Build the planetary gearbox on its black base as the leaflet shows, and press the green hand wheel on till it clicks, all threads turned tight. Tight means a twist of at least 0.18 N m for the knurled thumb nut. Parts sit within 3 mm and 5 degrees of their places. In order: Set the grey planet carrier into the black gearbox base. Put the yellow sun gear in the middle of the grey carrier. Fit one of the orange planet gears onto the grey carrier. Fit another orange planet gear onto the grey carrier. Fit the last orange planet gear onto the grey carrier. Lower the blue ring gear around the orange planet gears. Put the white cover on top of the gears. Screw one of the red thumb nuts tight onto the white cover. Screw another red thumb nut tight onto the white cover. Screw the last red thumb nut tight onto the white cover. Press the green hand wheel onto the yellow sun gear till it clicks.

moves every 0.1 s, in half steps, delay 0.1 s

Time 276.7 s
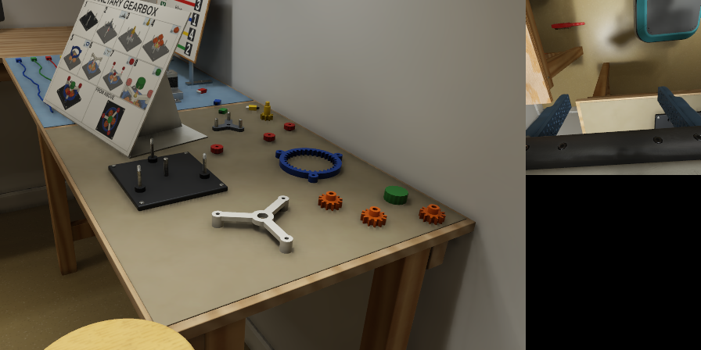C526 R431545361500600501446500584110e360451409

hold
B503500499
B512500496
B524500491
B535499485
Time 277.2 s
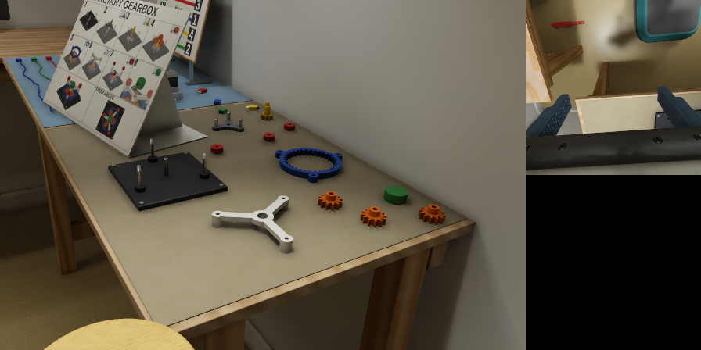C526 R434544363500600501446500584110e364451412

B543499479
B547499476
B548499475
B545499475
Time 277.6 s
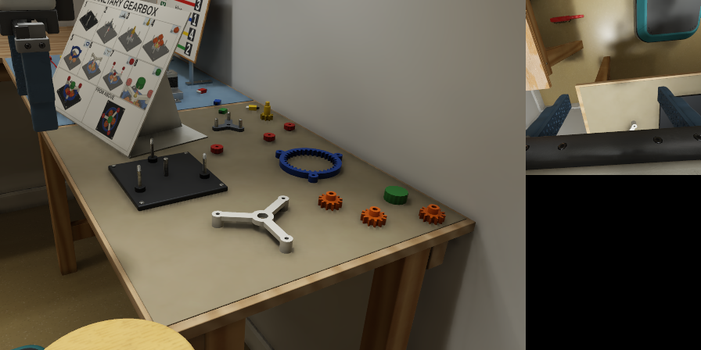C526 R448545369500600501450500586110e379451420

B538499477
R498500498 B528498482
B515498488
hold
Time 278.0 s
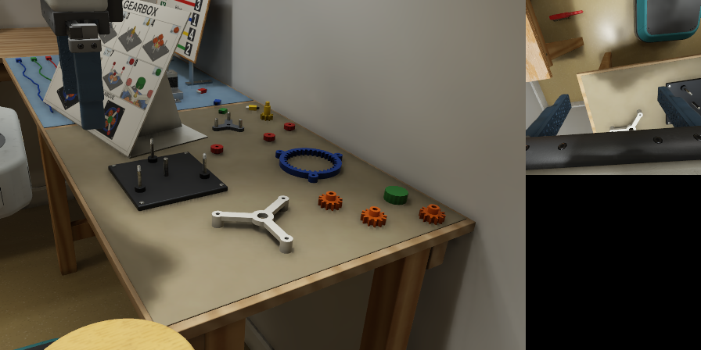C526 R455545371500600500453500588110e388451424

hold
R498498500
hold
hold
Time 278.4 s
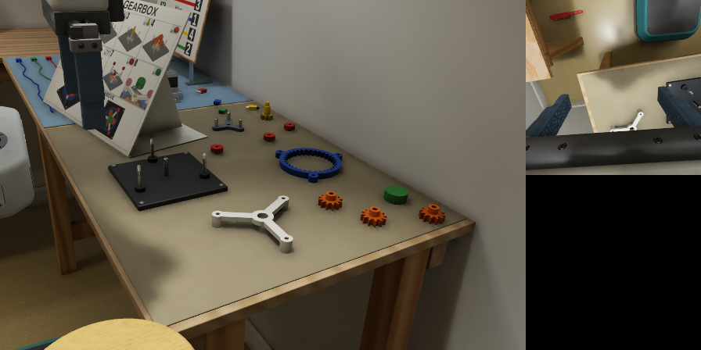C526 R456545371500600501453500588110e389451425

hold
hold
hold
R510508522500506500460 B500500500
R521518548500510500460
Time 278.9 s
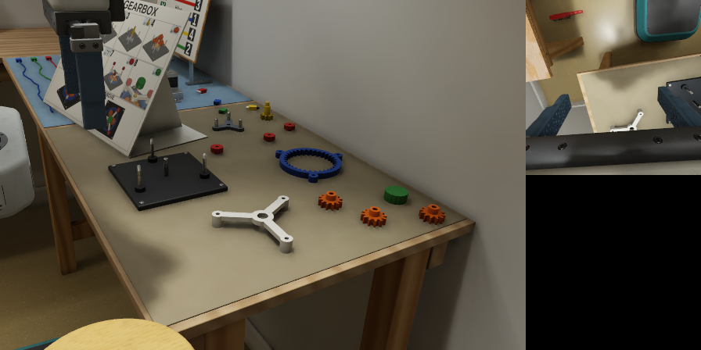C526 R456545371500600501454500589110e389451425

R533528578498516500460
R541534591498520500460
R543536601500522500460
R545538603502522500460
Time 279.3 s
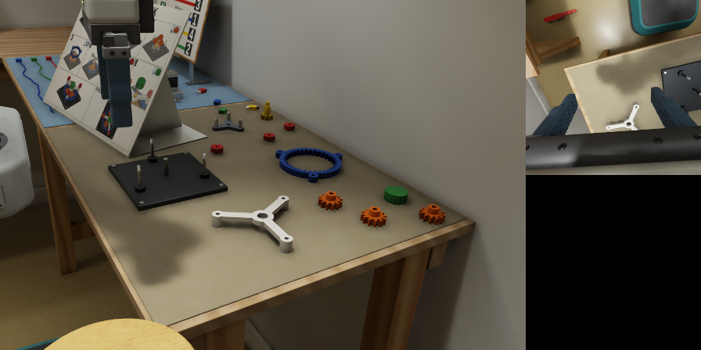C526 R462551387500600499465501594084e391451429

R545538603502524500460
R545540603500524500460
R545538603500524500500
R545538603502522498500
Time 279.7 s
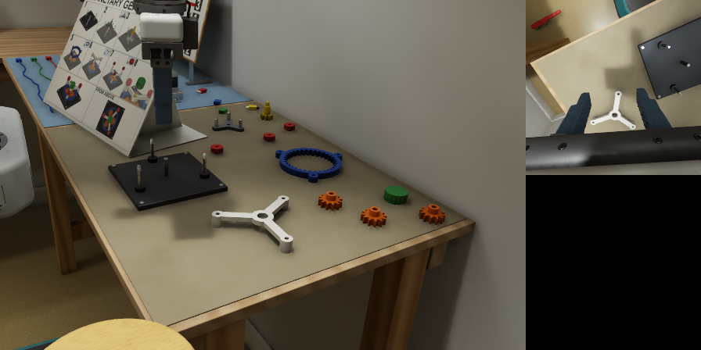C526 R471559408499600499481501598048e397452432

R545540603502522498500
R545540603502522500500
R545540605500524500500
R545540603500524500500
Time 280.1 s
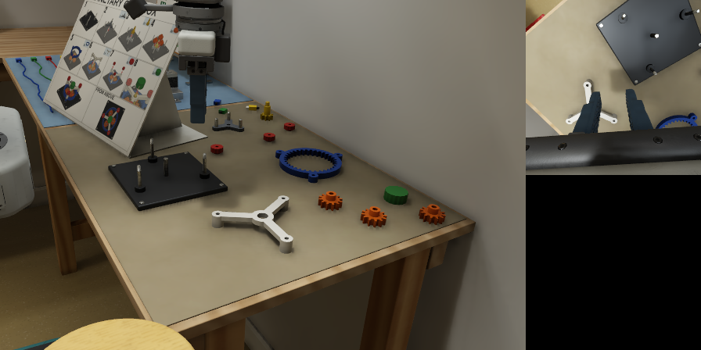C526 R478565427499600500495500600030e404454436

R543538603502524500500
R543540603502522500500
R543540603502522500500
R543540605502524500500
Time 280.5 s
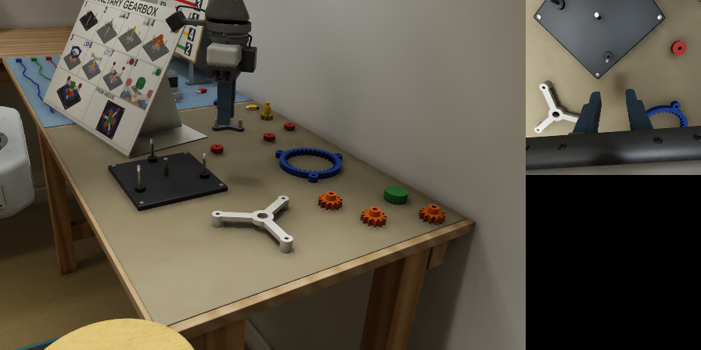C526 R488575450498600499513501599030e418460445

R541538605502524500500
R537536608502522500500
R527534610502522500500
R515532612502520500500
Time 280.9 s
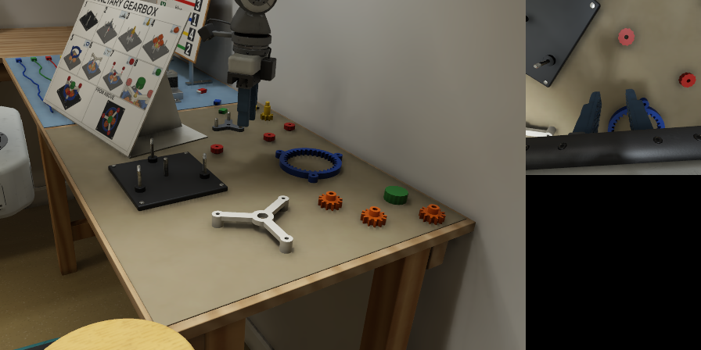C526 R495581469498600500527501596030e425465453

R497524614500518500500
R483518614500514498500
R473512610500510496500
R469510604500508496500
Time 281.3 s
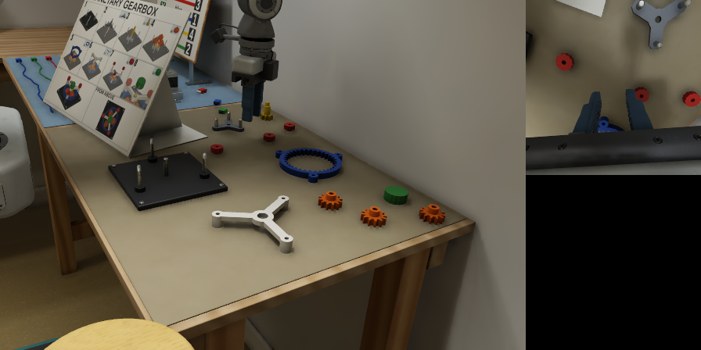C526 R495587493498600500540501592030e429471464

R473506584500508498500
R479504560
R488502530502502498500
hold
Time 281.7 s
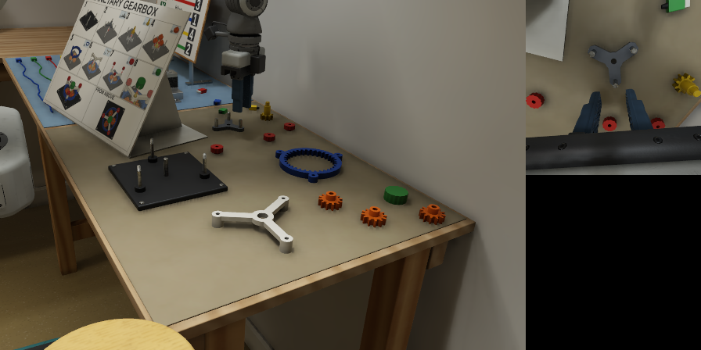C526 R489588511499600499545501590030e427472474

R500500500
hold
hold
hold
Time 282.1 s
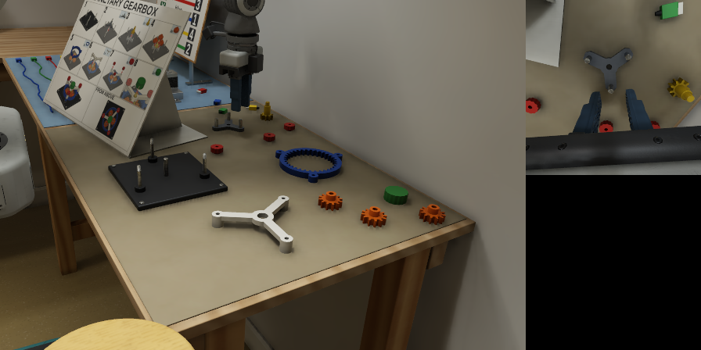C526 R489589511500600500545500589030e427472474

R496516498
R494532496
R494546496
R496546498
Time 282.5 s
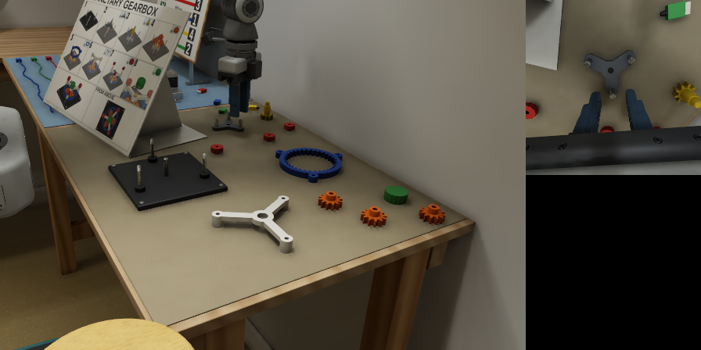C526 R488594511500600500545500589030e429474475

R498542498
R500532500
R500518500
hold
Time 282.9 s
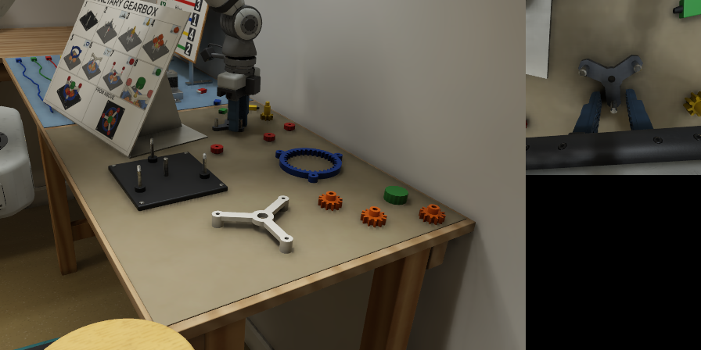C526 R488601511500600500545500589030e431477476

hold
R500500500500500502469
R500500500
hold
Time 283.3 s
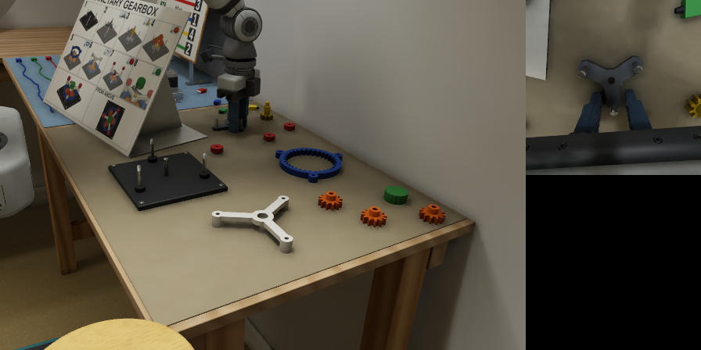C526 R488601511499600500545500590024e432478476

hold
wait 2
R500498500
R500490500
R500482500
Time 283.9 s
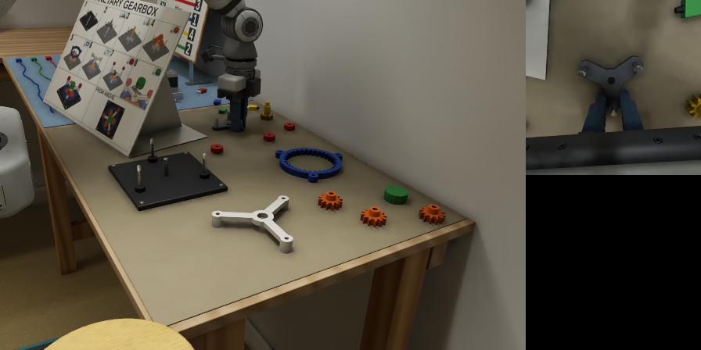C526 R488601511499600500545500589017e432477476

R500468500
R500460500
R500470500
hold
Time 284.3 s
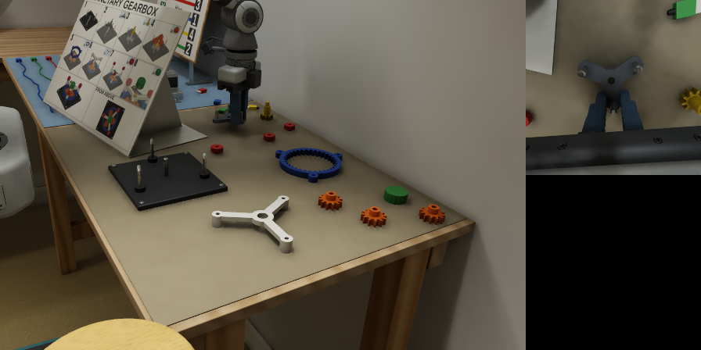C526 R488595511500600500545500589017e429474475

hold
hold
R500494476500508500500
R501490450500516500500
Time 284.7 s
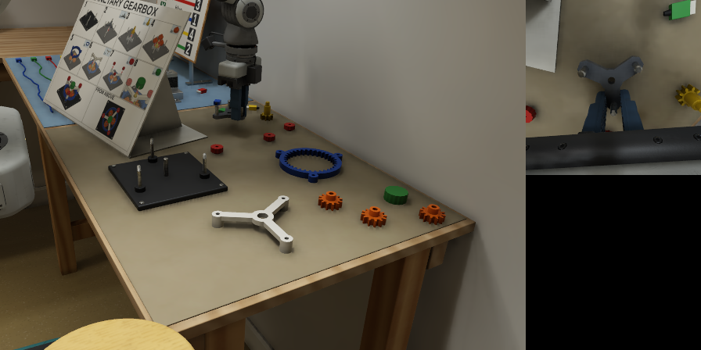C526 R488594511499600500545500589017e429474475

R503482420500526500500
R505480402500532502500
R505478392500534502500
R503478390502534502500
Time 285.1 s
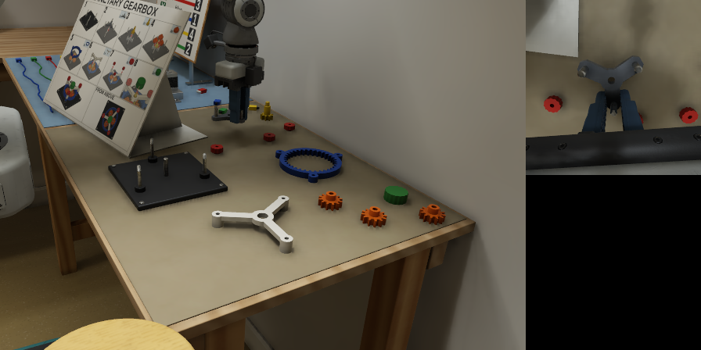C526 R489591494499600501561500579017e427469464

R499476390502532502500
R493474390500532502500
R481472394500526502500
R467470400500520500500
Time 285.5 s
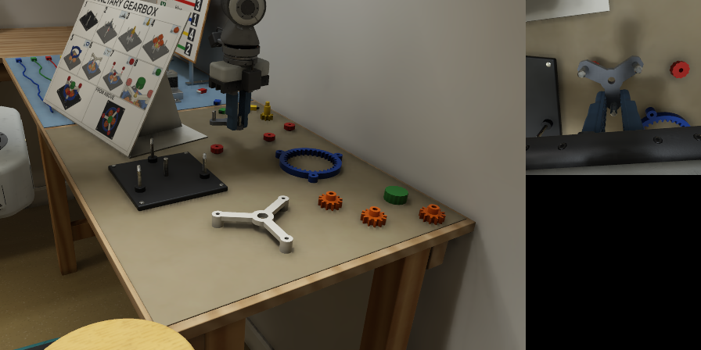C526 R489587474498600502576500565017e425465455

R449470407498514500500
R437472413496510500500
R429478419496506500500
R425488421496502498500
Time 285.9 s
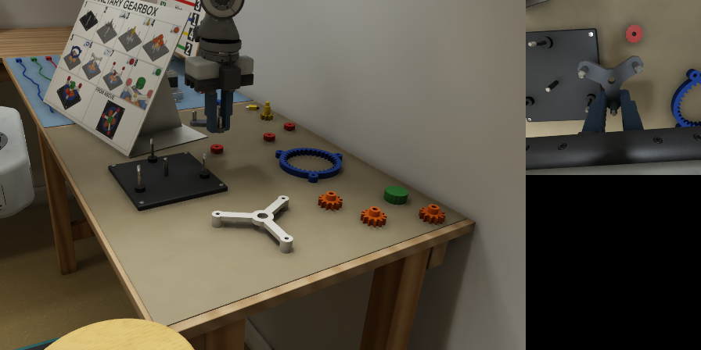C526 R478580453499600502583500555017e411457443

R427510427496502498500
R437532439
R462544462
R482544482
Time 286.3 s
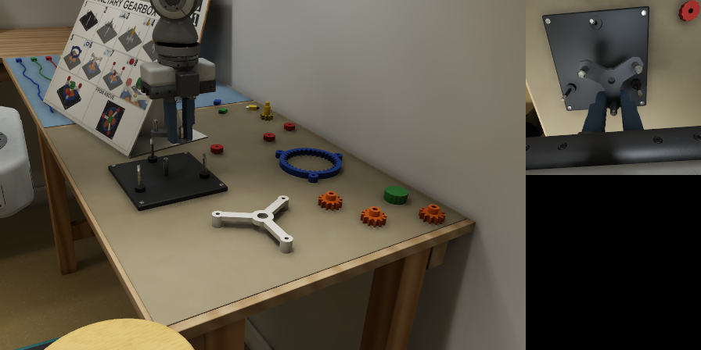C526 R466582440500600500584500554017e405454440

R494528496
hold
hold
hold
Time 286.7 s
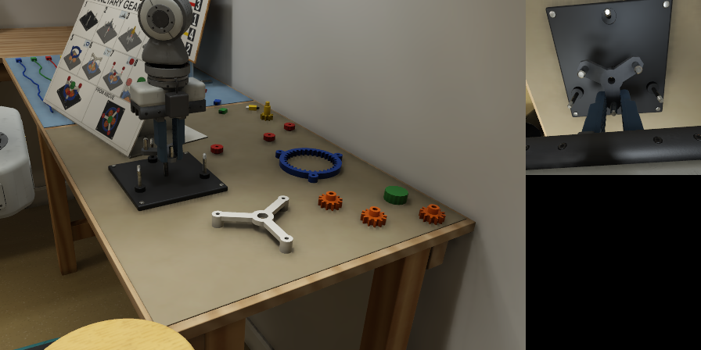C526 R463588438500600500584500554017e408455439

R502500500
hold
hold
R502500500
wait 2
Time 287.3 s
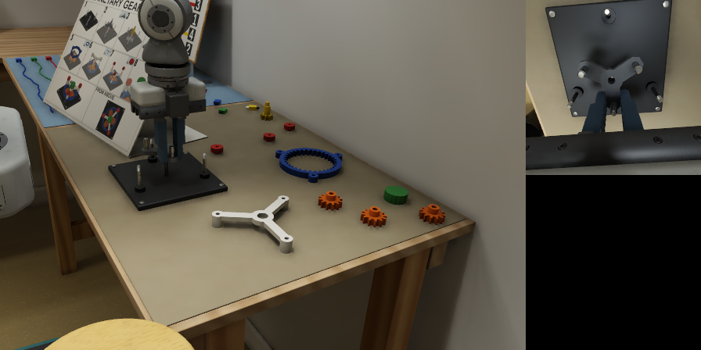C526 R464588438500600500584500554017e409456439

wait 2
R500502500500502500500
R500506500
R498508502
R498508502
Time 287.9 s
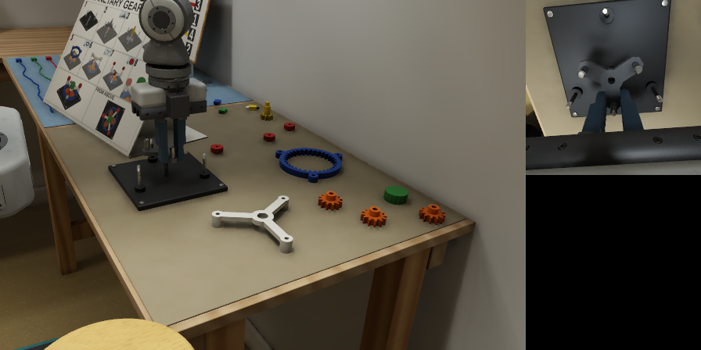C526 R464589438500600500584500554017e409456439

R498508502
R500510500
R500512500
R500512500
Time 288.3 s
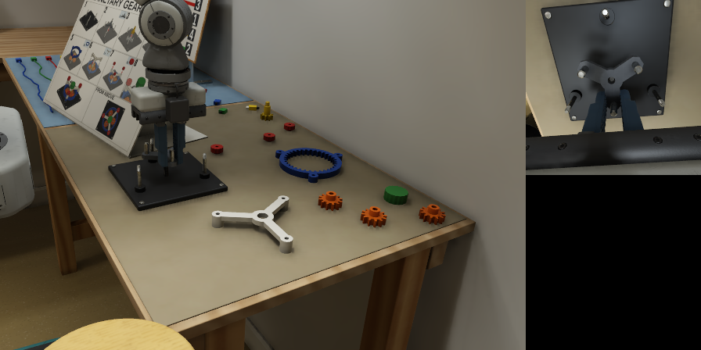C526 R463591438500600500584500554017e411457439

R500510500
R500510500
R500510500
R500510500
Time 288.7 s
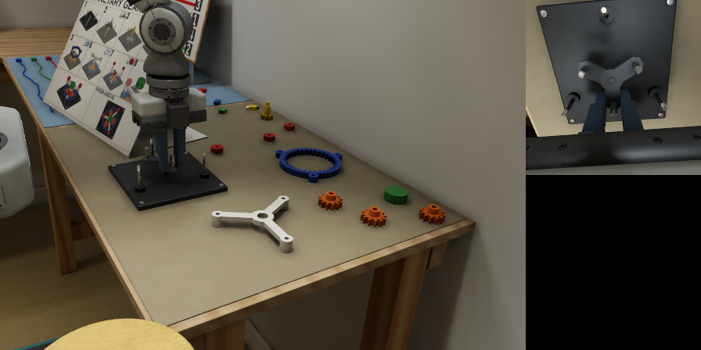C526 R463594438500600500584500554017e413458439

R500510500
R500510500
R500510500
R500510500
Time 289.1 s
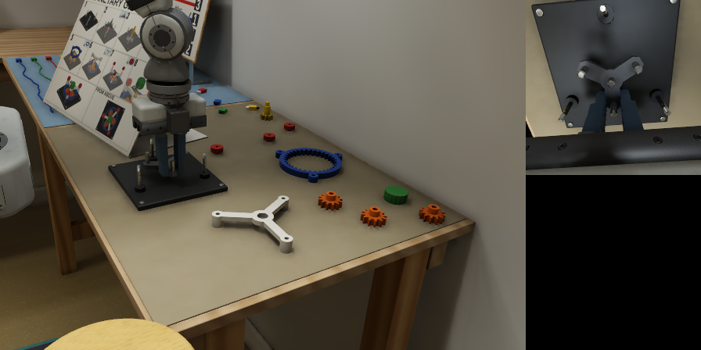C526 R464595438500600500584500554017e415458439

R500512500
R500512500
R500510500
R498508500
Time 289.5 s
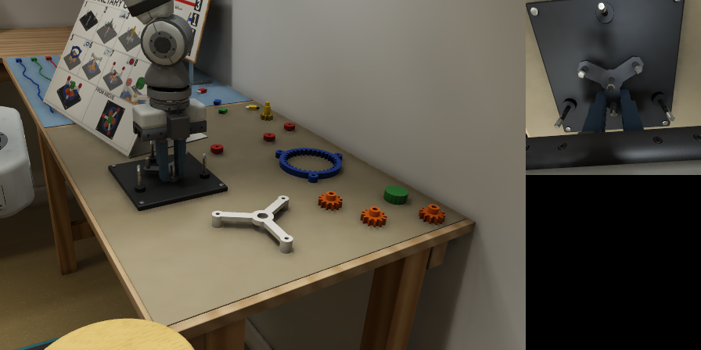C526 R464598438500600500584500554017e417459439

R498506500
hold
hold
R500500500500500500510
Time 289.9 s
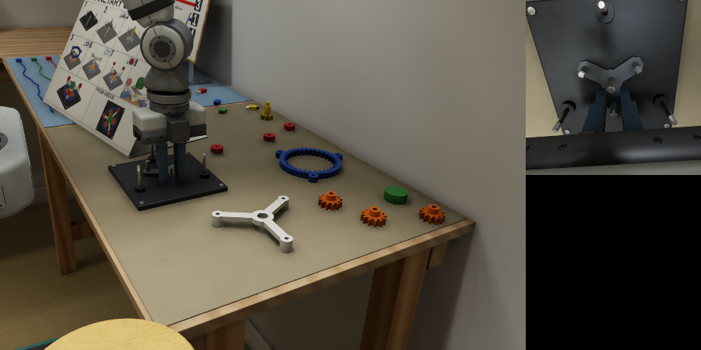C526 R463599438500600500584500554017e418460439

R500500500500500500509
hold
hold
hold
R500500500
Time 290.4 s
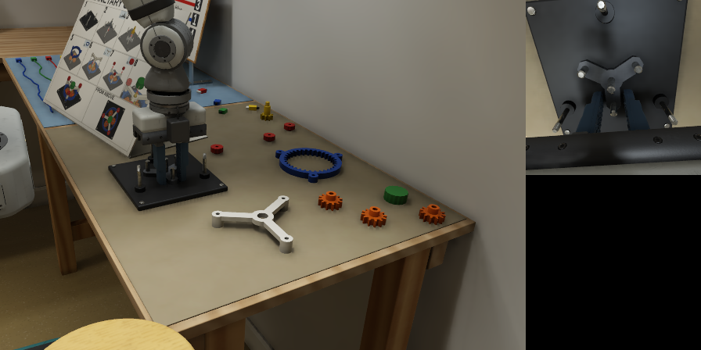C526 R463599438500600500584500554026e418460439

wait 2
R500474500
R500446500500500500538
R502414506
R508400516
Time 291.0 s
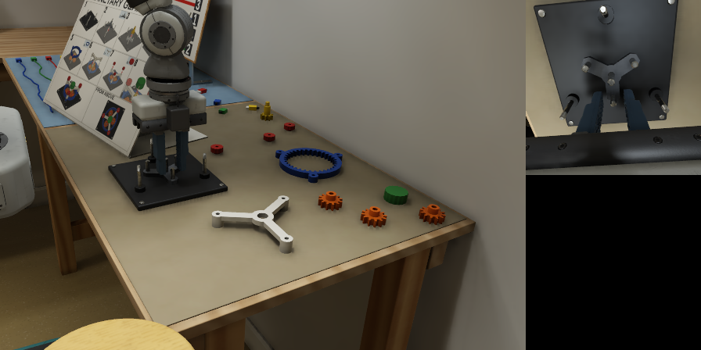C526 R463592438500600500584500554026e413458439

R520396534500498500500
R527406554502496502500
R537418570502494502500
R541428579504496502500
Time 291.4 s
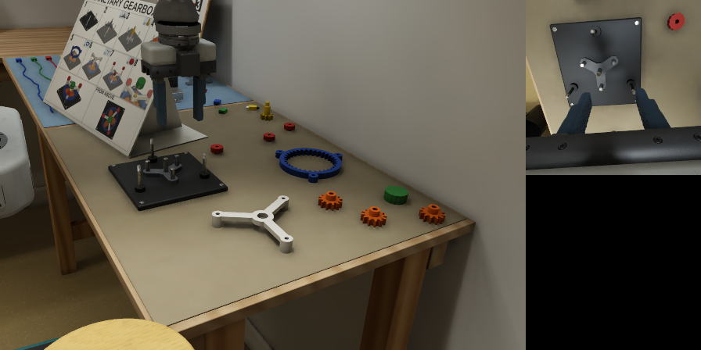C526 R467572446499600501583500555060e399452441

R545442589504498502500
R547458595
R547480601
R547500603
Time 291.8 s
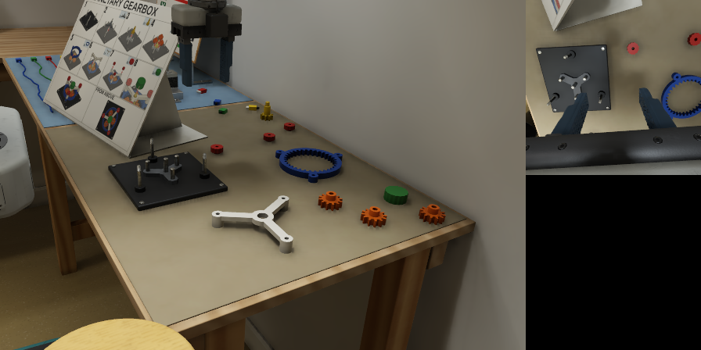C526 R478561467498600502583500556064e402454447

R545518603500500498500
R543534601
R539544602498500498500
R535548602
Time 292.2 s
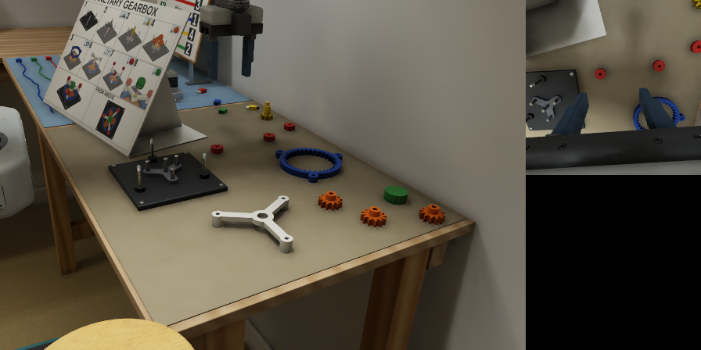C526 R486566488499600501583501556064e414460457

R531548602
R529548600500502498500
R529550600
R531550600500502498500
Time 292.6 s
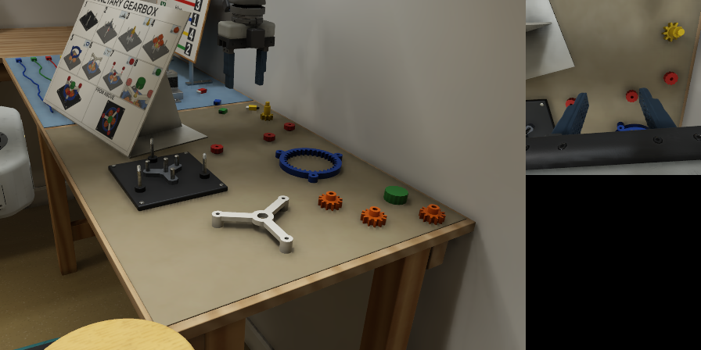C526 R492576509499600500583501556064e424469470

R533550598500504498500
R535548590
R531540570
R525530548
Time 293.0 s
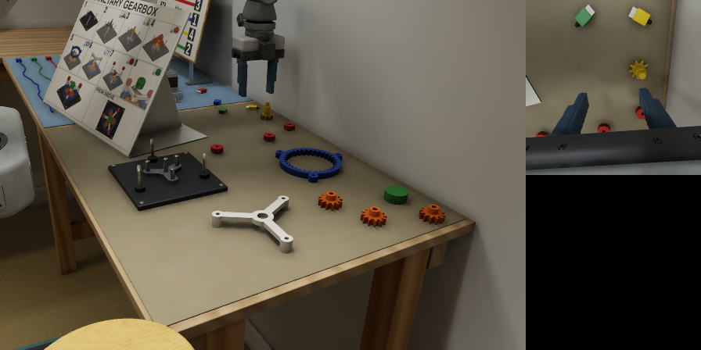C526 R499586528500600499584501554064e432482482

R512514522
R504504508
hold
hold
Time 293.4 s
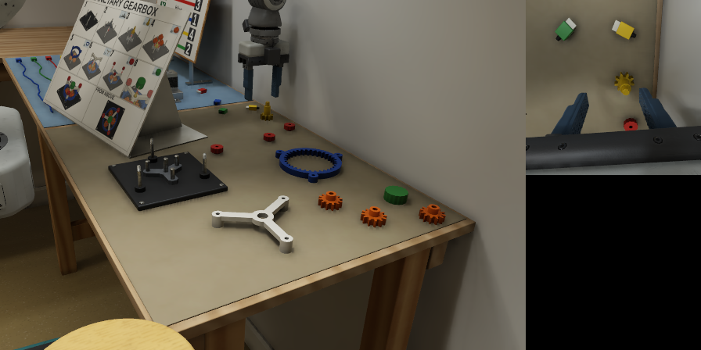C526 R500588531500600500584500554064e434484484

hold
hold
hold
R498498498
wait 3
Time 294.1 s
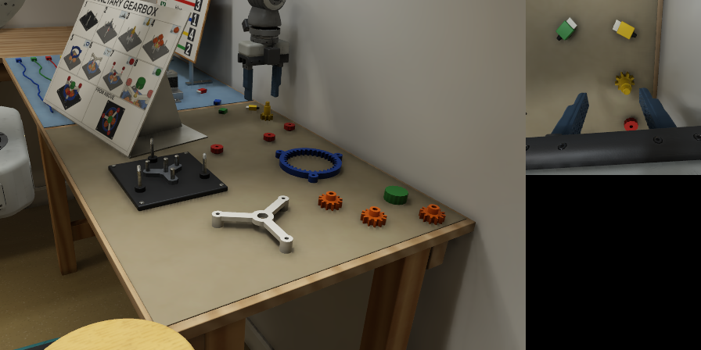C526 R500587530500600500584500554064e434484484

R500520500
R498540500
R498548500
R500538500
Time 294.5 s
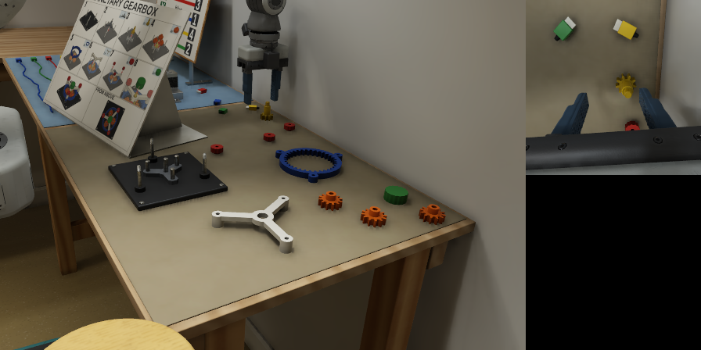C526 R500593530500600500584500554064e436487485

R500522500
hold
hold
R500500500500500500460
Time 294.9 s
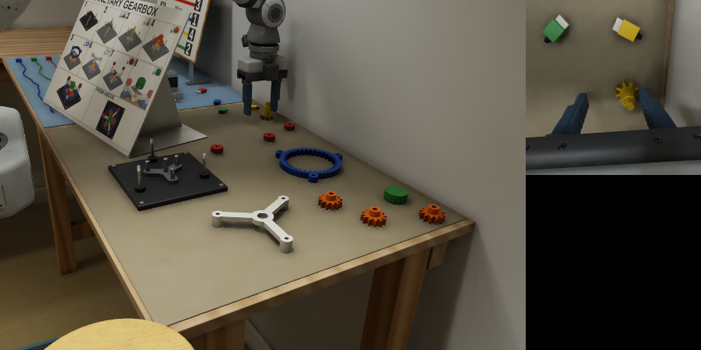C526 R500597530500600500584500554064e436488486

R500500500500500500460
R500500500500500500460
R498498498500500500460
R498498498500500500460
R500500500500500500460
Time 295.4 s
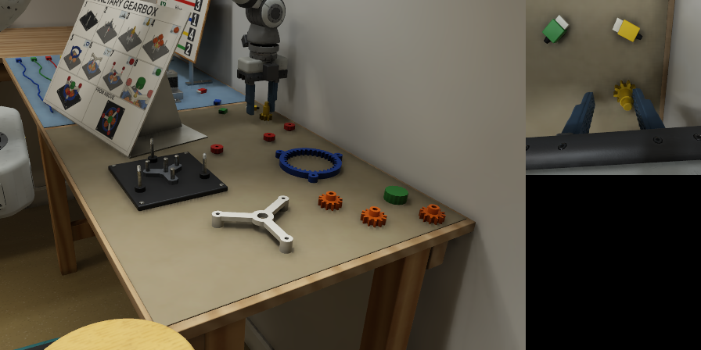C526 R500597530500600500584500554039e436488486

R500500500500500500466
R500500500
hold
hold
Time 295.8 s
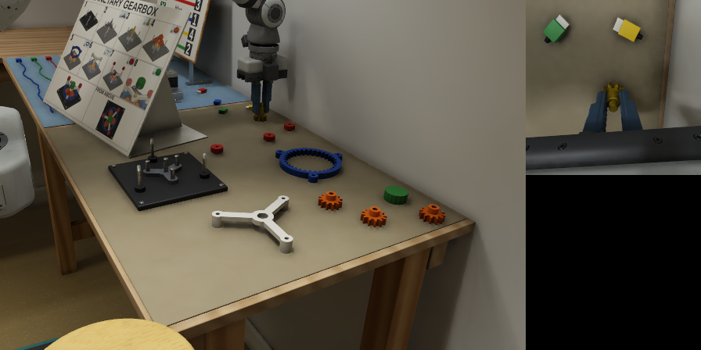C526 R500597530500600500584500554015e436488486

R500498500
R500492500
R500486500
R500476500
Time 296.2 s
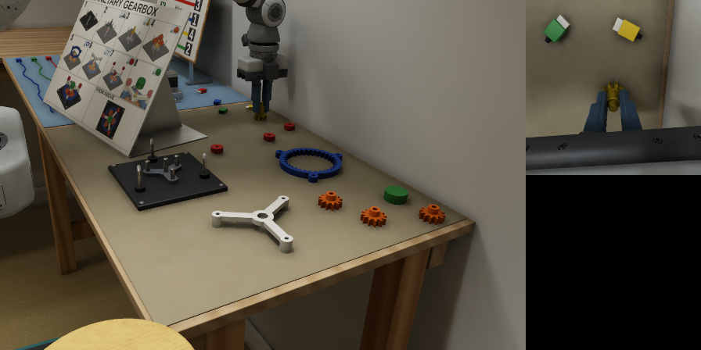C526 R500596530500600500584500554015e436488486

R500468500
R500476500
hold
R500500500
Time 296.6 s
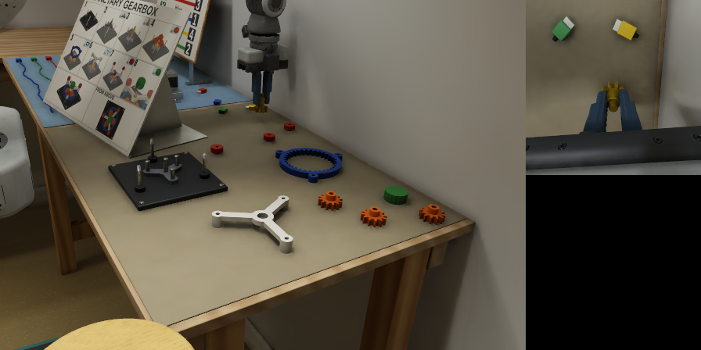C526 R500591530500600500584500554015e435486485

hold
R498496496
R488488480500498500500
R475476460500494500500
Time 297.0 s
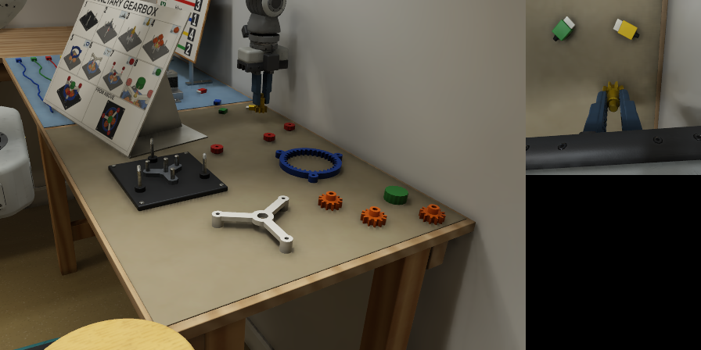C526 R499591529500600500584500555015e434484484

R465458438502488500500
R463446422502484500500
R465438412500480502500
R465436410500480502500
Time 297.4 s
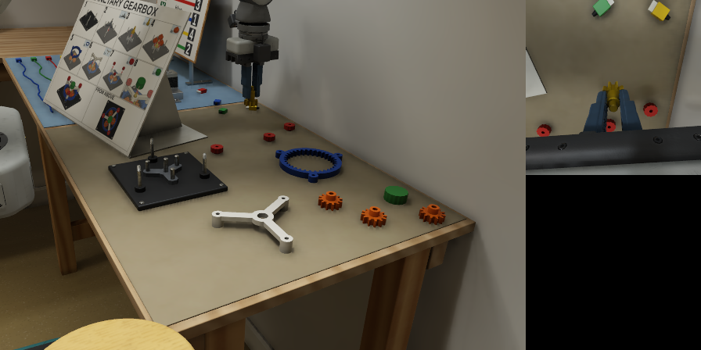C526 R492581514500600501577499563015e426472473

R467434410500480502500
R467434410500480504500
R467436410500480504500
R465440408502480504500
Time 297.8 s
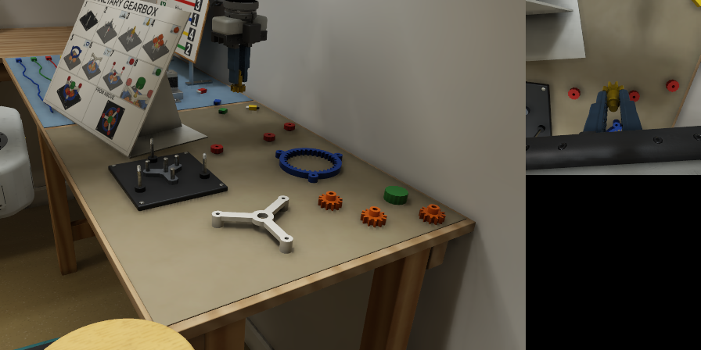C526 R486568496498600502568500574015e415461461

R461452404500478502500
R457466401500474502500
R451490401498474500500
R449510403498474498500
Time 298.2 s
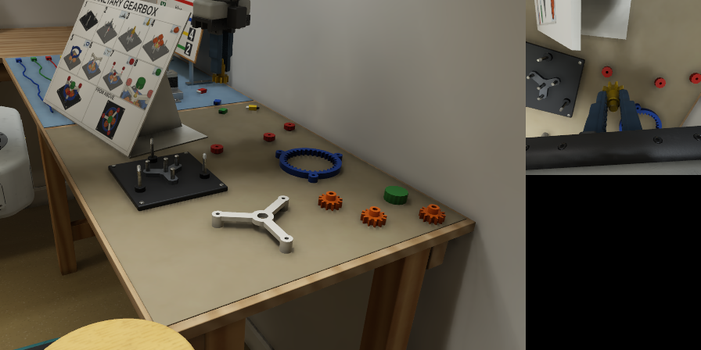C526 R477561476498600502554499584015e403454450

R447526405496474498500
R449536405496474498500
R449544407498474498500
R449550411498476498500
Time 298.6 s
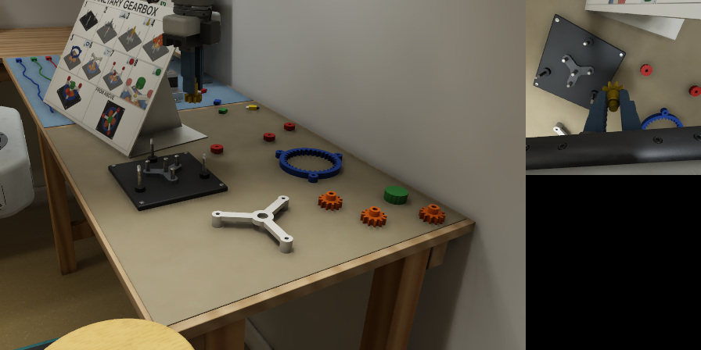C526 R467568456499600501538500593015e396452444

R455562425498478498500
R465572438498482498500
R480568462
R492554484
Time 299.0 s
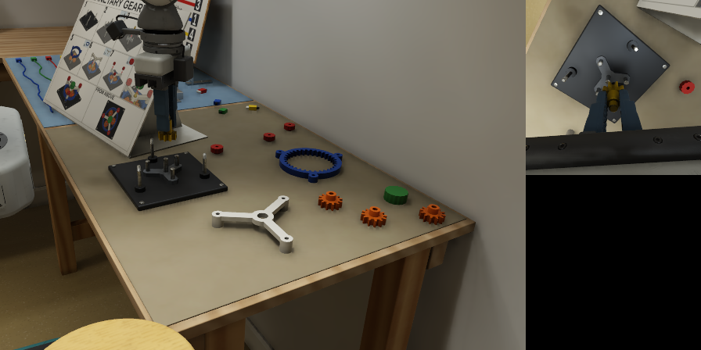C526 R460581444501600500526500597015e399452441

R498530498
R500510502500498500500
hold
R500498500500500500500
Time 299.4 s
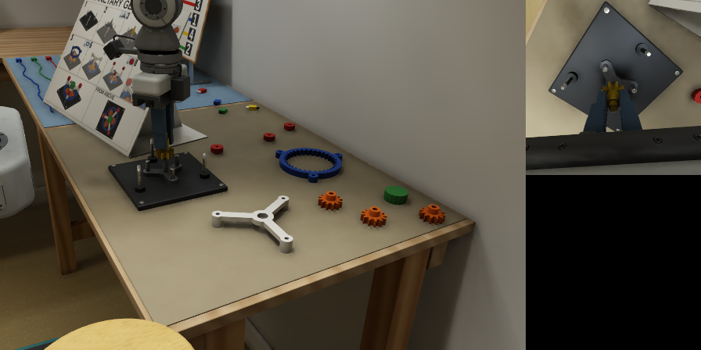C526 R459585443501600500525500597015e402453441

hold
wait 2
R500502500
R500506498
R500510498
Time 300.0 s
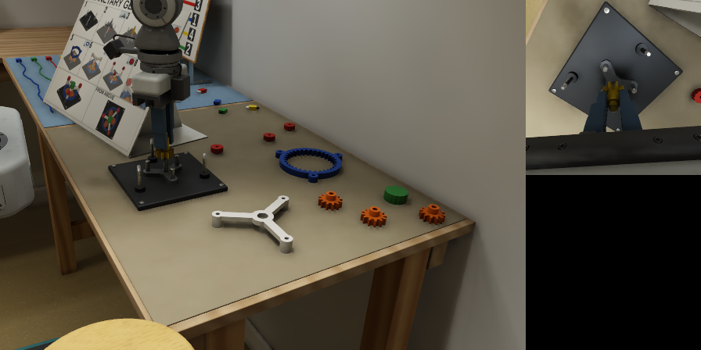C526 R460585443501600500526500597015e403453441

R500510500
R500512500
R500512500
R500512500
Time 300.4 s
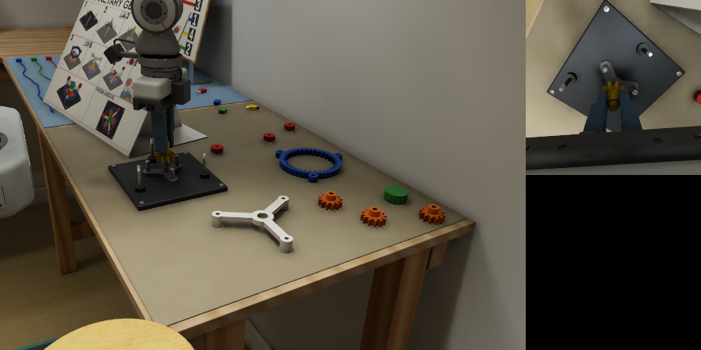C526 R460587443501600500526500597015e404454441

R500510500
R498512500
R500512500
R500512500
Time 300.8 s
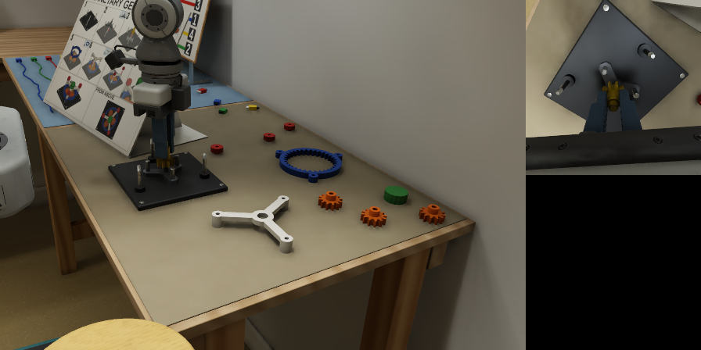C526 R460590443501600500526500597015e407455441

R500510500
R500510500
R500510500
hold
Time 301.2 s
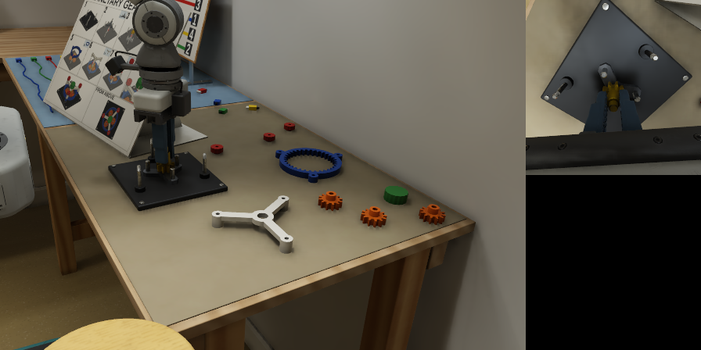C526 R460592443501600500526500597015e409456441

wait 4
R498502500
hold
hold
R500500500
hold
hold
hold
R500500500500500500510
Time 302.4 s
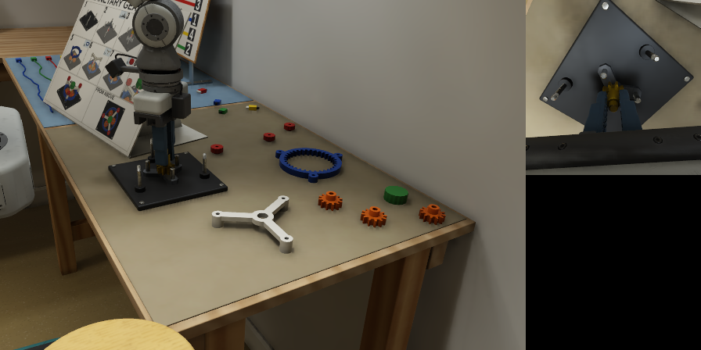C526 R460592443501600500526500597015e409456441

hold
hold
hold
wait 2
R500476500500500500504
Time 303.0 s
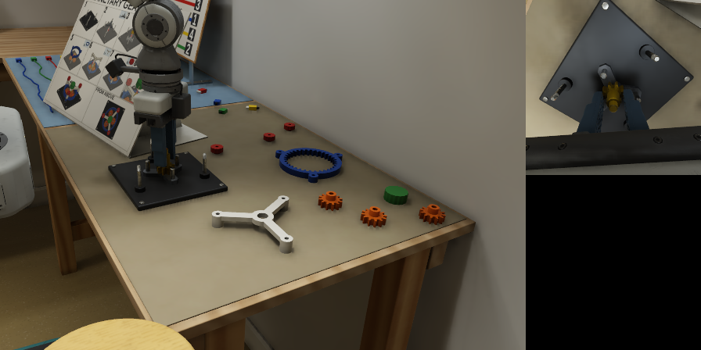C526 R460592443501600500526500597025e409456441

R504452500
R524432494500498498500
R552432487
R582452483500498500500
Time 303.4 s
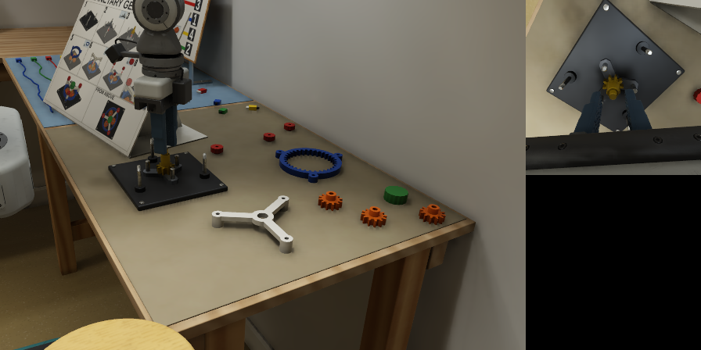C526 R463582443501600500525500597029e402453441

R600476479500496500500
R608496477
R610504477500496500500
R610510477498496498500
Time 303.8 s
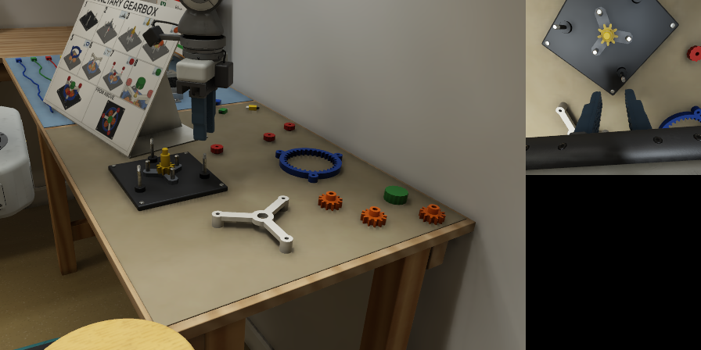C526 R483578439501600500523500597029e416459439

R610512477498496498500
R608512477500496496500
R608512477500496496500
R608512477498496496500
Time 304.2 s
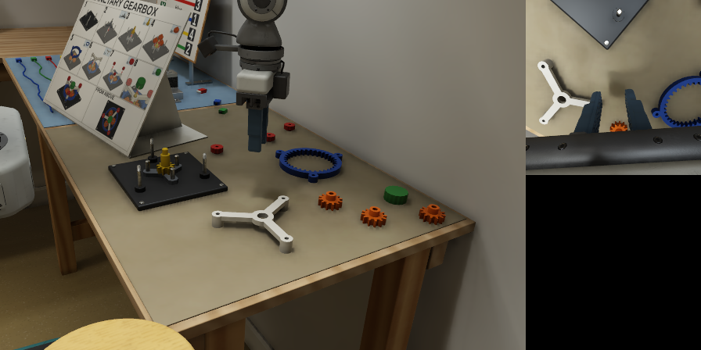C526 R506580434502600500520500598029e431469437

R610514479498496496500
R610514479500496494500
R610514477500496492500
R608512477498498490500
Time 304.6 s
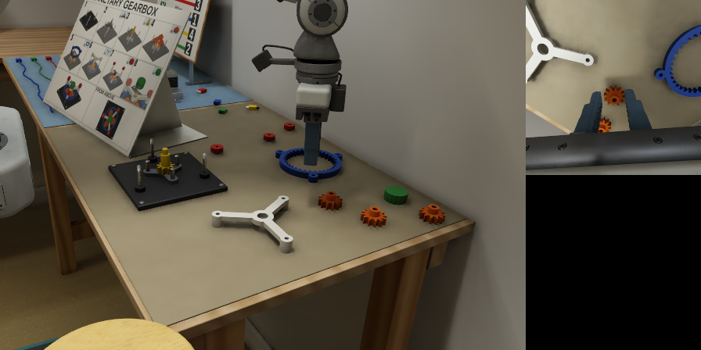C526 R528583430505600499517500599029e446482435

R610512477498498490500
R610512477498496488500
R610514477498496486500
R608514479498496484500
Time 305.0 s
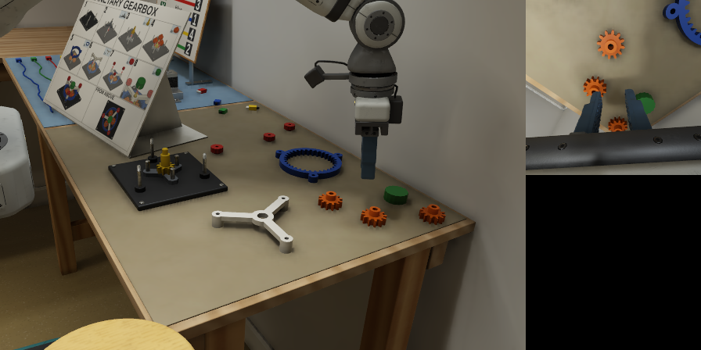C526 R548585426510599499515500599029e455495433

R604512481498496484500
R584510485498498486500
R560508489498500490500
R532502494498500492500
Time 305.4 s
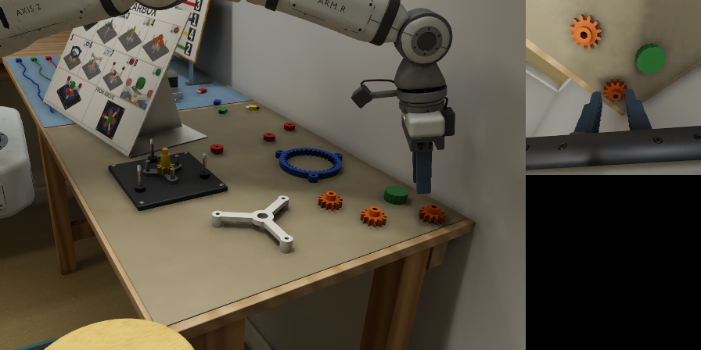C526 R568588423519598498513500599029e466516432

hold
hold
hold
R504520504
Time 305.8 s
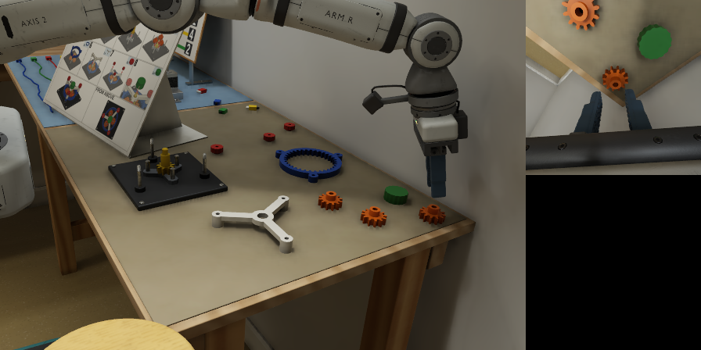C526 R572588422523597497513500599029e467521431

R506538506
R504548504
R502538502
R500522500
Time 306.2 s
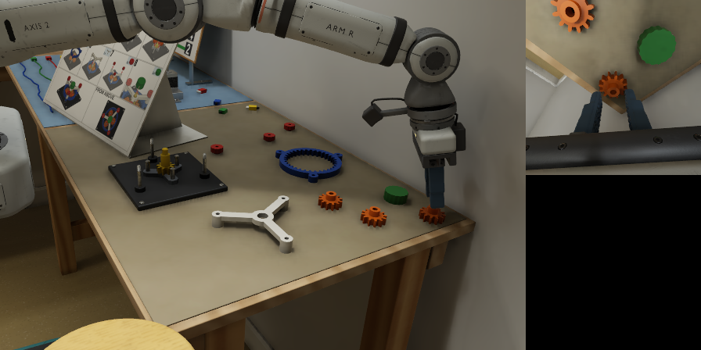C526 R573595423523597497513500599029e468526432

hold
hold
R500498500500500500471
hold
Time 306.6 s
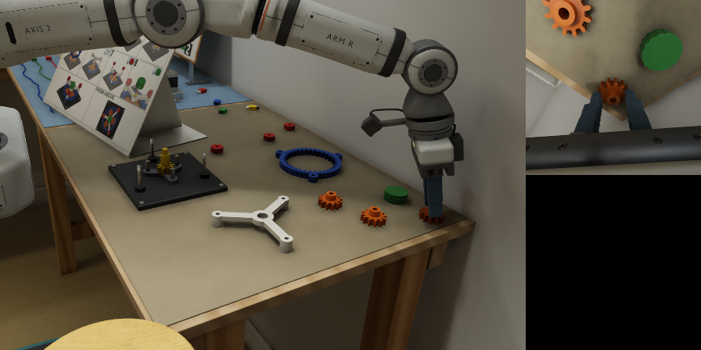C526 R573597423523597497513500599029e469527432

hold
hold
hold
hold
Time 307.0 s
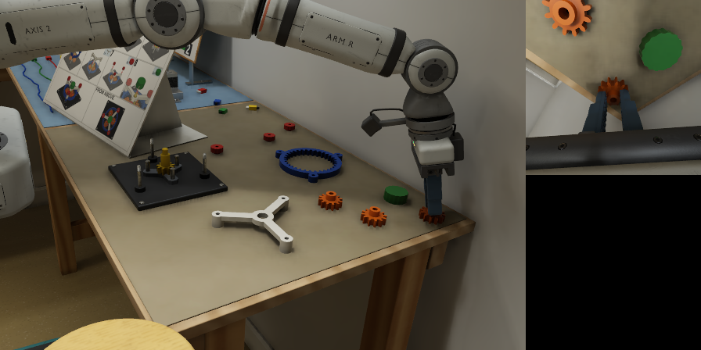C526 R574597423523597497513500599016e469527432

hold
R498492500
R498482500
R500466500
R500460500
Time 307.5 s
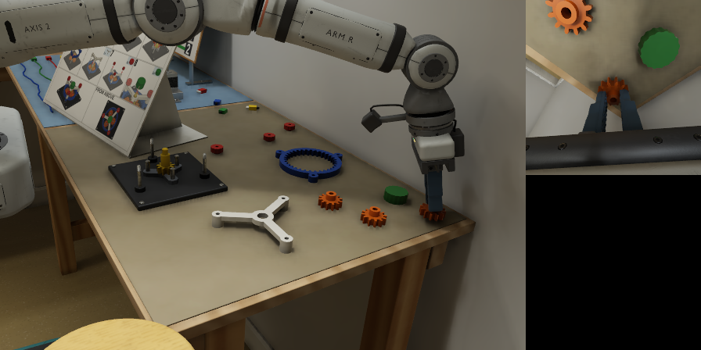C526 R573594423523597497513500599016e468525432

R500472500
hold
hold
hold
R474492502502502504500
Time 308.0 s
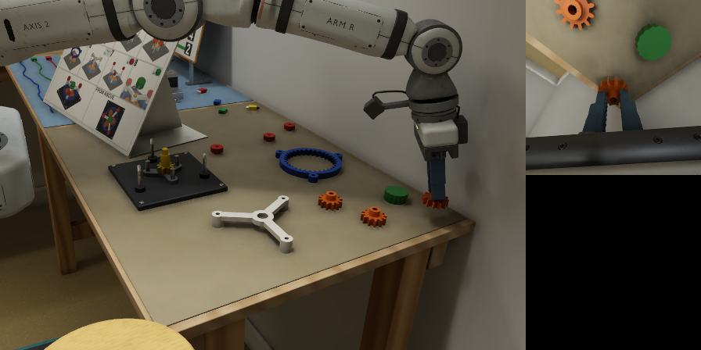C526 R573590423523597497513500599016e468524432

R446484507502504508500
R414474513502506512500
R394474517502508514500
R384474517502508514500
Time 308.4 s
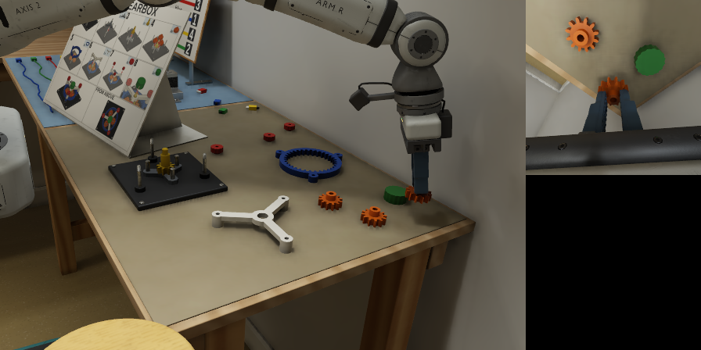C526 R564588424518598497515500599016e463510432

R380476517502508512500
R380478517502510510500
R382480517502510510500
R382480517502510508500
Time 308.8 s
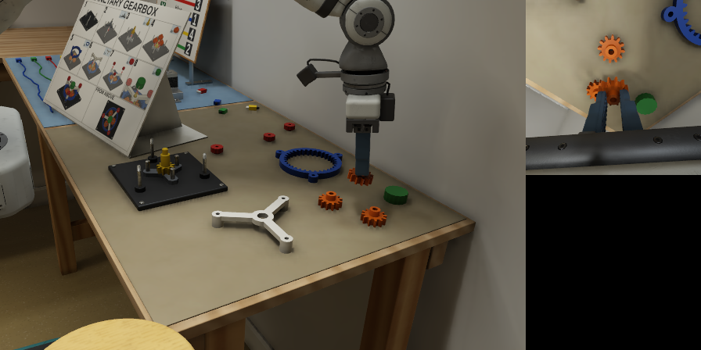C526 R540583427511599498521500598016e450487434

R384480517502510504500
R384480515500510502500
R384480515500510502500
R384482515500510500500
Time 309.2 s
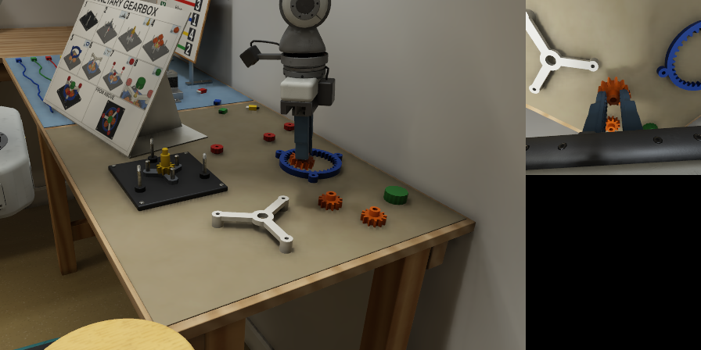C526 R513579430508600498529500596016e430467436

R386482517498510496500
R386482517498510494500
R386484517498510494500
R386490515496510492500
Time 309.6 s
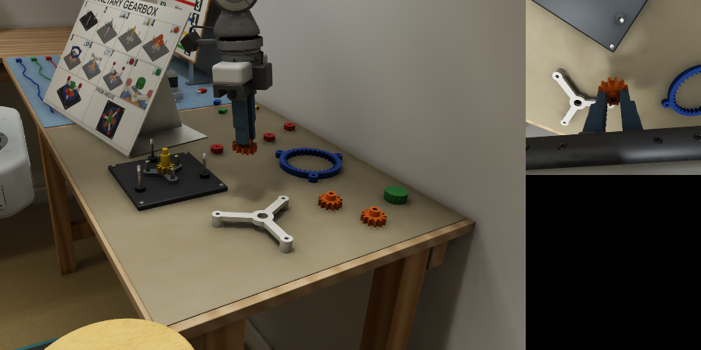C526 R489575434511599496536500593016e410456438

R390500515494510488500
R404524513494508488500
R424550511496506490500
R458562507498504494500
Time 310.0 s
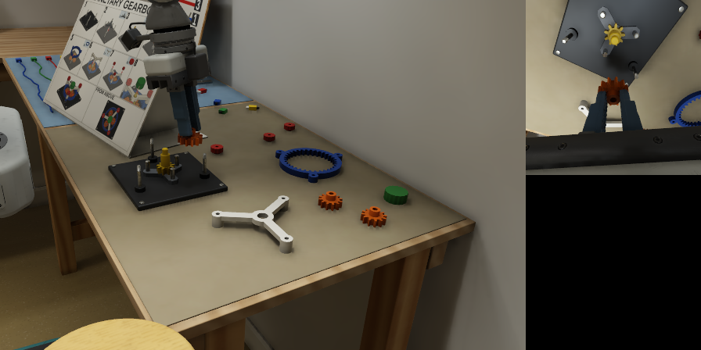C526 R470576436518598492541500591016e396452440

R484556504
R498532500
hold
R500500498
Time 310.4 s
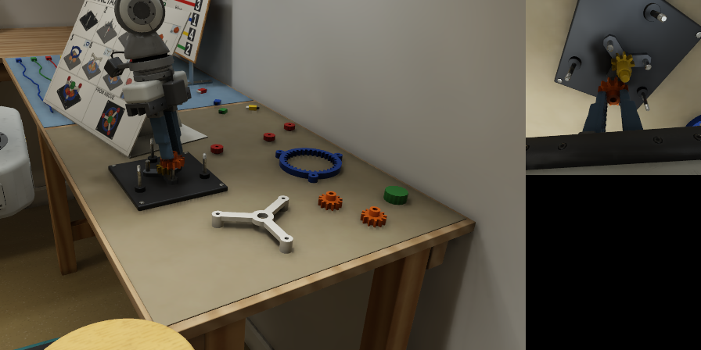C526 R464587437520597490543500590016e401453441

hold
hold
R500502500
R498504500498502500500
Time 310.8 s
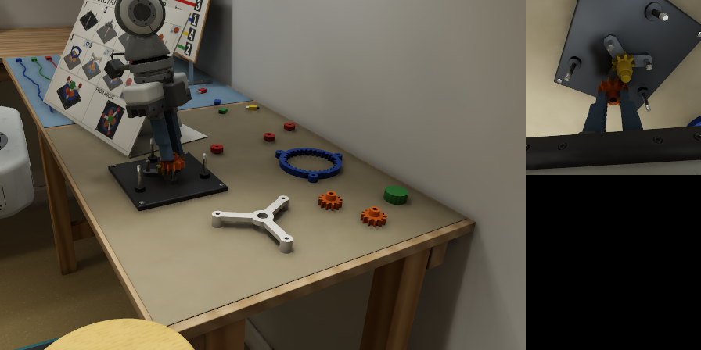C526 R464587436520597490543500590016e401453441

R498508500
R500510502
R500510500
R500510500
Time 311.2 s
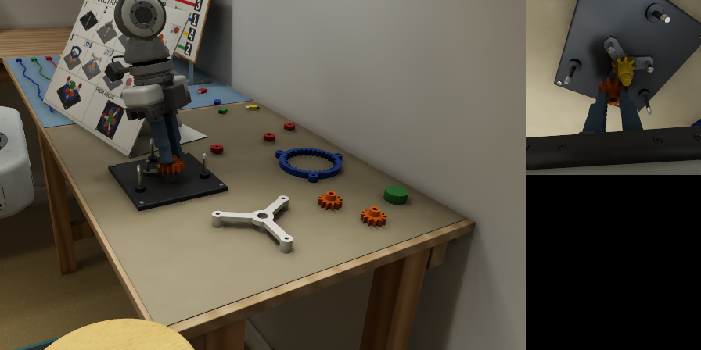C526 R464589437520597489544501590016e403453441

R500510500
R500510500
R500510500
R500510500
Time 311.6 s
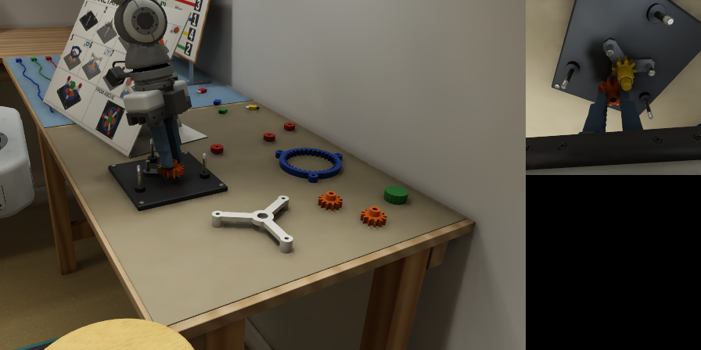C526 R464591437520597489544501590016e405454441

R500510500
R500510500
hold
hold
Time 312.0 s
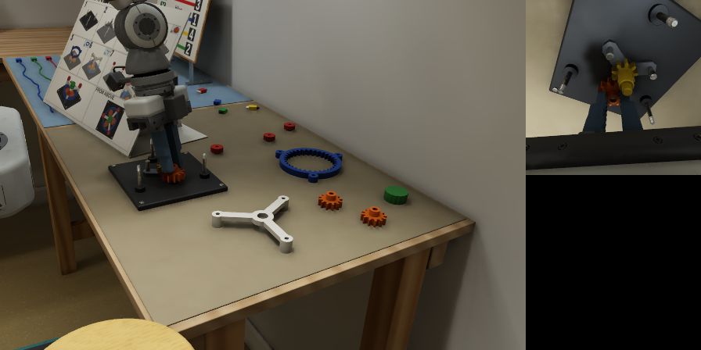C526 R464593437520597489544501590016e407455441

hold
R500500500500500500510
R500500500500500500509
hold
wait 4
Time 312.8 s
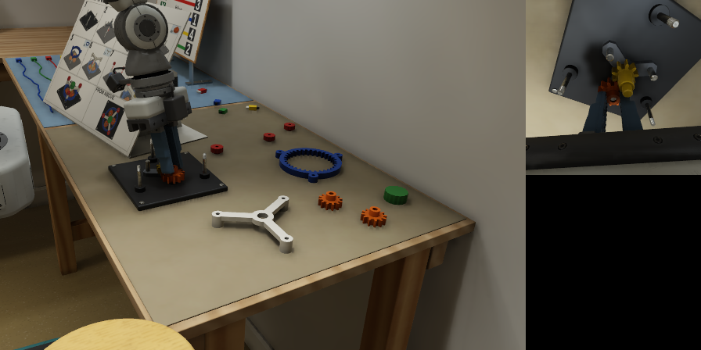C526 R464593437520597489544501590018e407455441

hold
hold
hold
R500474500500500500504
R504448500502500500500
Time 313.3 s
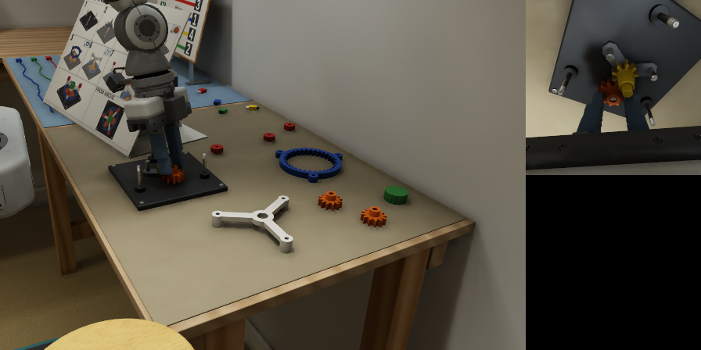C526 R464593437520597489544501590025e407455441

R524430496504500504500
R552432491504498508500
R584456489506498512500
R600482489506496514500
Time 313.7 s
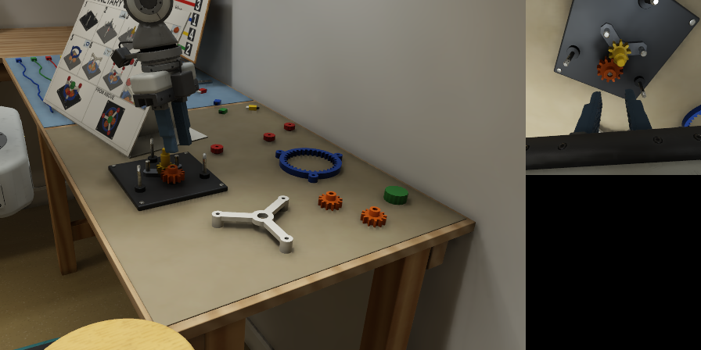C526 R471580436517598492543500590029e402453440

R608506487506496514500
R612516487504498512500
R610520485504498508500
R610520485504496508500
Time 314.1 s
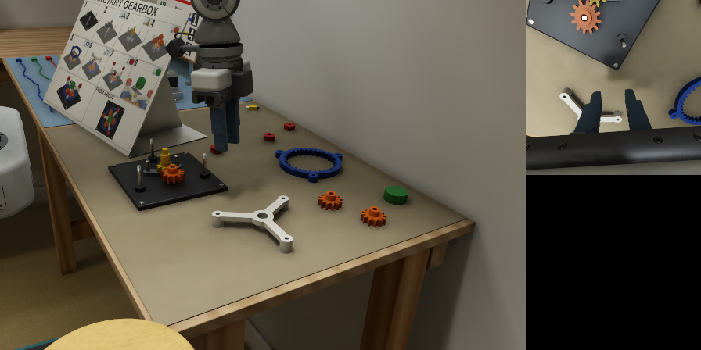C526 R494581434508600496541500591029e422462438

R608522485504496506500
R610524487502498506500
R608524487502498504500
R602522485502498504500
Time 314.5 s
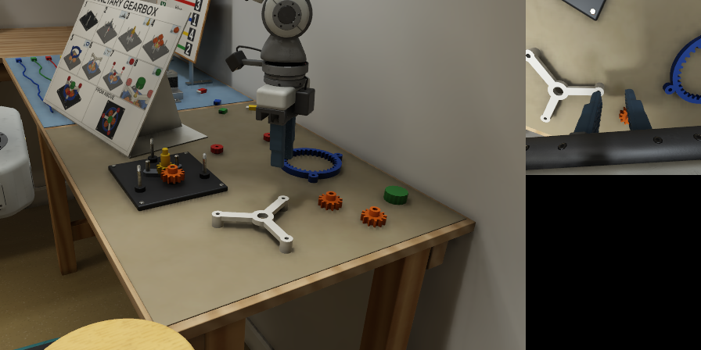C526 R516585431502600499539500592029e441476436

R582516487502498502500
R558512491500498502500
R530506496
hold
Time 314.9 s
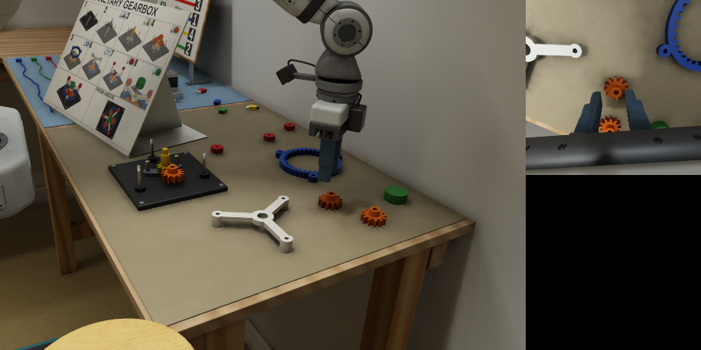C526 R531588429500600500538500593029e449486434

hold
hold
R500498500
hold
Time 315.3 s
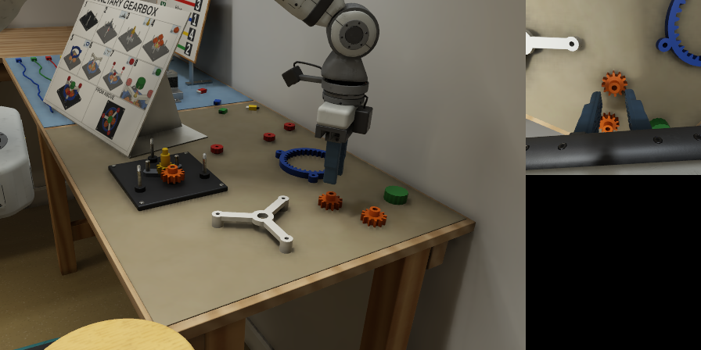C526 R532589429500600500537500593029e450487434

R500496500
hold
hold
hold
R502520500
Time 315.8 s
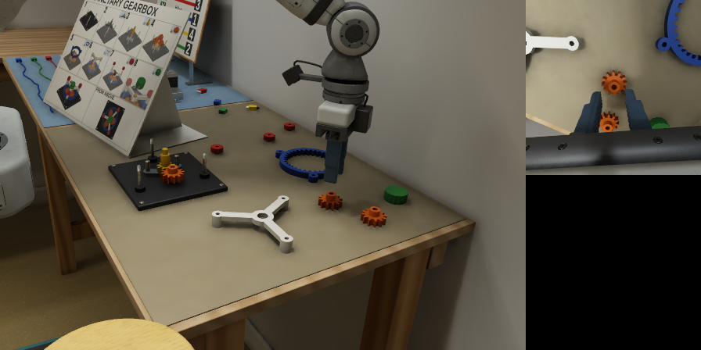C526 R532588429500600499537500593029e450487434

R502542502502500500500
R500550502
R498542500
R500524500
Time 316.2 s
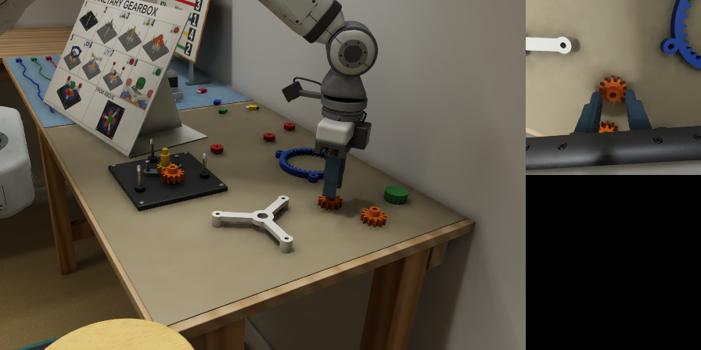C526 R532597429500600500537500593029e453491434

R500510500
hold
R500498500500500500471
hold
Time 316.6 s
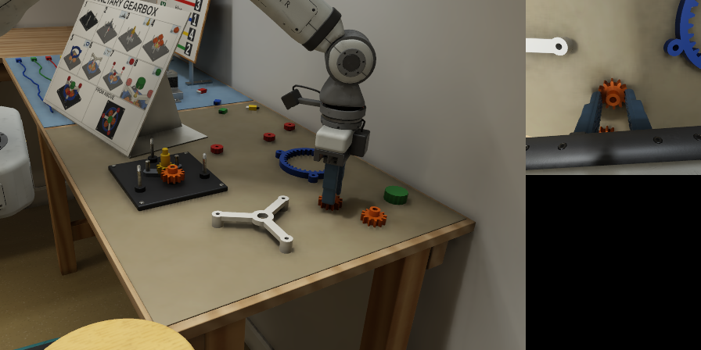C526 R532598429500600500538500593029e453491434

hold
hold
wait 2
R498498500
R498490500
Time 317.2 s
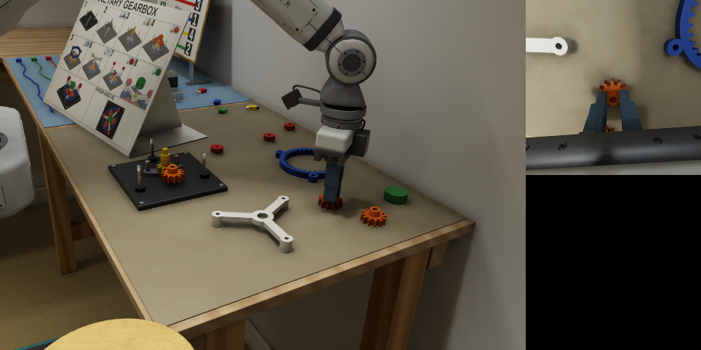C526 R532598429500600500538500593015e453491434

R500482500
R500468500
R500462500
R500470500
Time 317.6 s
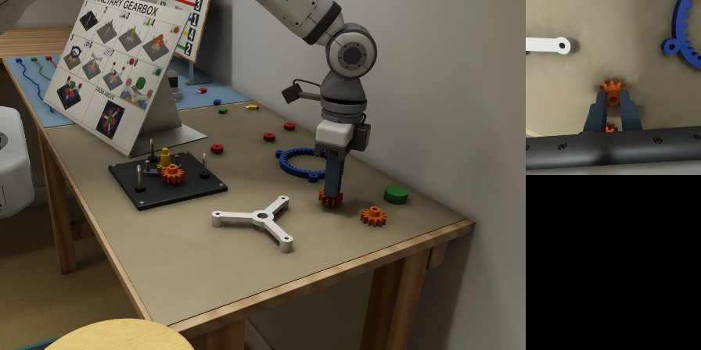C526 R532593429500600500538500593015e451489434

hold
hold
hold
hold
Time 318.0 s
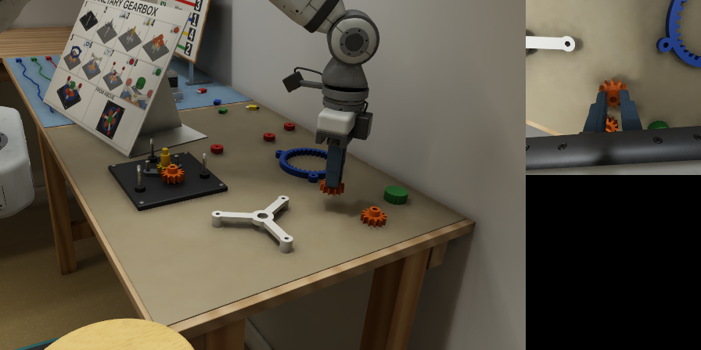C526 R532591429500600500537500593015e451488434

hold
hold
hold
R498500498
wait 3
R478492508500494500500
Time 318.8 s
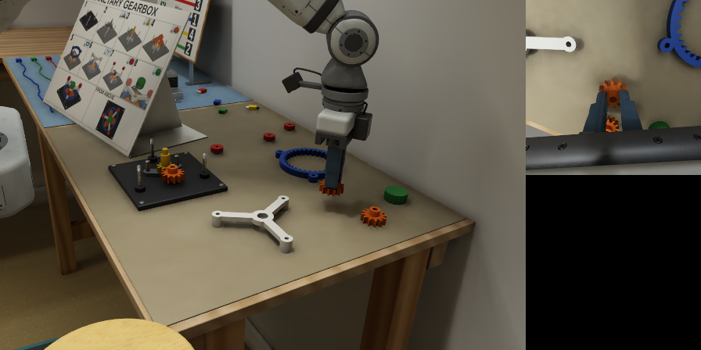C526 R532591429500600500537500593015e451488434

R450484517500486500500
R420472527500478500500
R404468531500472500500
R396466535500468500500
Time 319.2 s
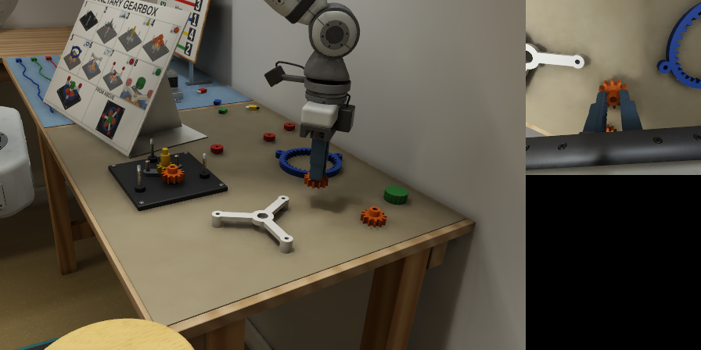C526 R521588433500600500527500596015e441477437

R394464535500468502500
R394464535500468502500
R394466535500468502500
R392470537500468502500
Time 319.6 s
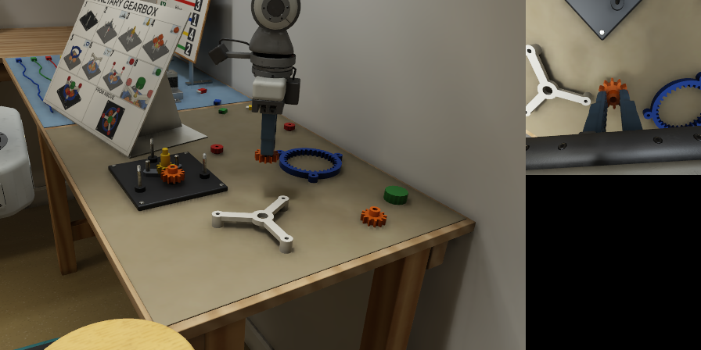C526 R499581439500600500504500600015e424463440

R390472535500470500500
R390480535500470500500
R392492535500468502500
R406520531500472502500
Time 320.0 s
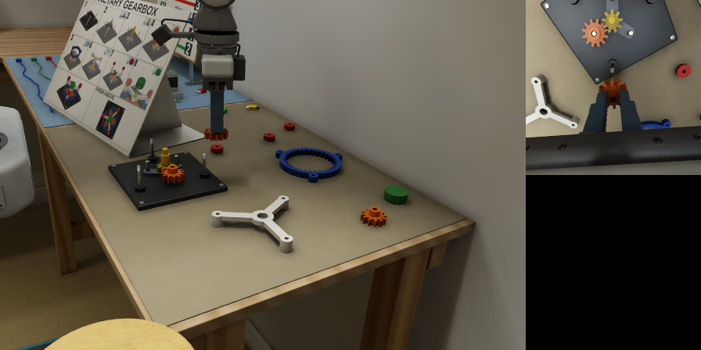C526 R479576445501600500485500599015e410456442

R428548525500478502500
R460560514
R484554506
R498532500
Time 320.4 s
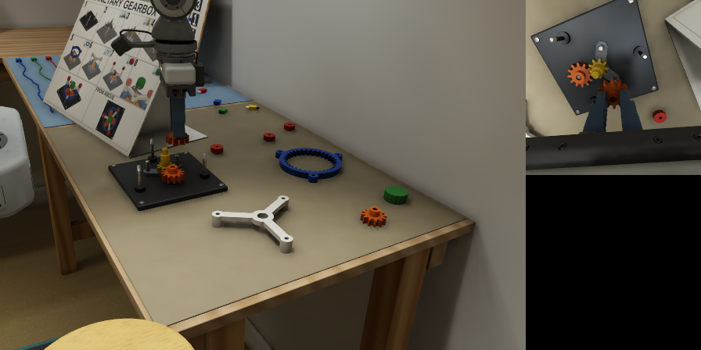C526 R464585450500600500470500595015e407455444

hold
hold
hold
R502500500500498500500
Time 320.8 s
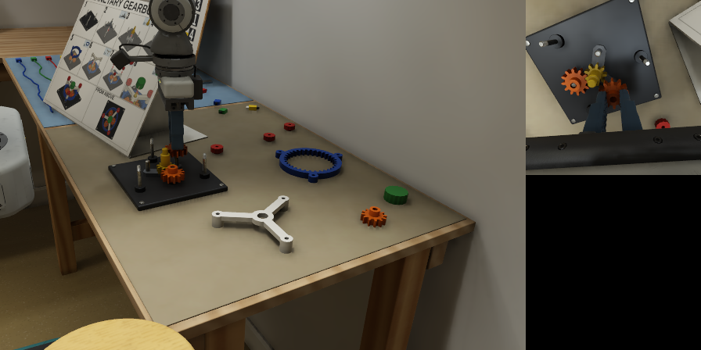C526 R464588450500600500470500595015e408455444

R502502500
R502504498
R500508498
R500510500
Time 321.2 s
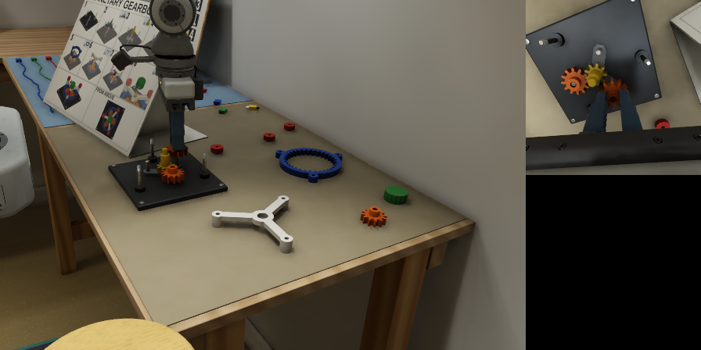C526 R464588450500600500469500595015e409456444

R500510500
R500510500
R500510500
R500510500
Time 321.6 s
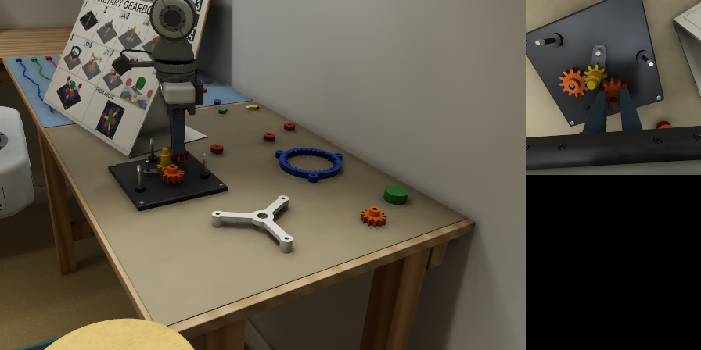C526 R464591450500600500469500595015e411457444

R500510500
R500510500
R500510500
R500510500
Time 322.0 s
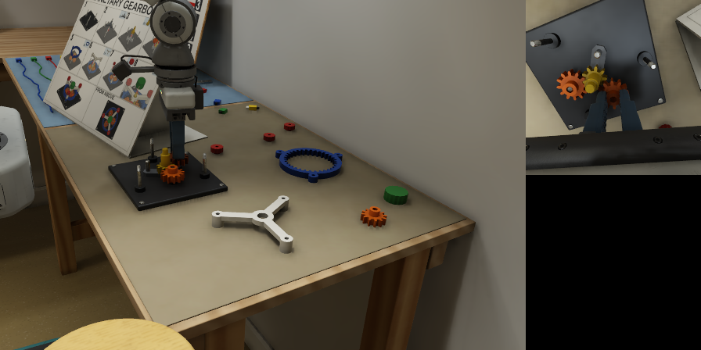C526 R464592450500600500469500595015e412457444

hold
R500502500
hold
hold
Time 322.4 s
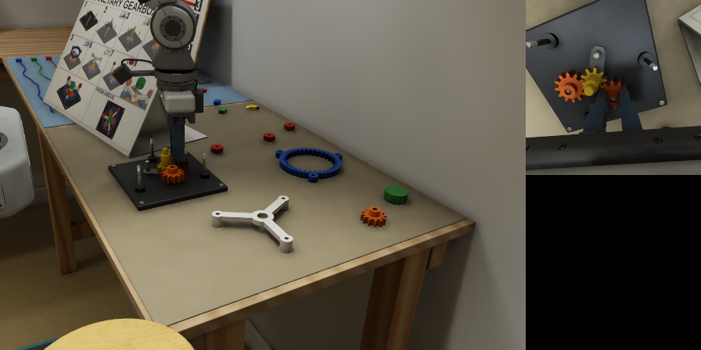C526 R464594450500600500469500595015e413458444

R500502500500500500510
hold
hold
hold
hold
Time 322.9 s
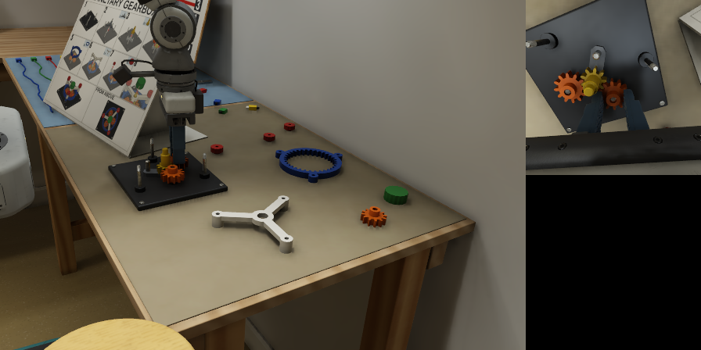C526 R464594450500600500469500595025e414458444

R500498500
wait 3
R500476500500500500504
R502450498
R520428490
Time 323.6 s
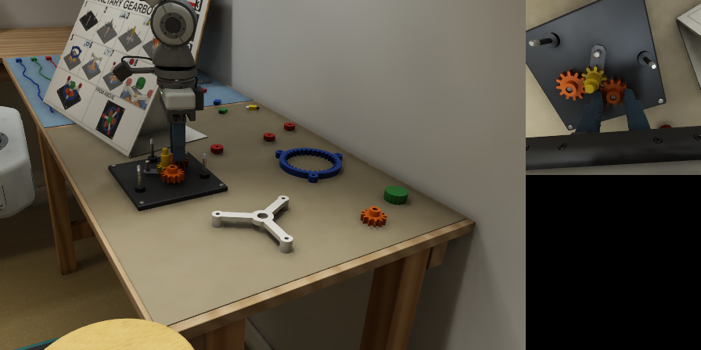C526 R464589450500600500469500595029e409456444

R544426481
R576448471
R594476463
R601498457
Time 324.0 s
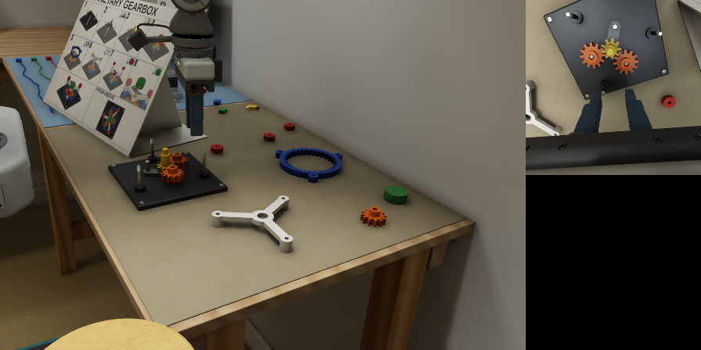C526 R477578445500600500469500595029e410456442

R603508457
R603512457
R603514459
R603516459
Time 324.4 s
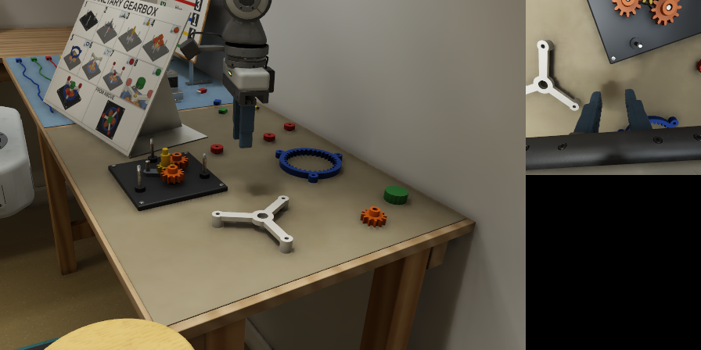C526 R499580437499600500469500595029e426465438

R601518459
R601518457
R601518459
R601518459
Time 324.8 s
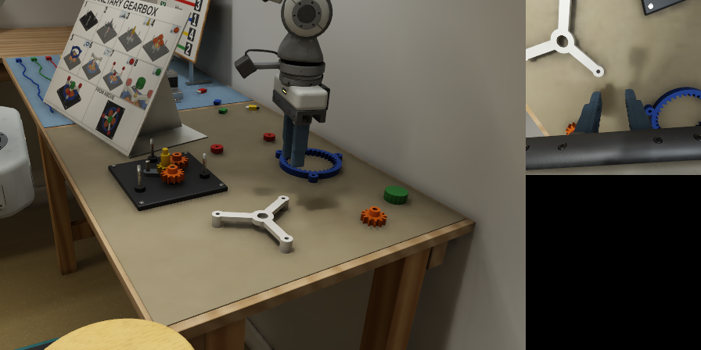C526 R517583429499600500469500595029e438474435

R601518459
R599518459
R594516461
R576514469
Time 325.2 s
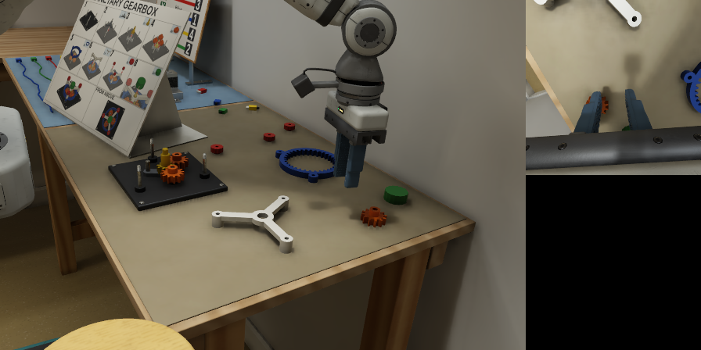C526 R541587420499600500469500595029e455495430

R554510479
R528504490
hold
hold
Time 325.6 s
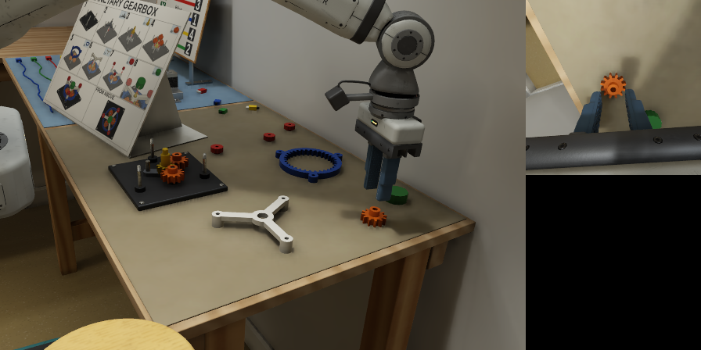C526 R548589418500600500469500595029e460504428

hold
R502518500
R504538500
R504548500
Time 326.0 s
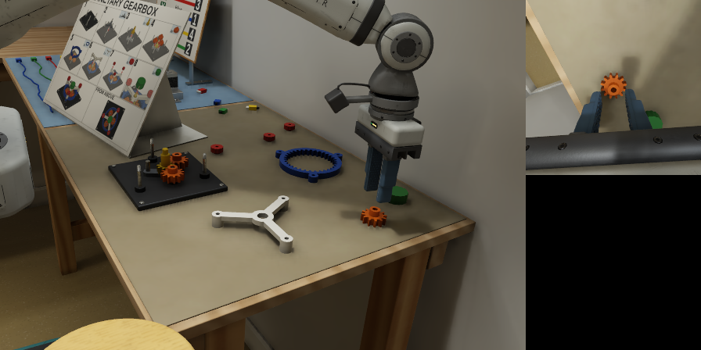C526 R548592418500600500469500595029e461505428

R502540500
R500522500
hold
hold
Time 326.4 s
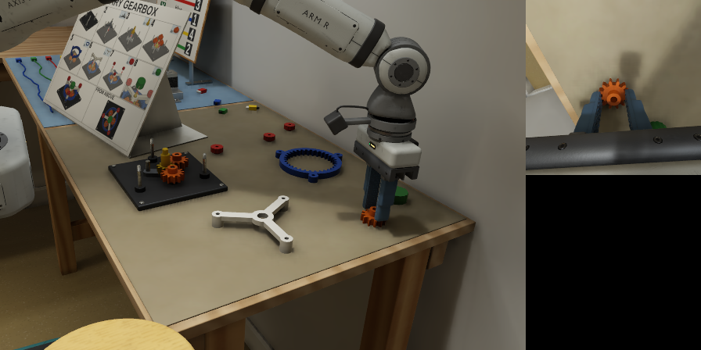C526 R549598418500600500469500595029e462508428

R498500500500500500471
hold
hold
R500498500
hold
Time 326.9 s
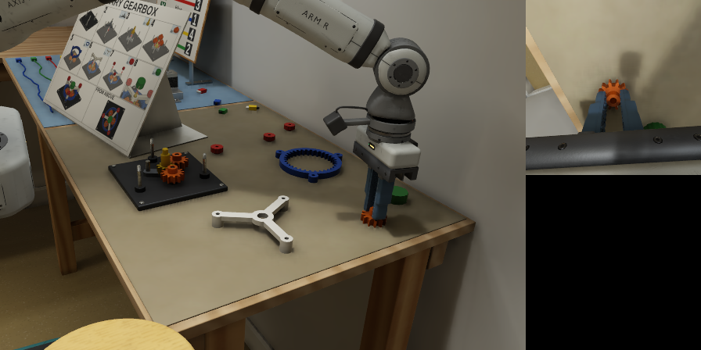C526 R548598418500600500469500595016e462508428

hold
R500498500
R500492500
R500482500
R500468500
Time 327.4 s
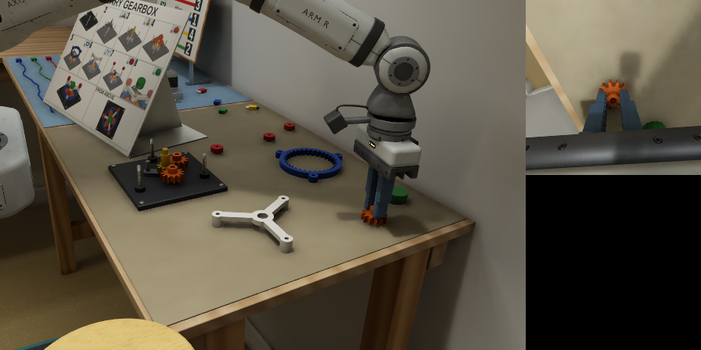C526 R549596418500600500469500595015e462507428

R500460500
R500470500
hold
hold
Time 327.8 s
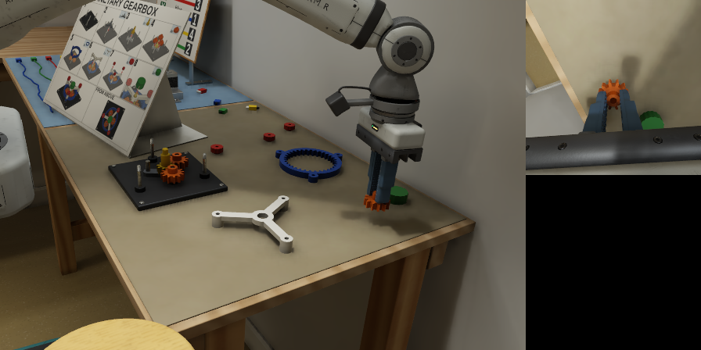C526 R548591418500600500469500595015e461505429

hold
R478494506500502500500
R454488513
R426480521500504500500
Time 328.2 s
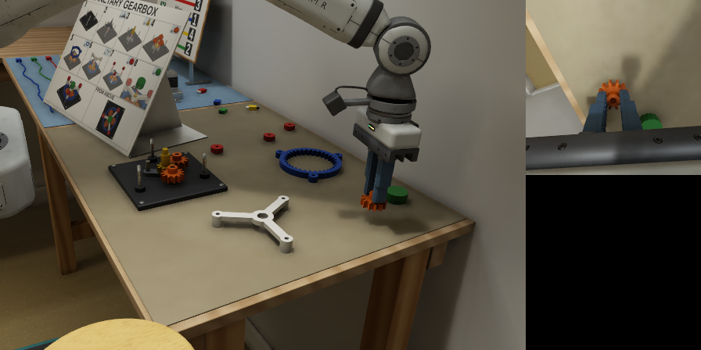C526 R546591419500600500470500595015e460503429

R408478525500504500500
R400476527500506500500
R396474529
R396476529500506502500
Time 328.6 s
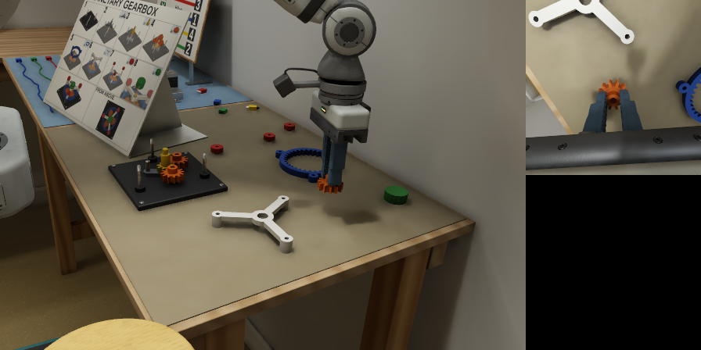C526 R525585424501600500473500596015e444481432

R396476529500506502500
R396476527500506502500
R396476527500504502500
R396476529500504502500
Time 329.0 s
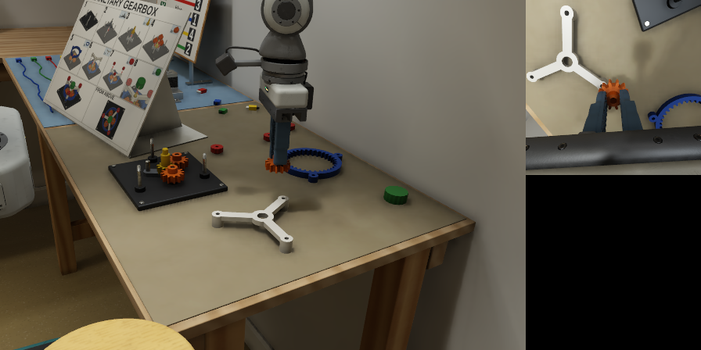C526 R503581430500600500477500597015e429467435

R398476529502506500500
R396478529502506500500
R396480527500506502500
R396484529500504502500
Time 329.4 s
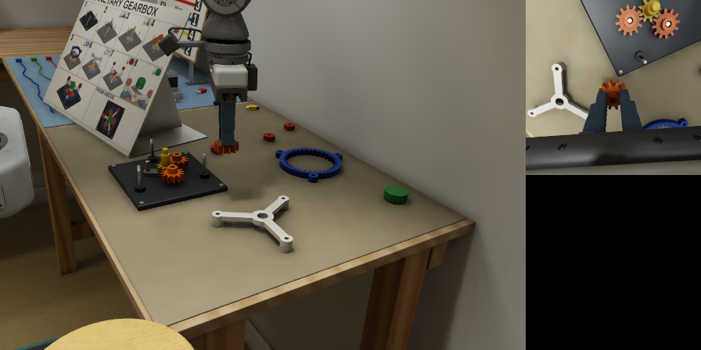C526 R482577435501600500481500598015e412457438

R396486529500504502500
R396494529500506500500
R398504529500506500500
R416532525
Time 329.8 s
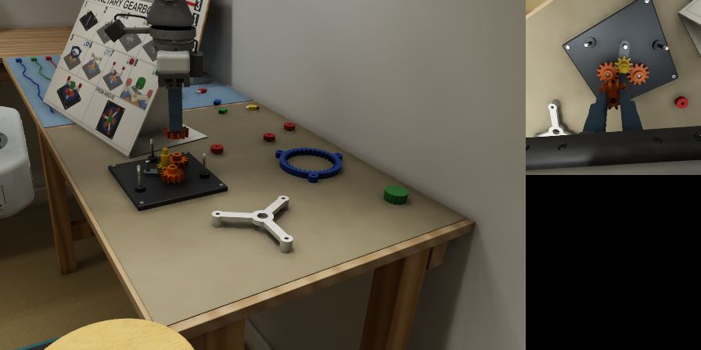C526 R461576441501600500485501599015e395451440

R438556517502502502500
R468562508
R488550502
R498528500
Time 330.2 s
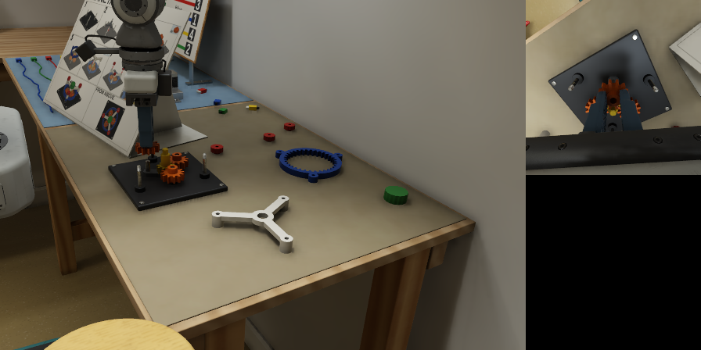C526 R452586443500600500486500599015e398452441

hold
hold
hold
hold
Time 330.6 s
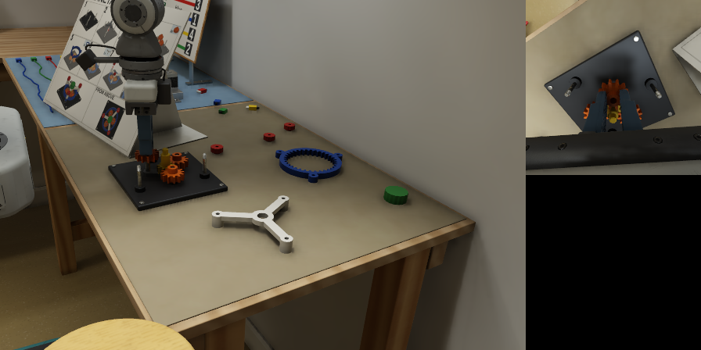C526 R452588443500600500486500599015e400453441

hold
R500502502498502500500
R500506502
R500510500
R500510500
R500510500
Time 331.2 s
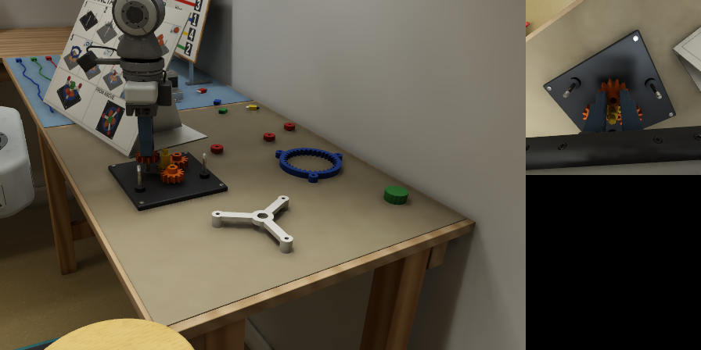C526 R452589443500600499487501599015e402453441

R500510500
R500510500
R500510500
R500510500
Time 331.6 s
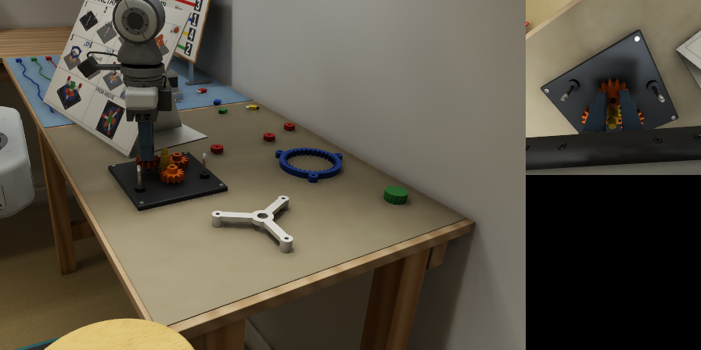C526 R452591443500600499487501599015e403454441

R500510500
R500510500
R500510500
hold
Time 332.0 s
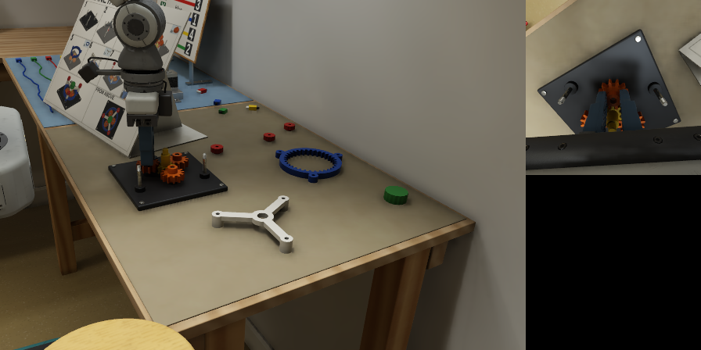C526 R452593443500600499487501599015e405454441

hold
hold
R500502500500500500510
hold
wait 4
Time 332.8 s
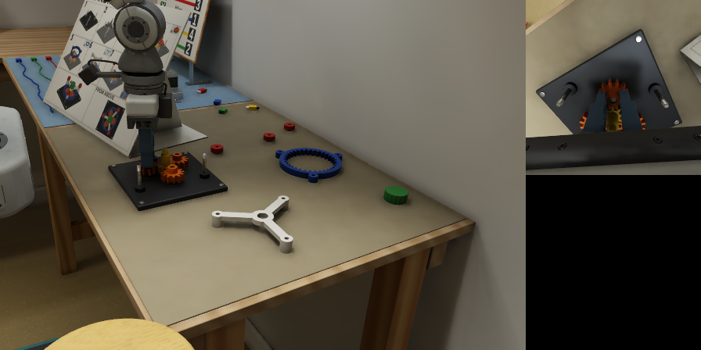C526 R452594443500600499487501599015e406455441

hold
hold
hold
hold
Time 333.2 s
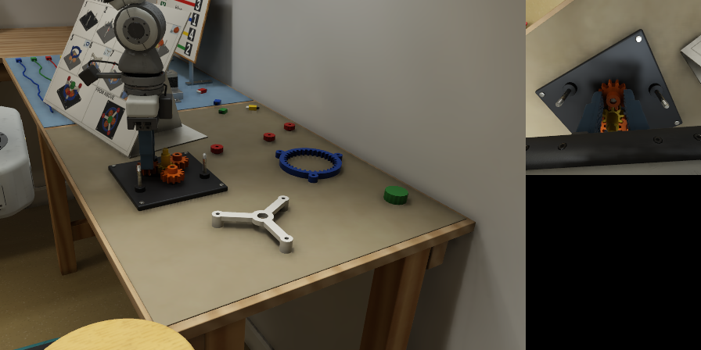C526 R452594443500600499487501599025e407455441

R500476500500500500516
R502450500
R518428502
R542426503500502500500
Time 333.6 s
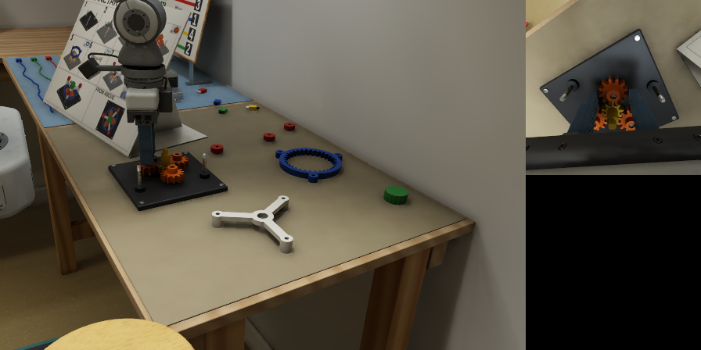C526 R452589443500600499487501599041e402453441

R574448509500504500500
R594474511500504500500
R606498513500506500500
R608508511500506500500
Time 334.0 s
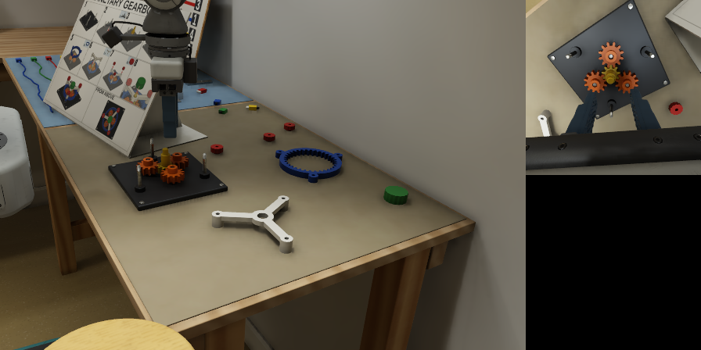C526 R468578445500600500489500599041e406454442

R606514511500506500500
R606516513
R606520513502504498500
R606522513500506498500
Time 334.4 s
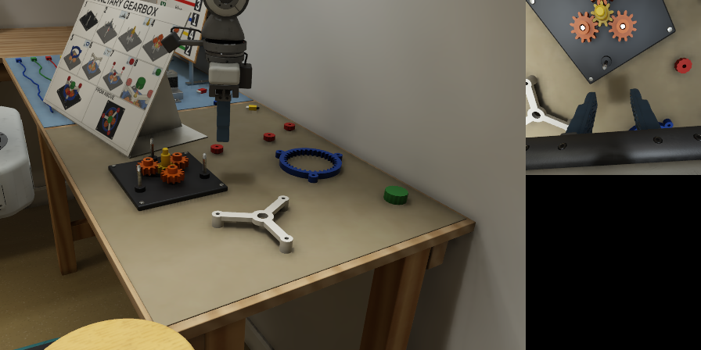C526 R490581448500600500492500600041e423463443

R606522511500506498500
R604520513500506500500
R600520511
R594520511500504498500
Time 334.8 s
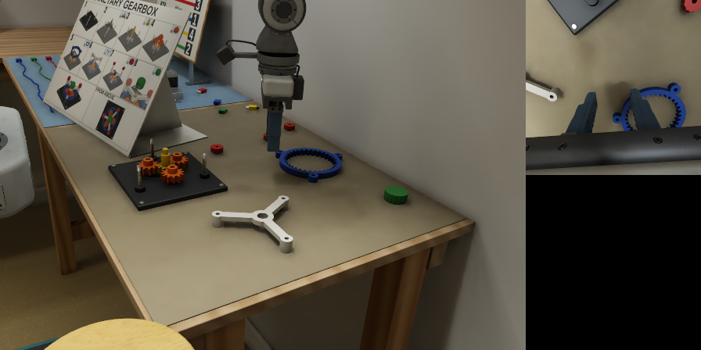C526 R509585450500600500496500600041e435472445

R576516509500504498500
R554510505
R528504502
hold
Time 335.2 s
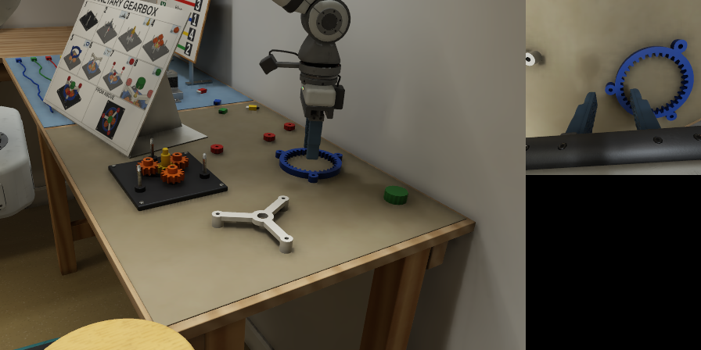C526 R526588452500600500499500600041e447483446

hold
hold
R500516500500502500500
R500532500
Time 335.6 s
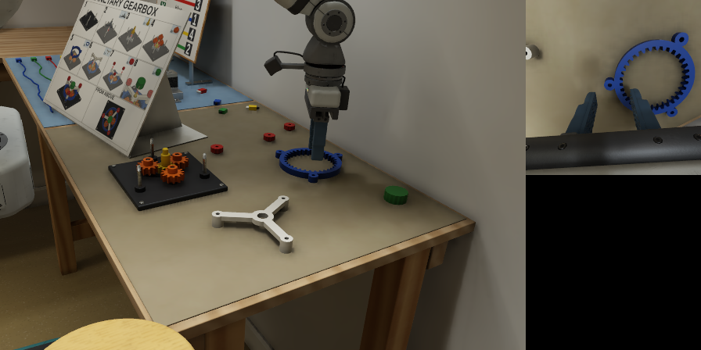C526 R526589453500600500499500600041e447484446

R498546500
R500548500
R498542500
R500532500
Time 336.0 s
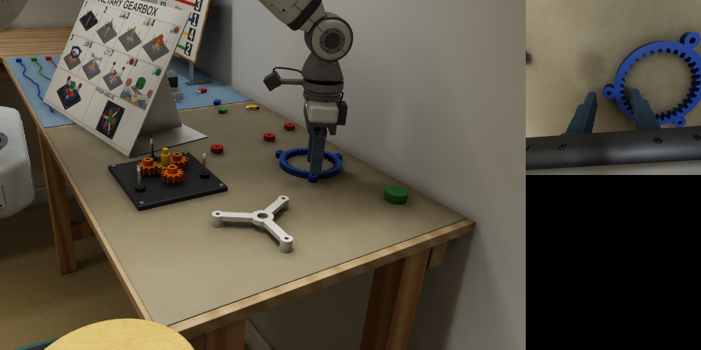C526 R526598453500600500499500600041e450488446

R498516500
R498506500
hold
R500500500
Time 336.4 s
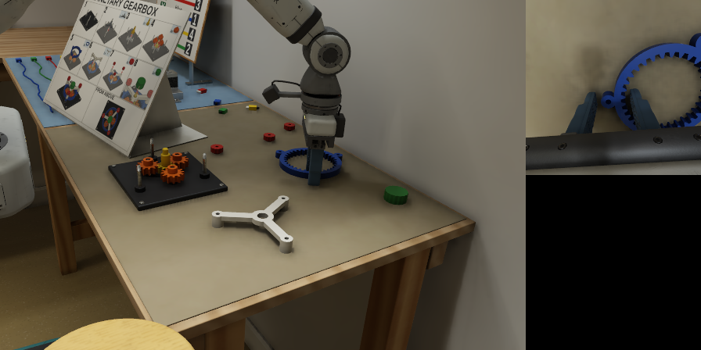C526 R526601453500600500499500600041e451489446

R500500500500500500460
hold
hold
hold
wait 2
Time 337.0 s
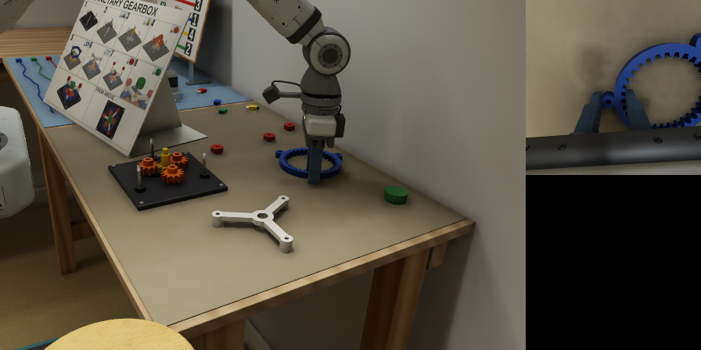C526 R526601453500600500499500600028e451489446

R500494500
R500486500
R500474500
R500462500
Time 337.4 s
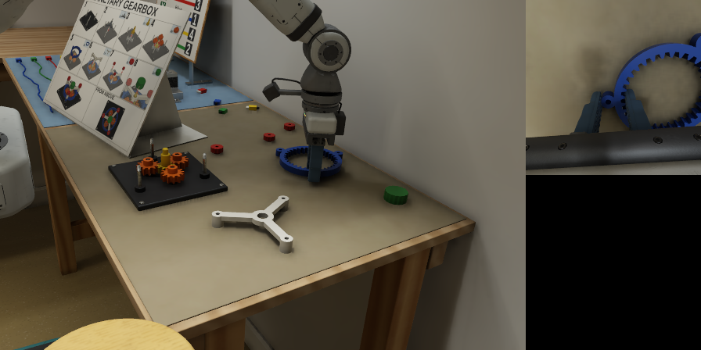C526 R526599453500600500499500600028e451488446

R500464500
R500478500
hold
R500500500
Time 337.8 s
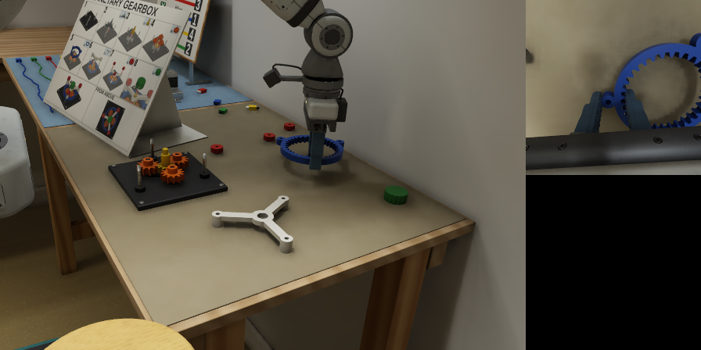C526 R526594453500600500499500600028e449485446

hold
R488496496500504500500
R470488490500508500500
R446476485502512500500
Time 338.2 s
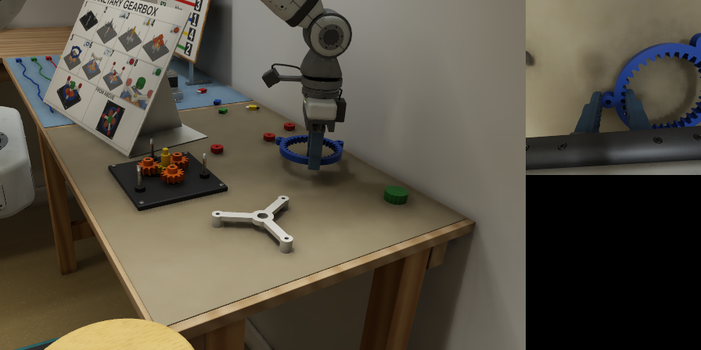C526 R525594452500600500501500600028e448485446

R424466477502514500500
R412462473500518500500
R406460471500520500500
R404462473500520502500
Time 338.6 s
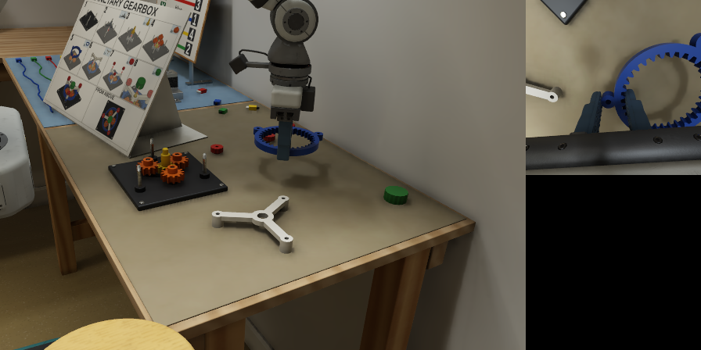C526 R507586447501600500514500599028e434470443

R402464471500520502500
R402468471500520502500
R402470471500520502500
R400476471500518502500
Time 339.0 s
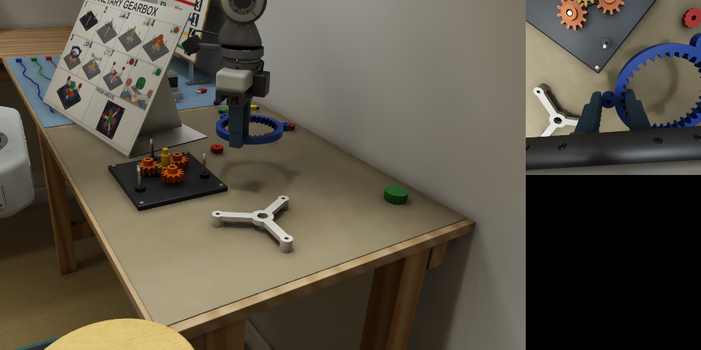C526 R487580440500600500528500596028e418460440

R400482471500518500500
R398488469500518500500
R398492469498516500500
R404506471498516502500
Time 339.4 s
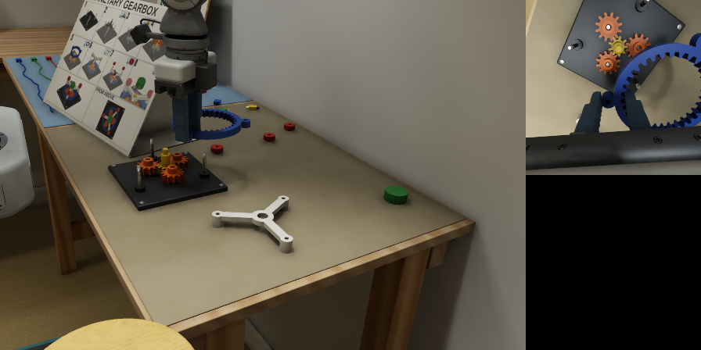C526 R469577435500600500538500592028e405454438

R416528475500514502500
R440544481500510502500
R466546488500506500500
R488534496
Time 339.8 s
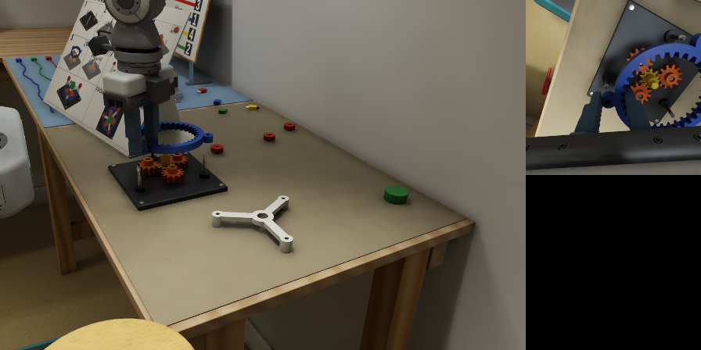C526 R453584430500600500547500588028e397452437

hold
R500504500
hold
hold
hold
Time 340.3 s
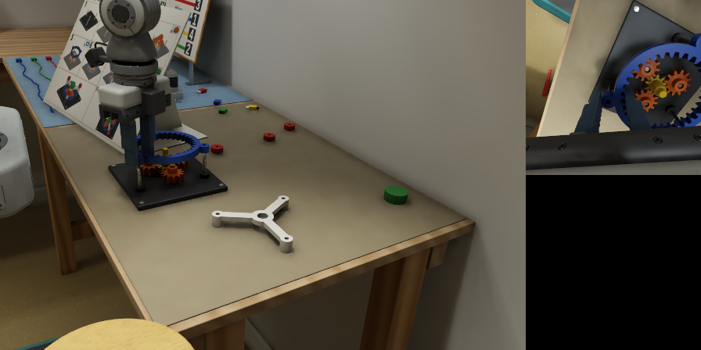C526 R453586430500600500547500588028e399452436

R500502502
R500506502
R500510500
R500512500
R500514500
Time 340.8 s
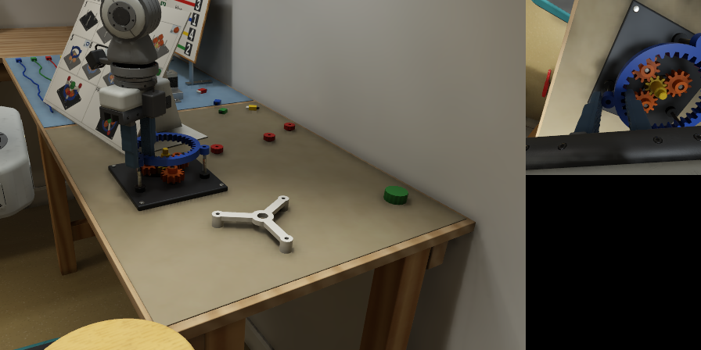C526 R453588430500600500547500588028e401453436

R500516502
R498512502
R498510502
R498514502
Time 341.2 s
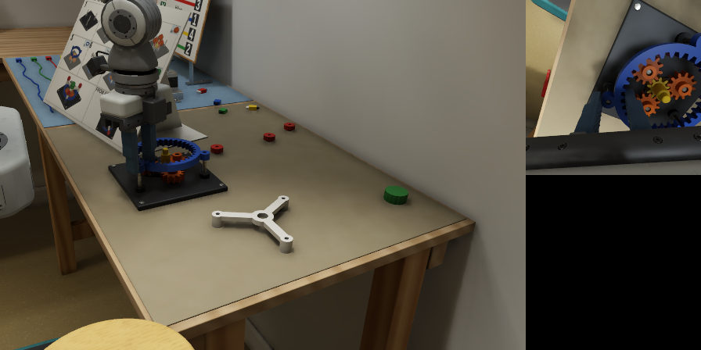C526 R453590430500600499547500588028e403453436

R500500500500500500500
hold
hold
hold
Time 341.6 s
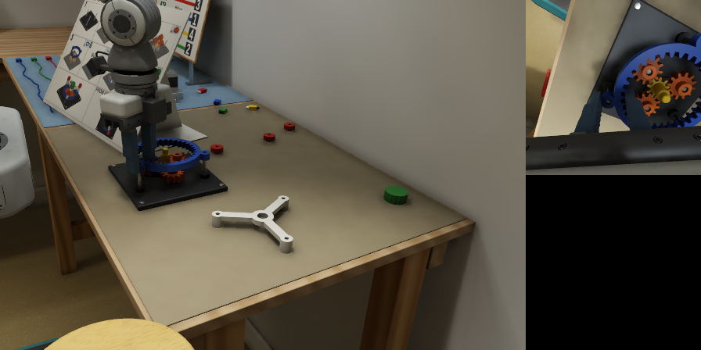C526 R453590430500600499547500588028e402454436

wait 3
R500500502
R500502502
hold
R498502504
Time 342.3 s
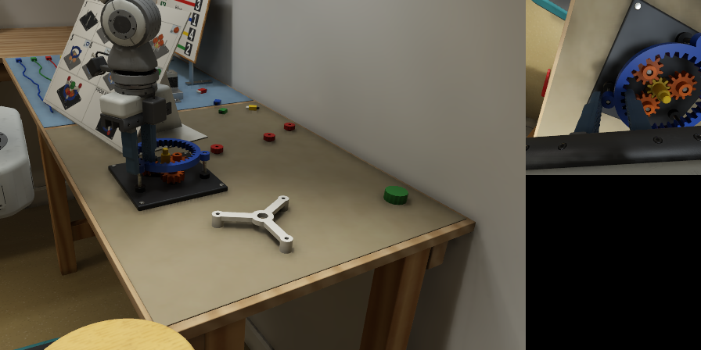C526 R453590430501600499547501588028e403454436

R496500504
R496500502
R496500500
hold
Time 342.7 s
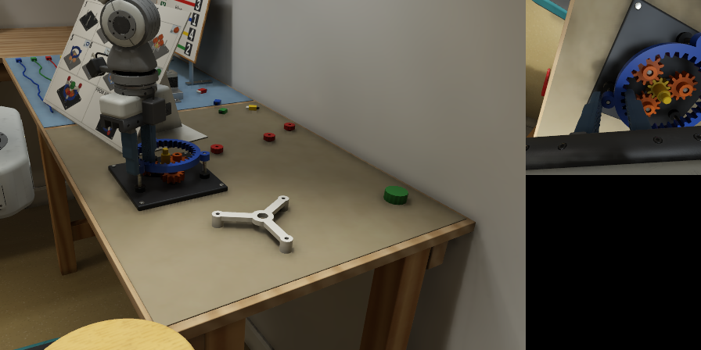C526 R453590430501600499547501588028e403453436

hold
R498500500
R500500500
hold
R502500502
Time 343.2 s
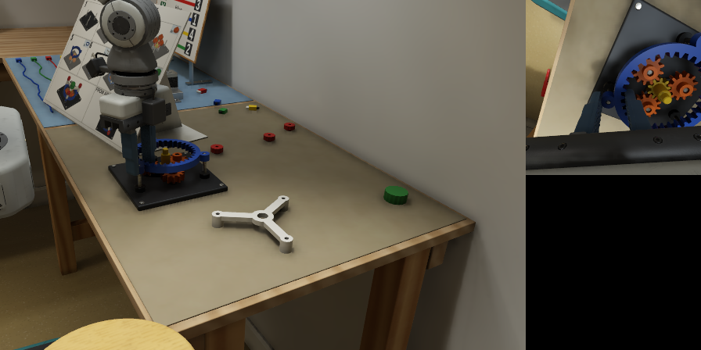C526 R453590430500600499547500588028e403454436

hold
R500500502
R498500502
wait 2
R498502500
R498506500
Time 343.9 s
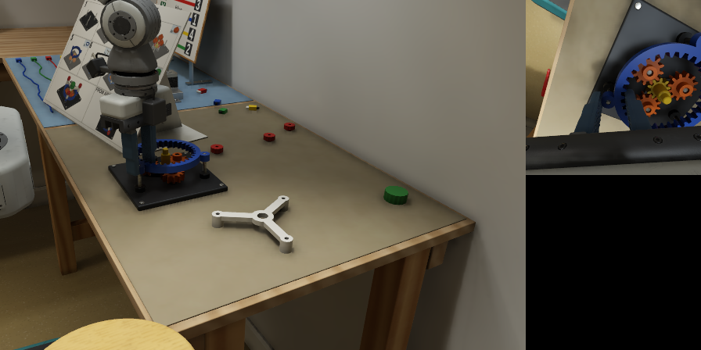C526 R453590430501600499547501588028e403454436

R498510502
R498512502
R498512502
R498512502
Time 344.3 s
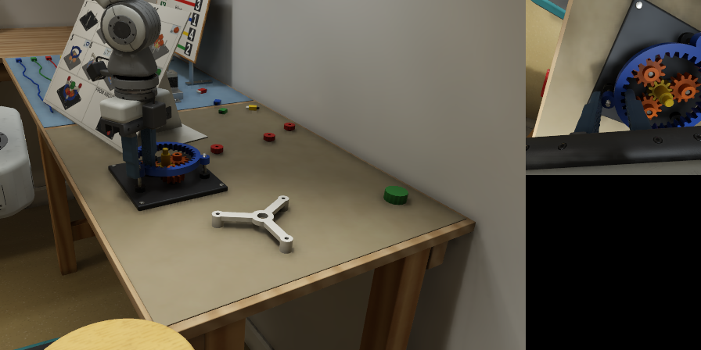C526 R453592430501600499547500588028e405454436

R498512502
R498514502
R498514502
R498512502
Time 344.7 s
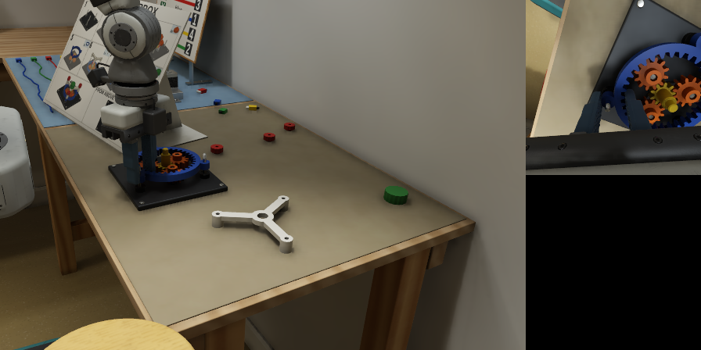C526 R453595430501600499547501588028e408456435

R498508502
hold
hold
hold
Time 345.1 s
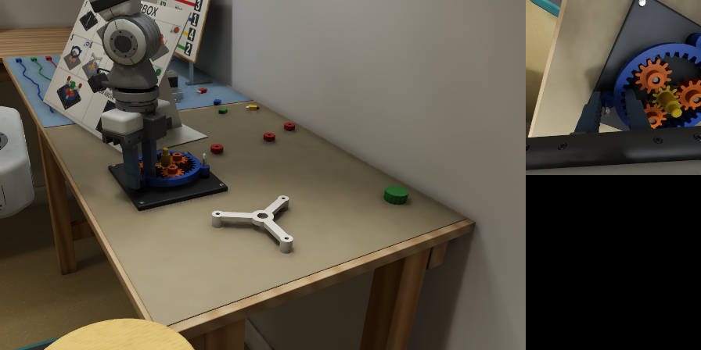C526 R453596430501600499547501588028e409456435

R500500500
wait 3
R500498500500500500510
hold
hold
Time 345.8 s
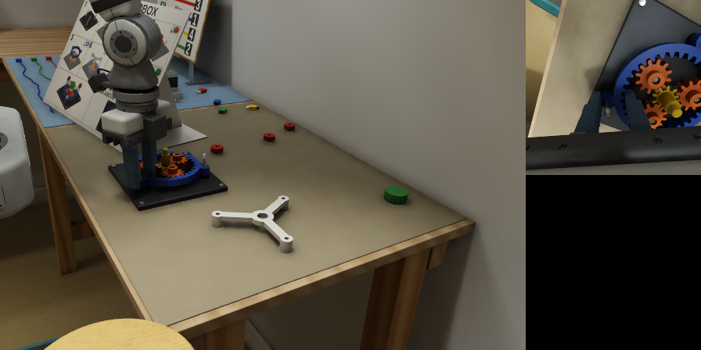C526 R453596430500600499547501588028e409456435

hold
hold
hold
R498478502
R500452500502500500488
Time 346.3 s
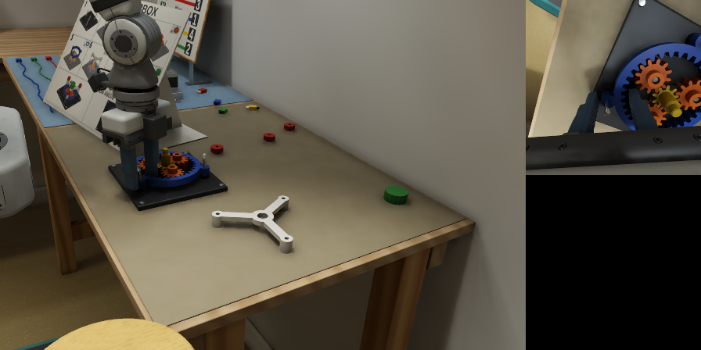C526 R453596430500600499547501588038e408455435

R508426494502502500500
R524418486500506500500
R554436471500516500500
R577466459500524500500
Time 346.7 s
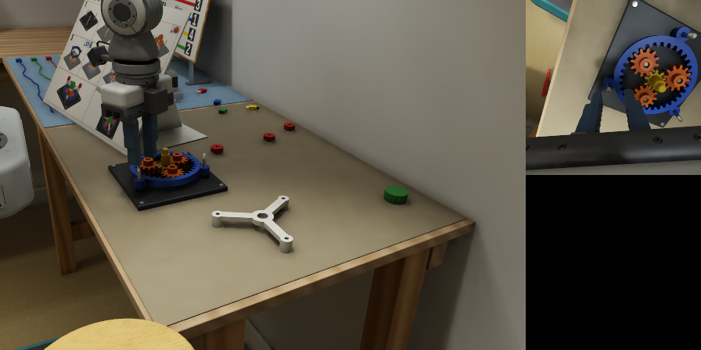C526 R456582428501600500549500587026e397452436

R593496449500526502500
R595510449500526502500
R595518451500526500500
R593520449500528498500
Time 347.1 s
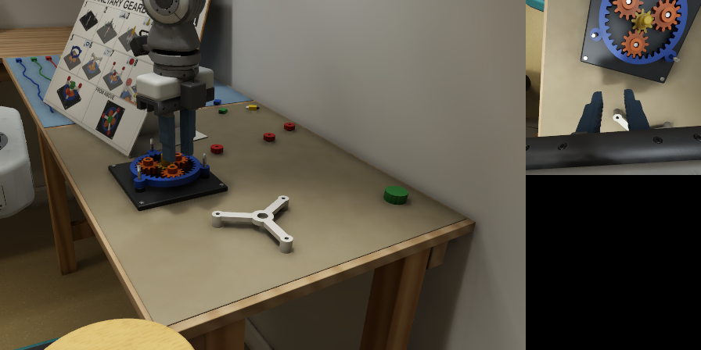C526 R475580419499600500565500576026e413458431

R595524449500528498500
R593524451498528500500
R591524453498526500500
R585522457500524498500
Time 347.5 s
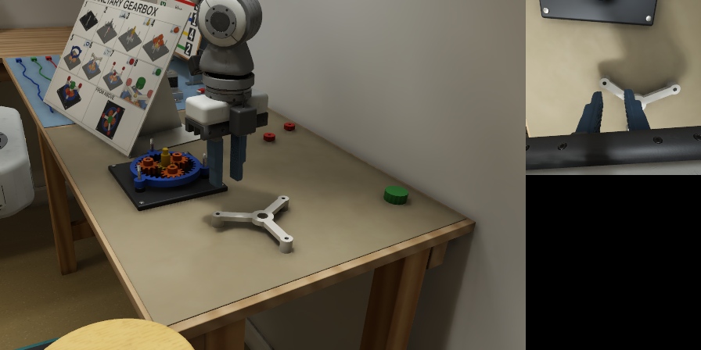C526 R494585409499600500578501562026e428468425

R568518463500518498500
R548512473500514498500
R524506488
hold
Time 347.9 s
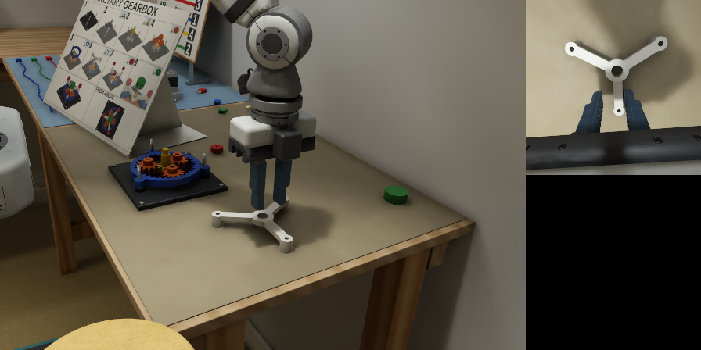C526 R507589402500600500586500552026e436474421

R500500500
hold
R500504500
R500522502
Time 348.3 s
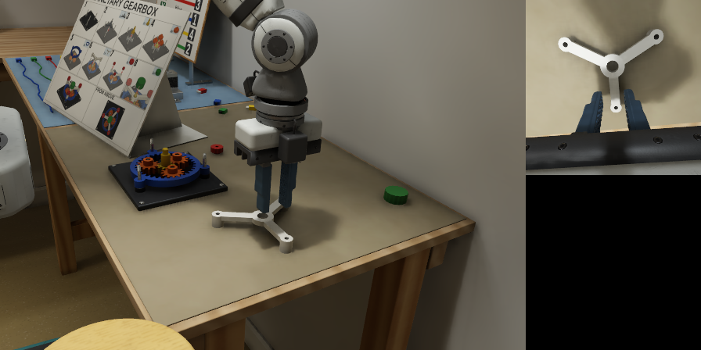C526 R508589402500600500586500552026e436475421

R500540504500502500500
R500548502
R502542500
R500526500
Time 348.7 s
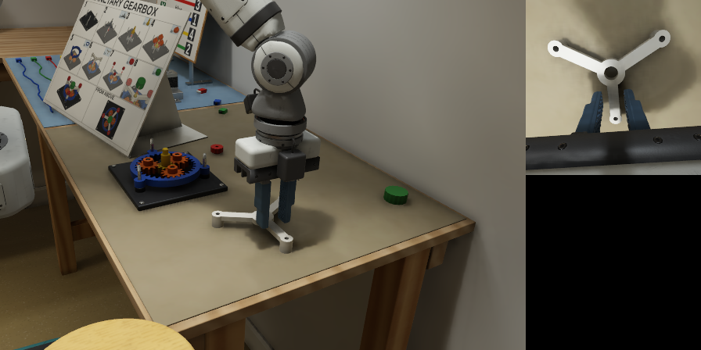C526 R508596402500600500586500551026e439477421

hold
hold
R500498500500500500474
R500500500
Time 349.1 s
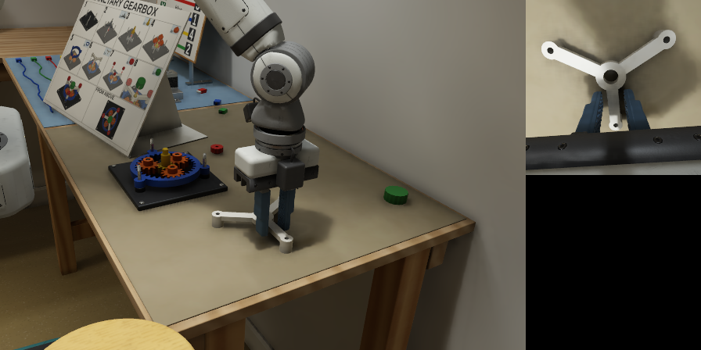C526 R508599402500600500586500551026e441479420

hold
hold
hold
hold
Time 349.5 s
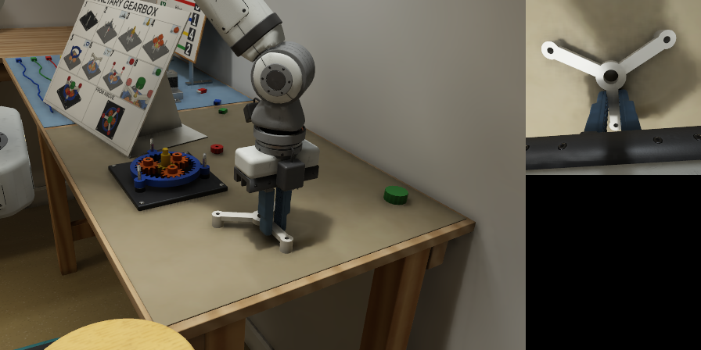C526 R508599402500600500586500551013e441479421

R500498500
R500490500
R500482500
R500468500
R500460500
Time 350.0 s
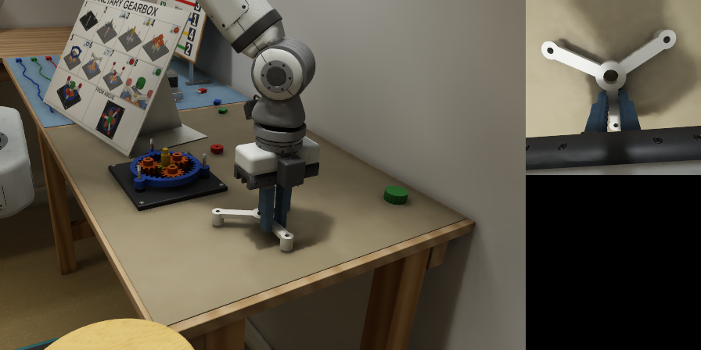C526 R508596402500600500586500551013e439477421

R500470500
R498488500
hold
hold
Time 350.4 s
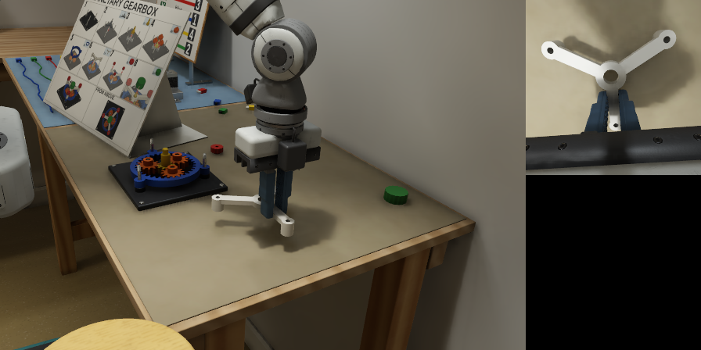C526 R508592402500600500586500551013e437476421

R488490512500492500500
R478480526500482500500
R465468542500470500500
R455464551500464502500
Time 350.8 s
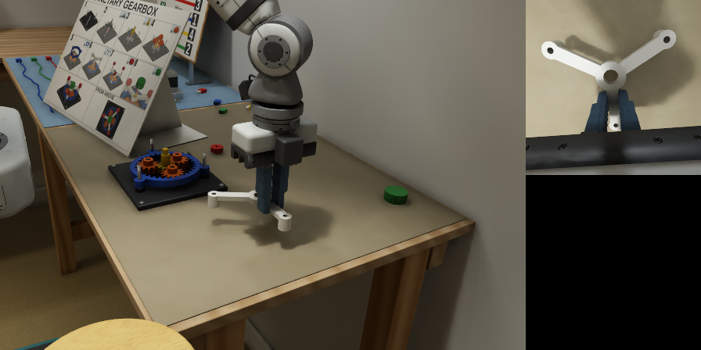C526 R505589406500600500582500558013e433472424

R451462555500462502500
R451460555500460502500
R451462555502460502500
R449466555502460502500
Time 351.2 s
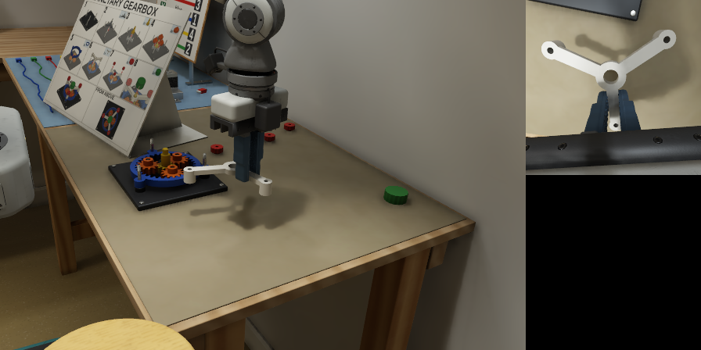C526 R495581417500600500562500578013e423463430

R449472555500460500500
R451476555500460500500
R451482553500462500500
R449486553500462502500
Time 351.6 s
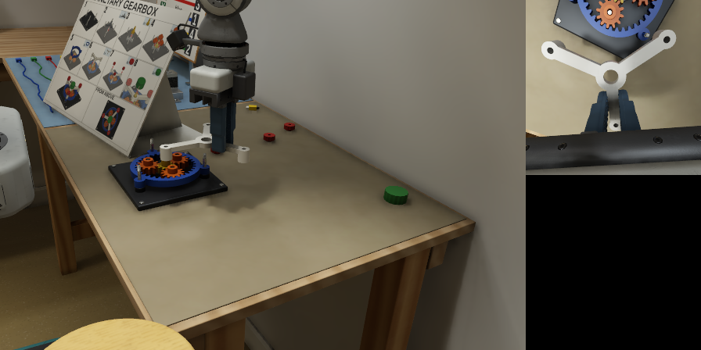C526 R485576426500600500541500591013e415458435

R449492553500460500500
R449498553500460500500
R451516549502462500500
R455532545502466500500
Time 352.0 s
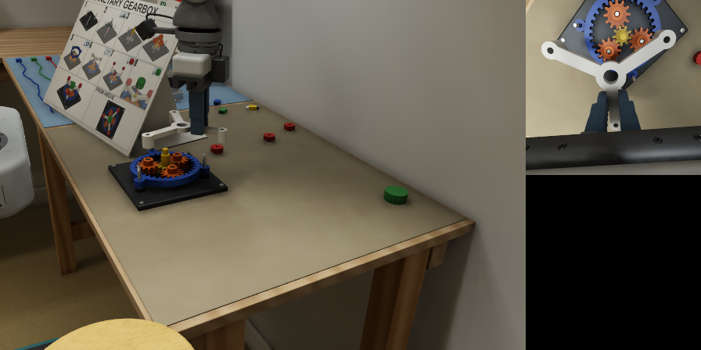C526 R473575438500600499511501599013e404454440

R470544530500476500500
R484544516500488500500
R496530506
hold
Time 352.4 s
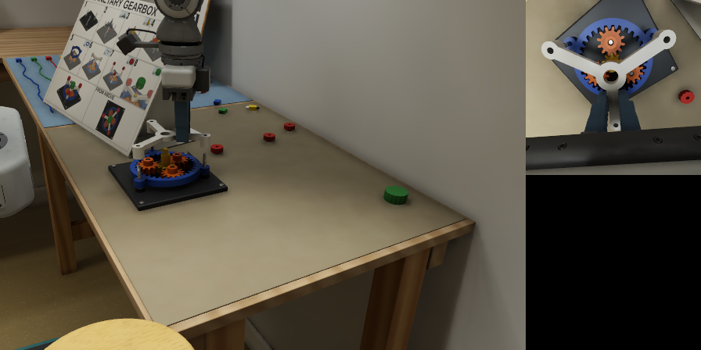C526 R468582443500600500496500600013e406455441

R500500500500500500500
hold
hold
R500502500
R498504498
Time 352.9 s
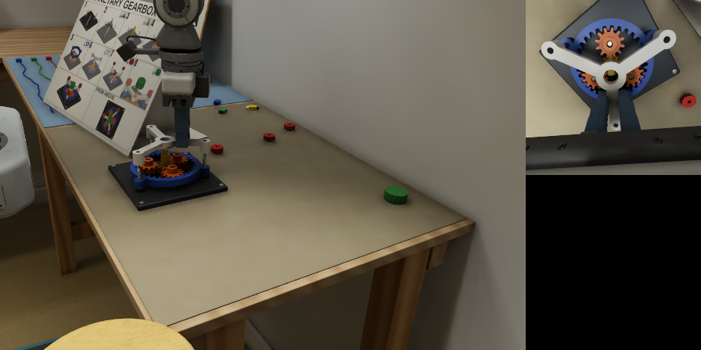C526 R468584444500600500496500600013e407455441

R500508498
R500510500
R500510500
R500510500
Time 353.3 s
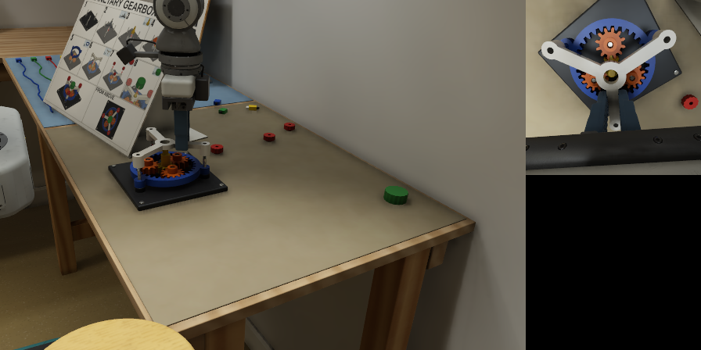C526 R468586443500600500496500600013e409456441

R500510500
R500512500
R500512500
R498510500
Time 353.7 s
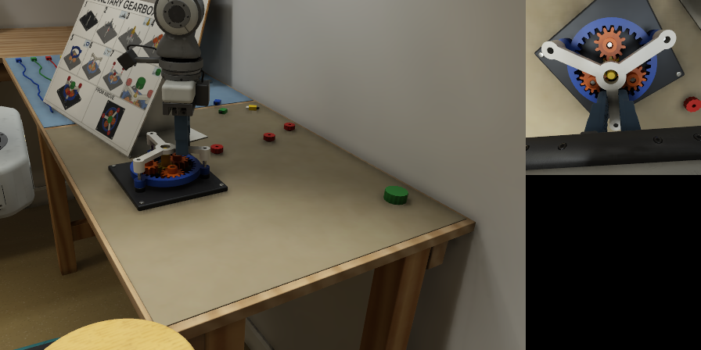C526 R468588443500600500496500600013e410456441

R498510500
R500510500
R500512500
R500510500
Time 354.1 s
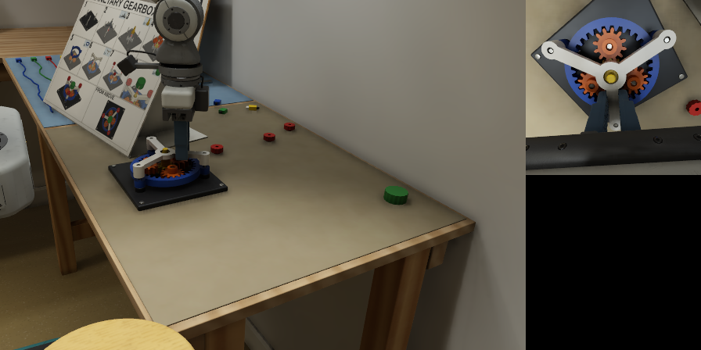C526 R468590443500600500496500600013e413457441

hold
R500502500
hold
hold
R500502500500500500510
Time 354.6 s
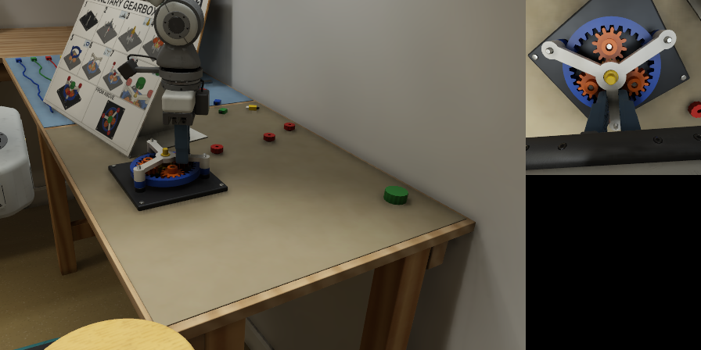C526 R468591443500600500496500600013e413458441

hold
hold
hold
hold
hold
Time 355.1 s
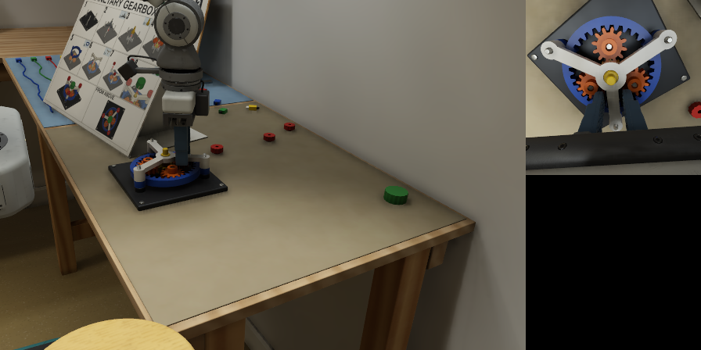C526 R468592443500600500496500600023e413458441

R500476500500500500515
R502452504
R516436524500494500500
R535440548500486500500
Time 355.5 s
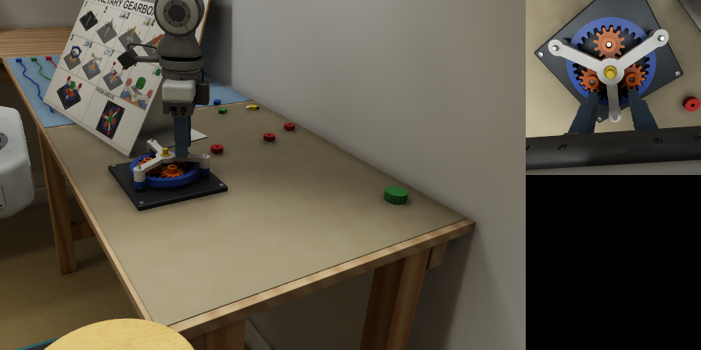C526 R468584445500600500495500600038e408455442

R553462571500478500500
R559488583500476500500
R563508587500474500500
R565516587500474500500
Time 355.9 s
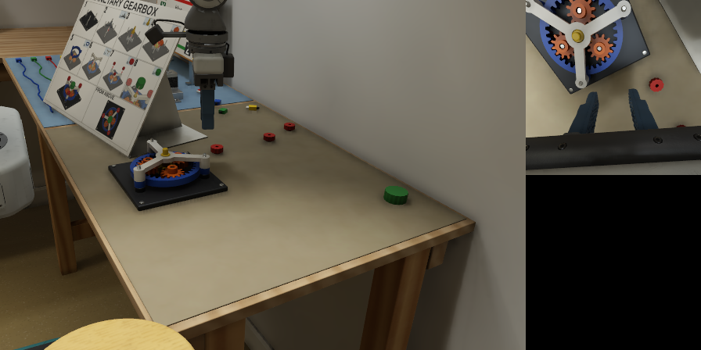C526 R480579461500600500479500598038e413458448

R563520585500474500500
R561522585500474500500
R561522587502476500500
R561522587502476500500
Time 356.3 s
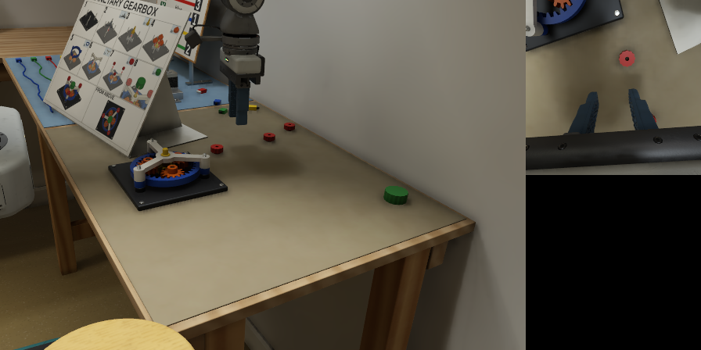C526 R492584479500600499461500592038e425466457

R561522583502476500500
R557522577500476498500
R545518561500480498500
R531512544500486498500
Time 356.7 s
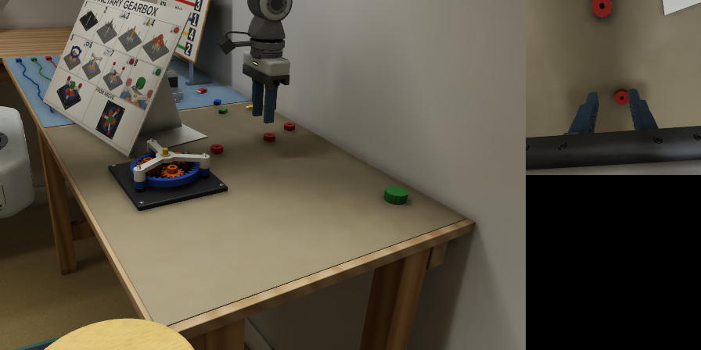C526 R504588495500600499447500585038e434475466

R516504522
hold
R500498500502500500500
hold
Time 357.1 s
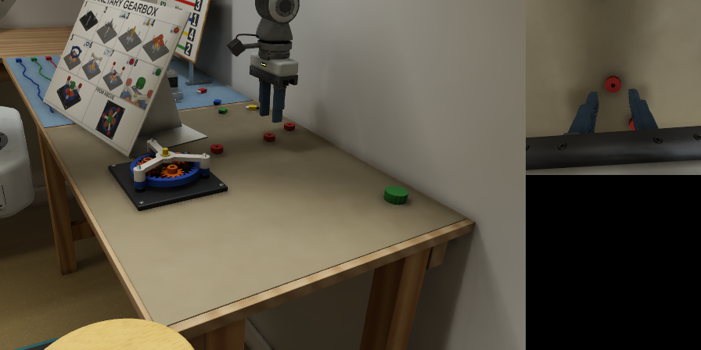C526 R506589498500600499444501583038e436477468

hold
R500516498
R500532498
R500546498
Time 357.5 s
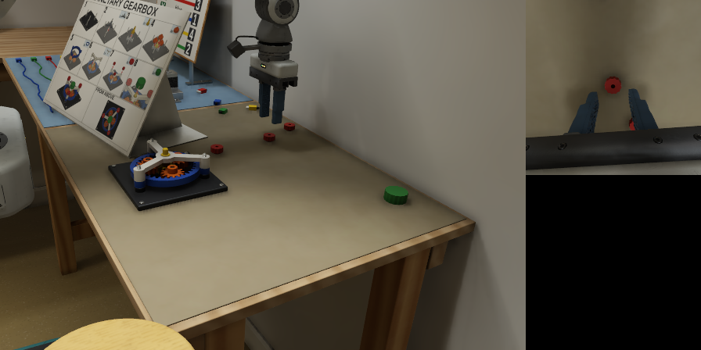C526 R506592497500600500444500583038e437478468

R500546498
R500542498
R500530498
R500518500
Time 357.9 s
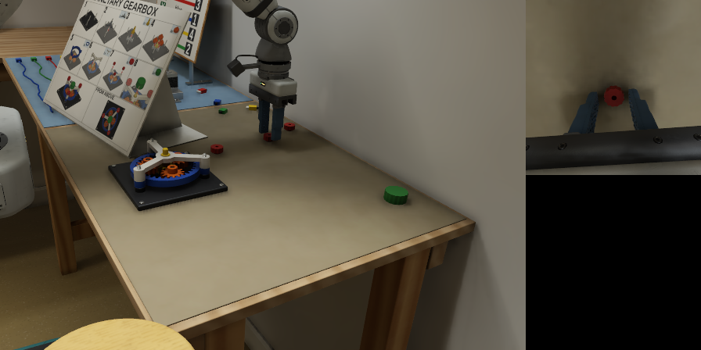C526 R506599497500600500444500583038e440482469

hold
hold
R498498500500500500462
hold
hold
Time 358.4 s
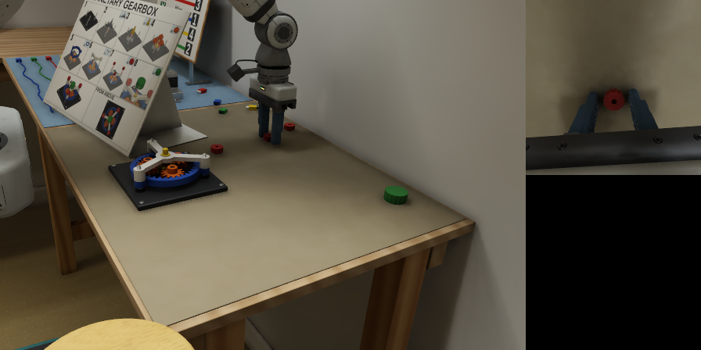C526 R506601497500600500444500583038e441483469

hold
hold
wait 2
R500492500
R500482500
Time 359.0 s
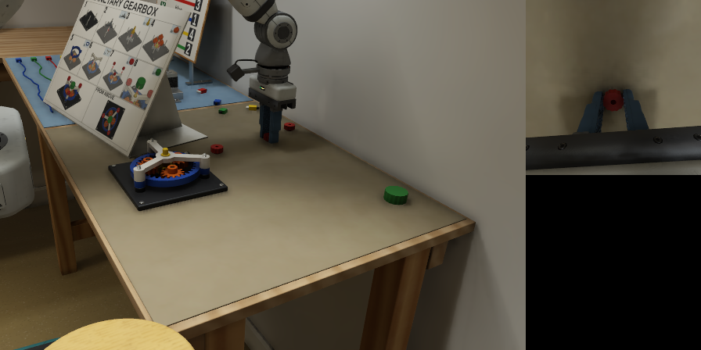C526 R506601497500600500444500583024e441483469

R500466500
R500460500
R500472500
hold
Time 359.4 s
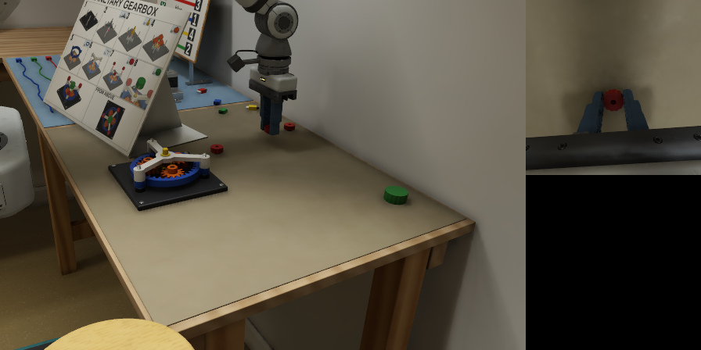C526 R506594497500600500444500583024e438479468

hold
hold
R484490480
R467482458500496500500
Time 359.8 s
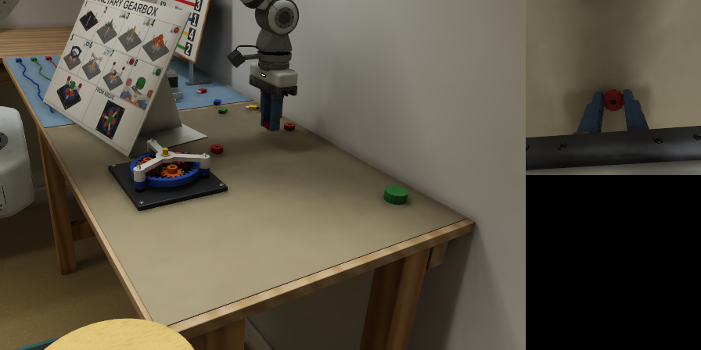C526 R506594497500600500444500583024e437478467

R449472435500494500500
R439466421500492500500
R431464413500490500500
R429464411500490500500
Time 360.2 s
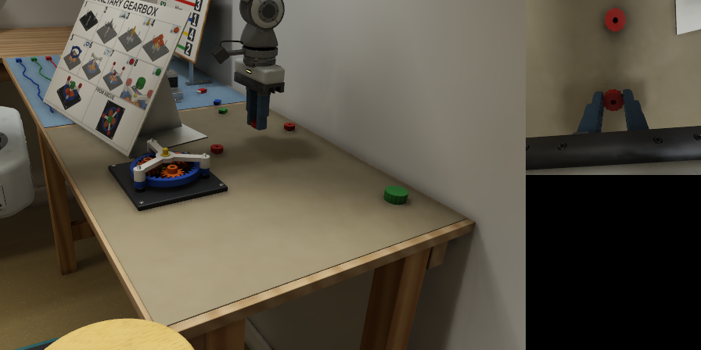C526 R495588483501600501441500581024e427468458

R429466413498492502500
R431466413498492502500
R429468411498490502500
R427472409498490500500
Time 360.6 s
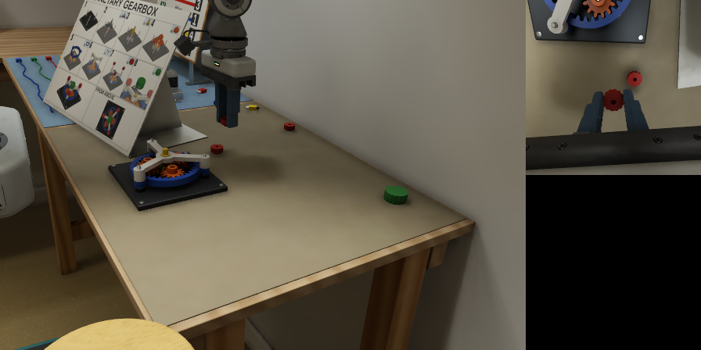C526 R481581465500600500436500577024e413458449

R427478409498490500500
R429482409500492502500
R427488409500492502500
R427496409498492502500
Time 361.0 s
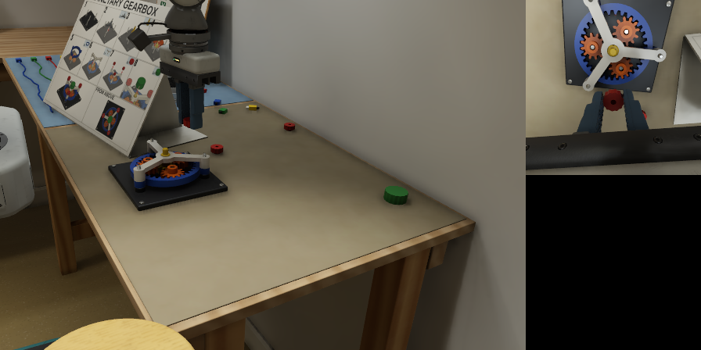C526 R466577446500600501431500572024e399452441

R431512413498492500500
R439530423498492500500
R459544449
R482546474
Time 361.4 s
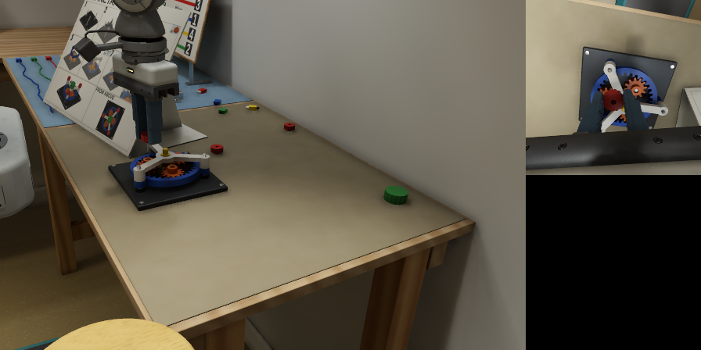C526 R453581430501600500427500568024e395451437

R496530492
R500512498500498500500
hold
hold
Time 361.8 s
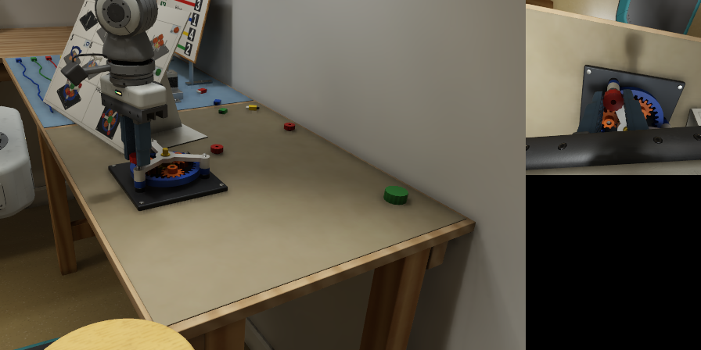C526 R452586428500600500426500567024e398452436

hold
hold
R500500500
R502504500
R502506500
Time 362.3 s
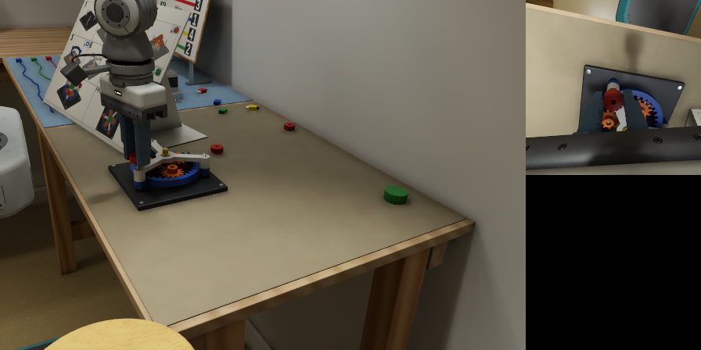C526 R452586428500600500426500567024e398452436

R502510500
R500508500
hold
hold
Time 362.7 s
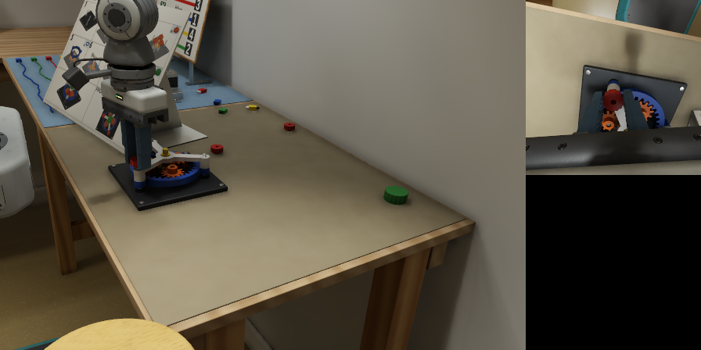C526 R452587428500600500426500567024e400453435

R500502498500544500500
R500502498500586500500
R500502500500608500500
R500502500500610500500
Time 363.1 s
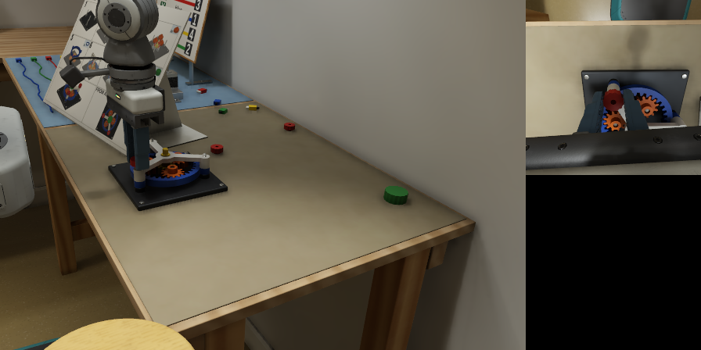C526 R452587428500600500448500585024e400453435

R500502500500610500500
R500502500500610500500
R500502500500610500500
R500502500500610500500
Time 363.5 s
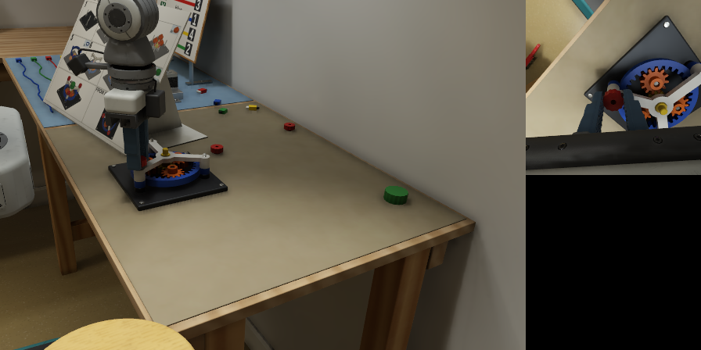C526 R452587428500600500531500595024e400453436

R502502500500610500500
R502502500500610500500
R502502498500610500500
R502502498500606500500
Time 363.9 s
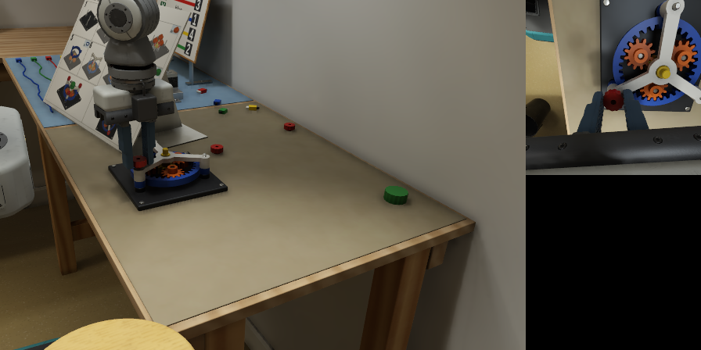C526 R452588428500600500588500547024e400453435

R502502498500582500500
R502502498500556498500
R502502498498542498500
R502502498498538500500
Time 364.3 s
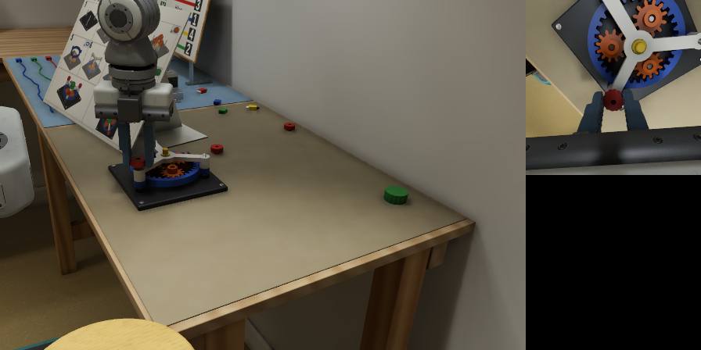C526 R452588428500600500600500496024e400453436

R502502498500536500500
R502502498500542498500
R502502498500566500500
R502502498500592500500
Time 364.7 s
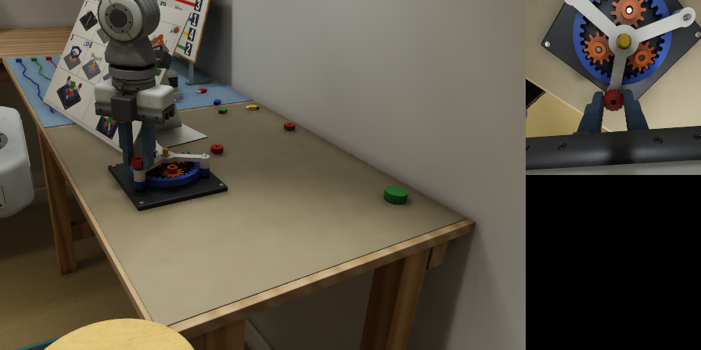C526 R452588428500600500595500468024e400453435

R502502498498606498500
R502502498498610498500
R502502498500610500500
R500502498500596500511
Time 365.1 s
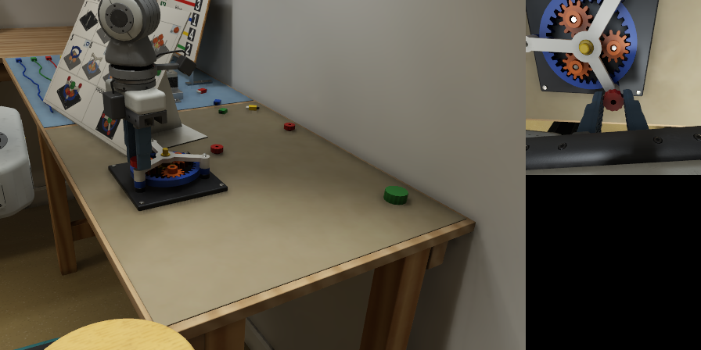C526 R452588428500600500557500418024e400453436

R500502498498522498500
R500502498500440498500
R500500500500392500500
R500498500500382502500
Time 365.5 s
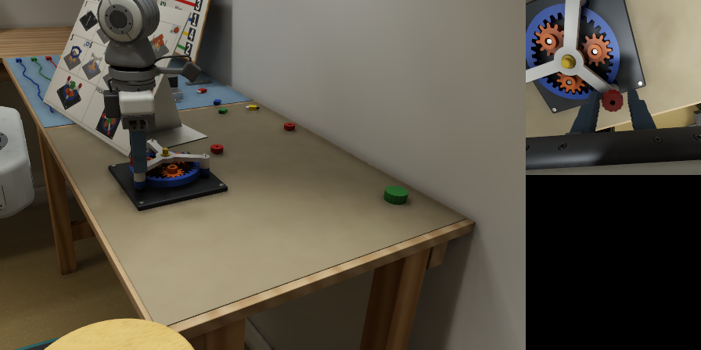C526 R452588428500600500541500409035e400453435

R500498502500382500500
R500500502500382500500
R498500500500382500500
R500500500500382500500
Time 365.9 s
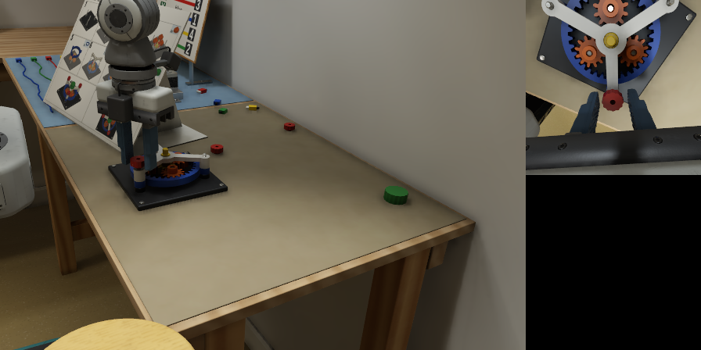C526 R452588428500600500595500469035e400453435

R500500500500382500500
R498500500500382500500
R498500498500382502500
R500500498500384500500
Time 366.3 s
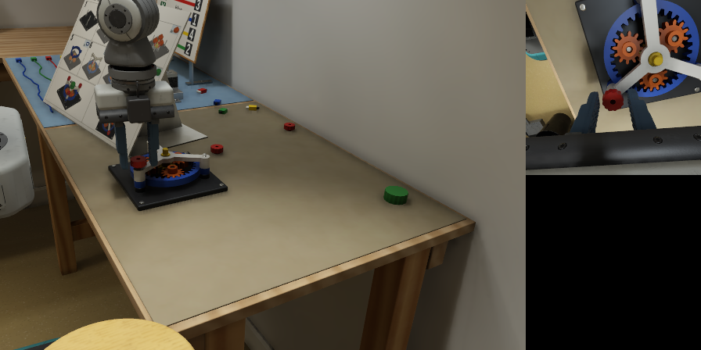C526 R452588428500600500582500558035e400453435

R500500500500384500500
R500500500500382500500
R500500500498382500500
R500500500498382500500
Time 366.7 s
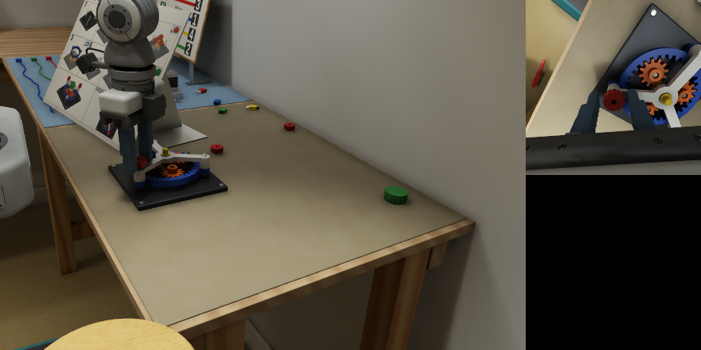C526 R452588428500600500513500599035e400453435

R500500500500382500500
R500498500500382502500
R500500498500382502500
R500500500500382500500
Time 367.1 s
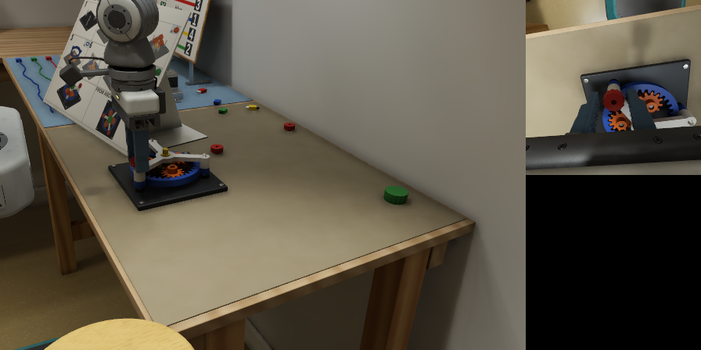C526 R452588428500600500444500583035e400453435

R500500500500382500500
R500498500500382500465
R500500500500382500500
R500500500500390500500
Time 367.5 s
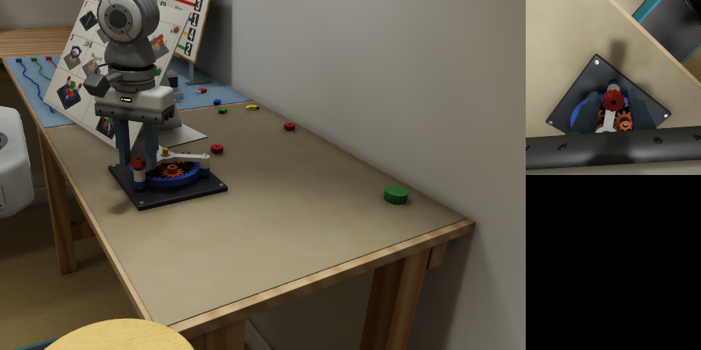C526 R452588428500600500400500503029e400453435

R500500500500428500500
hold
hold
hold
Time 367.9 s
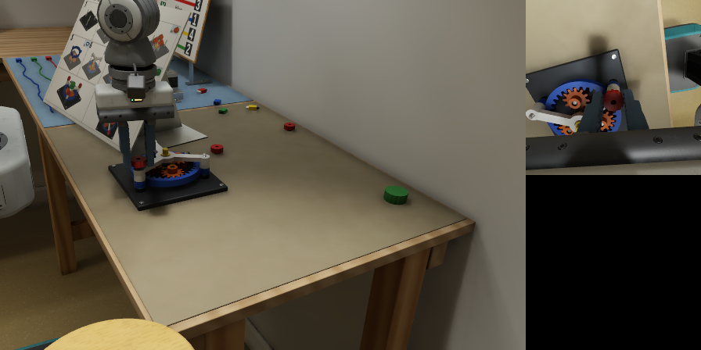C526 R452588428500600500408500462025e400453435

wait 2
R500500500500546500500
R500500500500592500500
R500500500500616500500
R500500500500618500500
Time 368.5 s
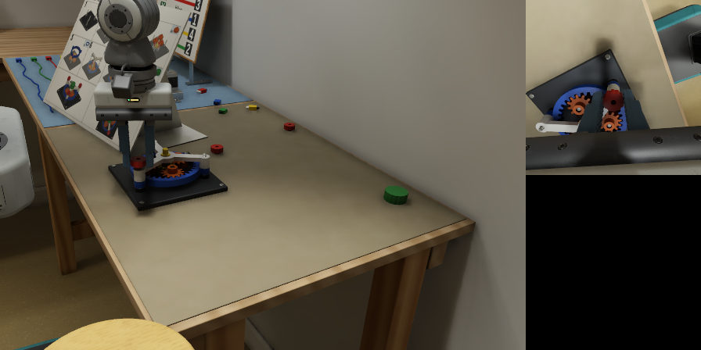C526 R452588428500600500400500502025e400453435

R500500500500618500500
R502500500500618498500
R502500500500618498500
R502500500500618500500
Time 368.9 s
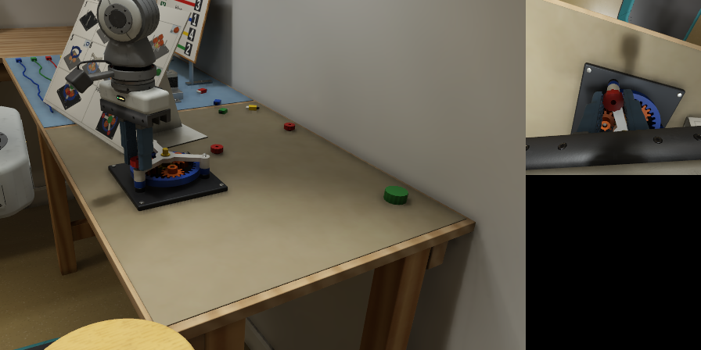C526 R452588428500600500427500568025e400453435

R502500500500618500500
R502500498500618498500
R502500498500618500500
R502500498500618500500
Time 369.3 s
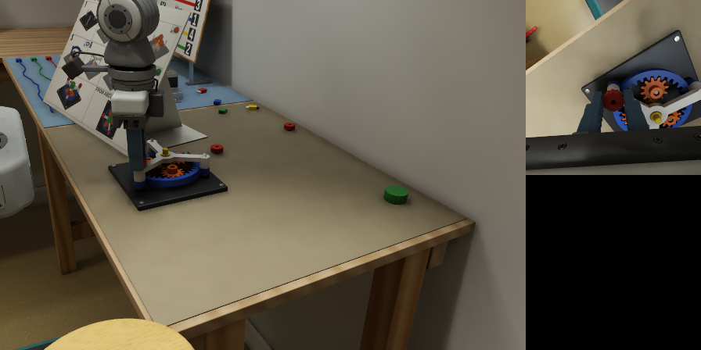C526 R452588428500600500511500599025e400453435

R502500498498618500500
R502500498498618500500
R502500498498618498500
R502500498498616500500
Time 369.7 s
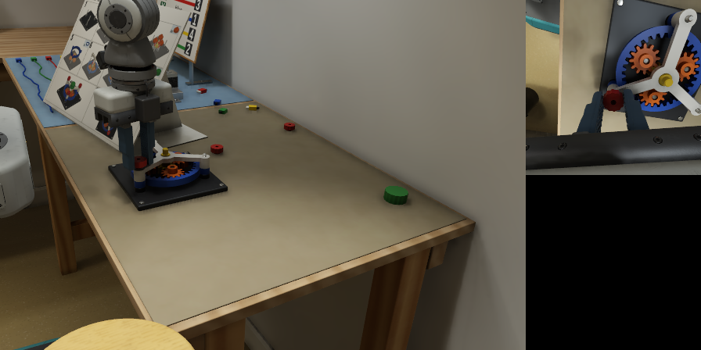C526 R452588428500600500581500559025e400453435

R502500498500616500500
R502500496500618500500
R500500496500618500500
R500500496500618500500
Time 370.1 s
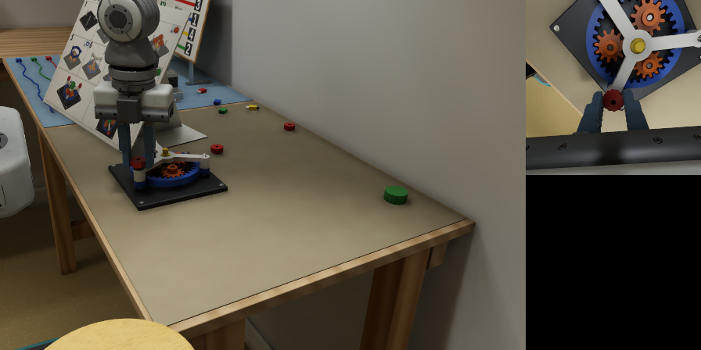C526 R452588428500600500600500491025e401453435

R500500496500618500500
R500500498498618500500
R500500498498618500500
R500500498500602500510
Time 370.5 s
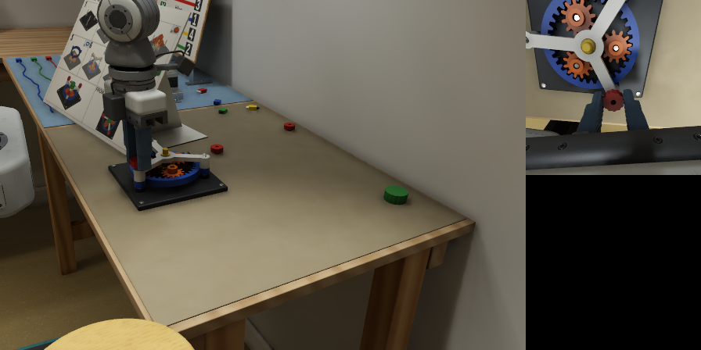C526 R452588428500600500552500414025e401453435

R500500498500526500500
R500500498500442500500
R500500498500392500500
R500500500500382500500
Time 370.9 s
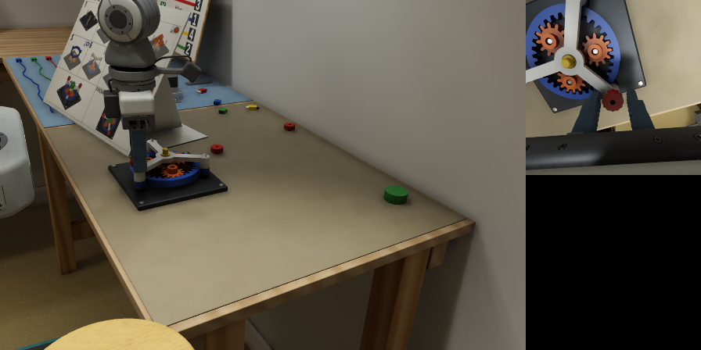C526 R452588428500600500541500409035e401453435

R500500500500382500500
R500500500500382500500
R498500500500382500500
R498500500500382500500
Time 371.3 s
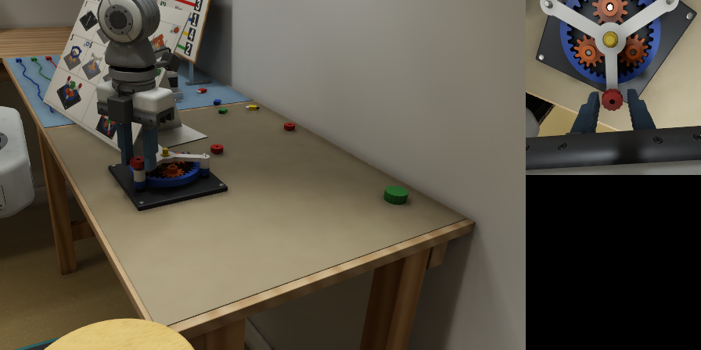C526 R452588428500600500595500468035e401453435

R500500500500382500500
R500500500500382500500
R500500500500382500500
R500498500500382500500
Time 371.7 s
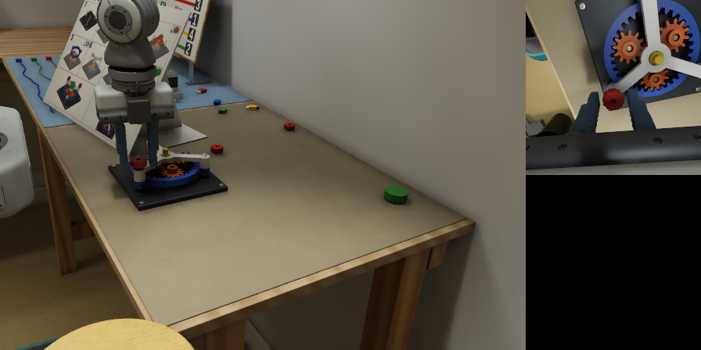C526 R452588428500600500582500558035e401453435

R500498500498382500500
R500500500498382500500
R500500500500382502500
R500500500500382502500
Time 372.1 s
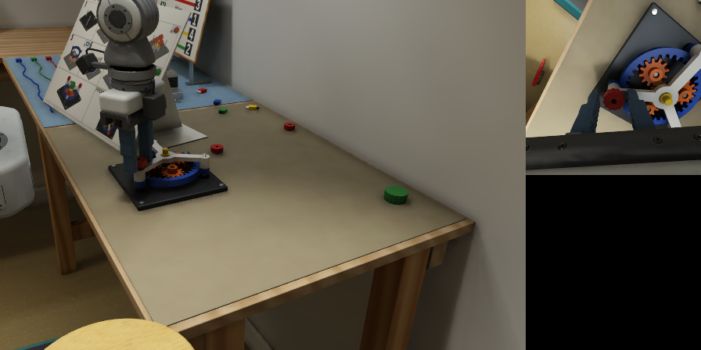C526 R452588428500600500522500597035e400453435

R500500500500384500500
R500500500500384500500
R500500500500382500500
R500500500500382500500
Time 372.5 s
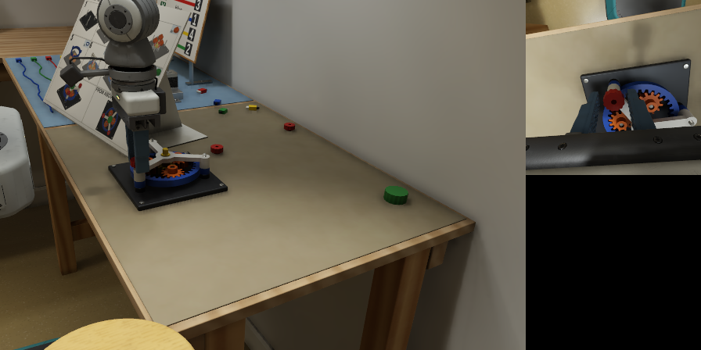C526 R452588428500600500435500576035e401453435

R500500500500382500500
R500498500500382500465
R500500500500382500500
R500500500500390500500
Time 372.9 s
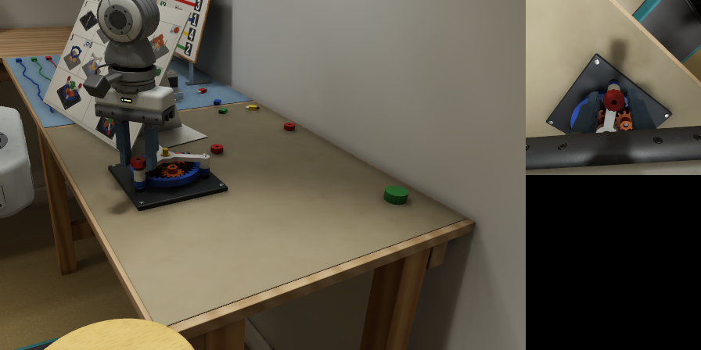C526 R452588428500600500401500514034e401453435

R500500500500428500500
hold
hold
R500500500500500500500
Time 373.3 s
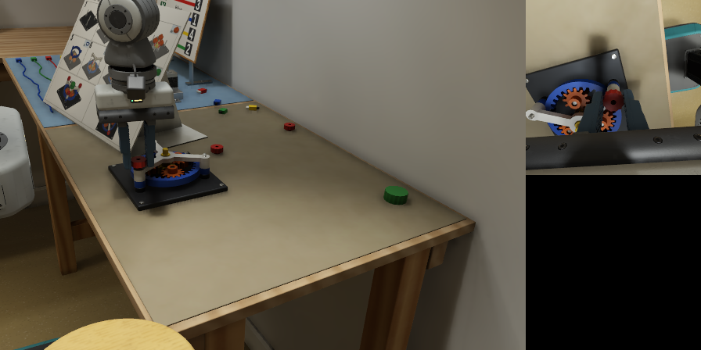C526 R452588428500600500407500462024e401453435

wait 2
R500500500500546500500
R500500500500592500500
R500500500500616500500
R500500500500618500500
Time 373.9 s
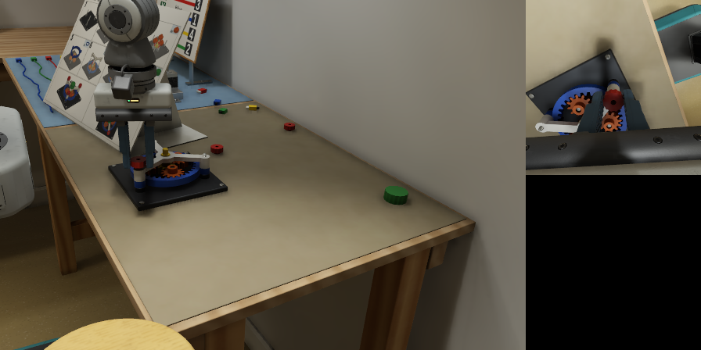C526 R452588428500600500400500502024e401453435

R500500500500618500500
R502500500500618500500
R502500500500618500500
R502500500500618500500
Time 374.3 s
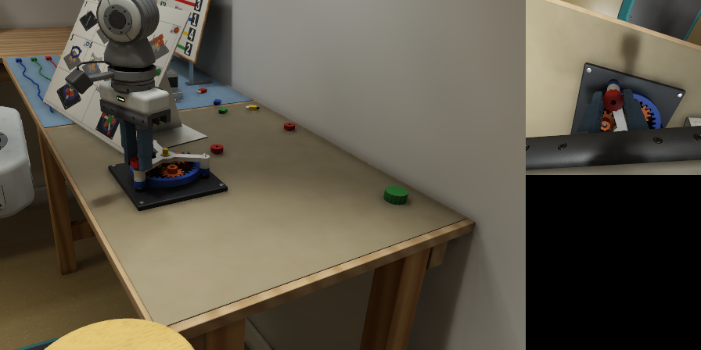C526 R452588428500600500426500568024e401453435

R502500500500618500500
R502500498500618500500
R502500498500618500500
R502500498500618500500
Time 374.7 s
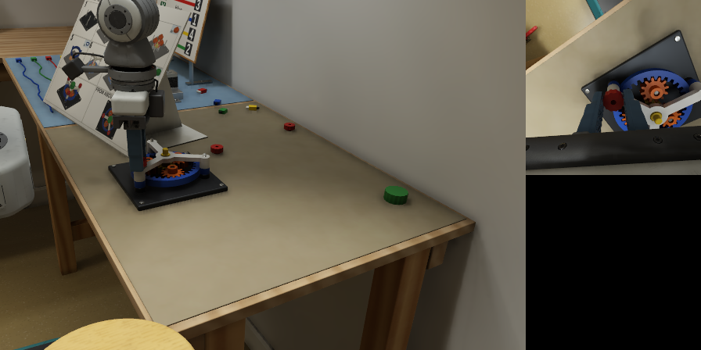C526 R452588428500600500511500599024e401453435

R502500498500618500500
R502500498500618498500
R502500498500618498500
R502500498500618500500
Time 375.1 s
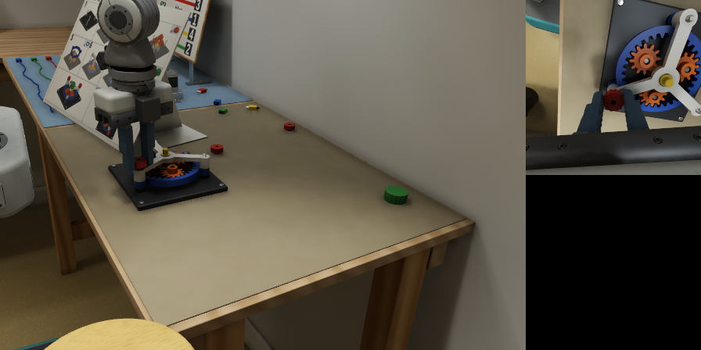C526 R452588428500600500581500559024e401453435

R502500498500618500500
R502500498500618500500
R500500498500618500500
R500500498498612500500
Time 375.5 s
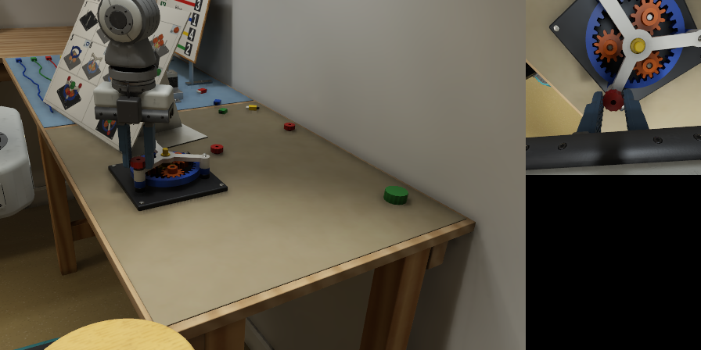C526 R452588428500600500598500480024e401453435

R500500498498586500500
R500500498500558500500
R500500498500544500500
R500500498500540500500
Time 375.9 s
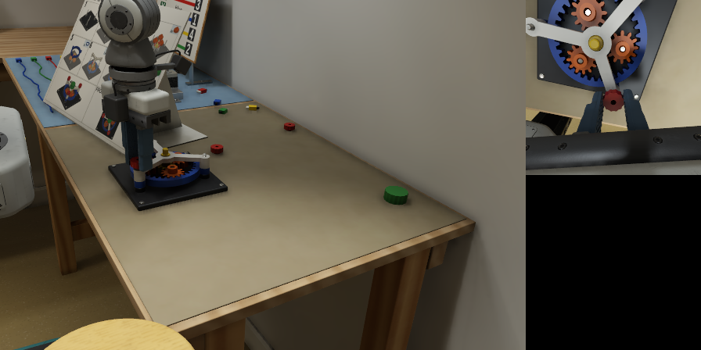C526 R452588428500600500573500431024e401453435

R500500498500538500500
R500500498500544500500
R500500498500570500500
R500500498500582500511
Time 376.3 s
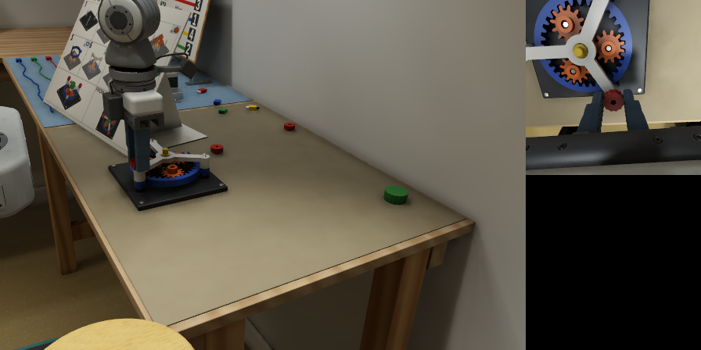C526 R452588428500600500548500412024e401453435

R500500498500522500500
R500500498500440500500
R500500498500392500500
R500500500500382500500
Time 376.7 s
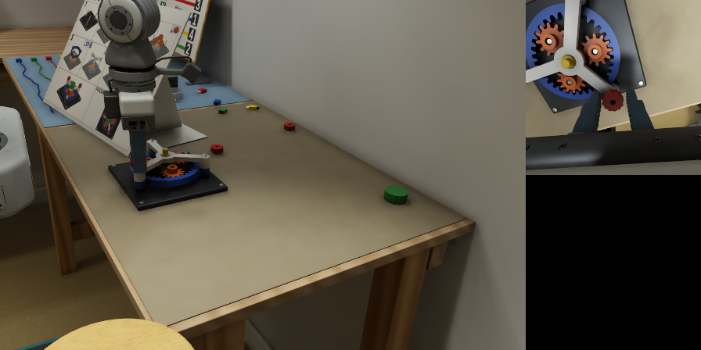C526 R452588428500600500541500409035e401453435

R500500500500382500500
R500500500500382500500
R500500500500382500500
R498500500500382500500
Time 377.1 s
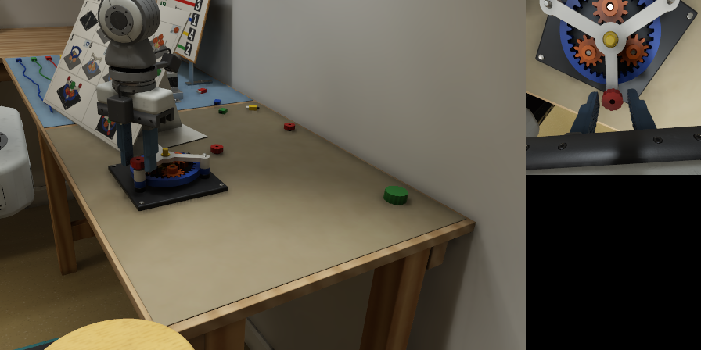C526 R452588428500600500598500478035e401453435

R498498500500382500500
R500498500500382500500
R500500500500382500500
R500500500500382500500
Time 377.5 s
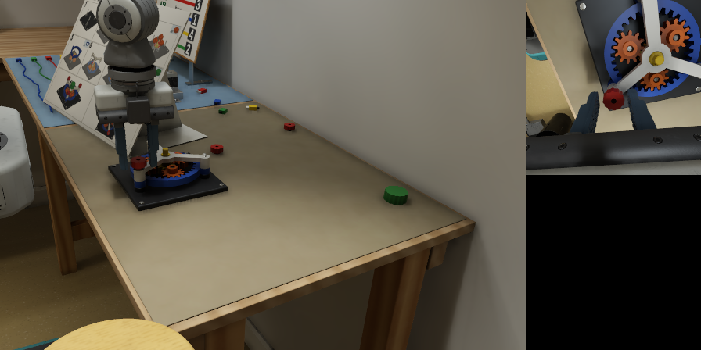C526 R452588428500600500587500549035e401453435

R500500500500382500500
R500500500500382500500
R500500500498382502500
R500500500498384500500
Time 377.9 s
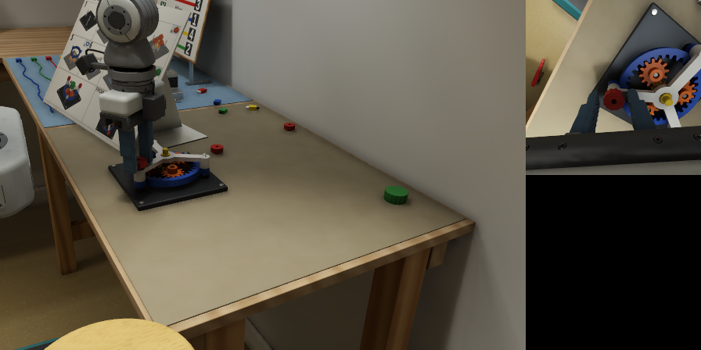C526 R452588428500600500522499597035e401453435

R500500500500384500500
R500500500500382500500
R500500500500382502500
R500500500500382500500
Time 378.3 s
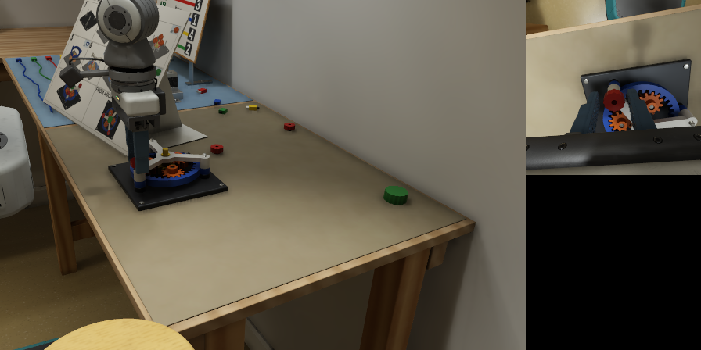C526 R452588428500600500435500576035e401453435

R500498500500382500500
R500498500500382500465
R500500500500382500500
R500500500500390500500
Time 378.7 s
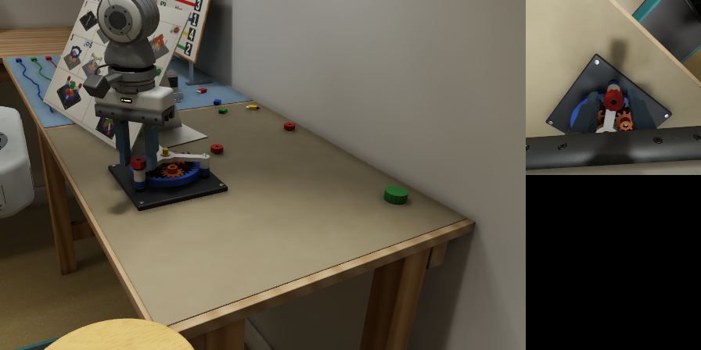C526 R452588428500600500401500514035e401453435

R500500500500428500500
hold
hold
hold
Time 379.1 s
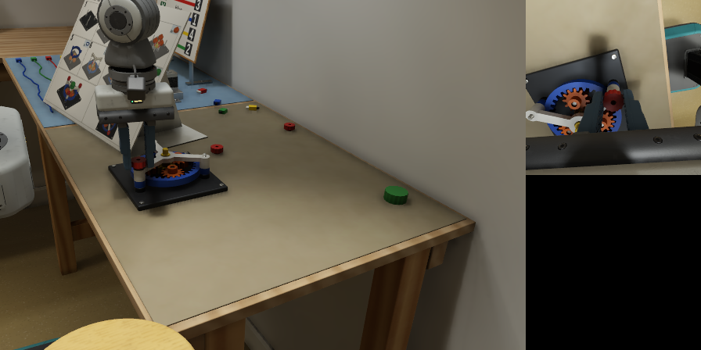C526 R452588428500600500407500462024e401453435

hold
hold
R500500500500546500500
R500500500500592500500
R500500500500616500500
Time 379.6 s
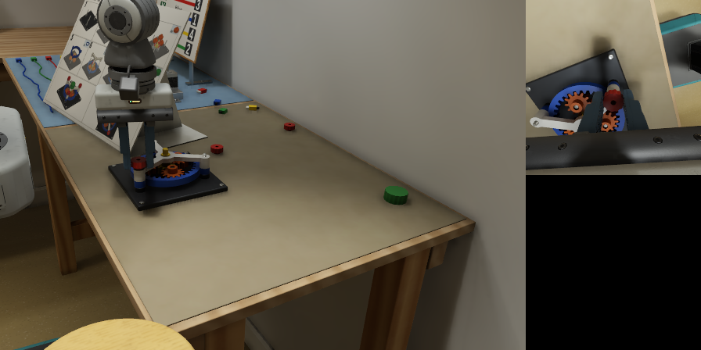C526 R452588428500600500402500482024e401453435

R500500500500616500500
R500500500500618500500
R502500500500618500500
R502500500500618500500
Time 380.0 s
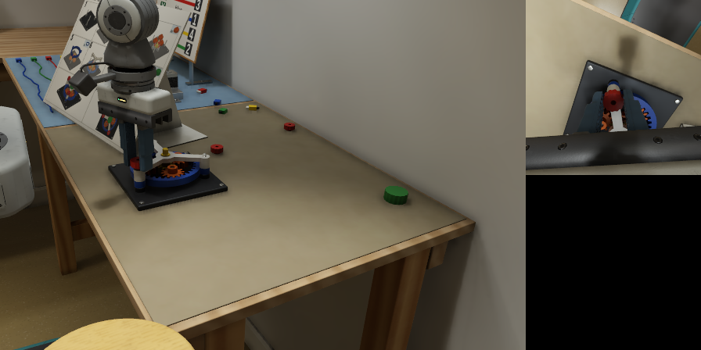C526 R452588428500600500427500568024e401453435

R502500500500618500500
R502500500500618500500
R502500498500618500500
R502500498500618500500
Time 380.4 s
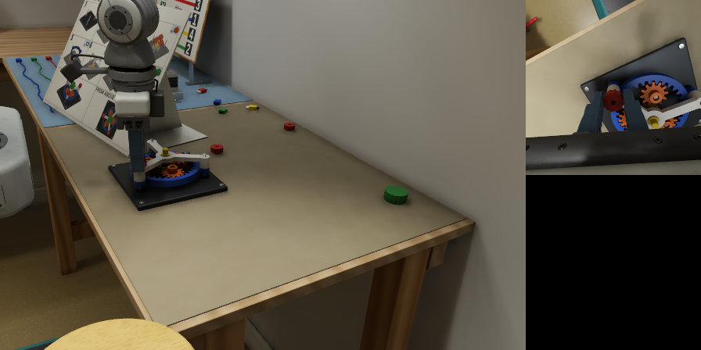C526 R452588428500600500501500600024e401453435

R502500498500618498500
R502500498500618498500
R502500498500618498500
R502500498500618498500
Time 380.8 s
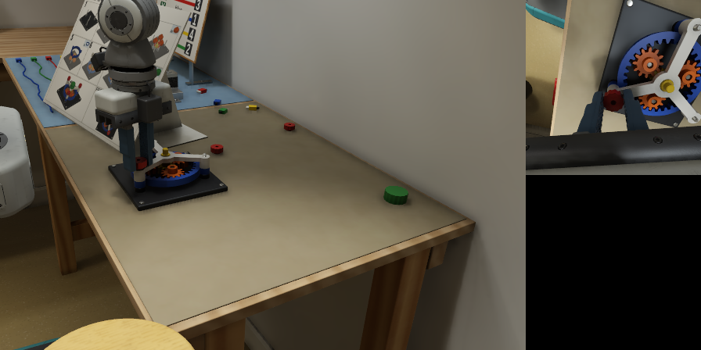C526 R452588428500600500567501574024e401453435

R502500498500618498500
R502500498500618498500
R502500498500616498500
R500500496500618498500
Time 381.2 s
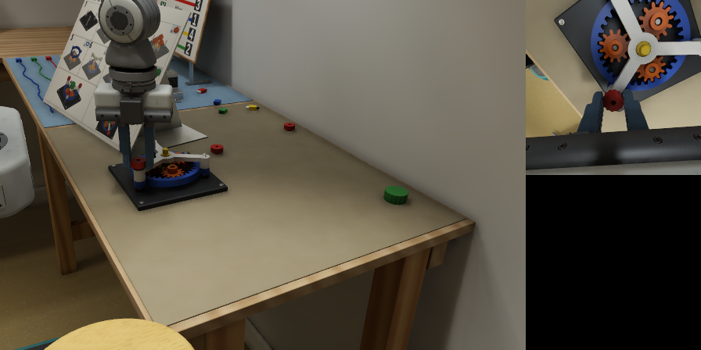C526 R452588428499600500600501490024e401453435

R500500496500618498500
R500500496500618498500
R500500498498618498500
R500500498498618498500
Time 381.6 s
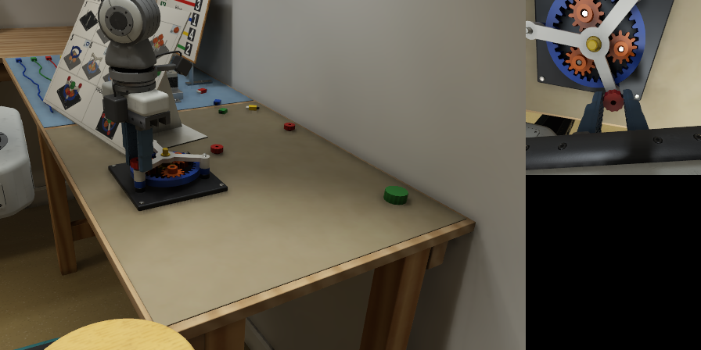C526 R452588428500600501568501427024e401453435

R500500498498602500511
R500500498500526500500
R500500498500442500500
R500500498500392500500
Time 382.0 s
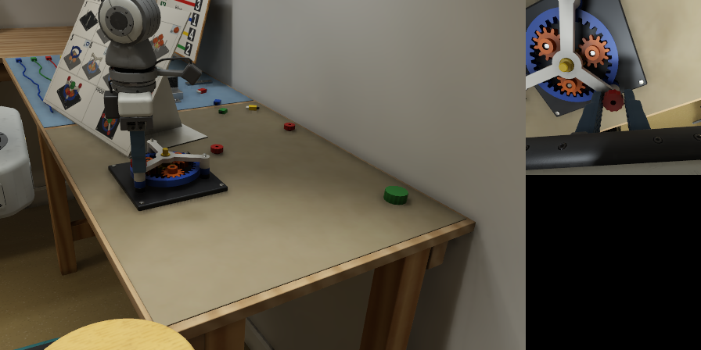C526 R452588428500600501540501409035e401453435

R500500500498382500500
R500498500500382500500
R498498500500382500500
R500500500500382500500
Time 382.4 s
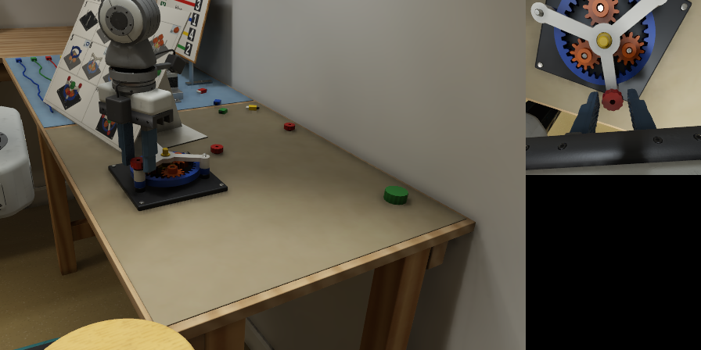C526 R452588428500600500595500468035e401453435

R500500500500382500500
R500500500500382500500
R500500500500382500500
R500500500500382500500
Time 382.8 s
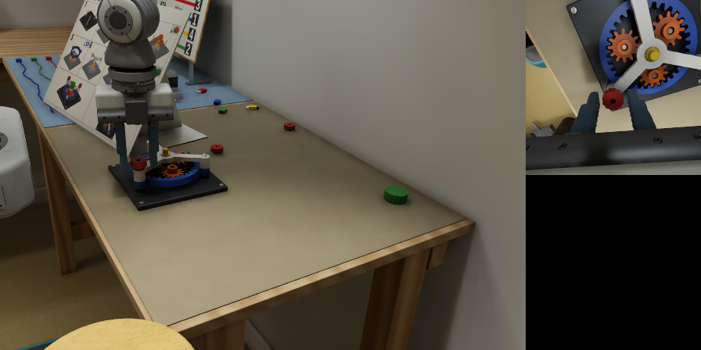C526 R452588428500600500587500549035e401453435

R500500500500382502500
R500500500500382502500
R500500500500382500500
R500500500500384500500
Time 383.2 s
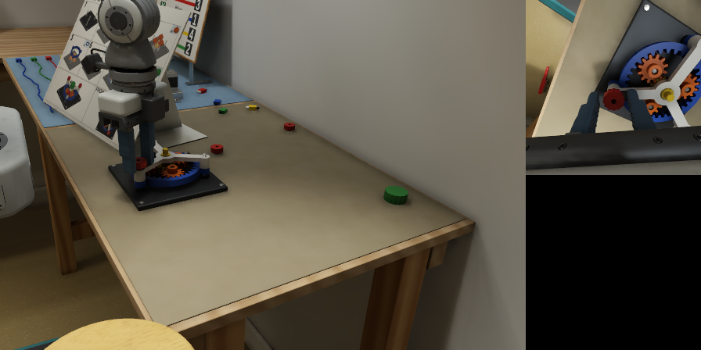C526 R452588428500600500532500595035e401453435

R498498500500384500500
R500498500500382500500
R500500500500382500500
R500500500500382500500
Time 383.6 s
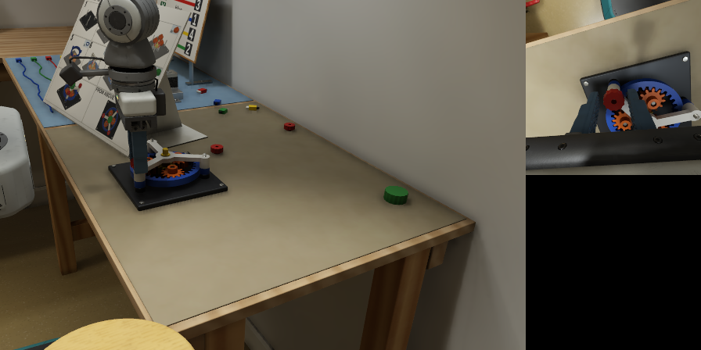C526 R452588428500600500452500588035e401453435

R500500500498382500500
R500500500498382500500
R500500500500382500465
R500500500500382502500
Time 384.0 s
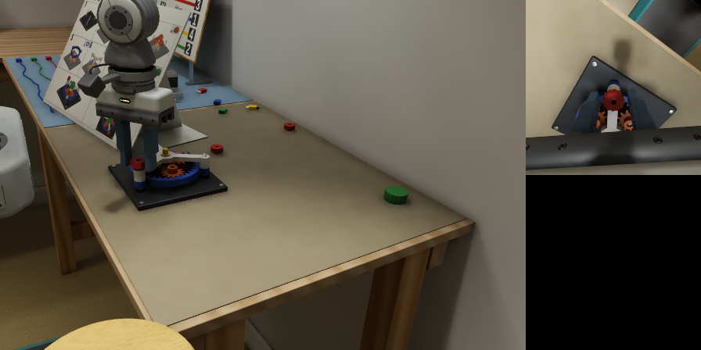C526 R452588428500600500403500524035e401453435

R500500500500390500500
R500500500500428500500
hold
hold
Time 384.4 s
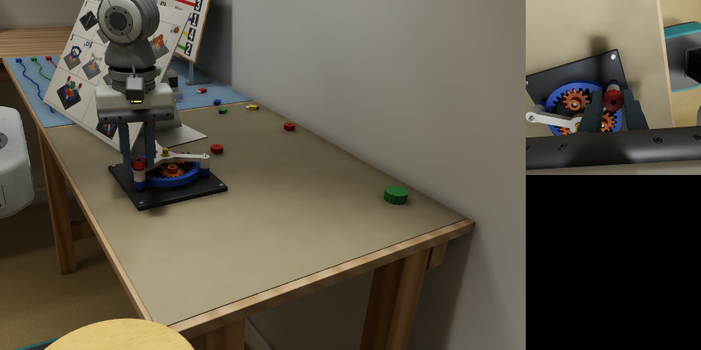C526 R452588428500600500407500462024e401453435

R500500500500500500500
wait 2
R500500500500546500500
R500500500500592500500
R500500500500616500500
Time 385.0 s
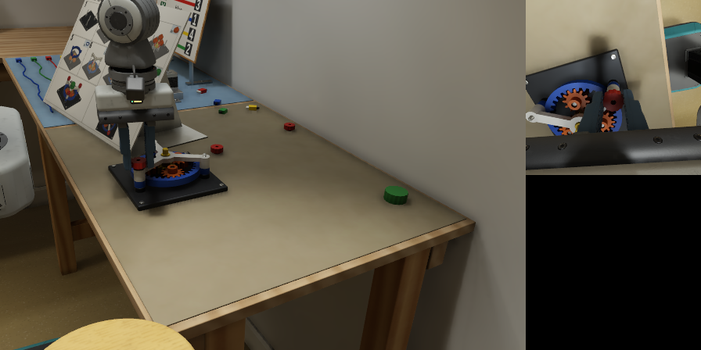C526 R452588428500600500402500481024e401453435

R500500500500618500500
R500500500500618498500
R500500500500618498500
R502500500500618498500
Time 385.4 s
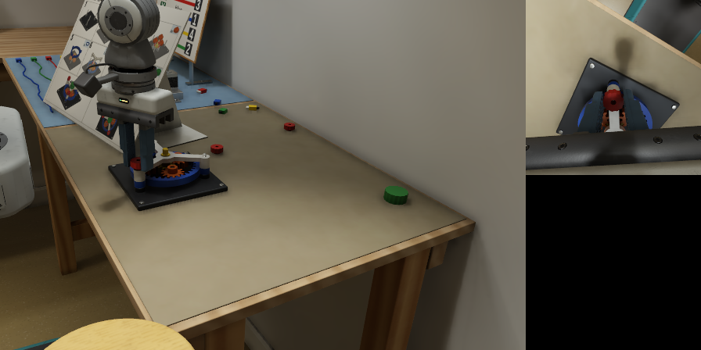C526 R452588428500600500420500560024e401453435

R502500500500618500500
R502500498500618498500
R502500498500618498500
R502500498500618500500
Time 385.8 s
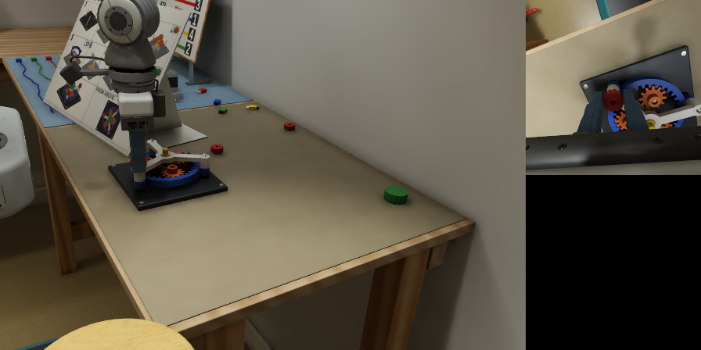C526 R452588428500600500480500598024e401453435

R502500498500612500500
R502500498498586500500
R502500498498558500500
R502500498498544500500
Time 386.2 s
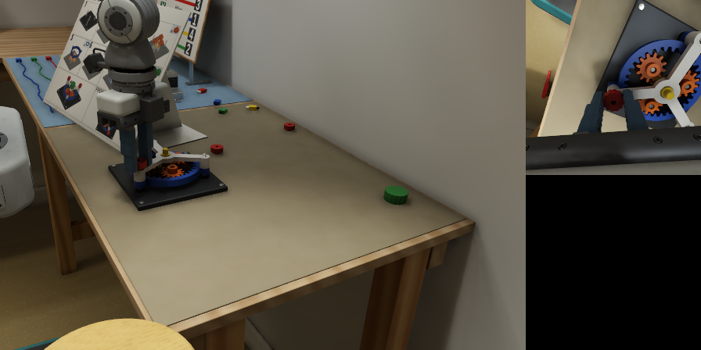C526 R452588428500600500552500585024e401453435

R502500498498540500500
R502500498498538500500
R502500498498544500500
R502500498498570500500
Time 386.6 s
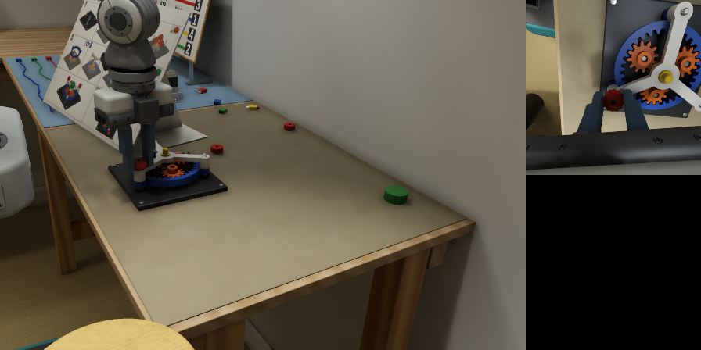C526 R452589428500600501577500564024e401453435

R502500498498598500500
R502500498498612500500
R500500498498616500500
R500500498498618500500
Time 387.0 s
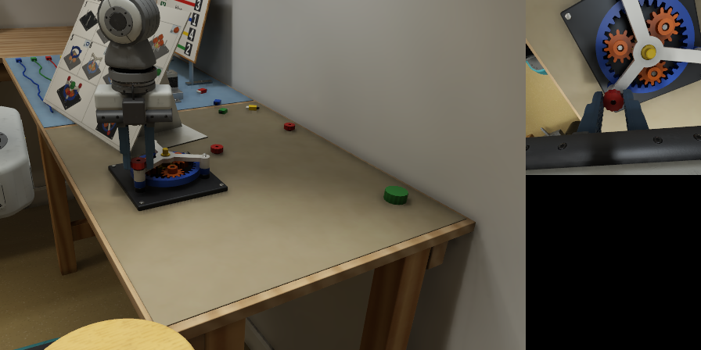C526 R452589428500600501599500511024e401453435

R500500498498618500500
R500500498498618500500
R500500498500618500500
R500500498500618500500
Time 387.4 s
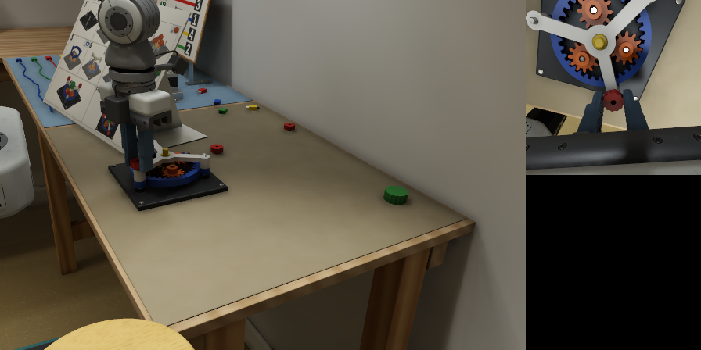C526 R452589428500600500575500434024e401453435

R500500498498608500511
R500500498498556500500
R500500498500500500500
R500500498500468500500
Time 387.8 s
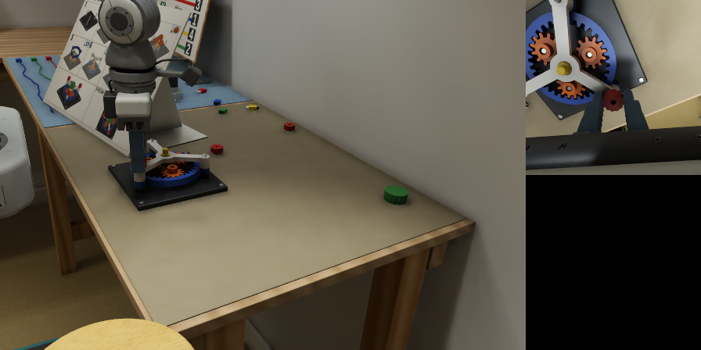C526 R452589428500600500518500402027e401453435

R500498500500462500500
R500498500500460500500
R500500500500456500500
R500500500500432500500
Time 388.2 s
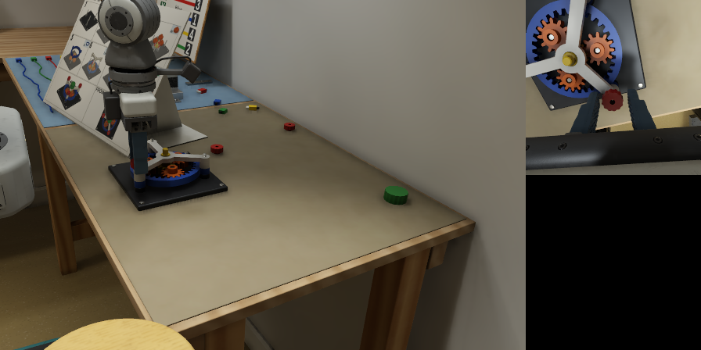C526 R452588428500600500544500410035e401453435

R500500500500404500500
R500500500500388500500
R500500500500384500500
R500500500500384500500
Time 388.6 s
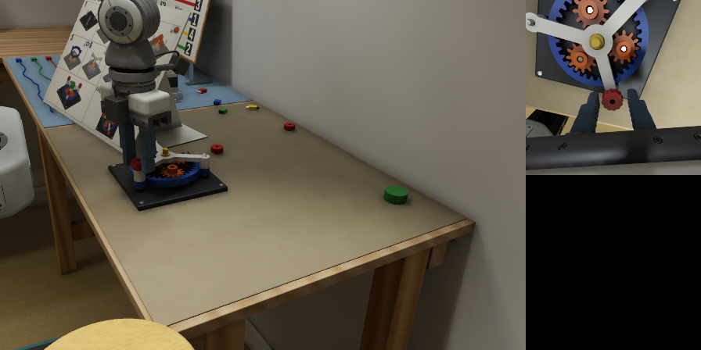C526 R452589428500600500590500457035e401453435

R498500500500384500500
R498500500500384500500
R500500500500384500500
R502498500500384500500
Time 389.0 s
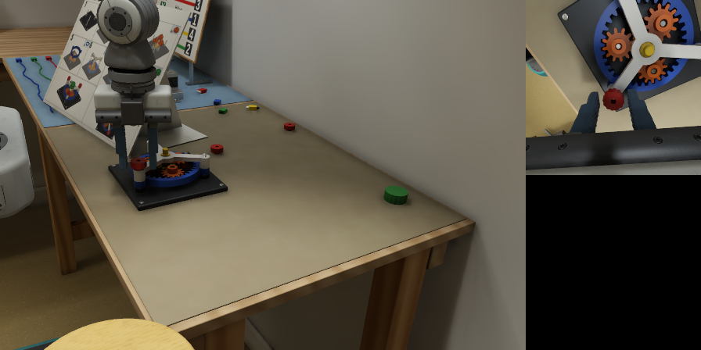C526 R452589428500600500596500527035e401453435

R500498500500384500500
R500500500500384500500
R500500500500384500500
R500500500498384502500
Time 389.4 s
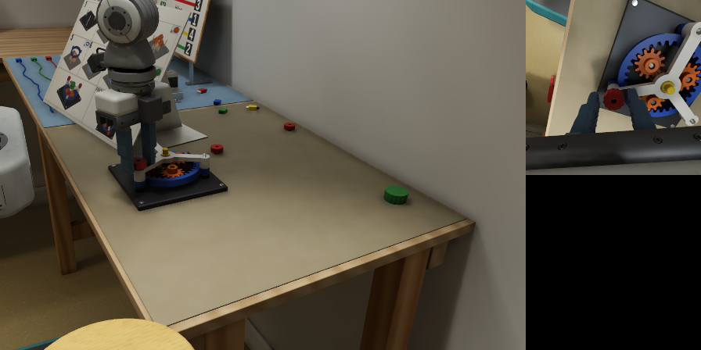C526 R452589428500600500536500593035e401453435

R500500500498384500500
R500500500500382500500
R500500500500384500500
R500500500500384500500
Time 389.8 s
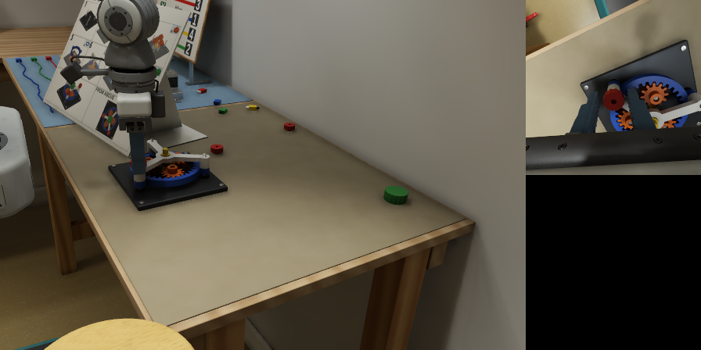C526 R452588428500600500456500590035e401453435

R500500500500384500500
R500500500500384502500
R500498500498384500465
R500500500500384500500
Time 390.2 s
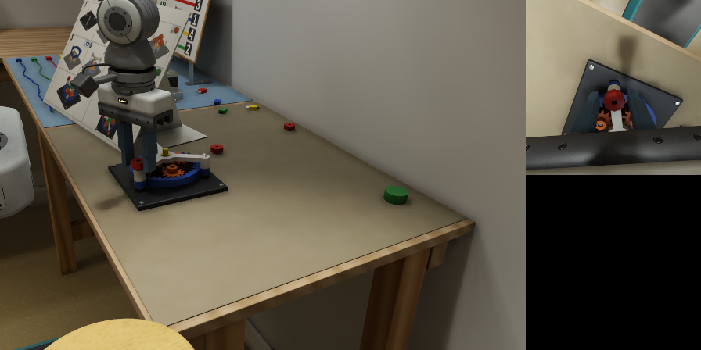C526 R452589428500600500408500539035e401453435

R498500500500390500500
R500500500500428500500
hold
hold
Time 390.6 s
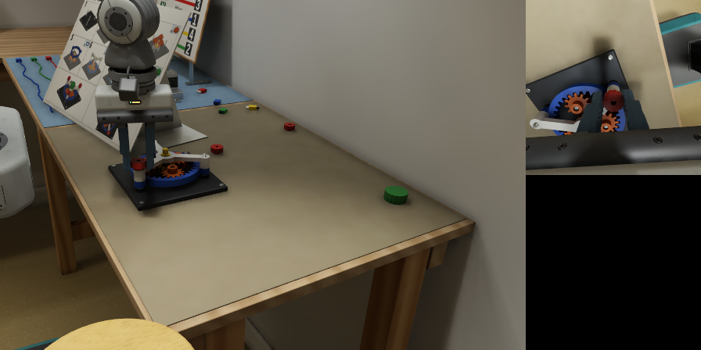C526 R452589428500600500405500468024e401453435

hold
hold
hold
R500498500500546500500
R500498500500590500500
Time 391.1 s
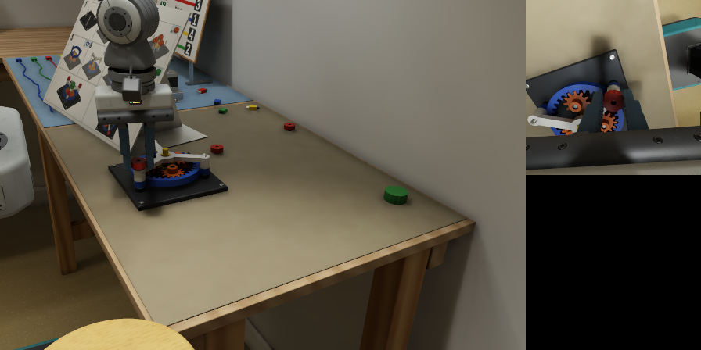C526 R452589428500600500402500478024e401453435

R500498500500614500500
R500498500500616500500
R500498500500616500500
R502498500500616500500
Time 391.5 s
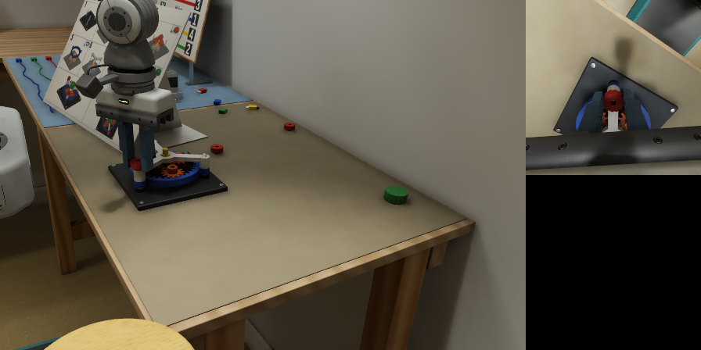C526 R452589428500600500412500547024e401453435

R502500500500616500500
R502500500500616500500
R502498500500614500500
R502498500500612500500
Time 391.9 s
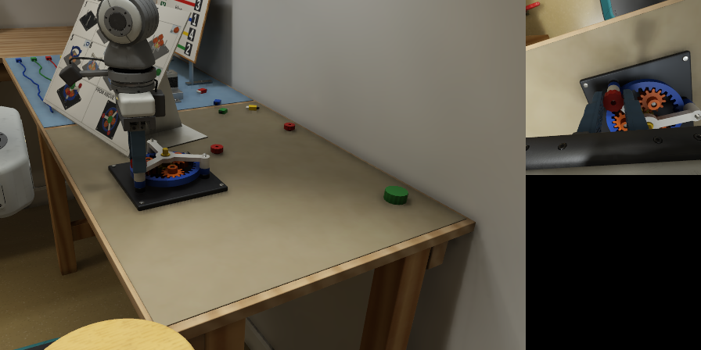C526 R452589428500600500483500599024e401453435

R502498498500594500500
R502498498500574498500
R502498498500564498500
R502498498500562498500
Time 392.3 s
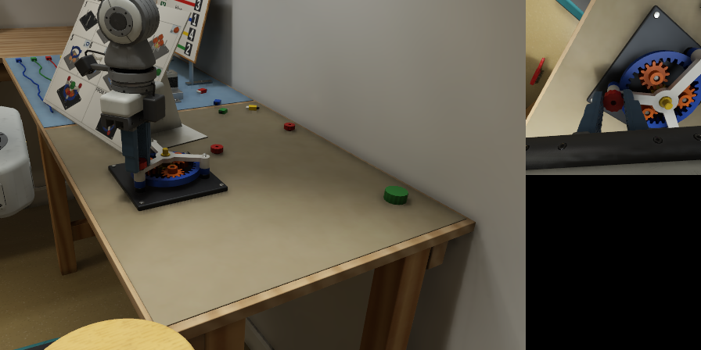C526 R452589428500600500540500592024e401453435

R502498498500560500500
R502498498500560500500
R502498498500560498500
R502498498500560498500
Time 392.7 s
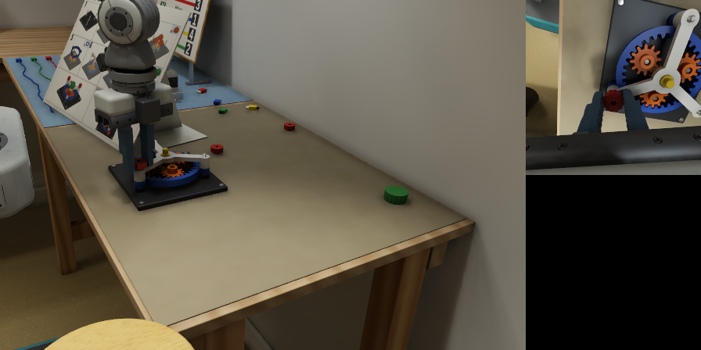C526 R452589428500600500571500571024e401453435

R502498496500560500500
R502498496500562500500
R502498496500562498500
R502498496498558498500
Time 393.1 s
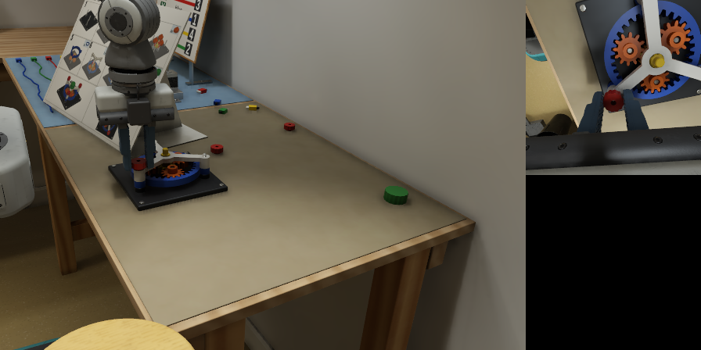C526 R452589428500600500596500530024e401453435

R502498496498544500500
R500500500500498500500
hold
hold
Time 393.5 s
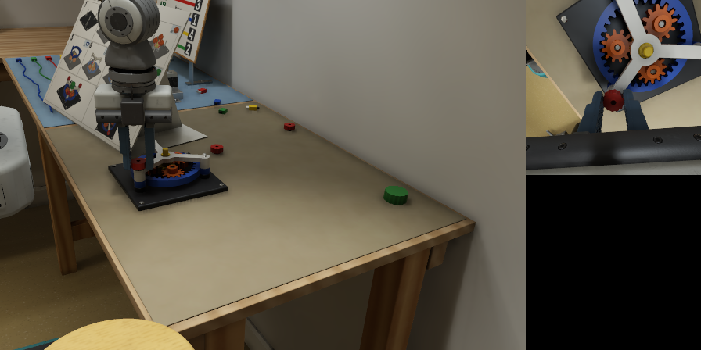C526 R452589428500600500598500519024e401453435

hold
hold
R500500498500510500500
R502498498500520500500
R502498498500526500500
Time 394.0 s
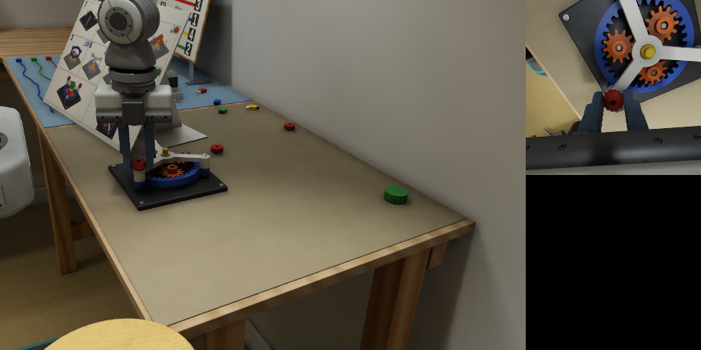C526 R452589428500600500599500515024e401453435

R502498498500526498500
R502498498500520498500
hold
hold
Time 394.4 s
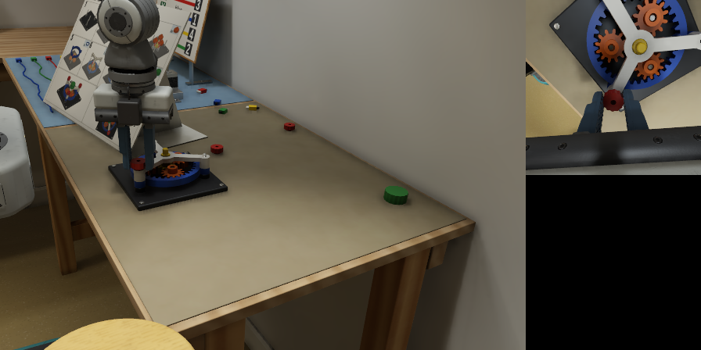C526 R452589428500600500600500503024e401453435

R502498498500502500510
hold
hold
hold
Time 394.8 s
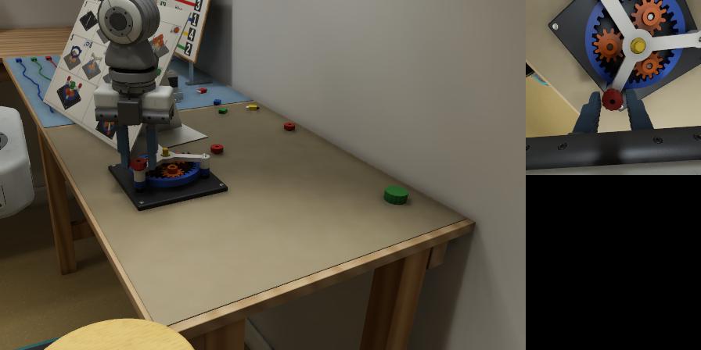C526 R453588428500600500600500502034e401453435

hold
hold
R500478502500500500504
R504454506
R522438526500498500500
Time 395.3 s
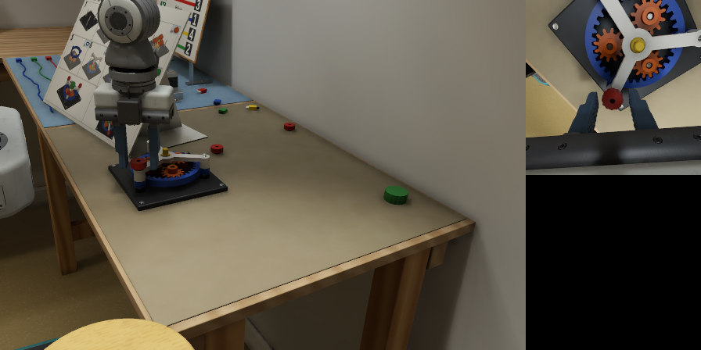C526 R453587428500600500600500502038e400453435

R543440545500496500500
R561462567500496500500
R569486577500494500500
R571504585500494500500
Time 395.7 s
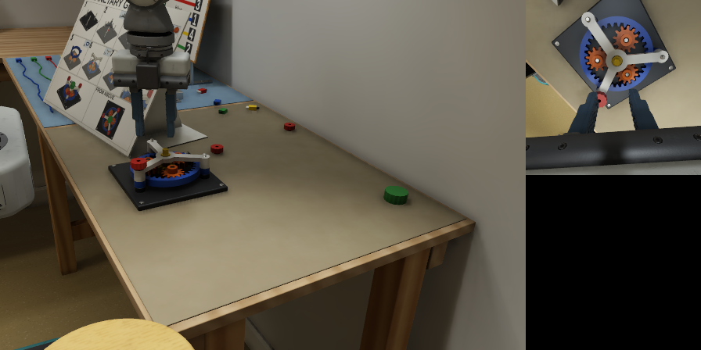C526 R461576439500600500600500504038e398452440

R571510587502492500500
R567514589502490500500
R561516587502484500500
R547522581500476498500
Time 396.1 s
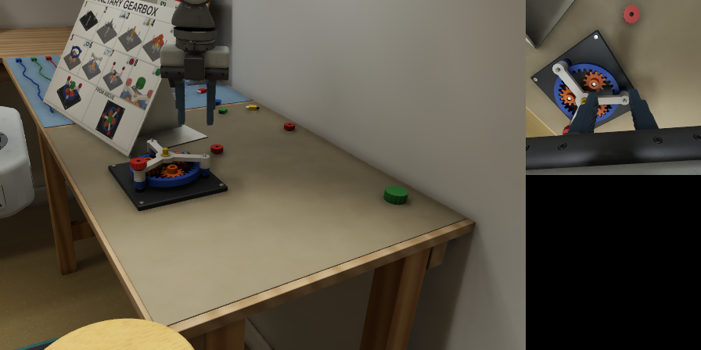C526 R475578456500600500599500511038e410457447

R529528574500468498500
R511530560502462500500
R503528548502462500500
R496526538500462500500
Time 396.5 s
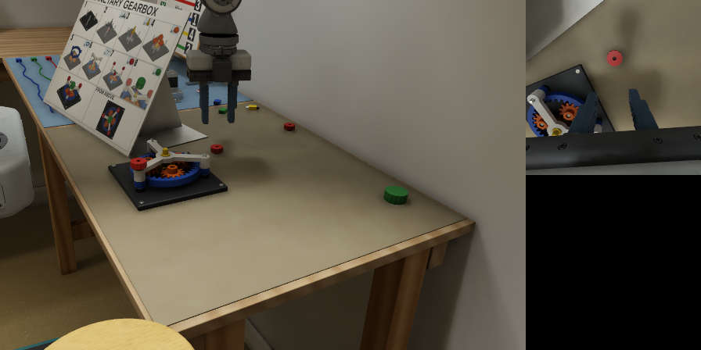C526 R480583469500600500595500530038e416460452

R492524532500464498500
R492520526500472500500
R494514516502480500500
R498506510
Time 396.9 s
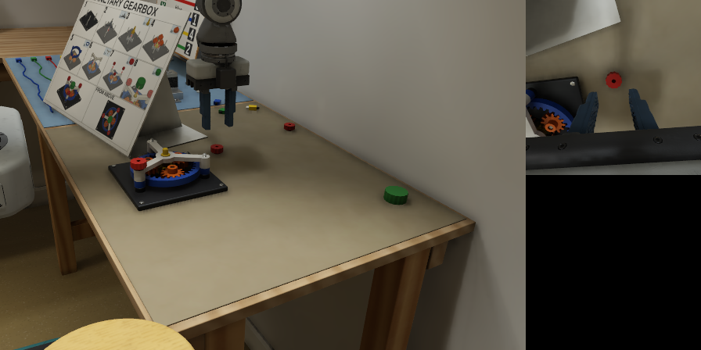C526 R479587476500600500585500552038e419462456

hold
R500498500500500500500
hold
R500502498
R498516498
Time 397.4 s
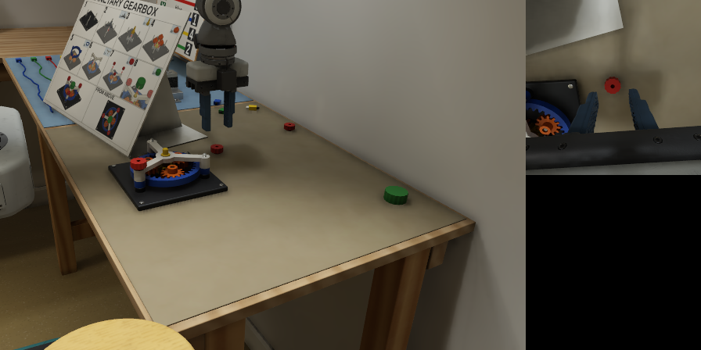C526 R479588477500600501583500556038e419462456

R498532498498502500500
R500544498
R500548498
R500542498
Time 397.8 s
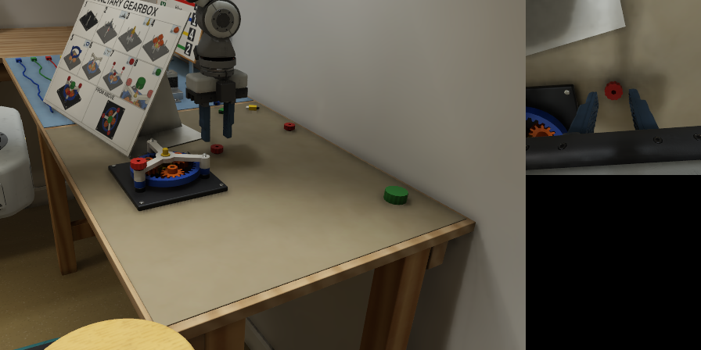C526 R479596477500600500583500555038e424466458

R500534500
R500518500
R500506500
hold
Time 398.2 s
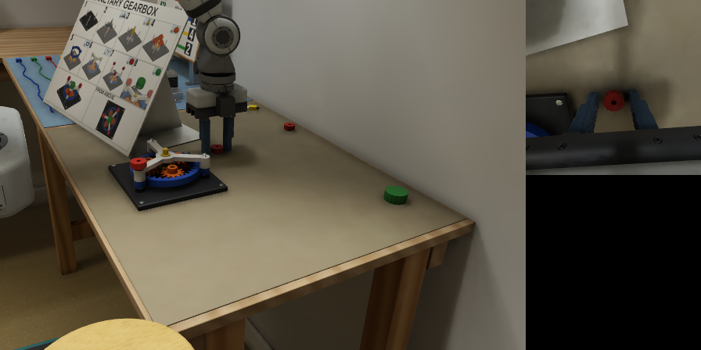C526 R479601477500600500583500555038e427468459

R500498500500500500462
hold
hold
R500500500
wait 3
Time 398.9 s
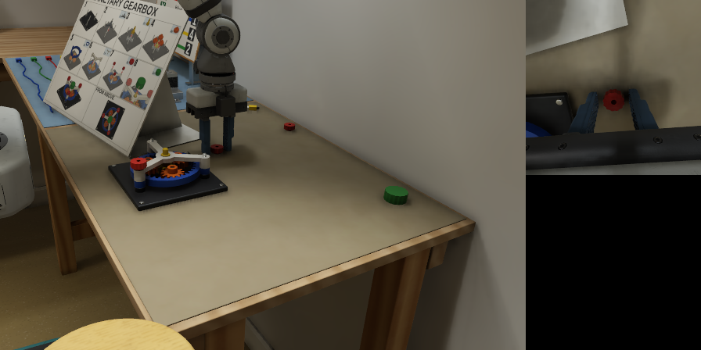C526 R479601477500600500583500555035e427468459

hold
R500498500
R500492500
R500482500
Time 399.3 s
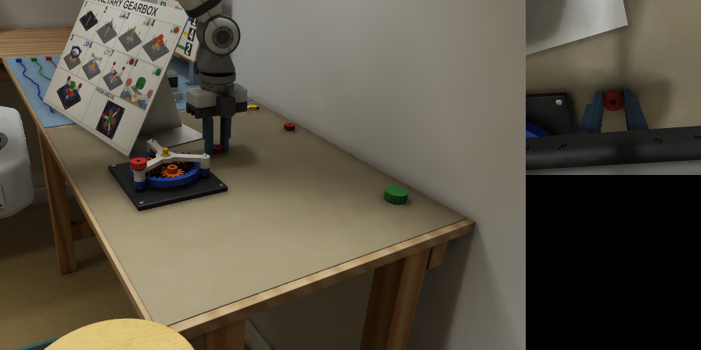C526 R479601477500600499583500555024e427467459

R500468500
R500460500
R500470500
hold
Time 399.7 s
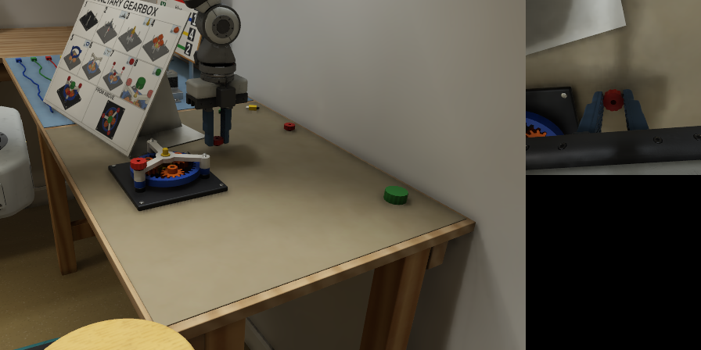C526 R479595477500600500583500555024e424465458

hold
hold
R512490482502502500500
R527480460
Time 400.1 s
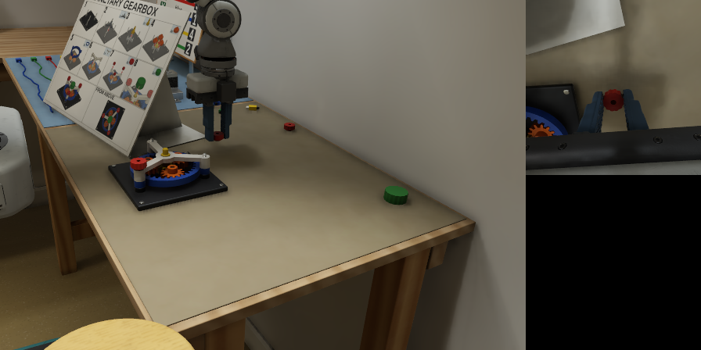C526 R479594477500600500583500555024e423464457

R537464436502500502500
R535452424502492502500
R515444420500480500500
R493444424498468500500
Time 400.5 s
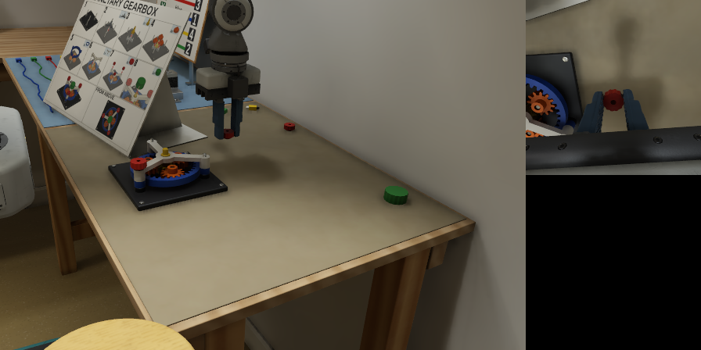C526 R486586464499600502582500558024e421462449

R473454430498462500500
R465470434498462498500
R459498439498464498500
R463520446498468500500
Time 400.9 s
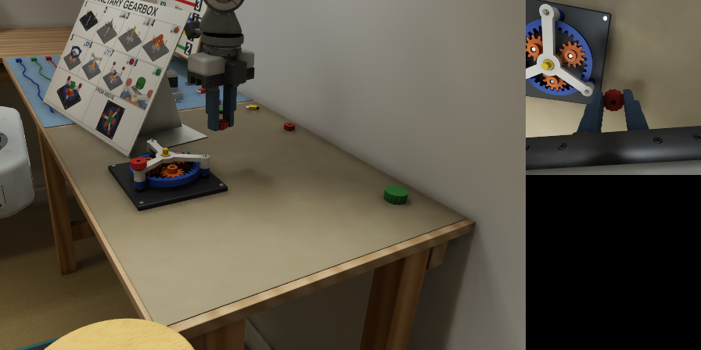C526 R481578450500600501564499577024e412457443

R476538466498478500500
R490544484
R498530496
R500512500
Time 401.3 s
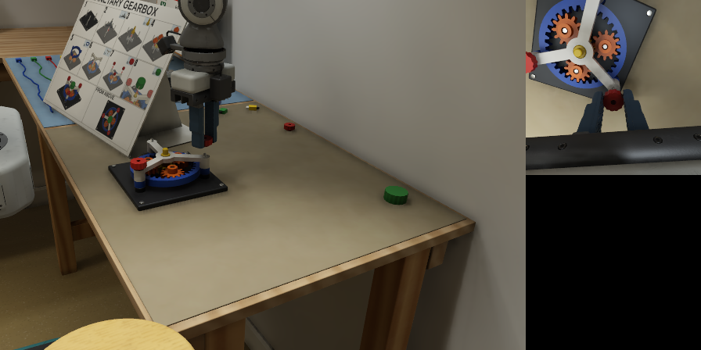C526 R477585444500600500554500584024e415458441

R500500500500500500500
hold
hold
R500502502
R498506504
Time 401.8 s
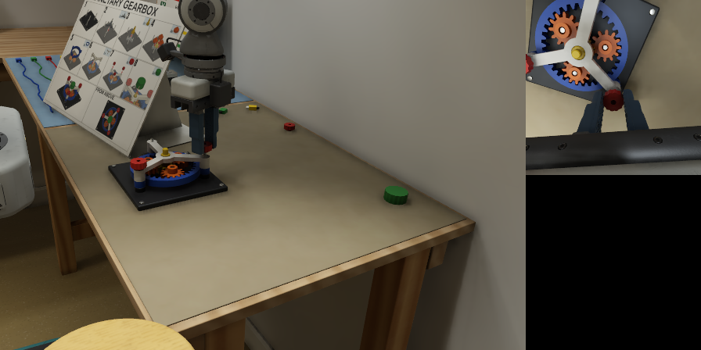C526 R477586444500600500554500584024e415458441

R498508504
R498510502
R500506500
hold
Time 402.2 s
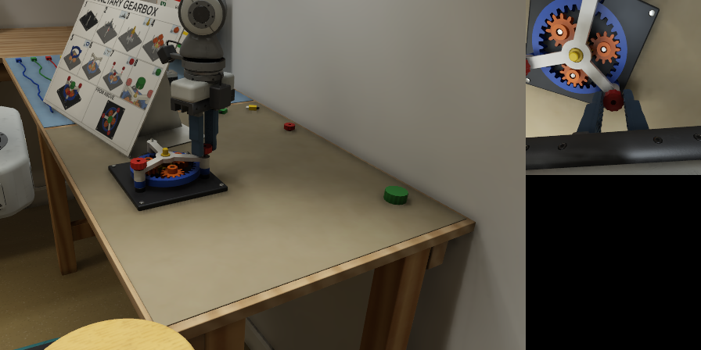C526 R477587444500600500554500584024e416459442

hold
R500502500500540500500
R500502500500582500500
R500502500500606500500
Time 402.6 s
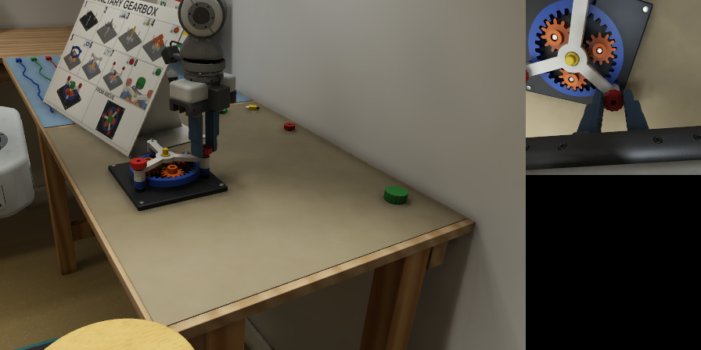C526 R477587444501600500567500574024e416459441

R500502500500608500500
R500502500500610500500
R500502500500610500500
R500502498500610500500
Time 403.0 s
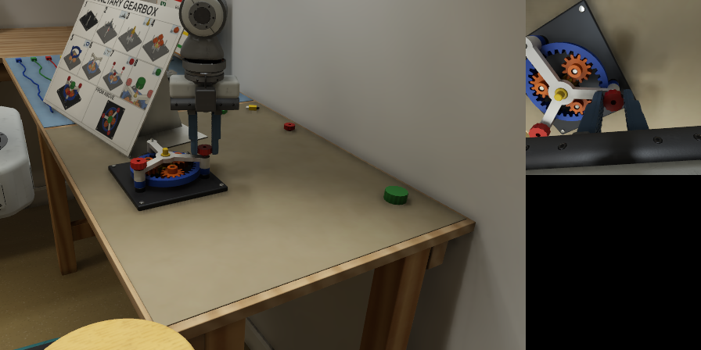C526 R477587444500600500600500498024e416459442

R500502498500608500500
R500502498500608500500
R500502498500608500500
R500502498500610500500
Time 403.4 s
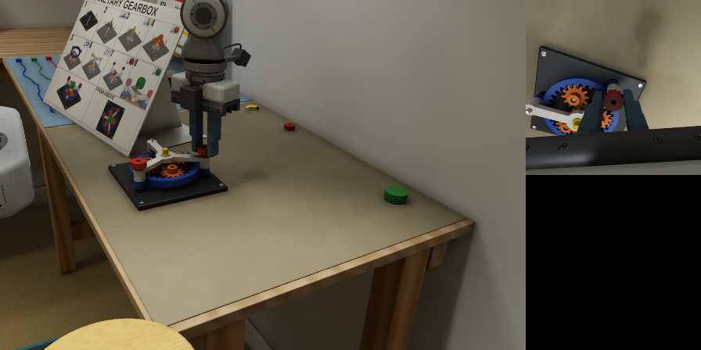C526 R477588444500600500578500437024e416459442

R500502498500596498511
R498502498500522498500
R498502498500440500500
R498502500500392500500
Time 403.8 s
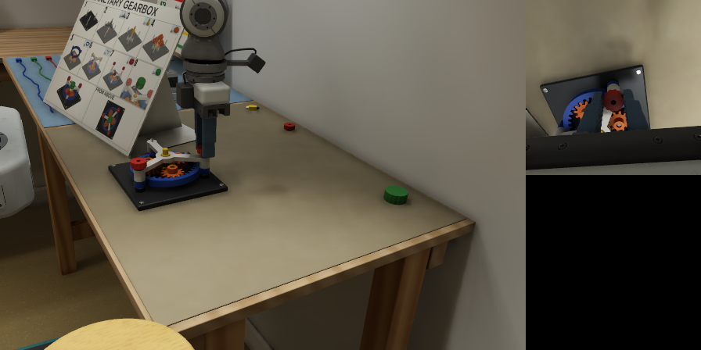C526 R477588444500600500557500418034e417459441

R500500500500382500500
R500498500500382500500
R500498500498382500500
R500500500500382500500
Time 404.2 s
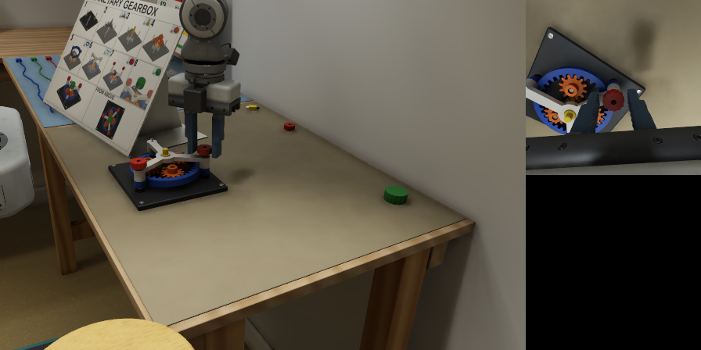C526 R477588444500600500597500477035e417459441

R498500502500382500500
R498500500500382500500
R500498500500382500500
R500500500500382500500
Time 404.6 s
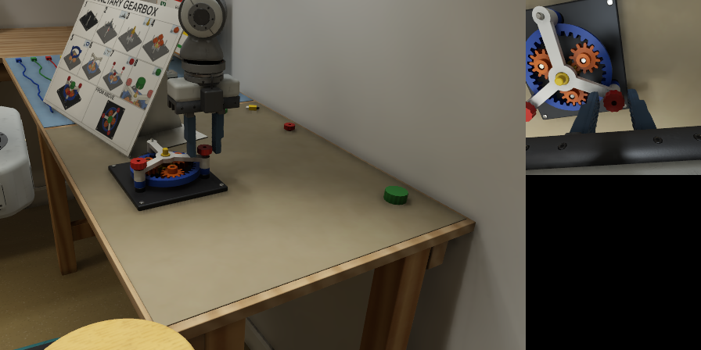C526 R477588444500600500583500556035e416459442

R500500498500384500500
R500500498498384500500
R500498500498382500500
R500500500500382502500
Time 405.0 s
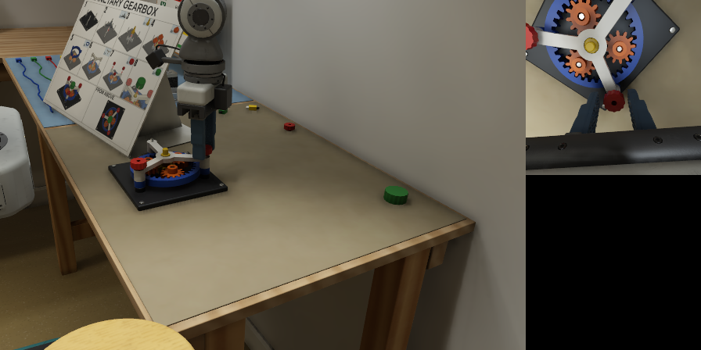C526 R477588444501600500515500599035e416459441

R500500500500382502500
R500500498500382500500
R500500500500382500500
R500500500500382500500
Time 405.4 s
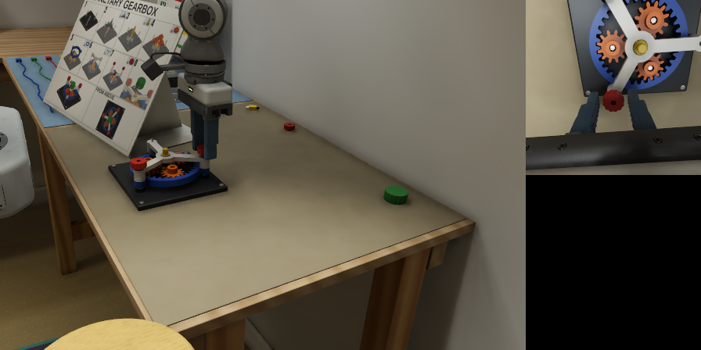C526 R477588444500600500429500570035e416459441

R500500500500382500500
R500500500498382500500
R500498500498382500465
R500498500500382500500
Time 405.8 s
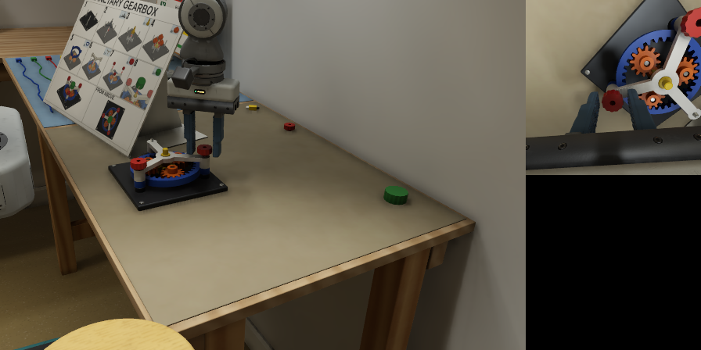C526 R477588444500600500400500495035e416459441

R500500500500390500500
R500500500500430500500
R498500500500472500500
R498500500500494500500
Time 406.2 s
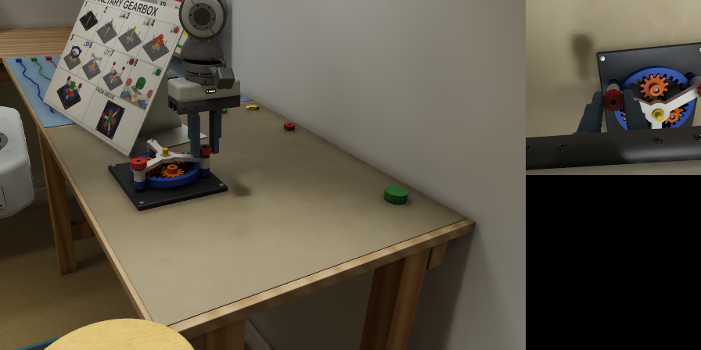C526 R477588444501600500416501446024e416459441

hold
hold
hold
R498500500500548500500
R498500500500594500500
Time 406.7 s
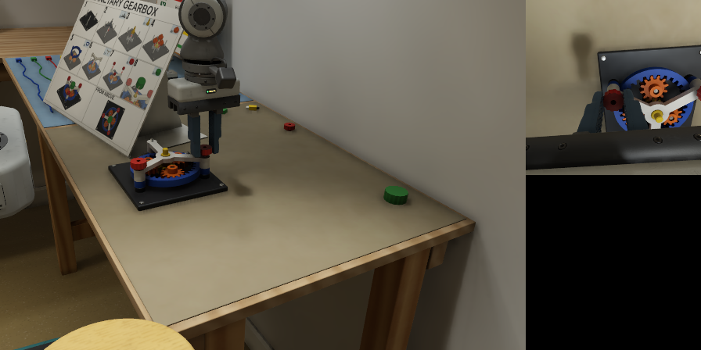C526 R477588444501600500415500447024e416459441

R498500500500616500500
R498500500500618500500
R498500500502618500500
R498500500502618500500
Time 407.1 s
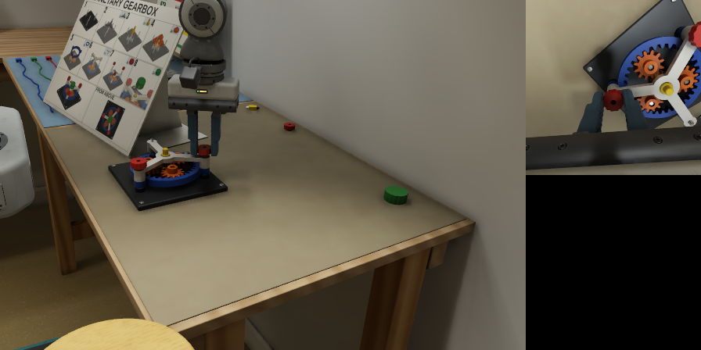C526 R477588444500600500403501524024e416459441

R498500500502618500500
R498500500500618500500
R498500500500618500500
R500500500500612500500
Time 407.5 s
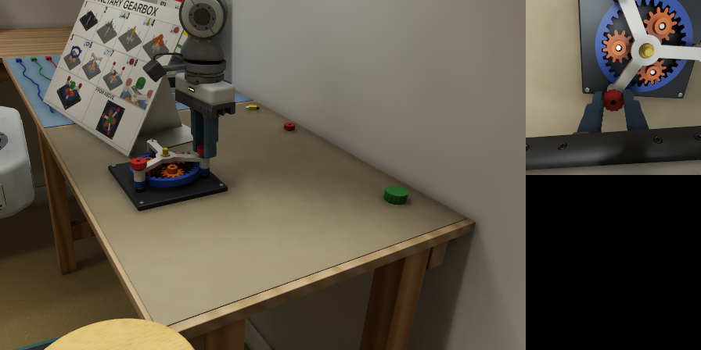C526 R477588444500600500443500582024e416459441

R500500500500588500500
R500500500500560500500
R500500500500542500500
R500500500500538498500
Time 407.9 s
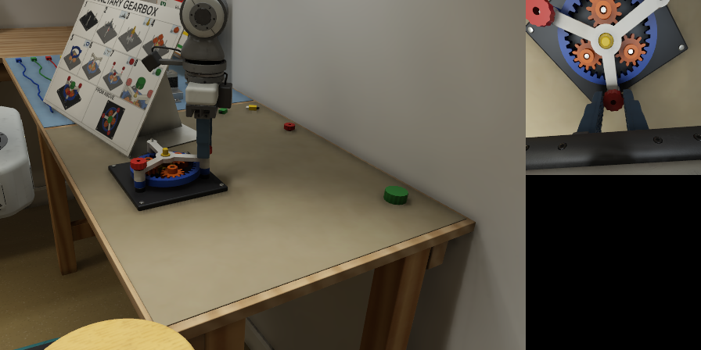C526 R477588444500600500507500600024e417459441

R500500500500538498500
R500500500500544500500
R500500500500570500500
R500500500500598500500
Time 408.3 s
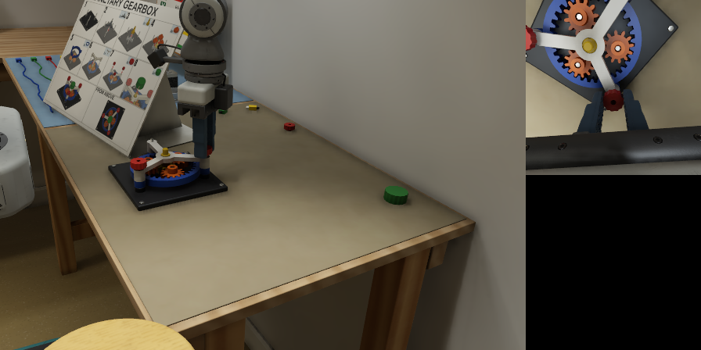C526 R477588444500600500536500593024e417459442

R500500500500614498500
R500500498500618498500
R498500498500618500500
R498500498500612500500
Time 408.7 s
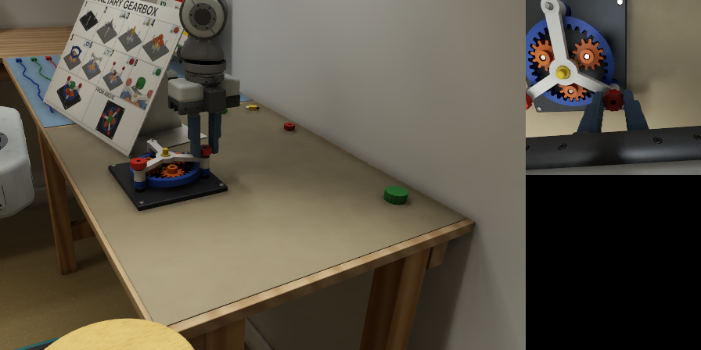C526 R477588444500600500592500539024e417459441

R498500498500586498500
R498500498500560498500
R498500498500544500500
R498500498500540500500
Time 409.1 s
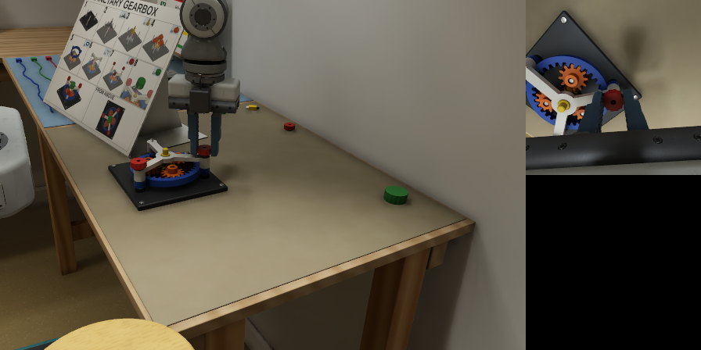C526 R477588444500600500599500484024e417459441

R498500498500538498500
R498500498500544500500
R498500498500570500500
R498500498500598498500
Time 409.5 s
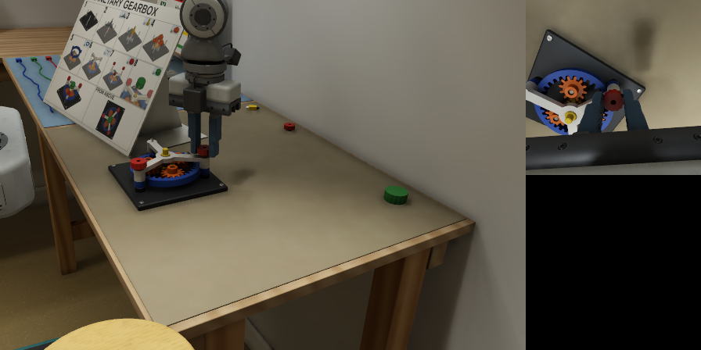C526 R477588444500600500589500455024e417459441

R498500498500612498500
R498500498500602500511
R498500498500526500500
R498500500498442500500
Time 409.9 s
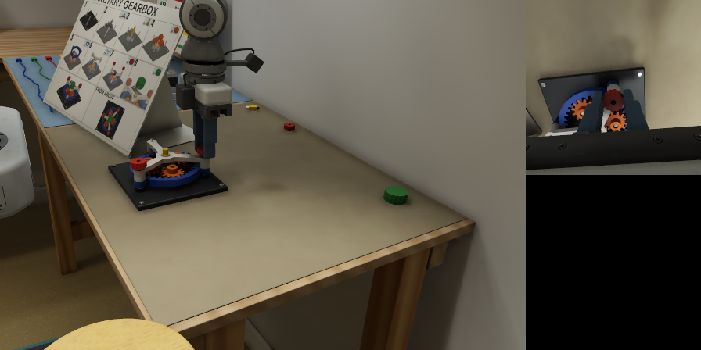C526 R477588444500600500544501410027e417459441

R500500500498392500500
R500500500500382500500
R500500500500382500500
R500500500500382500500
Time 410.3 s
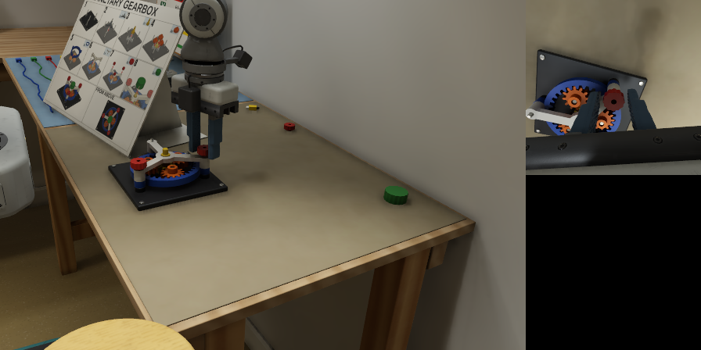C526 R477588444500600500586500448035e417459441

R500498500500382500500
R500500500500382500500
R500500500500382500500
R500500500500382502500
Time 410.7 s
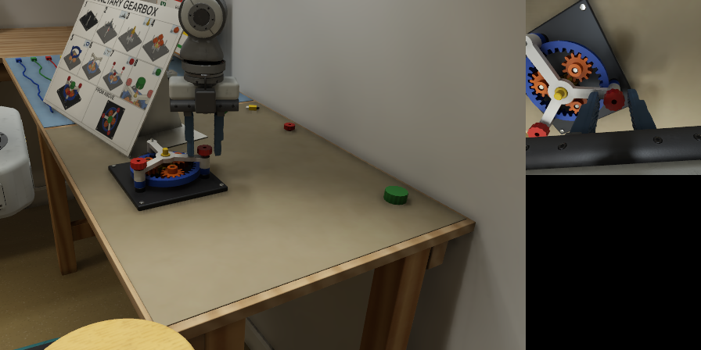C526 R477588444500600500596500528035e416459441

R502498500500384502500
R500500500500384500500
R500500500500382500500
R498500500500382500500
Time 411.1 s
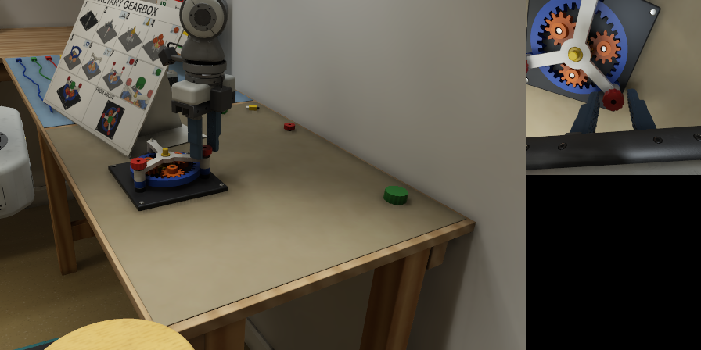C526 R477588444500600500535500594035e417459441

R500498500500382500500
R500500500500382500500
R500500500498382500500
R500500500498382500500
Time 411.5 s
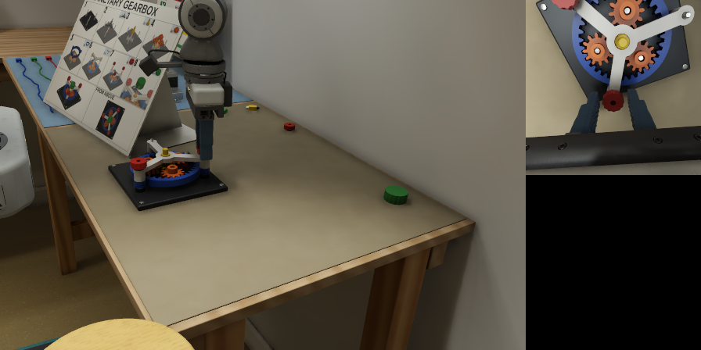C526 R477588444500600500454500589035e417459441

R500498500500382500500
R500498500500382500500
R500500498500382500500
R500500500498382500465
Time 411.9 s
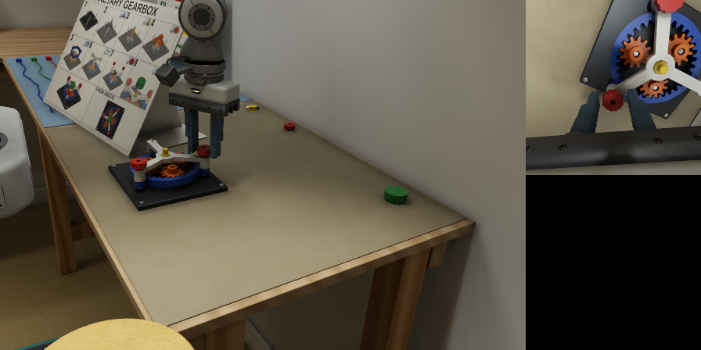C526 R477588444500600500407500536035e416459441

R500500500500382500500
R500500500500390500500
R498500500500430502500
R498500500500472500500
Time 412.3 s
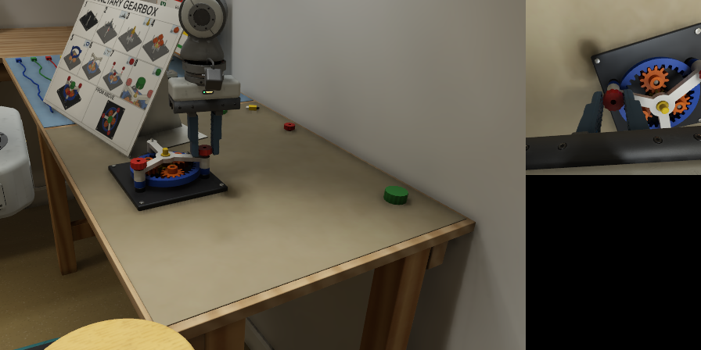C526 R477588444500600500410500456025e416459441

R498500500500494500500
hold
hold
hold
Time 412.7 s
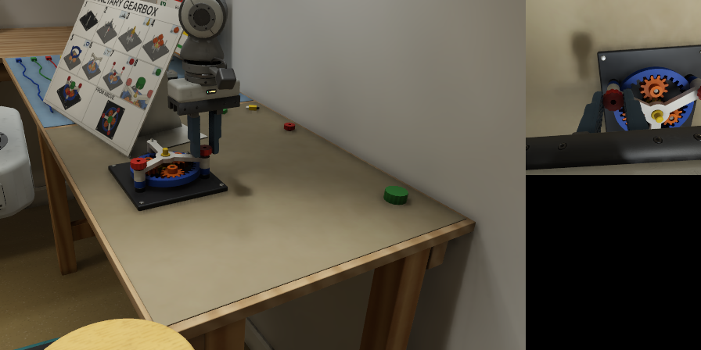C526 R477588444500600500417501445025e416459441

R498500500500548500500
R498500500500594500500
R498500500500616500500
R498500500500618500500
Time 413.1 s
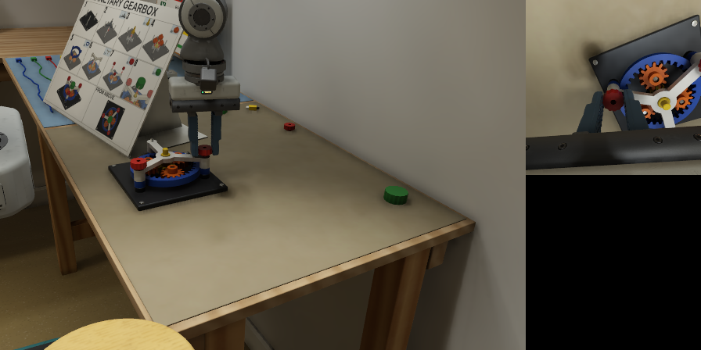C526 R477588444500600500400500493025e416459441

R498500500500620500500
R498500500500620500500
R498500500500620500500
R498500500500614500500
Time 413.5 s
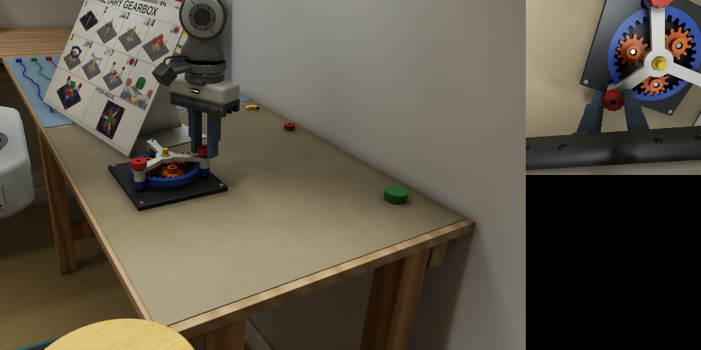C526 R477588444500600500427500569025e416459441

R498500500500588500500
R498500500500560500500
R498500500500544500500
R498500500500540500500
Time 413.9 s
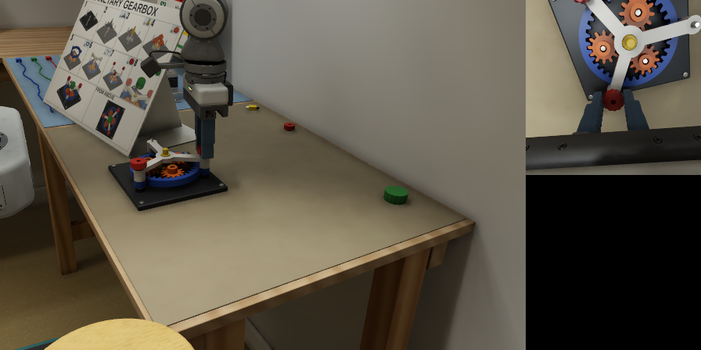C526 R477588444500600500469500595025e417459441

R498500500500540500500
R498500500500544500500
R498500500500570500500
R498500500500600498500
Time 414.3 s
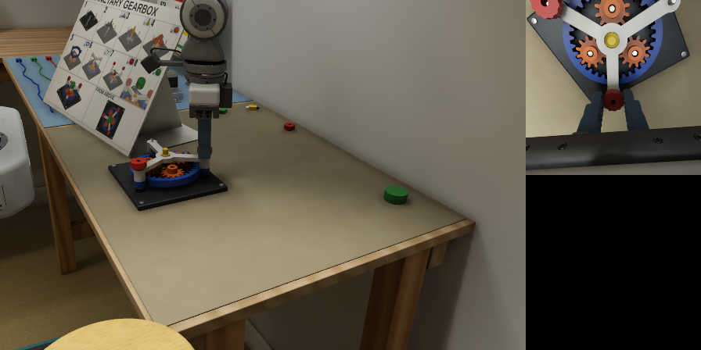C526 R477588444500600500503500600025e417459441

R498500500500616498500
R498500500500618500500
R498500500500618500500
R498500500500618500500
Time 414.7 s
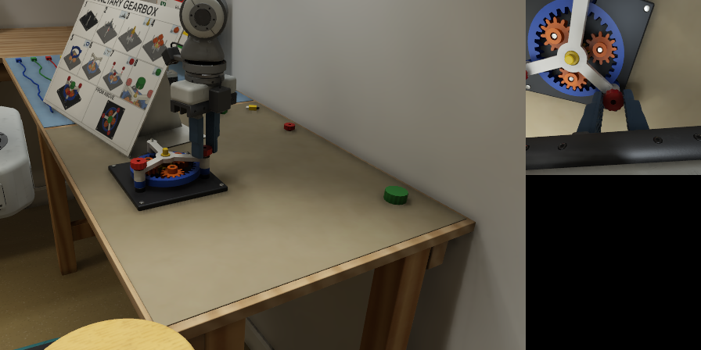C526 R477588444500600500568500573025e417459442

R498500500500618500500
R498500500500612498500
R498500500500586498500
R498500500500558498500
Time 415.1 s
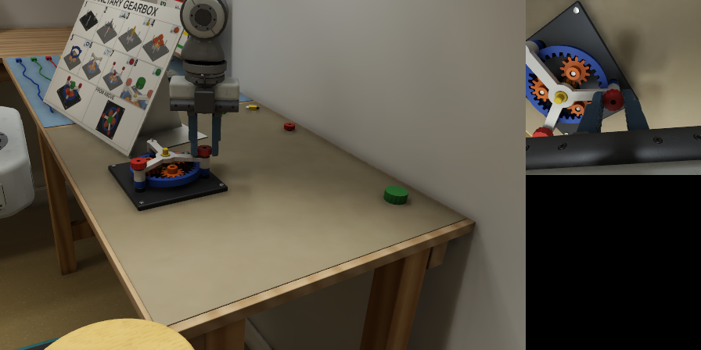C526 R477588444500600500600500497025e417459442

R498500500500544500500
R498500500500540500500
R498500500500538498500
R498500500500544498500
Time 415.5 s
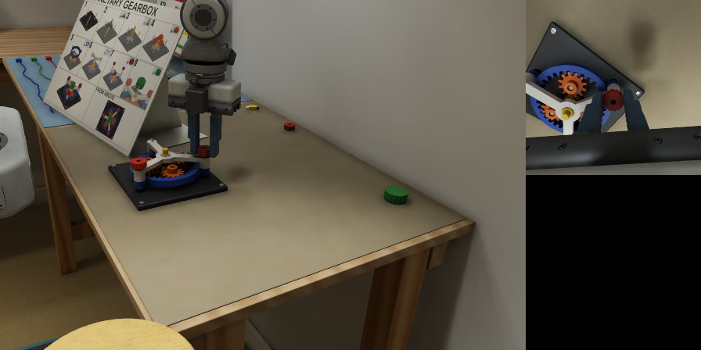C526 R477588444500600500595500468025e417459442

R498500500500570498500
R498500500500598500500
R498500500500614498500
R498500500500602498510
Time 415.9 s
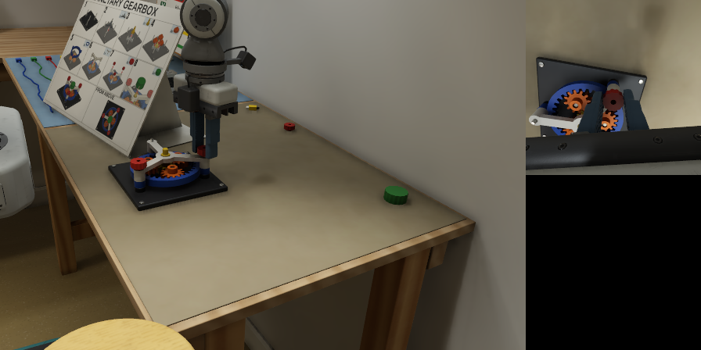C526 R477588444500600500558500419025e417459441

R498500500500526500500
R498500500500440500500
R500500500500392500500
R500500500500382500500
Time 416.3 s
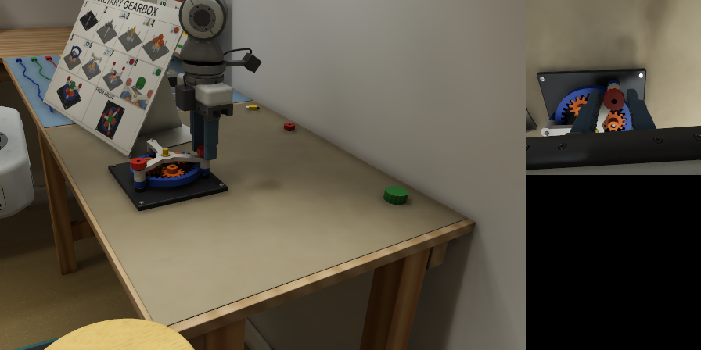C526 R477588444500600500573500432035e417459441

R502500500500382500500
R500500500500382500500
R500498498500382500500
R500498500500382500500
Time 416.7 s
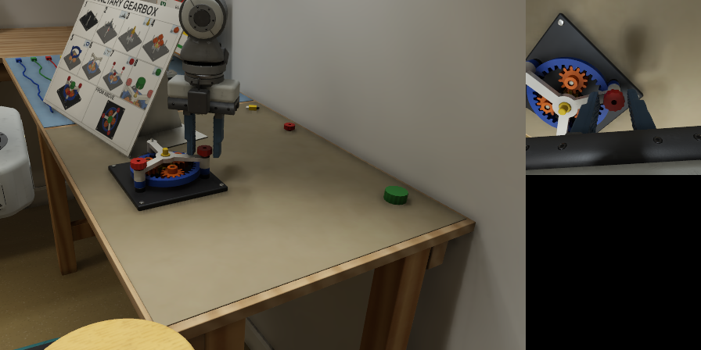C526 R477588444500600500600500498035e417459441

R500500500500382500500
R500500500500382500500
R500500500500384500500
R500500500500384500500
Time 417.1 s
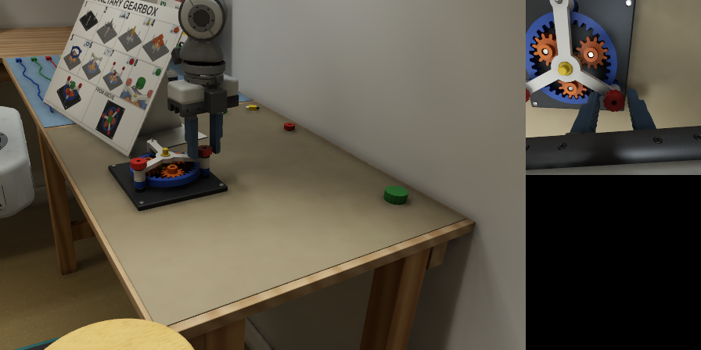C526 R477588444500600500562500579035e417459441

R500500500498382500500
R500500500498382500500
R500498500500382500500
R500498500500382502500
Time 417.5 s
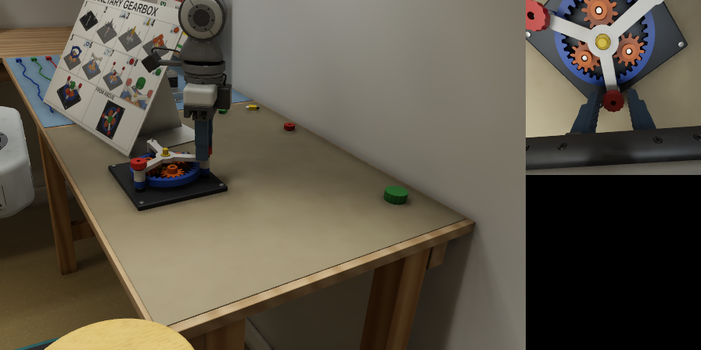C526 R477588444500600500494500600035e417459441

R500500500500382502500
R500500500500382500500
R500500500500382500500
R500500498500382500500
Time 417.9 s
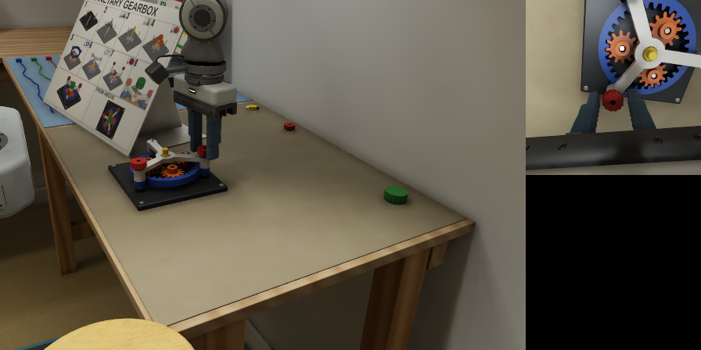C526 R477588444500600500422500562035e417459441

R500500500498382500500
R500500500500382500465
R498498500500382500500
R500500500500390500500
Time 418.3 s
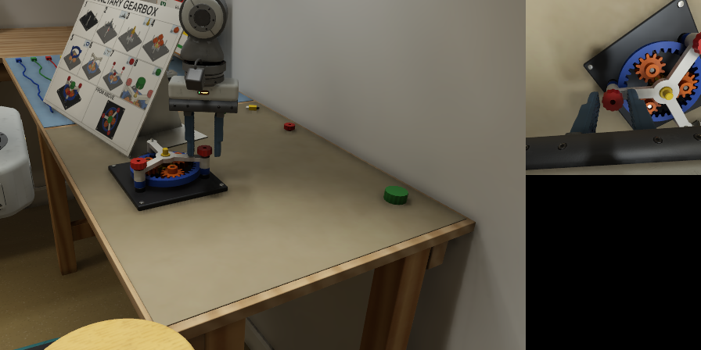C526 R477588444500600500403500474028e417459441

R500500500500430500500
R498500500500472500500
hold
hold
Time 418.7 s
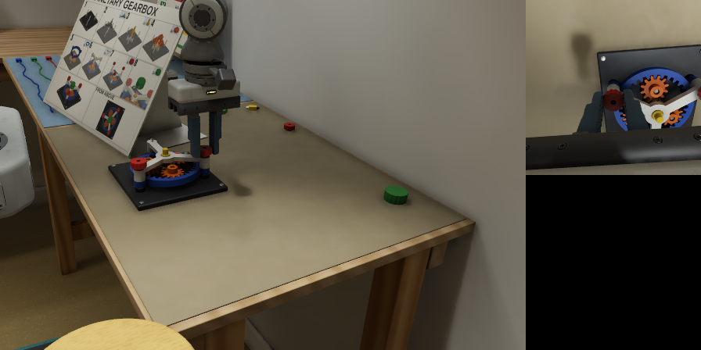C526 R477588444500600500416500445025e417459441

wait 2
R498500500500546500500
R498500500500592500500
R498500500500616500500
R498500500500620500500
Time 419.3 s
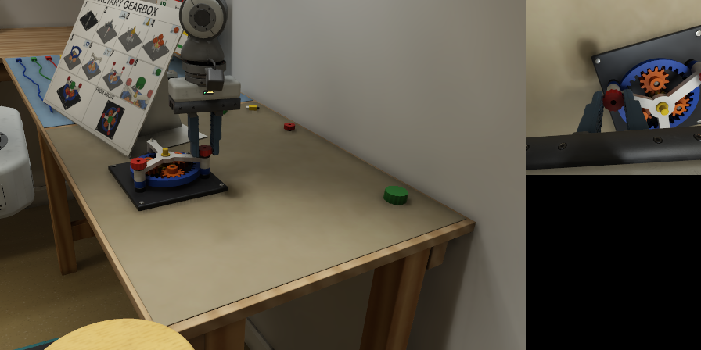C526 R477588444500600500404500472025e417459441

R498500500500620500500
R498500500500618500500
R498500500500618500500
R498500500500618500500
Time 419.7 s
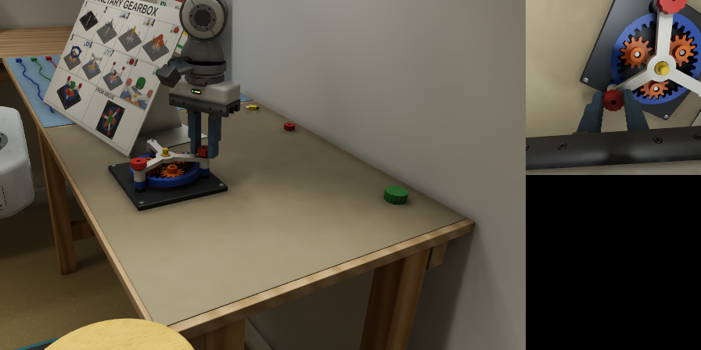C526 R477588444500600500415500553025e417459441

R500500500500618498500
R500500500500618498500
R500500500500618498500
R500500500500618500500
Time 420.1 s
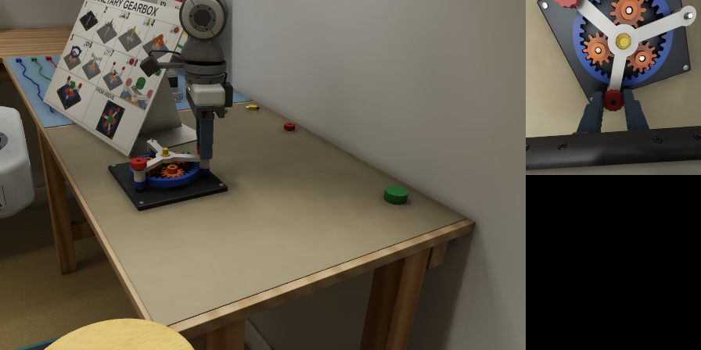C526 R477588444500600500492500600025e417459441

R500500500500618500500
R500500500500618498500
R500500500500618498500
R500500498500618500500
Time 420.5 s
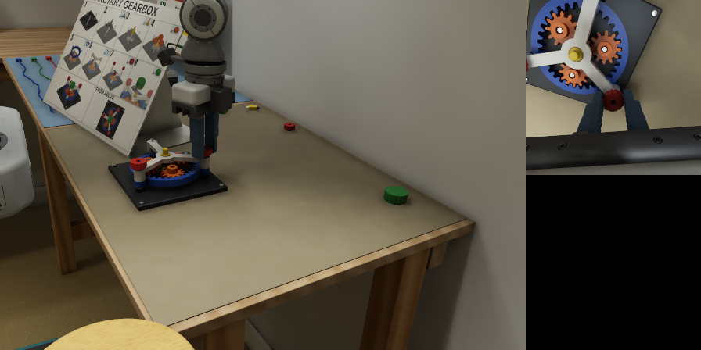C526 R477588444500600500568500573025e417459442

R498500498500618500500
R498500498500618500500
R498500498500618498500
R498500498500618498500
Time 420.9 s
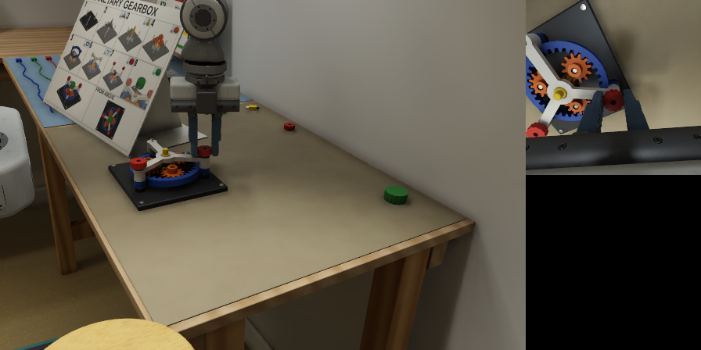C526 R477588444500600500600500499025e417459441

R498500498500618498500
R498500498500618498500
R498500498500618498500
R498500498500602500510
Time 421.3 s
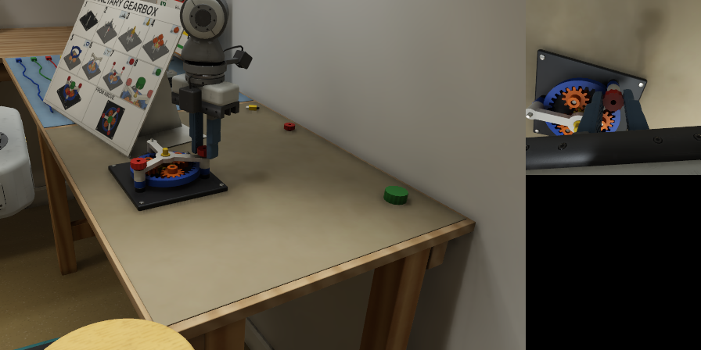C526 R477588444500600500574500433025e417459441

R498500498500526500500
R498500500500440500500
R500500500500392500500
R500500500500382500500
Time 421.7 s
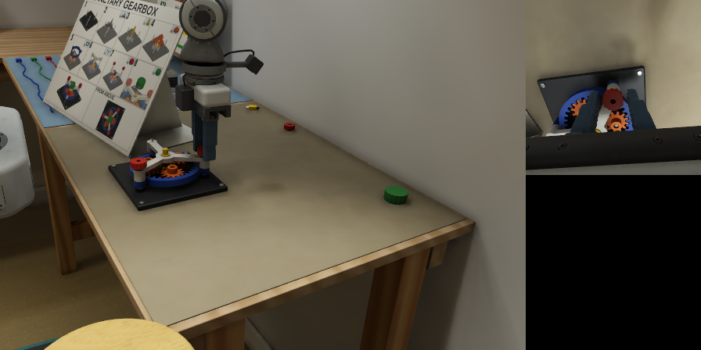C526 R477588444500600500557500418035e417459441

R500500500500382500500
R500500500500382500500
R500500500500382500500
R500500500500384500500
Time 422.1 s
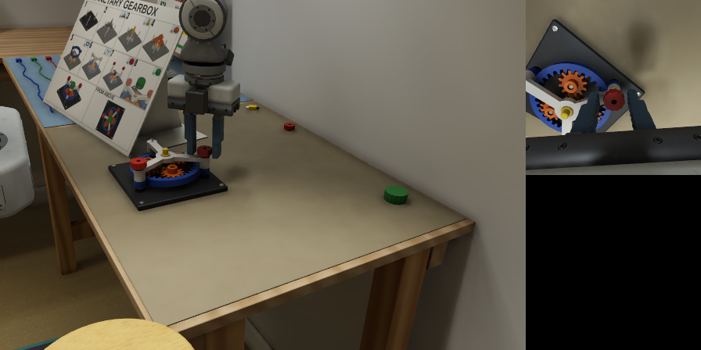C526 R477588444500600500599500487035e417459441

R500498500500384500500
R500498500500382500500
R500500500500382500500
R500500500500382500500
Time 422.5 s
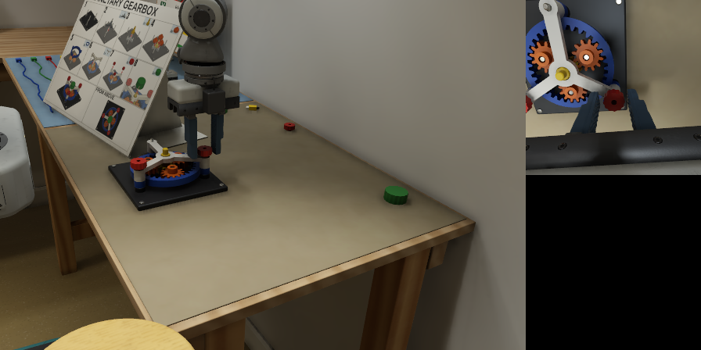C526 R477588444500600500569500572035e417459441

R500500500500382500500
R500498500498382500500
R500500500498382500500
R500500500500382500500
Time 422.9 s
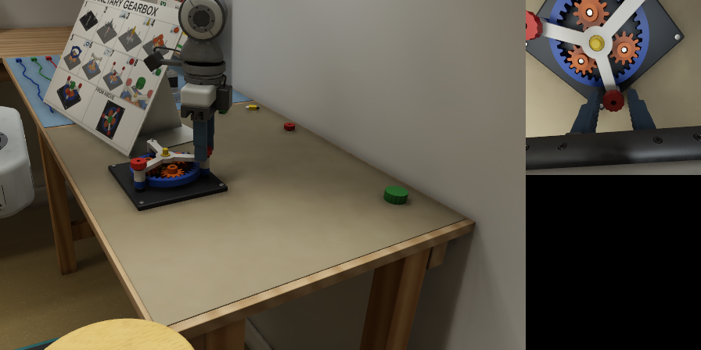C526 R477588444500600500504500600035e417459441

R500500500500382502500
R500500500500382502500
R500500500500382500500
R500500500500382500500
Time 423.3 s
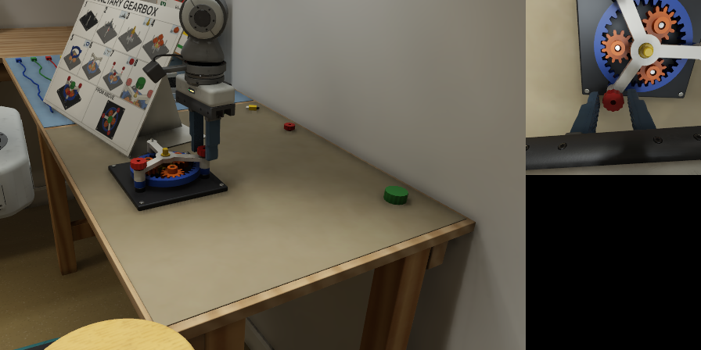C526 R477588444500600500422500562035e417459441

R498498498500384500500
R500500500500384500465
R500500500500382500500
R500500500500388500500
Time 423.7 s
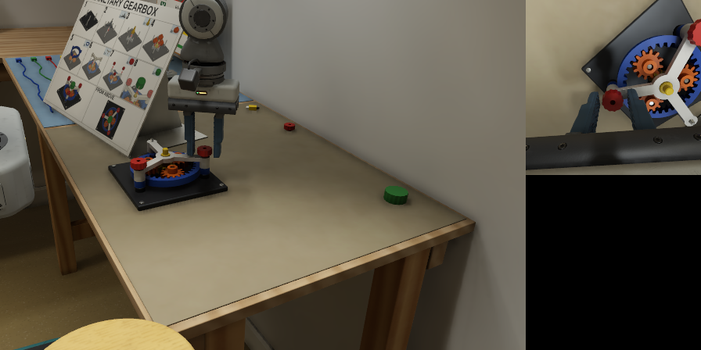C526 R477588444500600500401500485035e417459441

R500498500500428500500
R498500500500472500500
hold
R498500500500500500500
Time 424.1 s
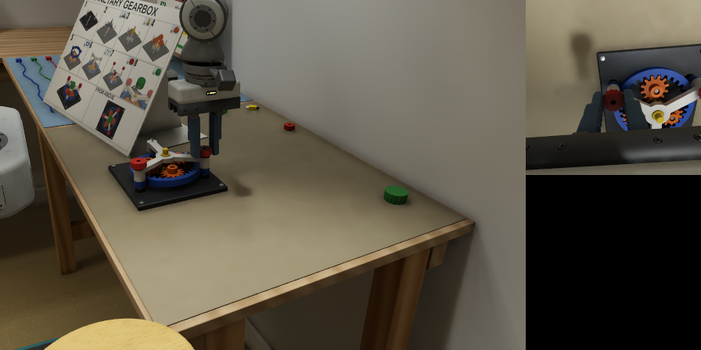C526 R477588444500600500416500445025e417459441

hold
hold
R498500500500546500500
R498500500500592500500
R498500500500618500500
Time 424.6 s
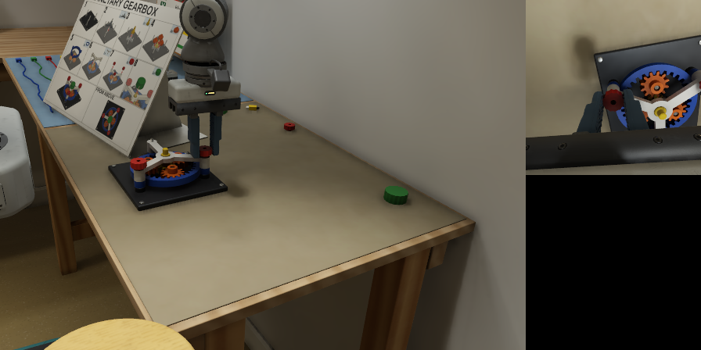C526 R477588444500600500404500472025e417459441

R498500500500620500500
R498500500500620500500
R498500500500618500500
R498500500500618500500
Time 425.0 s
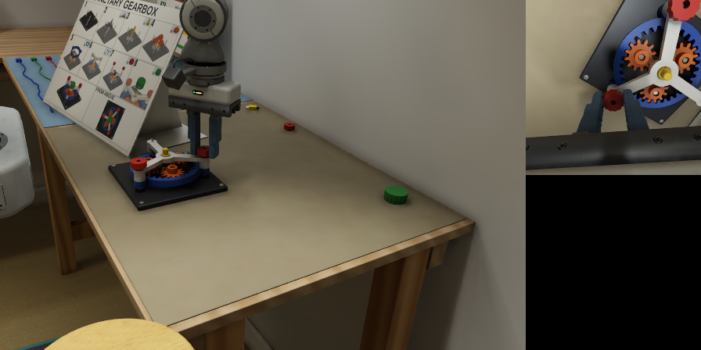C526 R477588444500600500415500552025e417459441

R498500500500618498500
R498500500500618498500
R498500500500618500500
R498500500500620500500
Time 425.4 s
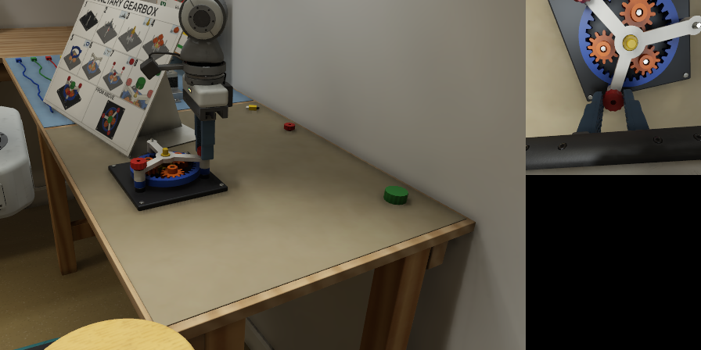C526 R477588444500600500471500596025e417459441

R498500500500620500500
R498500500500618500500
R498500500500618500500
R498500500500618500500
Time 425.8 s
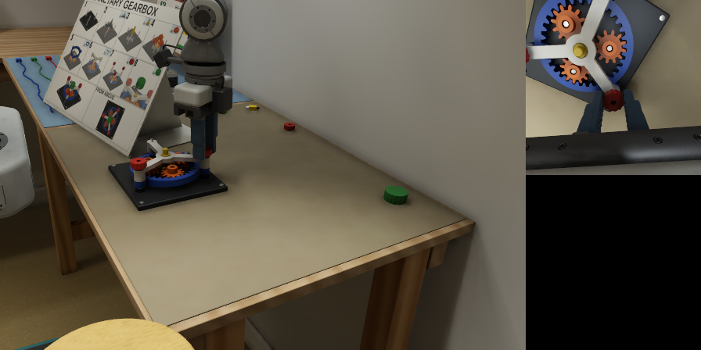C526 R477588444500600500560500580025e417459441

R498500500500618500500
R498500500500618500500
R498500500500612500500
R498500500500586500500
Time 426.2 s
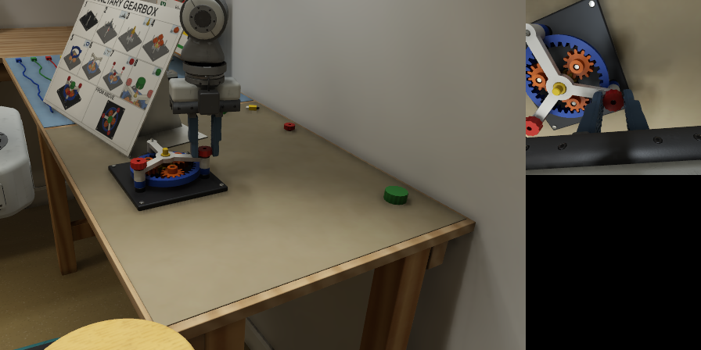C526 R477589444500600500599500510025e417459441

R498500498500558498500
R498500498500544498500
R498500498500540500500
R498500498500538500500
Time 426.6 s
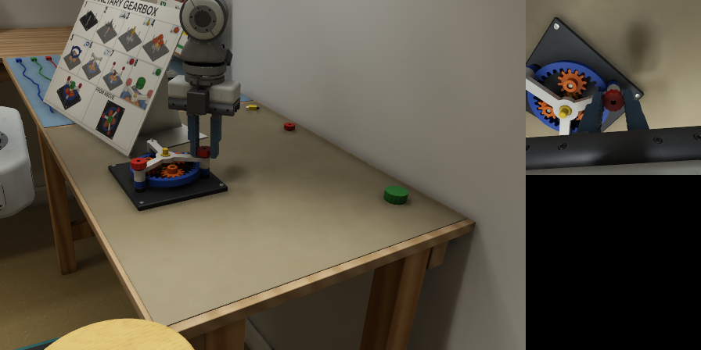C526 R477589444500600500597500474025e417459441

R498500500500544500500
R498500500500570500500
R498500500500598500500
R498500500500614498500
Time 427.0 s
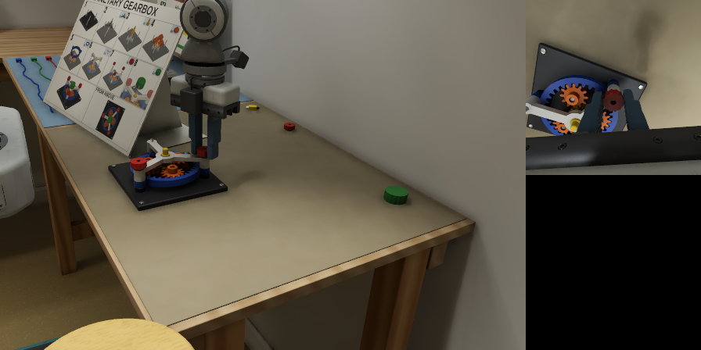C526 R477589444500600500574500433025e417460441

R498500500500608498510
R498500500500556500500
R498500500500500500500
R500498500500468500500
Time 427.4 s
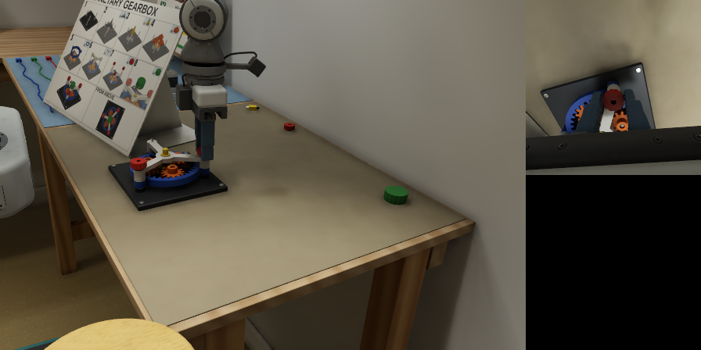C526 R477589444500600500537500407032e417459441

R500498498500460500500
R500500500500460500500
R500500500500456500500
R500500500500430500500
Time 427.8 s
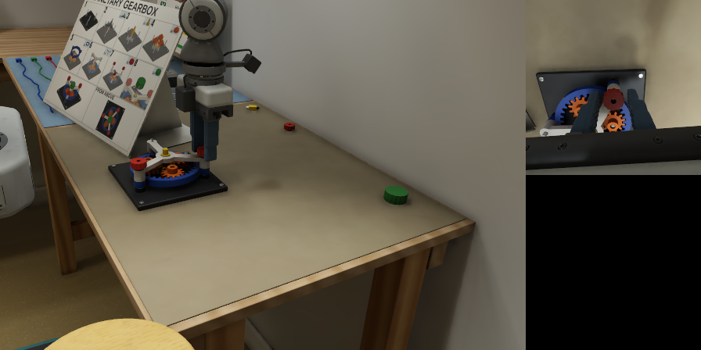C526 R477589444500600500564500423035e417459441

R500500500500402500500
R500500500500386500500
R500498500500382500500
R500498500500382500500
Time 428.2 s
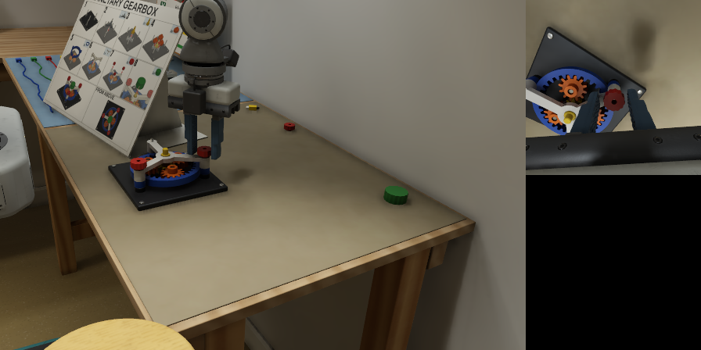C526 R477589444500600500599500487035e417459441

R500500500500382500500
R500500500500382500500
R500500500500382500500
R500500500500382500500
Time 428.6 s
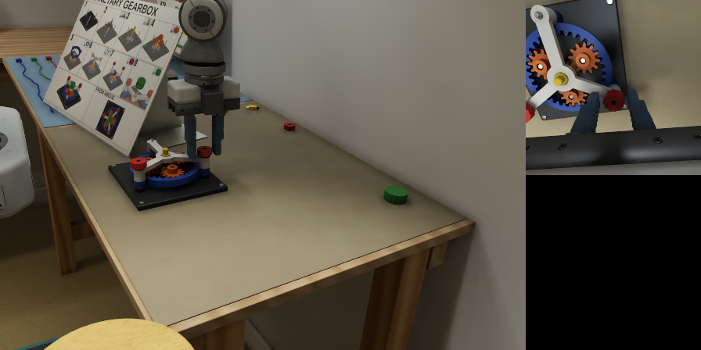C526 R477588444500600500576500565035e417459441

R500500500500382500500
R500500500498382500500
R500498500498384500500
R500498500500382500500
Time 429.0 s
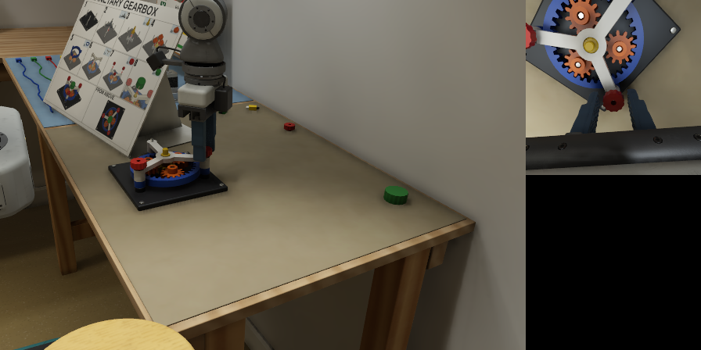C526 R477589444500600500504500600035e417459442

R500500500500382502500
R500500498500382502500
R500500500500382500500
R500500500500382500500
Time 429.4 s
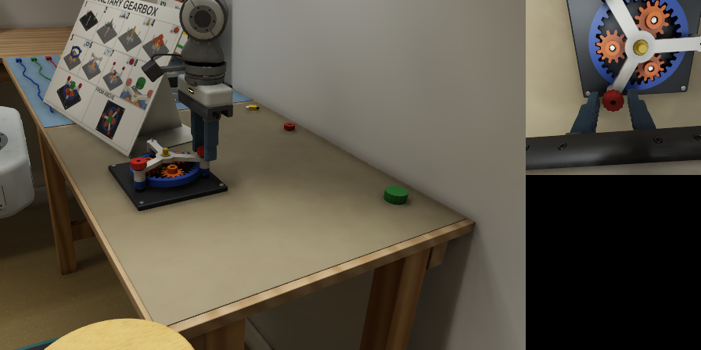C526 R477588444500600500429500570035e417459441

R500500500500382500500
R500500500500382500500
R500500500500384500465
R498500500500384500500
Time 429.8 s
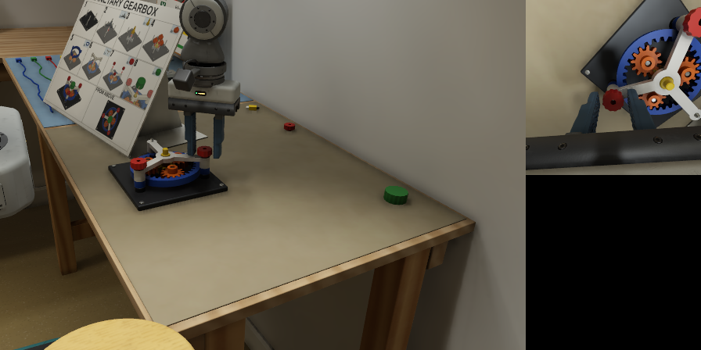C526 R477589444500600500400500505035e417459441

R500500500500390500500
R500500500500428500500
R498498500500470500500
hold
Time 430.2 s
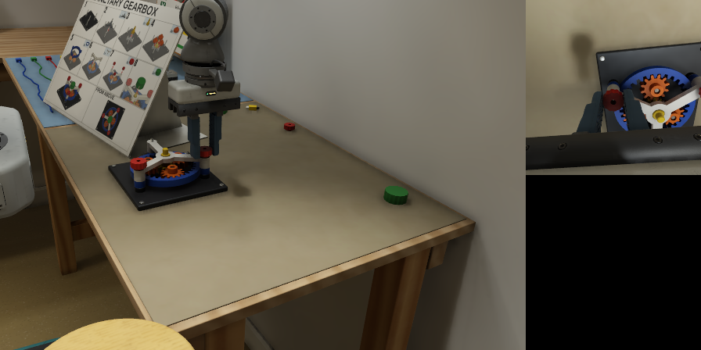C526 R477589444500600500416500445025e417459441

hold
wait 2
R498498500500546500500
R498500500500590500500
R498500500500614500500
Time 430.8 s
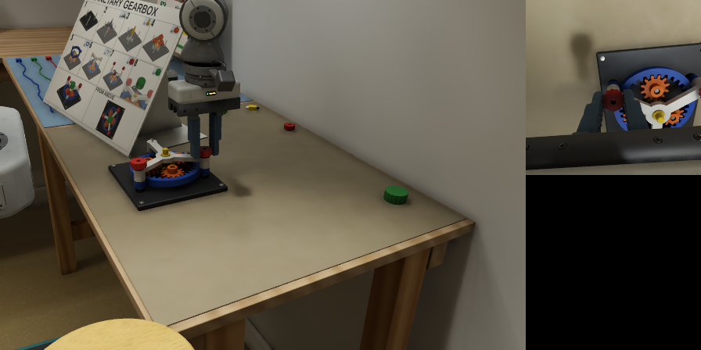C526 R477589444500600500411500454025e417459441

R498500500500616500500
R498500500500616500500
R498500500500614500500
R498500500500614500500
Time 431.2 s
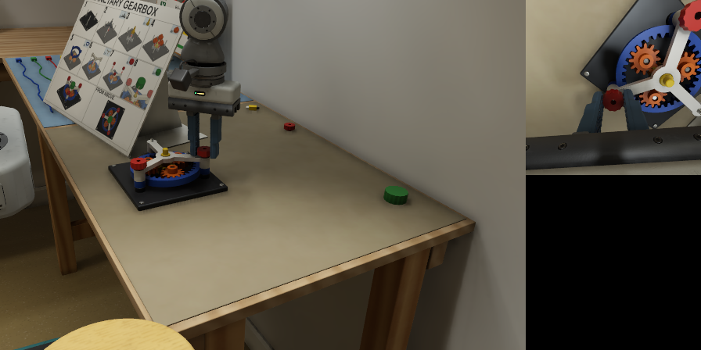C526 R477589444500600500405500531025e417460441

R498500500500616500500
R498500500500616500500
R498500500500616500500
R498500500500616500500
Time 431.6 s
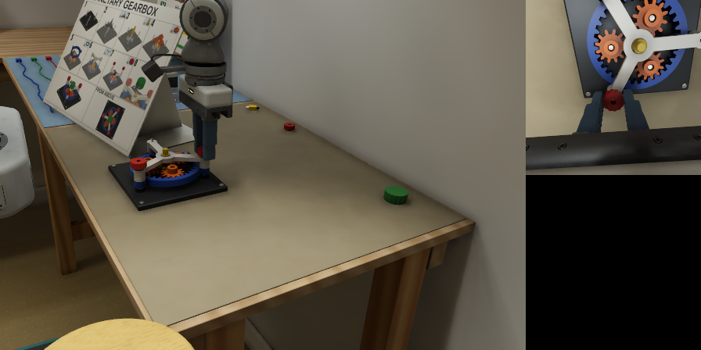C526 R477589444500600500456500590025e417460441

R498500500500616500500
R498500500500614500500
R498498500500614500500
R498498500500616500500
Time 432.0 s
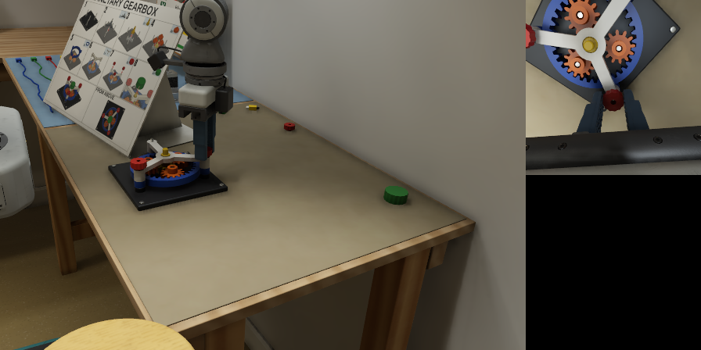C526 R477589444500600500543500590025e417460441

R498500500500616500500
R498500500500616500500
R498500500500600500510
R498500500500526500500
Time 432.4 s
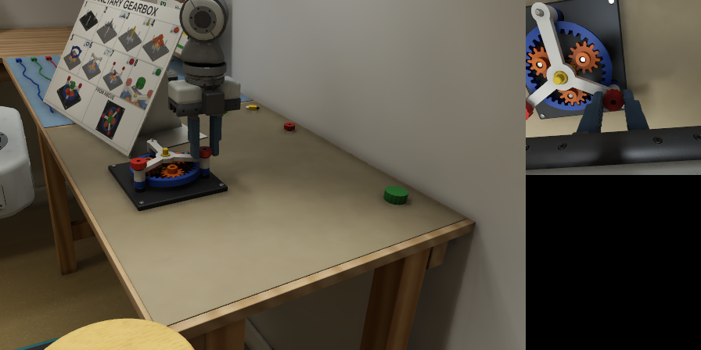C526 R477589444500600500592500540025e417460441

R498498500500444500500
R500498500500396500500
R500500500500386500500
R500500500500386500500
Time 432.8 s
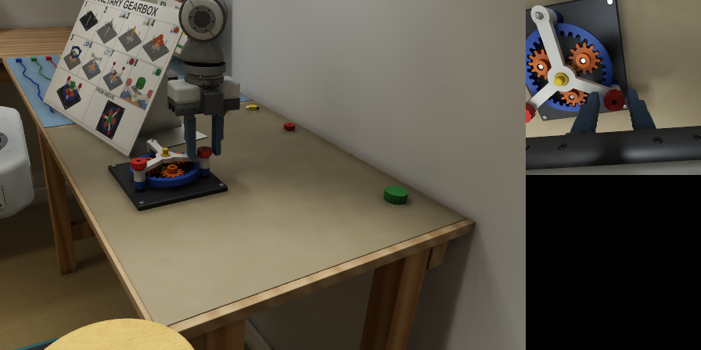C526 R477589444500600500583500556035e417459441

R500500500500386500500
R500498500500386500500
R500500500500388500465
R500500500500388500500
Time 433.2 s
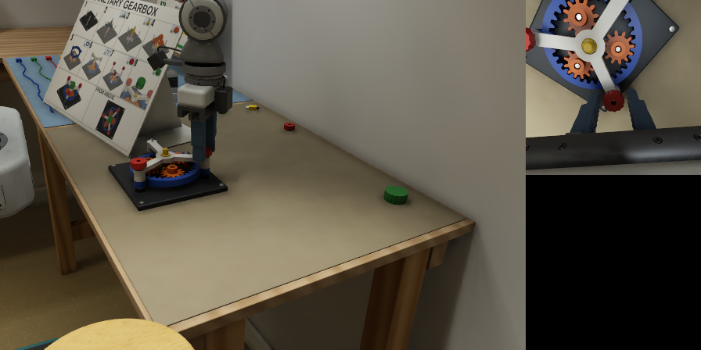C526 R477589444500600500507500600035e417459441

R500500500500394500500
R500500500500430500500
R500500500
hold
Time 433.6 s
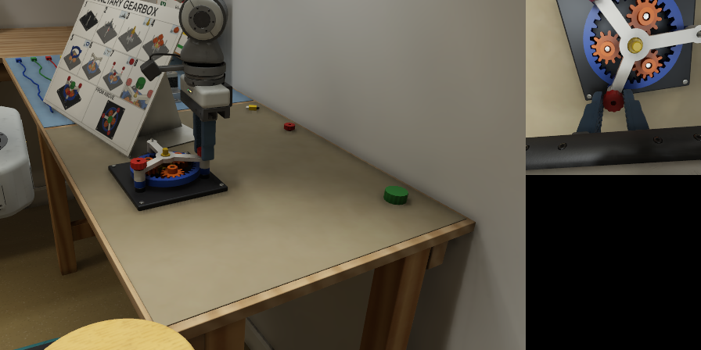C526 R477589444500600500451500587025e417460441

R500500500500500500500
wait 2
R500500500500528500500
R500500500500554500500
R500500500500568500500
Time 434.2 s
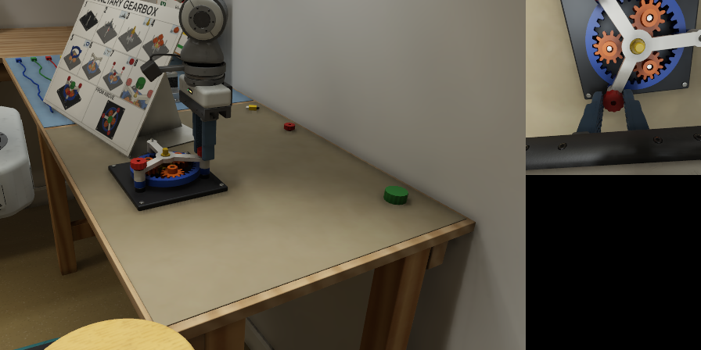C526 R477589444500600500460500592025e417460441

R500500500500568500500
R500500500500566500500
R500500500500562500500
R500500500500562500500
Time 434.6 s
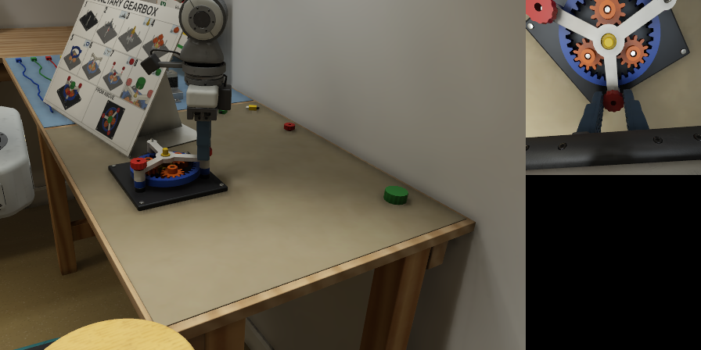C526 R477589444500600500506500600025e417460441

R500500500500562500500
R500500498500560500500
R500500498500560500500
R500500498500560500500
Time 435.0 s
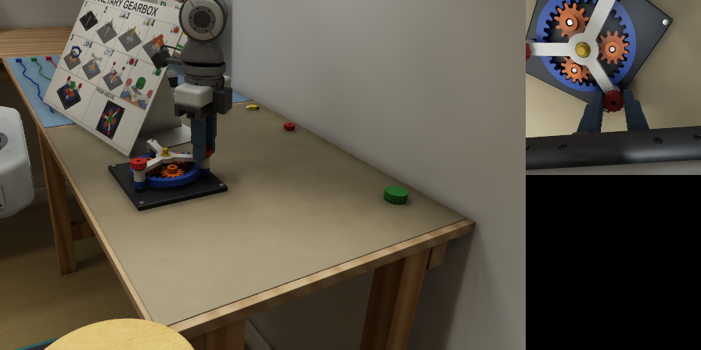C526 R477589444500600500542500591025e417460441

R500500498498558500500
R500500498498544500500
R500500498500530500500
R500500500500498500500
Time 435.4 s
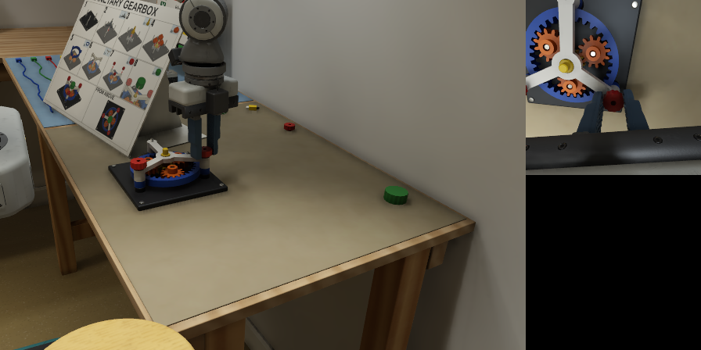C526 R477589444500600500575500567025e417460441

hold
hold
hold
hold
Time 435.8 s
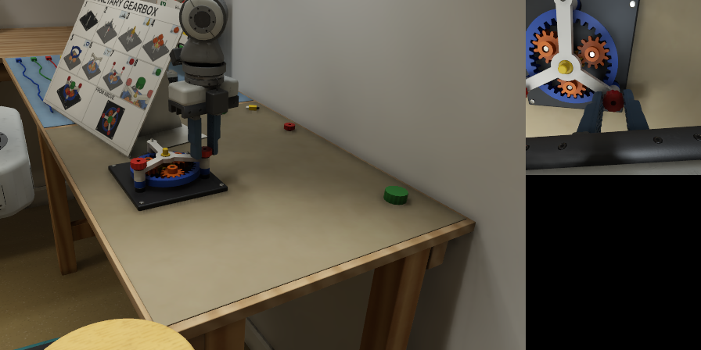C526 R477589444500600500573500569025e417460441

R500500500500510500500
R500500500500520500500
R500500500500526500500
R500500500500526500500
R500500500500518500500
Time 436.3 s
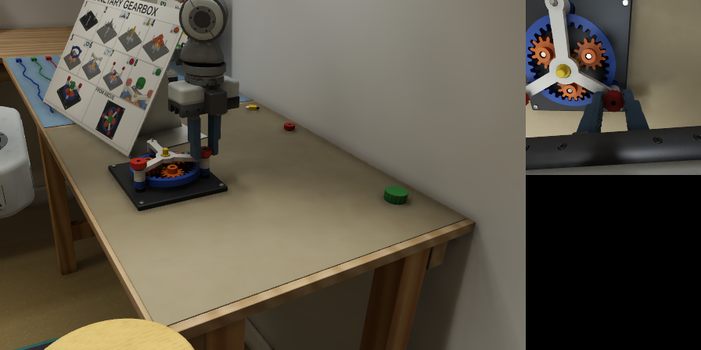C526 R477589444500600500581500559025e417460441

hold
hold
R500500500500502500510
hold
hold
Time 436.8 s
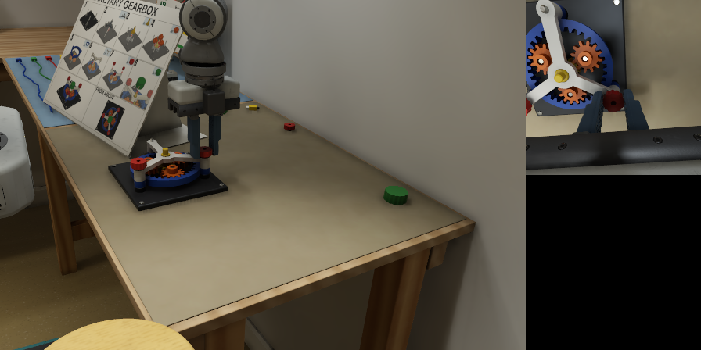C526 R477589444500600500584500554025e417460441

hold
hold
hold
R502474504500498500503
R508452510500494500500
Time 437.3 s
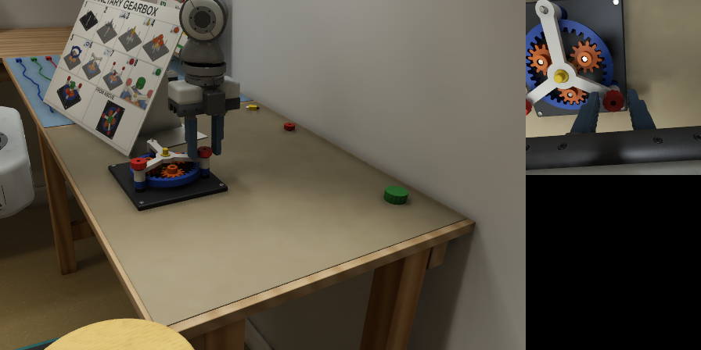C526 R477589444500600500584500554038e416459442

R520444528500482500500
R535458546500470500500
R545476557498464500500
R545492559498462500500
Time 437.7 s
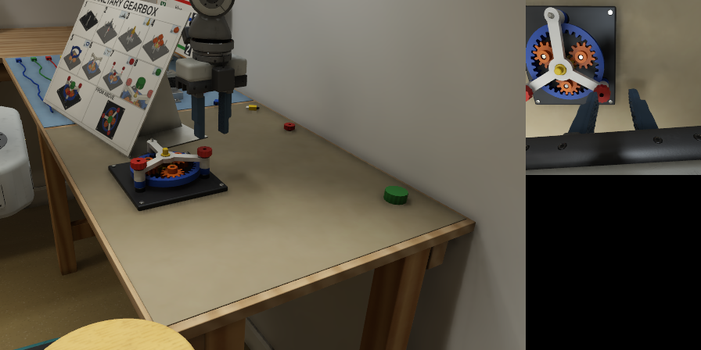C526 R482579451500600500575500566038e414458445

R543502559500460500500
R543506559500460500500
R541510559500460498500
R539510560500462498500
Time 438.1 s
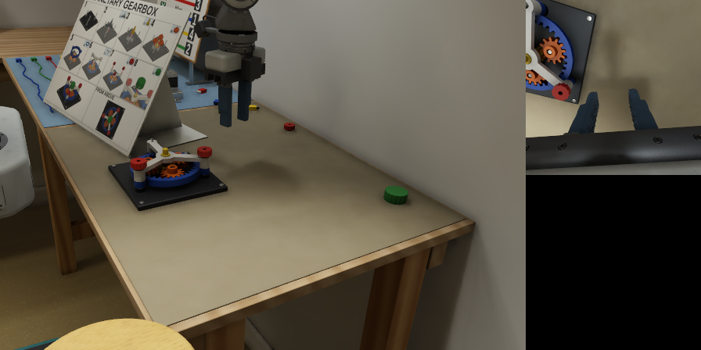C526 R490579462500600499557500582038e420461449

R535512560500462498500
R533512560500462498500
R531512562500460496500
R531510560500460496500
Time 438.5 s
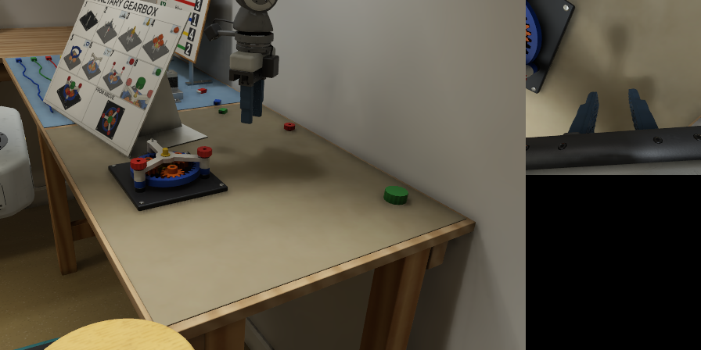C526 R498581476502600499529500596038e427467456

R529510560500460496500
R529510560500462496500
R527510560500462496500
R527510560500462496500
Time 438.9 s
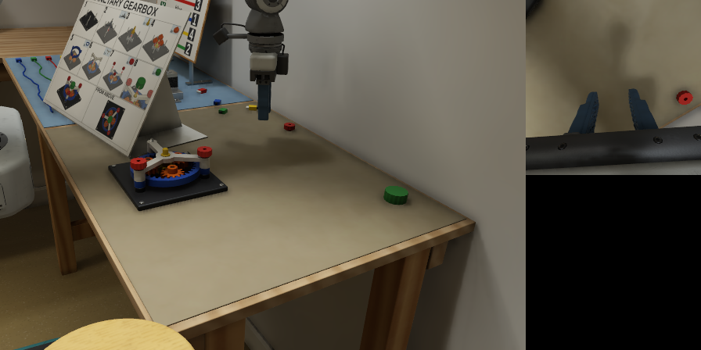C526 R503583487504600500505500600038e430470461

R527510562502462494500
R529510562502462494500
R529510562502460494500
R529510562502462494500
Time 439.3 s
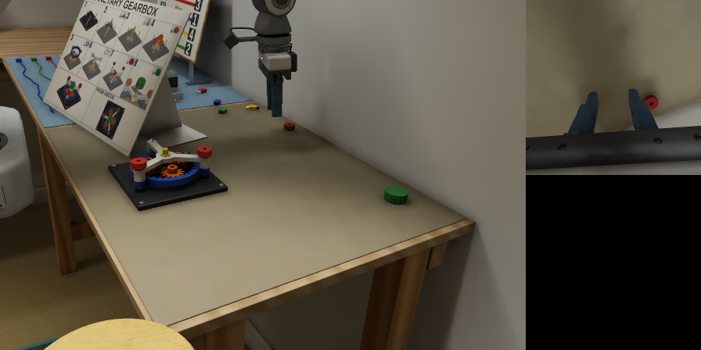C526 R509586501508600502474500597038e435477469

R529510562502462494500
R529508560504464494500
R525508548504472494500
R518504534502480496500
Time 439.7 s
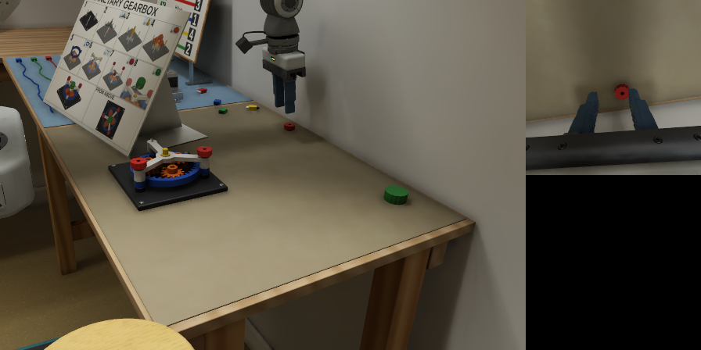C526 R515588513511599506450500586038e438482474

R510500518
hold
hold
hold
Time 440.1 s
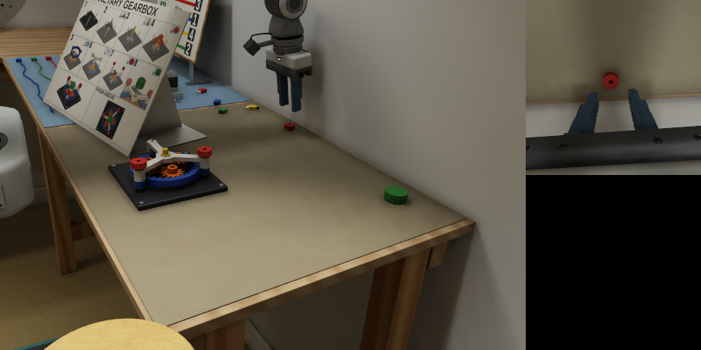C526 R517588517512599507445500583038e439484475

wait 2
R500516498
R502532496
R502546496500502500500
R502546498
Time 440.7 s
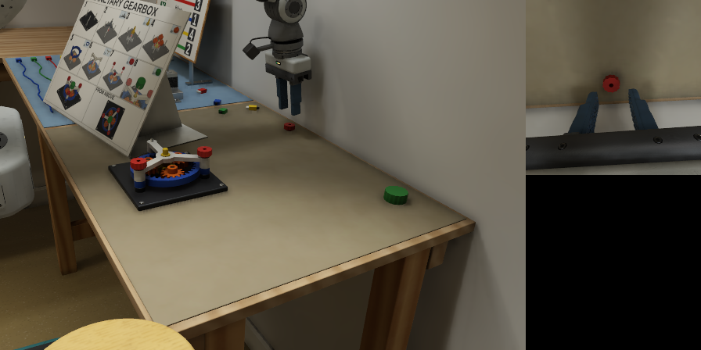C526 R517591516511599507445500583038e440485475

R500542498
R502530498
R500518498
hold
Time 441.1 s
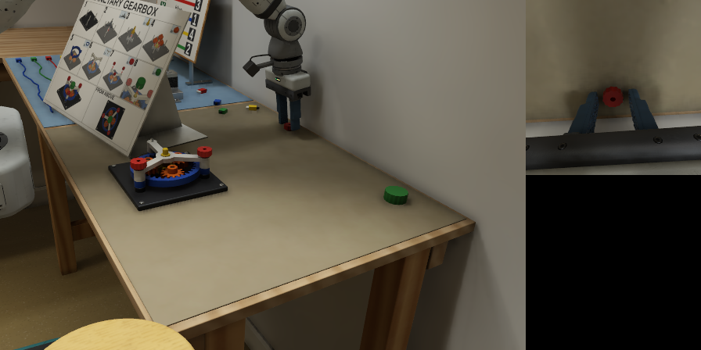C526 R517600516512599507445500584038e443489477

hold
hold
R500498500500500500462
hold
hold
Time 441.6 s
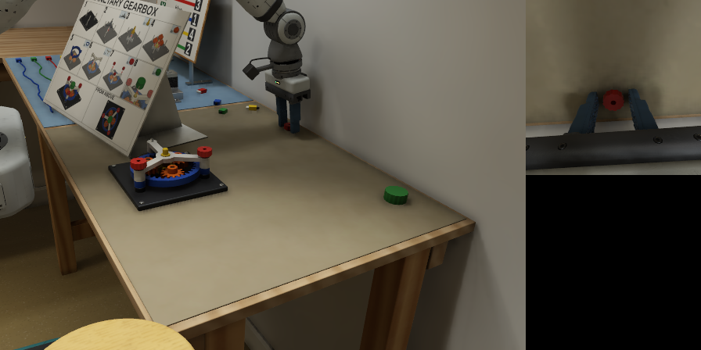C526 R517601516512599507445500584038e443489477

hold
hold
hold
R500494500
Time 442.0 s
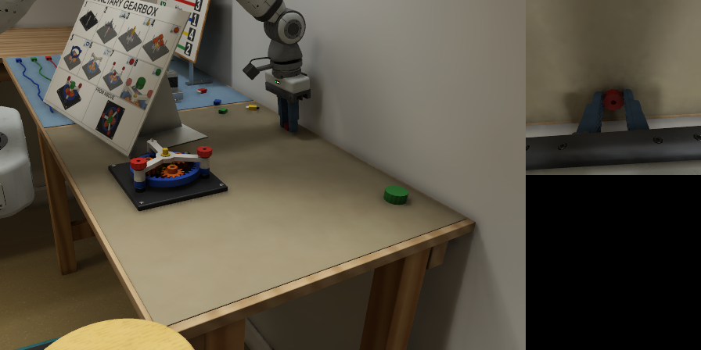C526 R517600516512599507445500584025e443489477

R500488500
R500474500
R500462500
R500464500
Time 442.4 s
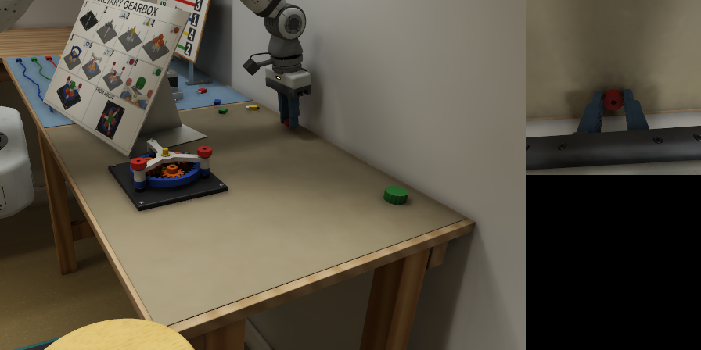C526 R517597516512599507445500584025e442488476

R500480500
hold
hold
hold
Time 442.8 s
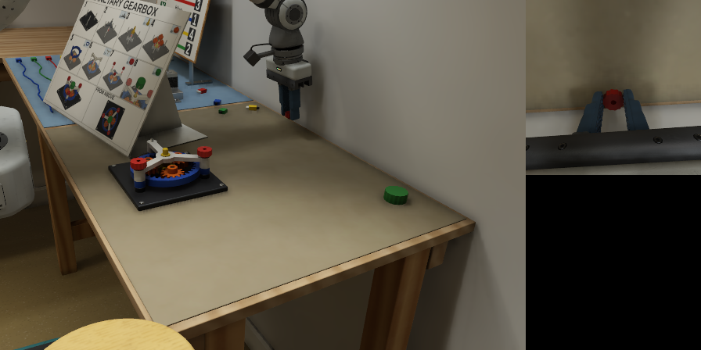C526 R517593516512599507445500584025e441486476

R484494482500496502500
R466490464498492504500
R449482443498486504500
R437478431496482506500
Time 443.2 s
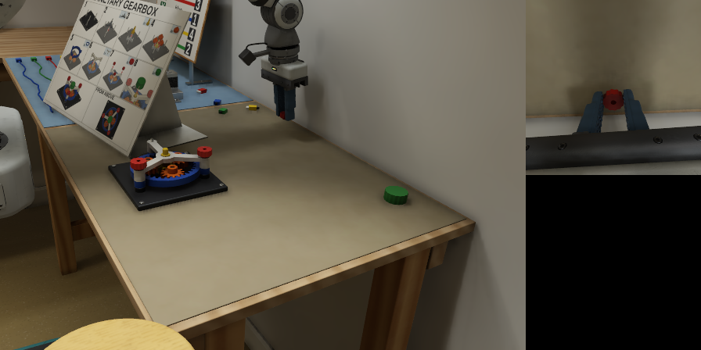C526 R512592509510599507441500581025e438481472

R431476425494480506500
R429474421494480506500
R429474421496480506500
R429474421498480504500
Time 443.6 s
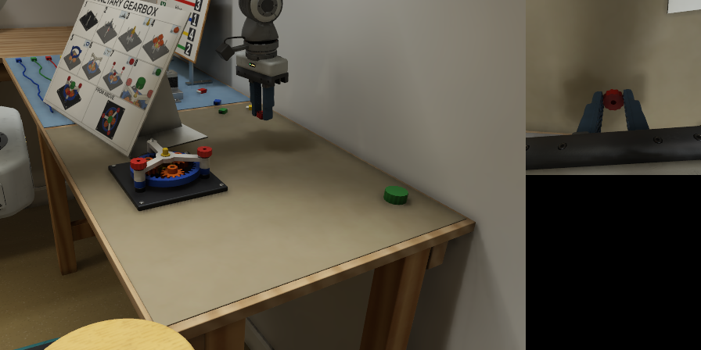C526 R498587493505600505430500571025e428470463

R429476423498480502500
R429474423498480502500
R429474423498478502500
R427476425500478500500
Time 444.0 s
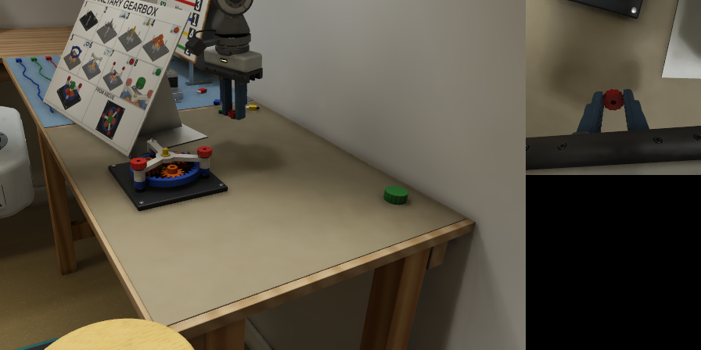C526 R483582477504600505420500560025e416460454

R423478429502478498500
R419478435502480498500
R413484445504480498500
R407492455506480498500
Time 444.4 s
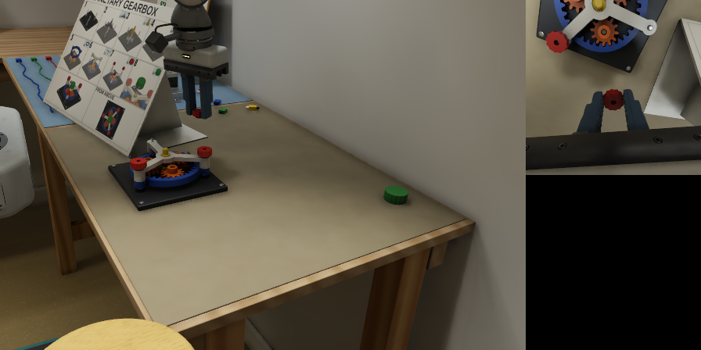C526 R467578464505600508412500548025e401453446

R410512465506480498500
R422528473506484498500
R450540485504490500500
R478540492502496500500
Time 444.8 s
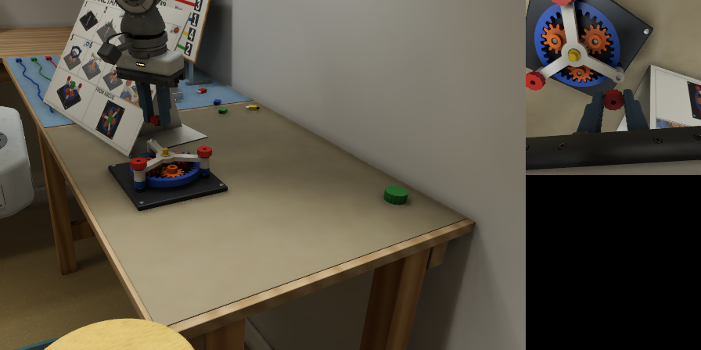C526 R452581458505599513408500538025e393451443

R494528498
R500510500
hold
hold
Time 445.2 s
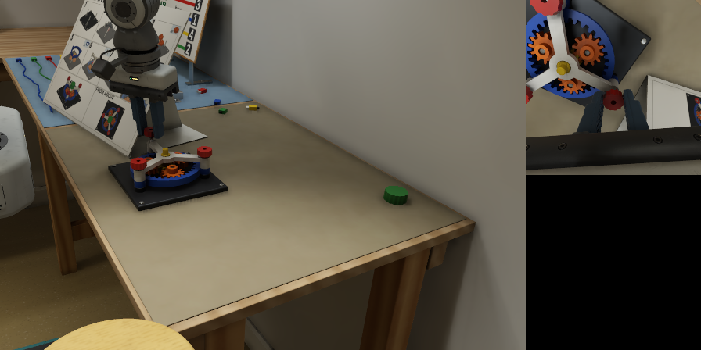C526 R451586458505599513407500537025e396451443

hold
hold
R500502500
R500504498
R500508496
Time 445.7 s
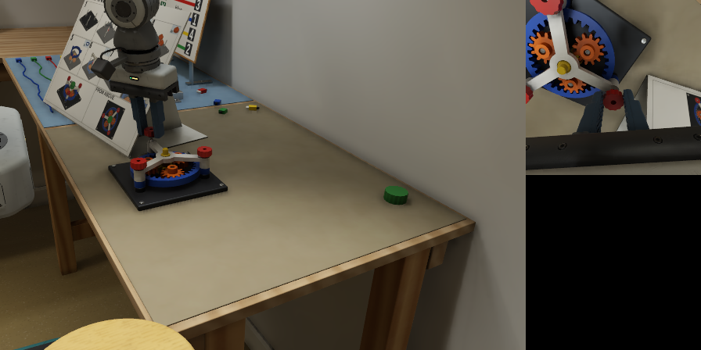C526 R451586458505599513407500537025e396451443

R500510496
R500508498
R500504500
R500500500
hold
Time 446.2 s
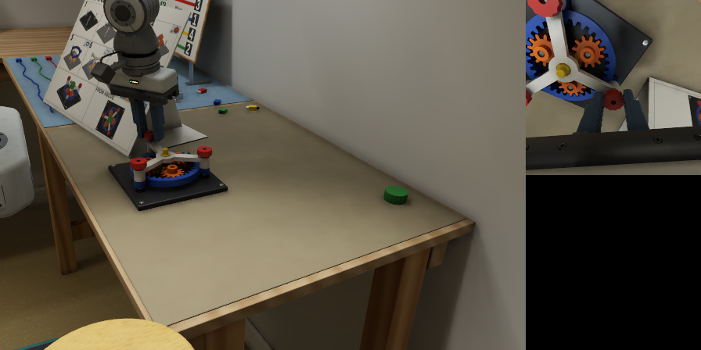C526 R451587457505599513407500537025e397452443

hold
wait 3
R500500500500516500500
R500500500500532500500
R500500500500540500500
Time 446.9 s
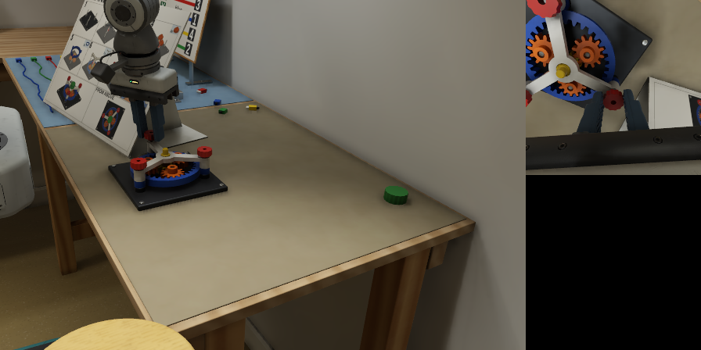C526 R451587457506599513410500544025e397452443

R500500500500542500500
R500500500500542500500
R500500500500542500500
R500500500500540500500
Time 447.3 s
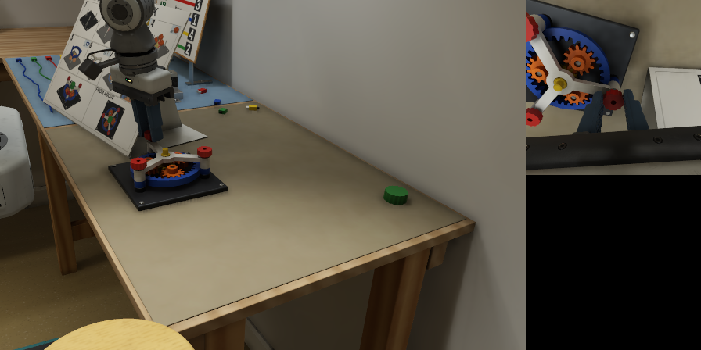C526 R451587457510599510427500568025e395451443

R500500500500540500500
R500500500500542500500
R500500500500540500500
R500500500500526500500
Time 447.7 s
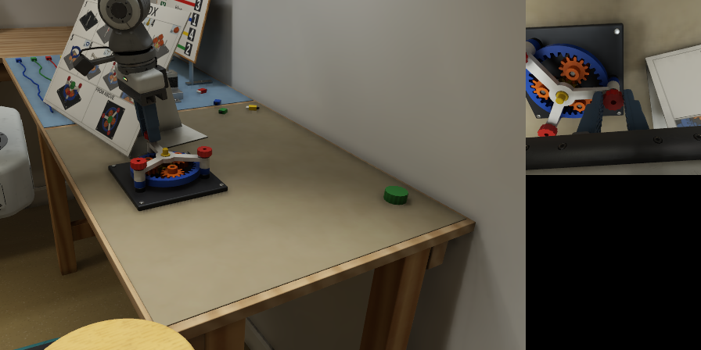C526 R451587457512599507450500586025e394451444

hold
hold
hold
R500500500500500500510
hold
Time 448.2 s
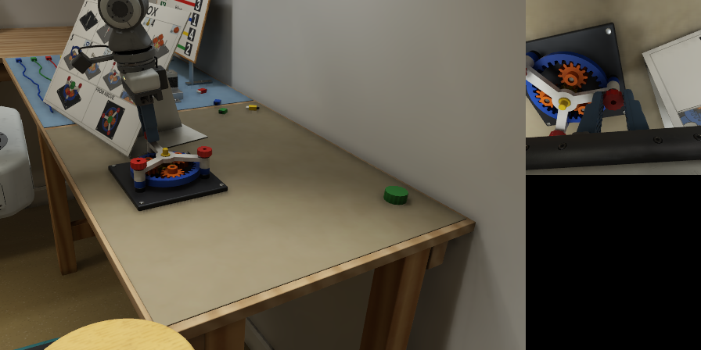C526 R451587457513599506456500590025e394451444

hold
hold
hold
hold
R500500500498500504500
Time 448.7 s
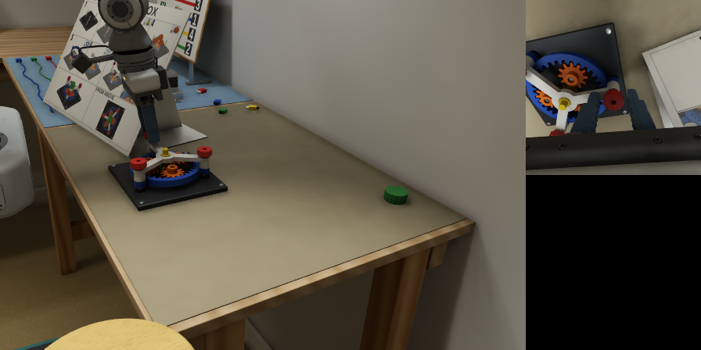C526 R451587457513599506456500590035e394451444

R500500500494500510500
R502500500492500516500
R502498500492500518500
R500500500492478514500
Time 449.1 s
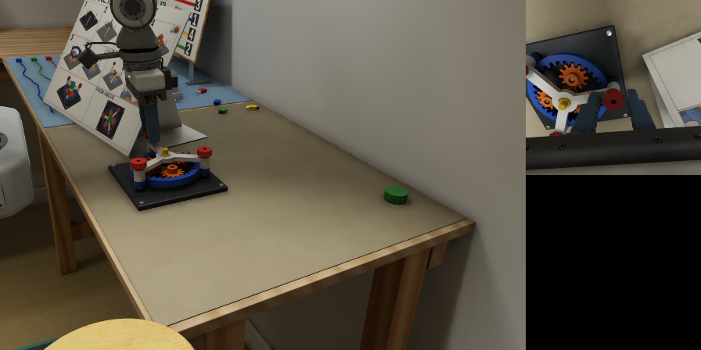C526 R451587457505600502456500590035e397452445

R500500500496436506500
R500500500498406502500
R500500500500396500500
R500500500500394500500
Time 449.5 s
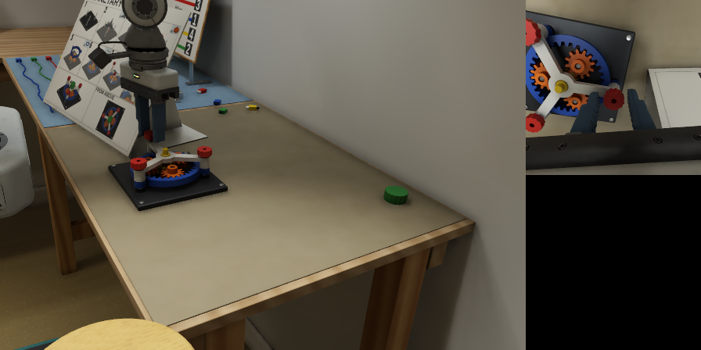C526 R451587457500600500415500553035e399453446

R500500500500392500500
R500498500500392500500
R500500500500394500500
R500500500500394500500
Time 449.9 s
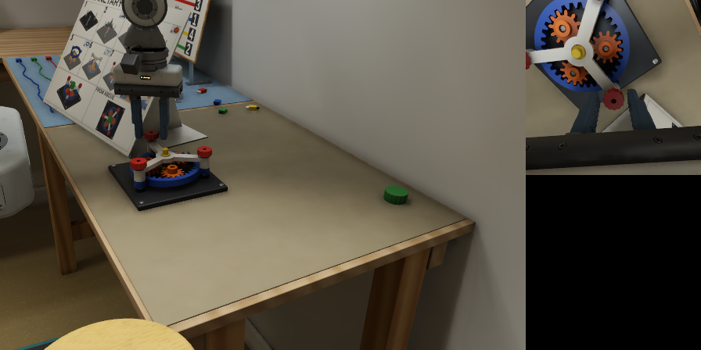C526 R451587457500600500402500480035e399453446

R500500500500394500500
R500498500500394500500
R500500500500394500500
R500500500500392500465
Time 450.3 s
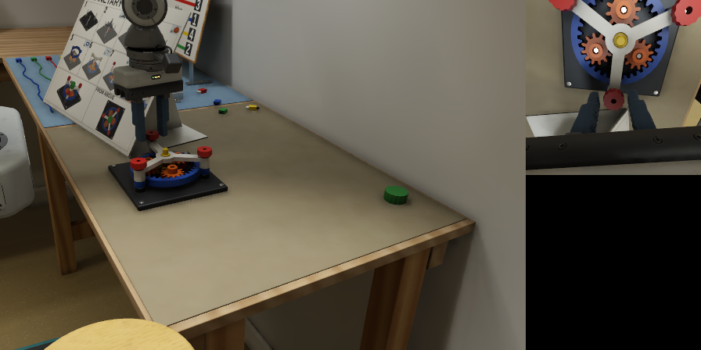C526 R451587457500600500434500425035e399453446

R500500500500392500500
R500500500500416500500
R500500500500456500500
R500500500
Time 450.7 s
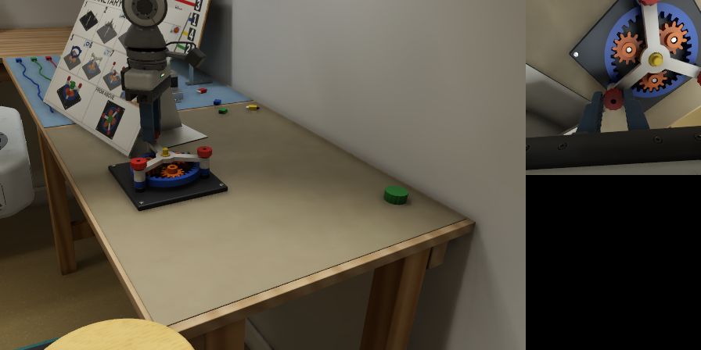C526 R451587457500600500493500400025e399453446

hold
hold
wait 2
R500500500500542500500
R500500500500584500500
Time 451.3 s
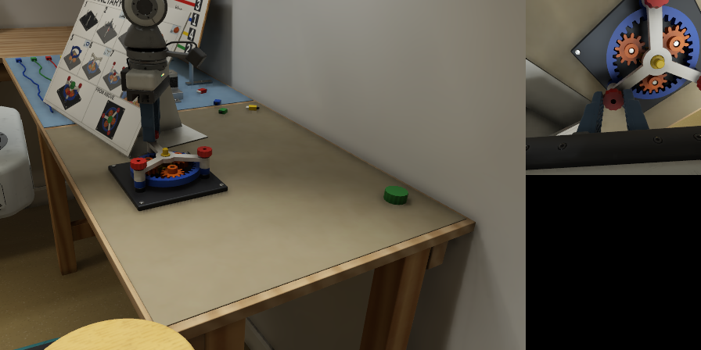C526 R451587457500600500493500400025e399453446

R500500500500606500500
R500500500500608500500
R500500500500608500500
R500500500500608500500
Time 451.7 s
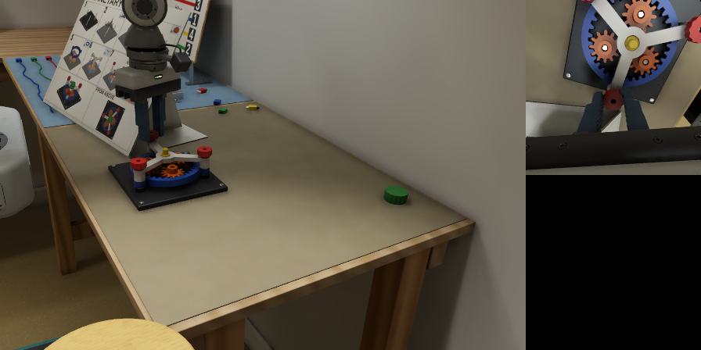C526 R451587457500600500435500424025e399453446

R500500500500608500500
R500500500500608500500
R500500500500608500500
R500500500500608500500
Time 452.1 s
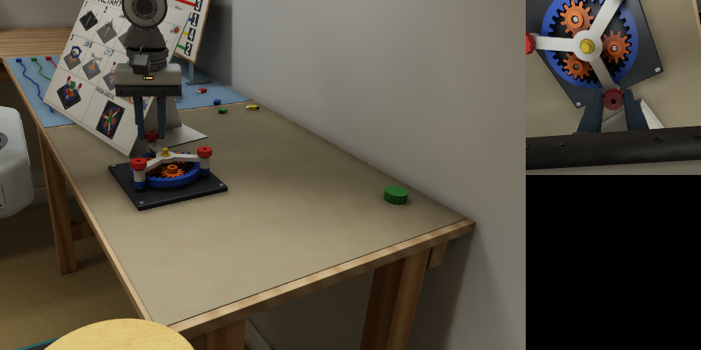C526 R451587457500600500401500490025e399453446

R500500500500608500500
R500500500500608500500
R502500500500608500500
R502500500500608498500
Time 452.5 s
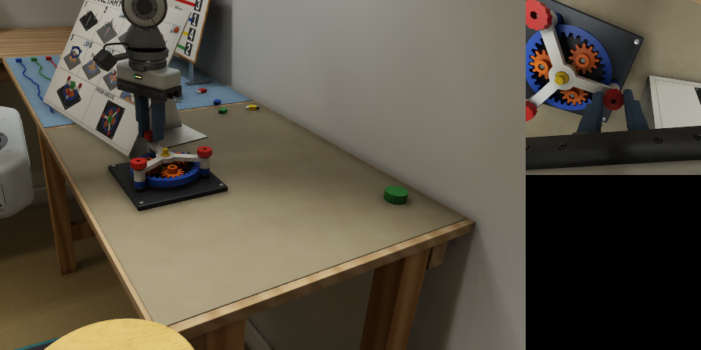C526 R451587457500600500427500568025e399453446

R502500500500608498500
R502500500500608500500
R502500500500608500500
R502500500500608500500
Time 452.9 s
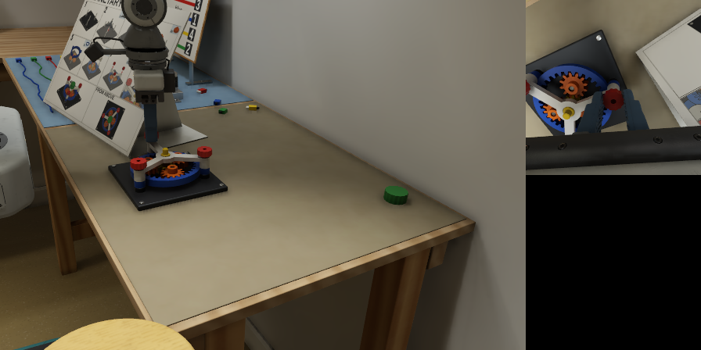C526 R451587457500600500494500600025e399453446

R502500500500608500500
R502500500500608498500
R502500500500608498500
R502500498500594500510
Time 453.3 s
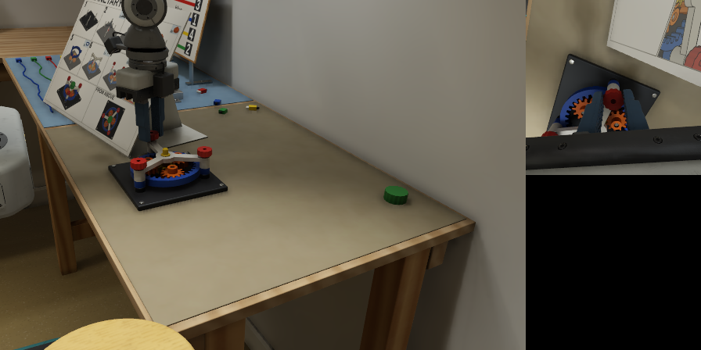C526 R451587457500600500565500576025e399453446

R502500498500524500500
R502500498500446500500
R502500498498402500500
R502500498498390500500
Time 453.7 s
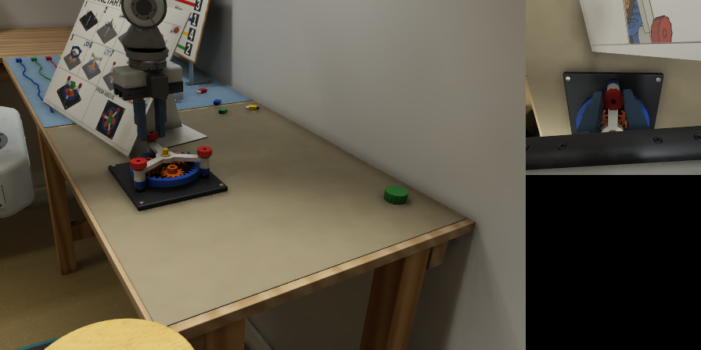C526 R451587457500600501567500574026e400453446

R500500500500390500500
R498500500500390500500
R498500500500392500500
R500500500500392500500
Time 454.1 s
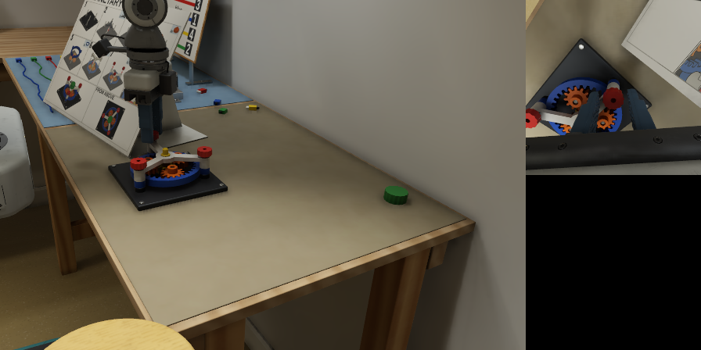C526 R451587457500600500496500600035e399453446

R500498500500392500500
R500500500500392500500
R500500500500392500500
R500500500498392500500
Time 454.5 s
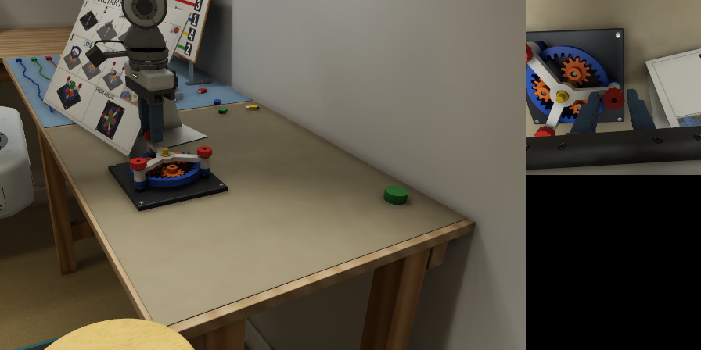C526 R451587457500600500428500569035e400453446

R500500500498392500500
R498500500500392500500
R500500500500392500500
R500498500500394500500
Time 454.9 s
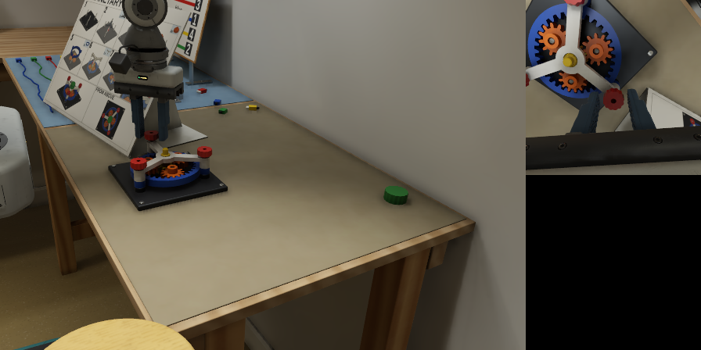C526 R451587457500600500400500500035e399453446

R500498500500392500500
R500500500500392500500
R500500500500392500500
R500500500500392500465
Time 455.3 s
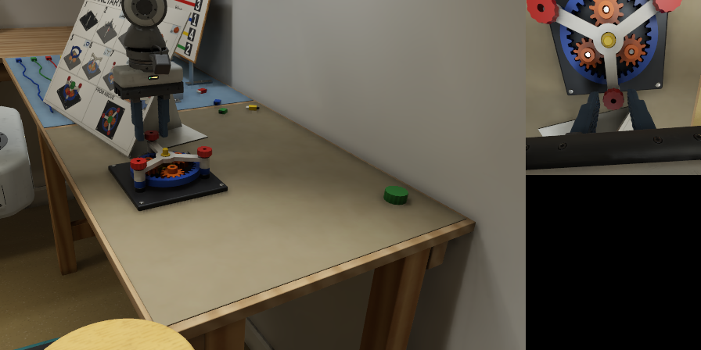C526 R451587457500600500427500431035e399453446

R500500500500392500500
R500500500500400500500
R500500500500434500500
hold
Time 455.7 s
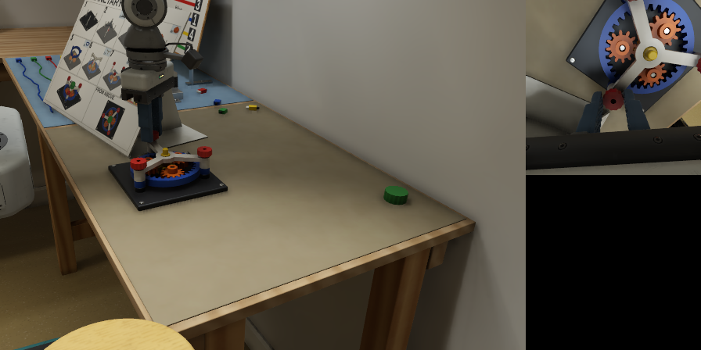C526 R451587457500600500483500401025e399453446

hold
hold
hold
hold
R500500500500542500500
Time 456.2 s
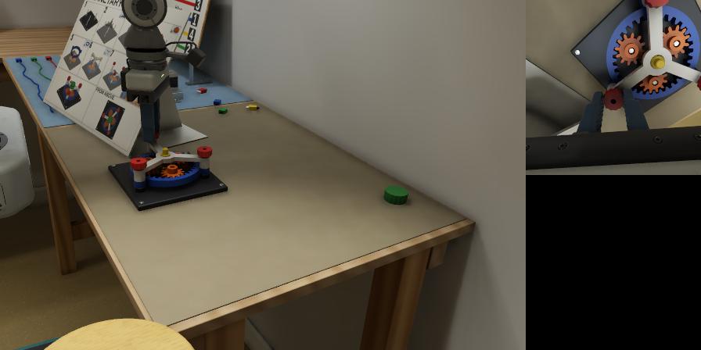C526 R451587457500600500495500400024e399453446

R500500500500584500500
R500500500500606500500
R500500500500608500500
R500500500500608500500
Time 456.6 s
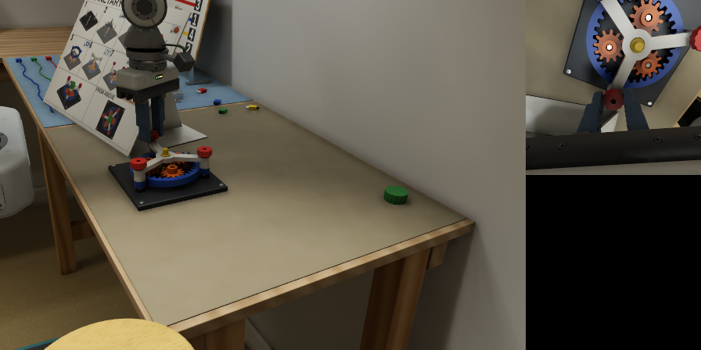C526 R451587457500600500435500424024e399453446

R500500500500608500500
R500500500500608500500
R500500500500608500500
R500500500500608500500
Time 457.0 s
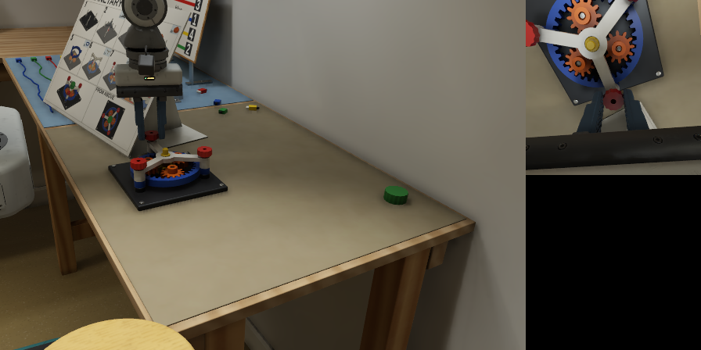C526 R451587457500600500402500480024e399453446

R500500500500608500500
R500500500500608500500
R500500500500608500500
R500500500500608498500
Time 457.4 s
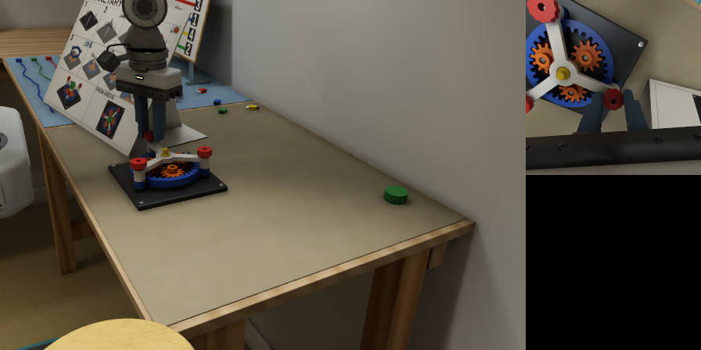C526 R451587457500600500421500561024e400453446

R502500500500608498500
R502500500500608500500
R502500500500608500500
R502500500500608498500
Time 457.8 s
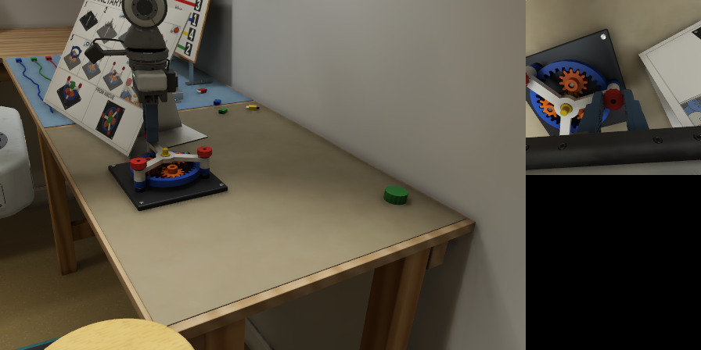C526 R451587457500600500485500599024e400453446

R502500500500608498500
R502500500500608500500
R502500500500608500500
R502500500500608498500
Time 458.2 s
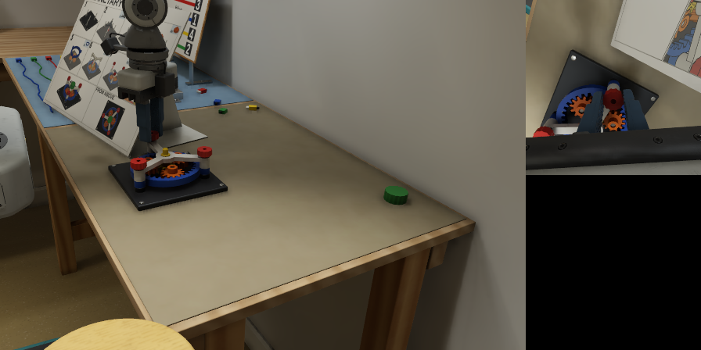C526 R451588457499600500549500587024e400453446

R502500500500594498510
R502500498500524498500
R502500498500446500500
R500500500500400500500
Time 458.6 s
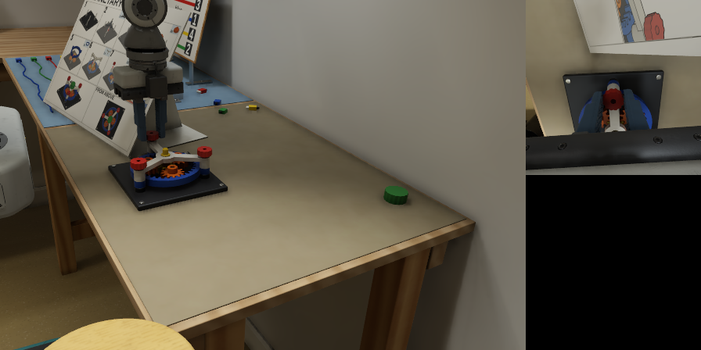C526 R451588457500600500573500568034e400453446

R498500500500392500500
R498500500500392500500
R500498500500392500500
R500500500500392500500
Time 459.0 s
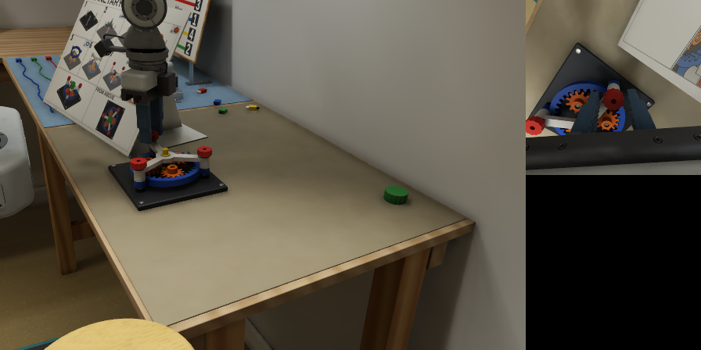C526 R451588457500600500515500599034e400453446

R500500500500392500500
R500500500500392500500
R500498500500392500500
R500500500500392500500
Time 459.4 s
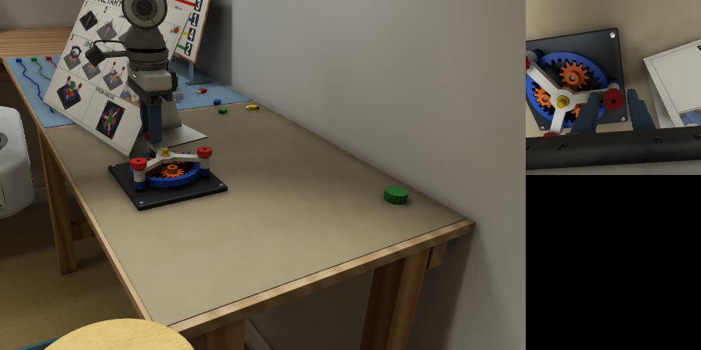C526 R451587457500600500435500576034e400453446

R500500500498392500500
R500500500498392500500
R500500500500392500500
R500500498500392500500
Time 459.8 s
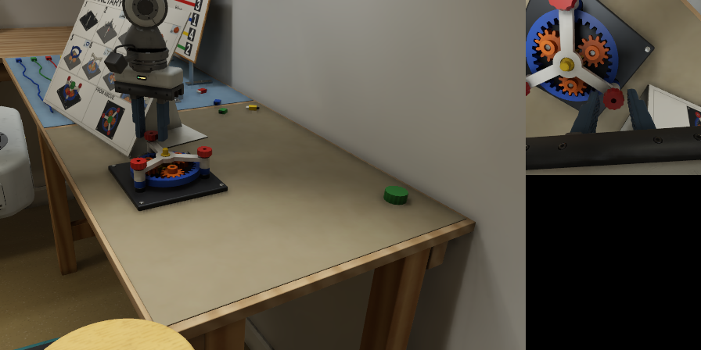C526 R451588457500600500401500510034e400453446

R500500498500392500500
R500500500500392500500
R500498500500392500500
R500500500500392500500
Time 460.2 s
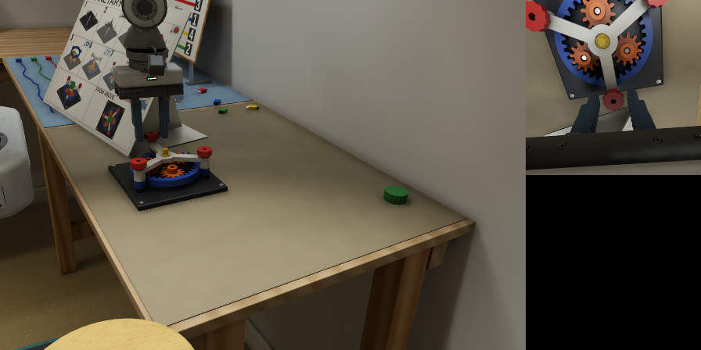C526 R451588457500600500416500446034e400453446

R500500500500392500465
R500500500500392500500
R500498500500400500500
R498500500500436500500
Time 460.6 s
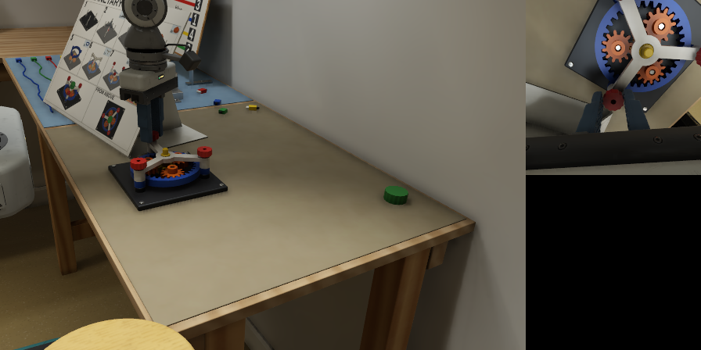C526 R451588457500600500484500401025e400453446

R498500500500474500500
hold
hold
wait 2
R498500500500542500500
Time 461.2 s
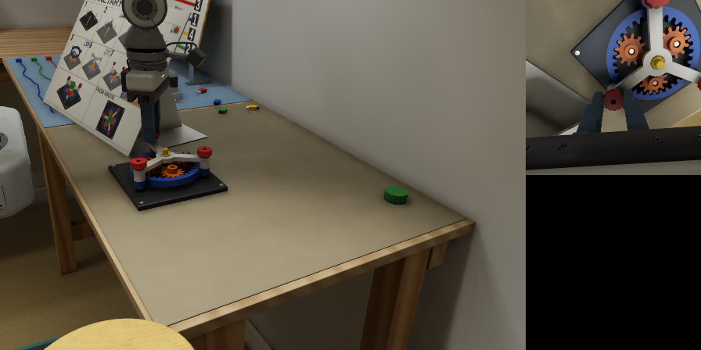C526 R451588457500600500495500400025e400453446

R498500500500584500500
R498500500500608500500
R498500500500610500500
R500500500500610500500
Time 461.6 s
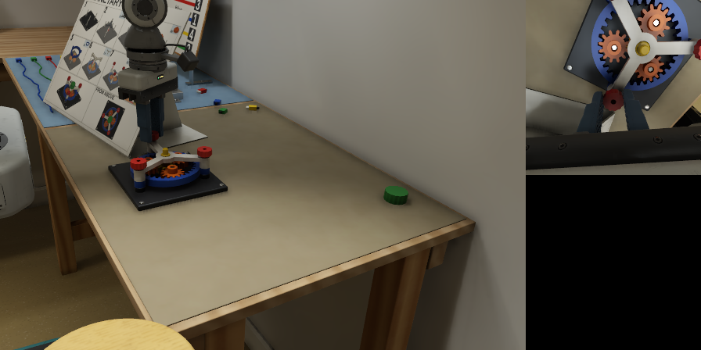C526 R451588457500600500443500418025e400453446

R500500500502610500500
R500500500500610500500
R500500502500608500500
R500500502500608498500
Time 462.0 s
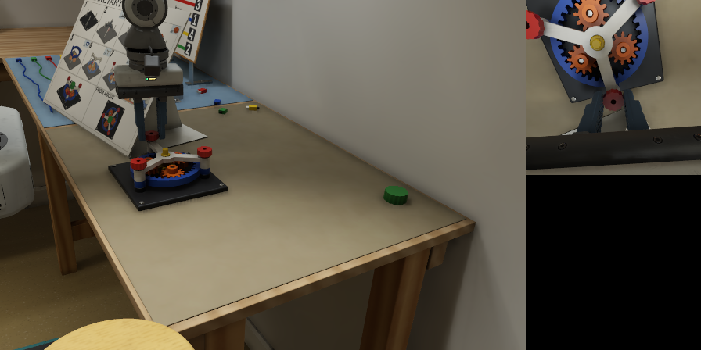C526 R451588457500600500402499481025e400453446

R500500502500608498500
R500500502500608498500
R502500502500608498500
R502500502500608498500
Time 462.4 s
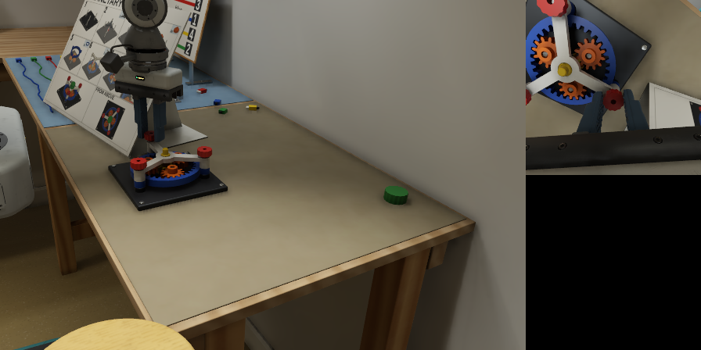C526 R451588457500600500411500545025e400453446

R502500500500608498500
R502500500500608498500
R502500500500608498500
R502500500500608498500
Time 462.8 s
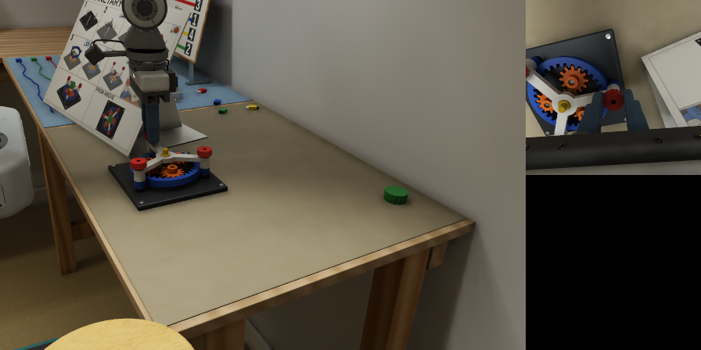C526 R451588457499600500476500597025e400453446

R502500500500602498500
R502500500500580498500
R502500500500554500500
R502500498500540500500
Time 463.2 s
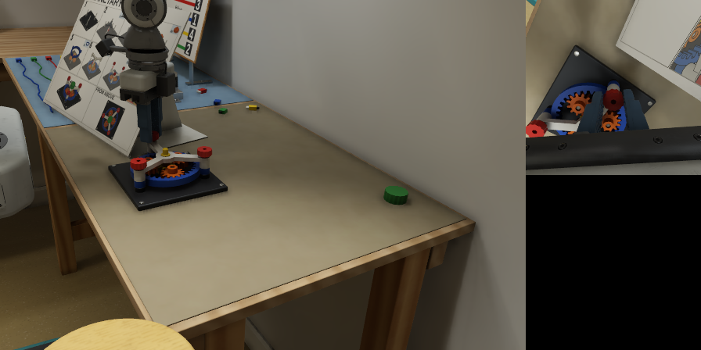C526 R451588457500600500534500594025e400453446

R502500498500536500500
R502500498500536500500
R502500498500540500500
R502500498500562500500
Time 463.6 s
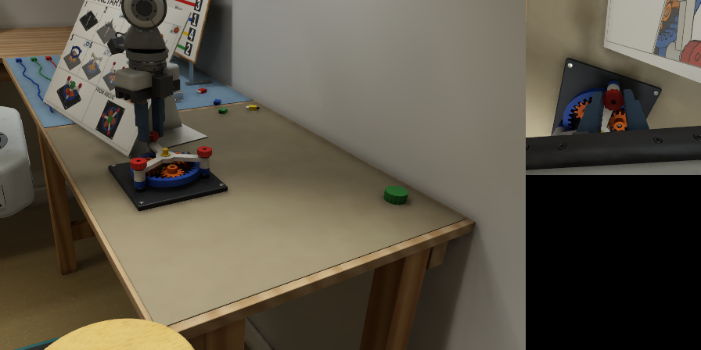C526 R451588457500600500558500581025e400453446

R502500498500574500510
R502500498498520500500
R502500498498446500500
R500500500500402500500
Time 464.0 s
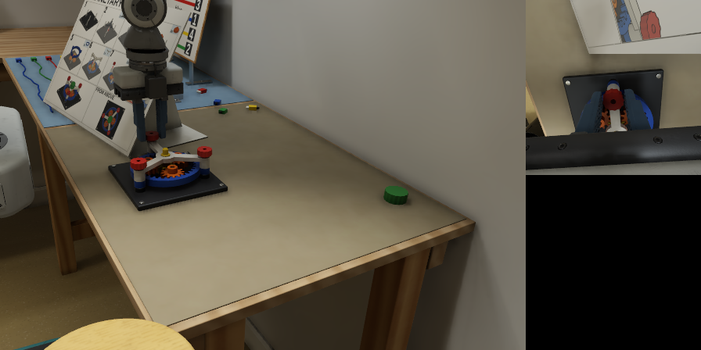C526 R451588457500600500582500557032e400453446

R498498500500392500500
R500498500500392500500
R500500500500392500500
R500500500500392500500
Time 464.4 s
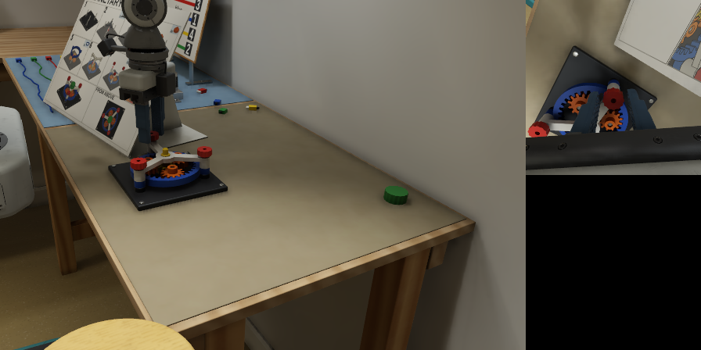C526 R451588457500600500515500599035e400453446

R500500500500392500500
R500500500500392500500
R500500500498392500500
R500500500498392500500
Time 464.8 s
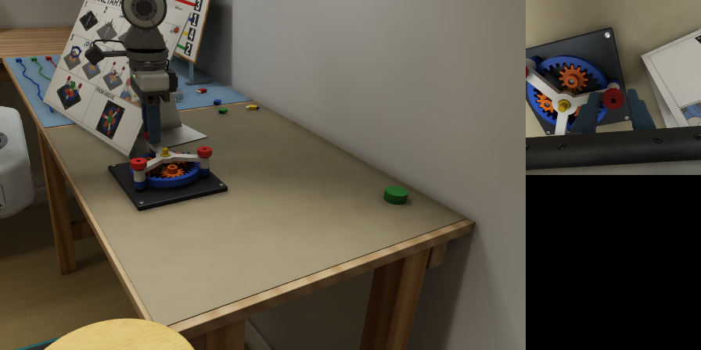C526 R451588457500600500451500587035e400453446

R498500500500392500500
R500500500500392500500
R500500498500392500500
R500498500500392500500
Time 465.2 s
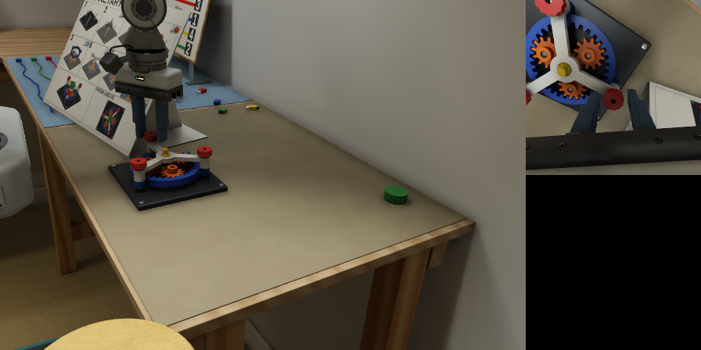C526 R451588457500600500404500529035e400453446

R500500500500394500500
R500500500498392500500
R500500500498392500500
R500498500500392500500
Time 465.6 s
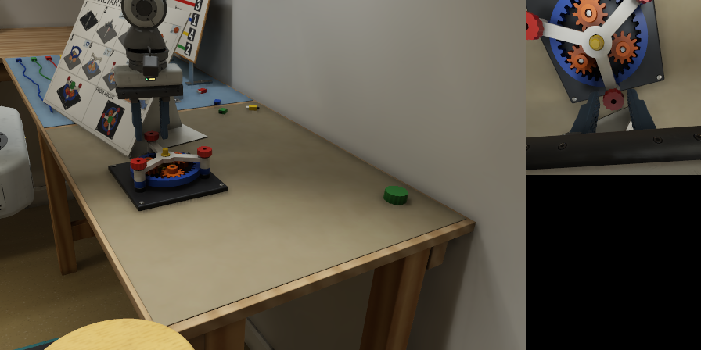C526 R451588457500600500416500446035e400453446

R500500500500392500465
R500500500500392500500
R500500500500400500500
R500498500500434500500
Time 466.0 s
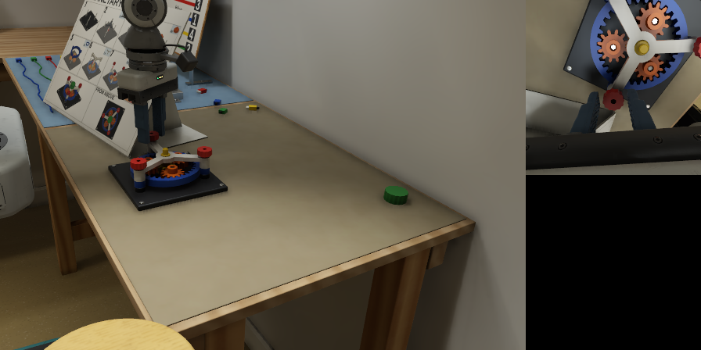C526 R451588457500600500467500406033e400453446

R500500500
hold
hold
hold
hold
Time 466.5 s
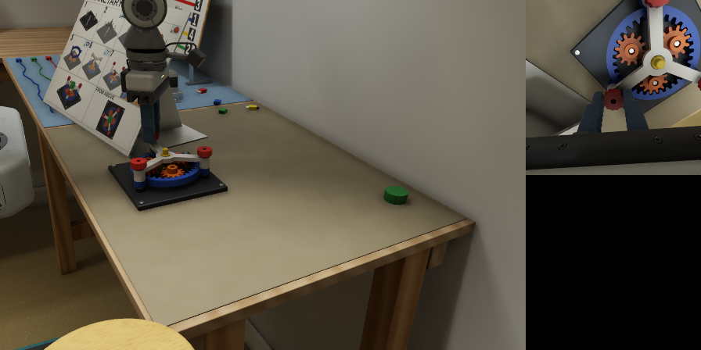C526 R451588457500600500495500400024e400453446

R500500500500542500500
R500500500500584500500
R500500500500606500500
R500500500500608500500
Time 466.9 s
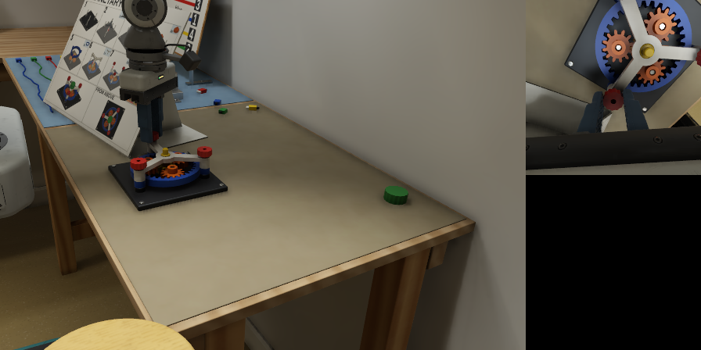C526 R451588457500600500451500413024e400453446

R500500500500608500500
R500500500500608500500
R500500500500608500500
R500500500500608500500
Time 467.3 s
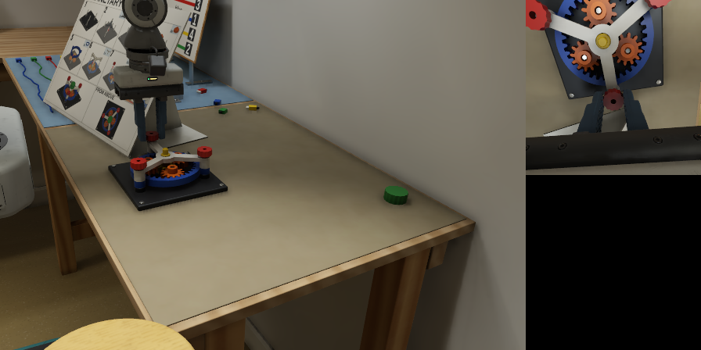C526 R451588457500600500404500471024e400453446

R500500500500608500500
R500500500500608498500
R500500500500608498500
R500500500500608498500
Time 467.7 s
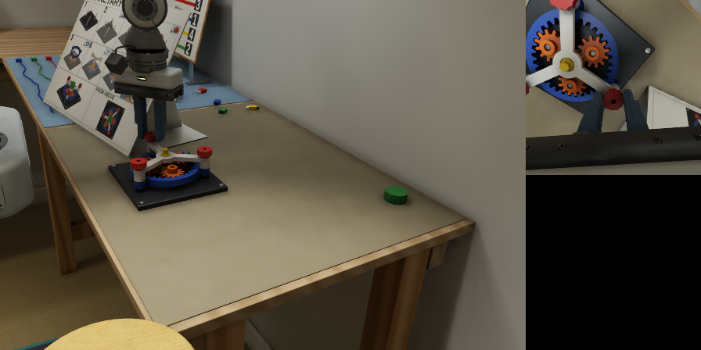C526 R451588457500600500411500545024e400453446

R500500500500608498500
R502500500500608498500
R502500500500608498500
R502500500500608498500
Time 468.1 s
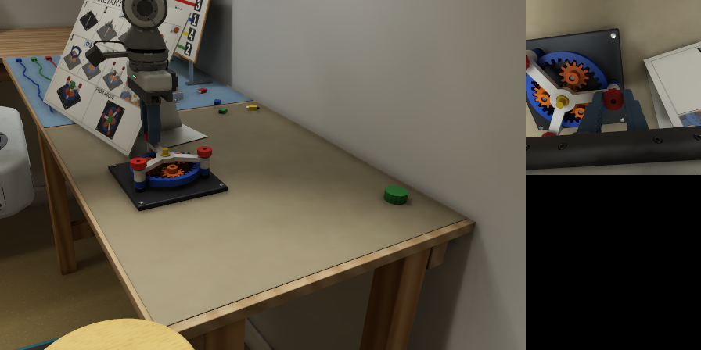C526 R451588457500600500467500594024e400453446

R502500500500608498500
R502500500500608498500
R502500500500608498500
R502500500500608500500
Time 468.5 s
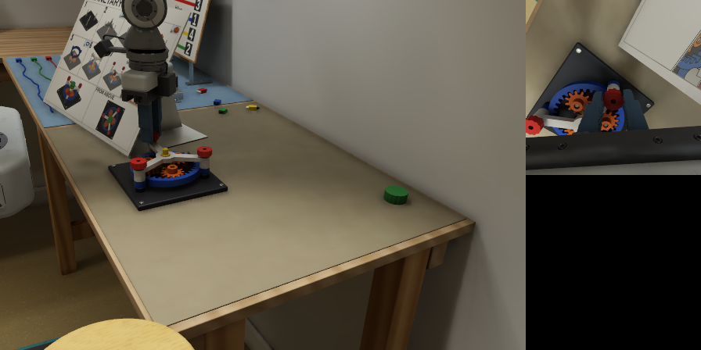C526 R451588457500600500541500591024e400453446

R502500500500608500500
R502500500500594500511
R502500498500524500500
R502500498500446500500
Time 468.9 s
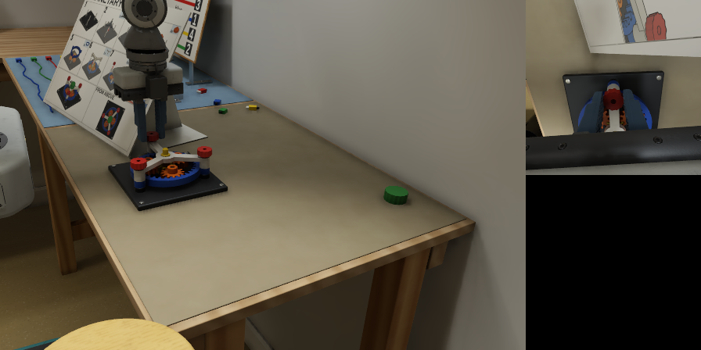C526 R451588457500600500582500557028e400453446

R500500500500402500500
R498500500500392500500
R498500500498392500500
R500500500498392500500
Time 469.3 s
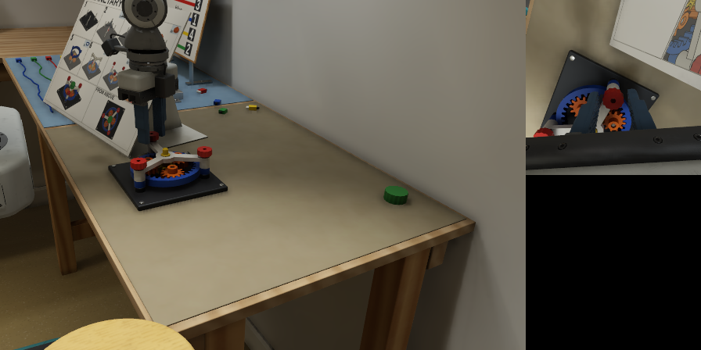C526 R451588457500600500534500594035e400453446

R500498500500392500500
R500498500500392500500
R500500500500392500500
R500500500500392500500
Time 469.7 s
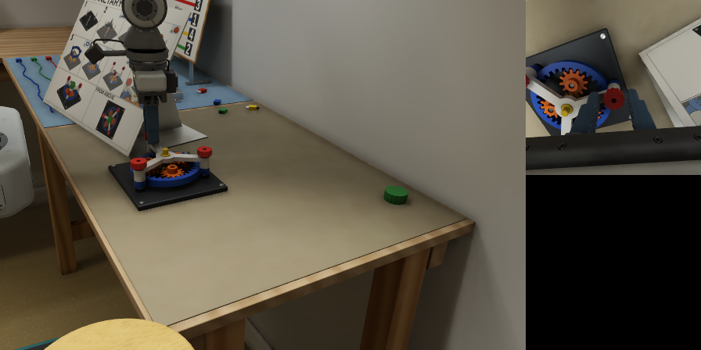C526 R451588457500600500459500591035e400453446

R500500500500392500500
R500500500500392500500
R498500500500392500500
R500500500498392500500
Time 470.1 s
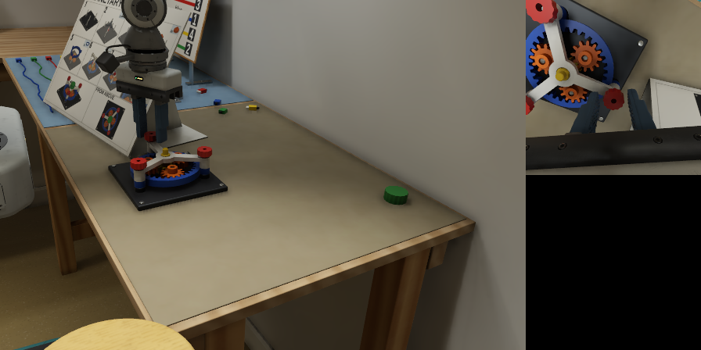C526 R451588457500600500404500529035e400453446

R500500500498392500500
R500500500500392500500
R500500500500392500500
R500498498500392500500
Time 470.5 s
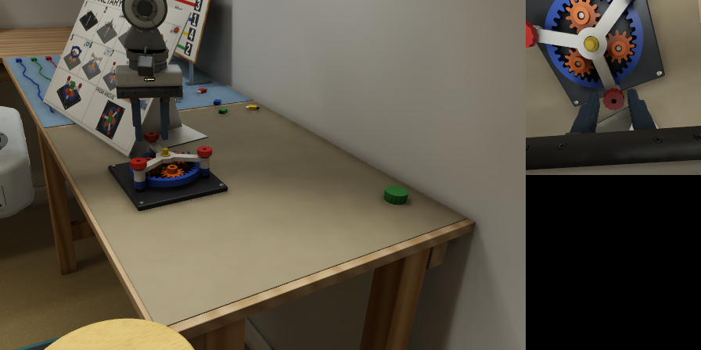C526 R451588457500600500411500455035e400453446

R500498500500392500500
R500500500500392500465
R500500500500392500500
R500500500500400500500
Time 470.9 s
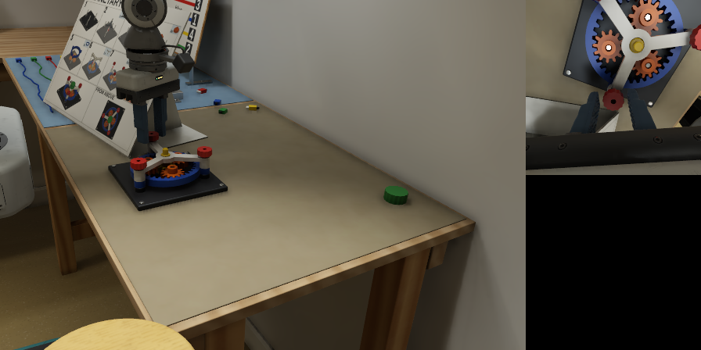C526 R451588457500600500467500406027e400453446

R500500500500436500500
R500500500500474500500
hold
hold
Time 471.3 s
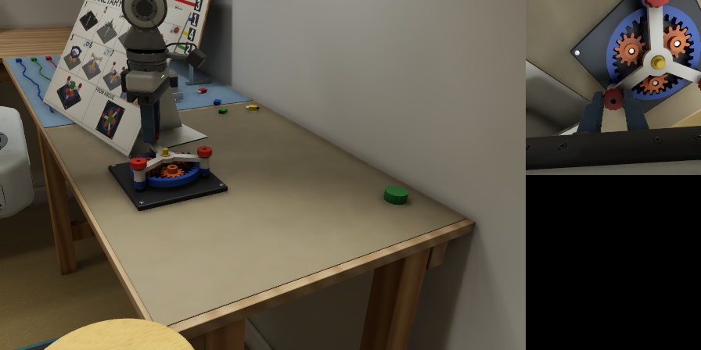C526 R451588457500600500495500400025e400453446

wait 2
R500500500500542500500
R500500500500584500500
R500500500500606500500
R500500500500608500500
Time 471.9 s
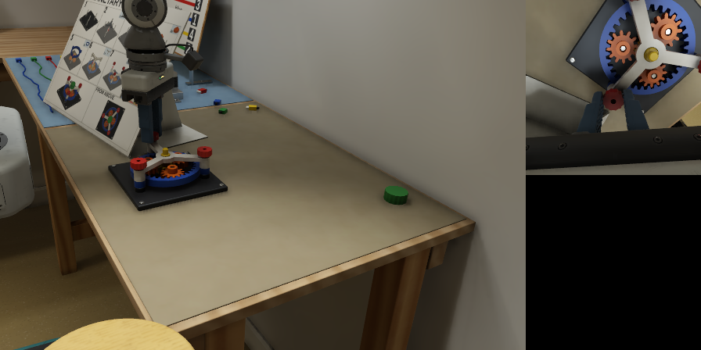C526 R451588457500600500459500409025e400453446

R500500500500608500500
R500500500500608500500
R500500500500608500500
R500500500500608500500
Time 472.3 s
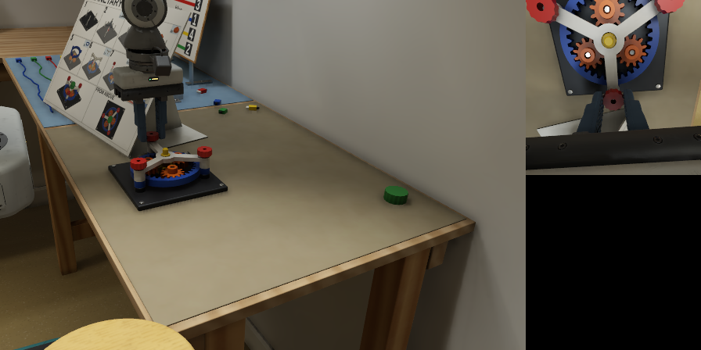C526 R451588457500600500407500462025e400453446

R500500500500608500500
R500500500500608500500
R500500500500608500500
R500500500500608500500
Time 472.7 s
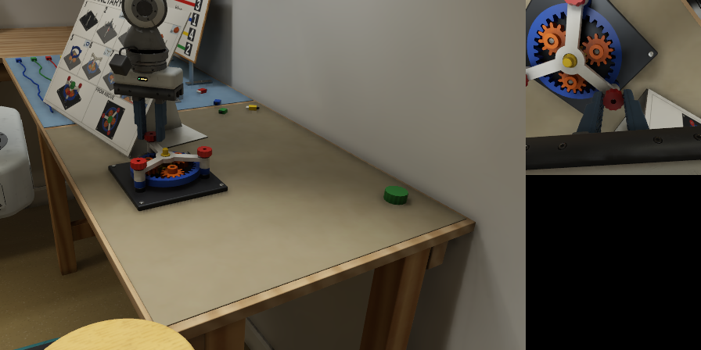C526 R451588457500600500407500537025e400453446

R502500500500608500500
R502500500500608500500
R502500500500608498500
R502500500500608498500
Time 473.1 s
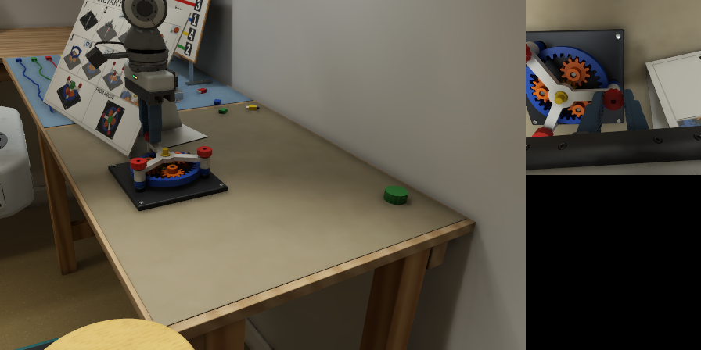C526 R451588457500600500458500591025e400453446

R502500500500608500500
R502500500500608500500
R502500500500608498500
R502500500500608498500
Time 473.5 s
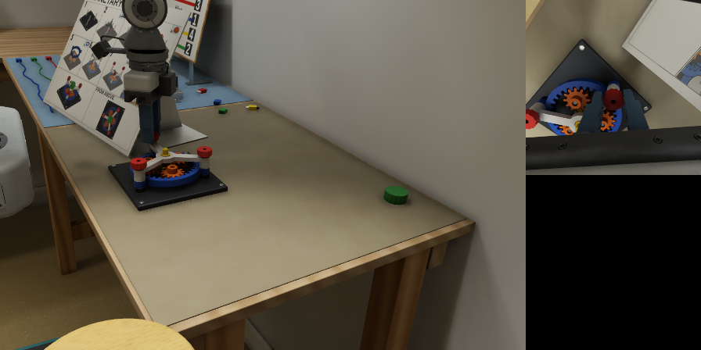C526 R451588457500600500532500595025e400453446

R502500500500608498500
R502500498500594500510
R502500498500524500500
R502500498500446500500
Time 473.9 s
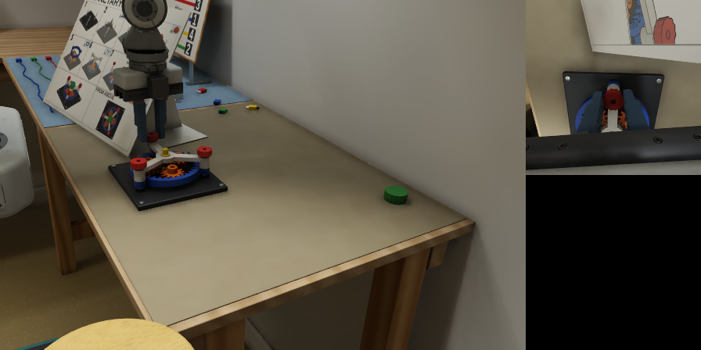C526 R451588457500600500582500557025e400453446

R500500498500400500500
R498500500500392500500
R498500500500392500500
R500500500500392500500
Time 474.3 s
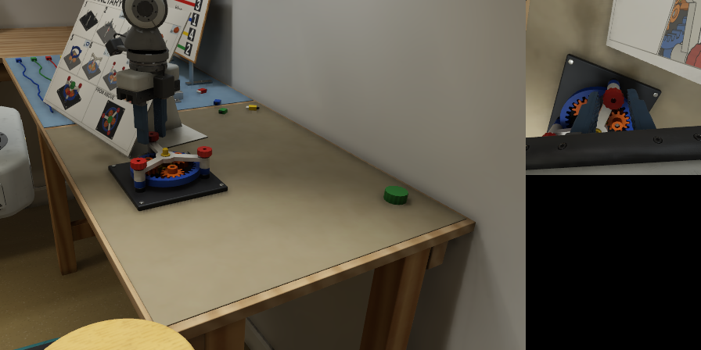C526 R451588457500600500542500591035e400453446

R500500500500392500500
R500498500500392500500
R500498500500392500500
R500500500500392500500
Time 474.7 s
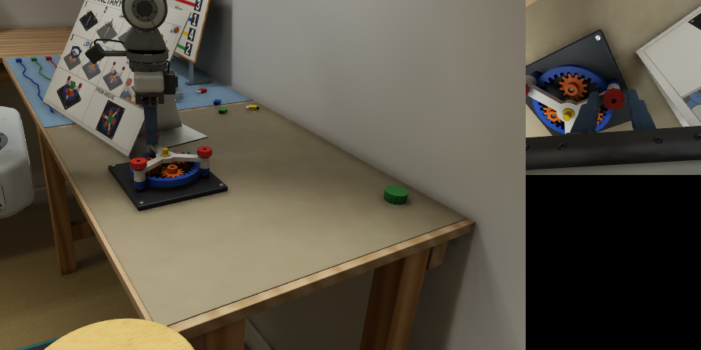C526 R451588457500600500459500591035e400453446

R500500500500392500500
R500500500500392500500
R500500500500392500500
R500500500500392500500
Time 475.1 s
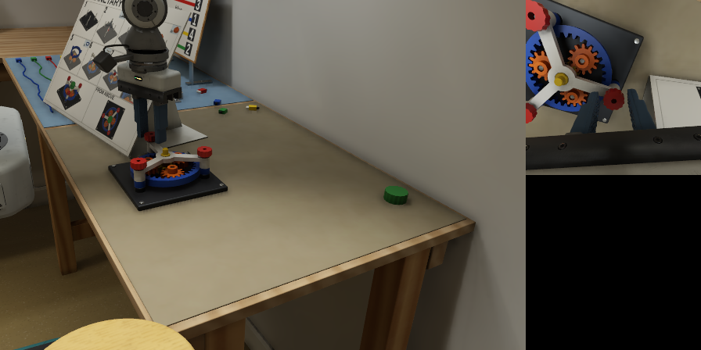C526 R451588457500600500407500538035e400453446

R500500500500392500500
R500500500500392498500
R500500500500392498500
R500498500498392500500
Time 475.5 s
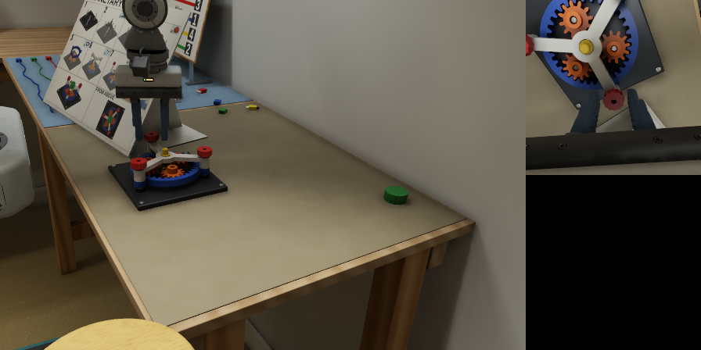C526 R451588457500600500407500463035e400453446

R500498500498392500500
R500500500500392500465
R498500500500394500500
R500500500500400500500
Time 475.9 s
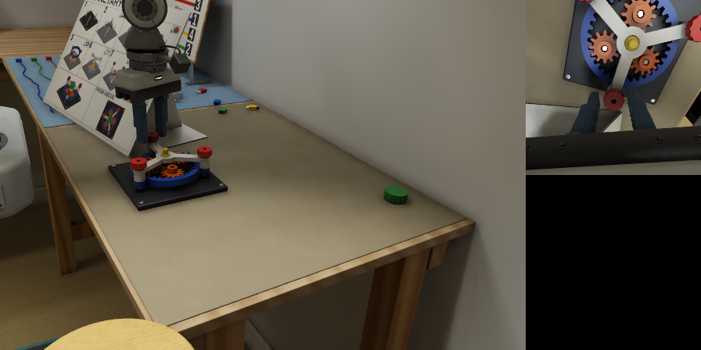C526 R451588457500600500458500409029e400453446

R500500500500434500500
hold
hold
R500500500500500500500
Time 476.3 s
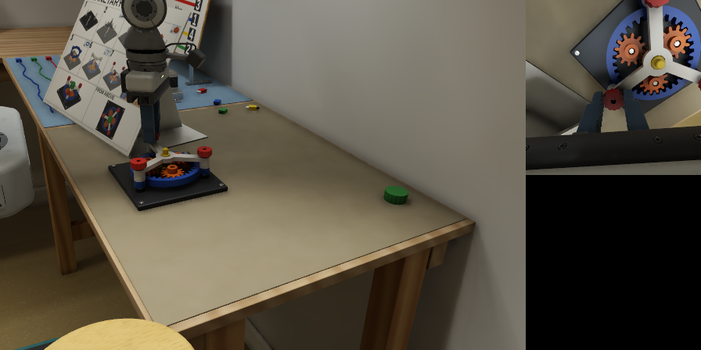C526 R451588457500600500495500400025e400453446

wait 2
R500500500500546500500
R500500500500592500500
R500500500500616500500
R500500500500618500500
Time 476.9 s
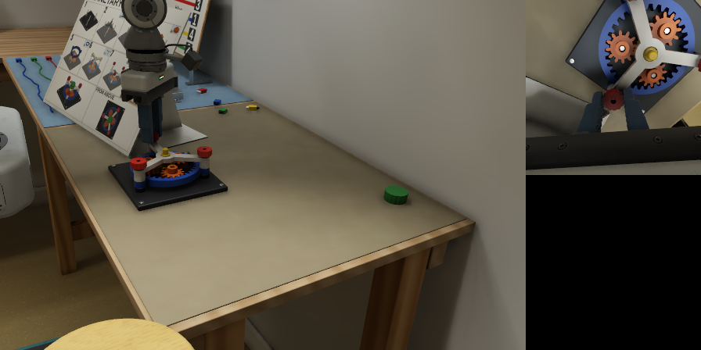C526 R451588457500600500465500406025e400453446

R500500500500618500500
R500500500502618500500
R500500500502618500500
R500500500500618500500
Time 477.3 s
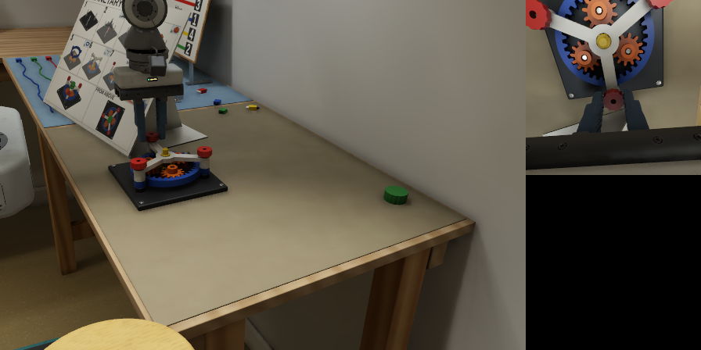C526 R451588457500600500404500472025e400453446

R500500500500618500500
R500500500500618500500
R500500500500618500500
R502500500500618498500
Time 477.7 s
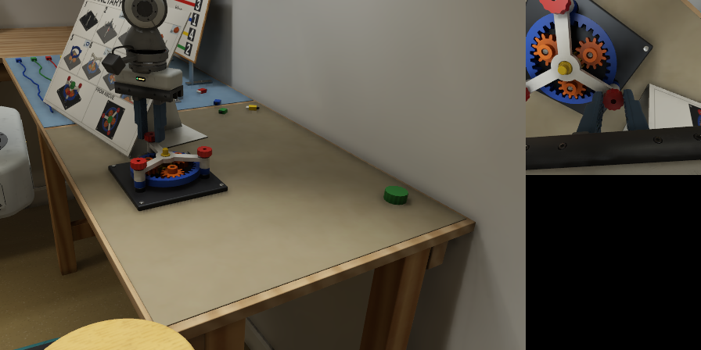C526 R451588457500600500415500552025e400453446

R502500500500618498500
R502500500500618498500
R502500500500618498500
R502500500500618498500
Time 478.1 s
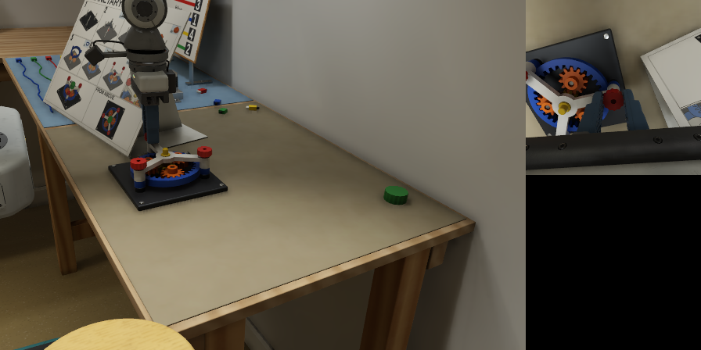C526 R451588457500600500481500598025e400453446

R502500500500618498500
R502500500500618498500
R502500500500616500500
R502500498500602500510
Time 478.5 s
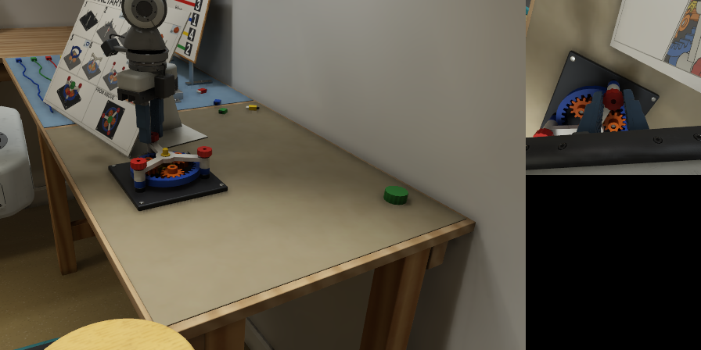C526 R451588457500600500551500586025e400453446

R502500498500530500500
R502500498500452500500
R502500498500406500500
R498500500500394500500
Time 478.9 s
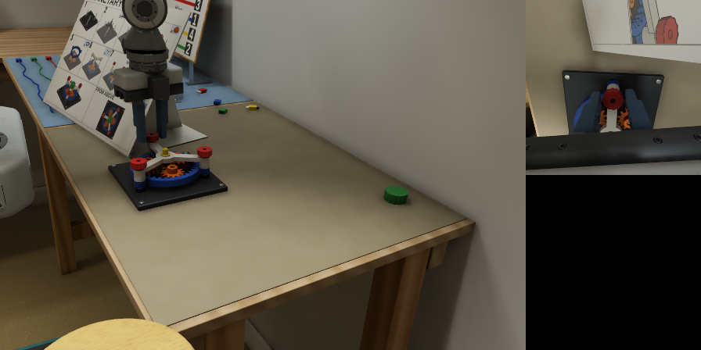C526 R451588457500600500571500570034e400453446

R498500500500394500500
R500500500500394500500
R500500500498396500500
R500500500498396500500
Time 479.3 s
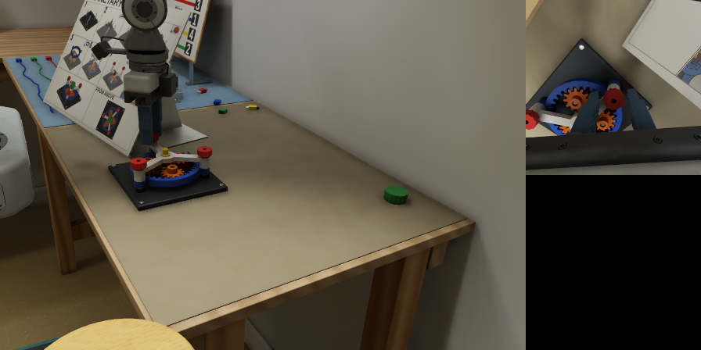C526 R451588457500600500505500600035e400453446

R500498500500396500500
R500498500500394500500
R500500500500394500500
R498500500500394500500
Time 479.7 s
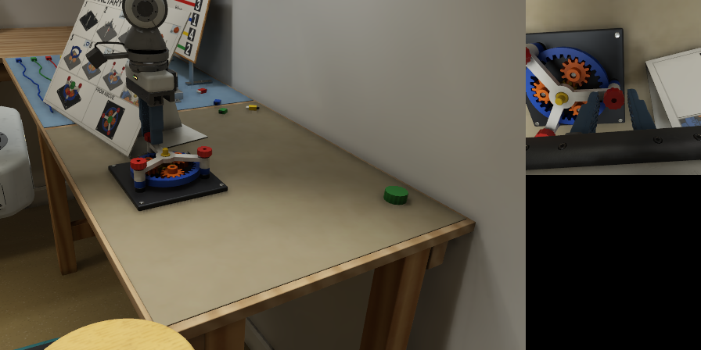C526 R451588457500600500429500571035e400453446

R500500500500396500500
R500500500500396500500
R500500500500396500500
R500500500500394500465
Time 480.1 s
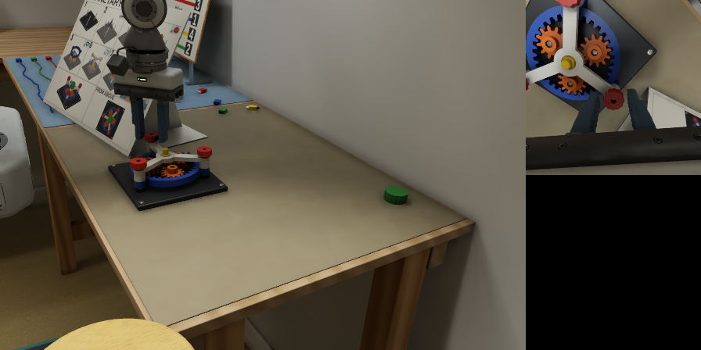C526 R451588457500600500400500505035e400453446

R500500500500394500500
R500500500500402500500
R500500500500438500500
R500500500500474500500
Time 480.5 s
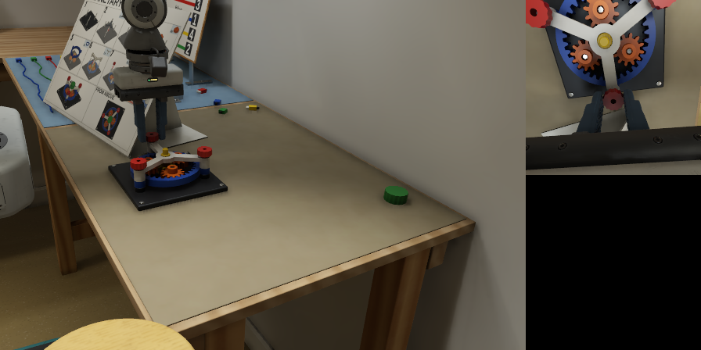C526 R451588457500600500421500439024e400453446

hold
hold
hold
hold
R500500500500528500500
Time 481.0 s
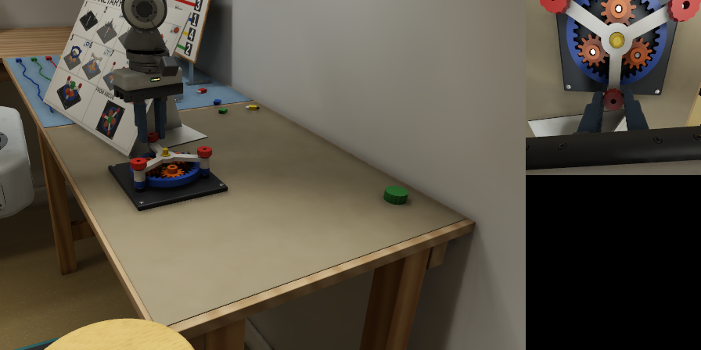C526 R451588457500600500424500435024e400453446

R500500500500554500500
R500500500500568500500
R500500500500568500500
R500500500500566500500
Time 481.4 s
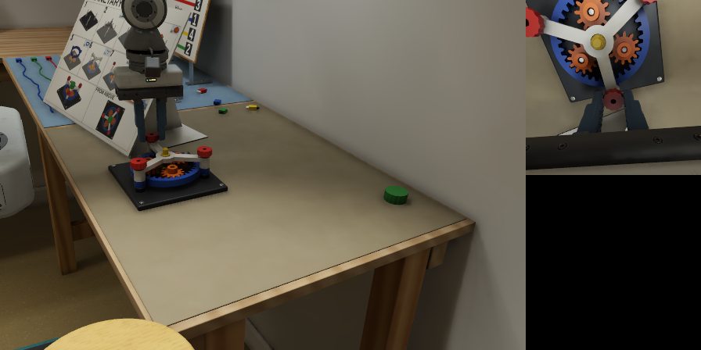C526 R451588457500600500406500467024e400453446

R500500500500564500500
R500500500500562500500
R500500500500560500500
R500500500500560500500
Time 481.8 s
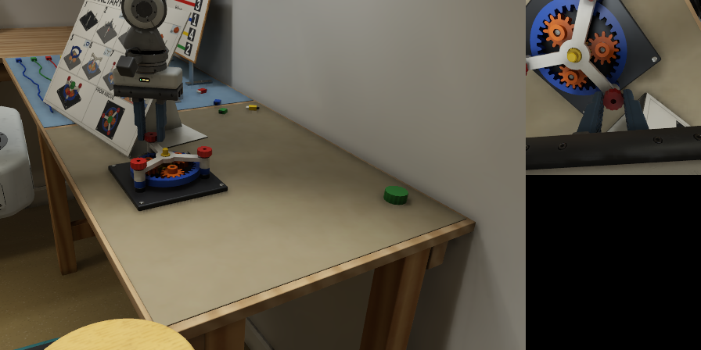C526 R451588457500600500401500516024e400453446

R500500500500560500500
R500500500500560500500
R500500500500560500500
R500500500500562500500
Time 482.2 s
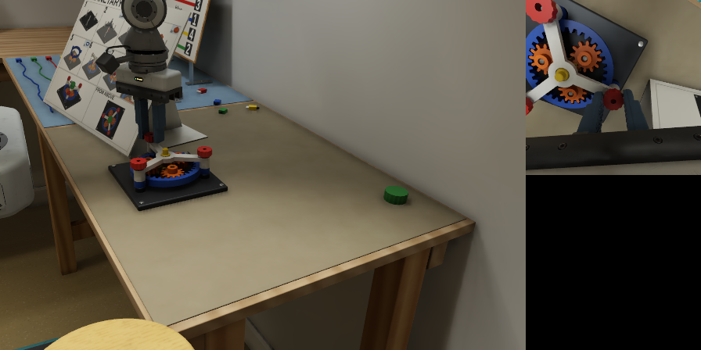C526 R451588457500600500417500555024e400453446

R500500500500562500500
R500500500500560500500
R500500500500560500500
R502500500500560500500
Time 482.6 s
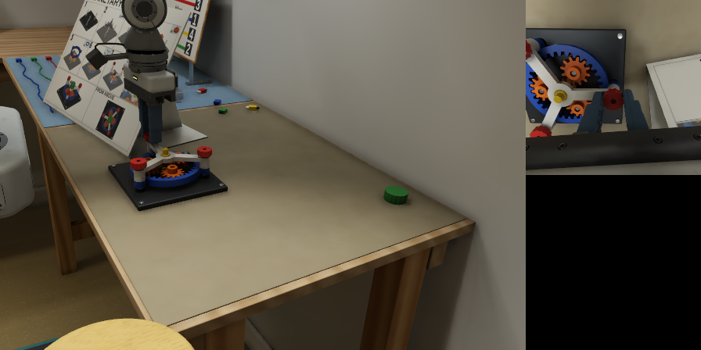C526 R451588457500600500447500585024e400453446

R502500500500558500500
R500500500500498500500
hold
hold
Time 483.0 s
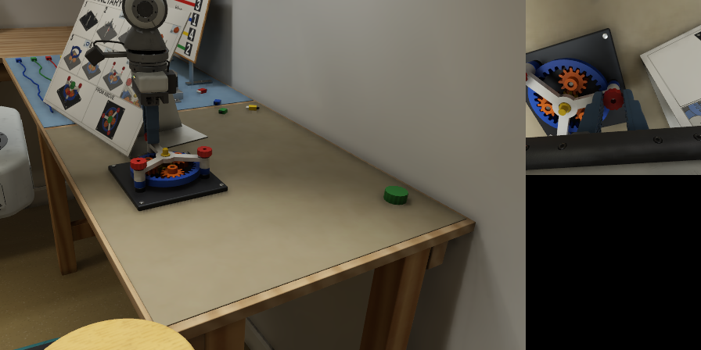C526 R451588457500600500458500591024e400453446

hold
hold
R500500498500510500500
R500500498500520500500
R500500498500528500500
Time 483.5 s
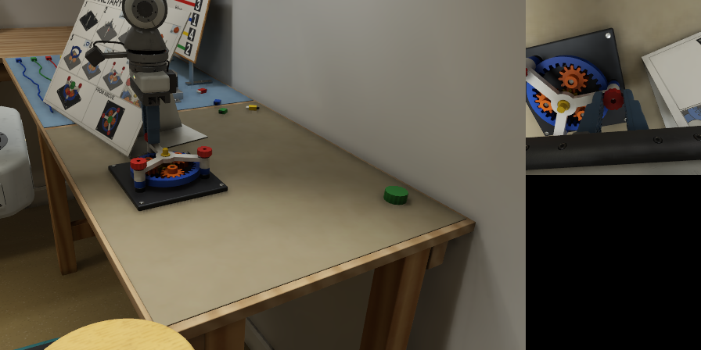C526 R451588457500600500460500592024e400453446

R500500498500526500500
R502500498500518500500
hold
hold
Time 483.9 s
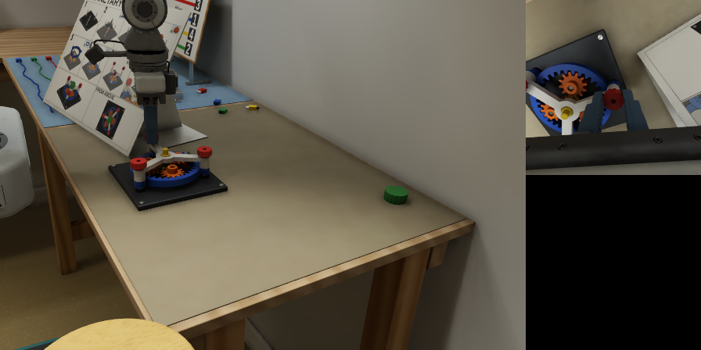C526 R451588457500600500472500596024e400453446

R500500500500500500500
hold
hold
hold
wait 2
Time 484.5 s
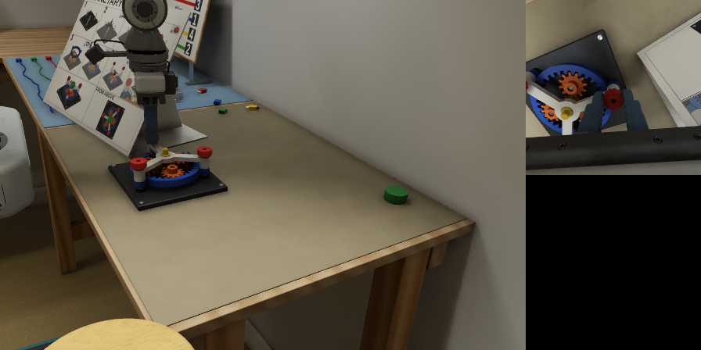C526 R451588457500600500473500596024e400453446

hold
hold
R500500500500500500510
hold
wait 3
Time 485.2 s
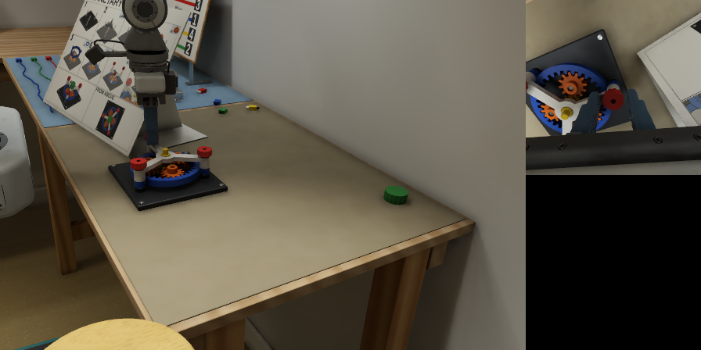C526 R451588457500600500473500596034e400453446

hold
R506474498500502500518
R516452496
R548446489500502498500
R582458483
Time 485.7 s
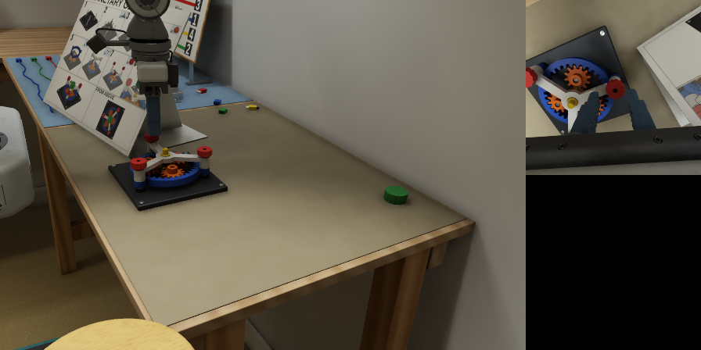C526 R453582457500600500473500596039e397452445

R608476479
R614492479
R614504479
R614510479
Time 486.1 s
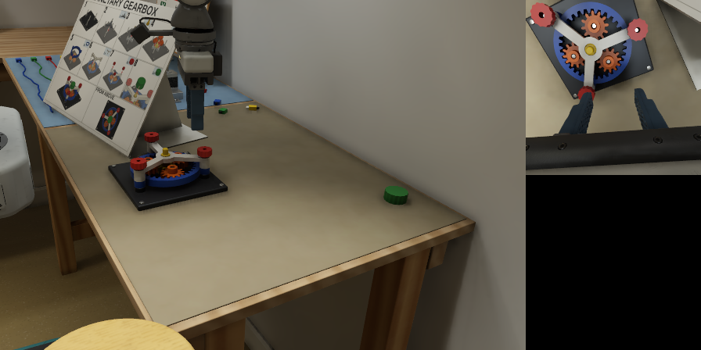C526 R477578453500600500474500597052e410456444

R614512477
R612512477
R614514477500500496500
R614514479
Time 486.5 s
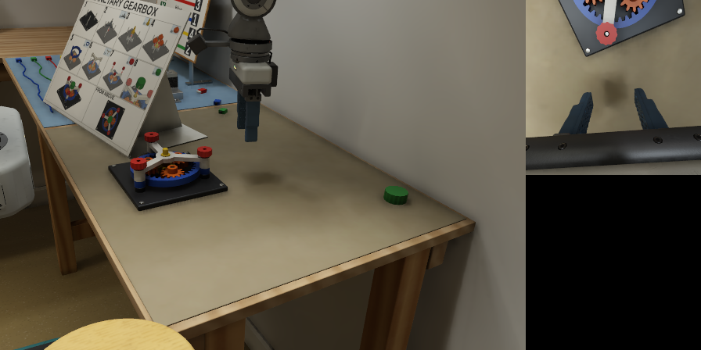C526 R501581448500600501474500596052e427466443

R614514479
R614514479500500496500
R614516477
R612516477500500496500
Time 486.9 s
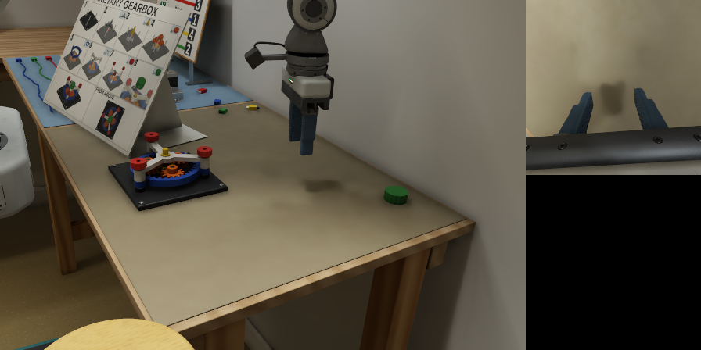C526 R521583445502600501474500596052e439475442

R612516477500500496500
R612514479500500494500
R612514481502500494500
R608514481502500494500
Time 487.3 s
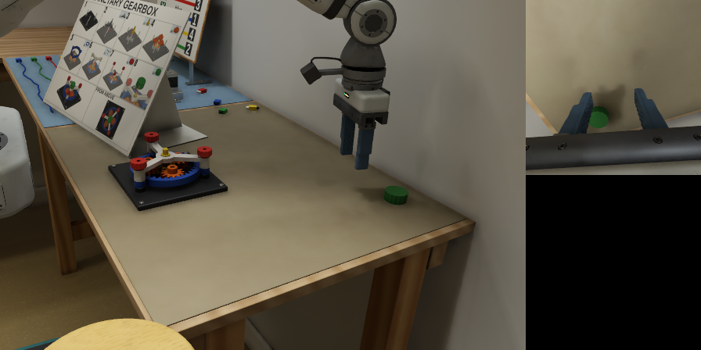C526 R547586440504600501474500596052e457498439

R586512483
R562508487500500496500
R532502494
R512500498
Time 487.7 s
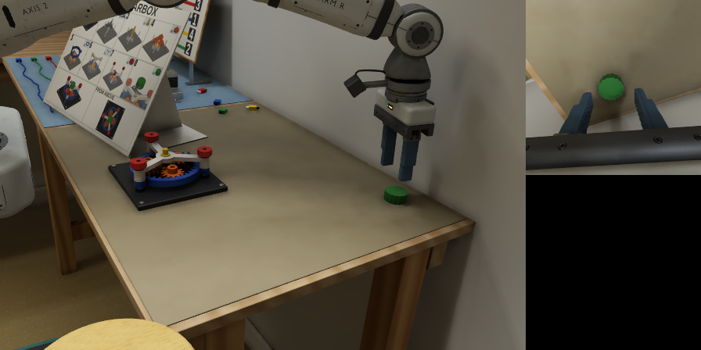C526 R561588438506600502473500596052e465514438

hold
hold
R500514500500502498500
R502530500
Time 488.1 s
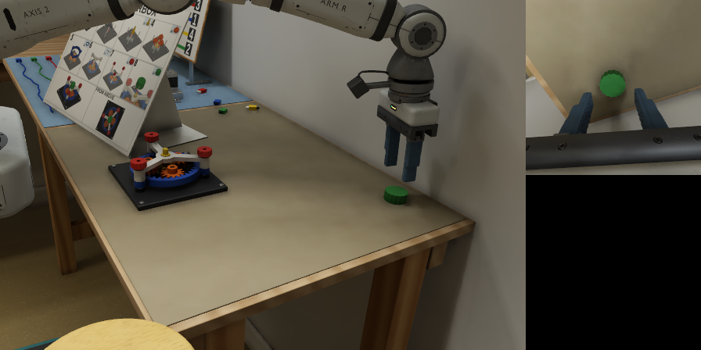C526 R561589438507600502474500597052e466516438

R502542500
R502544500
R500538500
R500528500
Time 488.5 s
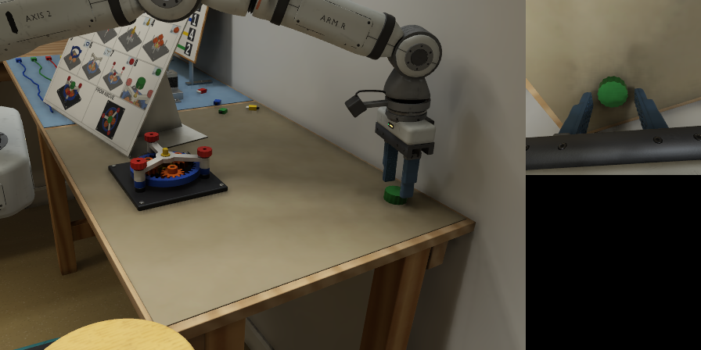C526 R562598438507600502474500597052e467519438

R500516500
R500506500
hold
hold
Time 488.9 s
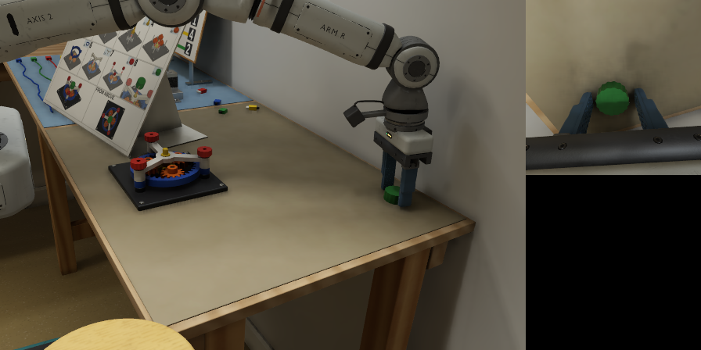C526 R562600438507600502474500597052e467520438

R500500500500500500460
R500500500500500500460
R500500500500500500460
R500498500500500500460
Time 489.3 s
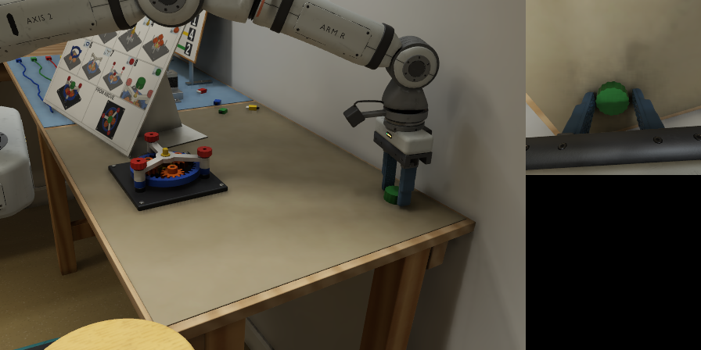C526 R562600438507600502474500597038e467520438

R500498500500500500462
hold
hold
R498492498
R498482498
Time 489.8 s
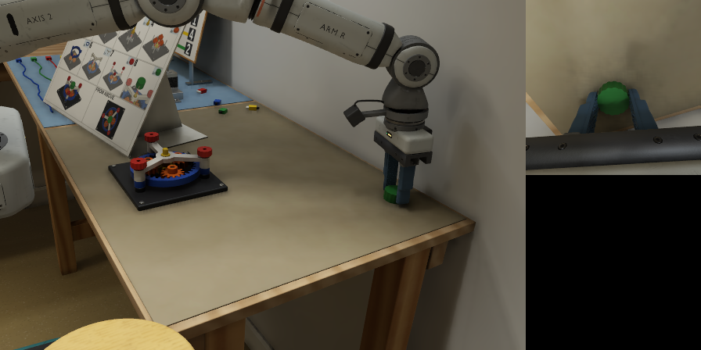C526 R562600438507600502474500597037e467520438

R500466500
R500460500
R500472500
hold
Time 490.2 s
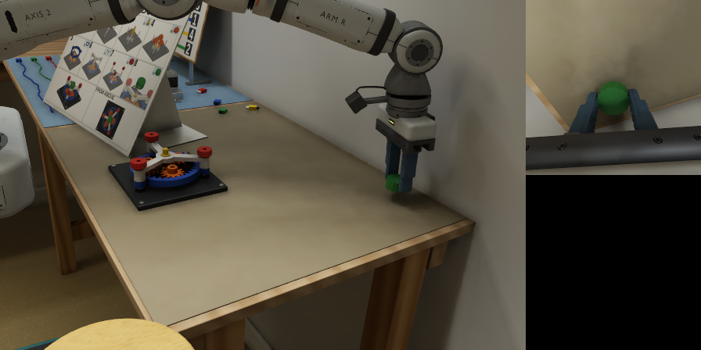C526 R562593438507600502474500597037e466517438

hold
R500500500
R496498500
R474494502500502502500
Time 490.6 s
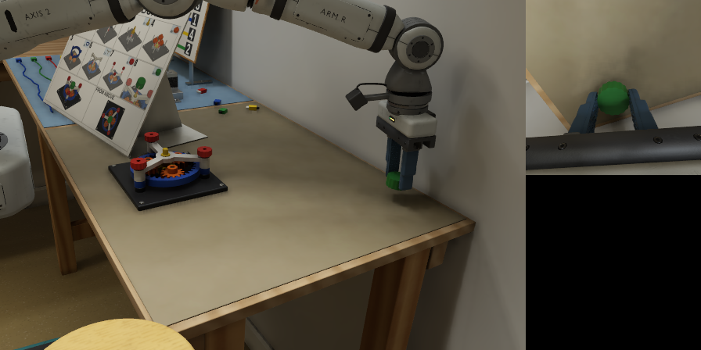C526 R561593438507600502474500597037e466517438

R448488505500504502500
R418480507498506504500
R398476507498508504500
R386476507500508506500
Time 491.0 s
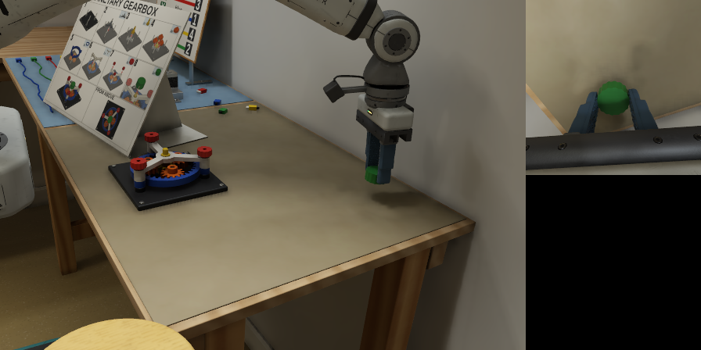C526 R550591438506600501478501597037e461504438

R382476507500508506500
R382476507500508504500
R384476507500510504500
R384476507500510504500
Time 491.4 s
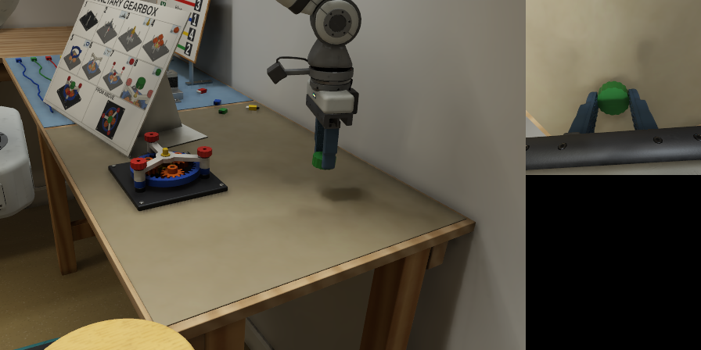C526 R523585440504600500484500599037e442478440

R386478507500508502500
R386478507500508500500
R386476507500508500500
R386476507500508500500
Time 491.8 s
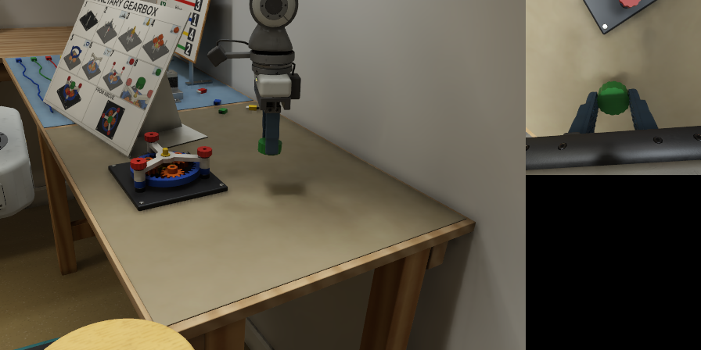C526 R502581441504600500490500599037e430467440

R386478509500508500500
R386482509500508500500
R386488507500508498500
R390500507500508496500
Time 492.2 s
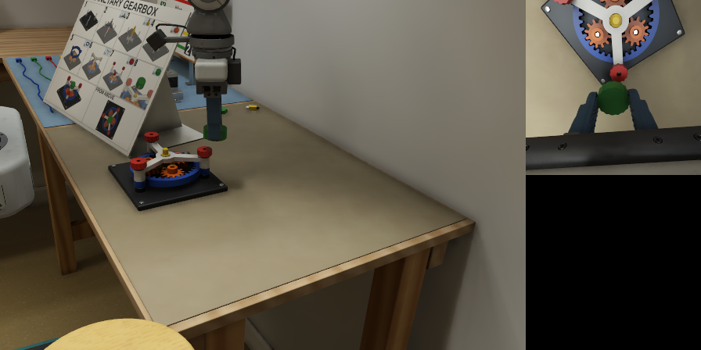C526 R476577442505600500496501600037e406455441

R398514507500508496500
R430530505
R464538502502502500500
R488528500
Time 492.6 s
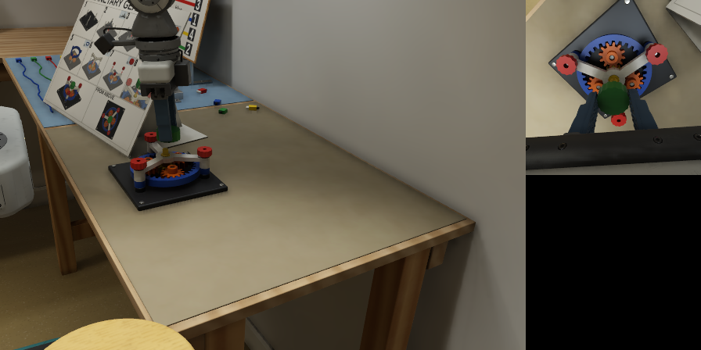C526 R461582443507600500500500600037e398452441

R496512500500502500500
hold
hold
hold
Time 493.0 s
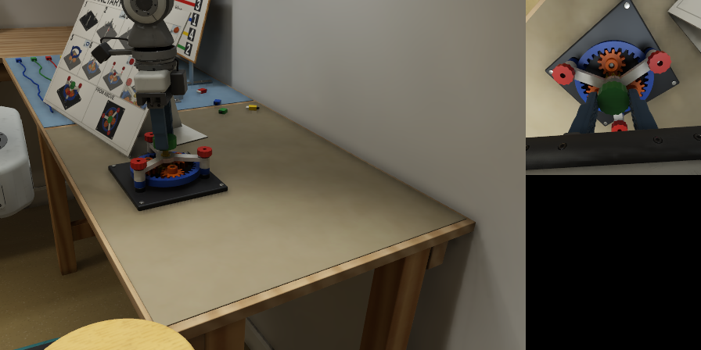C526 R460584443507600500501500600037e399452441

R500502502
R498504502
R498508502
R500508500
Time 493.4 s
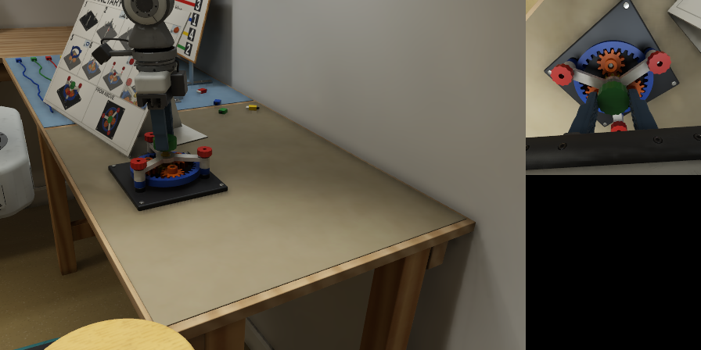C526 R460584443507600500501500600037e399452441

R500510500
R500510500
R500510500
R500508500
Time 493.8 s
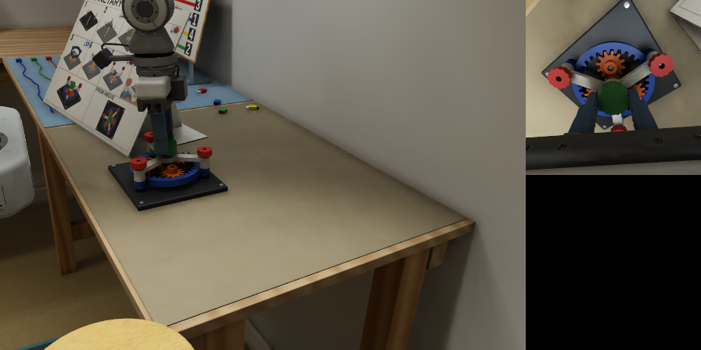C526 R460587443507600500501500600037e402453441

hold
hold
R500502500
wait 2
R500508500
R500514500
R500520500
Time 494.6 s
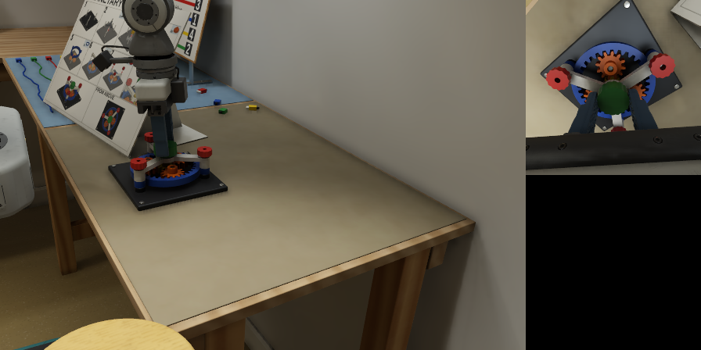C526 R460587443508600500501500600037e402453441

R500526500
hold
hold
hold
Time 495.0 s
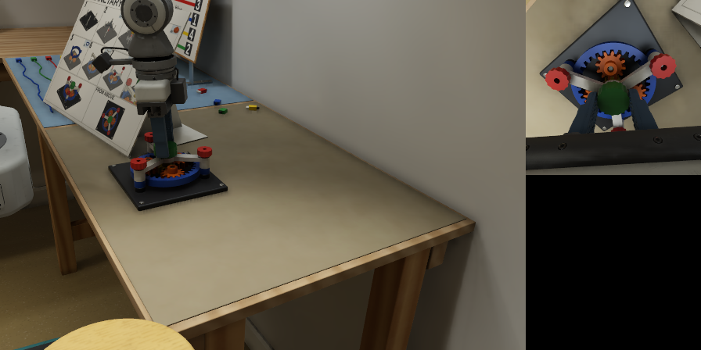C526 R460588443508600500501500600037e403453441

R498524500
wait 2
R498512500
R498500500
R498488500
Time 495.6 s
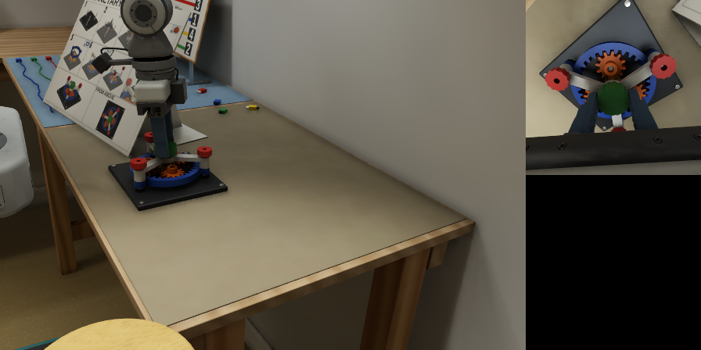C526 R460588443508600500501500600037e402453441

R498478500
R500480500
R500490500
hold
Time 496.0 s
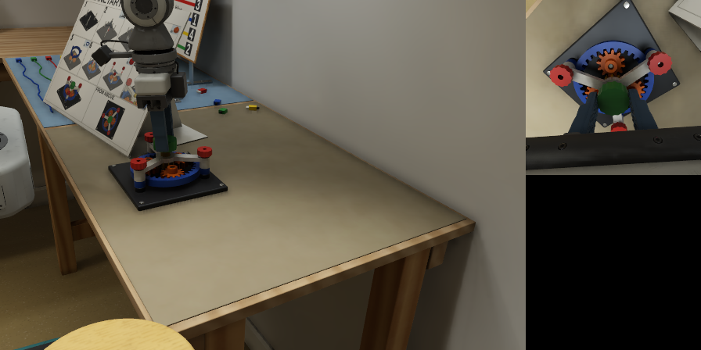C526 R460585443508600500501500600037e400453441

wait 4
R500500500
R500504500
R500508500
R498512500
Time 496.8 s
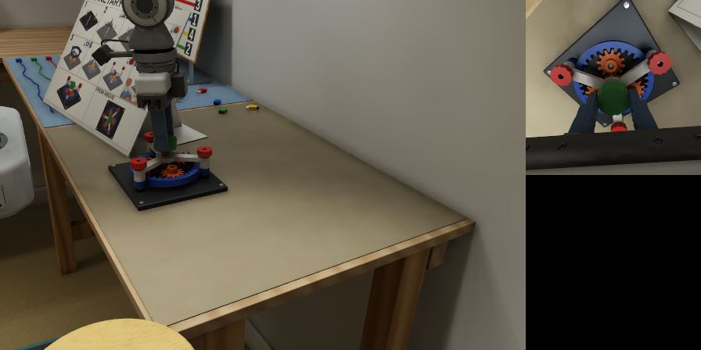C526 R460585443507600500501500600037e400453441

R498512500
R498512500
R500508500
R500504500
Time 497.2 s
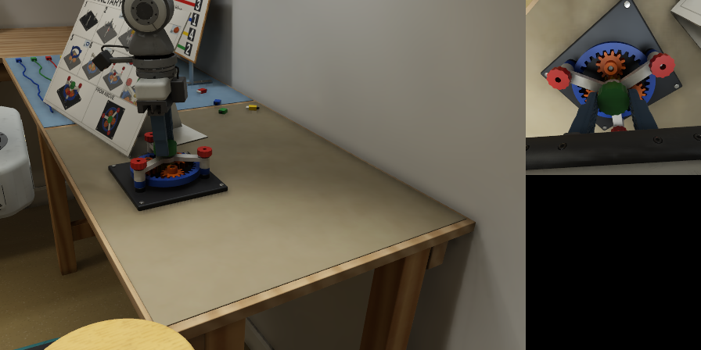C526 R460587443508600500501500600037e402453441

hold
hold
R500502500500498500510
hold
R500502500500500500500
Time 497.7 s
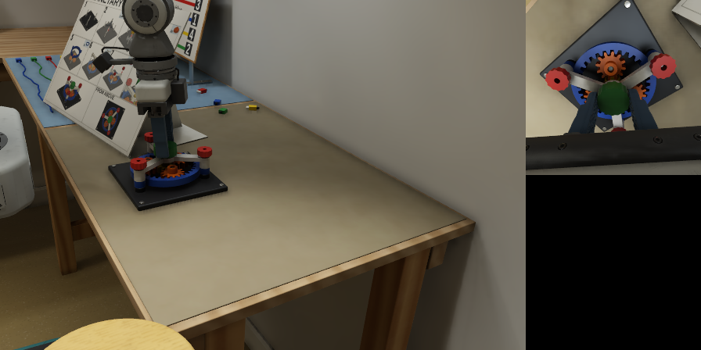C526 R460588443508600500500500600037e403453441

R500500500
hold
hold
R498476500500500500523
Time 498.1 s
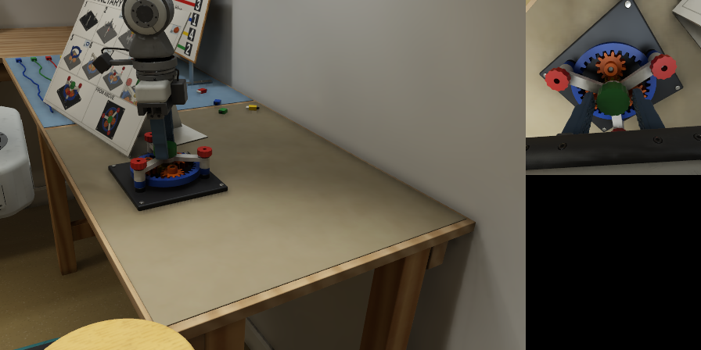C526 R460588443507600500500500600047e403453441

R494450500
R482422500500500504500
R468408500500500506500
R460402500500500508500
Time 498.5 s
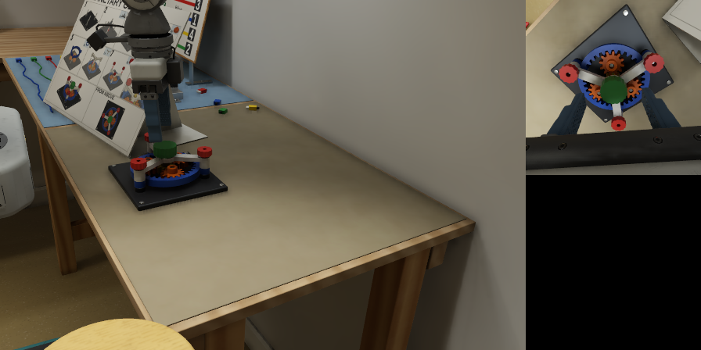C526 R458577443506600500500500600070e394451441

R454408501500500508500
R460428500500500508500
R472450500500500506500
R486474500
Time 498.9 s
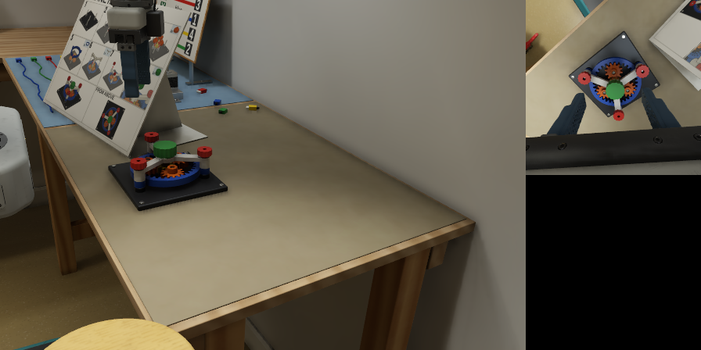C526 R449560443501600500500500600070e374448440

hold
hold
hold
hold
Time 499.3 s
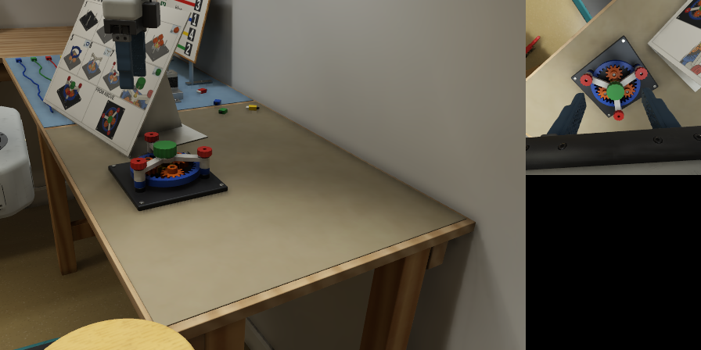C526 R448558443500600500500500600070e371448440

hold
hold
hold
hold
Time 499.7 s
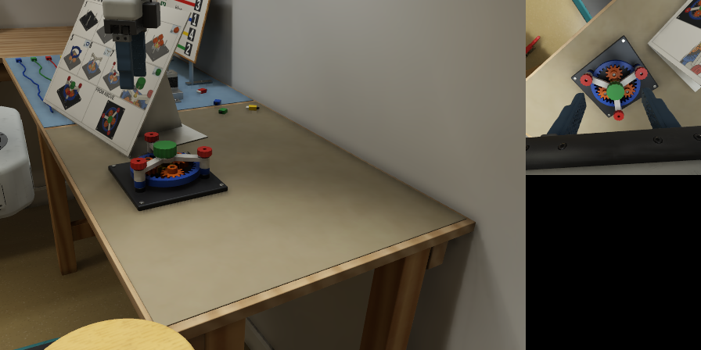C526 R448558443500600500500500600070e371448440

hold
hold
hold
hold
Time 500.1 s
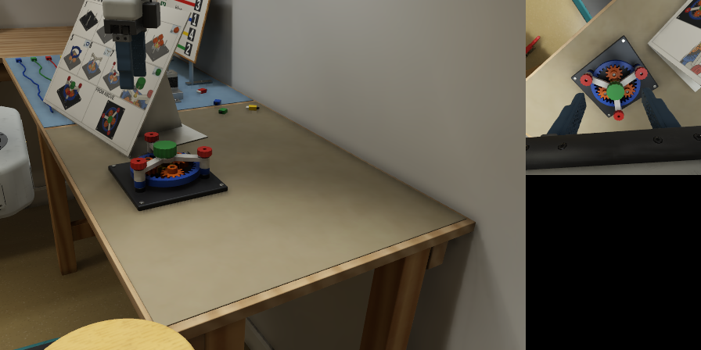C526 R448558443500600500500500600070e371448440

done
